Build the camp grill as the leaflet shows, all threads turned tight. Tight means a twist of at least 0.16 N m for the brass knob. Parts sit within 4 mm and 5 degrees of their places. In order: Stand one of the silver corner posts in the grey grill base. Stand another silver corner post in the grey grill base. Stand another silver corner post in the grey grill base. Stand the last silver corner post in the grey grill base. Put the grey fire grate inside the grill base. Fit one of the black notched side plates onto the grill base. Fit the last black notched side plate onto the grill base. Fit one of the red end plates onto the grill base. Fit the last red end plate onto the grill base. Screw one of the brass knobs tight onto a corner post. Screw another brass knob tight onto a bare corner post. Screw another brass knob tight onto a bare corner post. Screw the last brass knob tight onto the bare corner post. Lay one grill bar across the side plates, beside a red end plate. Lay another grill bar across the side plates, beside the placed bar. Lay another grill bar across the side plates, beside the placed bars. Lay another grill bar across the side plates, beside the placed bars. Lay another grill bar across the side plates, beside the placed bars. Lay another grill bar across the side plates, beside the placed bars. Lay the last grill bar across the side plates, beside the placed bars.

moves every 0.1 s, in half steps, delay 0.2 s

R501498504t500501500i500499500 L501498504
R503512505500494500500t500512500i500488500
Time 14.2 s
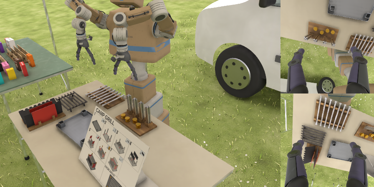C530 R401666645500600500582500442126t500426646i500574647e387584699 L468667584500600500418500558126t500575646i500426647e518587607

R509534505500486500500
R513560508500474500500t500510499i500490499 L500496502
R517580509500458500500t500507499i500490499
R521590509498450500500t500506500i500489500
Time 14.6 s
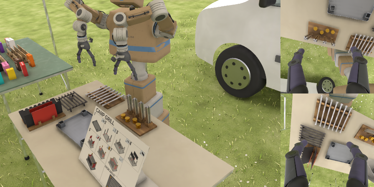C530 R403674646500600500587500451107t500438646i500561647e385588697 L468667584500600500418500558126t500575646i500426647e518587607

R523590509498450500500t500505500i500488500
R519578509500460500500t500506500i500488500e500538474
R515562508500474500500t500507500i500488500e503532478
R511538508498488500500t500508500i500488500e500522486
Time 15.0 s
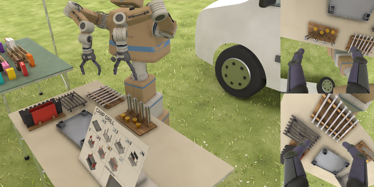C530 R407694647500600500599500485085t500446646i500547647e384597691 L468667584500600500418500558126t500575646i500426647e518587607

Rt500508500i500488500
Rt500508500i500488500
R500498502500500500500t500508500i500489500
Rt500509500i500495500
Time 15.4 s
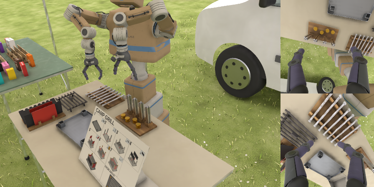C530 R409699648500600500600500491061t500456646i500533647e384600689 L468667584500600500418500558126t500575646i500426647e518586607

Rt500512500i500496500
Rt500512500
Rt500504499i500491498
Rt500504500i500499500 B500500503
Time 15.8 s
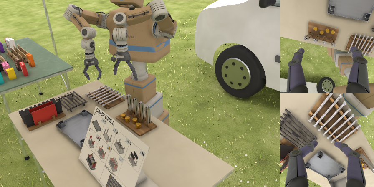C530 R409699648500600500600500491043t500467646i500527647e384600689 L468667584500600500418500558126t500575646i500426647e518586607

Rt500511497i500485495 B501500512
Rt500521493i500474489 B503500523
Rt500499501i500505501 B504500534
B505501545
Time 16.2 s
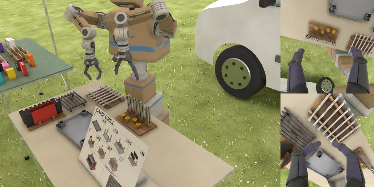C530 R410699645500600500600500495012t500482643i500511642e385600685 L472667584500600500416500555126t500575646i500426647e522586608

B506501553
B507501562
B508501568
B509501574
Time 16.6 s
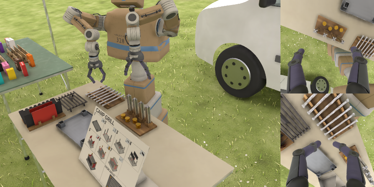C530 R420699632500600500599500510034t500474646i500525646e389600667 L491667581500600500409500541126t500575646i500426647e536586613

B509501576
B508501575
B508501576
B508501572
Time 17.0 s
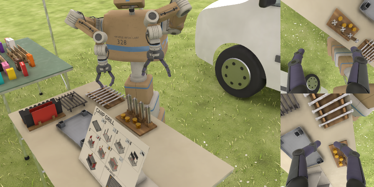C530 R438699616500600500594500533035t500474646i500525646e399600643 L518667583500600500402500519126t500575646i500426647e555586624

L499498504 B508501568
B507501564
B506500555
B505500546
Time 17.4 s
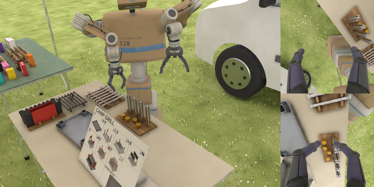C530 R454699606500600500586500550035t500474646i500526646e409600628 L540667589500600500400500500126t500575646i500426647e566586635

B504500536
B503500524
B502500512
hold
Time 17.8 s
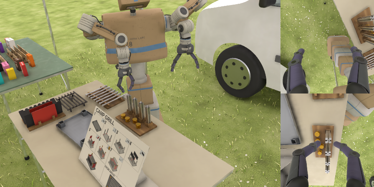C530 R467699602500600500579500562035t500474646i500526646e422600615 L554667596500600500401500486126t500575646i500426647e576586647

hold
hold
hold
hold
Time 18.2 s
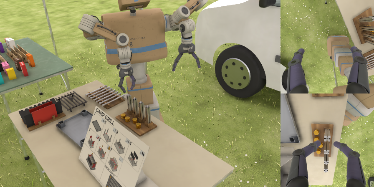C530 R468699601500600500578500562035t500474646i500526646e422600614 L555667596500600500401500486126t500575646i500426647e576586647

hold
R497498504
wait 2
R498496502
hold
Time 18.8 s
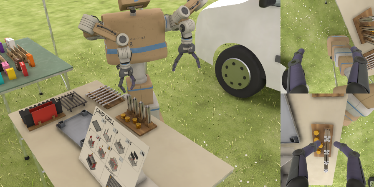C530 R468699601500600500578500562035t500474646i500526646e422600614 L555667596500600500401500486126t500575646i500426647e576586647

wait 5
R497496504
hold
hold
R497498504
hold
R500500502
R500516502500498498500
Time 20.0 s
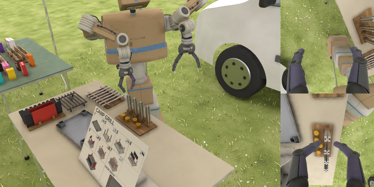C530 R467699602500600500578500562035t500474646i500526646e422599615 L555667596500600500401500486126t500575646i500426647e576586647

R500534500
R500544500500498500500
R500548502
R499542504
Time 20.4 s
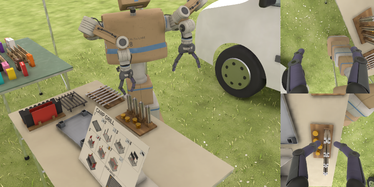C530 R468704601500600500578499563035t500474646i500526646e422602613 L555667596500600500401500486126t500575646i500426647e576586647

R500530502
R498514502
hold
hold
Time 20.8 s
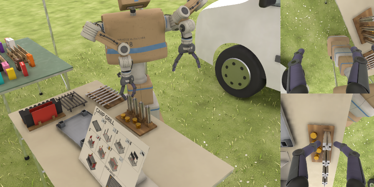C530 R468713601500600500577500563035t500474646i500526646e424610611 L555667596500600500401500486126t500575646i500426647e576586647

hold
R500500502t500505500i500496500
R500502502
Rt500505500i500496500
R497500504t500505500i500496500
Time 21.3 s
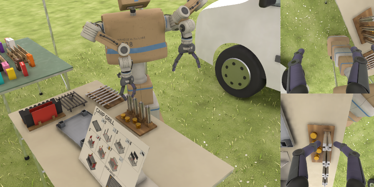C530 R468713601500600500577500563033t500475646i500525646e424610611 L555667596500600500401500486126t500575646i500426647e576586647

Rt500505500i500496500
Rt500505500i500496500
Rt500499500i500496501
Rt500501500i500499500
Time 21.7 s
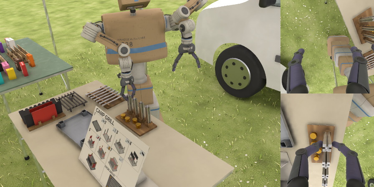C530 R468714602500600500577500563020t500482646i500519646e425610611 L555667596500600500401500486126t500575646i500426647e576586647

Rt500514494i500482492
Rt500527487i500466481
Rt500533480i500457471
Rt500531481
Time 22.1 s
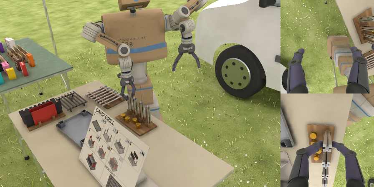C530 R468714602500600500577500563017t500483646i500517646e425610611 L555667596500600500401500486126t500575646i500426647e576586647

R500492502t500531482i500457471
R498470502
R492448501i500456471
R472446496e470460510
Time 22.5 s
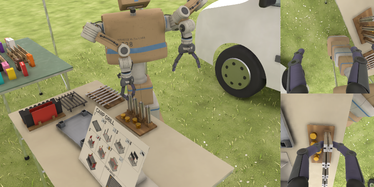C530 R468713602500600500577500563014t500486645i500517646e424609611 L555667596500600500401500486126t500575646i500426647e576586647

R449456490500498500500e454466507
R423474485e435480503
R406488482
R400496481500498500500e413506503
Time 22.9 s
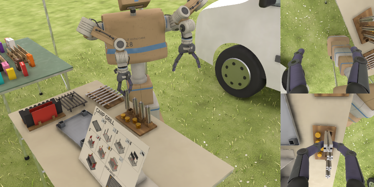C530 R460703600500600500577500564014t500486645i500517646e413602613 L555667596500600500401500486126t500575646i500426647e576586647

R400496481e406522504
R400494481500498500500e409524511
R402494481e419522516
R400494481500498502500e422522521
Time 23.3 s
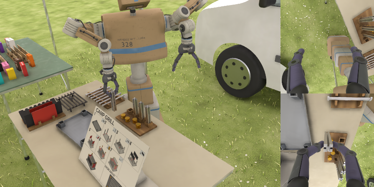C530 R441703595501600500576499564014t500486645i500517646e397603614 L554667596500600500401500486126t500575646i500426647e576587647

R400494481500496502500
R402494481e435520527
R404494482
R404494482500498502500
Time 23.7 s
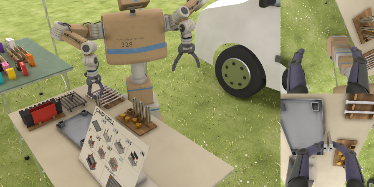C530 R419703591501600500575499566014t500486645i500517646e379608619 L554667596500600500401500486126t500575646i500426647e576587647

R402492479
R406494480500498500500
R404494482
R406492482498498502500
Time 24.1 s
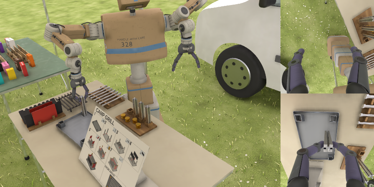C530 R394703585501600501574499567014t500486645i500517646e365611627 L554667596500600500401500486126t500575646i500426647e576586647

R414492483
R435494488
R460494494
R480494497
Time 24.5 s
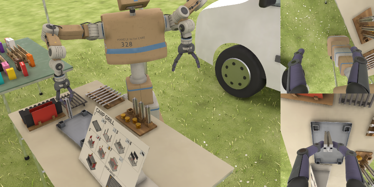C530 R374702581501600500573499568014t500486645i500517646e361613631 L554667596500600500401500486126t500575646i500426647e576586647

R492494499
hold
hold
hold
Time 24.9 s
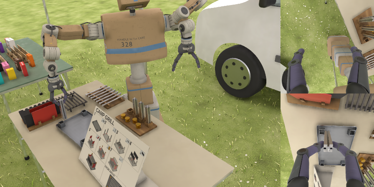C530 R369702580501600500573499568014t500486645i500517646e361613630 L554667596500600500401500486126t500575646i500426647e576586647

hold
hold
hold
hold
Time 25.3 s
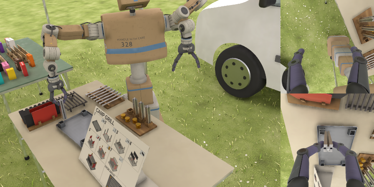C530 R369702580501600500573499568014t500486645i500517646e361613630 L554667596500600500401500486126t500575646i500426647e576586647

hold
hold
R503492505t500530483i500456469
hold
R504494503
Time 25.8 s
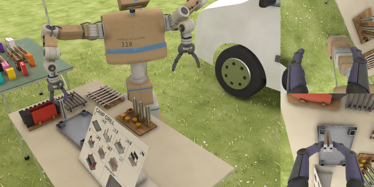C530 R369702580500600500573500568014t500486645i500517646e361613631 L554667596500600500401500486126t500575646i500426647e576586647

R504494503
hold
R502494502
R495496495500498500500
R485498490
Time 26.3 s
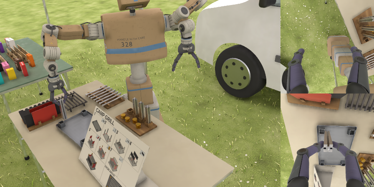C530 R369702580500600500573500568014t500486645i500517646e361613630 L554667596500600500401500486126t500575646i500426647e576586647

R482498485502500498500
R482498485
R488502488502500500500
R493504493e517518480
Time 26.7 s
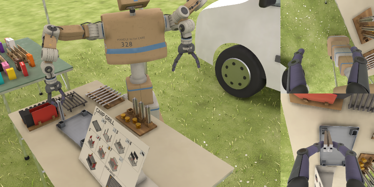C530 R366703577501600502573498568014t500486645i500517646e363614628 L554667596500600500401500486126t500575646i500426647e576586647

R496502499e510516487
R499502504e505514493
R501500504
R501500504
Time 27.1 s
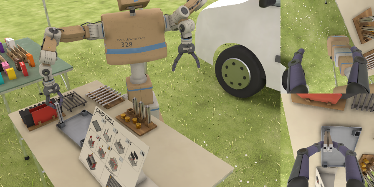C530 R364705575501600502573497568014t500486645i500517646e365617625 L554667596500600500401500486126t500575646i500426647e576587647

R504500503
R504500503
R501498504
R501498504
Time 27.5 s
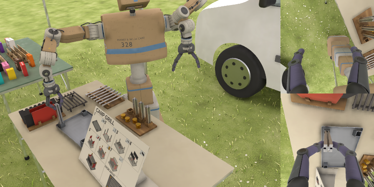C530 R364706575501600502573498568014t500486645i500517646e365618625 L554667596500600500401500486126t500575646i500426647e576587647

hold
hold
hold
R501502504
R501512504
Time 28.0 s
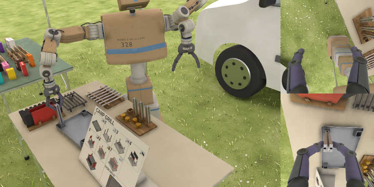C530 R364707575501600502573498568014t500486645i500517646e365618625 L554667596500600500401500486126t500575646i500426647e576587647

R501516504
R504516503
R504514503
R501510504
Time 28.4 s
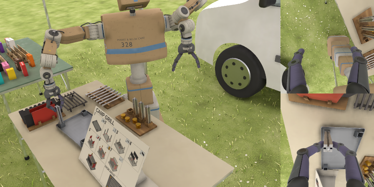C530 R364710575501600502573497568014t500486645i500517646e365620625 L554667596500600500401500486126t500575646i500426647e576587647

R501502504
R502498502
R502500502
Rt500529484
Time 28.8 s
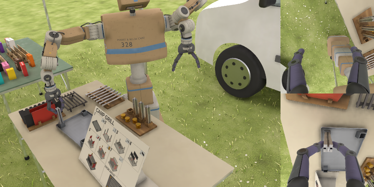C530 R364713575501600502573498568014t500486645i500517646e365622624 L554667596500600500401500486126t500575646i500426647e576587647

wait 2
Rt500516493i500474488
R501498504t500501500i500499500
Rt500498500i500502500
R501492504t500496500i500503500
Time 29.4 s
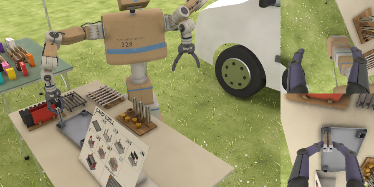C530 R364713575501600502573498569016t500485645i500518646e365622624 L554667596500600500401500486126t500575646i500426647e576587647

R501470504t500491500i500507500
R506444503t500490500i500508500
R521436507t500493500i500505500
R541442510i500501500
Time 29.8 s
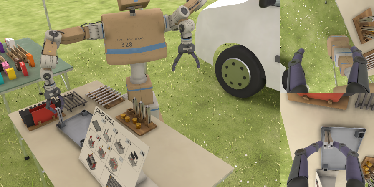C530 R364709575501600502573498568028t500478645i500523646e365621625 L554667596500600500401500486126t500575646i500426647e576587647

R569464512t500500501
R593486514500502500500t500500501
R605496517
R607498518500502500500e532492476
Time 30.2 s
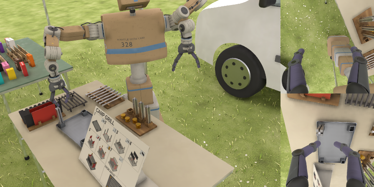C530 R375700576501600502573498568036t500474646i500526646e365615626 L554667596500600500401500486126t500575646i500426647e576587647

R607498518e541490472
R607496518500504498500e545492470
R609496516500504498500e555488468
R607498516e562490467
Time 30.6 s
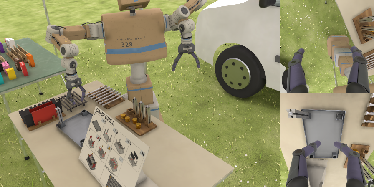C530 R398700580500600501574499567036t500474646i500526646e370613623 L554667596500600500401500486126t500575646i500426647e576586647

R607498516500502500500e565496467
R607496518500504500500e569498470
R607496518e573500472
R605498515498502500500e578502475
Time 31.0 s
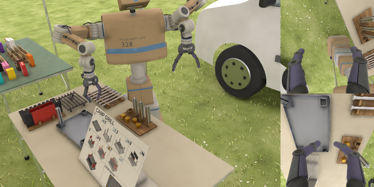C530 R422700583500600501576499565036t500474646i500526646e382611616 L554667596500600500401500486126t500575646i500426647e576586647

R605498515498504500500e584504478
R605498517e589494487
R607498518500502498500e596490494
R603496515
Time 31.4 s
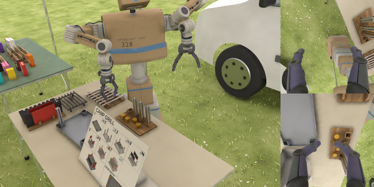C530 R448700586500600501577500563036t500474646i500526646e405610610 L554667596500600500401500486126t500575646i500426647e576586647

R599496515498502500500
R595498516
R577502513
R549504509
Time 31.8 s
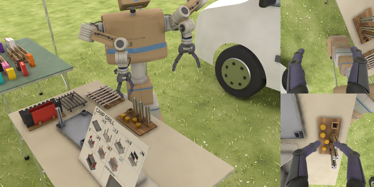C530 R468700589499600500578500562036t500474646i500526646e420610610 L555667596500600500401500486126t500575646i500426647e576586647

R521502505
hold
hold
hold
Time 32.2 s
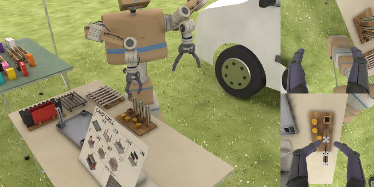C530 R478701590499600500578500562036t500474646i500526646e432612612 L555667596500600500401500486126t500575646i500426647e576586647

hold
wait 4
R493498503
hold
hold
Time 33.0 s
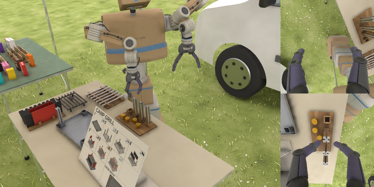C530 R478701590500600500578500562036t500474646i500526646e431612612 L555667596500600500401500486126t500575646i500426647e576586647

hold
R496512501
R494528499
R494538499
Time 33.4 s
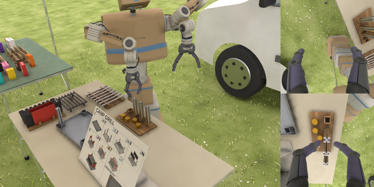C530 R477701590500600500578500562036t500474646i500526646e431613612 L555667596500600500401500486126t500575646i500426647e576586647

R496540501
R497534504
R498524502
R495512503
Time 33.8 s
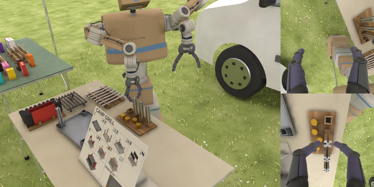C530 R477710590500600500578500562036t500474646i500526646e432619611 L555667596500600500401500486126t500575646i500426647e576586647

hold
R498498502
hold
Rt500506500i500496501
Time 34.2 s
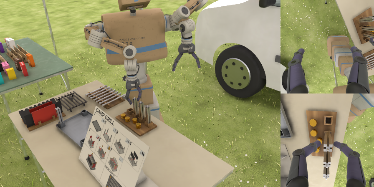C530 R477713590500600500578500562036t500474646i500526646e432620610 L555667596500600500401500486126t500575646i500426647e576586647

R498500502
R498502502t500506500i500495500
Rt500506500i500494500
Rt500506500i500494500
Rt500506500i500494500
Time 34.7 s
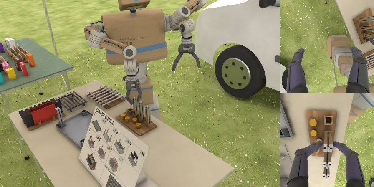C530 R477713589500600500578500562025t500480646i500522647e432620610 L555667596500600500401500486126t500575646i500426647e576586647

R497498504t500501499i500497499
Rt500513494i500480491
Rt500525486i500464479
Rt500532480i500455469
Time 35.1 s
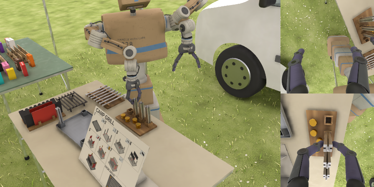C530 R477714590500600500578500562017t500484646i500518647e432620610 L555667596500600500401500486126t500575646i500426647e576586647

Rt500531481i500456470
Ri500456471
Rt500530483
R498490502
R498470502
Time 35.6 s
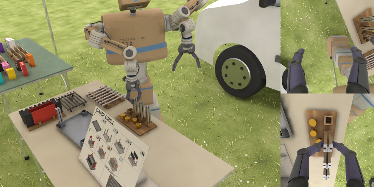C530 R477714590500600500578500562014t500486645i500517646e432621610 L555667596500600500401500486126t500575646i500426647e576586647

R495448503
R479436505e477456503
R458444508e458458500
R428466510e432474494
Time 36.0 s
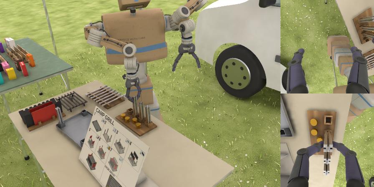C530 R476708589500600500578500562014t500486645i500517646e431617611 L555667596500600500401500486126t500575646i500426647e576586647

R407488511502498500500e412488493
R395496511e403492498
R395496513500496500500e404494504
R395494515e407496511
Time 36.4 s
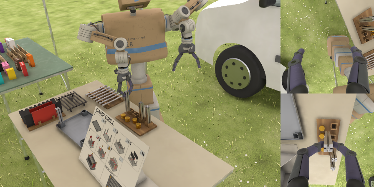C530 R463701591500600500578500563014t500486645i500517646e416611610 L555667596500600500401500486126t500575646i500426647e576586647

R397496513502498500500e413498517
R397496513502498500500e416500524
R397496513500496502500e417500530
R399496513500496502500e420502535
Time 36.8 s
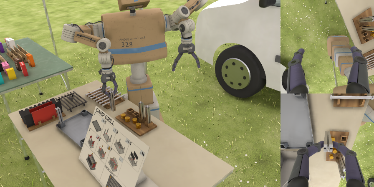C530 R440701593501600500576499564014t500486645i500517646e394609612 L554667596500600500401500486126t500575646i500426647e576586647

R399496511e423504539
R397496511500498500500e425508545
R399496513e432508549
R401494514500498502500
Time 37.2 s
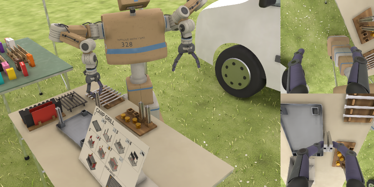C530 R414702596501600500575500566014t500486645i500517646e370610624 L554667596500600500401500486126t500575646i500426647e576586647

R409494513
R432498510500498502500
R459500506
R479498503
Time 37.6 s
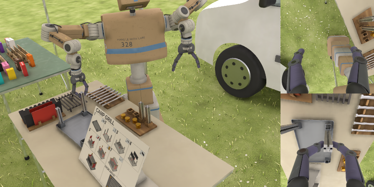C530 R393702598501600500574500567014t500486645i500517646e357613635 L554667596500600500401500486126t500575646i500426647e576587647

R492496503
hold
hold
hold
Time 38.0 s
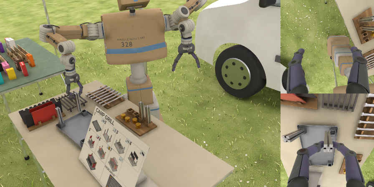C530 R388703598500600500573500568014t500486645i500517646e355614636 L554667596500600500401500486126t500575646i500426647e576587647

hold
hold
hold
hold
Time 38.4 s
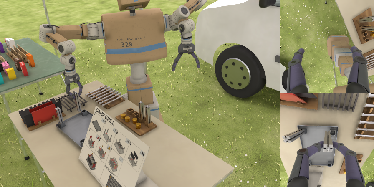C530 R388703598500600500574500568014t500486645i500517646e355614636 L554667596500600500401500486126t500575646i500426647e576587647

hold
hold
R506494503
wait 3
R511494510
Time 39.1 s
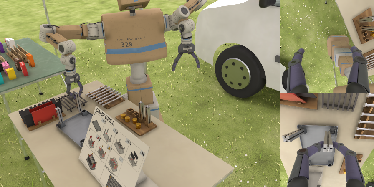C530 R389703598500600500574500568014t500486645i500517646e356614636 L554667596500600500401500486126t500575646i500426647e576587647

R518496517502500498500
R519498519
R522498517502500498500
R518500515
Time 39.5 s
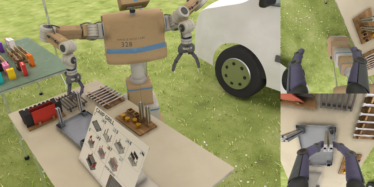C530 R391703600501600501574499568014t500486645i500517646e356614635 L554667596500600500401500486126t500575646i500426647e576587647

R510502512
R505504507
R502502502
R502500502
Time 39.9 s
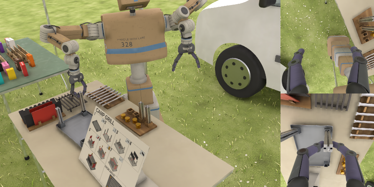C530 R394704603501600502573498568014t500486645i500517646e356615635 L554667596500600500401500486126t500575646i500426647e576587647

R502500502
R502500502
R502500502
R502500502
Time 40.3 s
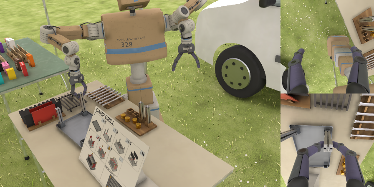C530 R394706603501600502574498568014t500486645i500517646e356616634 L554667596500600500401500486126t500575646i500426647e576587647

R501500504
hold
hold
hold
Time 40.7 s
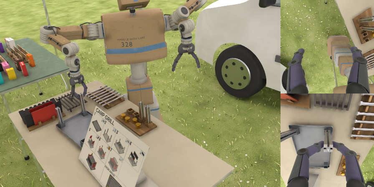C530 R394707603501600502574498568014t500486645i500517646e356616634 L554667596500600500401500486126t500575646i500426647e576587647

R504502503
R504512503
R502516502
R502518502
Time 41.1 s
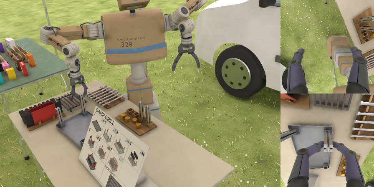C530 R394709603501600502574498568014t500486645i500517646e357617634 L554667596500600500401500486126t500575646i500426647e576587647

R501514504
R502508502
R502504502t500529483i500455470
R502502502
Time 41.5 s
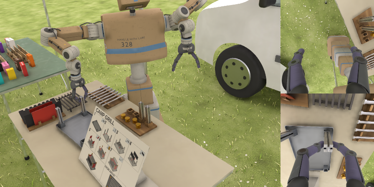C530 R394713603501600502573498568014t500486645i500517646e357618633 L554667596500600500401500486126t500575646i500426647e576587647

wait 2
Rt500523489i500464480
R502496502t500508497i500486495
Rt500499500i500501500
R503492505t500497500i500503500
R503470505t500496500i500504500e502482502
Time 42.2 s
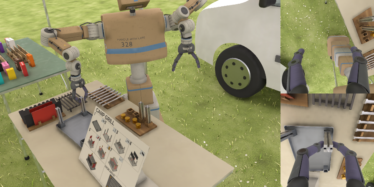C530 R394713603501600502573498568015t500485645i500517646e357619633 L554667596500600500401500486126t500575646i500426647e576587647

R504446503500502500500t500490500i500508500e501472506
R518438503500504500500t500491500i500506500e510468499
R538444504500506500500
R568464506500510502500i500501500
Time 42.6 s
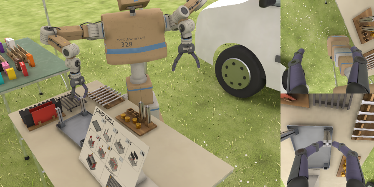C530 R395706603501600501574498567031t500477645i500524646e357614634 L554667596500600500401500486126t500575646i500426647e576587647

R592486505500514502500
R600498507500514500500t500500501
R596504508500512500500
R566520506500508498500
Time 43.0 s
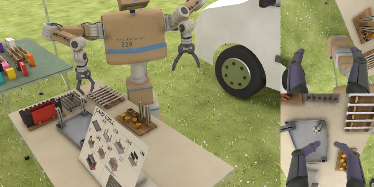C530 R408700603500600501579499562036t500473645i500526646e365610628 L554667596500600500401500486126t500575646i500426647e576587647

R536532505500504498500
R516524504
hold
hold
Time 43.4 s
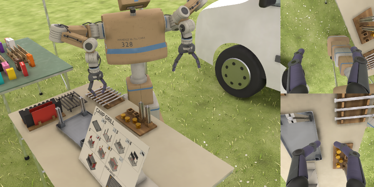C530 R423705604500600501583499556036t500473646i500526646e377612618 L554667596500600500401500486126t500575646i500426647e576587647

hold
hold
R500498502
R498498502
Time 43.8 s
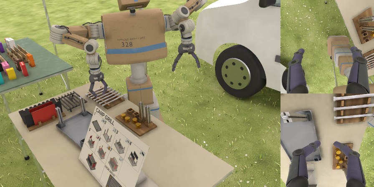C530 R423706604501600501582499556036t500473646i500526646e377612618 L554667596500600500401500486126t500575646i500426647e576587647

R498498502500502500500
hold
R500498502
hold
hold
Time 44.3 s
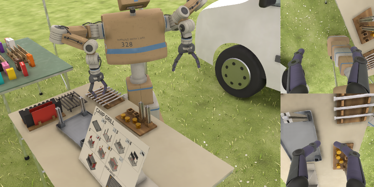C530 R423706604501600501583499556036t500473646i500526646e377612618 L554667596500600500401500486126t500575646i500426647e576587647

B502501502
B509504508
B517508516
B525511523
B531514527
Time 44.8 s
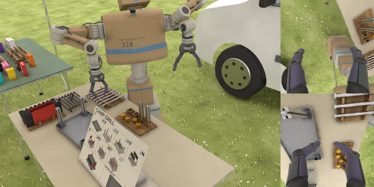C530 R427706599501600501582499558036t500473646i500526646e381612612 L559667595500600500401500483126t500575646i500426647e579587646

B534516531
B535516532
B532514529
B528513525
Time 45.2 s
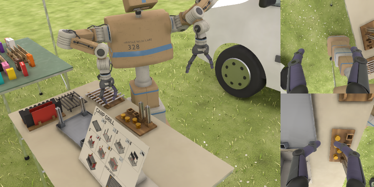C530 R446706581501600501576499565036t500473646i500526646e398612590 L577667589500600500403500474126t500575646i500426647e592587642

B521510519
B512505511
hold
hold
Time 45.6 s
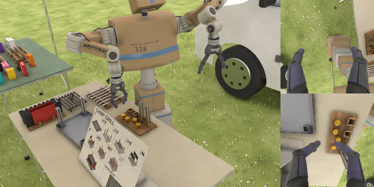C530 R459706571500600501572499569036t500473646i500526646e410612577 L589667586500600500405500469126t500575646i500426647e601586641

hold
hold
hold
hold
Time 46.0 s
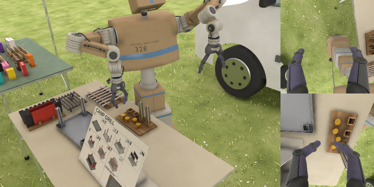C530 R458706571501600501572499570036t500473646i500526646e410612577 L589667587500600500405500469126t500575646i500426647e601587640

hold
hold
R513476506500502500500
R531458509500504500500
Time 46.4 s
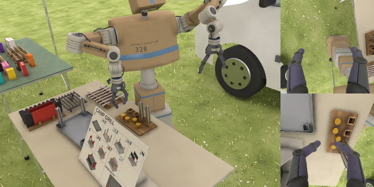C530 R458706571501600501572499569036t500473646i500526646e410612577 L589667586500600500405500469126t500575646i500426647e601587640

R558462517498506500500
R583476524498508502500
R593488526500510502500
R591498526500508500500
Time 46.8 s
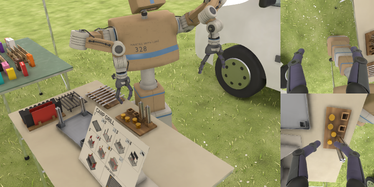C530 R470699574500600500575500566036t500473646i500526646e421608575 L589667586500600500405500469126t500575646i500426647e601587640

R570508520500506500500e574506495
R544512515e551504499
R519508509
R503502505498500498500
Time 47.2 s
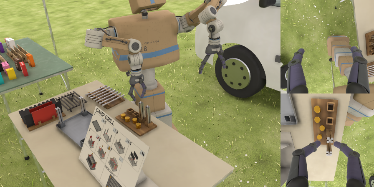C530 R486700578499600501578500562036t500473646i500526646e438608574 L589667586500600500405500469126t500575646i500426647e601587640

R498498502
hold
hold
hold
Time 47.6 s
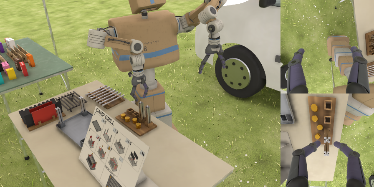C530 R486701578500600500578500562036t500473646i500526646e438608574 L589667586500600500405500469126t500575646i500426647e601587640

hold
R500514500
R500530500500498500500
R500538500
R500542500
R500534502
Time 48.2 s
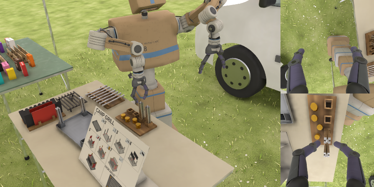C530 R487705578500600500578500563036t500473646i500526646e439612573 L589667586500600500405500469126t500575646i500426647e601587640

R497524504
R497512504
hold
hold
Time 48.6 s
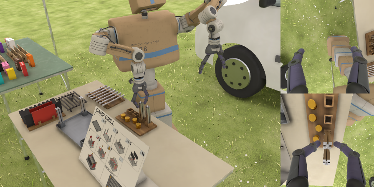C530 R487713578500600500578500563036t500473646i500526646e440617572 L589667586500600500405500469126t500575646i500426647e601587640

hold
R500500502t500506500i500496500
R500502502
Rt500506500i500496500
Rt500506500i500496500
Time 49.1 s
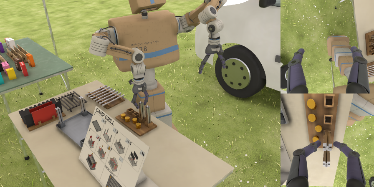C530 R487713578500600500578500563029t500478646i500524646e440617572 L589667586500600500405500469126t500575646i500426647e601587640

Rt500506500i500496500
Rt500506500i500496500
R500498502t500500499i500496500
Rt500506497i500491497
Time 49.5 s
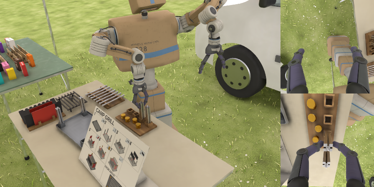C530 R487714578500600500578500563020t500483646i500520646e440617572 L589667586500600500405500469126t500575646i500426647e601587640

Rt500519491i500473488
Rt500531483i500461476
Rt500532481i500457472
Rt500531481i500456471
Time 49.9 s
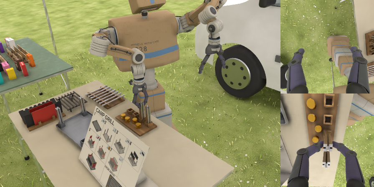C530 R487714578500600500578500563016t500485645i500518646e440617572 L589667586500600500405500469126t500575646i500426647e601587640

R500492502
R498470502t500530482
R496448501
R484438496
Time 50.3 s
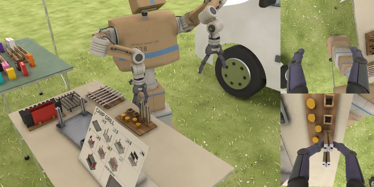C530 R487713578500600500578500563014t500487645i500518646e440617572 L589667586500600500405500469126t500575646i500426647e601587640

R468444483500498500500
R444466469
R424486456e428492506
R414496451500498500500e426496509
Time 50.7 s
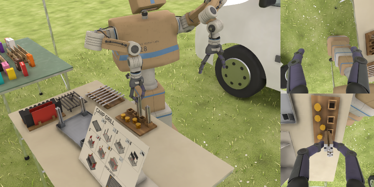C530 R482702575500600500577500564014t500487645i500518646e435610574 L589667586500600500405500469126t500575646i500426647e601587640

R412496451e427500514
R412496453500498502500e433504514
R412494453500498502500e437504517
R416494453500496500500e449506517
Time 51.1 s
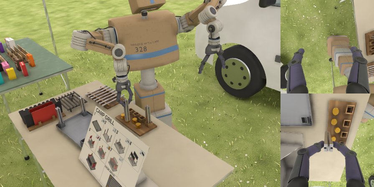C530 R461701562500600500576499565014t500487645i500518646e413609577 L589667586500600500405500469126t500575646i500426647e601587640

R416496451e455504518
R414496451498498502500
R414494451498498502500
R416494453498496502500
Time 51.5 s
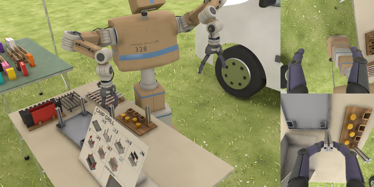C530 R442702551501600501575499566014t500487645i500518646e402611581 L589667586500600500405500469126t500575646i500426647e601587640

R416494453
R418494454
R424494456
R442496467500498502500
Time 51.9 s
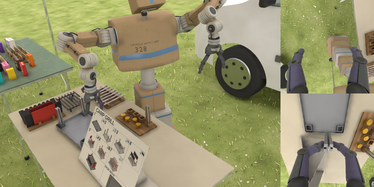C530 R423701540501600500574499568014t500487645i500518646e396612583 L588667586500600500405500469126t500575646i500426647e601587640

R468498481
R485498492
R494496497
hold
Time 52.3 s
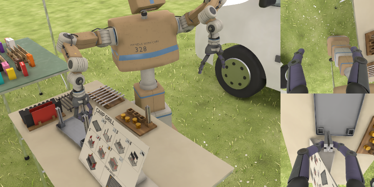C530 R413702534500600501573499568014t500487645i500518646e397614583 L589667586500600500405500469126t500575646i500426647e601587640

R501494504498500500500
R501494504
hold
hold
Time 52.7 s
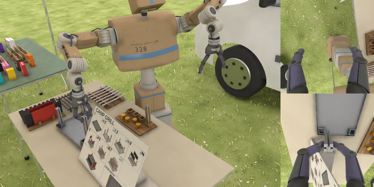C530 R413702534500600500573500568014t500487645i500518646e397614583 L589667586500600500405500469126t500575646i500426647e601587640

hold
hold
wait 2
R503492507
hold
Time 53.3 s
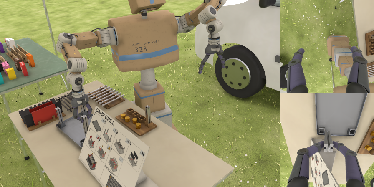C530 R413702534500600500573500568014t500487645i500518646e396614583 L589667586500600500405500469126t500575646i500426647e601587640

Rt500530483i500456470
hold
hold
R492496497
R481498489502500500500
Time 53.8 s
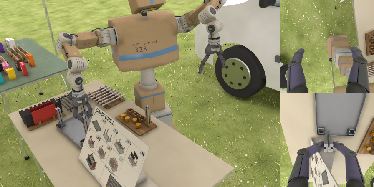C530 R413702534500600500573500568014t500487645i500518646e396614583 L589667586500600500405500469126t500575646i500426647e601587640

R478500485504502499500
R478500485
R481502489
R487504494502500500500
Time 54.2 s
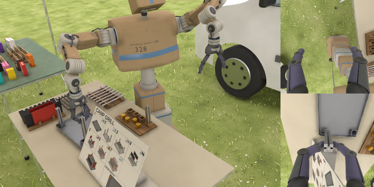C530 R409703531501600502574498568014t500487645i500518646e400615581 L589667586500600500405500469126t500575646i500426647e601587640

R494504499
R502502502
R501500504
R501500504
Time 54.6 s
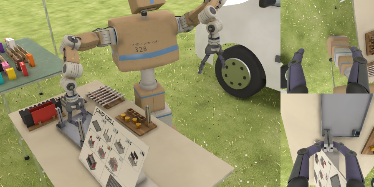C530 R407705529501600503574497568014t500487645i500518646e402617579 L589667586500600500405500469126t500575646i500426647e601587640

R501500504
R501500504
R501498504
R501498504
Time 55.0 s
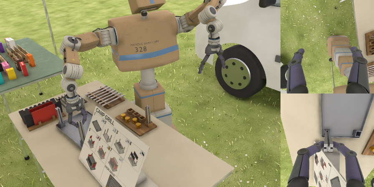C530 R407706529501600503573497568014t500487645i500518646e402618579 L589667586500600500405500469126t500575646i500426647e601587640

hold
hold
hold
R501502504
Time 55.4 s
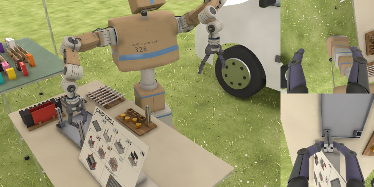C530 R407707529501600503574497568014t500487645i500518646e402618579 L589667586500600500405500469126t500575646i500426647e601587640

R501512506
R501516504e505526493
R501516504
R501514506
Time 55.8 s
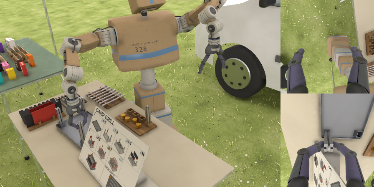C530 R407710529501600503573497568014t500487645i500518646e402619579 L589667586500600500405500469126t500575646i500426647e601587640

R501508504t500529484i500455469
R501504504
R501500504
hold
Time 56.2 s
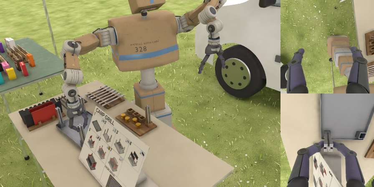C530 R406713529501600503574497568014t500487645i500518646e401623578 L589667586500600500405500469126t500575646i500426647e601586640

hold
Rt500516493i500474488
R501498504t500499500i500499500
Rt500498500i500502500
R501494504t500496500i500503500
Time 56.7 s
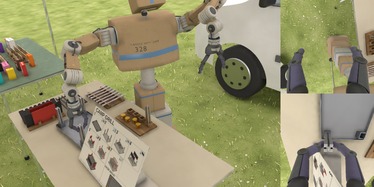C530 R407713529501600503574497568015t500486645i500518646e401623578 L589667586500600500405500469126t500575646i500426647e601586640

R501472504t500490500i500507500
R503446505t500489500i500508500
R515438510t500493500i500505500
R532442519500502500500i500501500
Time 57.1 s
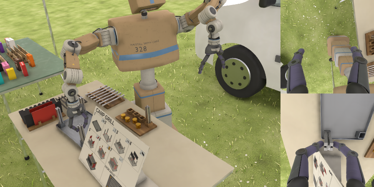C530 R407711529501600503574497568025t500481645i500522646e401622579 L588667586500600500405500469126t500575646i500426647e601587640

R558462529
R581484538500502500500
R591496542
R595498540500502500500e524488491
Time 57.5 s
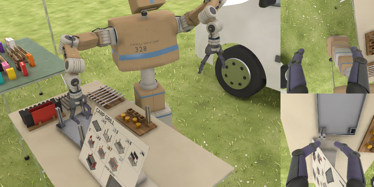C530 R416700533501600502574498567036t500474645i500527646e399615581 L589667586500600500405500469126t500575646i500426647e601586640

R597498541e532482489
R593496542500502500500e537490485
R593496542500504500500e543494482
R593498540
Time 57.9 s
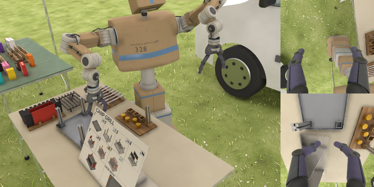C530 R437700542500600502575499566036t500474645i500526646e404613579 L589667586500600500405500469126t500575646i500426647e601587640

R593496538500502498500e559490482
R593496540500502498500e565486485
R593496540498504500500e569492486
R595498540e575498487
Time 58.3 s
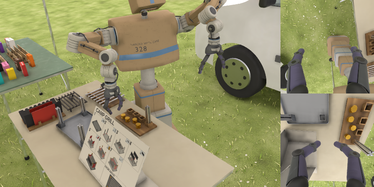C530 R455700549500600501576499565036t500474645i500526646e413611576 L589667586500600500405500469126t500575646i500426647e601587640

R593498540500502500500e576498491
R591498540
R591496540500502500500
R583498539
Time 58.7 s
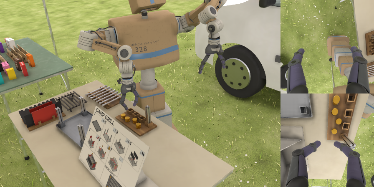C530 R475700557500600500578500563036t500474645i500526646e429610574 L589667586500600500405500469126t500575646i500426647e601587640

R564502530
R543502521
R521500511
hold
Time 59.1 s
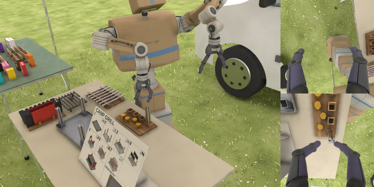C530 R495701565499600500578501562036t500474645i500526646e447611575 L589667586500600500405500469126t500575646i500426647e601587640

R498498502
hold
hold
hold
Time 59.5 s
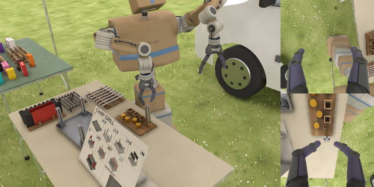C530 R497701566499600500578500562036t500474645i500526646e448611575 L589667586500600500405500469126t500575646i500426647e601587640

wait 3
R496498501
hold
R496498501
hold
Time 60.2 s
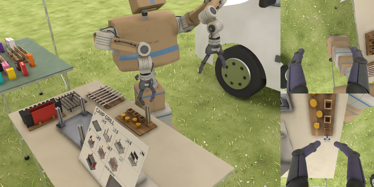C530 R496701566500600500578500562036t500474645i500526646e447611575 L589667586500600500405500469126t500575646i500426647e601587640

hold
R497514504
R497530504498500498500
R498538502
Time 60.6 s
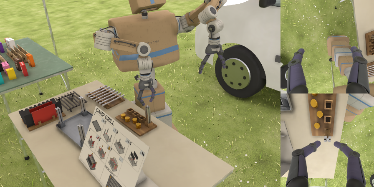C530 R496701566500600500578500562036t500474645i500526646e447611574 L589667586500600500405500469126t500575646i500426647e601587640

R498540502
R497534504
R497524504
R500510502
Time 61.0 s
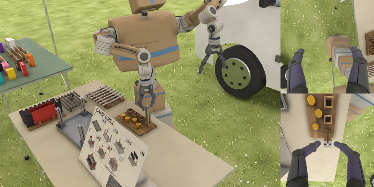C530 R496711566500600500578500562036t500474645i500526646e447618573 L589667586500600500405500469126t500575646i500426647e601587640

R500502502
hold
hold
R498500502t500504500i500496500
R498502502
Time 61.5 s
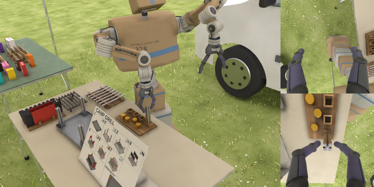C530 R496713566500600500578500562036t500474645i500526646e448619573 L589667586500600500405500469126t500575646i500426647e601587640

Ri500496500
Rt500503501i500496501
Rt500503501i500496501
Rt500504500i500495500
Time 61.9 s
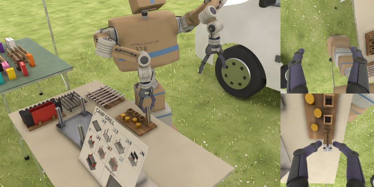C530 R496714566500600500578500562028t500477645i500522646e448620573 L589667586500600500405500469126t500575646i500426647e601587640

Rt500505500i500494500
Rt500505500i500494500
Rt500501500i500498499
Rt500512495i500481492
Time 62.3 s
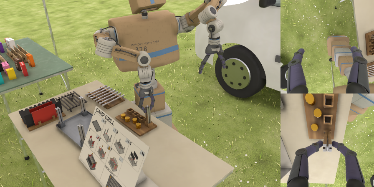C530 R496714566500600500578500562019t500482646i500518647e448620573 L589667586500600500405500469126t500575646i500426647e601587640

Rt500524487i500465479
Rt500532481i500455469
R500492502
R500470502
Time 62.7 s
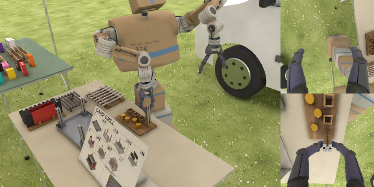C530 R496714566500600500578500562015t500484645i500516646e448620573 L589667586500600500405500469126t500575646i500426647e601587640

R496446501e493464505
R480436499500498500500e479456505
R460442494e461464502
R431466488500498500500e439480499
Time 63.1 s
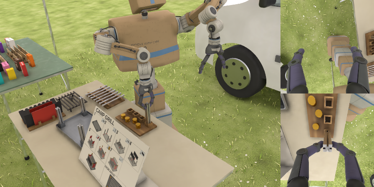C530 R495707566501600500578500562014t500485645i500516646e447616573 L589667586500600500405500469126t500575646i500426647e601587640

R410488483500498500500e421492499
R398496481500496500500e413498503
R398496481500496500500e414496510
R395496483500496502500
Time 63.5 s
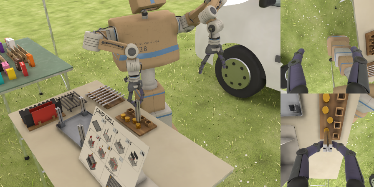C530 R479701562501600500577500564014t500485645i500516646e433611573 L589667586500600500405500469126t500575646i500426647e601586640

R400494481500496502500
R398496481500496500500
R402496481500496500500
R402496481
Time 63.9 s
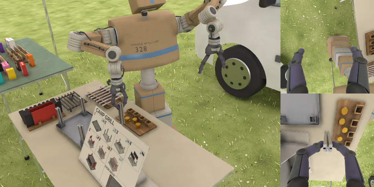C530 R457701557501600500575499566014t500485645i500516646e412610577 L589667586500600500405500469126t500575646i500426647e601587640

R412494483500498502500
R433496490
R458498494e484500510
R480498497e495498503
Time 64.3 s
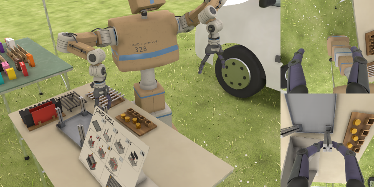C530 R434702553501600500574499568014t500485645i500516646e394613584 L588667586500600500405500469126t500575646i500426647e601587640

R492496499e502502498
R498496502e502500498
Re505500497
hold
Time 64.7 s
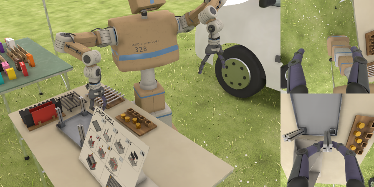C530 R431702552501600500574500568014t500485645i500516646e393613585 L589667586500600500405500469126t500575646i500426647e601587640

hold
hold
hold
hold
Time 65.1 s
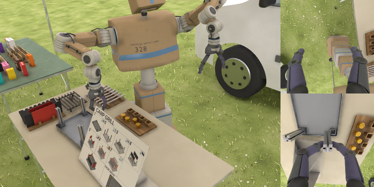C530 R431702552501600500574500568014t500485645i500516646e393614585 L589667586500600500405500469126t500575646i500426647e601587640

hold
hold
R503494505
hold
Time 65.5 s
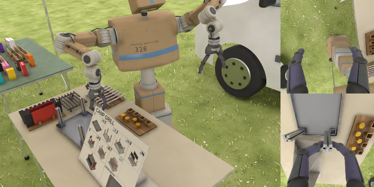C530 R431702552500600500574500568014t500485645i500516646e393614585 L589667586500600500405500469126t500575646i500426647e601587640

hold
hold
R509494509
R517496519
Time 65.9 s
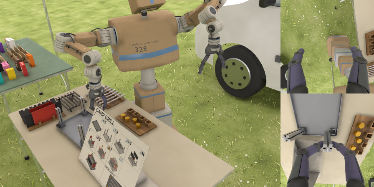C530 R431702552500600500574500568014t500485645i500516646e393614585 L589667586500600500405500469126t500575646i500426647e601587640

R521498523502498498500
R519500521
R516502516502500498500
R512502512
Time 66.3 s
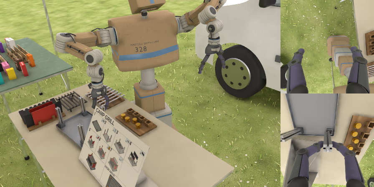C530 R435703555501600501573499568014t500485645i500516646e394614585 L589667586500600500405500469126t500575646i500426647e601587640

R507502507
R501502504
R499502504
R499500504
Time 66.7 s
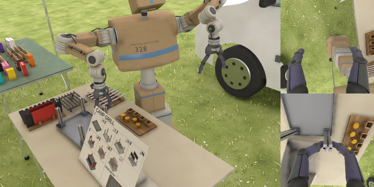C530 R437705557502600502573498568014t500485645i500516646e394614584 L589667586500600500405500469126t500575646i500426647e601587640

R502500502
R502500502
R502500502
hold
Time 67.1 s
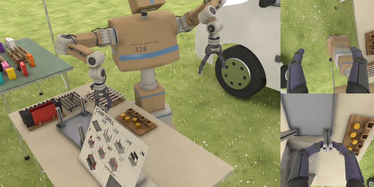C530 R437706557502600502573498568014t500485645i500516646e394615584 L589667586500600500405500469126t500575646i500426647e601587640

R501498504
R501496504
hold
hold
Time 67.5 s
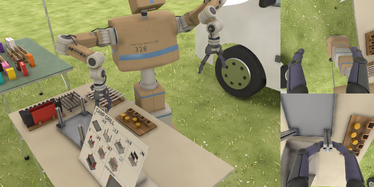C530 R437707557502600502573498568014t500485645i500516646e395616584 L589667586500600500405500469126t500575646i500426647e601587640

R502502502
R502512502
R500516502
R500516502e507502495
R501514504
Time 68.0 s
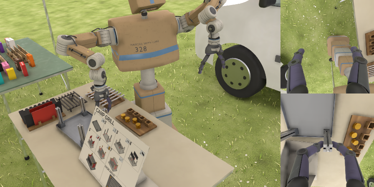C530 R437709557502600502573498568014t500485645i500516646e395617583 L589667586500600500405500469126t500575646i500426647e601587640

R501510504
R501504504
R502500502
hold
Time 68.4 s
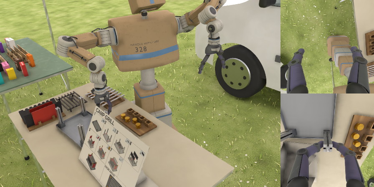C530 R436713557502600502573498568014t500485645i500516646e396618582 L589667586500600500405500469126t500575646i500426647e601587640

hold
Rt500523489i500464479
Rt500508497i500486495
R502494502t500499500i500501500
R501490504t500497500i500503500
R499470504
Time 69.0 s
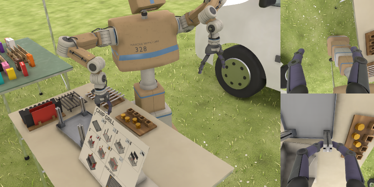C530 R437713557502600502573498568015t500484645i500516646e396618582 L589667586500600500405500469126t500575646i500426647e601587640

R495446503500498500500
R486432502500490500500
R472436500500482500500i500501500
R456466500500478502500t500499500i500502500
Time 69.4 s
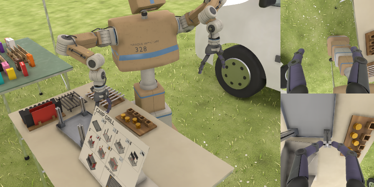C530 R436707557502600501573498569021t500481645i500519646e394615584 L589667586500600500405500469126t500575646i500426647e601587640

R448500498500476502500t500498501
R460528498500480502500
R478542499498486502500
R492528501t500499500
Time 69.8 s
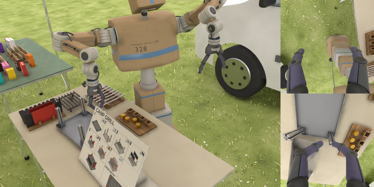C530 R426701556501600501559498580024t500480646i500520646e387615589 L589667586500600500405500469126t500575646i500426647e601587640

R499506504
R503496505500500500500
hold
hold
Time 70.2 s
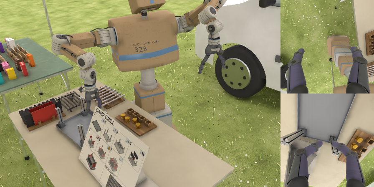C530 R424706556501600501556499583025t500479646i500521646e387617589 L589667586500600500405500469126t500575646i500426647e601587640

B500500499
B498499493
B493496480
B488493465
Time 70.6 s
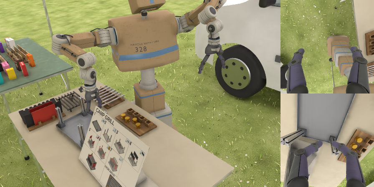C530 R423706557501600501556499583025t500479646i500521646e386617590 L588667586500600500405500469126t500575646i500426647e600587640

R495498505 B484491453
B480489443
B477487434
B476487430
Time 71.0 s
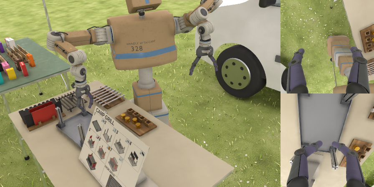C530 R402706574501600501567499574025t500479646i500521646e370617612 L569667580500600500401500483126t500575646i500426647e589586632

B475487428
B476487430
B477488433
B480489443
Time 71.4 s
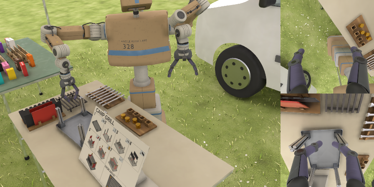C530 R375707606501600501582499558025t500479646i500521646e352617650 L539667575500600500400500505126t500575646i500426647e570587621

B484491453
B488493465
B493496479
hold
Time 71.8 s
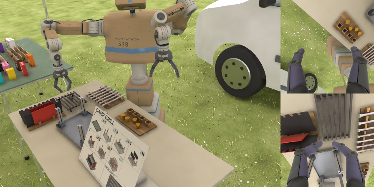C530 R361707629501600500589499546025t500479646i500521646e345617673 L520667576500600500402500518126t500575646i500426647e558587618

hold
hold
hold
hold
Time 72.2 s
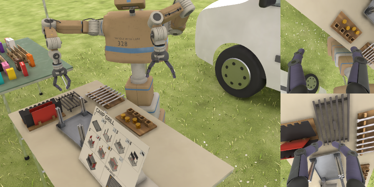C530 R360706633501600501590499544025t500479646i500521646e344617680 L517667576500600500402500521126t500575646i500426647e554587617

hold
hold
hold
R508512515500492500500
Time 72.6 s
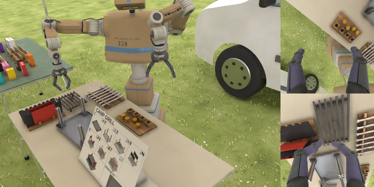C530 R359707633501600500590499544025t500479646i500521646e344617680 L517667576500600500402500521126t500575646i500426647e555587617

R512530530500484502500
R514542541500476502500
R518548545498470502500
R516542541498476502500e491532517
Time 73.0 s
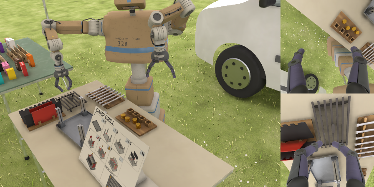C530 R361713638500600501584499554025t500479646i500521646e343620682 L517667576500600500402500521126t500575646i500426647e555587617

R512528528500486500500
R506510513
R503500505
hold
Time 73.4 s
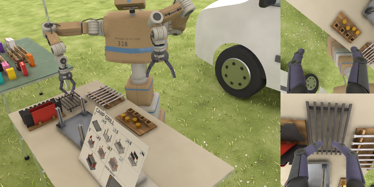C530 R363720644500600500577500563026t500479646i500521646e341624685 L517667576500600500402500521126t500575646i500426647e555587617

hold
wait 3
R499512504
R497528508498502502500
R499536508e498528498
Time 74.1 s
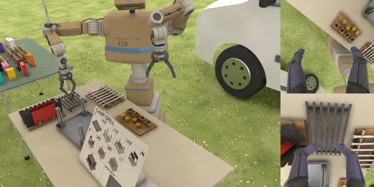C530 R363721644500600500577500563026t500479646i500521646e341625685 L517667576500600500402500521126t500575646i500426647e554587617

R499538504
R500532502
R502522502
R504510503
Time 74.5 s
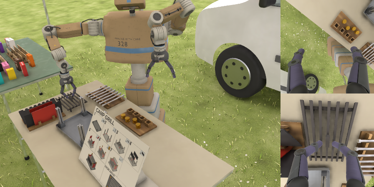C530 R362730645500600500578500563026t500479646i500521646e341630684 L517667576500600500402500521126t500575646i500426647e554587617

hold
hold
R502498502
Rt500505500i500496500
R502500502
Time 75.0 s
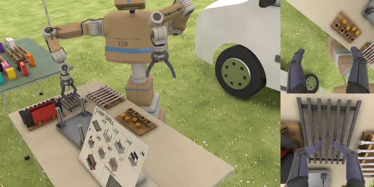C530 R363731645500600499578501563026t500479646i500521646e341631684 L517667576500600500402500521126t500575646i500426647e554587617

R502500502t500505500i500496500
R502500500t500505500i500495500
Rt500505500
Rt500505500i500495500
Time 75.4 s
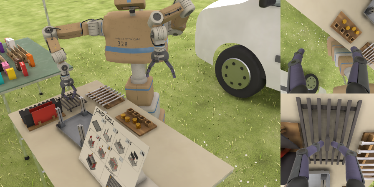C530 R362732645500600499578501563016t500484646i500517646e341631684 L517667576500600500402500521126t500575646i500426647e554587617

Rt500505500i500495500
Rt500505498i500492497
Rt500517491i500474486
Rt500528483i500460473
Rt500530480i500457469
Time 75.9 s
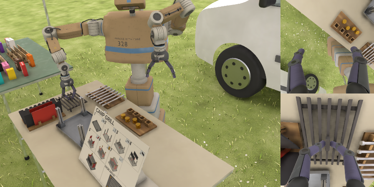C530 R362732645500600499578501563008t500489646i500513647e341631684 L517667576500600500402500521126t500575646i500426647e554587617

Rt500531480i500457469
hold
R504490503t500530481
R510468499500502500500
R517442494500504500500
R534424487500508500500
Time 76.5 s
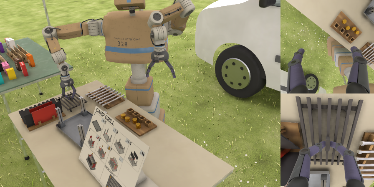C530 R363732645500600500578500562005t500490645i500512646e341630684 L517667576500600500402500521126t500575646i500426647e555587617

R548412479500512500500
R538418473500512500500
R520426471500514500500
R493430467502514500500e513456480
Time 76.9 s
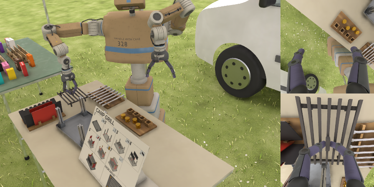C530 R369718642500600499581500558005t500490645i500512646e342626682 L517667576500600500402500521126t500575646i500426647e555587617

R467426463500516500500e514444490
R445426460500516500500e510450497
R437432462500514500500e513462492
R442444469500510500500e514466490
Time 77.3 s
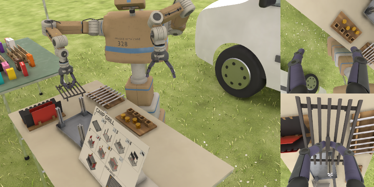C530 R366702633500600500588500547005t500490645i500512646e345614679 L517667576500600500402500521126t500575646i500426647e555587617

R455456479500506502500e512476488
R475472488e508488489
Re505494491
hold
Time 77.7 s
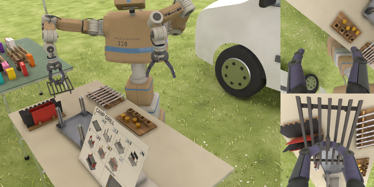C530 R354692627500600500591500541005t500490645i500512646e347609678 L517667576500600500402500521126t500575646i500426647e555587617

hold
hold
hold
B500500504
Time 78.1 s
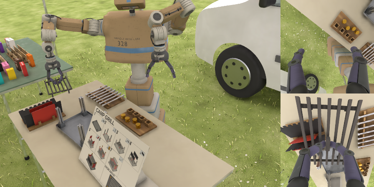C530 R353692627500600500591500541005t500490645i500512646e347609678 L517667576500600500402500521126t500575646i500426647e555587617

B502501516
B504503533
B505504548
R506492499 B506504558
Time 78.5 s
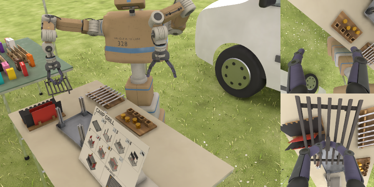C530 R356692622500600500590500544005t500490645i500512646e348609670 L521667577500600500402500517126t500575646i500426647e559587620

B506505565
B506505564
B506505560
B505504550
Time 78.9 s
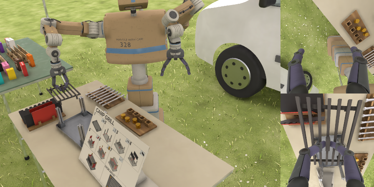C530 R373692597500600500580500560005t500490645i500512646e357609643 L543667583500600500400500499126t500575646i500426647e574587633

B504503534
B502501520
hold
hold
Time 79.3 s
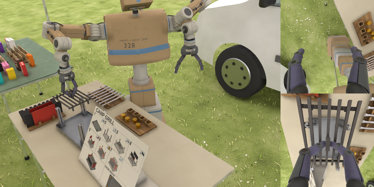C530 R387692582500600500572500569005t500490645i500512646e364609629 L558667590500600500401500487126t500575646i500426647e580586641

hold
hold
R504490501
R502484498500504500500
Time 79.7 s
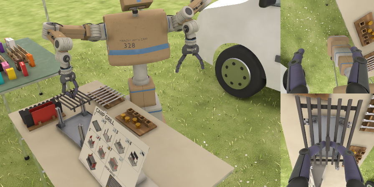C530 R388692581500600500571500570005t500490645i500512646e364609627 L559667591500600500401500486126t500575646i500426647e581586642

R501476494498508500500
R501480496
Re509490495
hold
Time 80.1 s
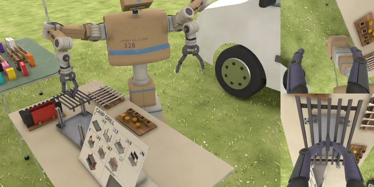C530 R388690580500600499574501568005t500490645i500512646e365608627 L559667590500600500401500486126t500575646i500426647e581587642

hold
hold
hold
hold
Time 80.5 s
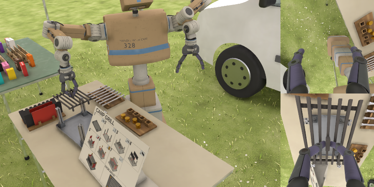C530 R388690580500600499574501568005t500490645i500512646e365607627 L559667590500600500401500486126t500575646i500426647e581587642

R514492488
R528492472
R540492459502500500500
R543494456
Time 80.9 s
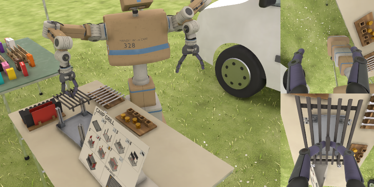C530 R390690578500600499574501568005t500490645i500512646e369606624 L559667591500600500401500486126t500575646i500426647e581587642

R538494461
R533496470500498498500
R521506483
R511516492
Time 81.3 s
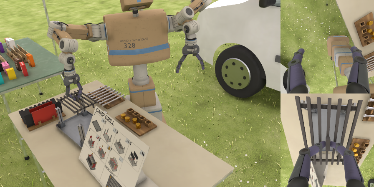C530 R398690568500600501574500568005t500490645i500512646e379606616 L559667590500600500401500486126t500575646i500426647e581586642

R504526499
R504534503500500500500
R501546504
R501556504
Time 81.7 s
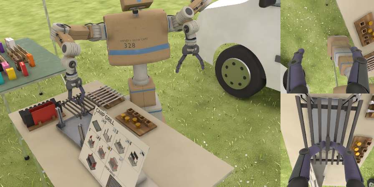C530 R400695566501600501573499568005t500490645i500512646e381609614 L559667590500600500401500486126t500575646i500426647e581586642

R501562504
R501564504
R501564504
R501560504
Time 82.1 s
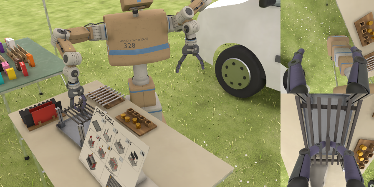C530 R400711566501600501573499568005t500490645i500512646e381619611 L559667590500600500401500486126t500575646i500426647e581586642

R502554502
R501544504
R499526504
R501514504
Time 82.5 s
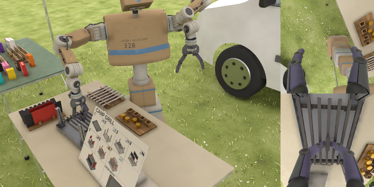C530 R400725566501600502573499568005t500490645i500512646e383627609 L559667590500600500401500486126t500575646i500426647e581586642

R502504502
hold
hold
hold
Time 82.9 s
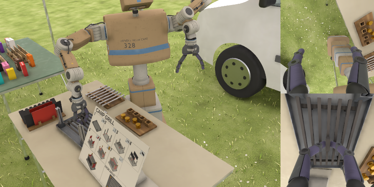C530 R400729566501600501573499568005t500490645i500512646e383629609 L559667591500600500401500486126t500575646i500426647e581586642

R501498504t500516492i500475487
R501496504t500499500i500499500
Rt500498500i500502500
R501492504t500498500i500502500
R505470507500498500500
R508446513500494500500
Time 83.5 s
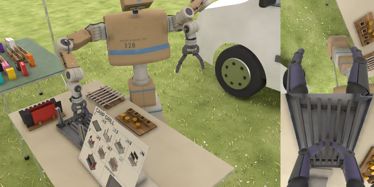C530 R400729566501600501573499568010t500487646i500514646e383629609 L559667591500600500401500486126t500575646i500426647e581586642

R516426527500486500500t500501499
R527414536500478500500t500499500
R534410545500472500500t500498500i500501500
R539414550502468500500
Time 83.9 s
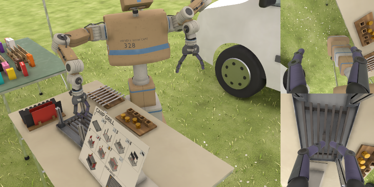C530 R403717569501600501568499574011t500487645i500514646e380623611 L559667590500600500401500486126t500575646i500426647e581586642

R541418553502464500500t500498500
R540418554502462502500e504448515
R540416554502460502500e512436516
R541418553502462500500e515436518
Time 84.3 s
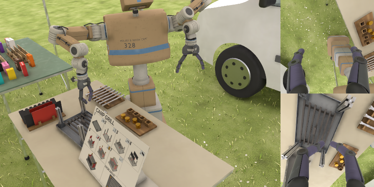C530 R412696581500600500543500590014t500484645i500515646e376609617 L559667590500600500401500486126t500575646i500426647e580587642

R543418553502464500500e519432523
R543418553502464500500e523434526
R541420553502468500500e524432532
R539424550502474500500e524440532
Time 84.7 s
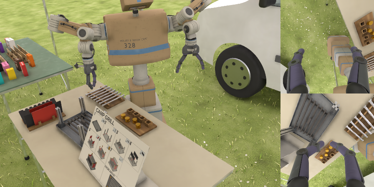C530 R421679592499600499517501599015t500484645i500515646e379594623 L559667591500600500401500486126t500575646i500426647e580587641

R532440541502484500500e519460521
R522460528502492498500e512478512
R512476514
hold
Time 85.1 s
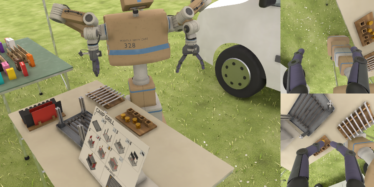C530 R427666601499600500503500600015t500484645i500515646e382584629 L559667591500600500401500486126t500575646i500426647e580587641

hold
hold
R501498504
R501500504
R505506507503500496500
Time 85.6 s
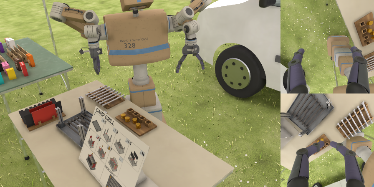C530 R428665601500600500503500600015t500484645i500515646e382584629 L559667590500600500401500486126t500575646i500426647e580587641

R509512509505500491500e486524486
R512518512508502485500e476538482
R514526514511502481500e470548481
R516530516513504478500e464560483
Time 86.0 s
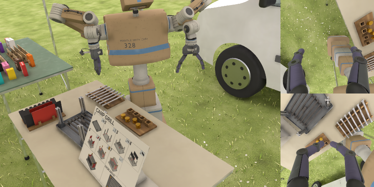C530 R429667602503600502503498600015t500484645i500515646e380586628 L559667591500600500401500486126t500575646i500426647e580587641

R517532519516508472500e457572488
R513536520517512470500e450582497
R505536519517516470500e446584508
R495536518517522470500e442590522
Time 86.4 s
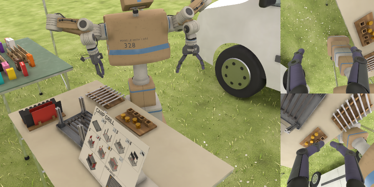C530 R433674605520597512506486599015t500484645i500515646e372599625 L559667590500600500401500486126t500575646i500426647e581587641

R484536516516530472500e442590538
R471538516516534474500e441582556
R457538516513538480500e445564573
R439540517512542488500e449550585
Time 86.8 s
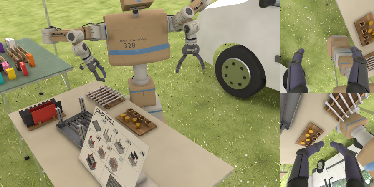C530 R432682609544588519517471594015t500484645i500515646e359619630 L559667590500600500401500486126t500575646i500426647e581587642

R422538521511544496500e458532593
R409534525508544503500e465514600
R396532533506544511500e475490603 Le497500495
R389524540508540517500e486468595
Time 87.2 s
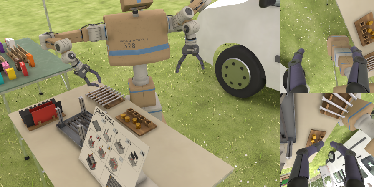C530 R419691612558581511541460582015t500484645i500515646e347630649 L559667591500600500401500486126t500575646i500426647e580587642

R376514546508538527500e493446590
R382502549508532531500e503438573
R388490548507528533500e514428555
R396480545507522535500e520422541 L502498502
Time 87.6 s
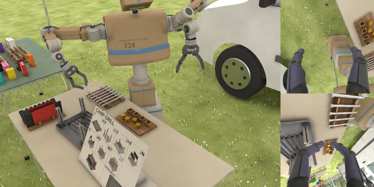C530 R391697620546589497572465560015t500484645i500515646e344620676 L559667591500600500401500486126t500575646i500426647e580587641

R409472541507516535500e524424528
R420466537507510533500e526430516
R431464530506506531500e527436506
R446466524504504527500e526446500
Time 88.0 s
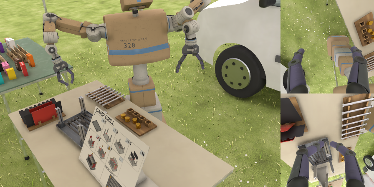C530 R368693629521598496587483546015t500484645i500515646e349603684 L559667591500600500401500486126t500575646i500426647e580587641

R461470517505504521500e521458495
R472474512504502515500e517468492
R485482508503500510500e511480494
R493490505
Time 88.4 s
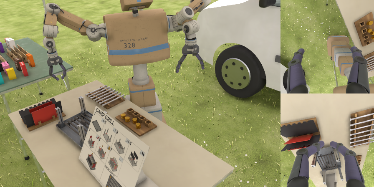C530 R357687633505600499590496543015t500484645i500515646e354594684 L559667591500600500401500486126t500575646i500426647e580587641

hold
hold
R499500504500498500500i500501500
R480506513500490502500
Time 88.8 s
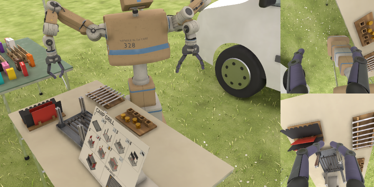C530 R354685634500600500590500543015t500484645i500515646e355591684 L559667591500600500401500486126t500575646i500426647e580587641

R454514522497480506500
R431520526493464509500
R419522527490452511500
R420522523490446513500
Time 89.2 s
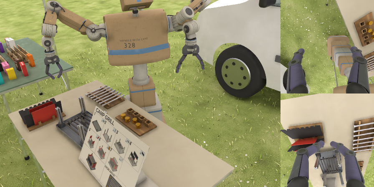C530 R347688637498600499585503553015t500484645i500516646e355592687 L559667590500600500401500486126t500575646i500426647e580587641

R431520514488446512500
R440518509486446510500
R448514507486446510500
R457514504487444508500
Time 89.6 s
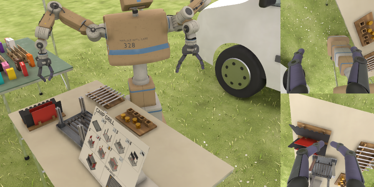C530 R331693640493599490561512578015t500484645i500516646e355594691 L559667591500600500401500486126t500575646i500426647e580587641

R463512503485444506500
R467512503483444506500
R473512506483444504500
R478512511484446502500
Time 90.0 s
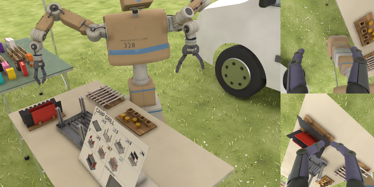C530 R320697640496597475518525595015t500484645i500516646e354598695 L559667591500600500401500486126t500575646i500426647e580587641

R481512517484446500500
R480514527484446498500
R477516535486450496500
R475514535490462497500
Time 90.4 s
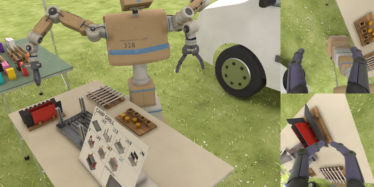C530 R316700642507593465483535592016t500484645i500516646e352602694 L559667591500600500401500486126t500575646i500426647e580587641

R478512529494476499500
R489506517496490499500
R497500508
hold
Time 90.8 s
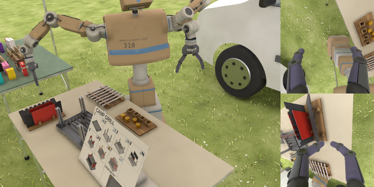C530 R310704649520590462458543580016t500484645i500516646e348609690 L559667591500600500401500486126t500575646i500426647e580587641

hold
hold
hold
hold
R502498500
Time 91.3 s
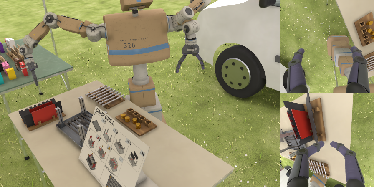C530 R310704649521590462458544580016t500484645i500516646e348610690 L559667591500600500401500486126t500575646i500426647e580587641

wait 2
R502496502
hold
B501499505
B502497520
B504494537
B505492548
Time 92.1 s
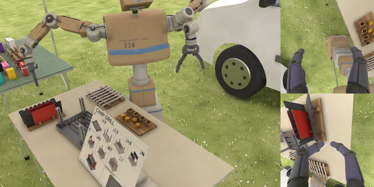C530 R310704648521590462458544579016t500484645i500516646e348610689 L560667591500600500401500485126t500575646i500426647e580587642

B505492549
B504493540
B503496525
hold
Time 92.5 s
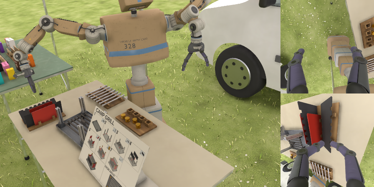C530 R314704623526590465448544573016t500484645i500516646e347610669 L569667599500600500404500472126t500575646i500426647e583587652

hold
hold
hold
hold
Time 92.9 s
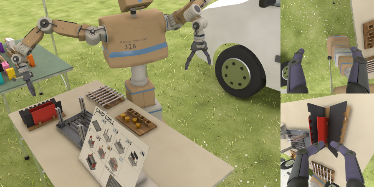C530 R316704615527590466445544571016t500484645i500516646e347610662 L572667602500600500405500468126t500575646i500426647e584587656

hold
hold
R502498502
R502508502e502506488 L502508502e501518494
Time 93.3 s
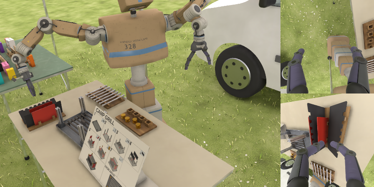C530 R316704615527590466445544571016t500484645i500516646e347610662 L572667602500600500405500468126t500575646i500426647e584587655

R502522502e503514478 L502524502e505540491
R502532502e503524476 L502534502e507552491
R502528502e503526478 L502530502e507550491
R501516504e501518482 L499516504e507538491
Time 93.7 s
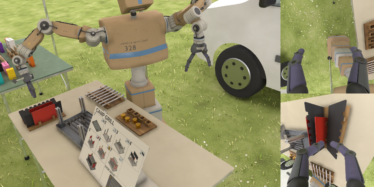C530 R316709615527590466445543571016t500484645i500516646e347613659 L572672602500600500405500468126t500575646i500426647e586594654

R501502504e500506488 Le503518492
L501498504
hold
hold
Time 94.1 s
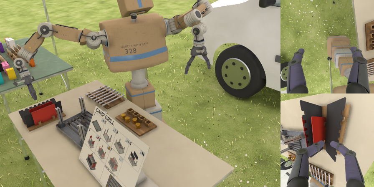C530 R316712615527590466445544571016t500484645i500516646e348614656 L572674602500600500405500468126t500575646i500426647e587599653

R502496502
R499490504
R499486504
R501500504
R501518504
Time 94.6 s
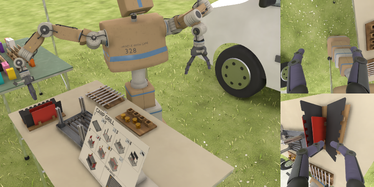C530 R316711615527590466445544571016t500484645i500516646e348614657 L572674602500600500405500468126t500575646i500426647e587599653

R500514502
hold
hold
hold
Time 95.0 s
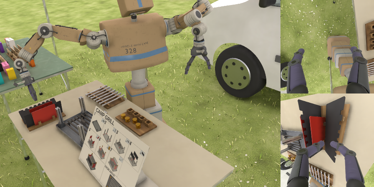C530 R316713615527590466445544571016t500484645i500516646e347616656 L572674602500600500405500468126t500575646i500426647e587599653

hold
R502498502
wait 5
R501496504
hold
hold
hold
R499500504
R499506506
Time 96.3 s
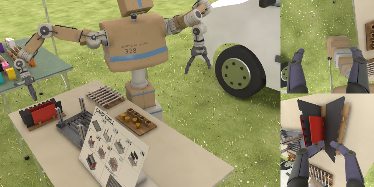C530 R316713615527590466445544571016t500484645i500516646e347616656 L572674602500600500405500468126t500575646i500426647e587599653

R497512508
R497516510500500502500
R496518512
R494520513
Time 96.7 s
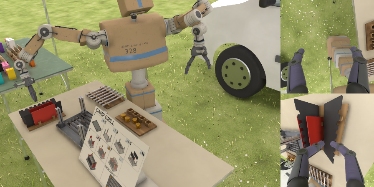C530 R315716616527590466445544571016t500484645i500516646e347617656 L572674602500600500405500468126t500575646i500426647e587599653

R494522513496500499500
R494520513494500497500
R492516513493500495500
R497514510491500493500
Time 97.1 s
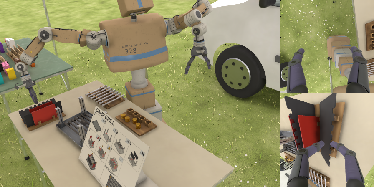C530 R314721619527589464445545570016t500484645i500516646e345622658 L572674602500600500405500468126t500575646i500426647e587599653

R501512504489500492500
R504510499489500492500
R507508495493500493500
R507506493496500497500
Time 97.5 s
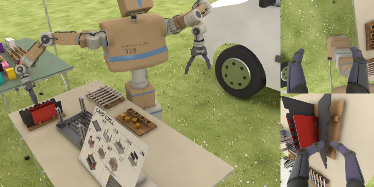C530 R313724620532585458447553566016t500484645i500516646e344631662 L572674602500600500405500468126t500575646i500426647e587599653

R507504495498500500500
R507502497
hold
hold
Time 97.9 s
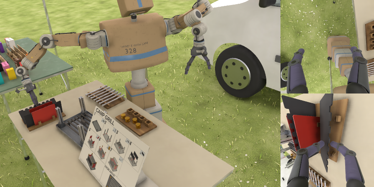C530 R315726618534583455449556565016t500484645i500516646e344635662 L572674602500600500405500468126t500575646i500426647e587599653

hold
R504502499t500504500i500496500
R507504495
R507502497i500496500
Rt500504500i500495500
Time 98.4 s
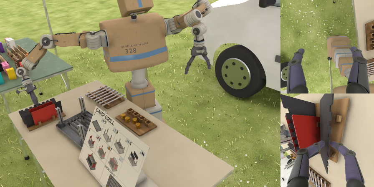C530 R315727617534583455449556565010t500487645i500514646e344636662 L572674602500600500405500468126t500575646i500426647e587599653

hold
Rt500504500i500495500
Rt500504501i500495500
Rt500501501i500500499
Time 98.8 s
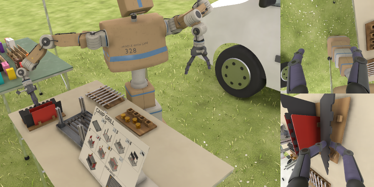C530 R316728617534583455449556565003t500490645i500510647e344636662 L572674602500600500405500468126t500575646i500426647e587599653

Rt500510495i500482491
Rt500522486i500466478
Rt500529479i500457466
hold
R502494502t500527481i500457466
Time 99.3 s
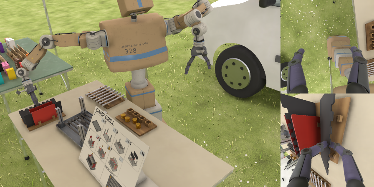C530 R316728616534583455449556565000t500494644i500508646e344636662 L572674602500600500405500468126t500575646i500426647e587599653

R505486497
R509476491t500526482
R509464491
R507452497
R501448506505500505500
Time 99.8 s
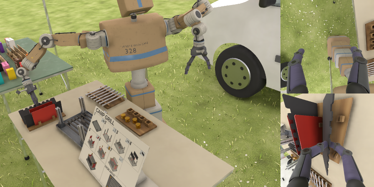C530 R317726615534583455449556565000t500495644i500507646e344633661 L572674602500600500405500468126t500575646i500426647e587599653

R494446515515500510500e508440487
R494450513520500515500e516432476
R497456508523500520500e520430462
R502464500525500520500
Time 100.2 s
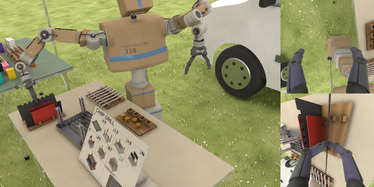C530 R316717616530587460447550568000t500494644i500507645e346621660 L572674602500600500405500468126t500575646i500426647e587599653

R507466497525500520500t500528481i500459468
R509466495527500520500
R509468495525500520500 L501498504
R507474495522500517500
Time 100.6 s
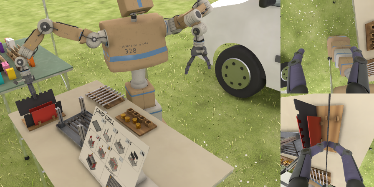C530 R316709616514597481440524577000t500494645i500507645e353603647 L572674602500600500405500468126t500575646i500426647e587599653

R507478495518500513500
R507482497513500510500
R504484499509500507500
hold
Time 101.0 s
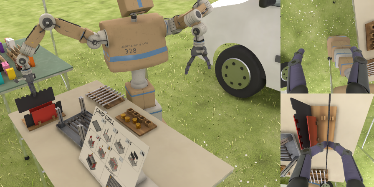C530 R317705615503600496439505579000t500494645i500506645e358598640 L572674602500600500405500468126t500575646i500426647e587599653

hold
hold
hold
hold
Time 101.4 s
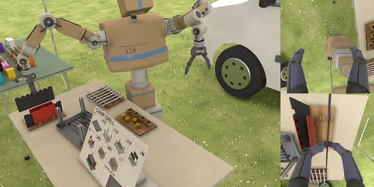C530 R317704615500600500439500579000t500494645i500506645e360597637 L572674602500600500405500468126t500575646i500426647e587599653

R502470500500510502500
R501446496500524502500
R503436482500534502500
R505442468500544502500
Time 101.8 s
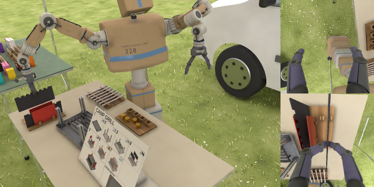C530 R317702614499600500441500581000t500494645i500506645e361595637 L572674602500600500405500468126t500575646i500426647e587599653

R507458454500548502500
R508476449500550502500
R512488445498552502500
R518492448498552502500
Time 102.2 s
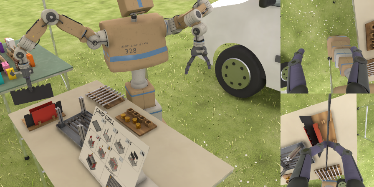C530 R318692608498600500468499595000t500494645i500507645e364591637 L572674602500600500405500468126t500575646i500426647e587599653

R525494451500554502500
R533494454500552502500
R545494456500550502500
R553496457500550502500
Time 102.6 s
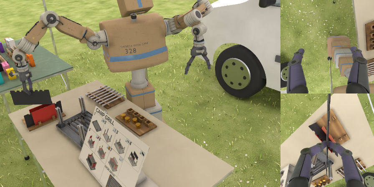C530 R321691595497600501509499600000t500494645i500507645e365594632 L572674602500600500405500468126t500575646i500426647e587599653

R550504465500540502500
R538510475500524500500
R522506487500512500500
hold
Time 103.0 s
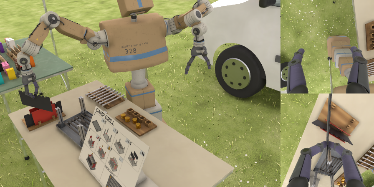C530 R331692586495600502543500590000t500494645i500507645e366595628 L572674602500600500405500468126t500575646i500426647e587599653

hold
hold
B501501501
B505508511
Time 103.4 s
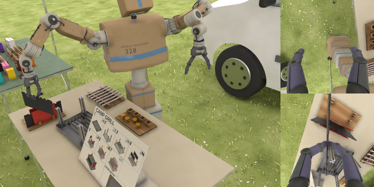C530 R334694584496600503547500588000t500494645i500507645e366595626 L572674602500600500405500468126t500575646i500426647e587599654

B511519528
B516529543
B519534549
B518531545
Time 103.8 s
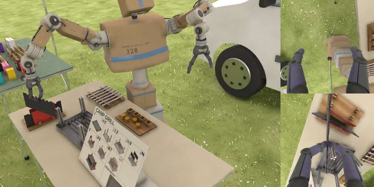C530 R341694577496600503544499590000t500494645i500507645e373595621 L578674605501600500406501465126t500575646i500426647e593599657

B512520530
hold
hold
hold
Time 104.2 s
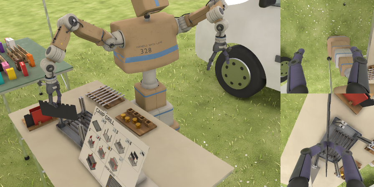C530 R374693557495600502532500595000t500494645i500507645e397596605 L606675615499600500412499453126t500575646i500426647e610599669

hold
hold
Rt500529480i500459469
hold
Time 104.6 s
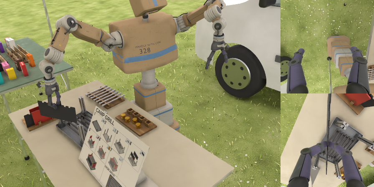C530 R371694558496600502532499595000t500494645i500507645e397596605 L603674615500600500412500453126t500575646i500426647e610599669

hold
hold
hold
R514476500500512500500
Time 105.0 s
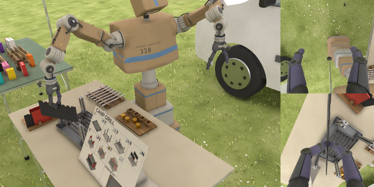C530 R372694558495600502532500595000t500494644i500507645e397595605 L604674615500600500412500453126t500575646i500426647e610599669

R527458496500528500500
R535450493500542502500
R540448492502550502500
R542452492502548500500
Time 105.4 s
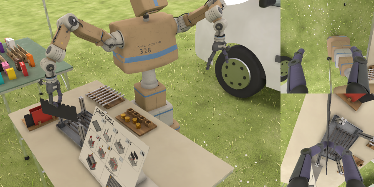C530 R374690557496600503541500591000t500494644i500507645e398594606 L604674615500600500412500453126t500575646i500426647e610599669

R540460490502540500500
R531480492502526500500
R521498495500512500500
R512504500
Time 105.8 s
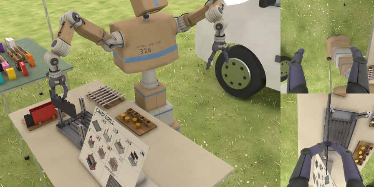C530 R383681554496600505570499572000t500494644i500507645e402590605 L604674615500600500412500453126t500575646i500426647e610599669

R506500501
hold
hold
hold
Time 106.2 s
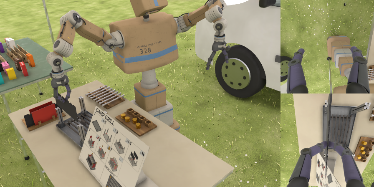C530 R386682553496600506574499568000t500494644i500507645e403591603 L604674615500600500412500453126t500575646i500426647e610599669

hold
hold
hold
hold
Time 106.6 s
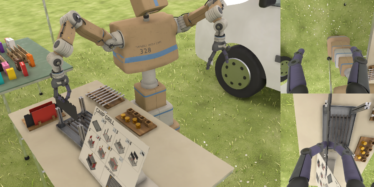C530 R386682553496600506573499568000t500494644i500507645e403591603 L604674615500600500412500453126t500575646i500426647e610599669

R502496502
R504498503
R504500503
R504502503
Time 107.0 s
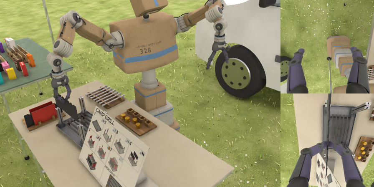C530 R386683553496600506573499568000t500494644i500507645e403591603 L604674615500600500412500453126t500575646i500426647e610599669

R504504503
R501504504
R501502504
R501502504
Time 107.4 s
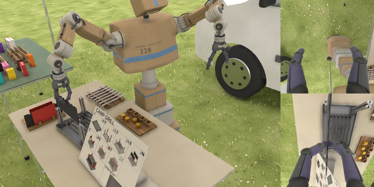C530 R387685553496600506573499568000t500494644i500507645e402592603 L604674615500600500412500453126t500575646i500426647e610599669

R501504504
R502504502
R502500502
R502498502
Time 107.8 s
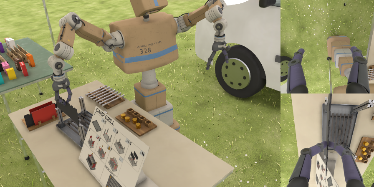C530 R386687553496600506573499568000t500494644i500507645e402593602 L604674615500600500412500453126t500575646i500426647e610599669

R504498503
R504498501
R502502500500500498500
R500506502
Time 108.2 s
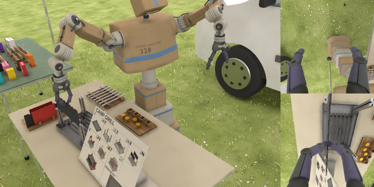C530 R387688552496600506573499568000t500494644i500507645e401594602 L604674615500600500412500453126t500575646i500426647e610599669

R497510504498500498500
R497510504499500496500
R499504504
Ri500460470
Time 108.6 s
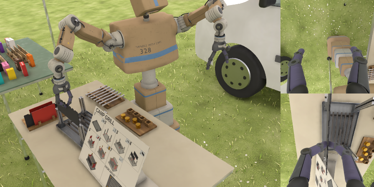C530 R386691552498600506573498568000t500494644i500507645e400597601 L604674615500600500412500453126t500575646i500426647e610599669

hold
hold
hold
R499508506498500500500
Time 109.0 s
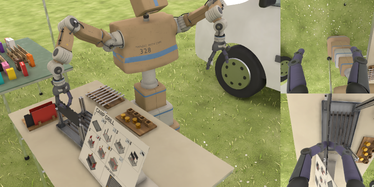C530 R386692552499600506573497568000t500494644i500507645e400597601 L604674615500600500412500453126t500575646i500426647e610599669

R497526508496500497500
R495536507497502495500
R495540507497502495500
R497542506496500497500
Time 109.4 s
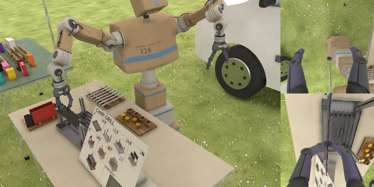C530 R386697553500600504573497568000t500494644i500507645e398599601 L604674615500600500412500453126t500575646i500426647e610599669

R499542504
R501538504
R501532504500500500500
R502520502
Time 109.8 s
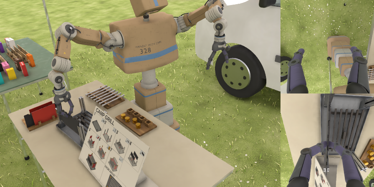C530 R385708553502600503574496568000t500494644i500507645e394605600 L604674615500600500412500453126t500575646i500426647e610599669

R501512504
R501502504
hold
hold
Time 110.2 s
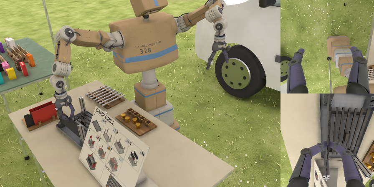C530 R385713553502600503573496568000t500494644i500507645e393609598 L604674615500600500412500453126t500575646i500426647e610599669

hold
Rt500516491i500477488
Rt500499500i500499500
R500496502t500498500i500502500
R499492504t500497500i500504500
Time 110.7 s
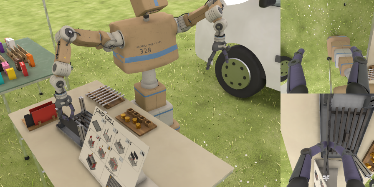C530 R385713553502600503573496568000t500494645i500507646e393609598 L604674615500600500412500453126t500575646i500426647e610599669

R499470506500502500500t500494500i500506500
R499446510498506500500t500493500i500507500
R493438523498522502500t500495501i500505501
R482444538497538504500t500497501
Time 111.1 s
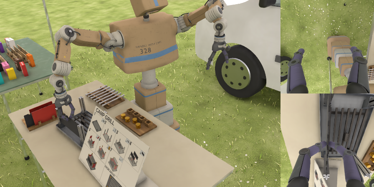C530 R385709553502600503574496567008t500488645i500512646e392606601 L604674615500600500412500453126t500575646i500426647e610599669

R470464552497550506500
R462484565499558508500
R458496569499562508500e479490547
R455498570499564510500
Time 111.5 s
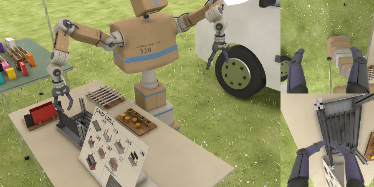C530 R380700562500600500591500541015t500484646i500516647e387600613 L604674615500600500412500453126t500575646i500426647e610599669

R457496571501564510500
R457494573501564508500
R456494578503566508500
R458496583503564508500
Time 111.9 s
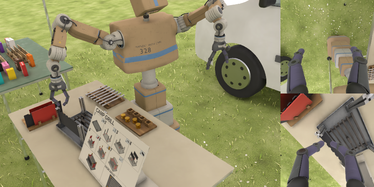C530 R370700577493600501600507493016t500484646i500516647e383598624 L604674615500600500412500453126t500575646i500426647e610599669

R458500591505566509500
R460504593505564509500
R467518586505556507500
R473532577505546505500
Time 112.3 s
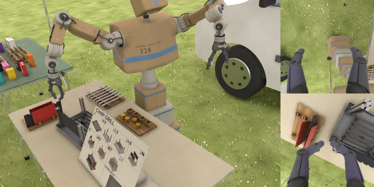C530 R360700595489599507583513447016t500484646i500516647e381597634 L604674615500600500412500453126t500575646i500426647e610599669

R485540550504528503500
R495536523502512502500
R499520510
hold
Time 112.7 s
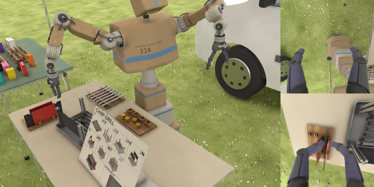C530 R355708609489599513564517425016t500484646i500516647e378601637 L604674615500600500412500453126t500575646i500426647e610599669

R502496502500500500500
R502496502
hold
hold
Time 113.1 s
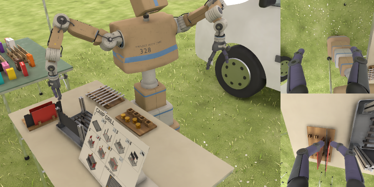C530 R355710609489598514563518425016t500484646i500516647e378602637 L604674615500600500412500453126t500575646i500426647e610599669

hold
R499512506
R497528510
R493534509
R495538509500500500500
R497532510
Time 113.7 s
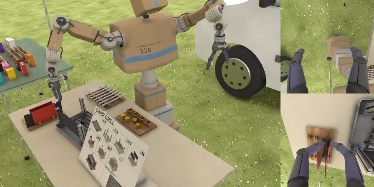C530 R355714610489598514564518425016t500484646i500516647e377605636 L604674615500600500412500453126t500575646i500426647e610599669

R497522506
R499510504
hold
hold
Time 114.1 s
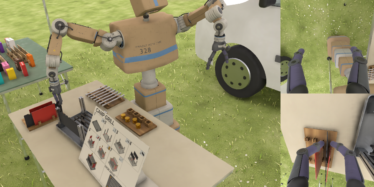C530 R354720611489598514564518425016t500484646i500516647e375608634 L604674615500600500412500453126t500575646i500426647e610599669

hold
R500500502t500505500i500495500
R499502504
Rt500505500i500495500
Rt500505500i500495500
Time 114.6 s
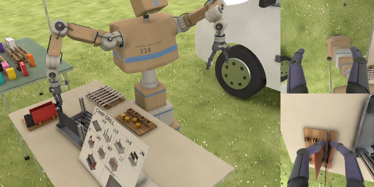C530 R354721611489598514564518425014t500485646i500515647e375609634 L604674615500600500412500453126t500575646i500426647e610599669

Rt500505500i500495500
Rt500505500i500494500
Rt500505497i500491496
Rt500517490i500474484
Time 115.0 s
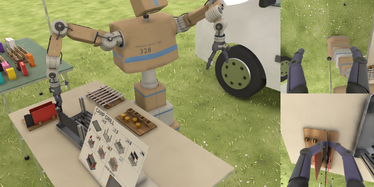C530 R353722611489598514564518425001t500492646i500509647e375609634 L604674615500600500412500453126t500575646i500426647e610599669

Rt500527481i500461470
Rt500530479i500459466
Ri500459467
R505492505
R511490510t500529481
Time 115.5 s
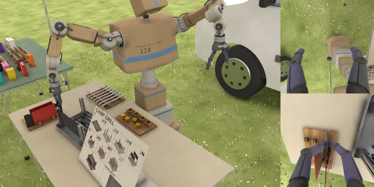C530 R353722611489598514564518425000t500494645i500506646e375609634 L604674615500600500412500453126t500575646i500426647e610599669

R518490517
R525494522
R528496526
R532494529
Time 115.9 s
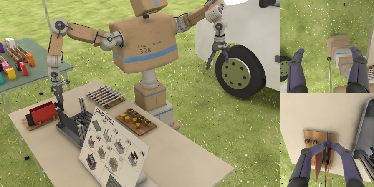C530 R356721613489598514564518425000t500494645i500506646e375608635 L604674615500600500412500453126t500575646i500426647e610599669

R534492529
R532494527
R532496527
R530494529
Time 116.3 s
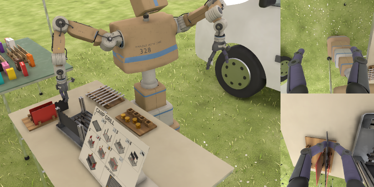C530 R363721619489598514564518425000t500494645i500506646e376605639 L604674615500600500412500453126t500575646i500426647e610599669

R527494524
R521496519
R514498516
R508500511
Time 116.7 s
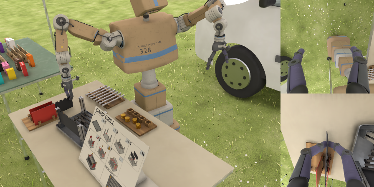C530 R369721624489598514564518425000t500494645i500506646e377603642 L604674615500600500412500453126t500575646i500426647e610599669

R505500507
hold
R502496502
hold
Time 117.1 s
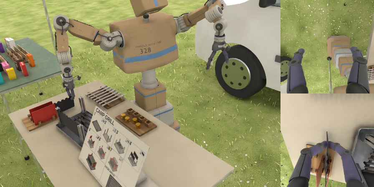C530 R371721626489598514564518425000t500494645i500506646e377603642 L604674615500600500412500453126t500575646i500426647e610599669

R502496502t500522487i500466477
Rt500508496i500487494
R502492502t500499500i500501500
Rt500497500i500503500
R500494502t500496500i500504500
R492496497t500492500i500507499
R485498490i500507500
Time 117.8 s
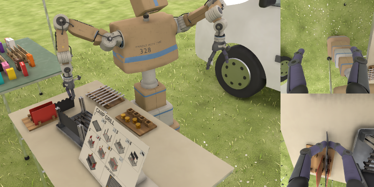C530 R371721626489598514563518425002t500491645i500510647e377603642 L604674615500600500412500453126t500575646i500426647e610599669

R477498480t500496501i500504500
R469498475
R462498470
R458496468
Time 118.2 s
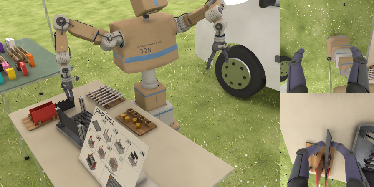C530 R367721622489598514564518425016t500484646i500516646e376604640 L604674615500600500412500453126t500575646i500426647e610599669

R458496468
R460496468
R466496473
R473498480
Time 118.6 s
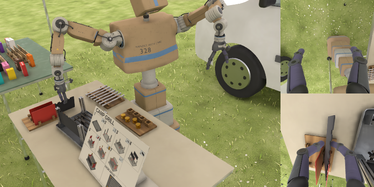C530 R357721615489598514564518425016t500484646i500516646e376607635 L604674615500600500412500453126t500575646i500426647e610599669

R478498485
R485496490
R493496495
hold
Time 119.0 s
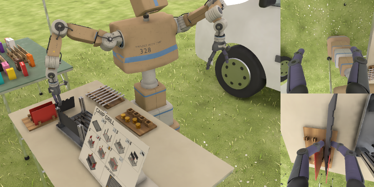C530 R352721610489598514564518425016t500484646i500516646e375609632 L604674615500600500412500453126t500575646i500426647e610599669

hold
hold
hold
R502502500t500505500i500496500
R505506497
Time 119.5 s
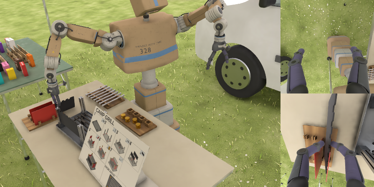C530 R351721609489598514564518425016t500484646i500516646e375609632 L604674615500600500412500453126t500575646i500426647e610599669

Rt500505500i500496500
Rt500505500i500495500
Rt500505500
Rt500505500i500495500
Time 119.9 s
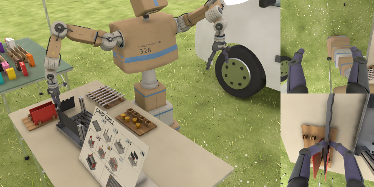C530 R352722608489598514564518425005t500490646i500512646e375610631 L604674615500600500412500453126t500575646i500426647e610599669

Rt500500499i500495500
Rt500506497i500492497
Rt500519490i500475486
Rt500530482i500462472
Rt500532478i500458466
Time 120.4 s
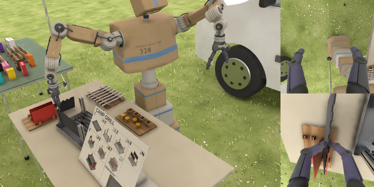C530 R352722608489598514564518425000t500492646i500508647e375610631 L604674615500600500412500453126t500575646i500426647e610599669

R499492504496500497500
R499488506491500493500t500530479
R495482509485500490500
R494474513484500487500
R494462513486500488500
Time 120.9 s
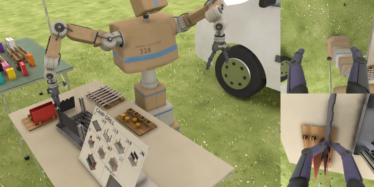C530 R351721609493599510564512424000t500495645i500507646e375609636 L604674615500600500412500453126t500575646i500426647e610599669

R497448510489500492500
R497440504495500495500
R500436502498500498500
R500434502
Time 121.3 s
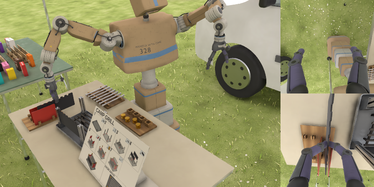C530 R350713610500600500564500424000t500495645i500507646e377603643 L604674615500600500412500453126t500575646i500426647e610599669

R502436502
R501442504
R501452504
R500464502
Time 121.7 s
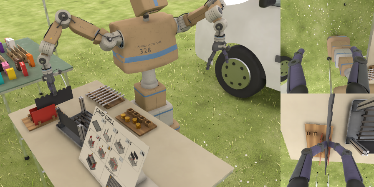C530 R350700610500600500564500423000t500495645i500507646e382595646 L604674615500600500412500453126t500575646i500426647e610599669

R500472502
hold
hold
R502494502
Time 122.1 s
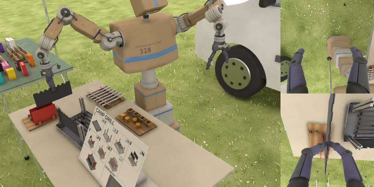C530 R350694610500600500564500423000t500495645i500507646e384593646 L604674615500600500412500453126t500575646i500426647e610599669

hold
Rt500530480i500457465
hold
hold
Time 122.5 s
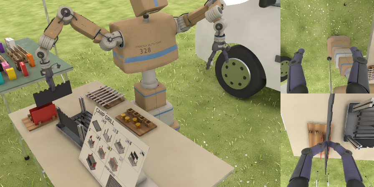C530 R350694610500600500564500424000t500495645i500507646e384593646 L604674615500600500412500453126t500575646i500426647e610599669

R502494502500490500500
R502494502500480500500
R504494503500476500500
R503494505500474498500
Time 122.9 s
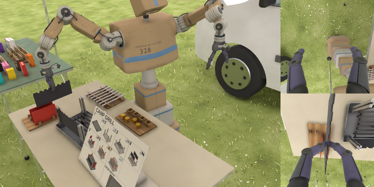C530 R350694610500600500568500427000t500495645i500507646e384592646 L604674615500600500412500453126t500575646i500426647e610599669

R503494505498474498500
R503494505498474498500
R503492505500474500500
R503492505500476500500
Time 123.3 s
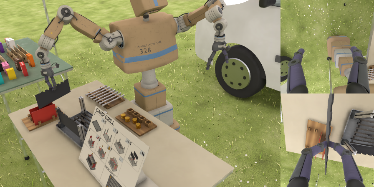C530 R351694610502600500581499442000t500495645i500507646e384592645 L604674615500600500412500453126t500575646i500426647e610599669

R503494505500476500500
R503494505500474498500
R503494505500474498500
R501494504500476498500
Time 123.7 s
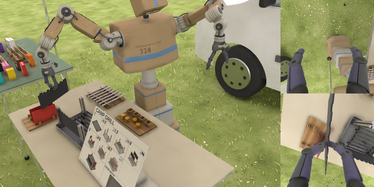C530 R351694611502600501590499456000t500495645i500507646e385591644 L604674615500600500412500453126t500575646i500426647e610599669

R501494504500476500500
R503494507500476500500
R503494507500476498500
R501494506500474498500
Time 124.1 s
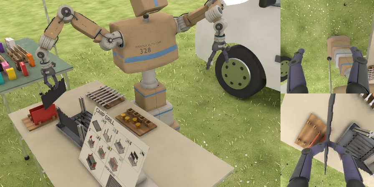C530 R351694611503600502597498475000t500495645i500507646e386590643 L604674615500600500412500453126t500575646i500426647e610599669

R501494506500474500500
R503492505500474500500
R501492504500476500500
R501494506500476498500
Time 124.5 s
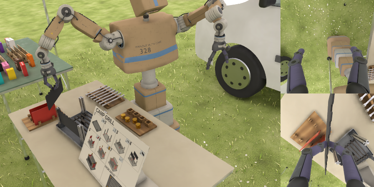C530 R352694612503600503600497494000t500495645i500507646e386589641 L604674615500600500412500453126t500575646i500426647e610599669

R501494506500474498500
R501494506502474500500
R501494508502476500500
R501494506500476500500
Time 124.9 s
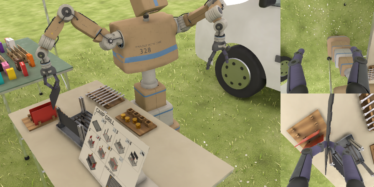C530 R352694612504600504599496516000t500495645i500507646e388588639 L604674615500600500412500453126t500575646i500426647e610599669

R499494506500474500500
R499492508500474498500
R499494506500474498500
R499494506502476500500
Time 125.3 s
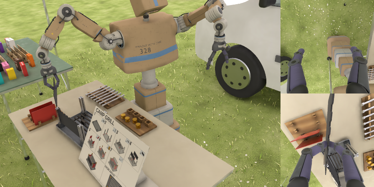C530 R352694613503600505594495534000t500495645i500507646e388588638 L604674615500600500412500453126t500575646i500426647e610599669

R499494506502476500500
R499494506500474500500t500529481i500457464
R497494506500474500500
R497492508500476500500
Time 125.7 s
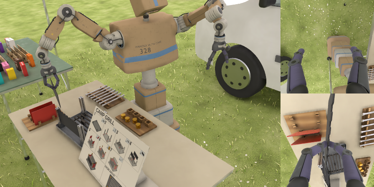C530 R351694614502600507585494552000t500495645i500507646e389587636 L604674615500600500412500453126t500575646i500426647e610599669

R497492506502476500500
R497494506502478500500
R499494504500486500500
hold
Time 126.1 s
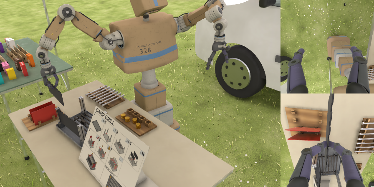C530 R350694615501600508574494567000t500495645i500507646e390587634 L604674615500600500412500453126t500575646i500426647e610599669

hold
hold
B497500500
B489498501
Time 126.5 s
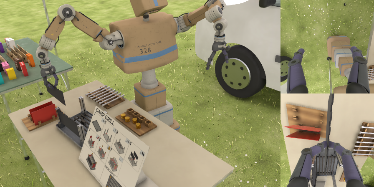C530 R350694615501600508571494570000t500495645i500507646e390587634 L604674615500600500412500453126t500575646i500426647e610599669

B482497502
B484497501
hold
hold
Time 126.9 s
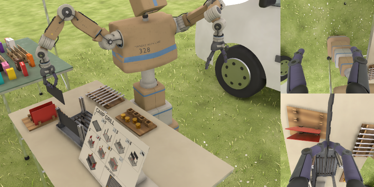C530 R348694618500600508571494570000t500495645i500507646e387587637 L601674619500600500412500452126t500575646i500426647e607599673

hold
hold
hold
hold
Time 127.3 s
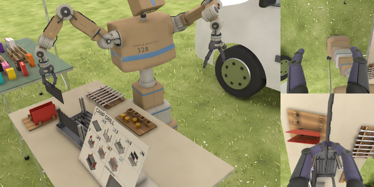C530 R347694619501600508571494570000t500495645i500507646e386586639 L600674620500600500412500453126t500575646i500426647e606599674

hold
hold
hold
hold
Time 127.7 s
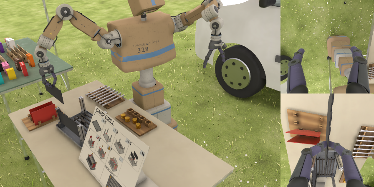C530 R346694620501600508571494570000t500495645i500507646e386587639 L600674621500600500412500453126t500575646i500426647e606599674

R501498504 L499502504
R501508504e500516500 L501512504e501520494
R502520502e500528502 L501524504e501532494
R502520500e500530502 L502524502e499530496
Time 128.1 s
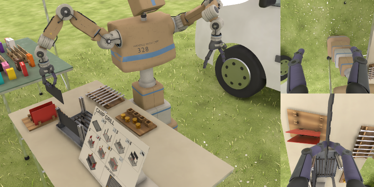C530 R347695620501600508571494570000t500495645i500507646e386588639 L600675620500600500412500453126t500575646i500426647e607601674

R500508502e498520502 L502514502e498518498
Re498508500 L499502504
hold
hold
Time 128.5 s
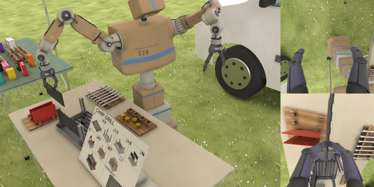C530 R347699619501600508571494570000t500495645i500507646e386592640 L600679620500600500412500453126t500575646i500426647e607605673

hold
R526486488
R552478473
R572470462
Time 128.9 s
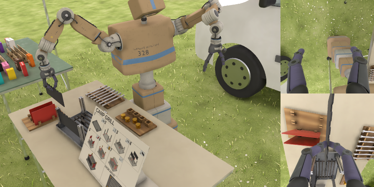C530 R347699619501600508571494570000t500495645i500507646e386592640 L600679620500600500412500453126t500575646i500426647e607605674

R588464452e507490523
R592462449e489504535
R588460450e492506515
R590462449e490510497
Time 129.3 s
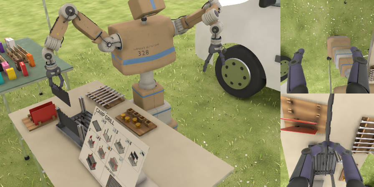C530 R364693609500600508571494570000t500495645i500507646e389588644 L600679620500600500412500452126t500575646i500426647e607605673

R592462449e484518486
R592462449500500498500e480524473
R592462449i500457463e480528457
R593462447e486526441
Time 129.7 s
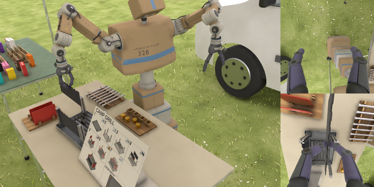C530 R384686598500600509571494570000t500495645i500507646e386591642 L600679620500600500412500453126t500575646i500426647e607605673

R590466449
R590474451
R583486456
R557502470
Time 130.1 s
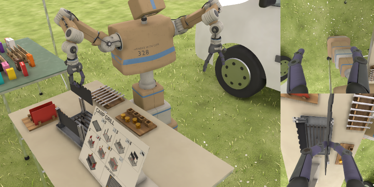C530 R401680587500600509571494570000t500495645i500507646e386594632 L600679620500600500412500453126t500575646i500426647e607605674

R531516484
R513514494
R506504499
hold
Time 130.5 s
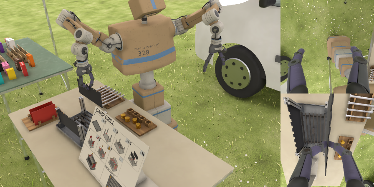C530 R415681580500600509571493570000t500495645i500507646e391594622 L600679620500600500412500453126t500575646i500426647e607605674

hold
hold
hold
hold
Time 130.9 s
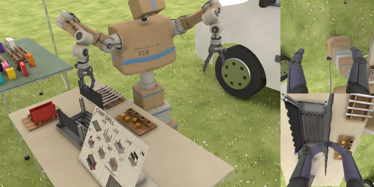C530 R415682579501600509571493570000t500495645i500507646e391594621 L600679620500600500412500452126t500575646i500426647e607605674

hold
hold
R499494504
R499496504
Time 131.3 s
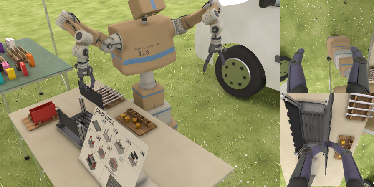C530 R415682579501600509571493570000t500495645i500507646e391594621 L600679620500600500412500452126t500575646i500426647e607605674

R499500506
R499502506
R501502504
R501502504
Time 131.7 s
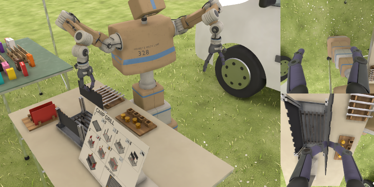C530 R415683579501600509571493570000t500495645i500507646e390595621 L600679620500600500412500453126t500575646i500426647e607605674

R501504504
R500504502
R500504502
R501504504
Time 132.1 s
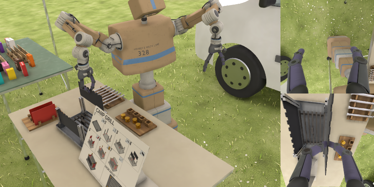C530 R415685579501600509571493570000t500495645i500507646e390596620 L600679620500600500412500453126t500575646i500426647e607605674

R501502504
R502498502
R502498500
R504500501
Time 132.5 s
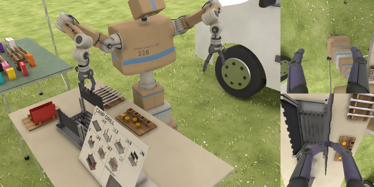C530 R415687579501600509571493570000t500495645i500507646e389597619 L600679620500600500412500453126t500575646i500426647e607605674

R502502502498500500500
R501506504
R499510504498500498500
R499510504
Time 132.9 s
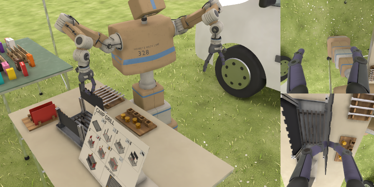C530 R415689579501600508571494570000t500495645i500507646e389598619 L600679620500600500412500453126t500575646i500426647e607605674

R501504504498500500500
R501498504
hold
Rt500528482i500457462
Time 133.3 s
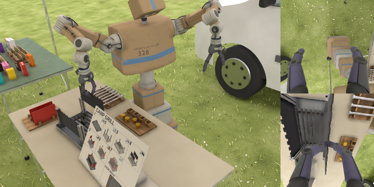C530 R415692579502600507571493570000t500495645i500507646e387600618 L600679620500600500412500453126t500575646i500426647e607605674

hold
hold
R497510506498500498500
R495526507496500497500
R497536506497500495500
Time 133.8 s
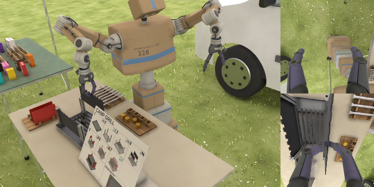C530 R415693579502600507571494570000t500494645i500507646e386601618 L600679620500600500412500453126t500575646i500426647e607605674

R497540506495500495500
R497544506
R499542506
R502538502
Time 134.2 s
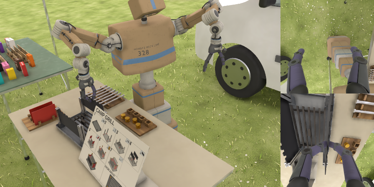C530 R414702580505600504571493570000t500494646i500507646e383606618 L600679620500600500412500453126t500575646i500426647e607605674

R500534502
R499524504
R499512504
R499502504
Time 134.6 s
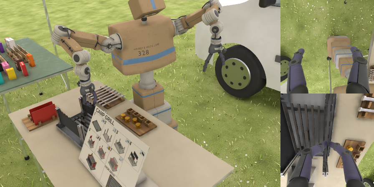C530 R414711580505600504571494570000t500494646i500507646e381612614 L600679620500600500412500453126t500575646i500426647e607605674

hold
hold
hold
Rt500515492i500474485
Rt500499500i500499500
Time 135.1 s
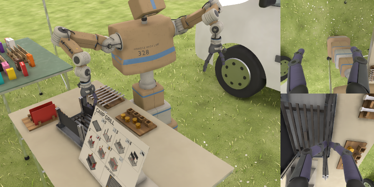C530 R414713580505600504571494570000t500494645i500507646e381614613 L600679620500600500412500453126t500575646i500426647e607605674

R502494502t500498500i500502500
R502490502t500496500i500504500
R499468504500498500500t500492500i500507500
R493446505500496500500t500492500i500507500
R472446512500488500500t500495500i500504500
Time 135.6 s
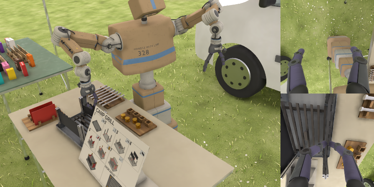C530 R414712580505600504571494570002t500491646i500510646e381613614 L600679620500600500412500453126t500575646i500426647e607605674

R449458519500478500500
R420474525498468502500
R401490530498460502500
R392496531500454502500
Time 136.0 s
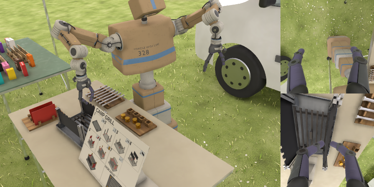C530 R408702582505600504564494577015t500484646i500516646e381606622 L600679620500600500412500453126t500575646i500426647e607605674

R390498532500448502500
R392498531497444504500
R390496530495440503500
R395496529498440502500
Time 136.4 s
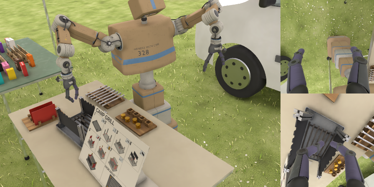C530 R382701588503600504529495596015t500484646i500516646e379601635 L600679620500600500412500453126t500575646i500426647e607605673

R395496527498440502500
R395498525496442501500
R397498525496446501500
R397498527498448502500
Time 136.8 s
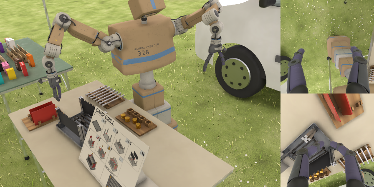C530 R361701594501600503490497599015t500484646i500516646e379600636 L600679621500600500412500453126t500575646i500426647e607605673

R401498528498452502500
R413508526498460502500
R430520520498470502500
R462532513498480502500
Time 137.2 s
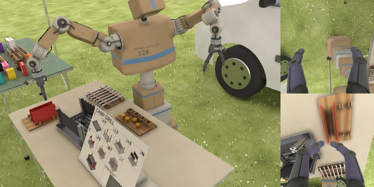C530 R335702600501600501450500586015t500484646i500516646e377606632 L600679620500600500412500453126t500575646i500426647e607605673

R487538506498488502500
R500524502
hold
hold
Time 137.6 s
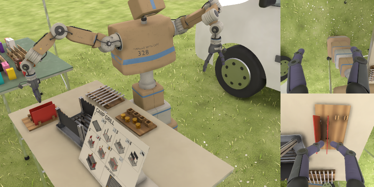C530 R328709601501600500438501579015t500484646i500516646e374612630 L600679620500600500412500453126t500575646i500426647e607605674

hold
hold
hold
hold
R501512504
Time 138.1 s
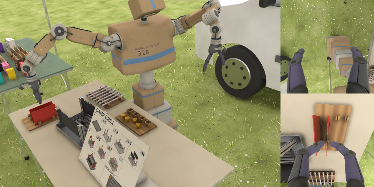C530 R328710601500600500438500579015t500484646i500516646e374612630 L600679620500600500412500453126t500575646i500426647e607605674

R501526506500498502500
R501536504
R501538504
R502532502500500500500
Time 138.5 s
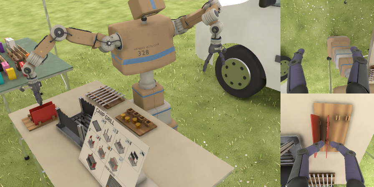C530 R328715602500600500438500578015t500484646i500516646e373615630 L600679620500600500412500453126t500575646i500426647e607605673

R500522502
hold
R502500502
hold
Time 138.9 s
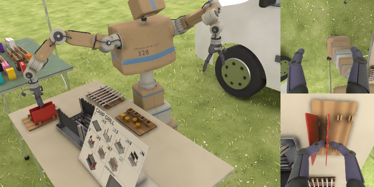C530 R328721602500600500438500578015t500484646i500516646e372618629 L600679620500600500412500453126t500575646i500426647e607605674

hold
R499500504t500505500i500496500
R499502504
Rt500505500i500496500
R502498502t500505500i500495500
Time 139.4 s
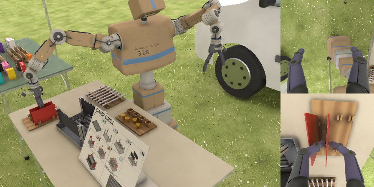C530 R328721602500600500438500578009t500488646i500513646e372619629 L600679620500600500412500452126t500575646i500426647e607605674

Rt500505500
Rt500505500i500495500
Rt500501500i500499500
Rt500511494i500482491
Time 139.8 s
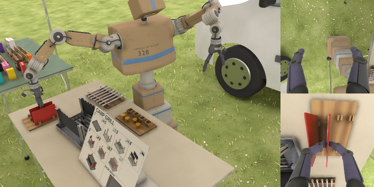C530 R328722602500600500438500578000t500493646i500510647e372619629 L600679620500600500412500453126t500575646i500426647e607605674

Rt500523486i500466478
Rt500530479i500457466
hold
Rt500529480
R502490502
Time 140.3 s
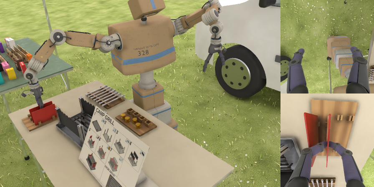C530 R328722602500600500438500578000t500495645i500507646e371619629 L600679620500600500412500453126t500575646i500426647e607605674

R502466502
R499438504
R500408502
R500392502
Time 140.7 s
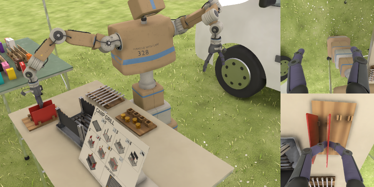C530 R328718602500600500438500578000t500495645i500507646e372617629 L600679620500600500412500453126t500575646i500426647e607605674

R500386500500498502500
R502392498
R515402492
R531412482498498502500
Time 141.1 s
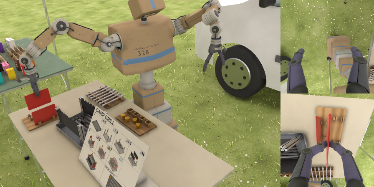C530 R328693601498600500437499578000t500495645i500507646e380602631 L600679620500600500412500453126t500575646i500426647e607605674

R551434471
R568456464500498502500
R579476457500498502500
R588488452
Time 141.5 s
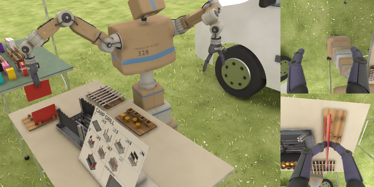C530 R338679595496600499436498577000t500495645i500507646e389592631 L600679621500600500412500452126t500575646i500426647e607605674

R590494451498498500500e518486499
R592496449498496502500e506496499
R590496451e495506495
R593494447498498502500e490514486
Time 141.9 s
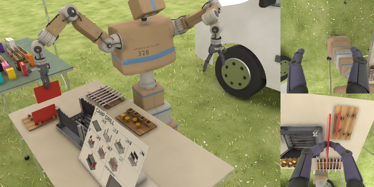C530 R355678585495600499435498576000t500495645i500507646e393588631 L600679620500600500412500452126t500575646i500426647e607605674

R590494449498498502500e487520476
R592494449498498502500e489524464
R590494449e497524453
R593496447498498502500e514514443
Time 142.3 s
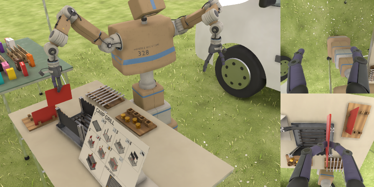C530 R375678573493600498434497575000t500495645i500507646e391590629 L600679620500600500412500453126t500575646i500426647e607605674

R592496449
R592494449498496500500
R595494447498496500500e546506436
R594494449e552510437
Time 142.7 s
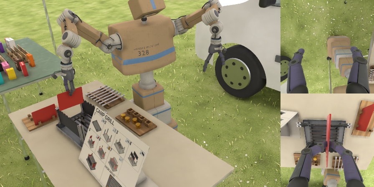C530 R395678561491600497433496574000t500495645i500507646e394593619 L600679620500600500412500453126t500575646i500426647e607605674

R592500451498498500500e558512438
R583504456e557516442
R563512467
R539516483
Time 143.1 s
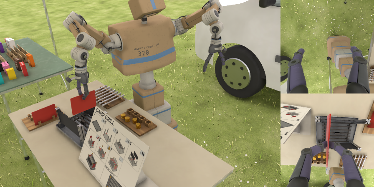C530 R417679548490599497432496573000t500495645i500507646e409595603 L600679620500600500412500453126t500575646i500426647e607605674

R517510494
R506502501
R504496503
hold
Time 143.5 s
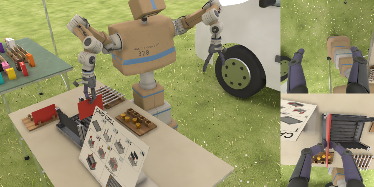C530 R423682545490599496432496573000t500495645i500507646e412597599 L600679620500600500412500453126t500575646i500426647e607605674

hold
hold
hold
hold
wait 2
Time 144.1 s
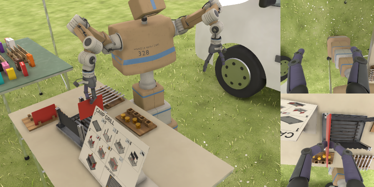C530 R423682545491599496432497573000t500495645i500507646e412597599 L600679620500600500412500453126t500575646i500426647e607605674

R499498504500500502500
R499502504
R497502504
R497502504
R499504504498500500500
R501504504
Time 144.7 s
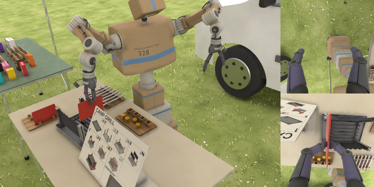C530 R422684545490599496432496573000t500495645i500507646e411597599 L600679620500600500412500453126t500575646i500426647e607605674

R501504504
R501504504
R501504504
R501504504
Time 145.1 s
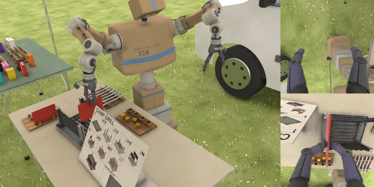C530 R422685545490599495432497573000t500495645i500507646e410598599 L600679620500600500412500453126t500575646i500426647e607605674

R501504504
R501500504
R503498505
R503500505500500502500
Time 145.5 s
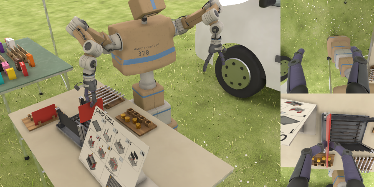C530 R422688545490599495432496573000t500495645i500507646e410599598 L600679620500600500412500453126t500575646i500426647e607605674

R503504505502500502500
R502506502502500500500
R500510500502500498500
R498512500504500499500
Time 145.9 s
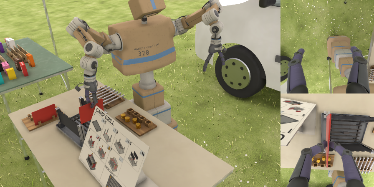C530 R423689545489599496432495573000t500495645i500507646e411600597 L600679620500600500412500453126t500575646i500426647e607605674

R500506502
hold
hold
hold
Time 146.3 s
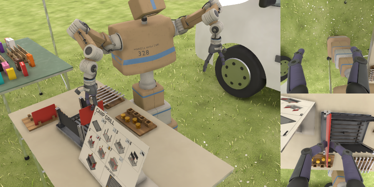C530 R423692544490599499432494573000t500495645i500507646e412601595 L600679620500600500412500453126t500575646i500426647e607605674

hold
R498510500502500498500
R496526497505500495500t500528481i500458465
R495538495507500493500
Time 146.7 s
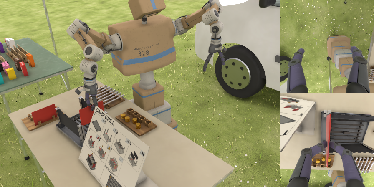C530 R423692545490599498432494573000t500495645i500507646e412601595 L600679620500600500412500453126t500575646i500426647e607605674

R496542497507502493500
R498542500505500497500
R500542502502500498500
R501540504
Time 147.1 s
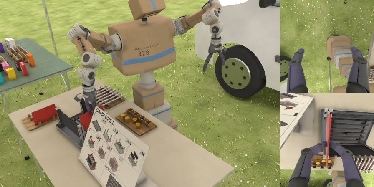C530 R422702543495600504432493573000t500495645i500507646e412608590 L600679620500600500412500453126t500575646i500426647e607605674

R501534504
R502522502
R502512502
R501504504
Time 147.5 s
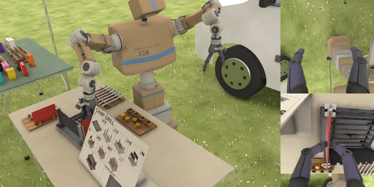C530 R422711543495600505432493573000t500495645i500507646e412612588 L600679620500600500412500453126t500575646i500426647e607605674

hold
hold
Rt500515492i500475486
R500494502t500501500i500499500
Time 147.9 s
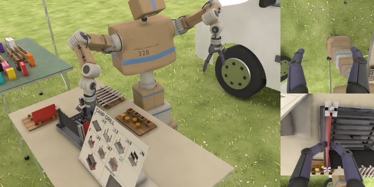C530 R422713543495600505432493573000t500495645i500507646e412614588 L600679620500600500412500453126t500575646i500426647e607605674

R500492502t500498500i500502500
R502490502t500496500i500503500
R501468506t500493499i500505499
R501444510t500492500i500506499
R501438522i500504500
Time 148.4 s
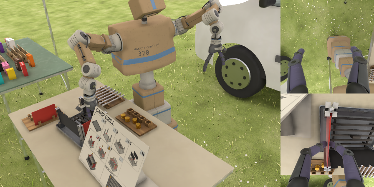C530 R422712543495600505432493573003t500491645i500511646e412612589 L600679620500600500412500453126t500575646i500426647e607605674

R499444536t500497501
R477466547500502500500e457486532
R449486555
R429496554500502500500
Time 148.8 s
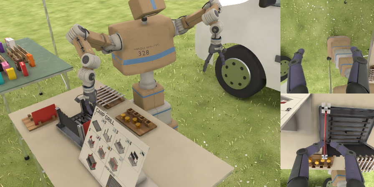C530 R422701547495600504432494573015t500484645i500515646e409606593 L600679620500600500412500453126t500575646i500426647e607605674

R415498556498502500500
R411498554498502500500
R410496551500504500500
R408496547500504500500
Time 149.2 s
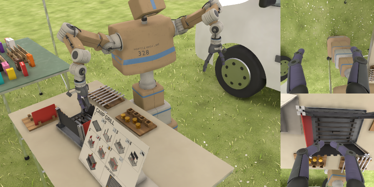C530 R407700559496600503433495574015t500484646i500516646e392607604 L600679620500600500412500453126t500575646i500426647e607605674

R408496547
R406498549500502500500
R404496549498504500500
R408496547
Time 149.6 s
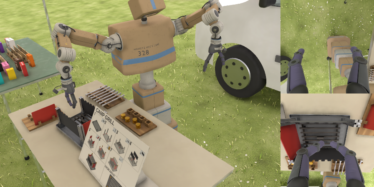C530 R385700570498600503434497575015t500484646i500516646e379610621 L600679620500600500412500452126t500575646i500426647e607605674

R408496547500504502500
R406496547500504500500
R406496547498502500500
R408498547498502500500
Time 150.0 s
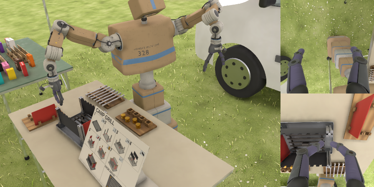C530 R364700580499600502437498577015t500484646i500516646e377608630 L600679621500600500412500453126t500575646i500426647e607605674

R408502545
R419516541498502502500
R432530534
R456538524
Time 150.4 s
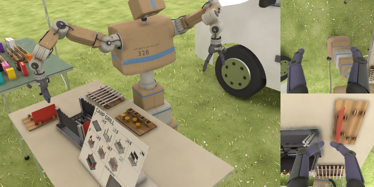C530 R343701589501600500438500578015t500484646i500516646e375610632 L600679621500600500412500453126t500575646i500426647e607605674

R480538513
R495522505
R500504502500502500500
hold
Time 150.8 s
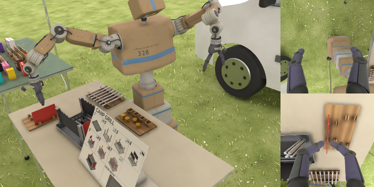C530 R335709593500600500438500578015t500484646i500516646e372616631 L600679620500600500412500453126t500575646i500426647e607605674

hold
hold
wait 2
R499512504
R499526504500498502500
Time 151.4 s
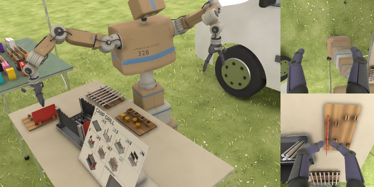C530 R335710593500600500439500579015t500484646i500516646e372616631 L600679620500600500412500453126t500575646i500426647e607605674

R502536502
R502538502
R502532502
R500520502
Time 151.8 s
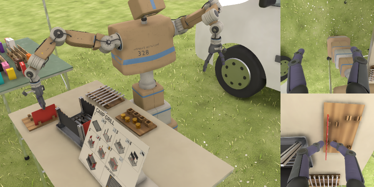C530 R335717593500600500438500578015t500484646i500516646e371619630 L600679620500600500412500453126t500575646i500426647e607605674

R502508502
R501500504
hold
hold
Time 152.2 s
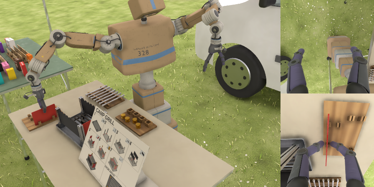C530 R335721593500600500438500578015t500484646i500516646e371622629 L600679620500600500412500453126t500575646i500426647e607605674

R500500502t500505500i500496500
R500502502
R502502502t500505500i500496500
Rt500505500i500496500
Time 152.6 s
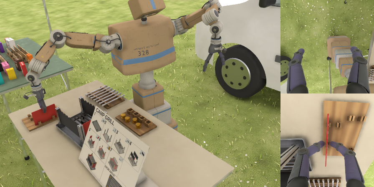C530 R335722593500600500438500578009t500487646i500513646e371622629 L600679620500600500412500453126t500575646i500426647e607605674

Rt500505500i500496500
Rt500505500i500496500
Rt500502500i500496500
Rt500511494i500483492
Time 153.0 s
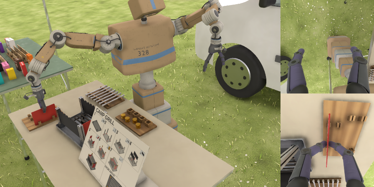C530 R335722593500600500438500578000t500493646i500510647e370623629 L600679620500600500412500453126t500575646i500426647e607605674

Rt500522486i500468479
Rt500530478i500458466
Rt500529479i500459467
Rt500529480i500458467
R502490502
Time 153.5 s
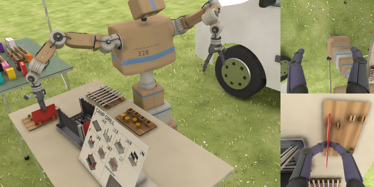C530 R335722593500600500438500578000t500495645i500508646e370623629 L600679620500600500412500453126t500575646i500426647e607605674

R504468503
R510442503
R534428503498498502500
R561424501498496502500
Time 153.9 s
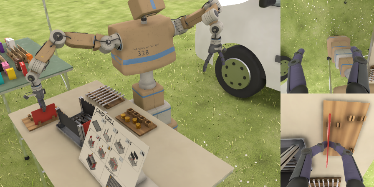C530 R335718593499600500438500578000t500495645i500508646e371619630 L600679620500600500412500453126t500575646i500426647e607605674

R573426499496496501500e514450542
R577432499495496503500
R577436497495496503500
R579434496495494503500
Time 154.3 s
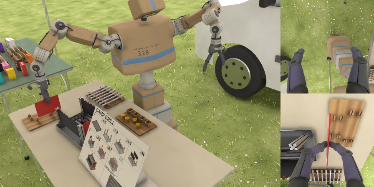C530 R346705593498600498436500577000t500495645i500508646e374609638 L600679621500600500412500452126t500575646i500426647e607605674

R579436498496494501500
R581436498496494501500e515478522
R579438499498496502500e508490517
R571446498498498502500
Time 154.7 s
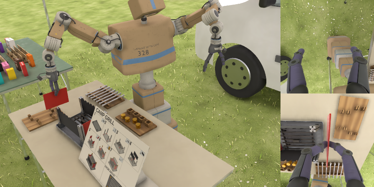C530 R365690591494600494433500574000t500495645i500508646e379599648 L600679620500600500412500453126t500575646i500426647e607605673

R553468500
R534492501
R518502503
R508500503
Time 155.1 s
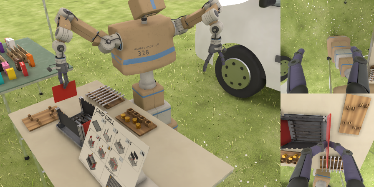C530 R378681591492599493432500573000t500495645i500508646e381597649 L600679620500600500412500453126t500575646i500426647e607605673

R504496503
hold
hold
hold
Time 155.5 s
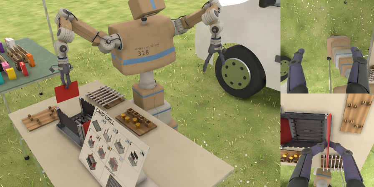C530 R380682591493599493432501573000t500495645i500508646e380597649 L600679620500600500412500453126t500575646i500426647e607605673

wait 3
R501498504
R499502504t500528481i500458466
R499504504
R500504502
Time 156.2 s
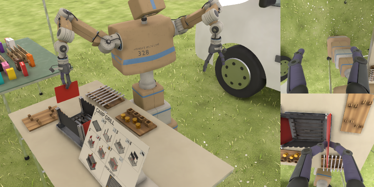C530 R380683591493599493432501573000t500495645i500508646e380598649 L600679620500600500412500453126t500575646i500426647e607605673

R502504502
R501504504498500502500
R501504504
R501504504
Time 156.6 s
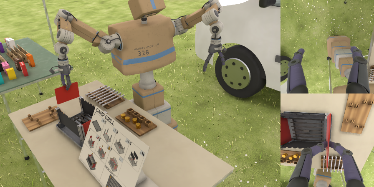C530 R380685591493599493432501573000t500495645i500508646e379599649 L600679620500600500412500453126t500575646i500426647e607605673

R500504502
R500504502
R501504504
R503502505
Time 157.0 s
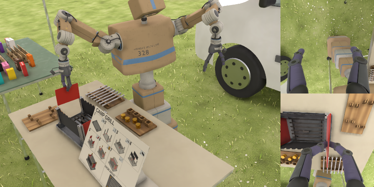C530 R380687591493599492432501573000t500495645i500508646e379599648 L600679620500600500412500453126t500575646i500426647e607605673

R503498505
R503500505502500500500
R504504503
R502506500502500500500
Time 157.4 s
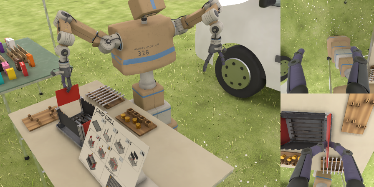C530 R380688591493599492432501573000t500495645i500508646e378600648 L600679620500600500412500453126t500575646i500426647e607605673

R502510500504500501500
R502512500506500501500
R500506500
hold
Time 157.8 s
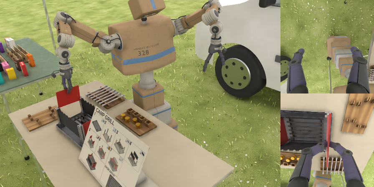C530 R380691591492600494432499573000t500495645i500508646e378601645 L600679620500600500412500453126t500575646i500426647e607605673

R501496504
hold
hold
hold
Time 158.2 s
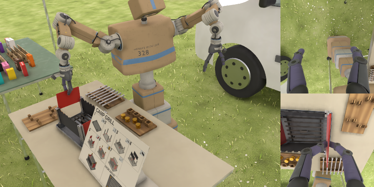C530 R380692590492600496432497573000t500495645i500508646e378602643 L600679620500600500412500453126t500575646i500426647e607605674

R498510500502500498500
R497526495505500497500
R495538495509500495500
R497540495509500495500
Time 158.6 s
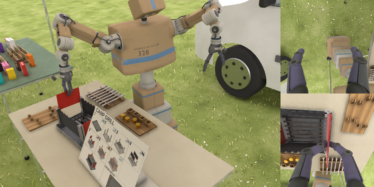C530 R380696590494600498432497573000t500495645i500508646e377603641 L600679621500600500412500453126t500575646i500426647e607605673

R500542500505500497500
R502544502
R502540502500500500500
R502532502
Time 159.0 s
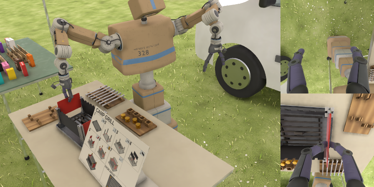C530 R379705589496600503431495573000t500495645i500508646e375607635 L600679620500600500412500453126t500575646i500426647e607605674

R500522502
R500514502
R501504504
Rt500527482i500457465
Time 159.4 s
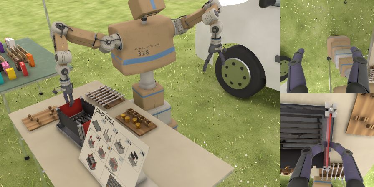C530 R379713589496600503432495573000t500495645i500508646e374612632 L600679620500600500412500453126t500575646i500426647e607605674

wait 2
Rt500515492i500475486
Rt500501500i500499500
R500492502t500498500i500502500
R500488502t500496500i500503500
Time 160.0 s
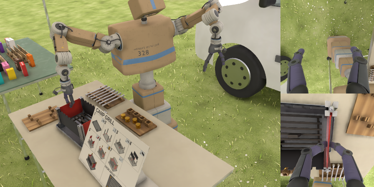C530 R379713589496600503432495573000t500494645i500508646e374612632 L600679620500600500412500453126t500575646i500426647e607605674

R502468502t500489499i500509499
R508448499500498500500t500479500i500521499
R529450484500494500500t500483501i500516500
R554466465500488498500
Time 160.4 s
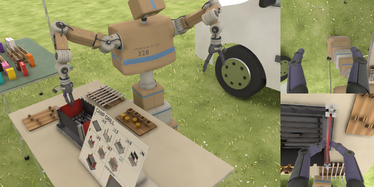C530 R380707588496600503431496572020t500482645i500518646e375609634 L600679620500600500412500453126t500575646i500426647e607605674

R574482450500482498500
R589492442498478498500t500499500e521514426
R597498444498476498500e532510422
R600498450499476496500e538510423
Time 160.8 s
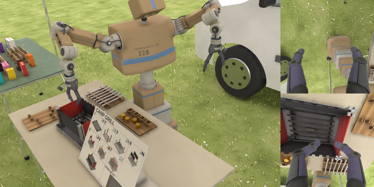C530 R395703578497600502422496563039t500472646i500528646e378610622 L600679620500600500412500453126t500575646i500426647e607605673

R605496459497476495500e547500428
R603496473496480497500
R590500493499486496500
R570502506499490496500
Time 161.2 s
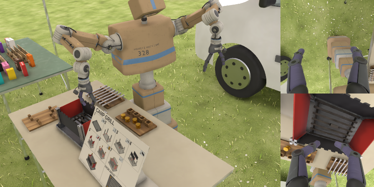C530 R415703569498600501414497550040t500472646i500528646e385611610 L600679620500600500412500453126t500575646i500426647e607605674

R537500508
hold
R502496502
hold
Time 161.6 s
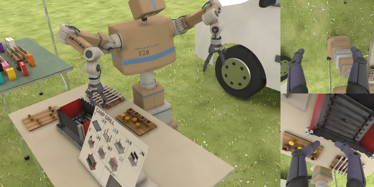C530 R427704569499600500411499545040t500472646i500528646e393608603 L600679620500600500412500453126t500575646i500426647e607605674

B500501500
B503508500
B509520500
B515533500
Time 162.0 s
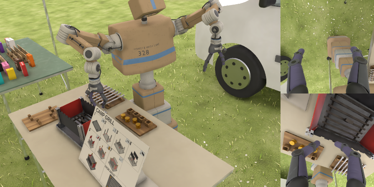C530 R427704569499600500411499545040t500472646i500528646e393608603 L600679621500600500412500452126t500575646i500426647e607605674

B519544500
B521550500
B522551500
B521547501
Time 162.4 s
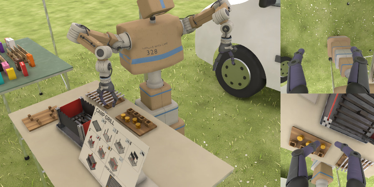C530 R445704570499600500411499545040t500472646i500528646e408608604 L618680622500600500412500452126t500575646i500426647e622605675

B517537501
B511525500
B505512500
hold
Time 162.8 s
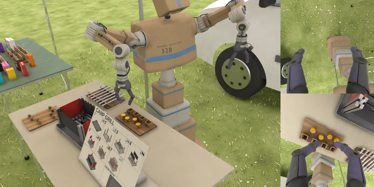C530 R466703572499600500411499545040t500472646i500528646e429608606 L639680624499600500412500452126t500575646i500426647e643605677

hold
hold
hold
hold
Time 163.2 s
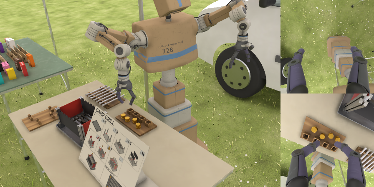C530 R466704572500600500411500545040t500472646i500528646e432608606 L639679624500600500412500452126t500575646i500426647e646605677

hold
hold
L499498504
R502504502e507504497 L501508504e499510496
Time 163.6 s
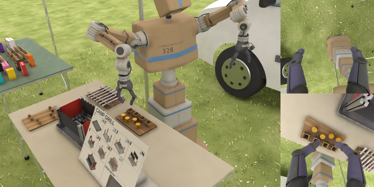C530 R467704572499600500411499545040t500472646i500528646e432608606 L640679624500600500412500452126t500575646i500426647e646605677

R502520502e511514496 L502522502e499526494
R499536504e511526496 L502536502e501538494
R499546504e509536493 L499548504e503546494
R500542502e507538495 L499546504e503546494
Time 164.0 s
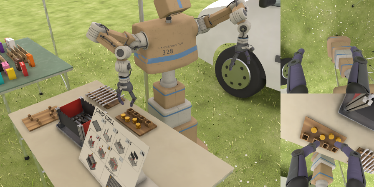C530 R467709572499600500411499545040t500472646i500528646e433611606 L640685624500600500412500452126t500575646i500426647e647610677

R501536504e507536495 L499538504e501542496
R501536504e507536495 L499536504e501540496
R499534504e507536497 L501536504e499540496
R500530502e504534499 L502530502e497538495
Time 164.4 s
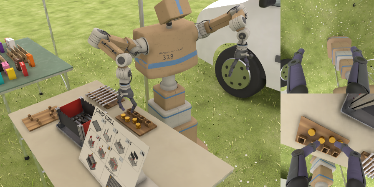C530 R467719572499600500411499545040t500472646i500528646e434620606 L639695624500600500412500452126t500575646i500426647e648619677

R500520502e504528501 L499520504e496530497
hold
hold
hold
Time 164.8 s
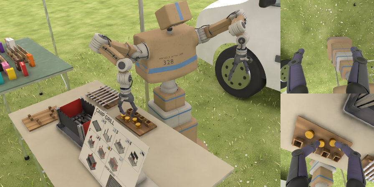C530 R467724572499600500411499545040t500472646i500528646e434625606 L639700624500600500412500452126t500575646i500426647e648624677

hold
L502500502
R506498501
R520498491500496500500
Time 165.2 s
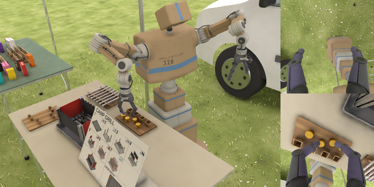C530 R467724572499600500411499545040t500472646i500528646e434625606 L640699624500600500412500452126t500575646i500426647e648625677

R534498477500492500500
R547498467500490500500
R550498465498490498500
R540498474498492498500
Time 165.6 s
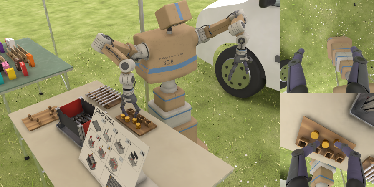C530 R474724567499600500409499541040t500472646i500528646e442624601 L640699624500600500412500452126t500575646i500426647e648625677

R526496486
R513496496
hold
R500498502
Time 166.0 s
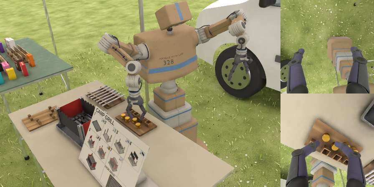C530 R480724563500600500407500537040t500472646i500528646e448623598 L640699624500600500412500452126t500575646i500426647e648625677

hold
hold
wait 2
R501512504500510500500
R503526505500518500500
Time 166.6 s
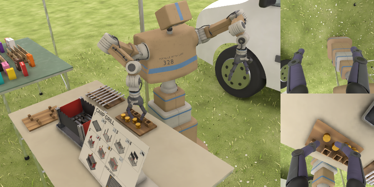C530 R480724562500600500407500537040t500472646i500528646e448623598 L640699624500600500412500452126t500575646i500426647e648625677

R503536505500518500500
R501538504500512500500
R502532502
R502522502
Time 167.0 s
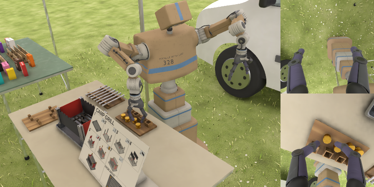C530 R480730563500600500411500546040t500472646i500528646e448626595 L640699624500600500412500452126t500575646i500426647e648625677

R499510504
hold
R500498502
R502498502
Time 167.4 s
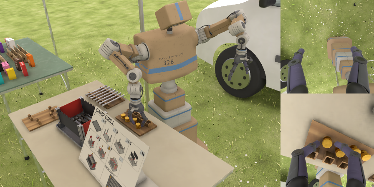C530 R480736563500600500412500548040t500472646i500528646e449630593 L640699624500600500412500452126t500575646i500426647e648625677

Rt500505500i500496500
R500498502
R500502502t500505500i500496500
Rt500505500i500496500
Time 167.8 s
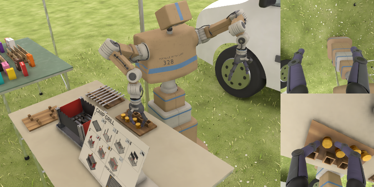C530 R481736563500600500412500548038t500473646i500528646e449630593 L640699624500600500412500452126t500575646i500426647e648625677

Rt500505500i500496500
Rt500500501i500496500
Rt500505498i500493498
Rt500518492i500475489
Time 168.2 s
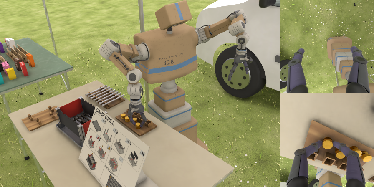C530 R480736563500600500412500548027t500479647i500522646e449630593 L640699624500600500412500452126t500575646i500426647e648625677

Rt500530485i500460478
Rt500532482i500456473
hold
R499492504t500531483
R493472503500498500500i500456473
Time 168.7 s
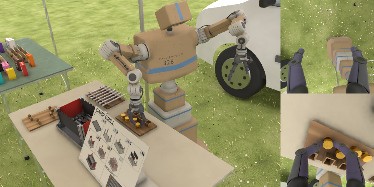C530 R480737563500600500412500548022t500482645i500521645e449630593 L640699624500600500412500452126t500575646i500426647e648625677

R482450501500494500500
R464434499500486500500
R446426496500478500500
R436426495500472500500
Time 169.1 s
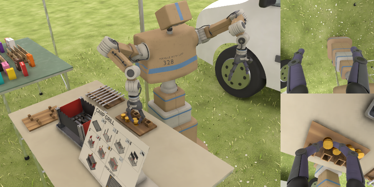C530 R477729563500600500411500545022t500482645i500521645e447627595 L640699624500600500412500452126t500575646i500426647e648625677

R430430494500468502500
R426432495500466502500
R424432495500466502500
R426432493500468502500
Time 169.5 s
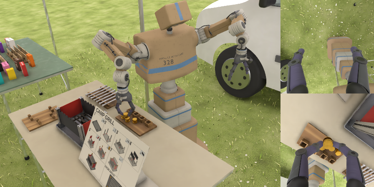C530 R463714561501600500403501524022t500482645i500521645e440621605 L640699624500600500412500452126t500575646i500426647e648625677

R426432493500470502500
R428442493500474502500
R434454496502480502500
R454480497502490502500
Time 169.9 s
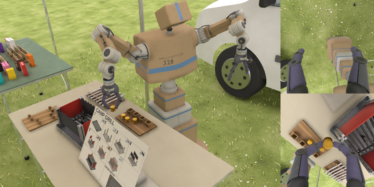C530 R446700559501600500400501501022t500482645i500521645e438615613 L640699624500600500412500452126t500575646i500426647e648625677

R476502498500496502500
R488508502
R493502503
hold
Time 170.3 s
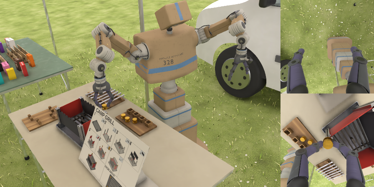C530 R437698558500600500400500494022t500482645i500521645e439613614 L640700624500600500412500452126t500575646i500426647e648625677

hold
hold
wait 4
R502502502
R500506500498500502500
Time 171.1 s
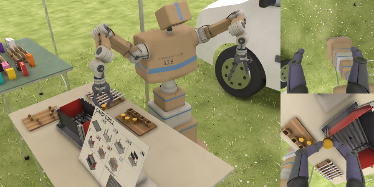C530 R437698558500600500400500494022t500482645i500521645e439613614 L640699624500600500412500452126t500575646i500426647e648625677

R500506500
R502504502
R501504504
R499504504
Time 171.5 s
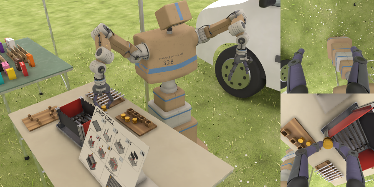C530 R437700557499600499400499494022t500482645i500521645e438614614 L640699624500600500412500452126t500575646i500426647e648625677

R499504504
R501504504
R502504502
R502502502
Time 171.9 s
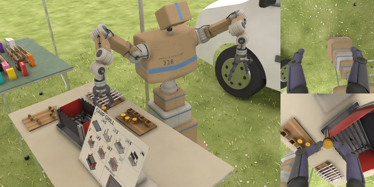C530 R437702557499600499400499494022t500482645i500521645e437615613 L640699624500600500412500452126t500575646i500426647e648625677

R502500502
hold
R499498504
hold
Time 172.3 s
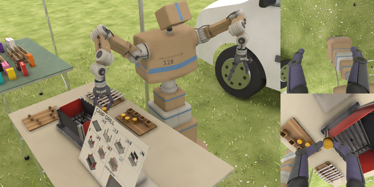C530 R437703557499600499400499494022t500482645i500521645e437616613 L640699624500600500412500452126t500575646i500426647e648625677

hold
R499498504500514500500
R497498504500536500500
R498496502500566500500
R498498502498594500500
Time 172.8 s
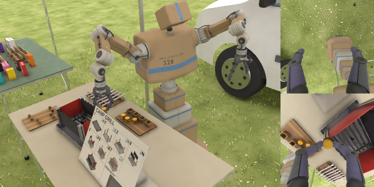C530 R436703557499600500400499507022t500482645i500521645e437616613 L640700624500600500412500452126t500575646i500426647e648625677

R499498504498608500500
R499498504498610500500
R499496504500608500500
R499496504500608500500e503504492
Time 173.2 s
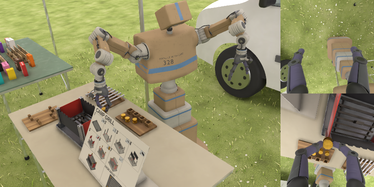C530 R436703557499600499433500574022t500482645i500521645e433620613 L640699624500600500412500452126t500575646i500426647e648625677

R501498504498608500500
R501496504498610500500e507498497
R501496504498608500500
R502498502500610500500e507500493
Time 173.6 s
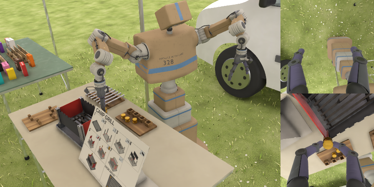C530 R436703557499600499509501600022t500482645i500521645e433621612 L640699624500600500412500452126t500575646i500426647e648625677

R502496502498610500500e509496493
R501496504498608500500t500530484
R499496504498610500500e505500495
R500496502498608500500
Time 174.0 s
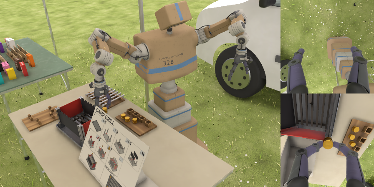C530 R436703557499600499573501568022t500482645i500521645e433620612 L640700624500600500412500452126t500575646i500426647e648625677

R502496502498610500500e505498493
R502496502498606500500e509494495
R501496504500606500500
R501496504500608500500e505500495
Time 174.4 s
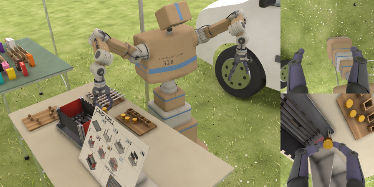C530 R436703557499600499600501492022t500482645i500521645e433621612 L640699624500600500412500452126t500575646i500426647e648625677

R500496502498610500500e505498497
R499496504498608500500e505500497
R501496504498608500500e505500497
R502496502498610500500e503500494
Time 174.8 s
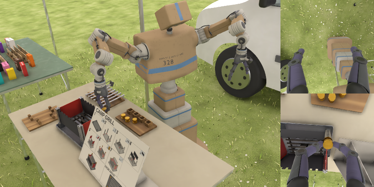C530 R436703557499600500554500416022t500482645i500521645e433621612 L640700624500600500412500452126t500575646i500426647e648625677

R500496502498610500500e505498495
R500496502498606500500
R499496504498586500500
R500496502498566500500e501504494
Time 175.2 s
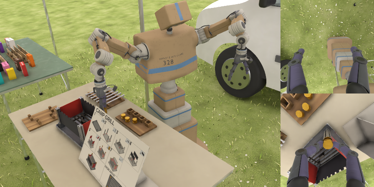C530 R436703557499600500485499401022t500482645i500521645e433620612 L640699624500600500412500452126t500575646i500426647e648625677

R500496502500536500500
hold
hold
R501498504500494500500t500523489i500464481
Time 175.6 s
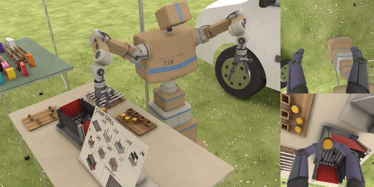C530 R436703557499600500447499415022t500482645i500521645e433621612 L640699624500600500412500452126t500575646i500426647e648625677

R501498504500488500500t500508497i500487496
R499498504500472500500t500499500i500501500
R500498502500452500500t500497500i500503500
R502498502500424500500i500503500
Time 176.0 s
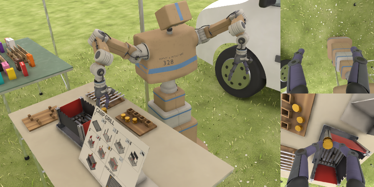C530 R436703557499600500453500412024t500481645i500521646e433621612 L640699624500600500412500452126t500575646i500426647e648625677

R502498502500402500500
R499496504500392502500i500499500e522478501
R501496504500392500500i500499500
R501496504502392500500
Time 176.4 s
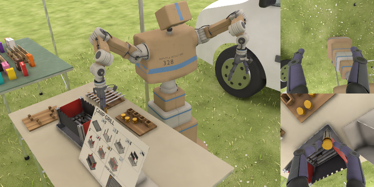C530 R436703557499600500513500401030t500478645i500524646e434619612 L640700624500600500412500452126t500575646i500426647e648625677

R500496502502390500500
R500496502500392500500
R501498504500390500500e504498499
R501496504500392500500e501502496
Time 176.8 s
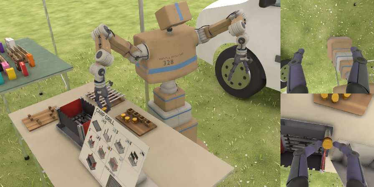C530 R436703557499600500588501452029t500478645i500523646e440614613 L640700624500600500412500452126t500575646i500426647e648625677

R500496502502392500500e503502494
R502496502502390500500e501502494
R502498502500392500500e501502496
R501496504500392500500e503502496
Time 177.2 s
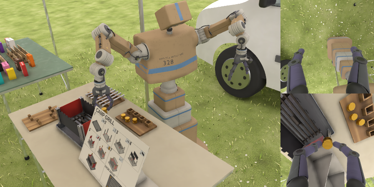C530 R436703557499600500594501533029t500478645i500523646e439614613 L640699624500600500412500452126t500575646i500426647e648625677

R501496504500392502500e505500497
R502496502500392502500e505500495
R500496502502390500500e505502495
R499496504502390500500e503502494
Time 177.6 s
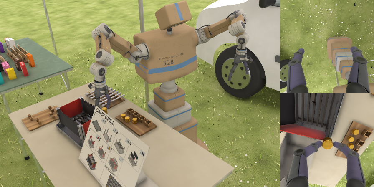C530 R436703557499600499540501592029t500478645i500523646e439614613 L640699624500600500412500452126t500575646i500426647e648625677

R499496504500390500500e503500496
R501496504500392500500e503500496
R501496504502390500500e501504494
R502496502502390500500
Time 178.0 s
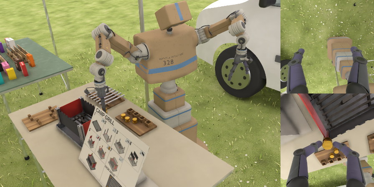C530 R436703557499600500469500595029t500478645i500523646e439614613 L640699624500600500412500452126t500575646i500426647e648625677

R500498502500390500500e505500495
R499498504500390500500e498504498
R501496504500394500500
R501496504500410502500
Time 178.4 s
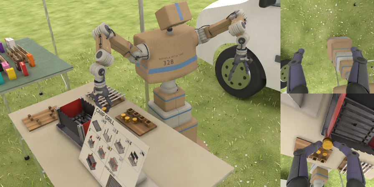C530 R436703557499600500409499541029t500478645i500523646e440614613 L640700624500600500412500452126t500575646i500426647e648625677

R502496502500436502500e511496494
R500496502500464500500
Rt500501499
hold
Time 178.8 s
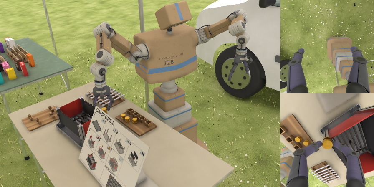C530 R436703557499600499402499482029t500478645i500523646e441612614 L640699624500600500412500452126t500575646i500426647e648625677

R501498504
hold
hold
R502496502500504500500t500497502i500497501
R500496502500510500500t500496502
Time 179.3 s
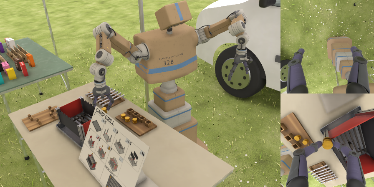C530 R436703557499600499402499481028t500478644i500523646e441612614 L640699624500600500412500452126t500575646i500426647e648625677

R499496504500522500500i500497501
R501496504500536500500t500499500i500495500
R502496502500554500500i500495500
R502496502498570500500t500506498i500491497
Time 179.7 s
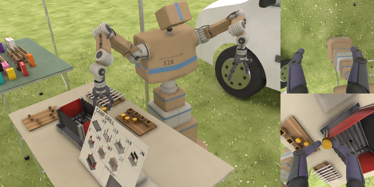C530 R436703557499600500400499494029t500475646i500521647e441613613 L640699624500600500412500452126t500575646i500426647e648625677

R501498504498586500500t500519493i500474488
R501498504498598500500t500530486i500460475
R501496504500606500500t500532484i500457471
R501496504500604500500i500456471
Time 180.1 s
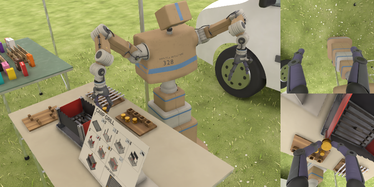C530 R436703557499600499419500559022t500479645i500517646e437616613 L640699624500600500412500452126t500575646i500426647e648625677

R502496502498606500500
R502496502498606500500
R502496502498606500500
R502496502498606500500e499508494
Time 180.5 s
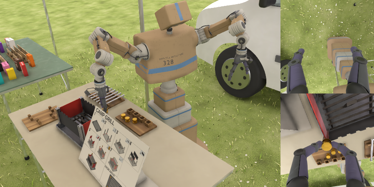C530 R436703557499600500485500599021t500479645i500517646e434620613 L640699624500600500412500452126t500575646i500426647e648625677

R502496502498608500500e507498495
R502494502498604500500
R500494502498606500500e505498495
R500496502498604500500
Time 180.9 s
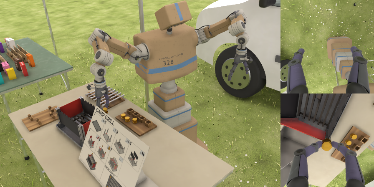C530 R436703558499600500561501579021t500479645i500517646e433621612 L640699624500600500412500452126t500575646i500426647e648625677

R502494502498606500500e505500495
R500494502498604500500e509496495
R500496502498604500500
R500494502498606500500e505498495
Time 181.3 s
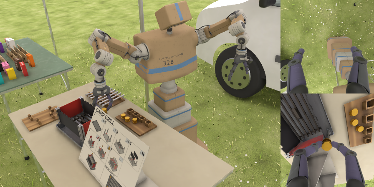C530 R436703557499600500599501512021t500480645i500517646e433621612 L640700624500600500412500452126t500575646i500426647e648625677

R498494502498604500500e509494495
R498496502498606502500e507496495
R498496502498604500500e507496495
R498494502498606500500
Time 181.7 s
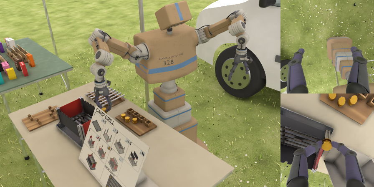C530 R437704557499600499578500437021t500480645i500517646e433621612 L640699624500600500412500452126t500575646i500426647e648625677

R497494504500608500500e507498495
R497494504500606500500
R499494504498606502500e505500497
R499494504498604502500
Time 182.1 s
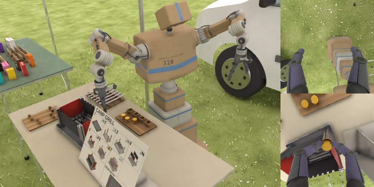C530 R436703557499600500519500402021t500480645i500517646e433621612 L639699624500600500412500452126t500575646i500426647e648625677

R499494506498586500500
R499494506500564500500
R499494506500534500500
hold
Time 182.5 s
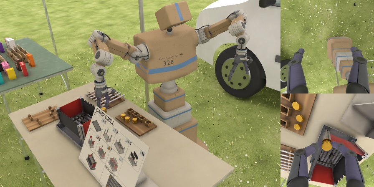C530 R436704557499600499451499413021t500480645i500517646e432622612 L640699624500600500412500452126t500575646i500426647e648625677

hold
R499496506500496500500t500523490i500464481
R499496506500488500500t500508497i500487495
R499496506500470502500t500499500i500501500
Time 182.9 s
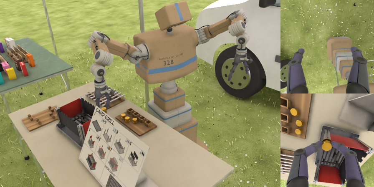C530 R436704557499600499443499418021t500480645i500517646e431623612 L640699624500600500412500452126t500575646i500426647e648625677

R499496506502450502500t500497500i500503500e514486498
R499496506502426500500t500497500i500503500
R499496504502404500500
R500498502500394500500
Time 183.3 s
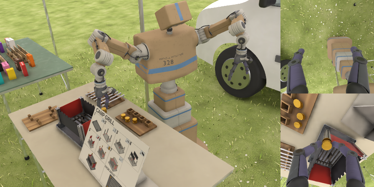C530 R436703557499600500476499403029t500476645i500521646e433621612 L640699624500600500412500452126t500575646i500426647e648625677

R501498504500398500500t500502500
R501496504502398500500
R501496504502396500500e527478498
R500496502500396500500
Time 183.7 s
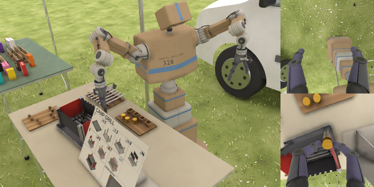C530 R436704557499600500552500415029t500477645i500522647e436617613 L640699624500600500412500452126t500575646i500426647e648625677

R499496504500394500500
R501496504500398500500e509496495
R501496504502398500500i500499499e501504494
R500496502502396502500e499506494
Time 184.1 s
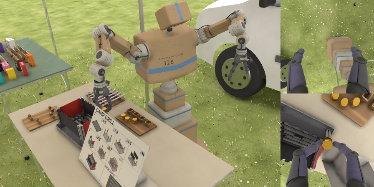C530 R436703557499600500597501477028t500477645i500522647e439614613 L640700624500600500412500452126t500575646i500426647e648625677

R500498502500394500500
R501496504500396500500i500499500e505500497
R501496504500398500500
R502496502500394500500e505500495
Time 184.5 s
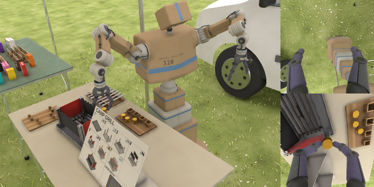C530 R436704557499600500589501545028t500477645i500522646e439614613 L640700624500600500412500452126t500575646i500426647e648625677

R500496502502396502500e499504494
R500496502500394502500
R501498504500396500500e503500496
R501496504502398500500e499506494
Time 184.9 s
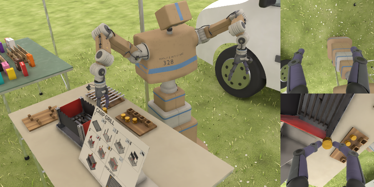C530 R436703557499600500530501595028t500477645i500522646e439614613 L640699624500600500412500452126t500575646i500426647e648625677

R500496502502398500500e503504494
R500498502502396500500e505502495
R501496504500400500500e501504496
R501496504500416500500
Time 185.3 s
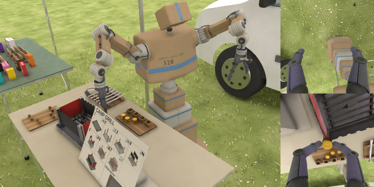C530 R436704557499600500445499583028t500477645i500522646e440614613 L640700624500600500412500452126t500575646i500426647e648625677

R501496504500438500500
R500496502500464500500
R500496502
Rt500501499
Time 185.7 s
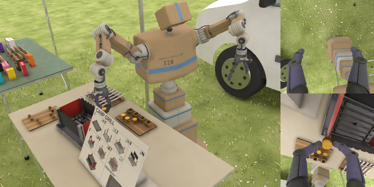C530 R436703557499600500413499550028t500477645i500522646e440613613 L640699624500600500412500452126t500575646i500426647e648625677

hold
Rt500498501i500496501
R501496504500504500500t500497502
R501496504500512500500t500498501i500499500
R502498502500522500500t500512496i500483492
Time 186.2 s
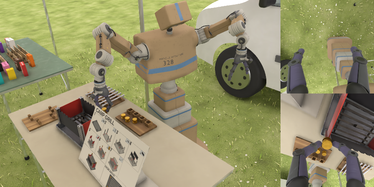C530 R436703557499600500413499549029t500475646i500520647e441613613 L640699624500600500412500452126t500575646i500426647e648625677

R502498502498534502500t500525489i500466481
R502496502498552502500t500532484i500457472
R502494502498572500500t500530485i500459473
R500494502498590498500t500531485i500457473
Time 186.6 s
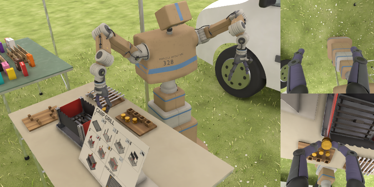C530 R436704557498600499429499570023t500478645i500518645e439614613 L640699624500600500412500452126t500575646i500426647e648625677

R500494502498604500500t500530485
R501494504500608500500
R501494504498610500500
R502494502498608500500
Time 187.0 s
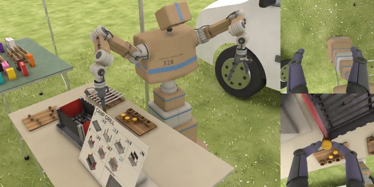C530 R436704557499600500485500599022t500479645i500518645e436617613 L640699624500600500412500452126t500575646i500426647e648625677

R502494502498608500500
R501494504498608500500e499506492
R499494504498608500500e505498495
R500494502498608500500e507496495
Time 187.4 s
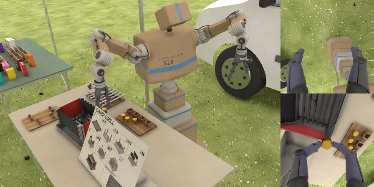C530 R436704557499600500562501578022t500479645i500518645e433621612 L640699624500600500412500452126t500575646i500426647e648625677

R500494502498606500500
R499494504498606500500e505498495
R501494504498608500500
R501494504500610500500e507498495
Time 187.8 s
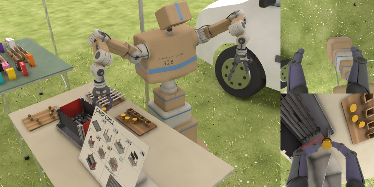C530 R436704557499600499600501509022t500479645i500518645e433621612 L640699624500600500412500452126t500575646i500426647e648625677

R499494504500610500500e511496494
R499494504498608502500e507498495
R501494504498610502500e505498497
R501494504498608500500
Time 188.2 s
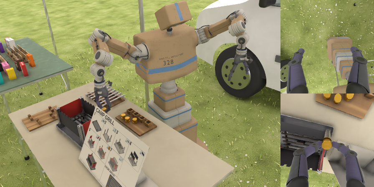C530 R436704557499600500566500425022t500479645i500518645e433621612 L640700624500600500412500452126t500575646i500426647e648625677

R501494504498610500500e505500495
R501494504498608500500
R501494504498604500500e507498495
R500494502498588498500
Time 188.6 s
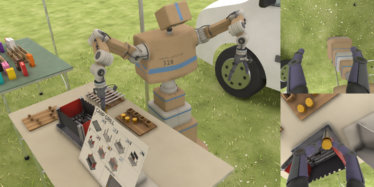C530 R436704557498600499501499400022t500479645i500518645e433621612 L640700624500600500412500452126t500575646i500426647e648625677

R499494504500564500500
R501494504500536500500
hold
hold
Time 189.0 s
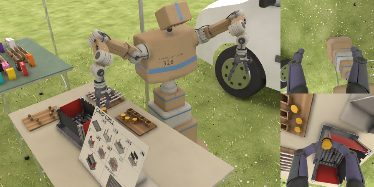C530 R436704557499600500444499417022t500479644i500518645e432622612 L640699624500600500412500452126t500575646i500426647e648625677

hold
hold
R501492504
hold
R501492504
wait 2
R501492504500496500500t500516494i500476490
R501494504500490500500t500501500i500499500
R501494504500472500500t500498500i500502500
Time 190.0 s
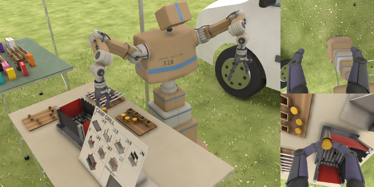C530 R436704557499600500444499417022t500479645i500518645e432622612 L640699624500600500412500452126t500575646i500426647e648625677

R501494504500452500500t500497500i500502500
R499496504500428500500
R500498502502408500500t500499500
R502498502502400500500t500502500i500499499
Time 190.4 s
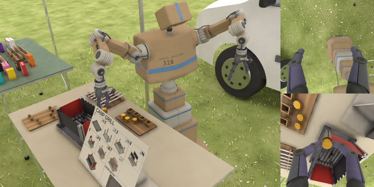C530 R436703558499600499463499407028t500476645i500521646e433621612 L640699624500600500412500452126t500575646i500426647e648625677

R501498504500398500500e520480499
R499496506500400500500
R499496504500398500500
R502498502502398500500
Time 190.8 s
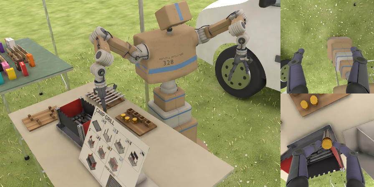C530 R436703557499600500544500410028t500477645i500521646e437616613 L640699624500600500412500452126t500575646i500426647e648625677

R502496502502398502500e515492494
R501496504500398500500e505500497
R499496504500398500500
R499496504500400500500e503502494
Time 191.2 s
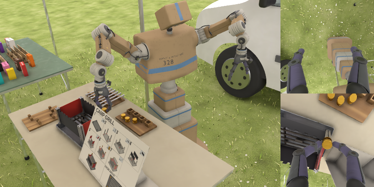C530 R436703557499600500590501457028t500477645i500521646e439614613 L640700624500600500412500452126t500575646i500426647e648625677

R502496502502398500500t500501499
R500496502502400500500e503502494
R499496504500398502500i500498500e495506495
R501498504500398500500
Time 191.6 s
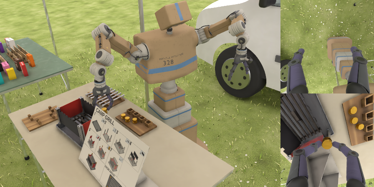C530 R436703558499600500591501542027t500477645i500521646e440614613 L640699624500600500412500452126t500575646i500426647e648625677

R502496502500400500500e505500495
R502496502500398500500e501504494
R499496504502396500500e501504494
R499496504502398502500e503502494
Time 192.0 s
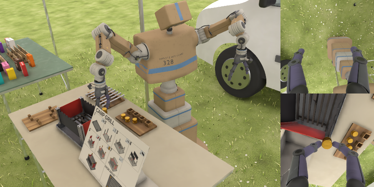C530 R436703557499600500545501590027t500477644i500521646e439614613 L640699624500600500412500452126t500575646i500426647e648625677

R502496502500402500500e503502496
R502496502500418500500t500501500
R500496502500436500500i500498499e507498497
R501498504500464500500
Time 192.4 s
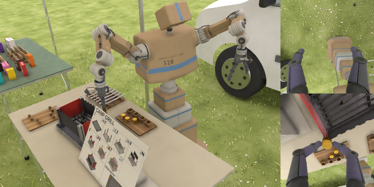C530 R436703557499600500462500593027t500477644i500521646e440614613 L640700624500600500412500452126t500575646i500426647e648625677

hold
R500496502
R500496502
Rt500502501i500494499
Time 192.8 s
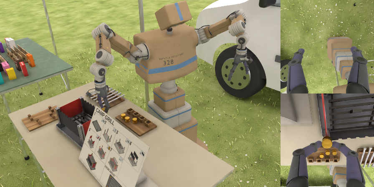C530 R436703558499600500443500582027t500477644i500521645e440614613 L640699624500600500412500452126t500575646i500426647e648625677

R501496504500504500500t500515496i500476491
R501496504500510500500t500526488i500462479
R500498502500522500500t500523489i500467482
R500496502498536500500t500519493i500474489
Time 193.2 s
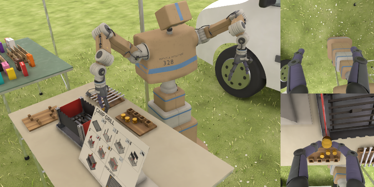C530 R436703558499600500446500584022t500479645i500518645e440614613 L640699624500600500412500452126t500575646i500426647e648625677

R500496502498554500500t500514496i500480493
R501496504500572500500
R501498504500590500500t500514495i500479492
R500498502498602500500
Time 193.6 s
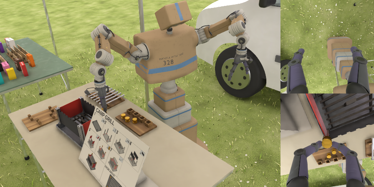C530 R436703557499600499475500597023t500479645i500518646e438615614 L640699624500600500412500452126t500575646i500426647e648625677

R500498502498606500500t500517493i500474489
R499498504500608500500t500521491i500470485
R499498504500610500500t500524489i500466482
R501498504498608500500t500527487i500462479e497508493
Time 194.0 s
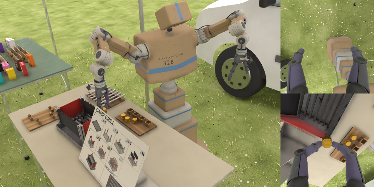C530 R436703557499600499549501587022t500479645i500518646e435619613 L640699624500600500412500452126t500575646i500426647e648625677

R501496504498608500500t500530484i500459475e503500496
R499496504500608500500t500531483i500457473e505500493
R499498504500610500500e507498493
R501496504498610500500t500530484
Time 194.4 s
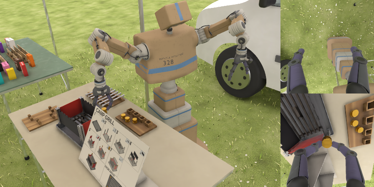C530 R436703557499600500599501513021t500480645i500518645e433621612 L640699624500600500412500452126t500575646i500426647e648625677

R501496504498608500500e503502496
R499496504498604500500e509496495
R501496504500594500500
R501496504500576500500e503504492
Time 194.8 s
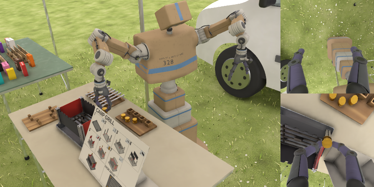C530 R436703557499600499577500437021t500480645i500518645e433620613 L640700624500600500412500452126t500575646i500426647e648625677

R502496502498558500500t500528486i500460476
R501496504500546500500t500522490i500467483e508494497
R499496504500538500500t500516493i500475489
R502496502500538502500t500513495i500480492
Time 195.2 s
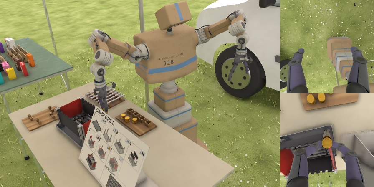C530 R436703557499600499543500410021t500480645i500518645e432621612 L640699624500600500412500452126t500575646i500426647e648625677

R501496504500540500500
R501496504500538500500e505498497
R499496504500538500500e508492497
R502496502498538500500
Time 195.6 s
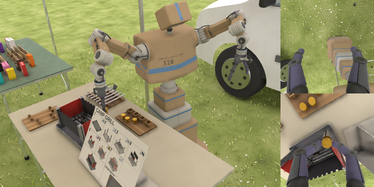C530 R436703557499600500514500401023t500479645i500518645e433621612 L640699624500600500412500452126t500575646i500426647e648625677

R502496502498538500500t500517494i500478491
R501496504500538500500t500520492i500473488
R501496504500540500500t500523490i500469485e505502495
R501498504500538500500t500525488i500465481e511494496
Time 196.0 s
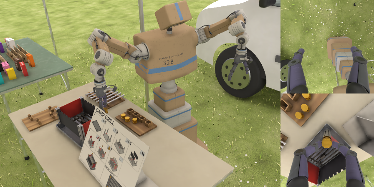C530 R436703557499600499482499402022t500479645i500518646e432621612 L640699624500600500412500452126t500575646i500426647e648625677

R501496504500528500500t500528486i500461477
R501496504500496500500t500531483i500457473
Rt500530484
hold
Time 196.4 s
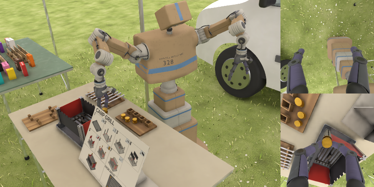C530 R436703558499600500465499406021t500480645i500518645e433620612 L640699624500600500412500452126t500575646i500426647e648625677

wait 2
R502494502t500525488i500464480
R502492502t500510497i500485495
Rt500499500i500501500
R501490504500498500500t500497500i500503500
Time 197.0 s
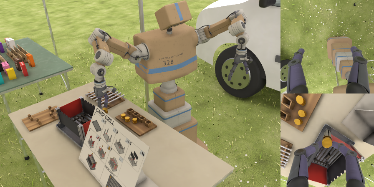C530 R436703557499600500470499405021t500480645i500518646e433620612 L640699624500600500412500452126t500575646i500426647e648625677

R509478507500490500500t500496500i500504500
R517470511500480500500t500493500i500507500
R524478514500464500500t500495500i500507500
R530490515500448500500t500497501
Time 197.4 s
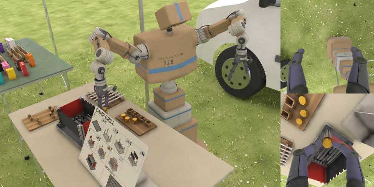C530 R437700558499600500475499403030t500476645i500522646e434619613 L640699624500600500412500452126t500575646i500426647e648625677

R534498515500434500500
R534502515500424500500
R534506515500420500500
R530508515500422498500
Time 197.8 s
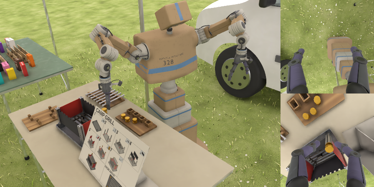C530 R445699561499600499526499403040t500471646i500528646e436615616 L640699624500600500412500452126t500575646i500426647e648625677

R528508514500420498500i500500501
R526508514500418500500
R526510514500418500500e501506492
R526510514500420500500e499508490
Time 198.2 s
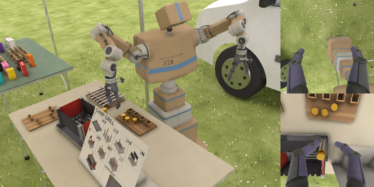C530 R451702563500600499577500436040t500471646i500529647e437613617 L640699624500600500412500452126t500575646i500426647e648625677

R525510512500420500500
R524510514500418500500
R522510513502420500500e499508490
R522510513500420500500
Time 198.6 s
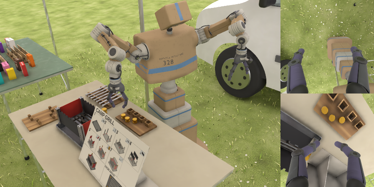C530 R457705566500600499600500493040t500471646i500528647e437614616 L640699624500600500412500452126t500575646i500426647e648625677

R520512513500420500500
R520510513500418500500
R520512513500418500500e504506488
R520514513500418500500e500512486
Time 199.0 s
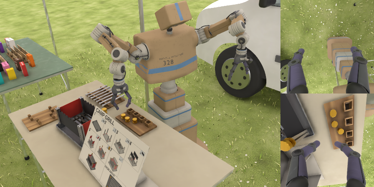C530 R461708568500600499585500552040t500471646i500528647e438614615 L640699624500600500412500452126t500575646i500426647e648625677

R520514513500420500500
R520514513500418500500
R520516515500418500500
R520518515500418500500
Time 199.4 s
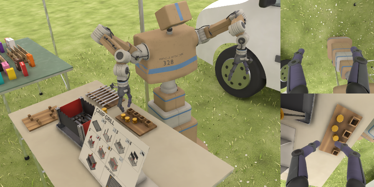C530 R466712570500600500539500592040t500471646i500528647e439615613 L640699624500600500412500452126t500575646i500426647e648625677

R520520515500420500500e501514480
R522522513500420500500e499518478
R522526515500420500500
R522528517500426500500
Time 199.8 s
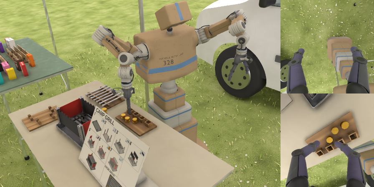C530 R471717573500600500477500597040t500471646i500528647e439617609 L640699624500600500412500452126t500575646i500426647e648625677

R520524515500444500500
R518520513500466500500
R511512510500482498500
R503502505
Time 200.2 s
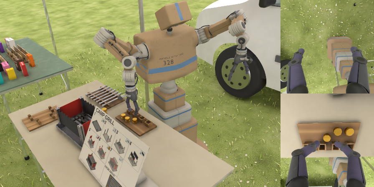C530 R475723576499600500438499579040t500471646i500528647e443618606 L640699624500600500412500452126t500575646i500426647e648625677

R500496502498500500500
R500496502
hold
hold
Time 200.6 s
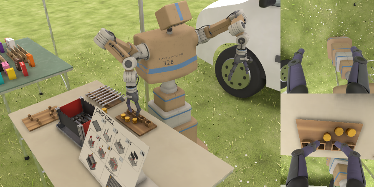C530 R475724576500600500436500577040t500471646i500528647e442619605 L640699624500600500412500452126t500575646i500426647e648625677

hold
hold
hold
R498498502
R498500502
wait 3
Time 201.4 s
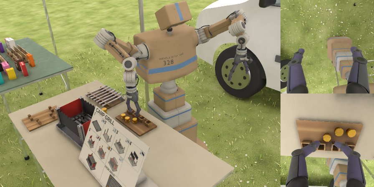C530 R475724576500600500436500577040t500471646i500528647e442619605 L640699624500600500412500452126t500575646i500426647e648625677

R502510502500494500500
R502526502500488500500
R500538502500488500500
R500540502500492500500
R502532502
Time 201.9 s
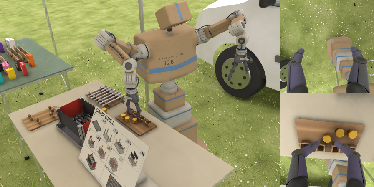C530 R475729576500600500432500573040t500471646i500528647e443622602 L640699624500600500412500452126t500575646i500426647e648625677

R501522504
hold
R500500502
hold
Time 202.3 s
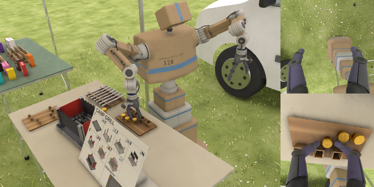C530 R475736576500600500430500572040t500471646i500528647e444625599 L640700624500600500412500452126t500575646i500426647e648625677

hold
R500498502t500505500i500494500
R500500502
R499500504t500505500i500494500
Rt500505500i500494500
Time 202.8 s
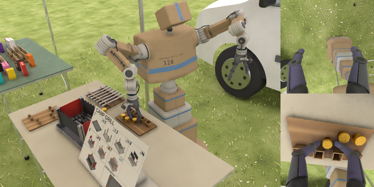C530 R475736576500600500430500572035t500474646i500526647e444626598 L640699624500600500412500452126t500575646i500426647e648625677

Rt500505500i500494500
Rt500500499i500497500
R502498502t500513495i500481492
Rt500525489i500464481
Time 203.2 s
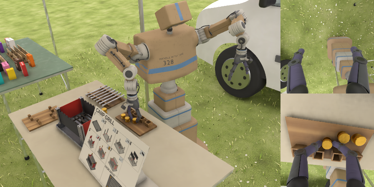C530 R475737576500600500430500572026t500478647i500521648e444626598 L640699624500600500412500452126t500575646i500426647e648625677

Rt500534482i500455470
hold
Ri500455471
R500492502
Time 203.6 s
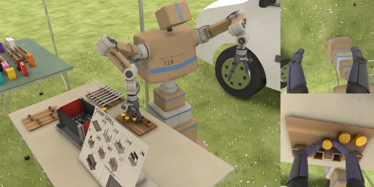C530 R475737576500600500430500572022t500480645i500519646e444626598 L640699624500600500412500452126t500575646i500426647e648625677

R494472499500494500500t500531483i500454470
R487450494500484500500
R474434484500470500500
R461422476500456500500
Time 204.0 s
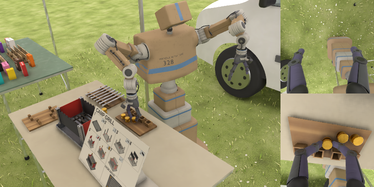C530 R474733575500600500428500569022t500481645i500519646e443625600 L640699624500600500412500452126t500575646i500426647e648625677

R454420471500446500500
R448422466500438502500e493476531
R447426464500434502500e499482522
R444428466500436500500e502486514
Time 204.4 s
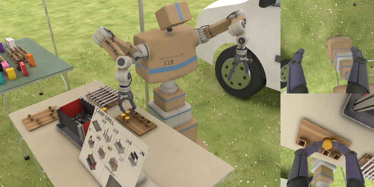C530 R464715568500600500406500534022t500481645i500519646e439616611 L640699624500600500412500452126t500575646i500426647e648625677

R446428466500442500500e507488505
R448428466500448502500e518488499
R459440474500462502500
R470454481500478502500
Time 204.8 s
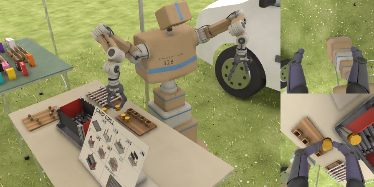C530 R453701560501600500400501495022t500481645i500519646e439614614 L640699624500600500412500452126t500575646i500426647e648625677

R483474489498490502500
R494490497
hold
hold
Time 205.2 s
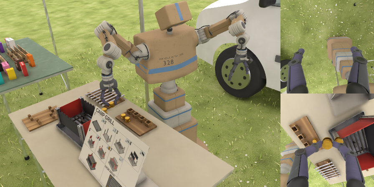C530 R447694556500600499402500480022t500481645i500519646e443611614 L640700624500600500412500452126t500575646i500426647e648625677

R501496504
hold
R501496504
R501498506
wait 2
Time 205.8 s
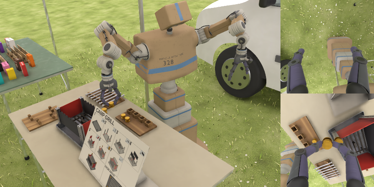C530 R447694557500600499402500480022t500481645i500519646e443611614 L640699624500600500412500452126t500575646i500426647e648625677

hold
B502498498
B509491493
B518481487
R499500496502500500500 B526471480
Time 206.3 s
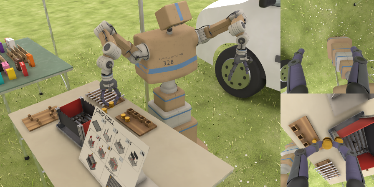C530 R447694557500600499402500481022t500481645i500519646e443611614 L639699624500600500412500453126t500575646i500426647e648625676

B532464475
B536459471
B537459471
B537460471
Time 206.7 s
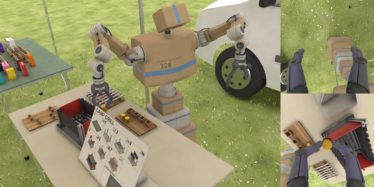C530 R434694547499600500401499486022t500481645i500519646e434611603 L630700603500600500409500458126t500575646i500426647e641625654

B533463474
B527470479
B519479485
B511489492
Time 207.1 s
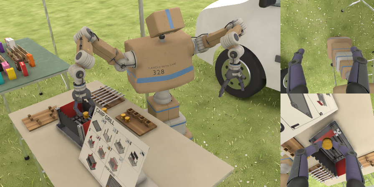C530 R412694533500600500400500495022t500481645i500519646e415611589 L612700570500600501406500466126t500575646i500426647e627625619

hold
hold
hold
hold
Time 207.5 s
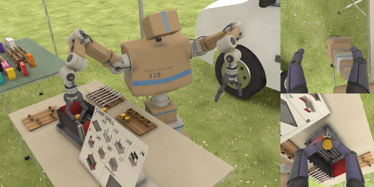C530 R407694530500600500400500498022t500481645i500519646e413611588 L608699564500600500405500468126t500575646i500426647e626625615

hold
hold
hold
R503506505
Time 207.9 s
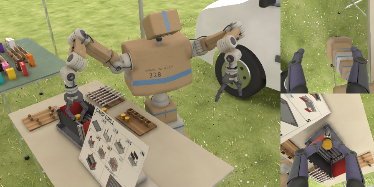C530 R407694530500600500400500498022t500481645i500519646e413611587 L608699563500600500405500468126t500575646i500426647e625625614

R503516505
R502516502
R502512502
R501506504
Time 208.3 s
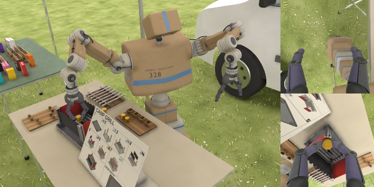C530 R407697530500600500400500497022t500481645i500519646e411612587 L608699563500600500405500468126t500575646i500426647e625625614

R501500504
hold
R502496502
hold
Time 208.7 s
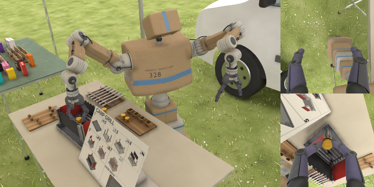C530 R407699530500600500400500498022t500481645i500519646e411613586 L608699563500600500405500468126t500575646i500426647e625625614

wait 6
R500496502
hold
R502496502
hold
hold
R500500502498500502500
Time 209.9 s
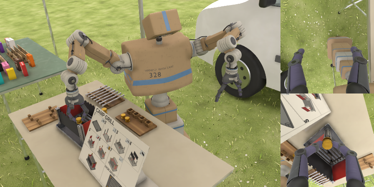C530 R407699530500600500400500498022t500481645i500519646e411613586 L608699563500600500405500468126t500575646i500426647e625625614

R500504502497500504500
R502504502
R502504502t500531484i500454469
R501504504
R501504504
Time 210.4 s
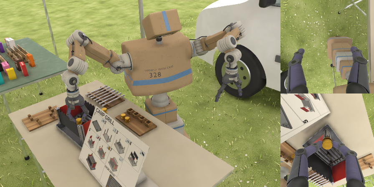C530 R407700530498600499400498497022t500481645i500519646e410614586 L608699563500600500405500468126t500575646i500426647e625625614

R502504502
R502504502
R502504502
R499502504
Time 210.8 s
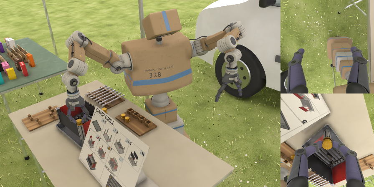C530 R407702530498600499400498498022t500481645i500519646e410614586 L608699563500600500405500468126t500575646i500426647e625625614

R499500504
hold
R502498502
hold
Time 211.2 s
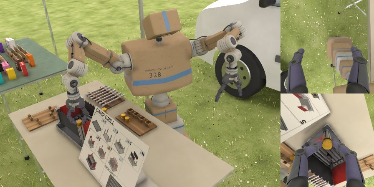C530 R407703530498600499400498498022t500481645i500519646e409615586 L608699563500600500405500468126t500575646i500426647e625625614

hold
R501498504500516500500
R501498504498536500500
R499496504498568500500
R499496504498594498500
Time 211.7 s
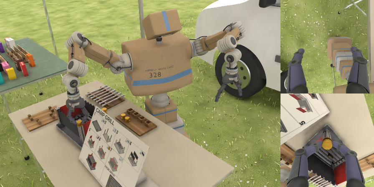C530 R407703530498600499400498506022t500481645i500519646e409615585 L608700563500600500405500468126t500575646i500426647e625625614

R502498502498604500500
R501496504498608500500
R501496504498610500500
R502496502498608500500e497510493
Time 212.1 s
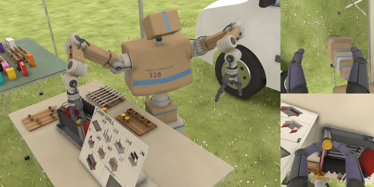C530 R407703530498600499436500577022t500481645i500519646e406619585 L608699563500600500405500468126t500575646i500426647e625625614

R502496502498610500500e501504494
R502496502498610500500e503500494
R502496502496608499500e501502496
R502496502496608499500e502500498
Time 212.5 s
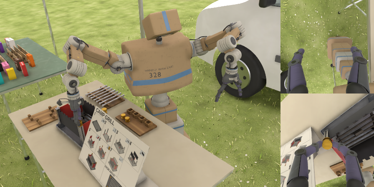C530 R407703530498600499513501599022t500481645i500519646e405620585 L608699563500600500405500468126t500575646i500426647e625625614

R502496502496610497500
R502496502498610500500e503500494
R502496502498610500500e509492495
R502496502498610500500
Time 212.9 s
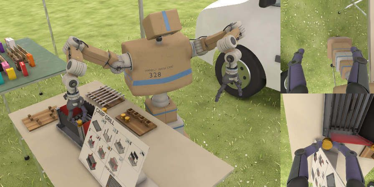C530 R407703530499600499582502558022t500480645i500519646e404620585 L608699563500600500405500468126t500575646i500426647e625625614

R500496502496610499500e503500496
R499496504498610500500
R501496504498610500500e505498495
R502496502498608500500
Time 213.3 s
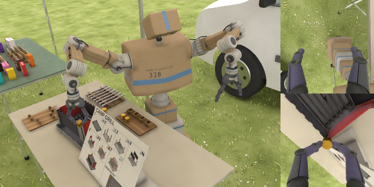C530 R407703530498600499599501488022t500480645i500519646e404620585 L608700563500600500405500468126t500575646i500426647e625625614

R502496502498608500500e507498495
R499496504498608500500
R499496504498608500500e507496497
R500496502498610500500
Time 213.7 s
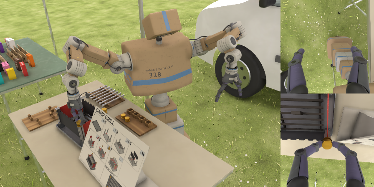C530 R407703530498600499559500419022t500480645i500519646e404620585 L608700563500600500405500468126t500575646i500426647e625625614

R501496504498612500500e505498495
R501496504498604500500
R501496504498588500500
R502496502498566500500
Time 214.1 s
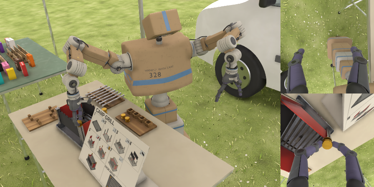C530 R407703530498600499481499402022t500480645i500519646e405620585 L608699563500600500405500468126t500575646i500426647e625625614

R501496504498536500500
hold
hold
R500496502500496500500t500524489i500463479
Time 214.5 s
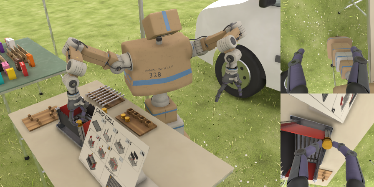C530 R407703530498600499444498417022t500480645i500519646e403622585 L608699563500600500405500468126t500575646i500426647e625625614

R500498502500490500500t500508497i500486495
R501498504500472500500t500499500i500501500
R501498504500452502500t500497500i500503500e512486498
R502498502502428502500t500497500i500503500
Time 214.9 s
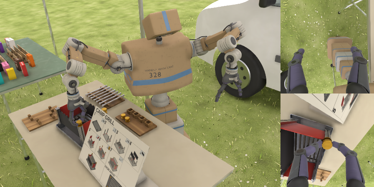C530 R407703530499600499453498412025t500479645i500520646e403622585 L608699563500600500405500468126t500575646i500426647e625625614

R502498502502408500500t500498500i500502500
R500496502502400500500
R499496504500398500500i500502500
R501496504500398500500t500499500i500502500
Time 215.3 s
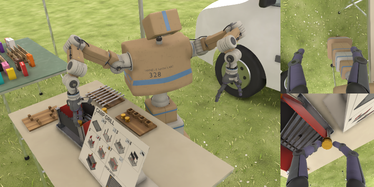C530 R407703530498600499515500401031t500476645i500523647e406618585 L608700563500600500405500468126t500575646i500426647e625625614

R502496502502400502500
R502496502502398502500t500499501
R501496504502400500500e511494496
R501496504502398500500t500499500e503502496
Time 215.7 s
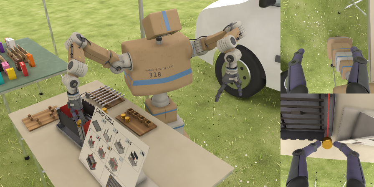C530 R407703530498600499580501440033t500475646i500525647e409615586 L608699563500600500405500468126t500575646i500426647e625625614

R500496502502398502500
R502496502502398502500e501502494
R501496504502398500500
R502498502502396500500e501502496
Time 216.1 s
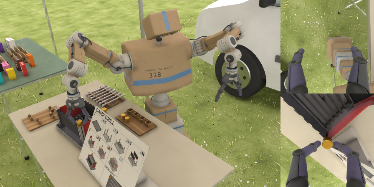C530 R407703530498600499600502503034t500474646i500525647e410614586 L608699563500600500405500468126t500575646i500426647e625625614

R502496502500400502500
R502496502502398500500e501502496
R501496504502400500500
R499498504502400502500e503502496
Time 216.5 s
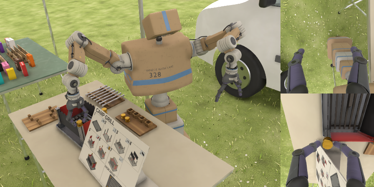C530 R407703530498600499561502579034t500474646i500525647e409615586 L608699563500600500405500468126t500575646i500426647e625625614

R499496504502396502500e501504496
R502496502502398500500
R502496502502398500500e503500494
R502496502500398502500
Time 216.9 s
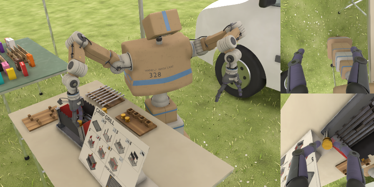C530 R407703530498600499498501600034t500474646i500525647e409615586 L608699563500600500405500468126t500575646i500426647e625625614

R502496502500400500500e499504496
R501496504502400500500e499506494
R502498502502402502500e501504494
R502496502502416502500
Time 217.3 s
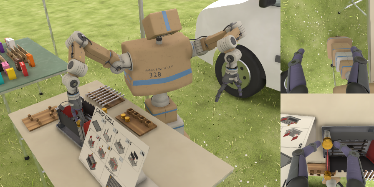C530 R407703530499600499423500563034t500474646i500525647e409615586 L608700563500600500405500468126t500575646i500426647e625625614

R501496504502438500500e503500494
R499496504500464500500
hold
hold
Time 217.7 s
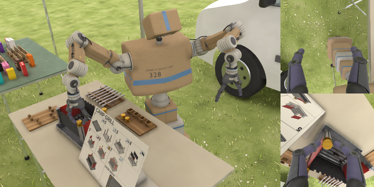C530 R407703530498600499403498522034t500474646i500525647e410614585 L608699563500600500405500468126t500575646i500426647e625625614

hold
R504496503500506500500t500504500i500495500
R501496504500512500500
R501498504500522500500t500504500i500495500
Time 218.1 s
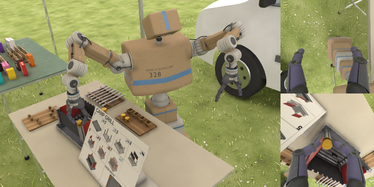C530 R407703530498600499402498520034t500474646i500525647e409614586 L608699563500600500405500468126t500575646i500426647e625625614

R502498502498534500500t500504500i500495500
R502496502498552500500t500505499i500491497
R502496502498572500500t500517493i500472488
R502496502498590500500t500528486i500458475
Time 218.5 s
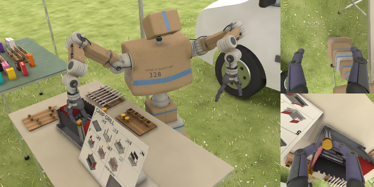C530 R407703530498600499411499546026t500478646i500521647e408616586 L608699563500600500405500468126t500575646i500426647e625625614

R502496502498600498500t500531483i500456471
R502496502498604498500t500532483i500455471
R501496504498606500500
R501496504498608500500e499508494
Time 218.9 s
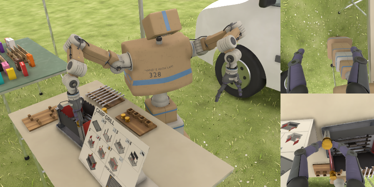C530 R407703530499600499465500594022t500480645i500519646e405619585 L608699563500600500405500468126t500575646i500426647e625625614

R502494502498606500500
R502494502498606500500e505500495
R502496502498606500500
R500494502498606500500e505498497
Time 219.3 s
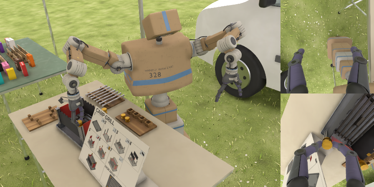C530 R407703530498600499544501590022t500480645i500519646e404620585 L608699563500600500405500468126t500575646i500426647e625625614

R500494502496608499500
R502494502496608499500e505496497
R502494502498606500500
R501494504498604500500e505498495
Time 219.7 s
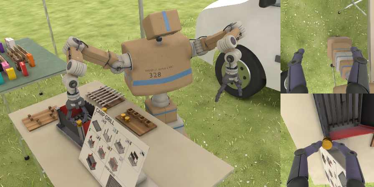C530 R407704530499600499592502539022t500480645i500519646e404621585 L608699563500600500405500468126t500575646i500426647e625625614

R499494504498608500500
R499494504498606500500e505498495
R502494502498606500500e511492496
R501494504498608500500e507496495
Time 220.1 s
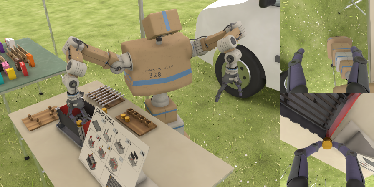C530 R407704530499600499592501461022t500480645i500519646e404621585 L608700563500600500405500468126t500575646i500426647e625625614

R501494504498608500500e505498495
R502494502498606500500
R501494504498606500500e505500495
R501494504498608500500e507496497
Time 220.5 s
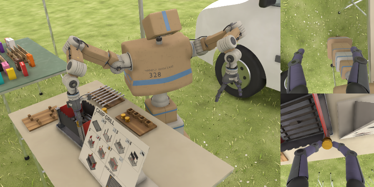C530 R407704530498600499535500406022t500480645i500519646e404620585 L608699563500600500405500468126t500575646i500426647e625625614

R502494502498602500500
R500494502498586500500
R499494504498562500500e501502496
R501494504498536500500
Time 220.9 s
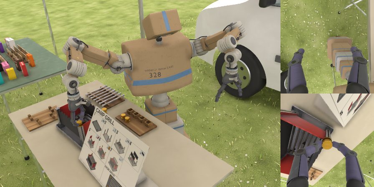C530 R407704530498600499453499412022t500480645i500519646e404622585 L608699563500600500405500468126t500575646i500426647e625625614

hold
hold
hold
hold
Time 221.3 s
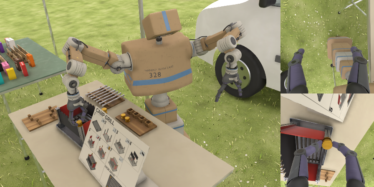C530 R407704530499600499439498420022t500480645i500519646e403621585 L608699563500600500405500468126t500575646i500426647e625625614

hold
R502492502
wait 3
R501494504500496500500t500517493i500475489
R501494504500488500500t500500499i500499500
R501494504500472502500t500498500i500502500
R501494504500452502500t500496500i500503500
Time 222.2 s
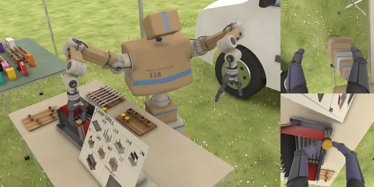C530 R407703530499600499441499419023t500480645i500519646e404621585 L608699563500600500405500468126t500575646i500426647e625625614

R502496502502430500500
R500498502502410500500
R499498504502402500500t500501500i500502500
R501496504502398502500t500500501i500503500
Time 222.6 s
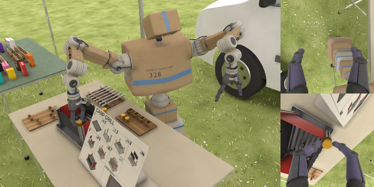C530 R407703530498600499481499402030t500475645i500522647e405619585 L608699564500600500405500468126t500575646i500426647e625625614

R502496502502396502500t500499501e523480497
R502496502502398500500
R501496504502398500500e510492497
R501496504502398500500
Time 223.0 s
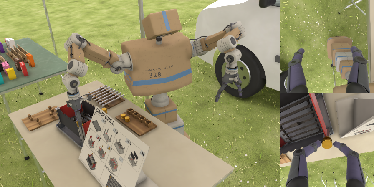C530 R407703530498600499546500411033t500475646i500525647e408616585 L608700563500600500405500468126t500575646i500426647e625625614

R500496502502398500500e503500496
R502496502500402500500
R502498502500400502500e501504496
R501496504502400502500
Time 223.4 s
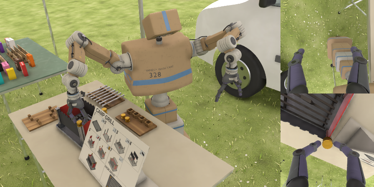C530 R407703530498600499595501469034t500475646i500525647e410615586 L608699563500600500405500468126t500575646i500426647e625625614

R501496504502398502500e503502492
R502496502502400502500e497506493
R502498502502398500500
R499496504502400500500e501502494
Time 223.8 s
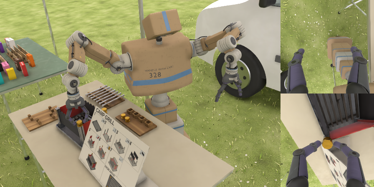C530 R407703530498600499590502544034t500475646i500525647e410614586 L608699563500600500405500468126t500575646i500426647e625625614

R499496504502398502500
R502496502502400502500e503502494
R502496502502400500500
R502496502502400500500e501502496
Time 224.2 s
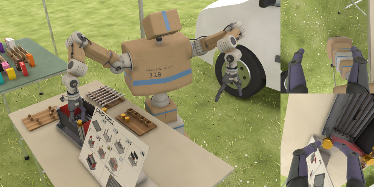C530 R407703530498600499524501597034t500475646i500525647e410615586 L608699563500600500405500468126t500575646i500426647e625625614

R501496504500398502500
R501498504500398500500e501502496
R501496504502400500500e499506494
R502496502502404502500e503502492
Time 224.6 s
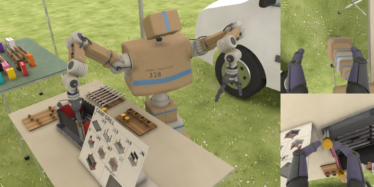C530 R407703530498600499450500586034t500475646i500525647e409614586 L608699563500600500405500468126t500575646i500426647e625625614

R500496502502416502500
R499496504502438500500e499504494
R501496504500466500500
hold
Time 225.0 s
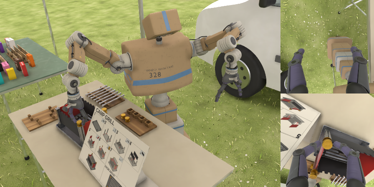C530 R407703530498600499409499542034t500475646i500525647e410614586 L608699563500600500405500468126t500575646i500426647e625625614

hold
R502496502500500500500
hold
hold
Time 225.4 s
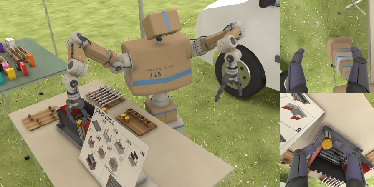C530 R407703530498600499404499528034t500475646i500525647e409615586 L608699563500600500405500468126t500575646i500426647e625625614

hold
hold
R502498502
R502500502
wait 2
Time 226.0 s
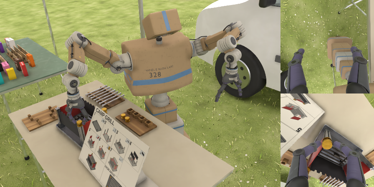C530 R407703530498600499404499527034t500475646i500525647e409615586 L608699563500600500405500468126t500575646i500426647e625625614

hold
R501496504500504500500t500505500i500495500
R501496504500510500500
R502496502498522500500t500505500i500495500
R500496502498534500500t500500499i500495500
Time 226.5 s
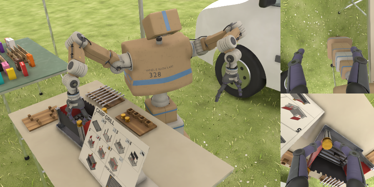C530 R407704530498600499404499529032t500476646i500525647e409615586 L608699563500600500405500468126t500575646i500426647e625625614

R500496502500554500500t500512496i500482494
R502496502498572500500t500525489i500466483
R501498504498588500500t500534482i500455471
R501496504498596500500t500528487i500462478
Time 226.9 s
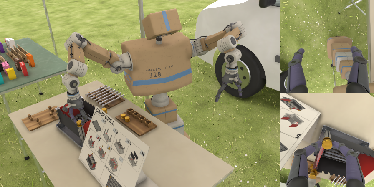C530 R407703530498600499420499560024t500479646i500520647e407617586 L608699563500600500405500468126t500575646i500426647e625625614

R501496504498602500500t500521491i500470485
R501496504498602498500t500522490i500467483
R502496502498604498500t500526488i500463479e499508494
R502496502498602500500t500529485i500459475e507498493
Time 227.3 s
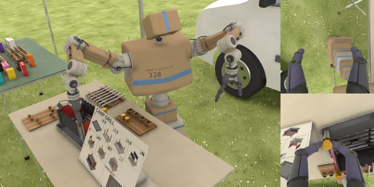C530 R407704530498600499470501595023t500480645i500520646e405619585 L608699563500600500405500468126t500575646i500426647e625625614

R502496502498602500500t500531483i500456471
R502496502498604500500t500529486i500459476e505500495
R502496502498602500500t500531483i500456472
R502496502498602500500e505496497
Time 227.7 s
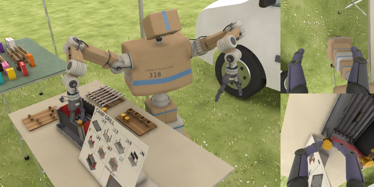C530 R407704530498600499547501588022t500480645i500519646e404621585 L608699563500600500405500468126t500575646i500426647e625625614

R502496502498600500500
R501496504498602500500e505498497
R500496502496604499500t500528486i500460476
R500496502498604500500t500531483i500456472e503502496
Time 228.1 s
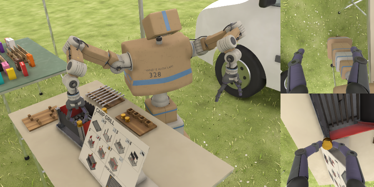C530 R407704530498600499595502531022t500481645i500519646e404620585 L608699563500600500405500468126t500575646i500426647e625625614

R500496502498604500500e507496495
R501496504498604500500
R501496504498602500500e503500496
R500496502498602500500e507496495
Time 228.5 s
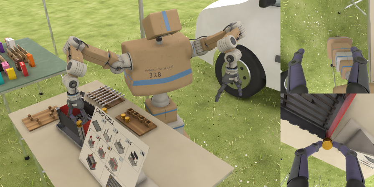C530 R407704530498600499584501446022t500481645i500519646e404621585 L608699563500600500405500468126t500575646i500426647e625625614

R502494502498602500500e507496495
R502494502498604500500
R501496504498604500500e505498497
R501496504498600500500
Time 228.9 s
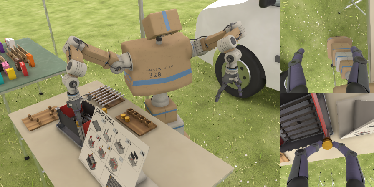C530 R407704530498600499532500405022t500481645i500519646e404620585 L608699563500600500405500468126t500575646i500426647e625625614

R501494504498584500500
R500494502498562500500e501504496
R499496504498536500500t500526488i500462478
Rt500520492i500469485
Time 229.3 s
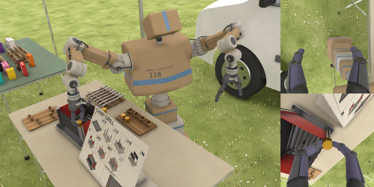C530 R407704530498600499462499408022t500481645i500519646e404621585 L608700563500600500405500468126t500575646i500426647e625625614

Rt500517494i500473488
Rt500515494i500476489
Rt500513495i500479491
R500496502500496500500t500505499i500493498
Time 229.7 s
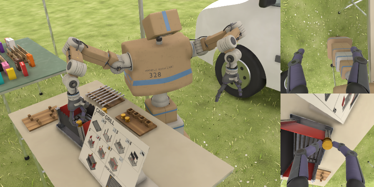C530 R407704530498600499448498415023t500480646i500520646e404621585 L608699563500600500405500468126t500575646i500426647e625625614

R502496502500488500500t500499500i500501500
R501498504500470502500t500497500i500503500
R501498504500452502500t500496500i500503500
R502496502500426500500
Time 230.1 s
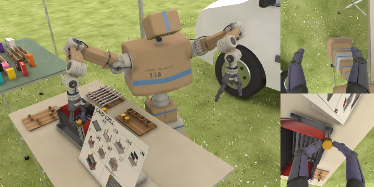C530 R407704530498600499458498409028t500478646i500522647e404621585 L608699563500600500405500468126t500575646i500426647e625625614

R502496502502404500500i500502500
R502496502502396502500i500502500e523478495
R501496504502394502500t500499500
R501496504502390500500
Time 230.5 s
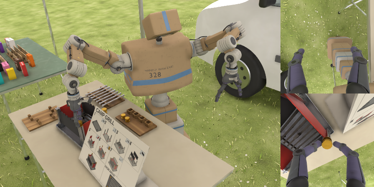C530 R407704530498600499522499403033t500475646i500525647e407618585 L608699563500600500405500468126t500575646i500426647e625625614

R502496502502392500500
R500496502502392500500e509494495
R501498504502392500500e503502494
R502498502502394502500e505500495
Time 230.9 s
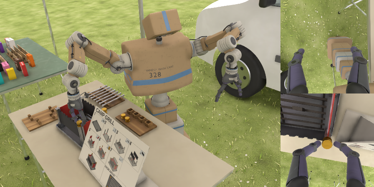C530 R407704530498600499587501451034t500474646i500525647e409615586 L608699563500600500405500468126t500575646i500426647e625625614

R502496502502392502500e503502494
R501496504502392500500
R499496504502392500500e503502496
R502496502502390502500e499504496
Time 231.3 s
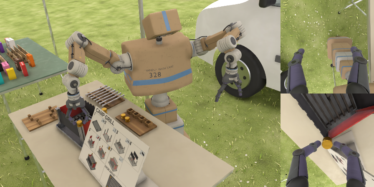C530 R407704530498600499596502529035t500474646i500525647e410614586 L608700563500600500405500468126t500575646i500426647e625625614

R502496502500390502500
R501496504502392500500e501502496
R502496502502392500500
R502498502502394500500e503502494
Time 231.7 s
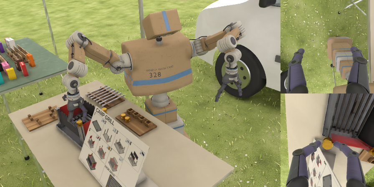C530 R407704530498600499542502591035t500474646i500525647e409615586 L608699563500600500405500468126t500575646i500426647e625625614

R502496502502390502500e499504494
R500496502500394502500
R499496504502392500500e501502496
R501496504502390500500
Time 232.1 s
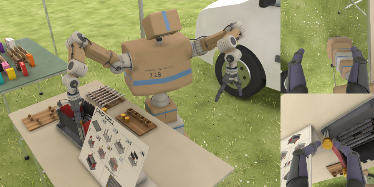C530 R407704530498600499464500593035t500474646i500525647e410614586 L608699563500600500405500468126t500575646i500426647e625625614

R502498502502394502500e503502494
R502496502502412502500
R502496502500434500500e501502496
R501496504500464500500
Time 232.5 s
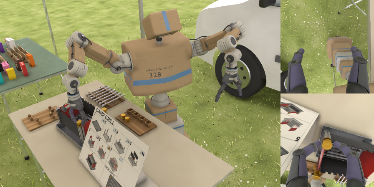C530 R407704530498600499413499549035t500474646i500525647e410615586 L608700563500600500405500468126t500575646i500426647e625625614

hold
hold
hold
R502496502500504500500t500505500i500495500
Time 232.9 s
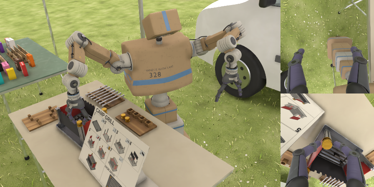C530 R407704530498600499404498528035t500474646i500525647e410614586 L608699563500600500405500468126t500575646i500426647e625625614

R502496502500510500500
R502496502498522500500t500505500i500495500
R500498502498536500500t500501500i500494500
R499498504500554500500t500512496i500482493
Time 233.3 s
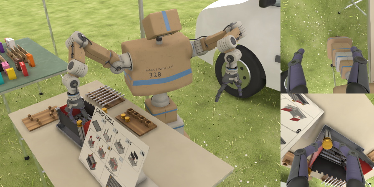C530 R407704530498600499407499536027t500478646i500522647e409615586 L608700563500600500405500468126t500575646i500426647e625625614

R501496504498572500500t500524489i500466482
R502496502498588500500t500534482i500455471
R502496502498594500500i500456472
R502496502498600500500t500533482
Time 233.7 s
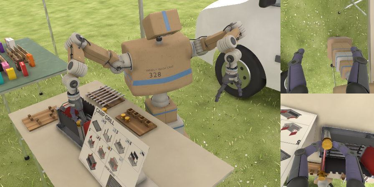C530 R407704530498600499437500578023t500480645i500519646e407617585 L608699563500600500405500468126t500575646i500426647e625625614

R502496502498600500500
R501496504498602498500i500455472
R501496504498600498500e497508495
R502494502498600500500e507496497
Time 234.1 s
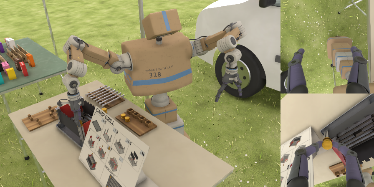C530 R407704530499600499509501600022t500480645i500519646e404621585 L608699563500600500405500468126t500575646i500426647e625625614

R502494502498600502500
R502496502498602500500e503500496
R500496502496602499500
R500494502496602499500e505498497
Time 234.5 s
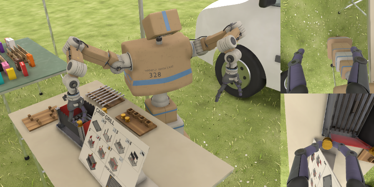C530 R407704530499600499575501566022t500480645i500519646e404621585 L608699563500600500405500468126t500575646i500426647e625625614

R502494502498600500500
R502494502498602500500e507496495
R500494502498602500500
R499494504498600500500e505496497
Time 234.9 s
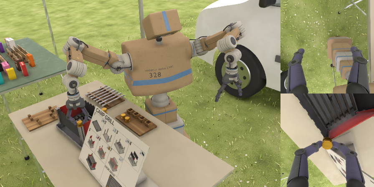C530 R407704530499600499600501495022t500480645i500519646e404621585 L608699563500600500405500468126t500575646i500426647e625625614

R501496504498602500500
R501494504498590500500e505500495
R501494504498574500500e511492496
R502494502498558500500
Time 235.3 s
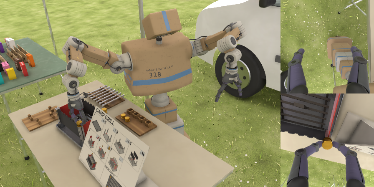C530 R407704530499600499571500430022t500480645i500519646e404621585 L608700563500600500405500468126t500575646i500426647e625625614

R502494502500544500500
R499494504500540500500
R499494504500540500500
R502494502498540500500e509494495
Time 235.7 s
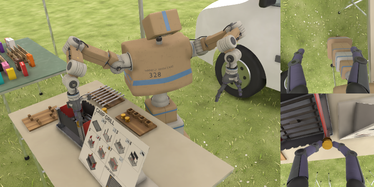C530 R407704530499600499540500408022t500480645i500519646e404621585 L608699563500600500405500468126t500575646i500426647e625625614

R501496504500498500500e503500494
hold
hold
hold
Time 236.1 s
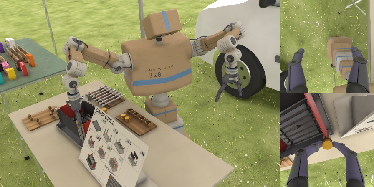C530 R407704530499600499533500406022t500480645i500519646e404621585 L608699563500600500405500468126t500575646i500426647e625625614

hold
R502494502t500529485i500459475
R502492502t500514495i500479492e513490496
Rt500499500i500500501e512488498
R501490504t500498500i500502500
R503476510t500496500i500504500
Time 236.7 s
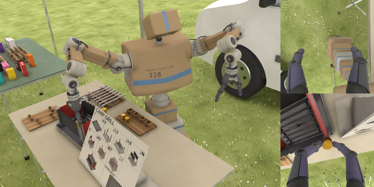C530 R407704530499600499534500406023t500480645i500520647e405620585 L608700563500600500405500468126t500575646i500426647e625625614

R508466517t500493500i500507499
R513470532t500494500i500507499
R518484545t500497500i500504500e491490531
R520500545e488498529
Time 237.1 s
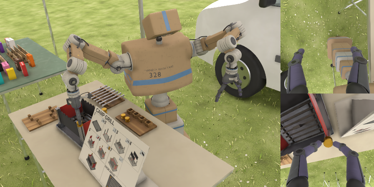C530 R407700532499600499534500406033t500475646i500524647e405618587 L608699563500600500405500468126t500575646i500426647e625625614

R517512535e491500519
R509510520
hold
hold
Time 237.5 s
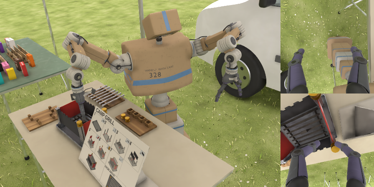C530 R411700540499600499534500406040t500472646i500529647e402617594 L608699564500600500405500468126t500575646i500426647e625625614

hold
B499503498
B496513493
B493527485
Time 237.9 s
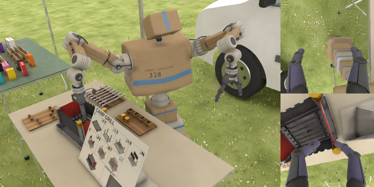C530 R411701541499600499533500406040t500472646i500529647e402617595 L608700563500600500405500468126t500575646i500426647e625625614

B490540478
B488550473
B487555471
B486555470
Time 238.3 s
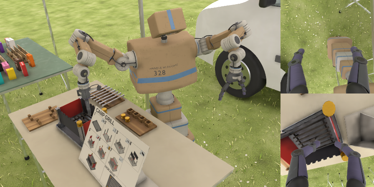C530 R420700557499600499528500404040t500472646i500529647e414617611 L617699567500600500403500474126t500575646i500426647e638625617

B487552472
B488547474
B491535481
B494523488
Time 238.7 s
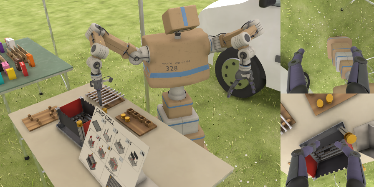C530 R432700578499600499519500402040t500472646i500529647e431617632 L630700571500600500401500483126t500575646i500426647e654625618

hold
hold
hold
hold
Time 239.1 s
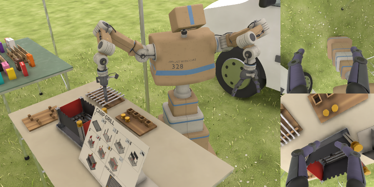C530 R436700583499600499517500401040t500472646i500529647e436617637 L634700572500600500401500485126t500575646i500426647e658625619

hold
hold
hold
hold
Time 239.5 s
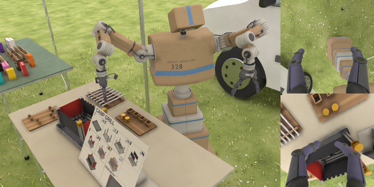C530 R436700583499600499517500401040t500472646i500529647e435617637 L633699572500600500401500485126t500575646i500426647e658625619

R512506502500480500500
R524514500500458500500
R531520498500442500500
R533522499500430500500
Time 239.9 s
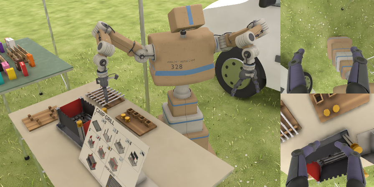C530 R438702582499600500532500405040t500472646i500529647e435617637 L633699572500600500401500485126t500575646i500426647e658625619

R530520500500424500500
R528518502500422498500
R526518502500422498500
R524516500500424500500
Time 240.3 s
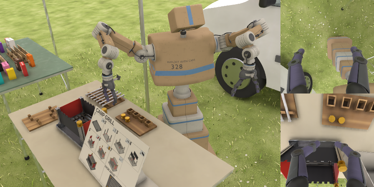C530 R444708582499600500578500437040t500472646i500529647e436618634 L633699572500600500401500485126t500575646i500426647e658625619

R524514500500424500500
R524516502500424500500
R524516502500422500500
R524516502500422500500
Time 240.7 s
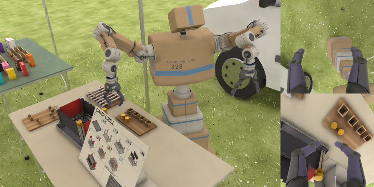C530 R449712581500600500600500490040t500472646i500529647e437617631 L633699572500600500401500485126t500575646i500426647e658625619

R524516502500422500500
R524516502500422498500
R524516502500422498500e515496478
R526518500500424500500e516498474
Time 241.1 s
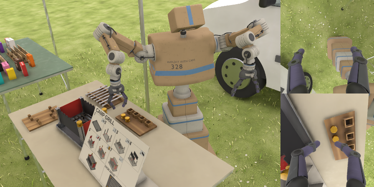C530 R454716581500600500591500542040t500472646i500529647e439617628 L633699572500600500401500485126t500575646i500426647e658625619

R528520500500426500500e502514472
R528522500500430500500e500518472
R528522500498448500500
R524516500498466500500
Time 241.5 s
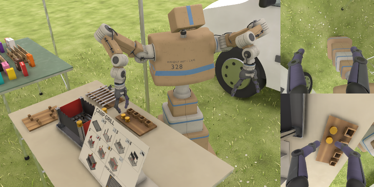C530 R460722581500600501548499588040t500472646i500529647e441619622 L633699572500600500401500485126t500575646i500426647e658625619

R514508502500484500500
R506500503500496500500
hold
R502496502
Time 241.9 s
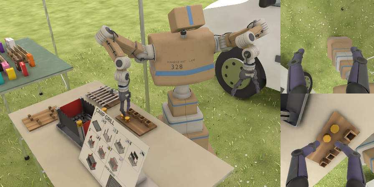C530 R463724580500600500533500594040t500472646i500529647e442619619 L633699572500600500401500485126t500575646i500426647e658625619

hold
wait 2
R502512502500504500500
R504528501498508500500
R504536501498508500500
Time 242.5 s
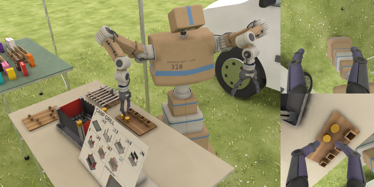C530 R464725580500600500534500594040t500472646i500529647e442620618 L633699572500600500401500485126t500575646i500426647e658625619

R504538501
R502532500500502500500
R502522502
R501510504
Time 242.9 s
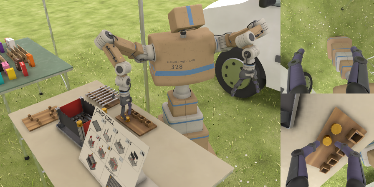C530 R464734580500600500538500593040t500472646i500528647e442625613 L633700572500600500401500485126t500575646i500426647e658625619

hold
hold
hold
R502500500t500504500i500495500
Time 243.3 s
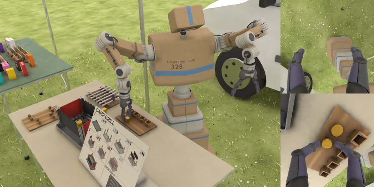C530 R464736580500600500538500592040t500472646i500529647e441626613 L633699572500600500401500485126t500575646i500426647e658625619

R502502500
Rt500504500i500495500
Rt500504500i500495500
Rt500504500i500495500
Rt500504500i500495500
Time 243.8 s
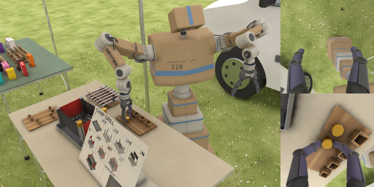C530 R464737580500600500538500592032t500476646i500524647e442626612 L633700572500600500401500485126t500575646i500426647e658625619

Rt500504499i500492498
Rt500517493i500474488
Rt500528486i500459476
Rt500532483i500456471
Rt500532483i500456472
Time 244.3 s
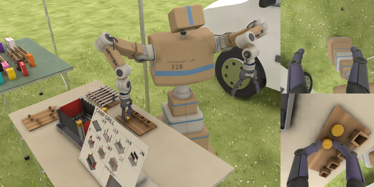C530 R464737580500600500538500592023t500480645i500519646e442626612 L633699572500600500401500485126t500575646i500426647e658625619

hold
R499492504
R491474507500496500500
R478452511500488500500
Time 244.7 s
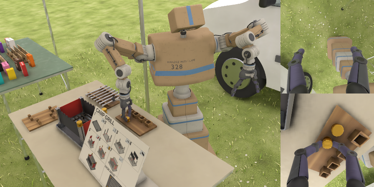C530 R464736580500600500538500592022t500481645i500519646e441626612 L633699572500600500401500485126t500575646i500426647e658625619

R455440518500478500500
R434438525500468500500
R421442529500460500500
R415446530500454502500
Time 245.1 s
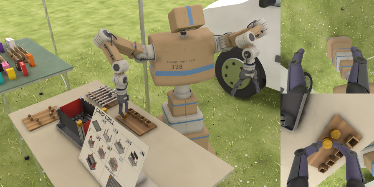C530 R457727583500600500526500596022t500481645i500519646e437621625 L633699572500600500401500485126t500575646i500426647e658625619

R415450530500452502500e502474553
R414448532502446502500
R416450532502446502500
R414450532500446502500e508484529
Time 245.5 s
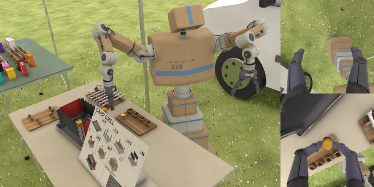C530 R438716589501600499491501600022t500481645i500519646e435616640 L633699572500600500401500485126t500575646i500426647e658625619

R415450530500446502500e502494525
R415450530500446502500e500500514
R417452530500452502500e506494501
R416454532502456502500
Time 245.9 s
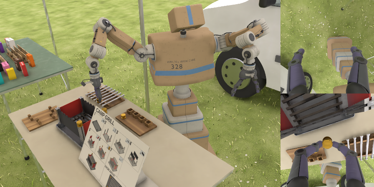C530 R419705595501600499452501588022t500481645i500519646e436614647 L633700572500600500401500485126t500575646i500426647e658625619

R419462530502462502500
R425472527500470502500
R449492519500482502500
R472508512500492502500
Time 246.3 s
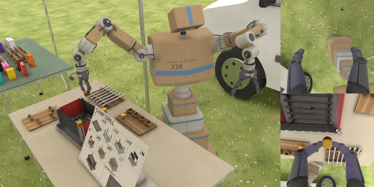C530 R400697601501600500428501569022t500481645i500519646e438612643 L633700572500600500401500485126t500575646i500426647e658625619

R489510506
R497504504
hold
R502496502500498500500
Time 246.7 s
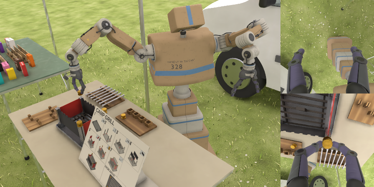C530 R394698603500600500424500565022t500481645i500519646e437614642 L633699572500600500401500485126t500575646i500426647e658625619

R502496502
hold
hold
hold
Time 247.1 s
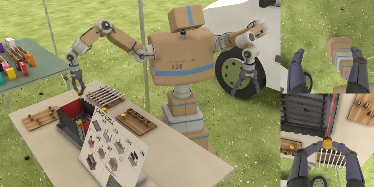C530 R394699603500600500423500564022t500481645i500519646e437614642 L633699572500600500401500485126t500575646i500426647e658625619

hold
R504498503500500502500
R504502503499500504500
R502502502
R502504502
R502504502
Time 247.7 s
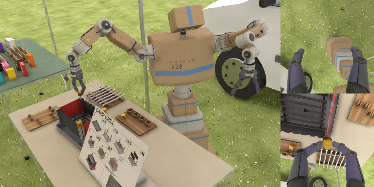C530 R394700603499600500423499564022t500481645i500519646e437614643 L633699572500600500401500485126t500575646i500426647e658625619

R502504502
R502504502
R502504502
R501504504
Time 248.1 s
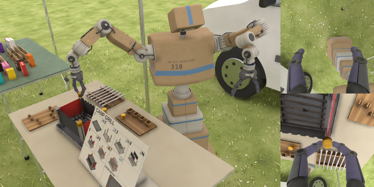C530 R394701603499600500423499564022t500481645i500519646e436615643 L633699572500600500401500485126t500575646i500426647e658625619

R501502504
R504500503
hold
R502498502
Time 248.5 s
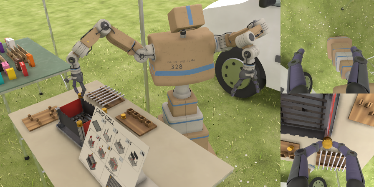C530 R394703603499600500423499564022t500481645i500519646e435615643 L633699572500600500401500485126t500575646i500426647e658625619

R502498502
hold
hold
R502496502500516500500
R500496502500536500500
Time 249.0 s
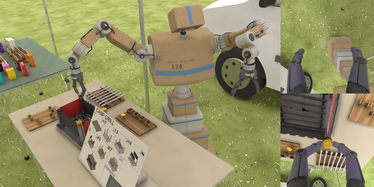C530 R394703603499600500423499564022t500481645i500519646e435616643 L633700572500600500401500485126t500575646i500426647e658625619

R500496502498566500500
R500496502498594500500
R502496502498606500500
R502496502498610500500
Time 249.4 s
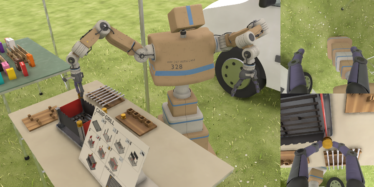C530 R393703603499600499452500588022t500481645i500519646e434617644 L633700572500600500401500485126t500575646i500426647e658625619

R502496502500608500500
R502496502500608500500
R502496502498610500500e496504497
R502496502498608500500e503496496
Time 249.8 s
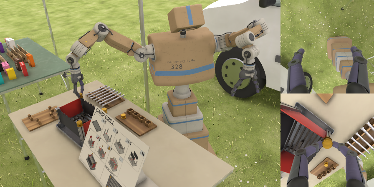C530 R393703603499600500533500594022t500481645i500519646e431621645 L633699572500600500401500485126t500575646i500426647e658625619

R504496503500606500500e501500494
R502496502498608502500e501502496
R502496502498610502500e503500496
R501496504498608500500e499502496
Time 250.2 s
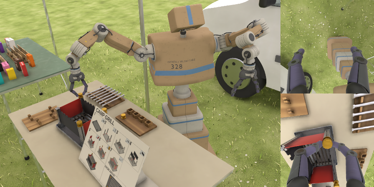C530 R393703603498600500595502530022t500481645i500519646e430622646 L633700572500600500401500485126t500575646i500426647e658625619

R501496504498610500500e497502495
R502496502498612500500e499500496
R502496502498610500500e501500494
R501496504498608500500e501502494
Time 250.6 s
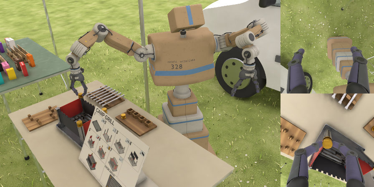C530 R393703603499600500591501459022t500481645i500519646e430622646 L633699572500600500401500485126t500575646i500426647e658625619

R502496502498606500500e501502494
R502496502498608500500e501498494
R504496503500610500500e501498494
R504494503500610500500e499502496
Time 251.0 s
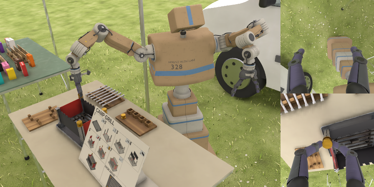C530 R393703603499600499522500403022t500481645i500519646e430622646 L633699572500600500401500485126t500575646i500426647e658625619

R502494502498608500500e499502496
R502496502498608500500e503500496
R504494503498608500500e503498494
R504494503498606502500e498502498
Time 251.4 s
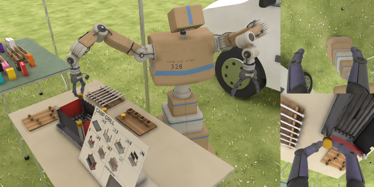C530 R393703603499600500451499413022t500481645i500519646e430622646 L633699572500600500401500485126t500575646i500426647e658625619

R502496502498590502500
R502494502498564500500
R502494502500534500500
R502494502500512500500
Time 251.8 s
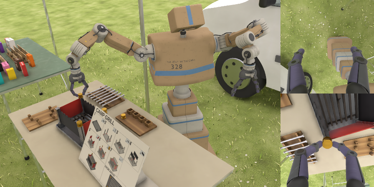C530 R393703603498600500406498465022t500481645i500519646e430622646 L633699572500600500401500485126t500575646i500426647e658625619

hold
hold
R502496502500496500500t500516493i500475489
R502496502500488500500t500501500i500499500
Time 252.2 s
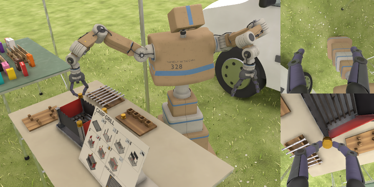C530 R393703603499600500403499475022t500481645i500519646e429623646 L633699572500600500401500485126t500575646i500426647e658625619

R502496502500472502500t500498500i500502500
R502498502500452502500t500496500i500503500
R502498502500424500500
R502498502502402500500e516480488
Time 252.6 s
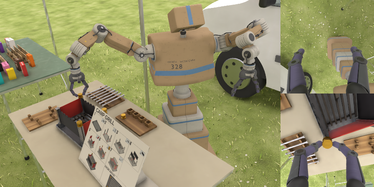C530 R393703603498600500411498455028t500477645i500522646e430622646 L633699572500600500401500485126t500575646i500426647e658625619

R503498505502394500500i500502500
R503496505502392500500t500499501i500502500
R502496502500390500500i500502500
R502496502500392500500t500499501
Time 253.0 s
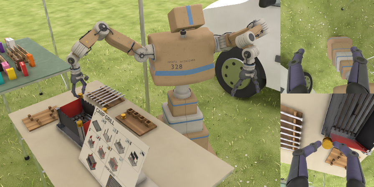C530 R393703603498600500468499405032t500476645i500524646e433618644 L633700572500600500401500485126t500575646i500426647e658625619

R502496502502392500500t500499500
R502496502502392500500e521480479
R502496502502392500500
R502496502500392500500
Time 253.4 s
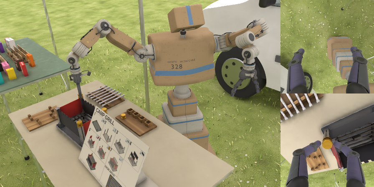C530 R393703603499600500548501412034t500474646i500525646e437614641 L633699572500600500401500485126t500575646i500426647e658625619

R502496502500392500500
R502496502500392502500
R502496502500394502500
R502498502502390500500
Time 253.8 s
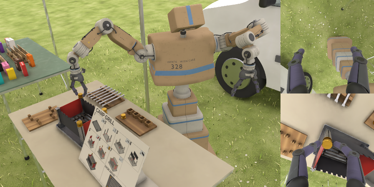C530 R393703603499600500597501475034t500474646i500525646e441611639 L633699572500600500401500485126t500575646i500426647e658625619

R501498504502392500500
R502496502502392500500
R502496502500392500500
R502496502500392500500
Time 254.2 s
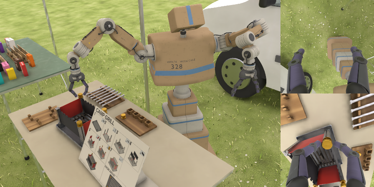C530 R393703603499600500583501555034t500474646i500525646e444609634 L633699572500600500401500485126t500575646i500426647e658625619

R501496504500390500500e516500472
R502496502502392500500
R502496502502394502500
R502496502500396500500
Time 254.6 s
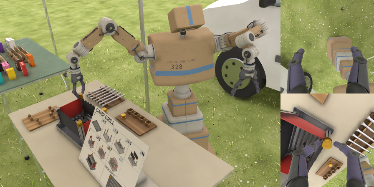C530 R393703603499600500515500599034t500474646i500525646e447609629 L633700572500600500401500485126t500575646i500426647e658625619

R502496502500412500500e501502490
R502498502500438500500
R502498502500466500500
hold
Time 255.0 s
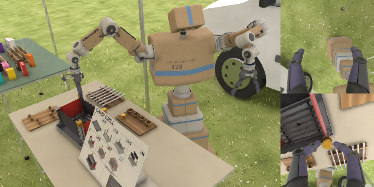C530 R394703603498600500452499588034t500474646i500525646e448609626 L633699572500600500401500485126t500575646i500426647e658625619

hold
hold
R501496504500504500500t500505500i500495500
R502496502500510500500
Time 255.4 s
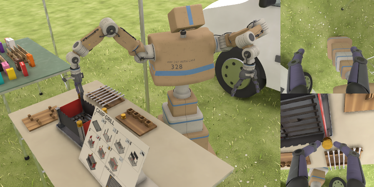C530 R393703603498600500448499585034t500474646i500525646e448609626 L633700572500600500401500485126t500575646i500426647e658625619

R502496502498522500500t500505500i500495500
R502496502498534500500t500499500i500499500
R502498502500554500500t500512496i500482494
R502498502500572500500t500524489i500466483
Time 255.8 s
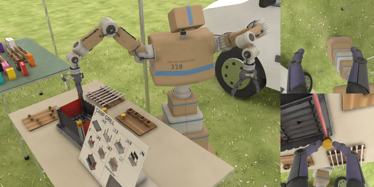C530 R393703603499600499463500593027t500478646i500522647e448609628 L633699572500600500401500485126t500575646i500426647e658625619

R502496502498590500500t500533483i500456472
R502496502498600500500
R502496502498604500500t500532483i500456472
R502494502498606502500
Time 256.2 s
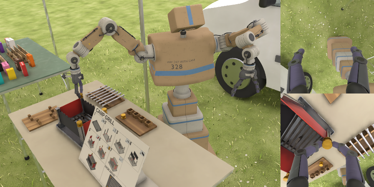C530 R393703603499600499526501597022t500480645i500519646e446609632 L633699572500600500401500485126t500575646i500426647e658625619

R502494502500608502500
R502496502500606500500
R502496502498608500500
R502494502498604500500
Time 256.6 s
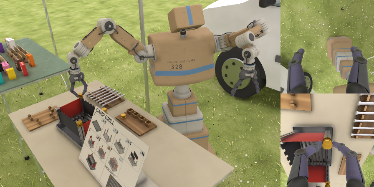C530 R393703603498600500583501556022t500481645i500519646e444609635 L633699572500600500401500485126t500575646i500426647e658625619

R502494502498606500500
R502494502498606502500
R502494502498606502500
R502494502498606500500
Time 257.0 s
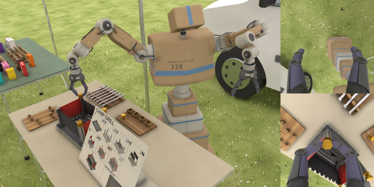C530 R393703603499600500595501468022t500481645i500519646e439612640 L633699572500600500401500485126t500575646i500426647e658625619

R502494502498606500500
R502494502498606500500
R502494502498608500500
R502494502500606500500
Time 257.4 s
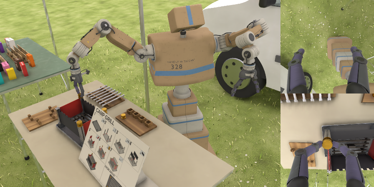C530 R393703603498600499552500414022t500481645i500519646e436615643 L633699572500600500401500485126t500575646i500426647e658625619

R502494502500606500500e488514498
R502494502498608500500
R502494502498606500500
R502494502498606500500e490518501
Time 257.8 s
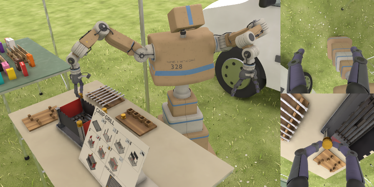C530 R393703603498600500464499407022t500481645i500519646e432620645 L633699572500600500401500485126t500575646i500426647e659625619

R504494503498608500500e496508497
R504494503498604500500
R501494504498586500500
R501494504498564500500e501500496
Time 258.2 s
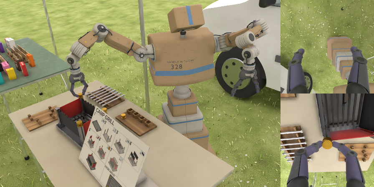C530 R393703603499600500408499461022t500481645i500519646e429623646 L633699572500600500401500485126t500575646i500426647e659625619

R502494502500536502500
hold
R502494502500502500500
hold
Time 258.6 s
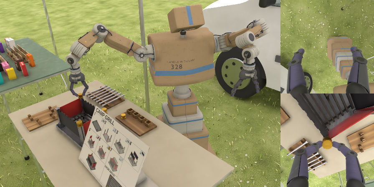C530 R393703603498600500400498490022t500481645i500519646e429623646 L633700572500600500401500485126t500575646i500426647e658625619

hold
hold
hold
R504492503
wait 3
R501494504500496502500t500517493i500475489
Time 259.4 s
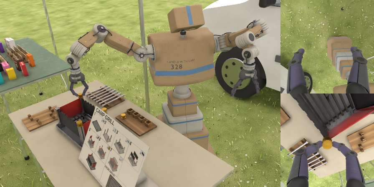C530 R393703603499600500400499490022t500481645i500519646e430623646 L633699572500600500401500485126t500575646i500426647e658625619

R501494504500488502500t500500499i500499500
R502494502500472500500t500498500i500502500
R504494503500452500500t500496500i500503500
R504496503502424500500
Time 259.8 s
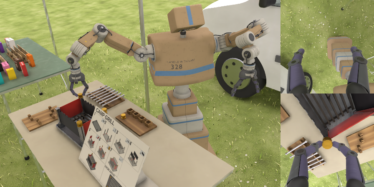C530 R393703603498600500402498480026t500478645i500521647e430622646 L633699572500600500401500485126t500575646i500426647e658625619

R501498504502402500500
R502498502502394500500i500501500e518478487
R502498502502392500500i500502500
R502496502500392500500t500499501
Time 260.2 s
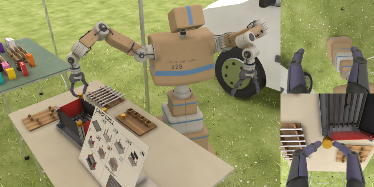C530 R393703603498600500437499422031t500476645i500523647e433618644 L633699572500600500401500485126t500575646i500426647e658625619

R502496502500392500500
R501496504502392500500
R502496502502392500500t500499500
R502496502500390500500e519484481
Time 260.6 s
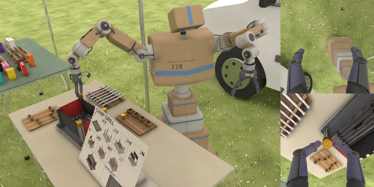C530 R393703603498600500514500401033t500475646i500525647e436615642 L633699572500600500401500485126t500575646i500426647e658625619

R502498502500390500500
R502496502502390500500
R502496502502390500500
R501496504500392500500
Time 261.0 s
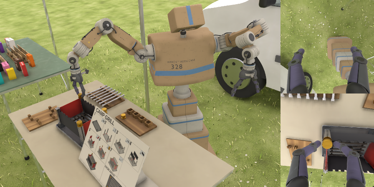C530 R393703603499600500583501444034t500474646i500525647e440611638 L633699572500600500401500485126t500575646i500426647e658625619

R501496504500390502500
R502496502500392502500
R502496502502392500500
R502496502502394500500
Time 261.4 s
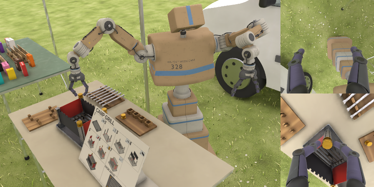C530 R393703603498600499597502524034t500474646i500525647e444609635 L633699572500600500401500485126t500575646i500426647e658625619

R502498502502392500500
R502498502500390500500e514500472
R502496502500392500500
R502496502500394500500
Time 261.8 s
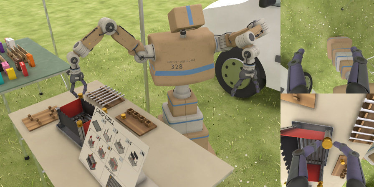C530 R393703603499600500548501588034t500474646i500525647e447609630 L633700572500600500401500485126t500575646i500426647e658625619

R502496502500394500500e504502488
R502496502500414500500
R502496502500436500500e500500498
R502496502500466502500
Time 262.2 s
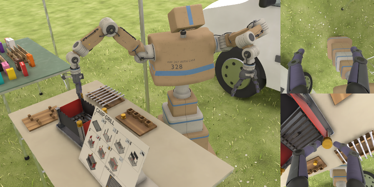C530 R394703603499600500475500597034t500474646i500525647e448609627 L633699572500600500401500485126t500575646i500426647e658625619

hold
hold
hold
R502498502500500500500
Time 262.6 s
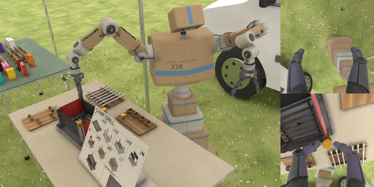C530 R394703603498600499460500592034t500474646i500525647e448609627 L633700572500600500401500485126t500575646i500426647e658625619

Rt500505500i500495500
R502496502500504500500
R501496504500512500500t500505500i500495500
R502496502500522500500i500498500
R502496502500534500500t500512495i500482493
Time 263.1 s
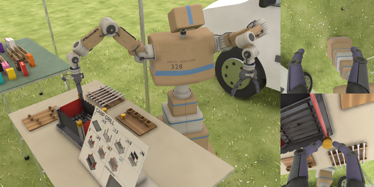C530 R394703603498600500464500593027t500478646i500522647e448609627 L633700572500600500401500485126t500575646i500426647e658625619

R502496502498554500500t500524489i500465482
R502496502498572500500t500532482i500455471
R502496502498586500500t500531483
R502496502498596500500t500531483
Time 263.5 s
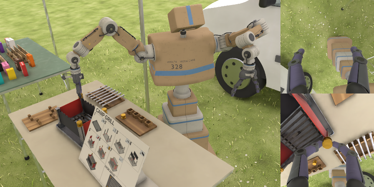C530 R394703603499600499503501600022t500481645i500519646e447609630 L633699572500600500401500485126t500575646i500426647e658625619

R502494502498602500500
R502494502500602500500
R502494502500600500500
R502494502498604500500
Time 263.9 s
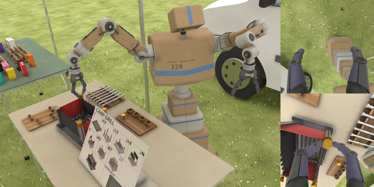C530 R393703603499600499563501577022t500481645i500520646e445609633 L633699572500600500401500485126t500575646i500426647e658625619

R502494502498602502500
R502494502498600502500
R502494502498600500500
R502494502498604500500
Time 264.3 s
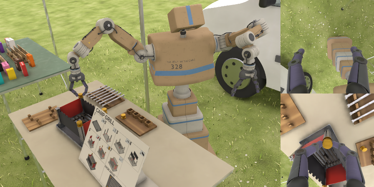C530 R393703603498600499600502501022t500481645i500519646e441611639 L633699572500600500401500485126t500575646i500426647e658625619

R502494502500602500500
R502494502500602500500
R502494502498602500500
R502494502498602502500
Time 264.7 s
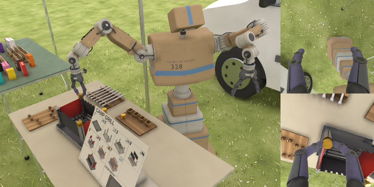C530 R393703603499600500578501437022t500481645i500520646e438613641 L633699572500600500401500485126t500575646i500426647e659625619

R504494503498602500500
R504494503498600500500e490514501
R502494502500602500500
R502494502500604500500
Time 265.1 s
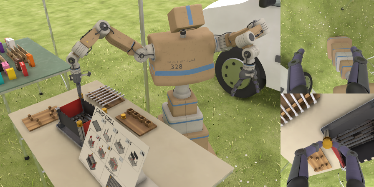C530 R393703603499600499503499400022t500481645i500519646e434617644 L633699572500600500401500485126t500575646i500426647e659625619

R502494502498602500500
R504494503498602500500
R504494503498602500500e492510499
R502494502498598500500
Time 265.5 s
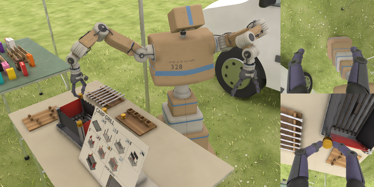C530 R393703603499600500431499428022t500481645i500519646e430622646 L633699572500600500401500485126t500575646i500426647e658625619

R502494502498584500500e496506497
R502494502500560500500
R502492502500534502500
hold
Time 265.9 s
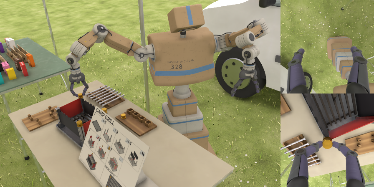C530 R393703603499600500403499477022t500481645i500520646e429623646 L633700572500600500401500485126t500575646i500426647e658625619

hold
R503494505500500500500
Rt500524489i500464481
R502494502500496500500t500508497i500487496
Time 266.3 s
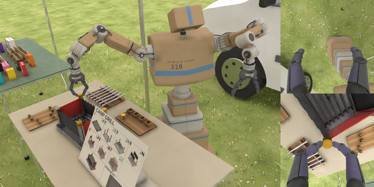C530 R393703603498600500401498487022t500481645i500520646e429623646 L633699572500600500401500485126t500575646i500426647e658625619

R502496502500488500500t500499500i500501500
R502496502500472500500t500497500i500503500
R501496504500452500500t500497500
R502496502500426500500
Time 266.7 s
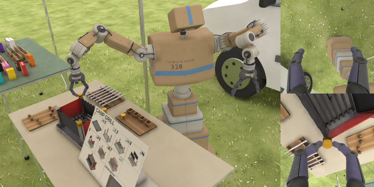C530 R393703603499600500403499476027t500478645i500522646e429623646 L633699572500600500401500485126t500575646i500426647e658625619

R504498503502404500500i500501500
R502498502502396502500t500499500i500502500
R502496502500392500500t500498500
R501496504502390500500i500502500
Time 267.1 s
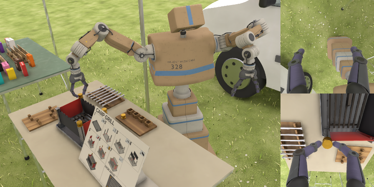C530 R394703603499600500431499428030t500476645i500523646e431621645 L633700572500600500401500485126t500575646i500426647e658625619

R501496504502392500500e520478485
R502496502500394500500
R504496503500392500500t500499501
R502498502502392500500
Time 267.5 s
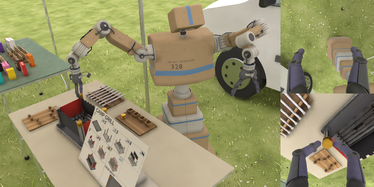C530 R393703603499600500506500400034t500475645i500525646e435616643 L633699572500600500401500485126t500575646i500426647e658625619

R502496502502394502500
R502496502500392500500
R502496502500392500500
R502498502502394500500
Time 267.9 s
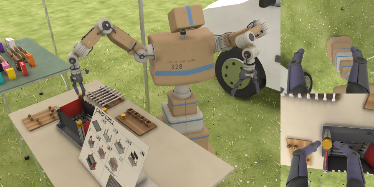C530 R394703603499600500584501445035t500474646i500525646e439612640 L633700572500600500401500485126t500575646i500426647e658625619

R502496502502392500500e520488475
R502496502500392500500
R502496502500394502500
R501496504500394502500
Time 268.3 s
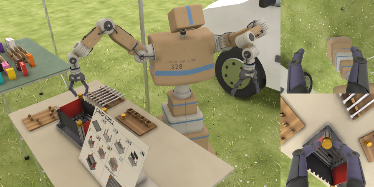C530 R394703603499600500597501524035t500474646i500525646e443610636 L633699572500600500401500485126t500575646i500426647e658625619

R501496504502392500500
R502498502502394500500
R502496500500392500500
R502496502500392500500
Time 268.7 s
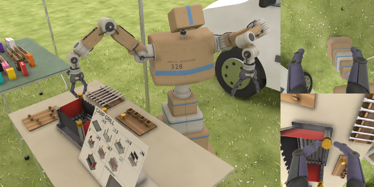C530 R394703603498600500549501587035t500474646i500525646e446609631 L633699572500600500401500485126t500575646i500426647e658625619

R501496504502396500500
R502496502502412500500
R502496502500438500500
R502498502498466500500
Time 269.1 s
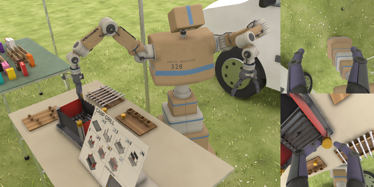C530 R394703603499600500476499597035t500474646i500525646e448609627 L633699572500600500401500485126t500575646i500426647e658625619

hold
hold
hold
hold
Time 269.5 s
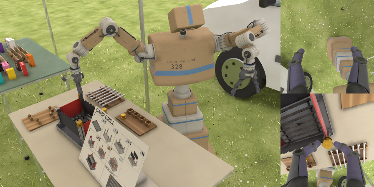C530 R394703603499600499462500592035t500474646i500525646e448609627 L633699572500600500401500485126t500575646i500426647e658625619

hold
hold
R502498502
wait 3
R501496504500504500500t500506500i500496500
R500496502500510500500
R502496502500522500500t500506500i500496500
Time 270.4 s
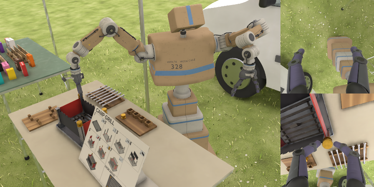C530 R394703603499600499462500592035t500474646i500525646e448609627 L633699572500600500401500485126t500575646i500426647e658625619

R502496502500534500500t500501499i500496500
R502496502500554500500t500506498i500492498
R502498502498572502500t500519492i500474489
R502498502498586502500t500531485i500460477
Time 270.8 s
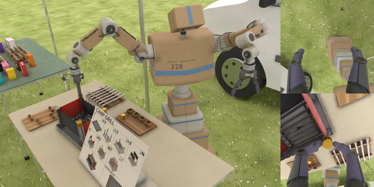C530 R394703603499600500477500597027t500479646i500522647e447609628 L633700572500600500401500485126t500575646i500426647e658625619

R502496502498594500500t500533482i500456472
R502496502498596500500
R502496502500598500500
R502496502500596500500
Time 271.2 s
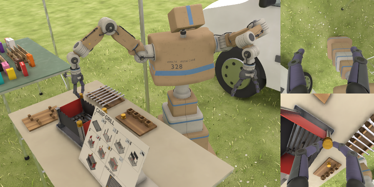C530 R393703603498600499538501592022t500481645i500520646e446609632 L633699572500600500401500485126t500575646i500426647e658625619

R502496502498596500500t500531483
R502496502498598500500
R502496502498596500500
R502496502498594500500
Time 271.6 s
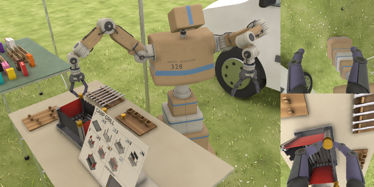C530 R393704603499600500595501533022t500482645i500520646e442610637 L633699572500600500401500485126t500575646i500426647e658625619

R502496502498596500500
R502496502500598500500
R502496502500596500500
R504494503498596500500
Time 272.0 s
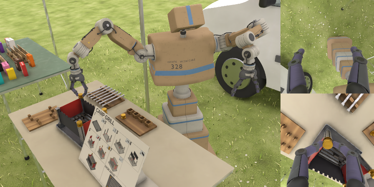C530 R393704603499600499592501461022t500482645i500520646e438613640 L633699572500600500401500485126t500575646i500426647e658625619

R504494503498596502500
R502496502500596500500
R502494502498594500500e490512499
R502494500498584500500
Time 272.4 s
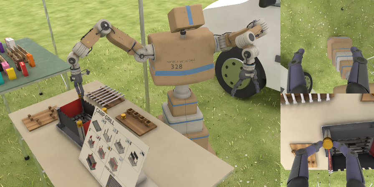C530 R393704603498600500541500409022t500482645i500520646e435616643 L633699572500600500401500485126t500575646i500426647e658625619

R502494502500572500500
R502494502500556500500
R504494503498544500500
R502494502498540500500
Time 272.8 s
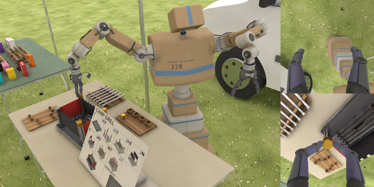C530 R393704603499600500487500401022t500482645i500520646e433618644 L633699572500600500401500485126t500575646i500426647e658625619

R502494502500538500500
R502494502500540502500
R502494502498540502500
R502494502498538500500
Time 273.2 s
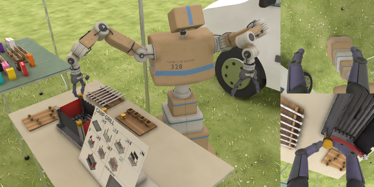C530 R394704603499600500457499410022t500482645i500520646e432620645 L633699572500600500401500485126t500575646i500426647e658625619

R502494502500536500500
R502496502500498500500
hold
hold
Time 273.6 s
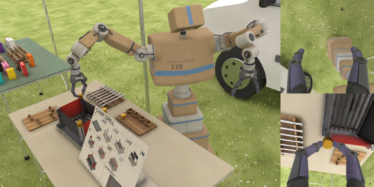C530 R394704603499600500433499425022t500482645i500520646e431621645 L633699572500600500401500485126t500575646i500426647e658625619

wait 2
Rt500528486i500458476
R502492502t500513495i500479492
Rt500499500i500500501
R504490503t500498500i500502500
R514478500500492500500t500496500i500504500
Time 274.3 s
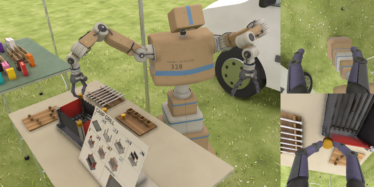C530 R393703603499600500439499421024t500480645i500521647e431621645 L633699572500600500401500485126t500575646i500426647e658625619

R527468498500480500500t500493500i500506499
R539478494500460500500t500493500
R548494491500442500500i500503500
R550506491500428500500
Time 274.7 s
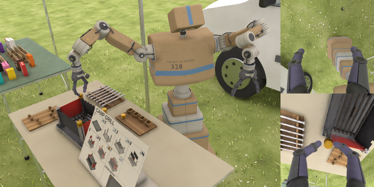C530 R398699602499600499452499412037t500473646i500527646e433617647 L633700572500600500401500485126t500575646i500426647e658625619

R548512491500424500500
R548514493500420500500
R543514494500422498500e511488496
R541514494500422498500e503498496
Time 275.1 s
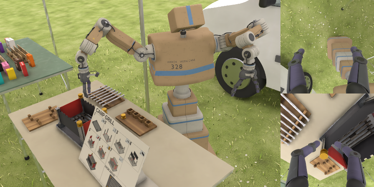C530 R409702600498600499508499400040t500472645i500528646e435615649 L633700572500600500401500485126t500575646i500426647e658625619

R539512494500422500500e494506497
R537512495500420500500
R537512495500420498500
R537512495500422498500e495508493
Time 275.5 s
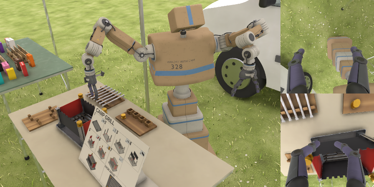C530 R418706598499600499564500423040t500471645i500528646e436614649 L633699572500600500401500485126t500575646i500426647e658625619

R535512495500420500500e493510493
R535512495500418500500
R535512495500420500500
R535512497500420500500
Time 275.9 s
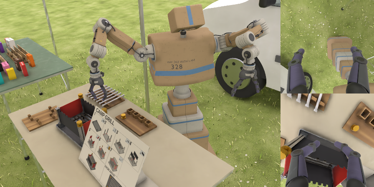C530 R425709596500600499596500474040t500471645i500528646e435615647 L633699572500600500401500485126t500575646i500426647e658625619

R535512497500418500500e494508487
R533512495500418500500e490512486
R533512495500422500500e499504482
R535512495500422500500e505498479
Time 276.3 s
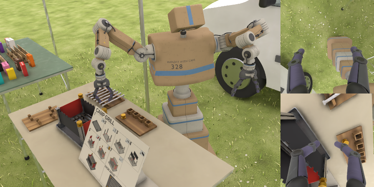C530 R432712595500600500594500535040t500471645i500528646e435616645 L633699572500600500401500485126t500575646i500426647e658625619

R537512495500420500500e507498477
R539514494498420500500e506498475
R539516494500418500500
R541516494500418500500
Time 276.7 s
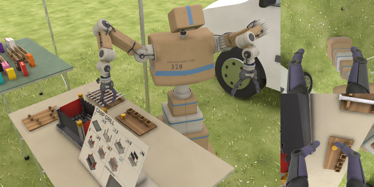C530 R439716593500600500564500577040t500471645i500528646e436615642 L633700572500600500401500485126t500575646i500426647e658625619

R544516492500420500500
R550518491500422500500
R550520491498426500500
R546518493498444498500e496520469
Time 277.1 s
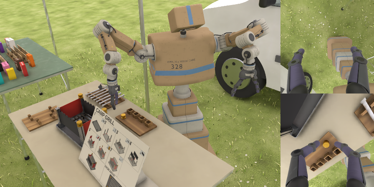C530 R448720591499600500507500600040t500471645i500528646e437615635 L633699572500600500401500485126t500575646i500426647e658625619

R537512495500466498500e494522473
R521506497500484500500
hold
hold
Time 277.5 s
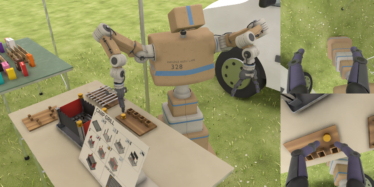C530 R457724589499600500470500595040t500471645i500528646e438618627 L633699572500600500401500485126t500575646i500426647e658625619

hold
hold
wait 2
R499510504500494500500
R499526504500488500500
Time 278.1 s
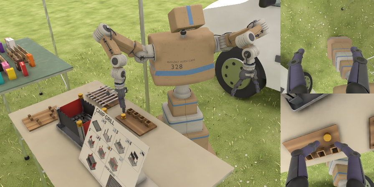C530 R457724589500600500470500595040t500471645i500528646e438618627 L633699572500600500401500485126t500575646i500426647e658625619

R500538502500488500500
R500540502498492500500
R502532502498496500500
R502522502
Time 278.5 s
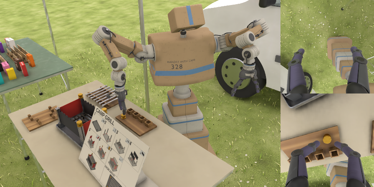C530 R457731589500600500463500593040t500471645i500528646e436623623 L633700572500600500401500485126t500575646i500426647e658625619

R502510502
hold
hold
hold
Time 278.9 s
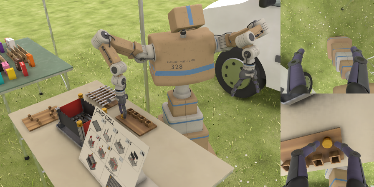C530 R457736589500600500462500593040t500471645i500528646e436625621 L633699572500600500401500485126t500575646i500426647e658625619

R502500502t500504500i500496500
R502502502
Ri500496500
Rt500504500i500496500
Ri500496500
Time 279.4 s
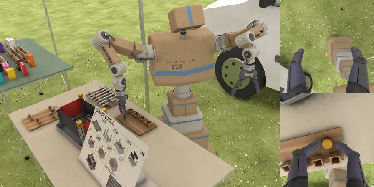C530 R457736589500600500462500593033t500475645i500525646e436626621 L633699572500600500401500485126t500575646i500426647e658625619

Rt500504500i500496500
Rt500504500i500496500
Rt500505498i500491497
Rt500517493i500473488
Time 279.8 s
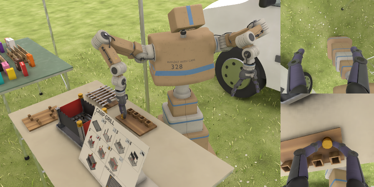C530 R457736589500600500462500593027t500478646i500521647e436626621 L633699572500600500401500485126t500575646i500426647e658625619

Rt500528485i500458475
Rt500531484i500456473
Ri500456472
R500492502
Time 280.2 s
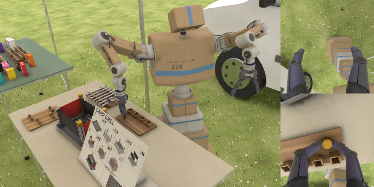C530 R457736589500600500462500593022t500480645i500519646e436626621 L633699572500600500401500485126t500575646i500426647e658625619

R491472507500498500500
R478450511500496500500
R459434520500492500500
R439430527500488500500e499464575
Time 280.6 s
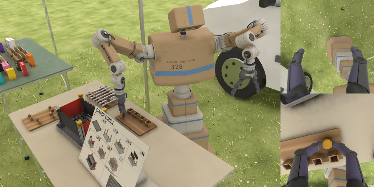C530 R456733590500600500461500592022t500481645i500519646e435624623 L633700572500600500401500485126t500575646i500426647e658625619

R427432532500484500500e507464574
R420434533500482500500e510472566
R418436532502482502500e501488561
R418438534502482502500e496500552
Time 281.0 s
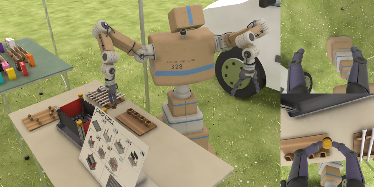C530 R442719595501600499452501588022t500481645i500519646e435617640 L633699572500600500401500485126t500575646i500426647e658625619

R420440535502484500500e498500542
R422440533500486502500e500502530
R437450527502490502500e504496513
R452462521502494502500
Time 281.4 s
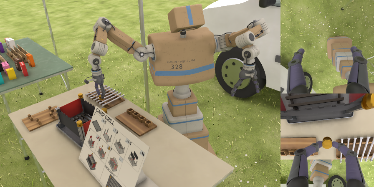C530 R423705602501600499442501581022t500481645i500519646e435616654 L633699572500600500401500485126t500575646i500426647e658625619

R474478512502496502500
hold
R502496502
hold
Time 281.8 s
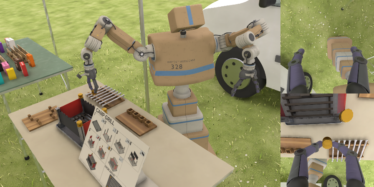C530 R415699606501600500438501579022t500481645i500519646e436614656 L633700572500600500401500485126t500575646i500426647e658625619

hold
B505495500
B514488500
B524480500
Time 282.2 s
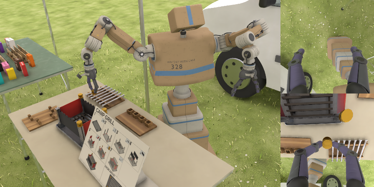C530 R415699606500600500438500578022t500481645i500519646e436614656 L633699572500600500401500485126t500575646i500426647e658625619

B532473499
B537467499
B540465499
B541465499
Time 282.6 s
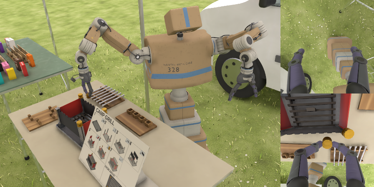C530 R405699590500600500438500579022t500481645i500519646e426614640 L623700556500600500401500485126t500575646i500426647e648625603

B539467499
B535470499
B527476499
B519483500
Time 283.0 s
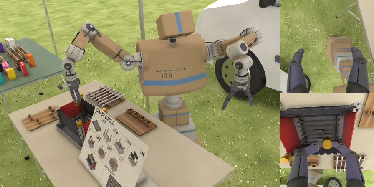C530 R393700571500600500438500579022t500481645i500519646e414614622 L610700537500600501401500485126t500575646i500426647e637625584

B510492500
hold
hold
hold
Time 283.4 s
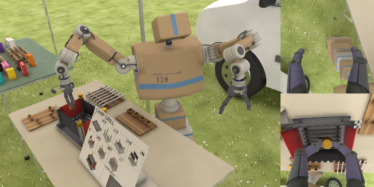C530 R389699566500600500438500579022t500481645i500519646e411614617 L607699531500600500401500486126t500575646i500426647e633625578

hold
hold
hold
hold
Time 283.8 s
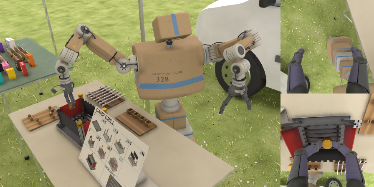C530 R389699566500600500439500579022t500481645i500519646e411614616 L607699531500600500401500485126t500575646i500426647e633625578

R482490512500498500500
R457484520500494500500
R437478527500490500500
R424476533498488502500
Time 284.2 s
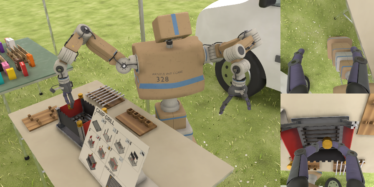C530 R384698568501600500437500578022t500481645i500519646e411614616 L607700531500600500401500485126t500575646i500426647e633625578

R424482535498488502500
R433494533500490502500
R457508520
R478514513502498502500
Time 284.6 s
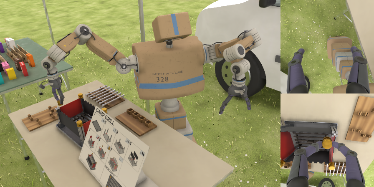C530 R368695575501600499430501572022t500481645i500519646e411614612 L607699531500600500401500485126t500575646i500426647e633625578

R493510507500498500500
R497504504
R500500502500500502500
hold
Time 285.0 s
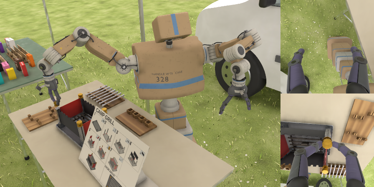C530 R365698576501600499429501571022t500481645i500519646e409615612 L607700531500600500401500485126t500575646i500426647e633625578

hold
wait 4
R501498504
R501500504500500502500
R502502502
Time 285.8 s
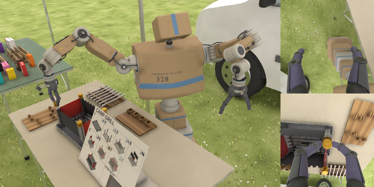C530 R364699576500600499430500571022t500481645i500519646e409616612 L607699531500600500401500485126t500575646i500426647e633625578

R502502502
R502504502
R502504502
R504506503
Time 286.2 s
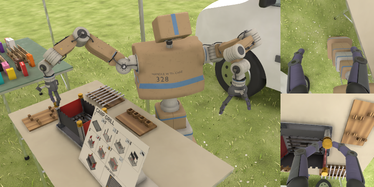C530 R364700576499600499430500571022t500481645i500519646e409616612 L607699531500600500401500485126t500575646i500426647e633625578

R504506503
R502504502
R502502502
R502500502
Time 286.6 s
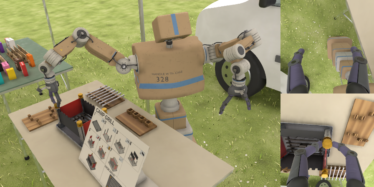C530 R364702576499600500430500571022t500481645i500519646e408617613 L607699531500600500401500485126t500575646i500426647e633625578

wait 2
R501496504
hold
R502496502
hold
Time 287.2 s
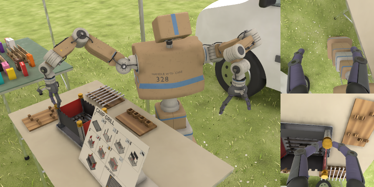C530 R364703576499600499430500571022t500480645i500519646e408617613 L607699531500600500401500485126t500575646i500426647e633625578

hold
R502496502500516500500
R502494502500536500500
R502494502500564500500
R502494502498590500500
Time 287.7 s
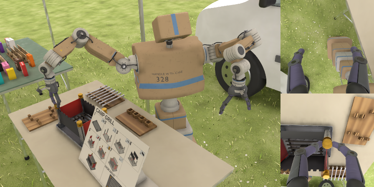C530 R364703576499600500439500579022t500480645i500519646e407618613 L607700531500600500401500485126t500575646i500426647e633625578

R502494502498602500500
R501494504500604500500
R504494503500604500500e497506495
R504494503498604500500e501498494
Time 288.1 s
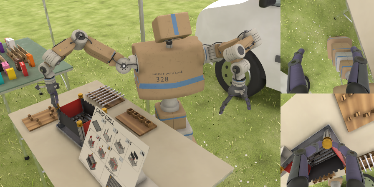C530 R364703576499600500507500600022t500480645i500519646e404622615 L607699531500600500401500485126t500575646i500426647e633625578

R504494503498606500500e501498494
R502494502498606500500e501496494
R502494502500602500500
R501494504500604500500e499502494
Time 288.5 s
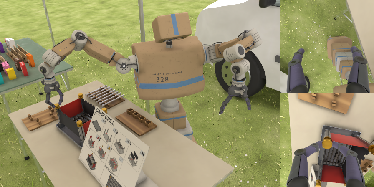C530 R364703576499600499570501571022t500480645i500519646e405622615 L607699531500600500401500485126t500575646i500426647e633625578

R502494502498604500500e503496494
R502494502498604500500e501500496
R502494502500604500500e499502496
R502494502500606500500e501498494
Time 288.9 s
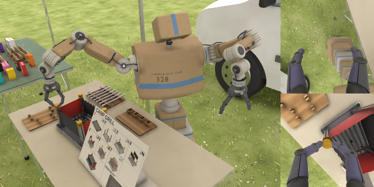C530 R364703576499600499600501492022t500480645i500519646e405622614 L607700531500600500401500485126t500575646i500426647e633625578

R502494502500606500500e503496494
R503494505498604500500e498502498
R501494504498606500500e500502498
R502494502500604500500e503498494
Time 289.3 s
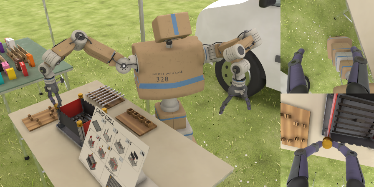C530 R364703576499600500564500423022t500480645i500519646e405621615 L607700531500600500401500485126t500575646i500426647e633625578

R502494502500604500500e499500494
R502494502500604500500e501500496
R501494504500606500500e501500496
R503494505498604500500e498502498
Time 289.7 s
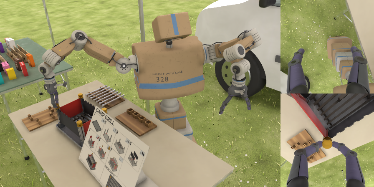C530 R364703576499600500490500401022t500480645i500519646e405621614 L607699531500600500401500485126t500575646i500426647e633625578

R504494503498604500500e500502498
R502494502500604500500e501498494
R502494502500606500500e499502494
R502494502498602500500e496504497
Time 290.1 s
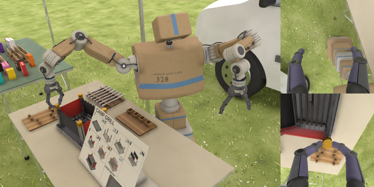C530 R364703576499600500422499437022t500480645i500519646e405621614 L607699531500600500401500485126t500575646i500426647e633625578

R504494503498584500500e498502498
R502494502500562500500
R502494502500534500500
hold
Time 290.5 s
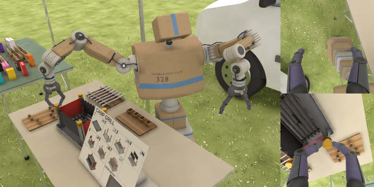C530 R364703576499600500400499492022t500480645i500519646e404622615 L607699531500600500401500485126t500575646i500426647e633625578

hold
R504494503500496500500t500524489i500465481
R504496503500488500500t500508497i500487496
R502496502500472502500t500499500i500501500
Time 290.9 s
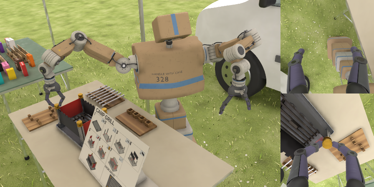C530 R364703576500600500400500501022t500480645i500519646e404623615 L607699531500600500401500485126t500575646i500426647e633625578

R501496504500452502500t500497500i500503500
R501496504500424500500t500497500
R502496502500402500500
R502498502502392500500t500500499i500501500e517478482
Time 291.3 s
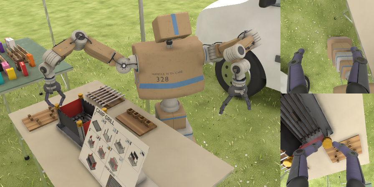C530 R364703576499600499406499465028t500477645i500522646e405621614 L607700531500600500401500485126t500575646i500426647e633625578

R502498502502390500500t500500501i500502500
R502496502500394500500t500499501
R502496502500394500500i500502500
R504498503500392500500t500499500
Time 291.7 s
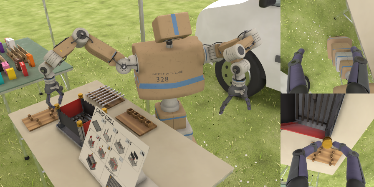C530 R364703576499600500462500408031t500476646i500524646e409616612 L607700531500600500401500485126t500575646i500426647e633625578

R502496502500392500500t500499500
R502496502500394500500t500499500e517482478
R502496502500392502500
R502496502500394502500
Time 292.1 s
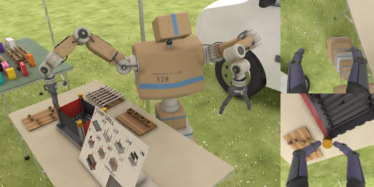C530 R364703576499600500533500406033t500475646i500525646e411614610 L607699531500600500401500485126t500575646i500426647e633625578

R502496502500392500500
R502498502500394500500
R502496502500392500500
R502496502500390502500
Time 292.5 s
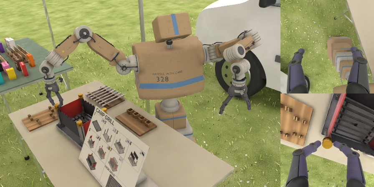C530 R364703576500600500595500468034t500475646i500525646e415610605 L607700531500600500401500485126t500575646i500426647e633625578

R502496502500394502500
R501496504500394502500
R501498504502392500500
R502498502502392500500
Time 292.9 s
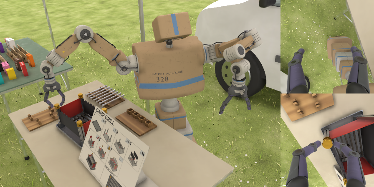C530 R364703576499600499592501539034t500475646i500525646e417609601 L607700531500600500401500485126t500575646i500426647e633625578

R502496500500394500500e511500469
R502496502500392500500
R501496504500398500500
R501496504500414500500
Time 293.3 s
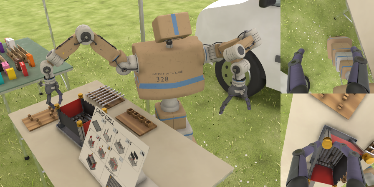C530 R364703576499600500534500594034t500475646i500525646e420608596 L607700531500600500401500485126t500575646i500426647e633625578

R502496502500438500500
R502498502498466500500
R502498502498488500500
hold
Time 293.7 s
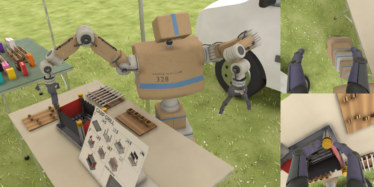C530 R364703576499600500476500597034t500475646i500525646e421609592 L607700531500600500401500485126t500575646i500426647e633625578

R502496502
R502496502500502500500t500504500i500496500
R502496502500506500500
R502496502500512500500t500504500
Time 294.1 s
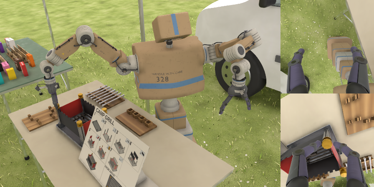C530 R364703576499600500475500597032t500475646i500524646e421609592 L607699531500600500401500485126t500575646i500426647e633625578

R502496502500522500500t500499500i500496500
R502496502500534502500i500499500
R502498502500552502500t500512496i500484494
R502498502500572500500t500526489i500467483
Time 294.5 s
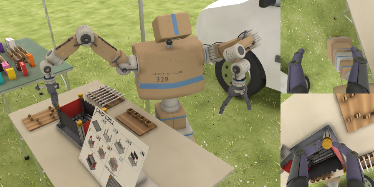C530 R364703576499600500491500600028t500476646i500521646e421608593 L607699531500600500401500485126t500575646i500426647e633625578

R502496502498586500500t500533483i500457473
R502496502498596500500i500457473
R502496502500600500500
R502496502500602500500
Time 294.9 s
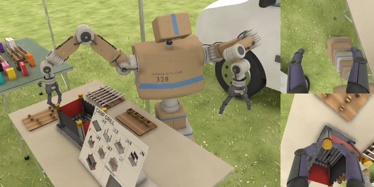C530 R364703576499600499544501590022t500481645i500519645e420608596 L607699531500600500401500485126t500575646i500426647e633625578

R504496503498602500500
R502494502498600500500
R502494502500600500500
R502496502500600500500
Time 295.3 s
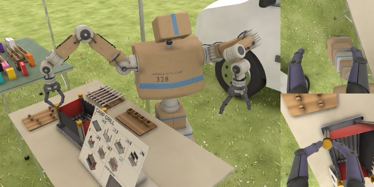C530 R364703576499600499594501533022t500481645i500519645e418608601 L607700531500600500401500485126t500575646i500426647e633625578

R502494500498602500500e490508511
R502494500498602500500
R502494502500602500500
R502494502500602500500
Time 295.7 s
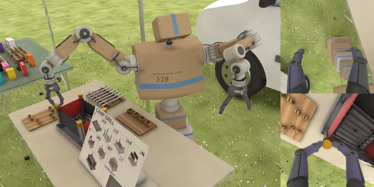C530 R364703576499600499591500458022t500481645i500519645e415610605 L607700531500600500401500485126t500575646i500426647e633625578

R502494502500604500500
R502494502500604500500
R502494502498600500500
R502494502498602500500
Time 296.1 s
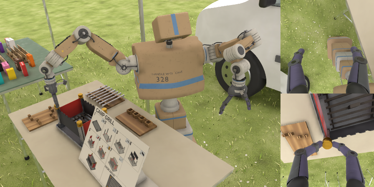C530 R364703576499600500535500406022t500481645i500519645e412613609 L607699531500600500401500485126t500575646i500426647e633625578

R502494502500604500500
R502494502500600500500e488514502
R502494502500602500500
R501494504500604500500
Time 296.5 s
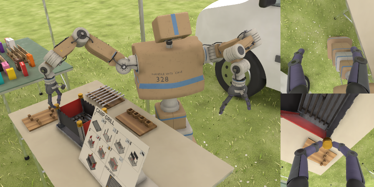C530 R364703576499600500451499413022t500481645i500519645e408617612 L607699531500600500401500485126t500575646i500426647e633625578

R501494504498602500500
R502494502498598500500
R502494502500582500500e492512499
R504494503500562500500
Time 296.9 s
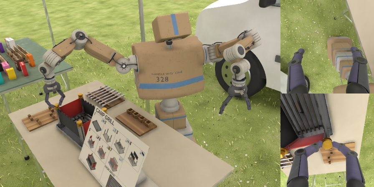C530 R364703576500600499404499472022t500481645i500519645e404622615 L607699531500600500401500485126t500575646i500426647e633625578

R504494503500534500500
hold
hold
hold
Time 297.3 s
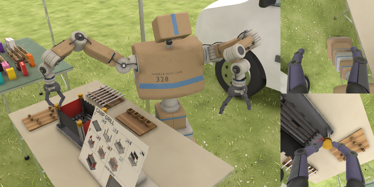C530 R364703576500600500400500502022t500481645i500519645e404623615 L607700531500600500401500485126t500575646i500426647e633625578

hold
hold
R502492502
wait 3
R504494503500496502500t500516494i500475490
R504494503500490502500t500499500i500499500
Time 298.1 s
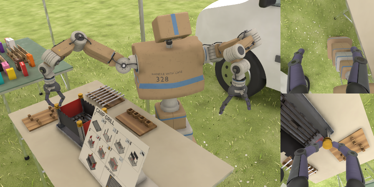C530 R364703576500600500400500501022t500481645i500519645e404623615 L607699531500600500401500485126t500575646i500426647e633625578

R501494504500472500500t500498500i500502500
R501494504500452500500t500497500i500503500
R502496502500428500500
R502498502500408500500
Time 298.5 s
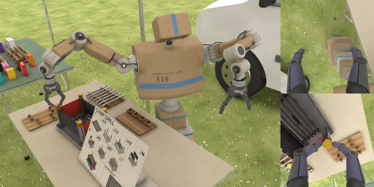C530 R364702576499600499402499481028t500478645i500522646e405621615 L607699531500600500401500485126t500575646i500426647e633625578

R502498502502400500500i500501500e516480484
R502498502502400500500t500499500i500502500
R502496502500400500500t500498500
R502496502500400500500t500498501
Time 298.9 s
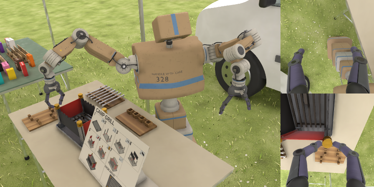C530 R364703576499600500433499426030t500477645i500523646e407619613 L607700531500600500401500485126t500575646i500426647e633625578

R504496503500398500500
R502496502500398500500i500501500
R502496502500400500500e517482482
R502498502500398502500
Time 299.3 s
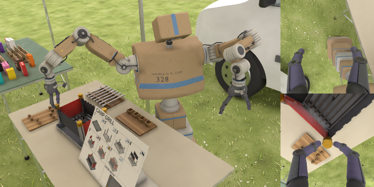C530 R364702576500600500512500401034t500475646i500525646e411614610 L607699531500600500401500485126t500575646i500426647e633625578

R502498502500400500500
R502496502500400500500
R502496502500400502500
R502496502500398502500
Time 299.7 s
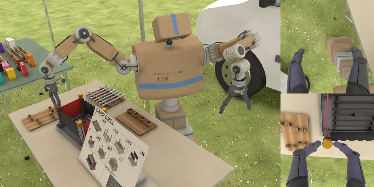C530 R364703576500600500572500430034t500475646i500525646e413612607 L607700531500600500401500485126t500575646i500426647e633625578

R501496504500400500500
R502496502500402500500
R502496502500398502500t500499500
R502496502502398502500
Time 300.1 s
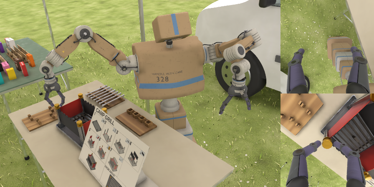C530 R364703576500600499600501510034t500475646i500525646e416609603 L607699531500600500401500485126t500575646i500426647e633625578

R502498502502400500500e511498469
R502498502500400500500
R502496502500398500500
R501496504500398500500
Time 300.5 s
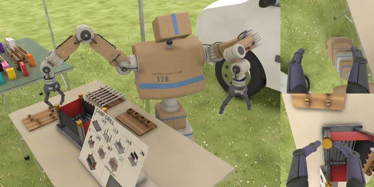C530 R364703576499600500565501576035t500474646i500525646e419608598 L607700531500600500401500485126t500575646i500426647e633625578

R501496504500400500500
R502496502500404500500
R502498502500416500500
R502498502500438500500
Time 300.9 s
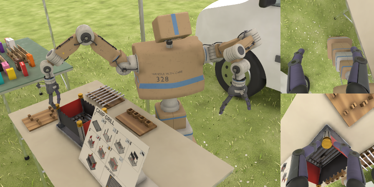C530 R364702576499600500494500600035t500474646i500525646e420608593 L607699531500600500401500485126t500575646i500426647e633625578

R502496502500466500500
hold
hold
hold
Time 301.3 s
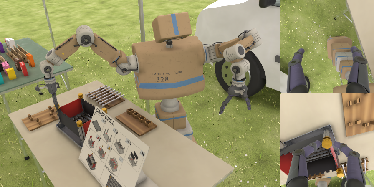C530 R364702576499600500465500594035t500474646i500525646e421609591 L607699531500600500401500485126t500575646i500426647e633625578

hold
hold
R502500502
hold
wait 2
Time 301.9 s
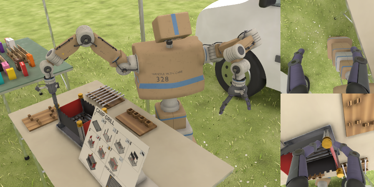C530 R364703576499600500465500594035t500474646i500525646e421609591 L607699531500600500401500485126t500575646i500426647e633625578

R502496502500504500500t500505500i500496501
R502496502500510500500
R502496502498520500500t500505500i500495500
R502498502498534500500t500506500i500494500
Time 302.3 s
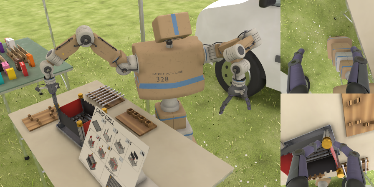C530 R364703576499600500468500595031t500476646i500524647e421609591 L607699531500600500401500485126t500575646i500426647e633625578

R502498502500554500500t500501500i500498500
R502496502500572500500t500513495i500481493
R502496502500588500500t500525488i500464481
R502496502500598500500t500533481i500454469
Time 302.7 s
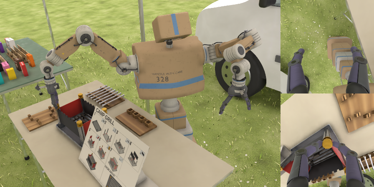C530 R364703576500600500500500600026t500479647i500521647e420608594 L607699531500600500401500485126t500575646i500426647e633625578

R502496502500602502500t500532482i500455470
R502496502500602502500t500532482i500454470e494502511
R502494502498602500500t500532483i500454471
R502494502498602500500
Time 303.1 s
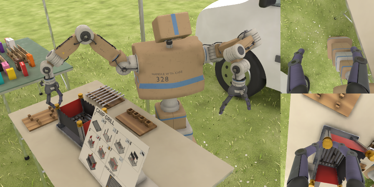C530 R364703576499600500567501574022t500481645i500520646e418608599 L607699531500600500401500485126t500575646i500426647e633625578

R502494502500602500500
R502494502500600500500
R502494502498602500500
R502494502498602500500
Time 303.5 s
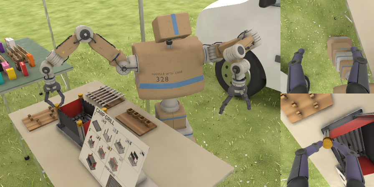C530 R364703576500600500600500506022t500481645i500520646e416609603 L607699531500600500401500485126t500575646i500426647e633625578

R502494502500602500500
R502494502500604500500
R502494502500602500500e489510506
R502494502500600500500
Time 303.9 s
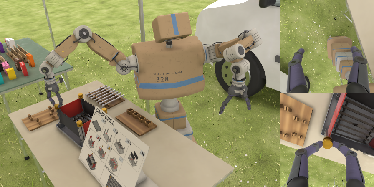C530 R364703576500600499581500441022t500481645i500520646e414611607 L607699531500600500401500485126t500575646i500426647e633625578

R502494502500602500500
R502494502498602500500
R502494502498602500500
R504494503500600500500
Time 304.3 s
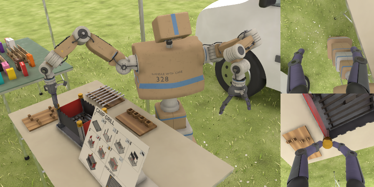C530 R364703576499600500506500400022t500481645i500520646e410615611 L607700531500600500401500485126t500575646i500426647e633625578

R502494502500602500500
R502494502500602500500e490514501
R502494502498602500500
R502494502498600500500
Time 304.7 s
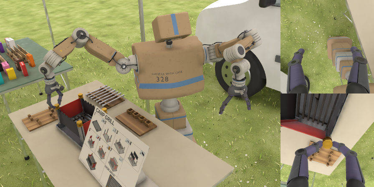C530 R364703576499600500443499418022t500481645i500520646e407618613 L607699531500600500401500485126t500575646i500426647e633625578

R502494502500584500500
R502494502500562500500
R504494503500534500500
hold
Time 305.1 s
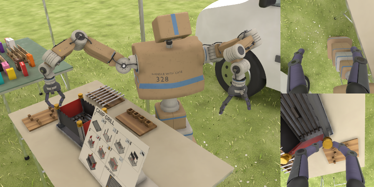C530 R364703576499600500402499482022t500481645i500520646e404622615 L607699531500600500401500485126t500575646i500426647e633625578

hold
hold
hold
R502492502
R502490502
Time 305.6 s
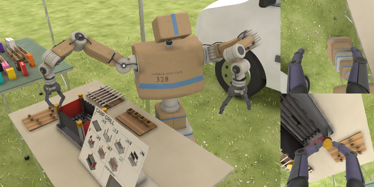C530 R364703576499600500400499491022t500481645i500520646e404623615 L607699531500600500401500485126t500575646i500426647e633625578

hold
hold
hold
R502494502500496500500t500517493i500474489
R502496502500490500500t500500501i500499500
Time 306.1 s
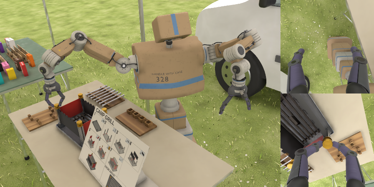C530 R364703576499600500400499491022t500481645i500520646e404622615 L607699531500600500401500485126t500575646i500426647e633625578

R504496503500472500500t500498500i500502500
R503494505500452502500t500496499i500504499
R501496504500424502500t500497499
R502498502500402500500e514480486
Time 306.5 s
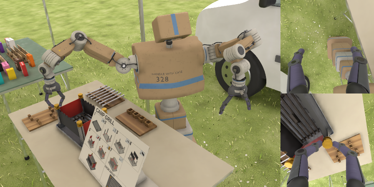C530 R364703576499600500403499476027t500478646i500522647e405621614 L607699531500600500401500485126t500575646i500426647e633625578

R502498502500394500500t500499500i500502500
R502496502502392500500t500499500
R502496502502392500500t500498501
R502496502500394500500
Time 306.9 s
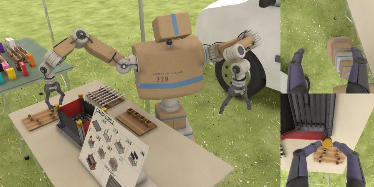C530 R364703576499600500444499417032t500476645i500525646e408617612 L607700531500600500401500485126t500575646i500426647e633625578

R501496504500392500500
R502496502500392500500
R502498502500394500500e517484478
R502498502500392502500
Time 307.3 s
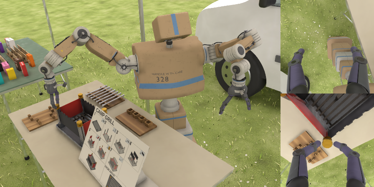C530 R364703576499600500513500401034t500474646i500525646e410614610 L607700531500600500401500485126t500575646i500426647e633625578

R504496503500392502500
R502496502500390500500
R502496502500392500500
R502496502500394500500
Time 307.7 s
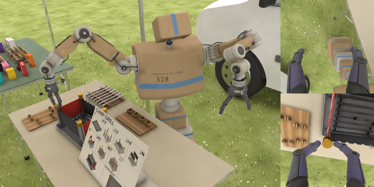C530 R364703576499600500581501441035t500474646i500525646e414611606 L607700531500600500401500485126t500575646i500426647e633625578

R501496504500394502500
R502496502500392502500
R502496502500392500500
R502498502502392500500
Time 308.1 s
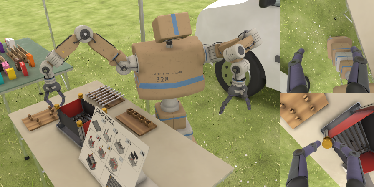C530 R364703576499600499596501529035t500474646i500525646e418609601 L607699531500600500401500485126t500575646i500426647e633625578

R502498502500390502500
R502496502500390500500e511500469
R501496504500392500500
R502498502500398500500
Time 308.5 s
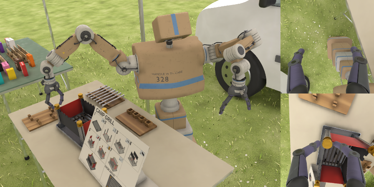C530 R364703576499600500552501586035t500474646i500525646e419608597 L607700531500600500401500485126t500575646i500426647e633625578

R502498502500416500500
R502496502500436500500
R502496502500464500500
hold
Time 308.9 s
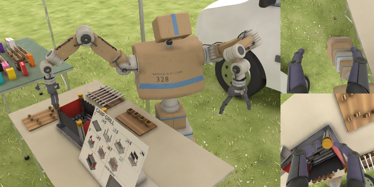C530 R364703576499600500474500597035t500474646i500525646e421609591 L607700531500600500401500485126t500575646i500426647e633625578

hold
hold
R502496502
R502498502
hold
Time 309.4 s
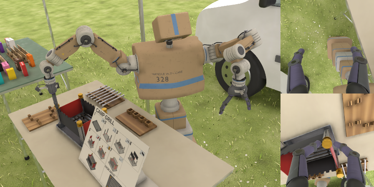C530 R364703576500600500465500594035t500474646i500525646e421609591 L607699531500600500401500485126t500575646i500426647e633625578

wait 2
R502496502500504502500t500506500i500496501
R502496502500510502500
R502496502498522500500t500506500i500495500
R502498502498534500500t500500499i500494500
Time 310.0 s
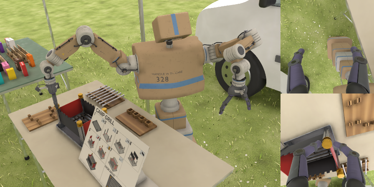C530 R364703576499600500468500595028t500478646i500523647e421609591 L607700531500600500401500485126t500575646i500426647e633625578

R502498502500554500500t500507498i500489497
R502496502500572500500t500520492i500472488
R502496502498586500500t500532484i500459475
R502496502498596500500t500534481i500455471
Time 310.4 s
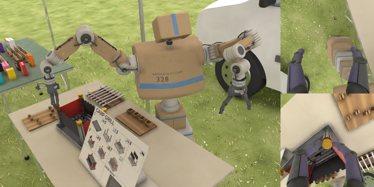C530 R364703576499600500499500600024t500479646i500520647e420608593 L607699531500600500401500485126t500575646i500426647e633625578

R502496502500598500500i500455471
R502496502500602500500
R502494502500598500500
R502494502498600500500
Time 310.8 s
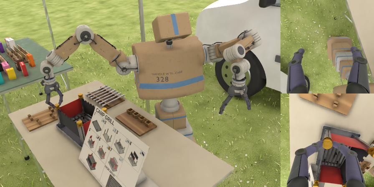C530 R364703576499600500566501575022t500481645i500520646e419608598 L607699531500600500401500485126t500575646i500426647e633625578

R502496502498600500500
R502494502500600500500
R502494502500598500500e493506509
R502494502500598502500
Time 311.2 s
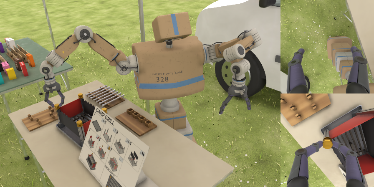C530 R364703576500600499600500508022t500481645i500520646e416609603 L607699531500600500401500485126t500575646i500426647e633625578

R502494502500602500500
R502494502498600500500
R502494502498600500500
R502494502500600500500
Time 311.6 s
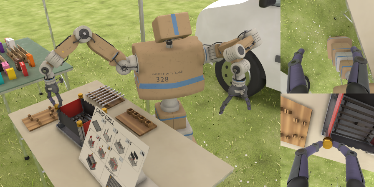C530 R364703576500600500578500437022t500481645i500520646e414611606 L607700531500600500401500485126t500575646i500426647e633625578

R502494502500602500500
R502494502500598500500
R502494502500588500500
R502494502500576500500e492508501
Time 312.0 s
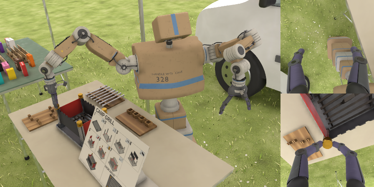C530 R364703576499600500514500401022t500481645i500520646e411614610 L607699531500600500401500485126t500575646i500426647e633625578

R502494502500558500500
R502494502500546500500
R504494503498538500500
R504494503498538502500
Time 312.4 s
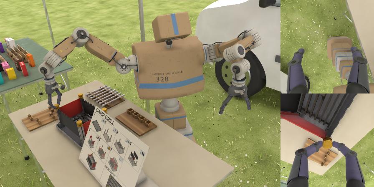C530 R364703576500600500462500407022t500481645i500520646e408616611 L607699531500600500401500485126t500575646i500426647e633625578

R502494502500538502500
R502494502500538500500
R502494502500528500500
R502494502500518500500
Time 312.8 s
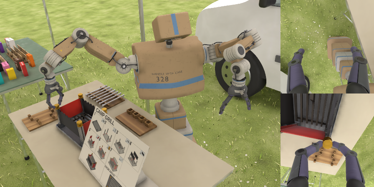C530 R364703576499600499435499424022t500481645i500520646e407618613 L607699531500600500401500485126t500575646i500426647e633625578

R502496502500496500500
hold
hold
hold
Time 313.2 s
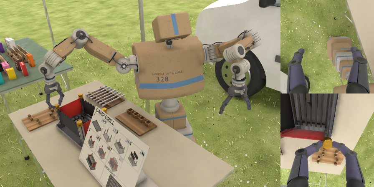C530 R364703576499600500433499426022t500481645i500520646e407619613 L607699531500600500401500485126t500575646i500426647e633625578

hold
R502494502t500522490i500467484
R502492502t500505498i500491497
Rt500499500i500501500
Rt500497500i500503500
Rt500495500i500505500
Rt500495500i500505500
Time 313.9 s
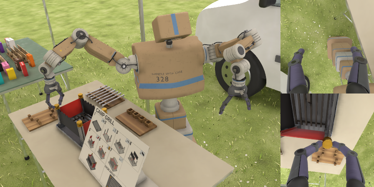C530 R364703576499600500433499426027t500478646i500522647e407618613 L607699531500600500401500485126t500575646i500426647e633625578

Ri500503500
hold
hold
hold
R508478515t500504500i500494499
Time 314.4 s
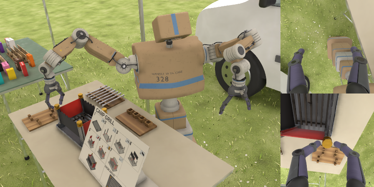C530 R364703576499600500433499426036t500473646i500526647e407618613 L607700531500600500401500485126t500575646i500426647e633625578

R511462532
R518470555t500504500i500498500
R522494570t500504500i500502500
R519532565t500504500
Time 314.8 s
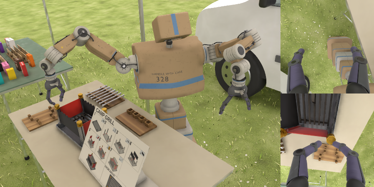C530 R366698580499600500433499426028t500477646i500522646e409616616 L607700531500600500401500485126t500575646i500426647e633625578

R513564546t500502500i500499500
R509570524t500506498i500486496
R506558511t500502500i500496500
R505532505i500497501
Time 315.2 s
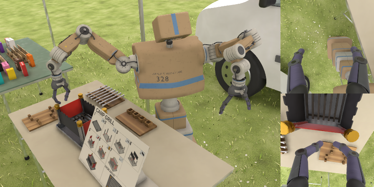C530 R369710592499600499433499426022t500482645i500520646e408620630 L607699531500600500401500485126t500575646i500426647e632625578

R503508505t500509497i500488496
R502498502t500499500i500500501
Rt500497501i500502501
hold
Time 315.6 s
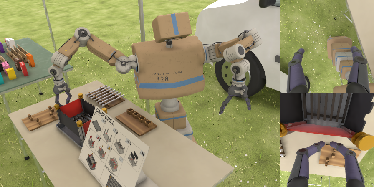C530 R370714593499600500433499426007t500488644i500512644e407622631 L607700531500600500401500485126t500575646i500426647e633625578

hold
B502502497
B506509487
B513519472
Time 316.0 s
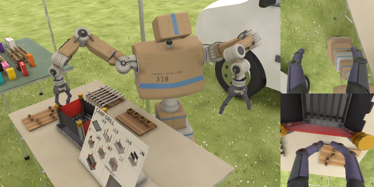C530 R370714593499600500433499426017t500483646i500516646e407622630 L607699531500600500401500486126t500575646i500426647e633625578

B520528459
B525535448
B530540438
B533543433
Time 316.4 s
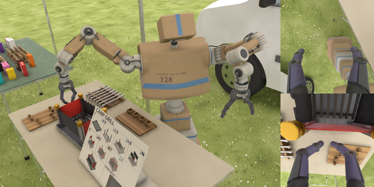C530 R377714604499600500426499433017t500483646i500516646e415622636 L607699519500600500400500495126t500575646i500426647e637625566

B536547428
B536547428
B535545430
B531540438
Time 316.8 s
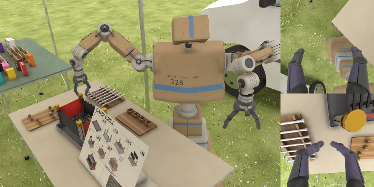C530 R396714624499600500414499450017t500483646i500516646e439622647 L603700493500600500401500516126t500575646i500426647e641625534

B526535447
B520528458
B513519472
B506509487
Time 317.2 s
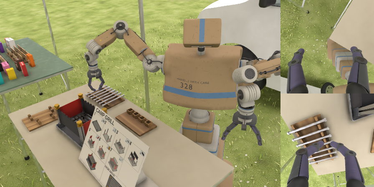C530 R415714637499600500406499466017t500483646i500516646e463622653 L596700472500600501406500534126t500575646i500426647e640625504

hold
hold
hold
hold
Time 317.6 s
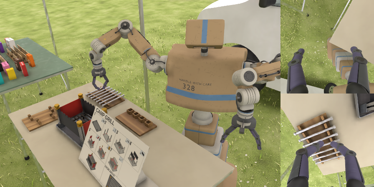C530 R419714640499600500405499469017t500483646i500516646e470622654 L593699468500600500407500537126t500575646i500426647e639625495

hold
hold
hold
R510502499500482500500
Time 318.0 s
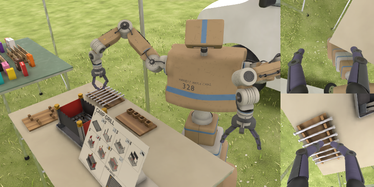C530 R419714640499600500405499469017t500483646i500516646e470622654 L594700468500600500407500537126t500575646i500426647e639625495

R520506499500460500500
R525508498500442500500
R527510498500430500500
R525510498500424500500
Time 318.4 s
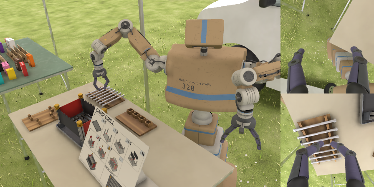C530 R422716640499600500416499445017t500483646i500516646e472621655 L594699468500600500407500537126t500575646i500426647e639625495

R522508499500424500500
R522508499500424500500
R522508499500424500500
R522508499500424500500
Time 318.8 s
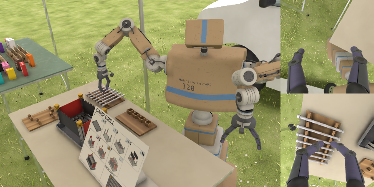C530 R427719639499600500460499409017t500483646i500516646e474619655 L594699468500600500407500537126t500575646i500426647e639625495

R522506499500424498500
R522508499500424498500
R522508499500424500500
R524510500500424500500
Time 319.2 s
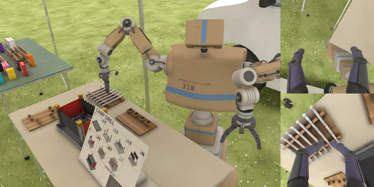C530 R431721638500600500516500401017t500483646i500516646e475617654 L594700468500600500407500537126t500575646i500426647e639625495

R526510500500432500500
R524510500500448502500
R522508499500466500500
R514504498500484500500
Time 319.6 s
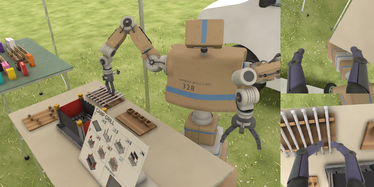C530 R436724638500600500562500421017t500483646i500516646e477616653 L594700468500600500407500537126t500575646i500426647e639625495

hold
hold
hold
hold
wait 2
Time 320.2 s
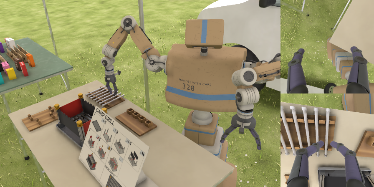C530 R438725638500600500567500426017t500483646i500516646e477616654 L594700468500600500407500537126t500575646i500426647e639625495

R502512502
R499528504500502500500
R500540502
R500540500
R502534500
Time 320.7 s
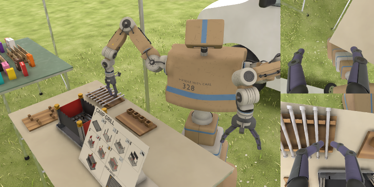C530 R437731638500600500567500425017t500482646i500516646e473620654 L594699468500600500407500537126t500575646i500426647e639625495

R502524502
R502510500
hold
hold
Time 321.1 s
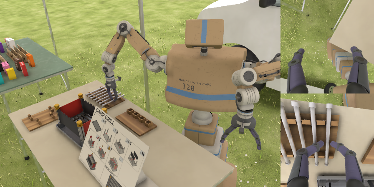C530 R437737638500600500567500425017t500482646i500516646e470623655 L594699468500600500407500537126t500575646i500426647e639625495

R502498502
Rt500504500i500496500
R502500500
R502502500t500504500i500496500
Rt500504500i500496500
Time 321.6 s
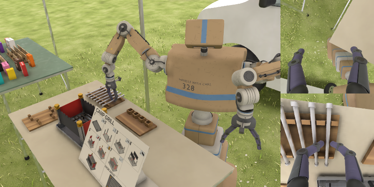C530 R437737638500600500567500425014t500485646i500515646e470623655 L594699468500600500407500537126t500575646i500426647e639625495

Rt500504500i500496500
Rt500499500i500499500
Rt500503498i500494497
Rt500507497i500488495
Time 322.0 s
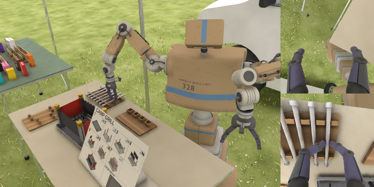C530 R437737638500600500567500425007t500488646i500512647e469624655 L594699468500600500407500537126t500575646i500426647e639625495

Rt500511495i500485493
Rt500510496
Rt500510496
R502494500
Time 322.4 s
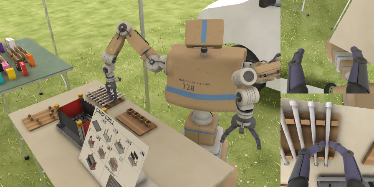C530 R437738638500600500567500425005t500489645i500510646e469624655 L594699468500600500407500537126t500575646i500426647e639625495

R499478494
R490460486502500502500
R472458470507500507500
R460466456511500510500
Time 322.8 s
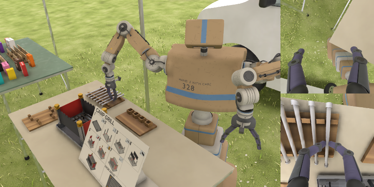C530 R436735637500600500567500425005t500489645i500510646e470623655 L594699468500600500407500537126t500575646i500426647e639625495

R459478449509500507500
R468490457505500505500
R485494476
hold
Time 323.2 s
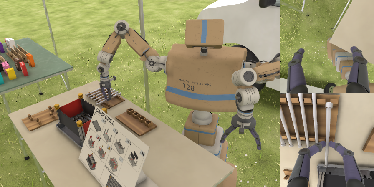C530 R428729628494600507566509426005t500489645i500510646e466620648 L594700468500600500407500537126t500575646i500426647e639625495

hold
hold
R499470504500500502500
R497442504502500502500
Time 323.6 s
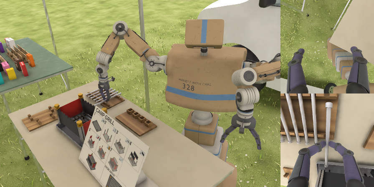C530 R427729626494600507566510426005t500489645i500510646e464621646 L594699468500600500407500537126t500575646i500426647e639625495

R495418503503498505500e533466497
R492408501505498505500e529478506
R488412486505500505500e512492504
R482426469506500503500e492498487
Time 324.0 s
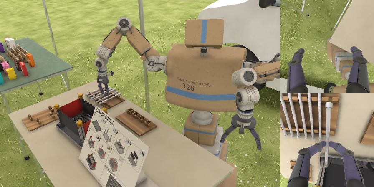C530 R425715626491599509567513427005t500489645i500510646e469616646 L594699468500600500407500537126t500575646i500426647e639625495

R474448454506500503500e475496464
R471466437505500505500
R464480428507500507500
R455488421507500507500
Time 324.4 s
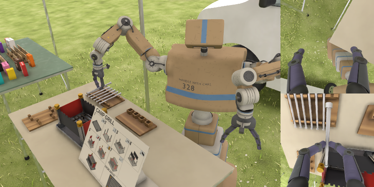C530 R420702618488598513566518427005t500489645i500510646e469614643 L594700468500600500407500537126t500575646i500426647e639625495

R447492423505498507500
R440494428505498507500
R431494433505500507500
R424492438505500509500
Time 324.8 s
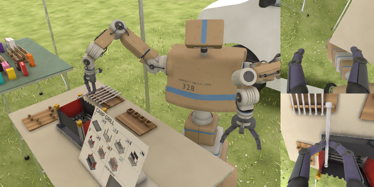C530 R409700601484597519565525429005t500489645i500510646e460613626 L594700468500600500407500537126t500575646i500426647e639625495

R422494442505498509500
R427498447503498507500
R445506462501498504500
R465510475
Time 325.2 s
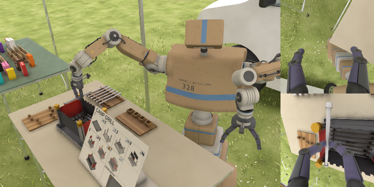C530 R392700587480595523564531430005t500489645i500510646e454618602 L594700468500600500407500537126t500575646i500426647e640625495

R483504489
hold
hold
hold
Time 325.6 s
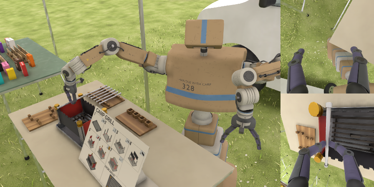C530 R385702582479595523564532430005t500489645i500510646e451625590 L594699468500600500407500537126t500575646i500426647e640625496

hold
hold
hold
hold
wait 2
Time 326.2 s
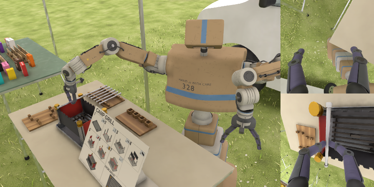C530 R385702582478595523564532430005t500489645i500510646e451625591 L594699468500600500407500537126t500575646i500426647e640625495

R504496503
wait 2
R508508501502502500500
R512520500504502499500
R510524497
R506520499
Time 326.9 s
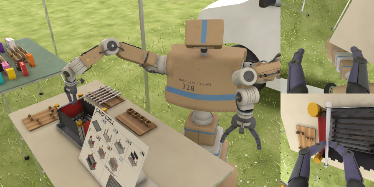C530 R386704582479595525564533430005t500489645i500510646e451626590 L594699468500600500407500537126t500575646i500426647e640625495

R506514501
R506510501
hold
hold
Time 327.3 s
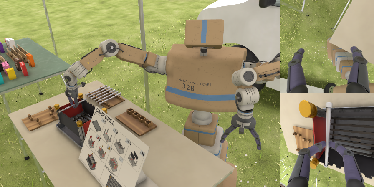C530 R386709582479594525564533430005t500489645i500510646e450628590 L594699468500600500407500537126t500575646i500426647e640625495

R502496502
hold
hold
R504496501
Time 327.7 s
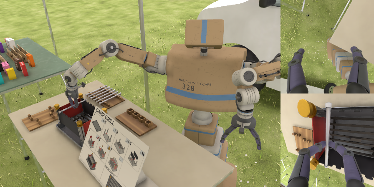C530 R386709582479595525564533430005t500489645i500510646e450628590 L594699468500600500407500537126t500575646i500426647e640625495

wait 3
R504498501
hold
hold
R504496501t500507497i500490496
R504494501t500503499i500496499
Rt500499500i500501500
R504490503t500497500i500503500
R505470505t500496500i500504500
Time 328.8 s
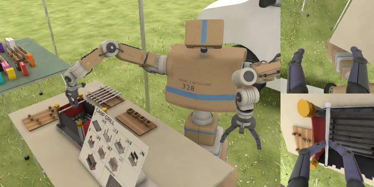C530 R386709582479595525564533430006t500488646i500511646e450628590 L594699468500600500407500537126t500575646i500426647e640625495

R509446509498500498500
R517434521i500503500
R523436534496500497500t500499500i500502500
R533450553496502497500t500499500i500502500
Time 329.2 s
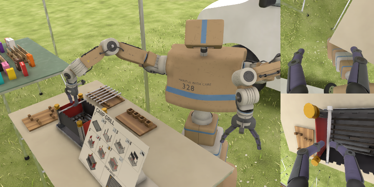C530 R387701583480595524564531430014t500484646i500514646e453623592 L594700468500600500407500537126t500575646i500426647e640625495

R542466569495502495500
R547484578495500495500
R552494585495500493500
R554500585495502493500e525486589
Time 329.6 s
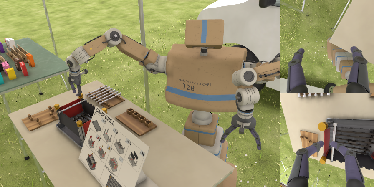C530 R393693593482596521565528429017t500483646i500516646e456616604 L594699468500600500407500537126t500575646i500426647e640625495

R555500583493502493500e532490588
R556500585493500493500
R556500585493500493500
R553500583493502493500
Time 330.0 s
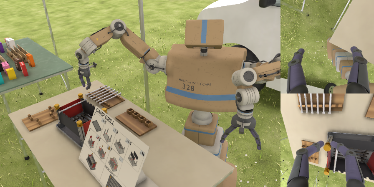C530 R404693611486598516566521427017t500483646i500517646e461612626 L594700468500600500407500537126t500575646i500426647e639625495

R551504578493502493500
R548514572495500493500
R541526563495500493500
R533548547495500495500
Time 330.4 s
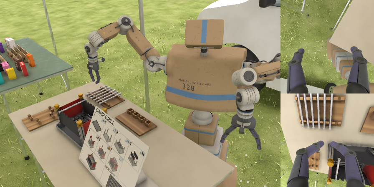C530 R417695631492599509566512426017t500483646i500517646e473614648 L594699468500600500407500537126t500575646i500426647e639625495

R528568532497500495500
R518582513497500495500
R512592502496500497500
R508580497496500497500
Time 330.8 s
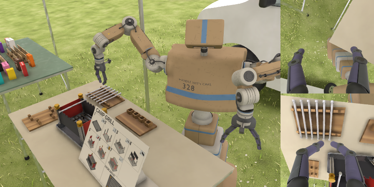C530 R423705639495600506567507426017t500483646i500517646e475619655 L594699468500600500407500537126t500575646i500426647e639625495

R507560497
R504534499
R504506501
hold
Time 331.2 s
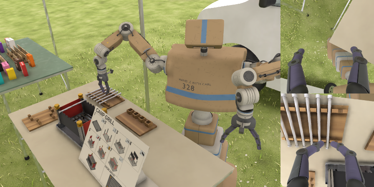C530 R425724639498600503567504426017t500483646i500517646e470629659 L594700468500600500407500537126t500575646i500426647e639625495

hold
hold
hold
R500496500
hold
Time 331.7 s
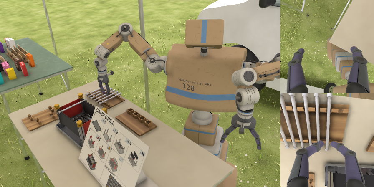C530 R425725639498600503567504426017t500483646i500517646e470629659 L594699468500600500407500537126t500575646i500426647e639625495

hold
R502498502
hold
hold
R518496513498502500500
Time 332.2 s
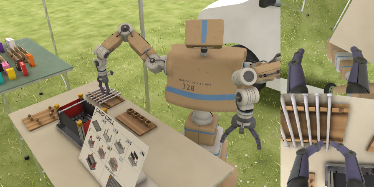C530 R425725639498600503567504426017t500483646i500517646e470629659 L594699468500600500407500537126t500575646i500426647e639625495

R533496525496502497500
R532496529494500497500
R526498526
R516498514
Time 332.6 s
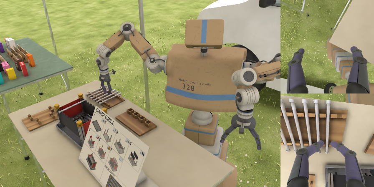C530 R430725643499600501566501425017t500483646i500517646e475628662 L594699468500600500407500537126t500575646i500426647e639625495

R505496505
hold
hold
hold
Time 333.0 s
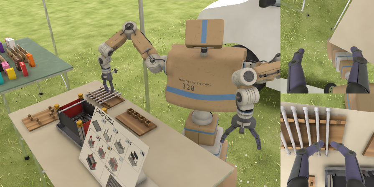C530 R431725645499600500566501425017t500483646i500517646e477628663 L594700468500600500407500537126t500575646i500426647e639625495

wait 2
R502514500500500498500
R502530502
R502538502
R504540501
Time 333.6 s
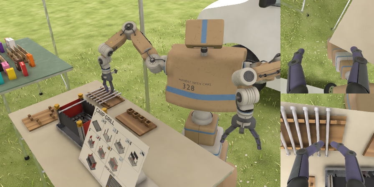C530 R431726645500600500566500425017t500483646i500517646e476629663 L594699468500600500407500537126t500575646i500426647e639625495

R502532500
R502522500
R504512501
hold
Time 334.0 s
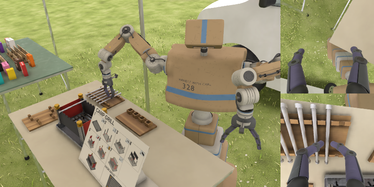C530 R431736645500600500566500425017t500483646i500517646e472634664 L594699468500600500407500537126t500575646i500426647e639625495

hold
hold
R502500502t500505500i500496500
R502502502
Rt500505500i500496500
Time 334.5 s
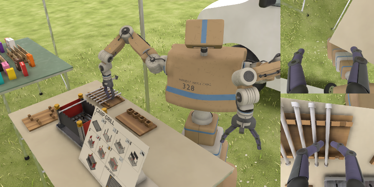C530 R431737645500600501566500425017t500483646i500517646e472634664 L594699468500600500407500537126t500575646i500426647e639625495

R502498500t500505500i500496500
Rt500505500i500496500
Rt500501499i500498499
Rt500505497i500492496
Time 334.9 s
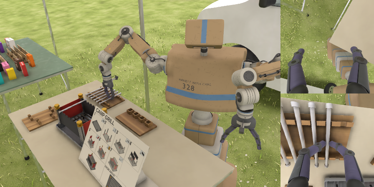C530 R431738645500600501566500425007t500489646i500513647e471635664 L594699468500600500407500537126t500575646i500426647e639625495

Rt500509495i500486493
Rt500510495i500485493
hold
R502492500
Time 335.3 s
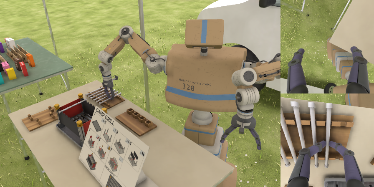C530 R431738645500600501566500425005t500489645i500511646e471635664 L594700468500600500407500537126t500575646i500426647e639625495

R500478498t500509496
R497464493
R492462487500498500500
R487468478
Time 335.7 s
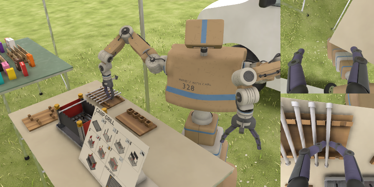C530 R431735644500600501566500425005t500490645i500511646e472633663 L594699468500600500407500537126t500575646i500426647e639625495

R482478473
R480486471
R488492482
hold
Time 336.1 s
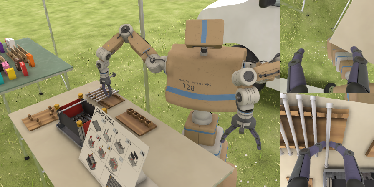C530 R427730639500600500567500426005t500490645i500511646e469631660 L594700468500600500407500537126t500575646i500426647e639625495

hold
hold
hold
B507502500
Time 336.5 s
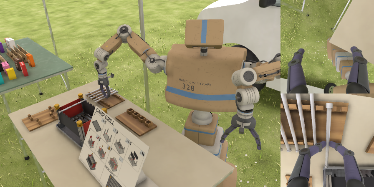C530 R426729637500600501567500426005t500490645i500511646e468631660 L594699468500600500407500537126t500575646i500426647e639625495

B518506499
B528509498
R503496494500500500500 B533510498
B533510498
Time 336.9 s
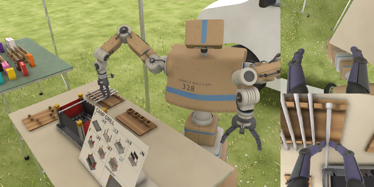C530 R426729633500600500567500426005t500490645i500511646e468631653 L593699463500600500407500537126t500575646i500426647e638625488

B527508499
B516505499
R503496508
hold
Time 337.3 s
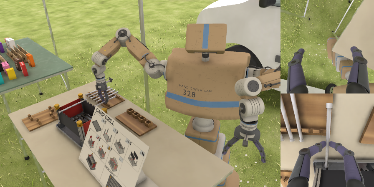C530 R425729619501600500567500425005t500490645i500511646e468632641 L591700448500600501407500537126t500575646i500426647e637625476

hold
hold
hold
hold
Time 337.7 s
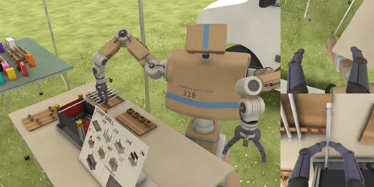C530 R425729620500600500566500425005t500490645i500511646e468631641 L591699449500600500407500538126t500575646i500426647e637625476

hold
R502468502
R502436500
R502412498
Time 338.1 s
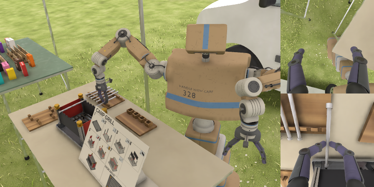C530 R425729619500600500566500425005t500490645i500511646e467631641 L591700448500600500407500538126t500575646i500426647e637625476

R499400496
R490406484500498500500
R480424473
R464442456
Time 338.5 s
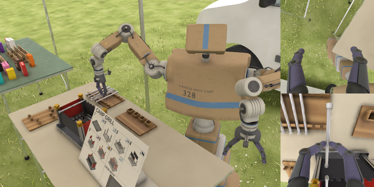C530 R424709618500600500567500425005t500490645i500511646e473620637 L591700448500600500407500538126t500575646i500426647e637625476

R452462442
R443478431
R437488422498498502500
R433494417
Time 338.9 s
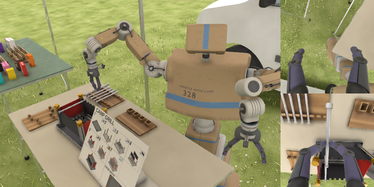C530 R417699609500600501567500426005t500490645i500511646e467617628 L591700448500600500407500538126t500575646i500426647e637625476

R435498418
R435500418
R440504425500498502500
R456510445
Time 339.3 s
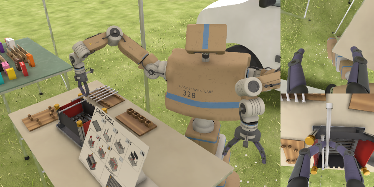C530 R400698589501600500568500426005t500490645i500511646e452620603 L591700448500600500407500538126t500575646i500426647e637625476

R471514463
R486506484
R496498497
hold
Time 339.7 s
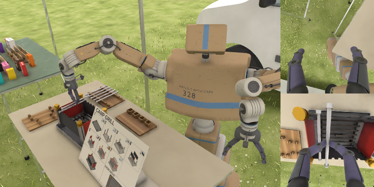C530 R391701578501600501568500427005t500490645i500511646e448624592 L591700448500600500407500538126t500575646i500426647e637625476

hold
hold
hold
hold
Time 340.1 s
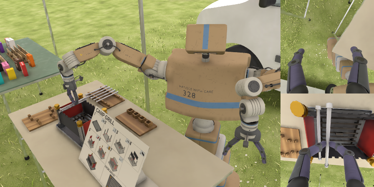C530 R390702577500600500568500427005t500490645i500511646e448625591 L591699448500600500407500538126t500575646i500426647e637625476

hold
hold
R506494501
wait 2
R504496503
hold
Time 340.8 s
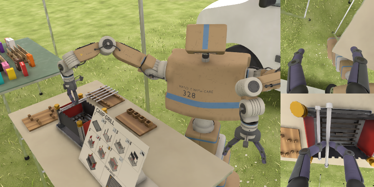C530 R391701577500600500568500427005t500490645i500511646e448624591 L591699448500600500407500538126t500575646i500426647e637625476

R504498503
R504510503
R504522503
R504526503
R504524501
R504518501
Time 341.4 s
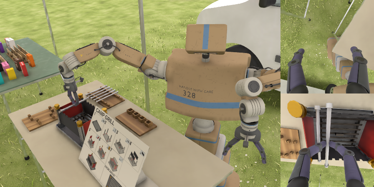C530 R391705578500600500568500427005t500490645i500511646e447626593 L591699448500600500407500538126t500575646i500426647e637625476

R502510500
hold
R504498503
hold
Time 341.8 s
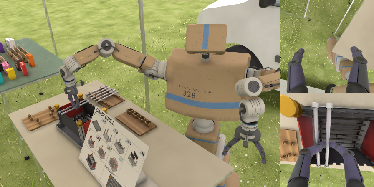C530 R390709577500600500568500427005t500490645i500511646e446628594 L591699448500600500407500538126t500575646i500426647e637625476

hold
Rt500505498i500492497
R504496501t500501500i500499500
Rt500498500i500502500
R504492501t500496500i500504500
R504468501
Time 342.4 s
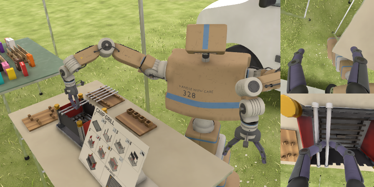C530 R391709577500600500568500427007t500489646i500513646e446628594 L591700448500600500407500538126t500575646i500426647e637625476

R506442503t500497500i500502500
R509430509t500498500
R513430524500502500500t500498500i500501500
R525454552i500501501
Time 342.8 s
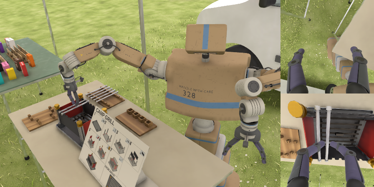C530 R391699578500600500568500427014t500485646i500515646e449623592 L591700448500600500407500538126t500575646i500426647e637625476

R537480580
R541494595t500499500
R544496601
R546498600
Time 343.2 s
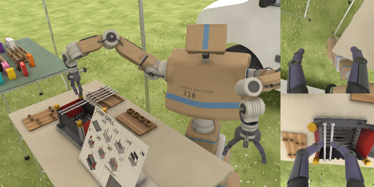C530 R396693591499600499568500426017t500483646i500517647e452619600 L591699449500600500407500538126t500575646i500426647e637625476

R544498597
R544496599
R544496599502502498500
R546498600
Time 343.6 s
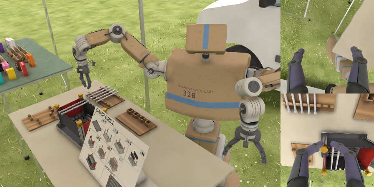C530 R406693615499600499568500426017t500483646i500516647e463616621 L591699449500600500407500538126t500575646i500426647e637625476

R543498595
R539504589
R532518573
R520548545
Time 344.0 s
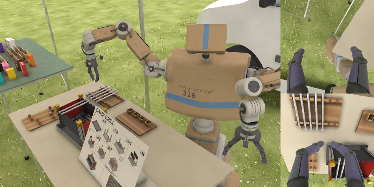C530 R415694636500600499567499426017t500483646i500516647e471616631 L591699449500600500407500538126t500575646i500426647e637625476

R509578520
R503594505
R502598500
R502582500
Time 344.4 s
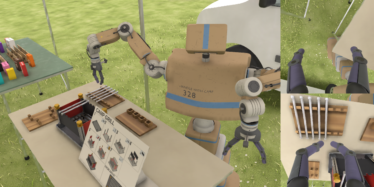C530 R418710642501600500567499426017t500483646i500516647e471624639 L591700449500600500407500538126t500575646i500426647e637625476

R504564501
R504532501
hold
hold
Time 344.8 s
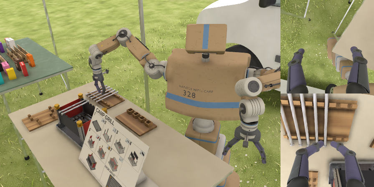C530 R418725642501600500567499426017t500483646i500516647e469631642 L591699449500600500407500538126t500575646i500426647e637625476

R502496500500502500500
hold
hold
R502496502
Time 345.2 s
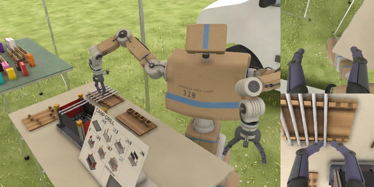C530 R418725642501600500566500425017t500483646i500516647e469632643 L591700449500600500407500538126t500575646i500426647e637625476

hold
R512496512
R530496531
R538496542
R538498542
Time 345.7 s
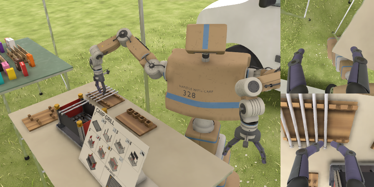C530 R420725645501600500567500425017t500483646i500516647e471632644 L591700448500600500407500538126t500575646i500426647e637625476

R528498530
hold
hold
hold
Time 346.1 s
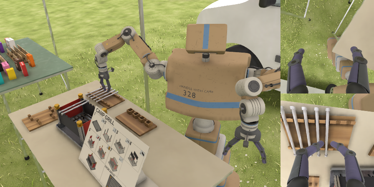C530 R426725651500600500567500425017t500483646i500516647e476631647 L591699449500600500407500538126t500575646i500426647e637625476

hold
hold
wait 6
R500512500
R500530502500500502500
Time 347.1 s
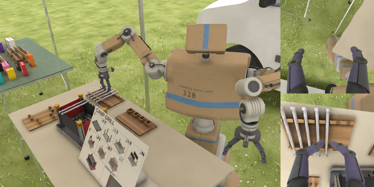C530 R426725651501600500567500425017t500483646i500516647e476631647 L591699449500600500407500538126t500575646i500426647e637625476

R500538502
R500540500
R502534500
R502522500
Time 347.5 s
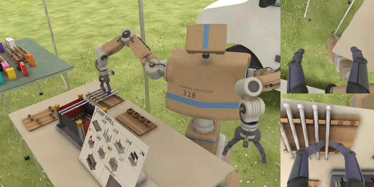C530 R425733651500600500566500425017t500483646i500516647e474636648 L591699449500600500407500538126t500575646i500426647e637625476

R502510502
hold
hold
hold
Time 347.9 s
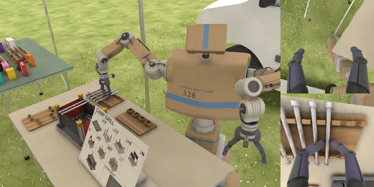C530 R425737651500600500566500425017t500483646i500516647e473638649 L591700449500600500407500538126t500575646i500426647e637625476

R502500500t500504501i500494500
R504502501
Rt500505500i500494500
Rt500506500i500494500
Rt500506500i500499500
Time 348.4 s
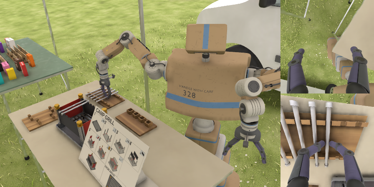C530 R425738651500600500567500425009t500486646i500512647e473638649 L591700449500600500407500538126t500575646i500426647e637625476

Rt500503499i500494498
Rt500506496i500488494
R502498500t500509495i500481491
Rt500510495
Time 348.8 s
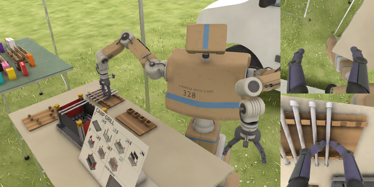C530 R425737651500600500566500425006t500489647i500512648e473638649 L591700449500600500407500538126t500575646i500426647e637625476

Rt500511495
R500492500
R499476490
R496460475
R489458452500498500500
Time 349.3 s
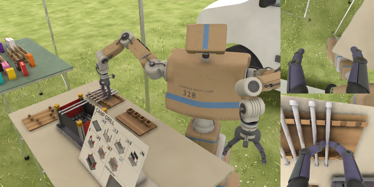C530 R425737651500600500567500425004t500489646i500510647e473637648 L591699449500600500407500538126t500575646i500426647e637625476

R482468429
R480482414
R481492412
R481496422
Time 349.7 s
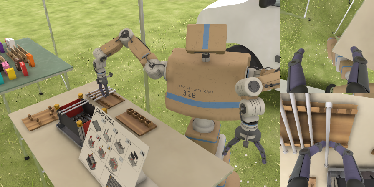C530 R422730638500600500567500426004t500489646i500510647e470634644 L591700448500600500407500538126t500575646i500426647e637625476

R486496443
R494496469
hold
hold
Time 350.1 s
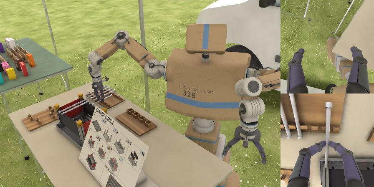C530 R418729623500600500567500426004t500489646i500510647e464635640 L591700448500600500407500538126t500575646i500426647e637625476

hold
R502468500
R502438500
R504414501500498500500
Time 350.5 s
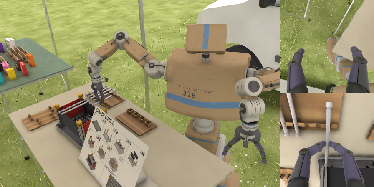C530 R418729623500600500567500426004t500489646i500510647e464635640 L591699449500600500407500538126t500575646i500426647e637625476

R504396501
R506396499e524442473
R509408495e522446471
R509436481e510464473
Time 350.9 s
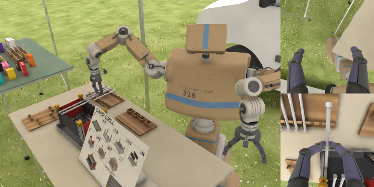C530 R418709623500600500568500426004t500489646i500510647e470623637 L591700448500600500407500538126t500575646i500426647e637625476

R502472462e493486479
R483490437
R466496416
R457498407500498500500
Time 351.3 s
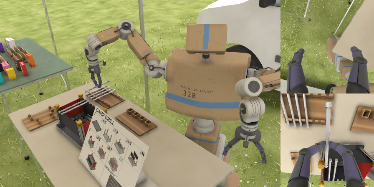C530 R418698616500600500568500426004t500489646i500510647e469618631 L591699449500600500407500538126t500575646i500426647e637625476

R453496404
R453496406
R455496406
R455500408498500502500
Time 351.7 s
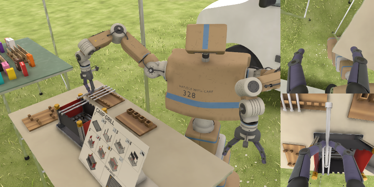C530 R408698595501600501568500427004t500489646i500510647e457619614 L591700448500600500407500538126t500575646i500426647e637625476

R456504415
R467510437
R480512459
R492506483
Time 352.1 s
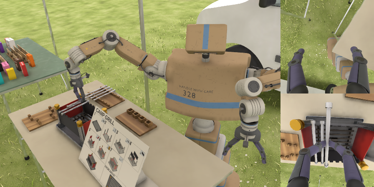C530 R398700576501600501568500427004t500489646i500510647e450622595 L591700448500600500407500538126t500575646i500426647e637625476

hold
R502496500
hold
hold
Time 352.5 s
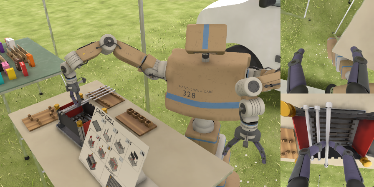C530 R396702572500600500568500427004t500489646i500510647e449623593 L591699449500600500407500538126t500575646i500426647e637625476

hold
R504494503
hold
hold
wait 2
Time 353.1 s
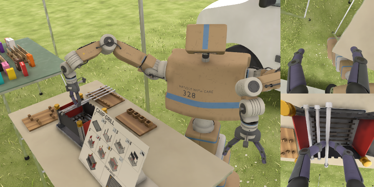C530 R395702572500600500568500427004t500489646i500510647e449623593 L591699448500600500407500538126t500575646i500426647e637625476

hold
hold
R506494503
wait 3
R502510502
R502524502
R502528502498500502500
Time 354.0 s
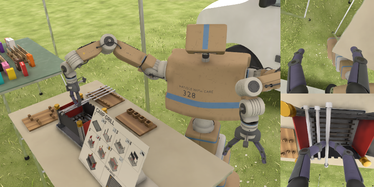C530 R396702572500600500568500427004t500489646i500510647e448623594 L591699448500600500407500538126t500575646i500426647e637625476

R502522502
R504516503
R504508501
R504504501
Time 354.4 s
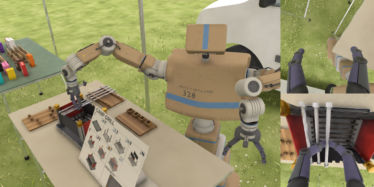C530 R395708572499600499568500427004t500489646i500510647e447626596 L591699449500600500407500538126t500575646i500426647e637625476

hold
hold
R504496503t500508497i500487495
Rt500503499i500495498
Rt500499500i500501500
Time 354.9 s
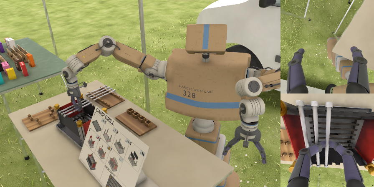C530 R395709572499600499568500427005t500489646i500510647e447627596 L591700448500600500407500538126t500575646i500426647e637625476

R506492501t500497500i500503500
R508470503t500495500i500505500
R512450512t500494500i500506500
R524448530t500497500i500504500
R537452548
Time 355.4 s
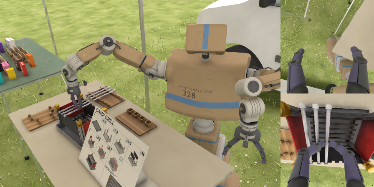C530 R396704573499600499568500427015t500483646i500515647e449624597 L591700448500600500407500538126t500575646i500426647e637625476

R545470567e534474560
R546488584502502498500e539478566
R543496595e538486568
R536498598
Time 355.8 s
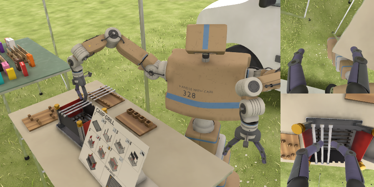C530 R405698587499600499568500427018t500482646i500517647e456618611 L591699449500600500407500538126t500575646i500426647e637625476

R530498601
R528496601
R525496605
R521496602
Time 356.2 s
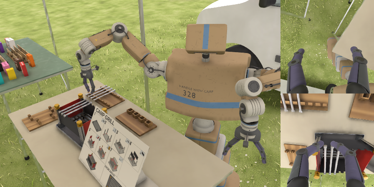C530 R411698609499600499568500427018t500482646i500517647e465617625 L591699449500600500407500538126t500575646i500426647e637625476

R519496604502502500500
R519496604
R517498602
R518500600
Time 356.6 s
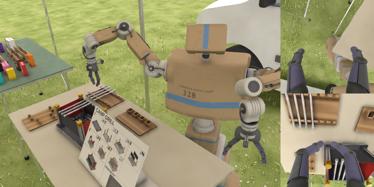C530 R415698629499600499567500426018t500482646i500517647e470617631 L591699449500600500407500538126t500575646i500426647e637625476

R517512591
R517528579
R511546560
R508560544
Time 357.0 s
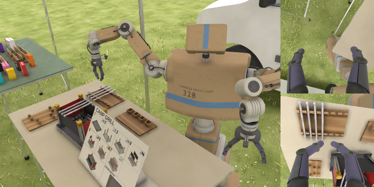C530 R418701649500600499567500426018t500482646i500517647e473619635 L591700449500600500407500538126t500575646i500426647e637625476

R504576525
R504582511
R504570503
R502546500502502500500
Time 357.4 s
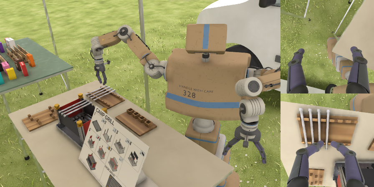C530 R420718658500600499567500426018t500482646i500517647e471629643 L591700449500600500407500538126t500575646i500426647e637625476

R502520500
R502504500500500500500
hold
hold
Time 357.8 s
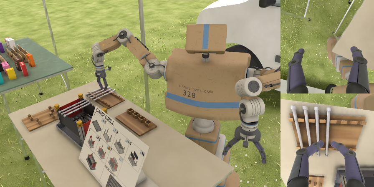C530 R419725658500600500567500426018t500482646i500517647e470633644 L591700448500600500407500538126t500575646i500426647e637625476

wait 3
R504512501
R506528501
R504536501e496530512
R502538502
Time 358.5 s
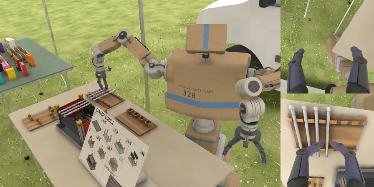C530 R420729658500600500567500426018t500482646i500517647e470635645 L591700448500600500407500538126t500575646i500426647e637625476

R502532500
R502524500
R502510502
hold
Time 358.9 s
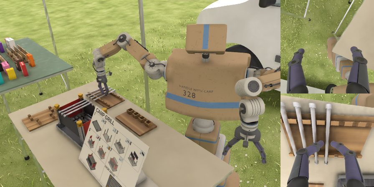C530 R420736658500600500567500426018t500482646i500517647e469639646 L591699449500600500407500538126t500575646i500426647e637625476

hold
R504500501t500505500i500494500
R504502501
R502500500t500505500i500494500
Rt500505500i500494499
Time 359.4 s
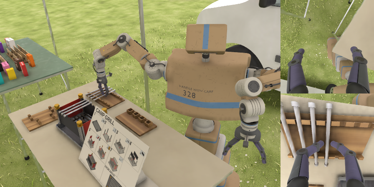C530 R420737658500600500567500426013t500485646i500515647e469641647 L591700448500600500407500538126t500575646i500426647e637625476

Rt500503500i500498499
Rt500504498i500493497
Rt500508496i500487494
Rt500511495i500482492
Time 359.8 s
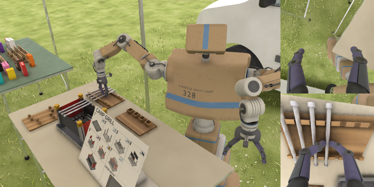C530 R420737658500600500567500426007t500488647i500512647e468641647 L591700449500600500407500538126t500575646i500426647e637625476

Rt500510495i500483492
Rt500510495
R502492500
R502470500
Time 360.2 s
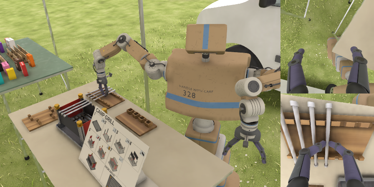C530 R420737658500600500567500426005t500489646i500510647e468641647 L591699449500600500407500538126t500575646i500426647e637625476

R504442501
R504416503
R504398501
R502390500
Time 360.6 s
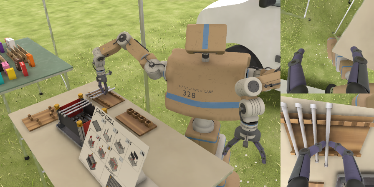C530 R420731658500600500567500426004t500489646i500510647e470637646 L591699449500600500407500538126t500575646i500426647e637625476

R501394496
R498402486
R496416473
R494436457
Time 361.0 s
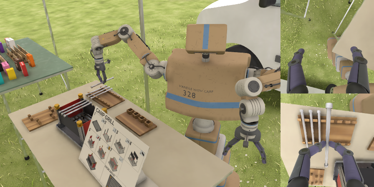C530 R420706657500600500567500426004t500489646i500510647e473622638 L591700449500600500407500538126t500575646i500426647e637625476

R489452440
R485472423
R481486406500498500500
R481494398
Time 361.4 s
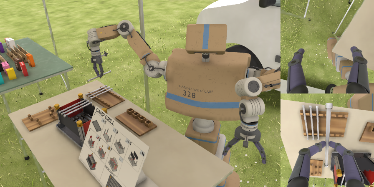C530 R417694646500600500567500426004t500489645i500510647e472616631 L591700448500600500407500538126t500575646i500426647e637625476

R482496400
R480496400
R480496400
R480498400
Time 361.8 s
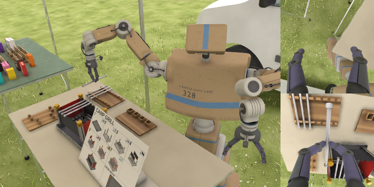C530 R412693623500600501568501426004t500489645i500510647e467615625 L591700448500600500407500538126t500575646i500426647e637625476

R481498398
R480496400
R481496398
R481498398
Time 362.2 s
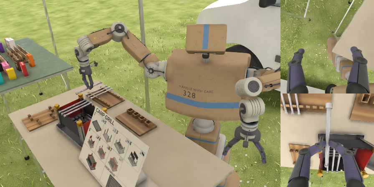C530 R408693603500600501568501426004t500489645i500510647e462615618 L591700448500600500407500538126t500575646i500426647e637625476

R480500402498498502500
R481510406
R484522417
R490530444
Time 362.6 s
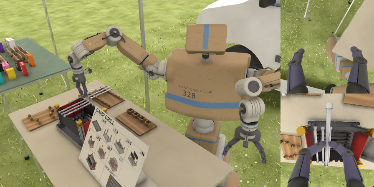C530 R403694580500600501568501427004t500489645i500510647e455616602 L591700448500600500407500538126t500575646i500426647e637625476

R496532473
R499518492
hold
hold
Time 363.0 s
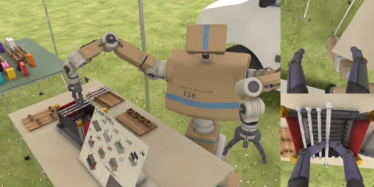C530 R400701567500600501568501427004t500489645i500510647e451620593 L591700448500600500407500538126t500575646i500426647e637625476

hold
hold
hold
hold
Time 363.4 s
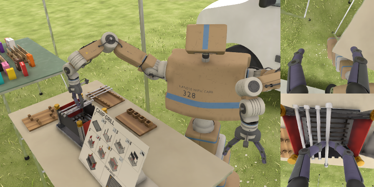C530 R400701567500600500568500427004t500489645i500510647e450621594 L591699448500600500407500538126t500575646i500426647e637625476

R504510503
R504524503498500502500
R504526503
R504524503498500502500
R504516503
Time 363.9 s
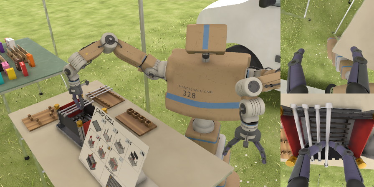C530 R400705567499600499568500427004t500489645i500510647e449623596 L591700448500600500407500538126t500575646i500426647e637625476

R504510503
hold
hold
hold
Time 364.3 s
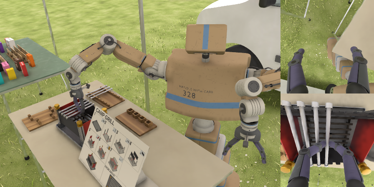C530 R400709567499600499568500427004t500489645i500510646e448625598 L591699448500600500407500538126t500575646i500426647e637625476

Rt500505498i500492497
R504496503t500499500i500499500
R504496501t500498500i500502500
R504492501t500496500i500504500
R504470501t500496500i500504500
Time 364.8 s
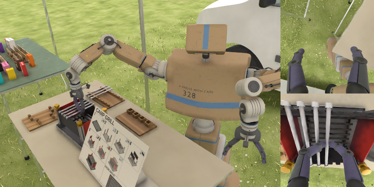C530 R400709567499600499568500427006t500488646i500511647e448625598 L591700448500600500407500538126t500575646i500426647e637625476

R505448505i500504500
R510444516i500503500
R512454530
R514474559
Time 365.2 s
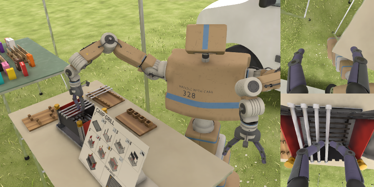C530 R401702568498600499568500427015t500483646i500515647e451620598 L591700448500600500407500538126t500575646i500426647e637625476

R514490585t500499500
R516498599
R517498604
R519496606
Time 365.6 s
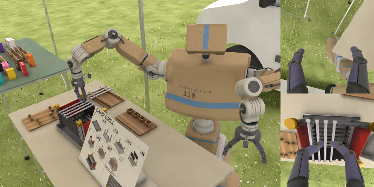C530 R403698582498600498568500427017t500483646i500517647e455619610 L591699449500600500407500538126t500575646i500426647e637625476

R517496606
R517496608504502499500
R517496608
R517496608
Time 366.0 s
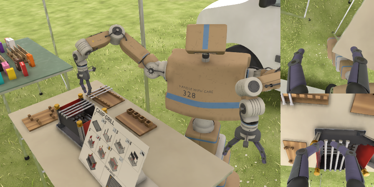C530 R406698605499600498568499427018t500482646i500517647e461619622 L591699449500600500407500538126t500575646i500426647e637625476

R515496603
R515496603
R515496605
R517498606502502498500
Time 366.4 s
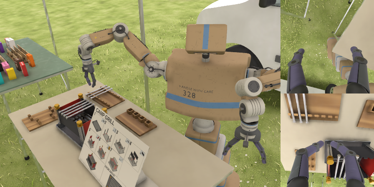C530 R409698629499600499568500426018t500482646i500517647e466619629 L591699449500600500407500538126t500575646i500426647e637625476

R517502606
R513512593
R510524580
R509542562
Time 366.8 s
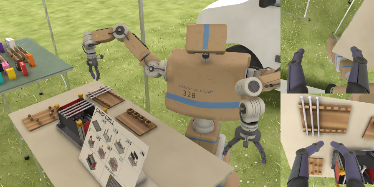C530 R412699649500600499567499426018t500482646i500517647e466621631 L591699449500600500407500538126t500575646i500426647e637625476

R509560546
R506576525
R504584513
R503570505
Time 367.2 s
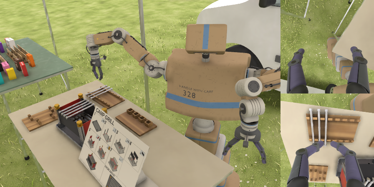C530 R414708663500600499567499426018t500482646i500517647e464628636 L591699449500600500407500538126t500575646i500426647e637625476

R502548500
R502524500
hold
hold
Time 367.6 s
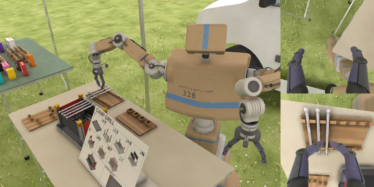C530 R414724665500600499567499426018t500482646i500517647e463637641 L591699449500600500407500538126t500575646i500426647e637625476

hold
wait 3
R502512500500502500500
R502528498
R500538498
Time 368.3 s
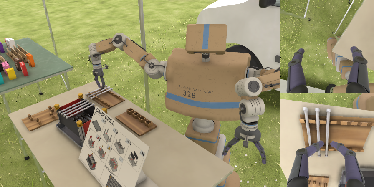C530 R414725665500600500567500426018t500482646i500517647e463638641 L591700448500600500407500538126t500575646i500426647e637625476

R500540500
R502532502
R504522501
R502510500
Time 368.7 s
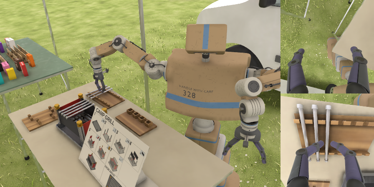C530 R414733664500600500566500425018t500482646i500517647e462642642 L591699449500600500407500538126t500575646i500426647e637625476

R502502500
hold
hold
R504500501t500504500i500495500
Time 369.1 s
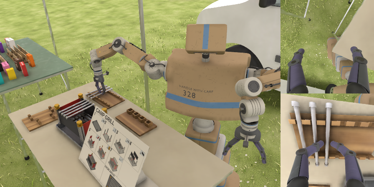C530 R414737664500600500566500425018t500482646i500517647e462644643 L591700448500600500407500538126t500575646i500426647e637625476

R504502501
Rt500504500i500495500
Rt500504500i500495500
Rt500504500i500495500
Rt500501500i500498499
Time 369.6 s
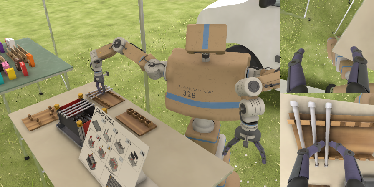C530 R414737664500600500566500425009t500487646i500512647e462645643 L591699449500600500407500538126t500575646i500426647e637625476

Rt500504498i500492496
R502498502t500508496i500486493
Rt500510495i500484492
hold
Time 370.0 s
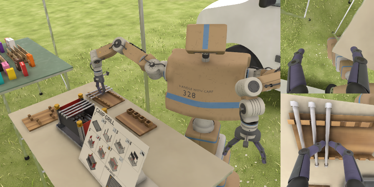C530 R414737664500600500566500425006t500488646i500510647e462645643 L591700449500600500407500538126t500575646i500426647e637625476

Ri500484493
R502492500t500509496
R502468500
R502440500
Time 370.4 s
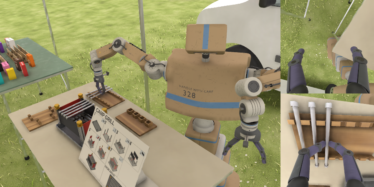C530 R414738664500600500566500425005t500489645i500510646e462645643 L591700449500600500407500538126t500575646i500426647e637625476

R504414501
R504396499
R503392496
R504400488
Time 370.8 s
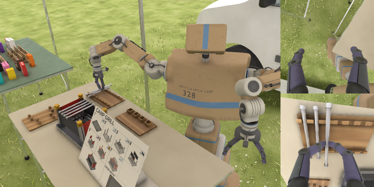C530 R414723664500600500566500425005t500489645i500510646e464634640 L591699449500600500407500538126t500575646i500426647e637625476

R508414473
R513432453498498500500
R516454434
R518470416
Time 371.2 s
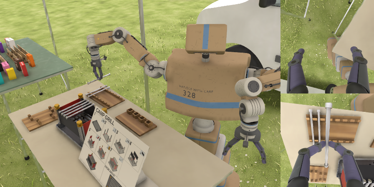C530 R414705661500600500566500425005t500489645i500510646e466625635 L591700449500600500407500538126t500575646i500426647e637625476

R521484402
R517494399500500500500
R510498394
R504498393498498500500
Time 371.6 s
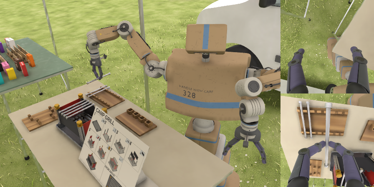C530 R418698640500600501567500426005t500489645i500510646e474617634 L591700448500600500407500538126t500575646i500426647e637625476

R499498395
R494498392
R487498395
R485498395
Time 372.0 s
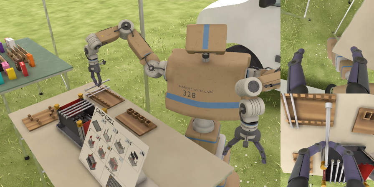C530 R418698617500600501568501426005t500489645i500510646e470617630 L591700448500600500407500538126t500575646i500426647e637625476

R481496394
R479496398
R475496397498498502500
R473498397
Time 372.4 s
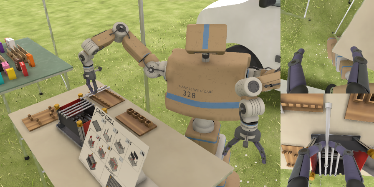C530 R414698596500600501568501426005t500489645i500510646e462617622 L591700448500600500407500538126t500575646i500426647e637625476

R472500399
R476504405
R482508427
R488512456
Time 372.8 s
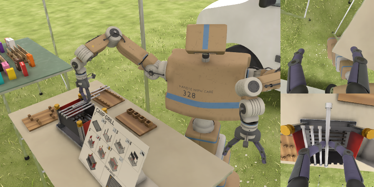C530 R408699573500600501568501427005t500489645i500510646e454618604 L591700448500600500407500538126t500575646i500426647e637625476

R495506481
R501500496498500500500
hold
hold
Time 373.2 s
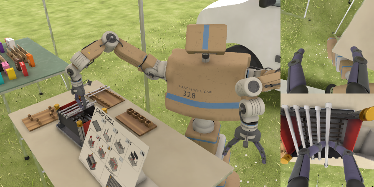C530 R405702561500600500568500427005t500489645i500510646e451620594 L591699448500600500407500538126t500575646i500426647e637625476

hold
hold
hold
R504510503498500502500
R504524503
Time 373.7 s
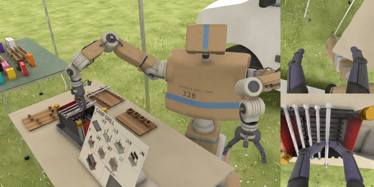C530 R405702562500600500568500427005t500489645i500510646e451620594 L591699448500600500407500538126t500575646i500426647e637625476

R502526502
R502522500500500502500
R504516501
R504510501
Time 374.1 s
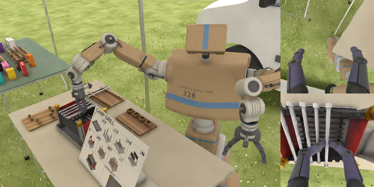C530 R405707562499600499568500427005t500489645i500510646e449622596 L591699449500600500407500538126t500575646i500426647e637625476

hold
R504498503
hold
hold
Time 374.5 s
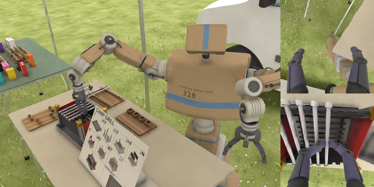C530 R405709562499600499568500427004t500489645i500510646e448624597 L591699448500600500407500538126t500575646i500426647e637625476

Rt500507497i500488495
R504496503t500502499i500496498
R504496501t500499500i500501500
R504492501t500497500i500503500
R504470503t500495500i500505500
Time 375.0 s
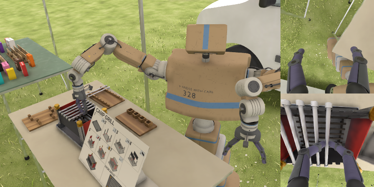C530 R405709562499600499568500427006t500488645i500510646e448624597 L591700448500600500407500538126t500575646i500426647e637625476

R504448511t500494500i500507500
R507452537t500497500i500505500
R506468568502500500500
R507484592504500503500t500500501e521486552
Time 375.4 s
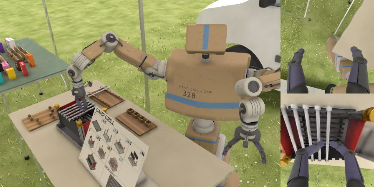C530 R405701565498600499568500427019t500482645i500517646e451620599 L591700448500600500407500538126t500575646i500426647e637625476

R507492604
R508496610504502503500
R508496610
R506496610506500503500
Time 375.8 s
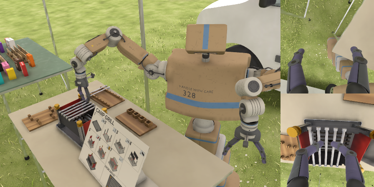C530 R406700587497600500568502427020t500482646i500518646e457618614 L591699449500600500407500538126t500575646i500426647e637625476

R505496614506500503500
R508496612506500503500
R508496610506500503500
R506496610506502503500
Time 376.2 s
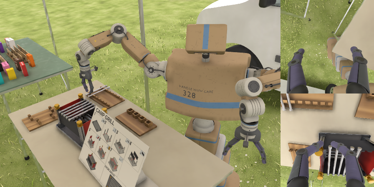C530 R407700612495600503568505427020t500482646i500518646e463618625 L591699449500600500407500538126t500575646i500426647e637625476

R505496614506502503500
R506494612505500505500
R505494614505500505500
R505496614506502503500
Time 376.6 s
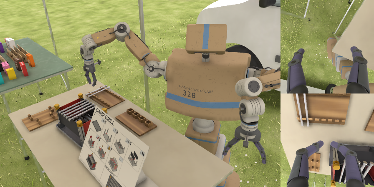C530 R408700636493600505567509426020t500482646i500518646e468619631 L591699448500600500407500538126t500575646i500426647e637625476

R506498612506502503500
R505500604506500503500
R504506594506500503500
R503534565
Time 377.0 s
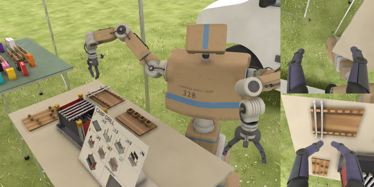C530 R409700661491599508567512426020t500482646i500518646e468622634 L591699449500600500407500538126t500575646i500426647e637625476

R499564534504500503500
R498586514504500503500
R499590506504500503500
R500572502
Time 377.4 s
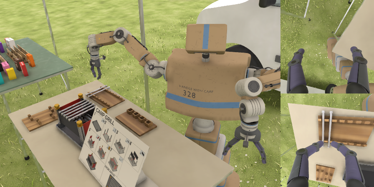C530 R408713670490599510566514427020t500482646i500518646e466630639 L591700449500600500407500538126t500575646i500426647e637625476

R500550500502502502500
R502524500
hold
hold
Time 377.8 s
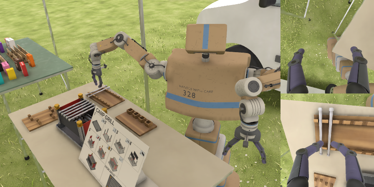C530 R408725671489599511566516426020t500482646i500518646e465636642 L591699449500600500407500538126t500575646i500426647e637625476

hold
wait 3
R504512503
R506528503502498500500
R504536501
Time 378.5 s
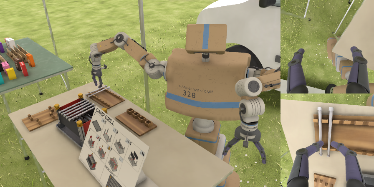C530 R408726671489599512566516426020t500482646i500518646e465638643 L591700448500600500407500538126t500575646i500426647e637625476

R502540500
R502532502
R504522501
R502510500
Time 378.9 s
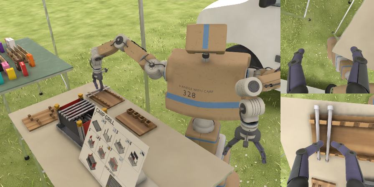C530 R408733671489599512566516427020t500482646i500518646e465641644 L591699449500600500407500538126t500575646i500426647e637625476

hold
hold
hold
R504500501t500506500i500495500
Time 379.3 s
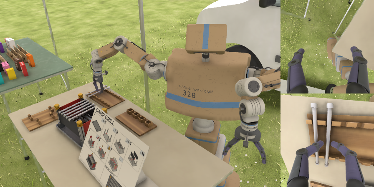C530 R408737671489599512566517427020t500482646i500518646e464643644 L591700448500600500407500538126t500575646i500426647e637625476

R504502501
Rt500506500i500495500
R502498500t500506500i500495500
Rt500506500i500495500
Rt500503499i500498499
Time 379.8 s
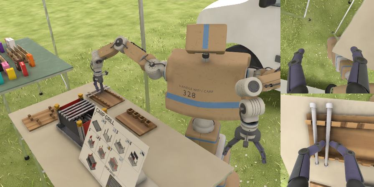C530 R408737671489599512566517427009t500488646i500513647e464644644 L591699449500600500407500538126t500575646i500426647e637625476

Rt500506496i500492496
Rt500510494i500486493
Rt500511495i500484493
Rt500511495
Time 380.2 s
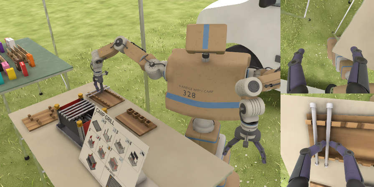C530 R408738671489599512566517427006t500489646i500512646e464644644 L591700449500600500407500538126t500575646i500426647e637625476

R504480501
R504454501
R504428501498500500500
R504406499
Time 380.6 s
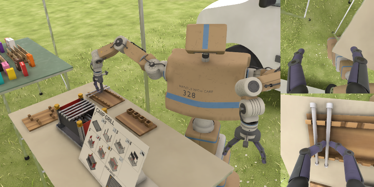C530 R408736671489599512566517427005t500490646i500511646e464643644 L591699449500600500407500538126t500575646i500426647e637625476

R505392497498500498500
R507388495496500497500
R506398489
R505408477496500497500
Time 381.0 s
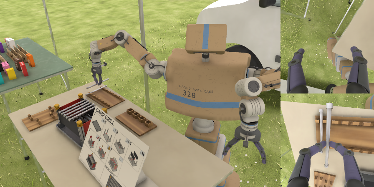C530 R409717670490599512566516427005t500490646i500511646e467632641 L591699449500600500407500538126t500575646i500426647e637625476

R504422458
R503442440498500498500
R503462422496500497500
R504480402496498497500
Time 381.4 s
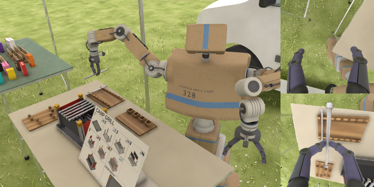C530 R409698664491599510567513427005t500490646i500511646e468621634 L591700449500600500407500538126t500575646i500426647e637625476

R504492391496498497500
R502496387494500497500
R502498387494500497500
R504498389494500497500
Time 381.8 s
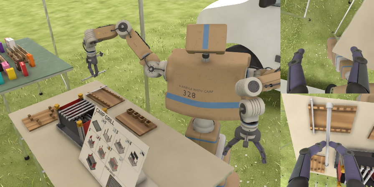C530 R409693640493599508567511427005t500490646i500511646e470614628 L591700448500600500407500538126t500575646i500426647e637625476

R502498387494500497500
R502498389494500497500
R503498385494500497500
R503498385494500497500
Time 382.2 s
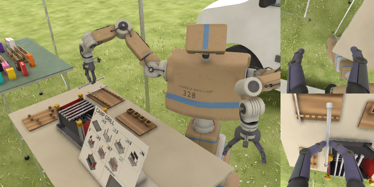C530 R410693616495600505568507427005t500490646i500511646e467613623 L591699448500600500407500538126t500575646i500426647e637625476

R502498387494500497500
R502496389494500497500
R502496389
R500498389496500497500
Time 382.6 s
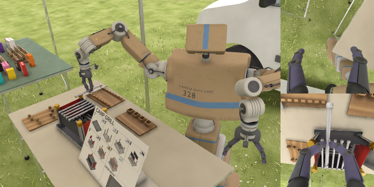C530 R410693590497600503568504427005t500490646i500511646e460613612 L591700448500600500407500538126t500575646i500426647e637625476

R502506393496498497500
R501516399
R499526423494500499500
R501534454
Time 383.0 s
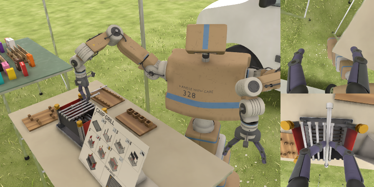C530 R410694566499600502568502427005t500490646i500511646e455615596 L591700448500600500407500538126t500575646i500426647e637625476

R501528482
R501510496
R502498500
hold
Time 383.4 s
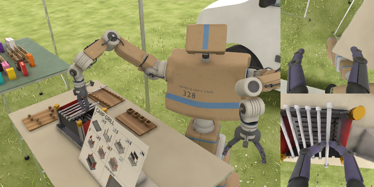C530 R409701557500600500568500427005t500490646i500511646e452618593 L591699449500600500407500538126t500575646i500426647e637625476

hold
hold
hold
hold
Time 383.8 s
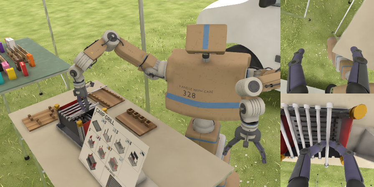C530 R409701556500600500568500427005t500490646i500511646e452618593 L591699448500600500407500538126t500575646i500426647e637625476

R504510503
R504524503
R504528503
R504524503
R504516503
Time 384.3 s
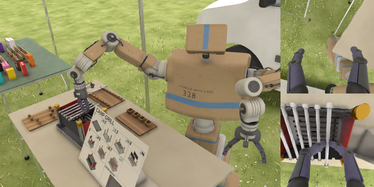C530 R409705557500600500568500427005t500490646i500511646e450621594 L591699448500600500407500538126t500575646i500426647e637625476

R504510503
hold
hold
hold
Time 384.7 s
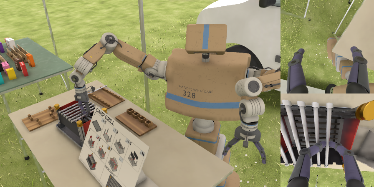C530 R409709557500600499568500427004t500490646i500511646e449622595 L591699448500600500407500538126t500575646i500426647e637625476

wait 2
Rt500505498i500492497
Rt500499500i500499500
R504494501t500498500i500502500
R504490501t500496500i500504500
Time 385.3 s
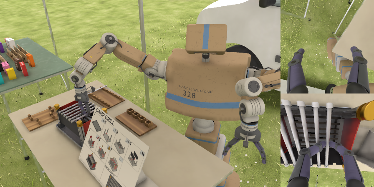C530 R410709557500600499568500427005t500490646i500511646e449622595 L591699448500600500407500538126t500575646i500426647e637625476

R504470503t500494500i500506500
R502448512502500500500t500494500
R502452543502500502500i500503500
R501468575504500503500t500499500
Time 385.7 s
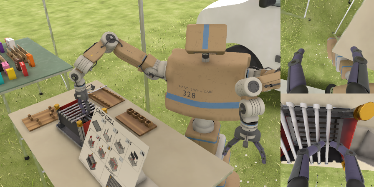C530 R410705557500600500568500427016t500484646i500516646e450621595 L591699448500600500407500538126t500575646i500426647e637625476

R501484601504500503500
R499492617505500505500
R498496621507500505500
R498496623507500505500
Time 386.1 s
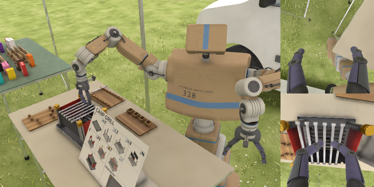C530 R409699575498600501568503427020t500482646i500518646e454617605 L591699449500600500407500538126t500575646i500426647e637625476

R498496623509502505500
R498494625509502507500
R498494625509500507500
R495494627509500507500
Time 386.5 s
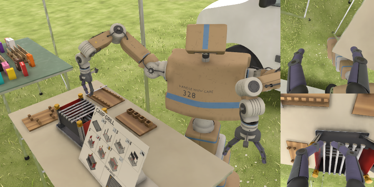C530 R408699605493600507567509427020t500482646i500518646e462617622 L591700448500600500407500538126t500575646i500426647e637625476

R494494624509500507500
R494492622509500507500
R495492627509502507500
R496492625509502507500
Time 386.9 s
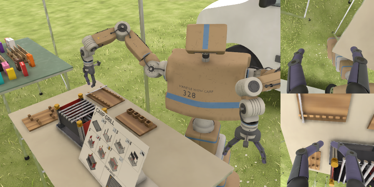C530 R406699629489599511567516427020t500482646i500518646e467618629 L591699449500600500407500538126t500575646i500426647e637625476

R496490625509500507500
R496492625509500507500
R497496617509500507500
R497506603509500507500
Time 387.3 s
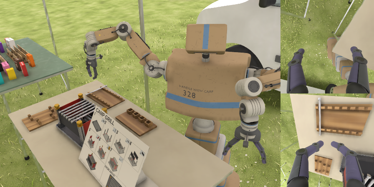C530 R405698660484597517565523428020t500482646i500518646e470620635 L591699449500600500407500538126t500575646i500426647e637625476

R496538570507502505500
R494568538507502505500
R493588519507500505500
R495592509505500505500
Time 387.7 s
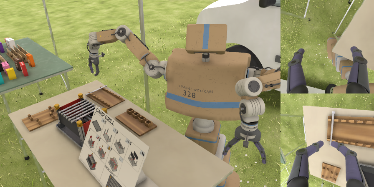C530 R404705675481596521564528429020t500482646i500518646e469625638 L591699449500600500407500538126t500575646i500426647e637625476

R497576506
R500550502502500502500
R500524500502500502500
R502506500
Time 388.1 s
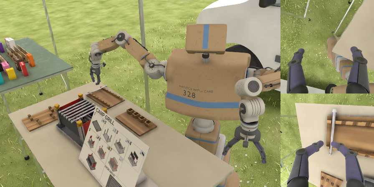C530 R403723677479595523564531429020t500482646i500518646e467635644 L591699449500600500407500538126t500575646i500426647e637625476

hold
hold
R502496500
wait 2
R502512500
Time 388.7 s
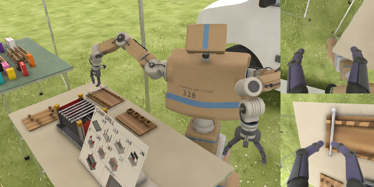C530 R402725677478595524563532430020t500482646i500518646e467637644 L591700449500600500407500538126t500575646i500426647e637625476

R502528500
R502538500
R502540500
R502534500
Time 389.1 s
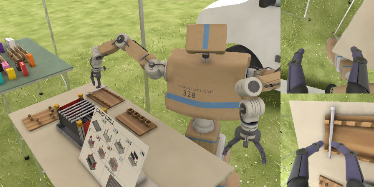C530 R402731677479595524563532429020t500482646i500518646e466641645 L591699449500600500407500538126t500575646i500426647e637625476

R504524503
R504510501
hold
hold
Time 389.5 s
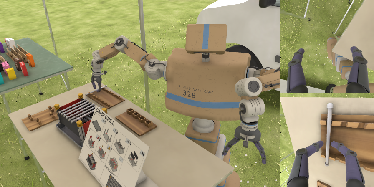C530 R402737677478595524563532430020t500482646i500518646e465644646 L591699449500600500407500538126t500575646i500426647e637625476

hold
R502500502t500505500i500496500
R502504502
Rt500505500i500496500
Rt500505500i500496500
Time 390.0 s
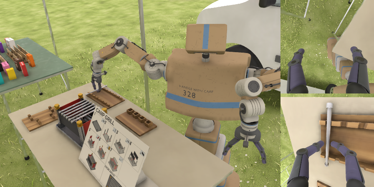C530 R402737677478595524563532430015t500484646i500516646e465644646 L591700449500600500407500538126t500575646i500426647e637625476

Rt500505500i500496500
Rt500505500i500495500
Rt500502499i500497499
Rt500506497i500491496
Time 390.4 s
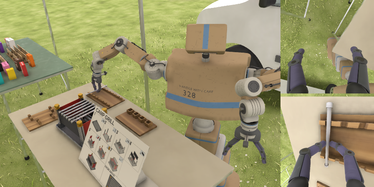C530 R402738677478595524563532430007t500489647i500513647e465645646 L591700449500600500407500538126t500575646i500426647e637625476

Rt500510495i500485493
Rt500511495i500485493
Rt500512495i500484493
Rt500511495
R504482499
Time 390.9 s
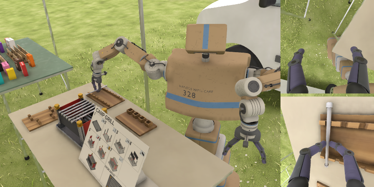C530 R402738677478595524563532430005t500490646i500512646e465645646 L591699449500600500407500538126t500575646i500426647e637625476

R504456499
R504430499500500498500
R507408497498500498500
R507398493496500497500
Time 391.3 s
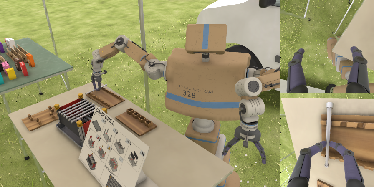C530 R403732677479595524563532430004t500490646i500512646e466639645 L591699449500600500407500538126t500575646i500426647e637625476

R509394493494500497500
R510396487495500495500
R509404479495500495500
R507420467494500497500
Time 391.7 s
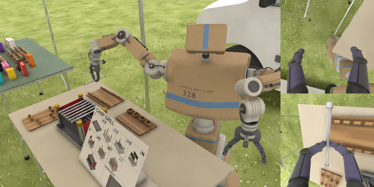C530 R404713675480596522564529429004t500490646i500512646e469630641 L591700448500600500407500538126t500575646i500426647e637625476

R507438453496500497500
R510456433497500495500
R511472411495498495500
R511486399493498495500
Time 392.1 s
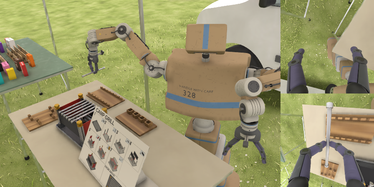C530 R405694666484597519565525428004t500490646i500512646e471618633 L591699449500600500407500538126t500575646i500426647e637625476

R512496391493500495500
R513500387493500495500
R511502386493500495500
R511502382491500493500
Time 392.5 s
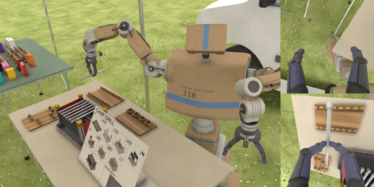C530 R407692642487598515566520428004t500490646i500512646e472614629 L591700448500600500407500538126t500575646i500426647e637625476

R513502385491500493500
R513500387493500495500
R511500386493500495500
R511500386493500495500
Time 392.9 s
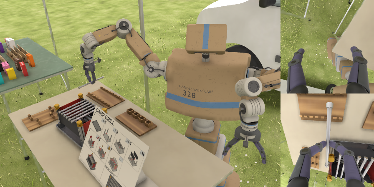C530 R410693616492599511567514427004t500490646i500512646e468613623 L591700448500600500407500538126t500575646i500426647e637625476

R511500386491500495500
R511500386491498495500
R511498386493498495500
R511498386495500495500
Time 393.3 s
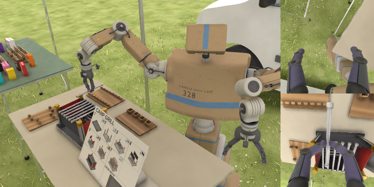C530 R412693591495600506568508427004t500490646i500512646e462613613 L591700448500600500407500538126t500575646i500426647e637625476

R508498388492500497500
R508506392492500497500
R507518400494500497500
R505528422
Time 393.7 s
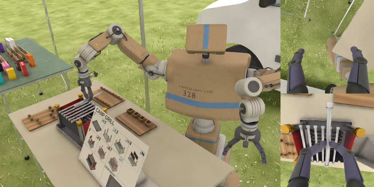C530 R413694566499600503568503427004t500490646i500512646e456614598 L591700448500600500407500538126t500575646i500426647e637625476

R502534456496500499500
R503526480
R503510494
R502498500
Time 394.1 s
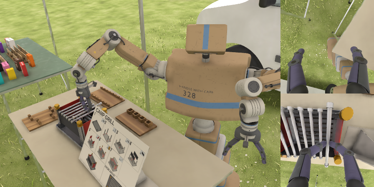C530 R414701551500600502568501427004t500490646i500512646e453617590 L591700448500600500407500538126t500575646i500426647e637625476

R502496502
hold
hold
hold
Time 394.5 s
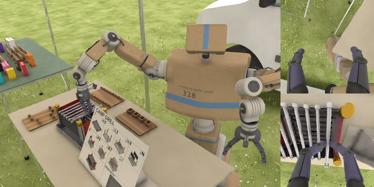C530 R414702551500600501568501427004t500490646i500512646e452618591 L591699448500600500407500538126t500575646i500426647e637625476

hold
R503508505498500502500
R503522507
R503526505498502502500
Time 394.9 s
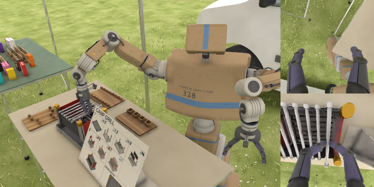C530 R414702551500600501568501427004t500490646i500512646e452618591 L591699448500600500407500538126t500575646i500426647e637625476

R504522503
R502514502
R502508502
hold
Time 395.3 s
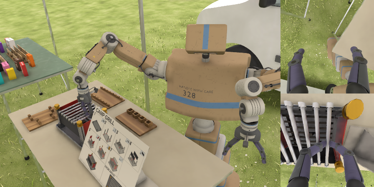C530 R414709552499600499568500426004t500491646i500512646e450621593 L591699448500600500407500538126t500575646i500426647e637625476

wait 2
Rt500505498i500492497
Rt500499500i500499500
R504496501t500498500i500502500
R506492501t500496500i500504500
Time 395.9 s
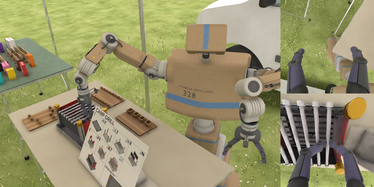C530 R414709552499600499568500426005t500490646i500512646e450622593 L591699448500600500407500538126t500575646i500426647e637625476

R506472501t500488500i500510500
R504448503t500475500i500522500
R505434507t500469500i500530500
R513436508i500522500
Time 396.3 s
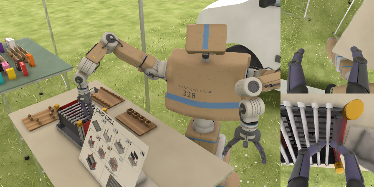C530 R414707552499600499568500426016t500484646i500517647e450620594 L591700448500600500407500538126t500575646i500426647e637625476

R536460499
R558484488t500497500
R578494477i500502500
R590496467
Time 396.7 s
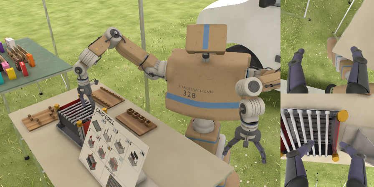C530 R418696552499600499568500426072t500454646i500544647e455615595 L591699448500600500407500538126t500575646i500426647e637625476

R592496463
R595498461
R595500459
R591504461e499500467
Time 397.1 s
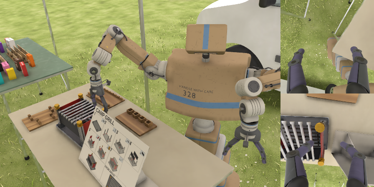C530 R436695545498600500568501426075t500454646i500545647e457613597 L591699448500600500407500538126t500575646i500426647e637625476

R582516464e493506463
R574532466499500496500e486514458
R558552474e474528454
R539564483e474532456
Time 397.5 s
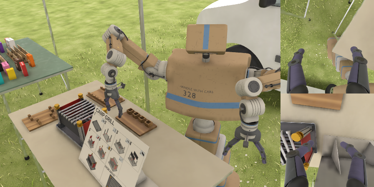C530 R455697537498600500568501426075t500454646i500545647e458612591 L591700448500600500407500538126t500575646i500426647e637625476

R523560493e481528465
R510542497
R506520501
R504504503
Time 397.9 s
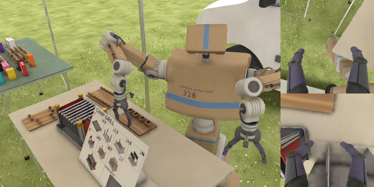C530 R464711533500600500568500426075t500454646i500545647e453618582 L591700448500600500407500538126t500575646i500426647e637625476

hold
hold
hold
hold
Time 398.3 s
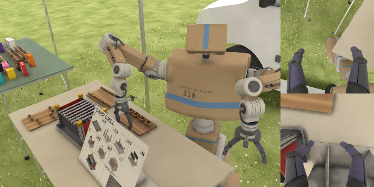C530 R464713532500600499568499426075t500454646i500545647e452619582 L591700448500600500407500538126t500575646i500426647e637625476

hold
hold
hold
hold
hold
R500498502
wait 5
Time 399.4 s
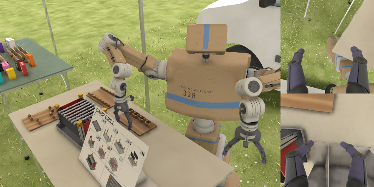C530 R464713532500600499568499426075t500454646i500545647e452619582 L591699448500600500407500538126t500575646i500426647e637625476

hold
hold
R502498500
hold
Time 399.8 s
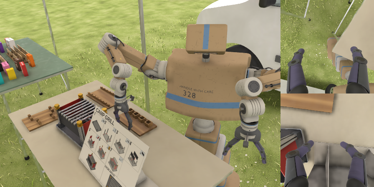C530 R464713532500600499568499426075t500454646i500545647e452619582 L591699448500600500407500538126t500575646i500426647e637625476

hold
hold
hold
hold
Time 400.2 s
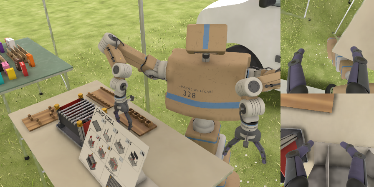C530 R464713532500600499568500426075t500454646i500545647e452619582 L591699448500600500407500538126t500575646i500426647e637625476

done
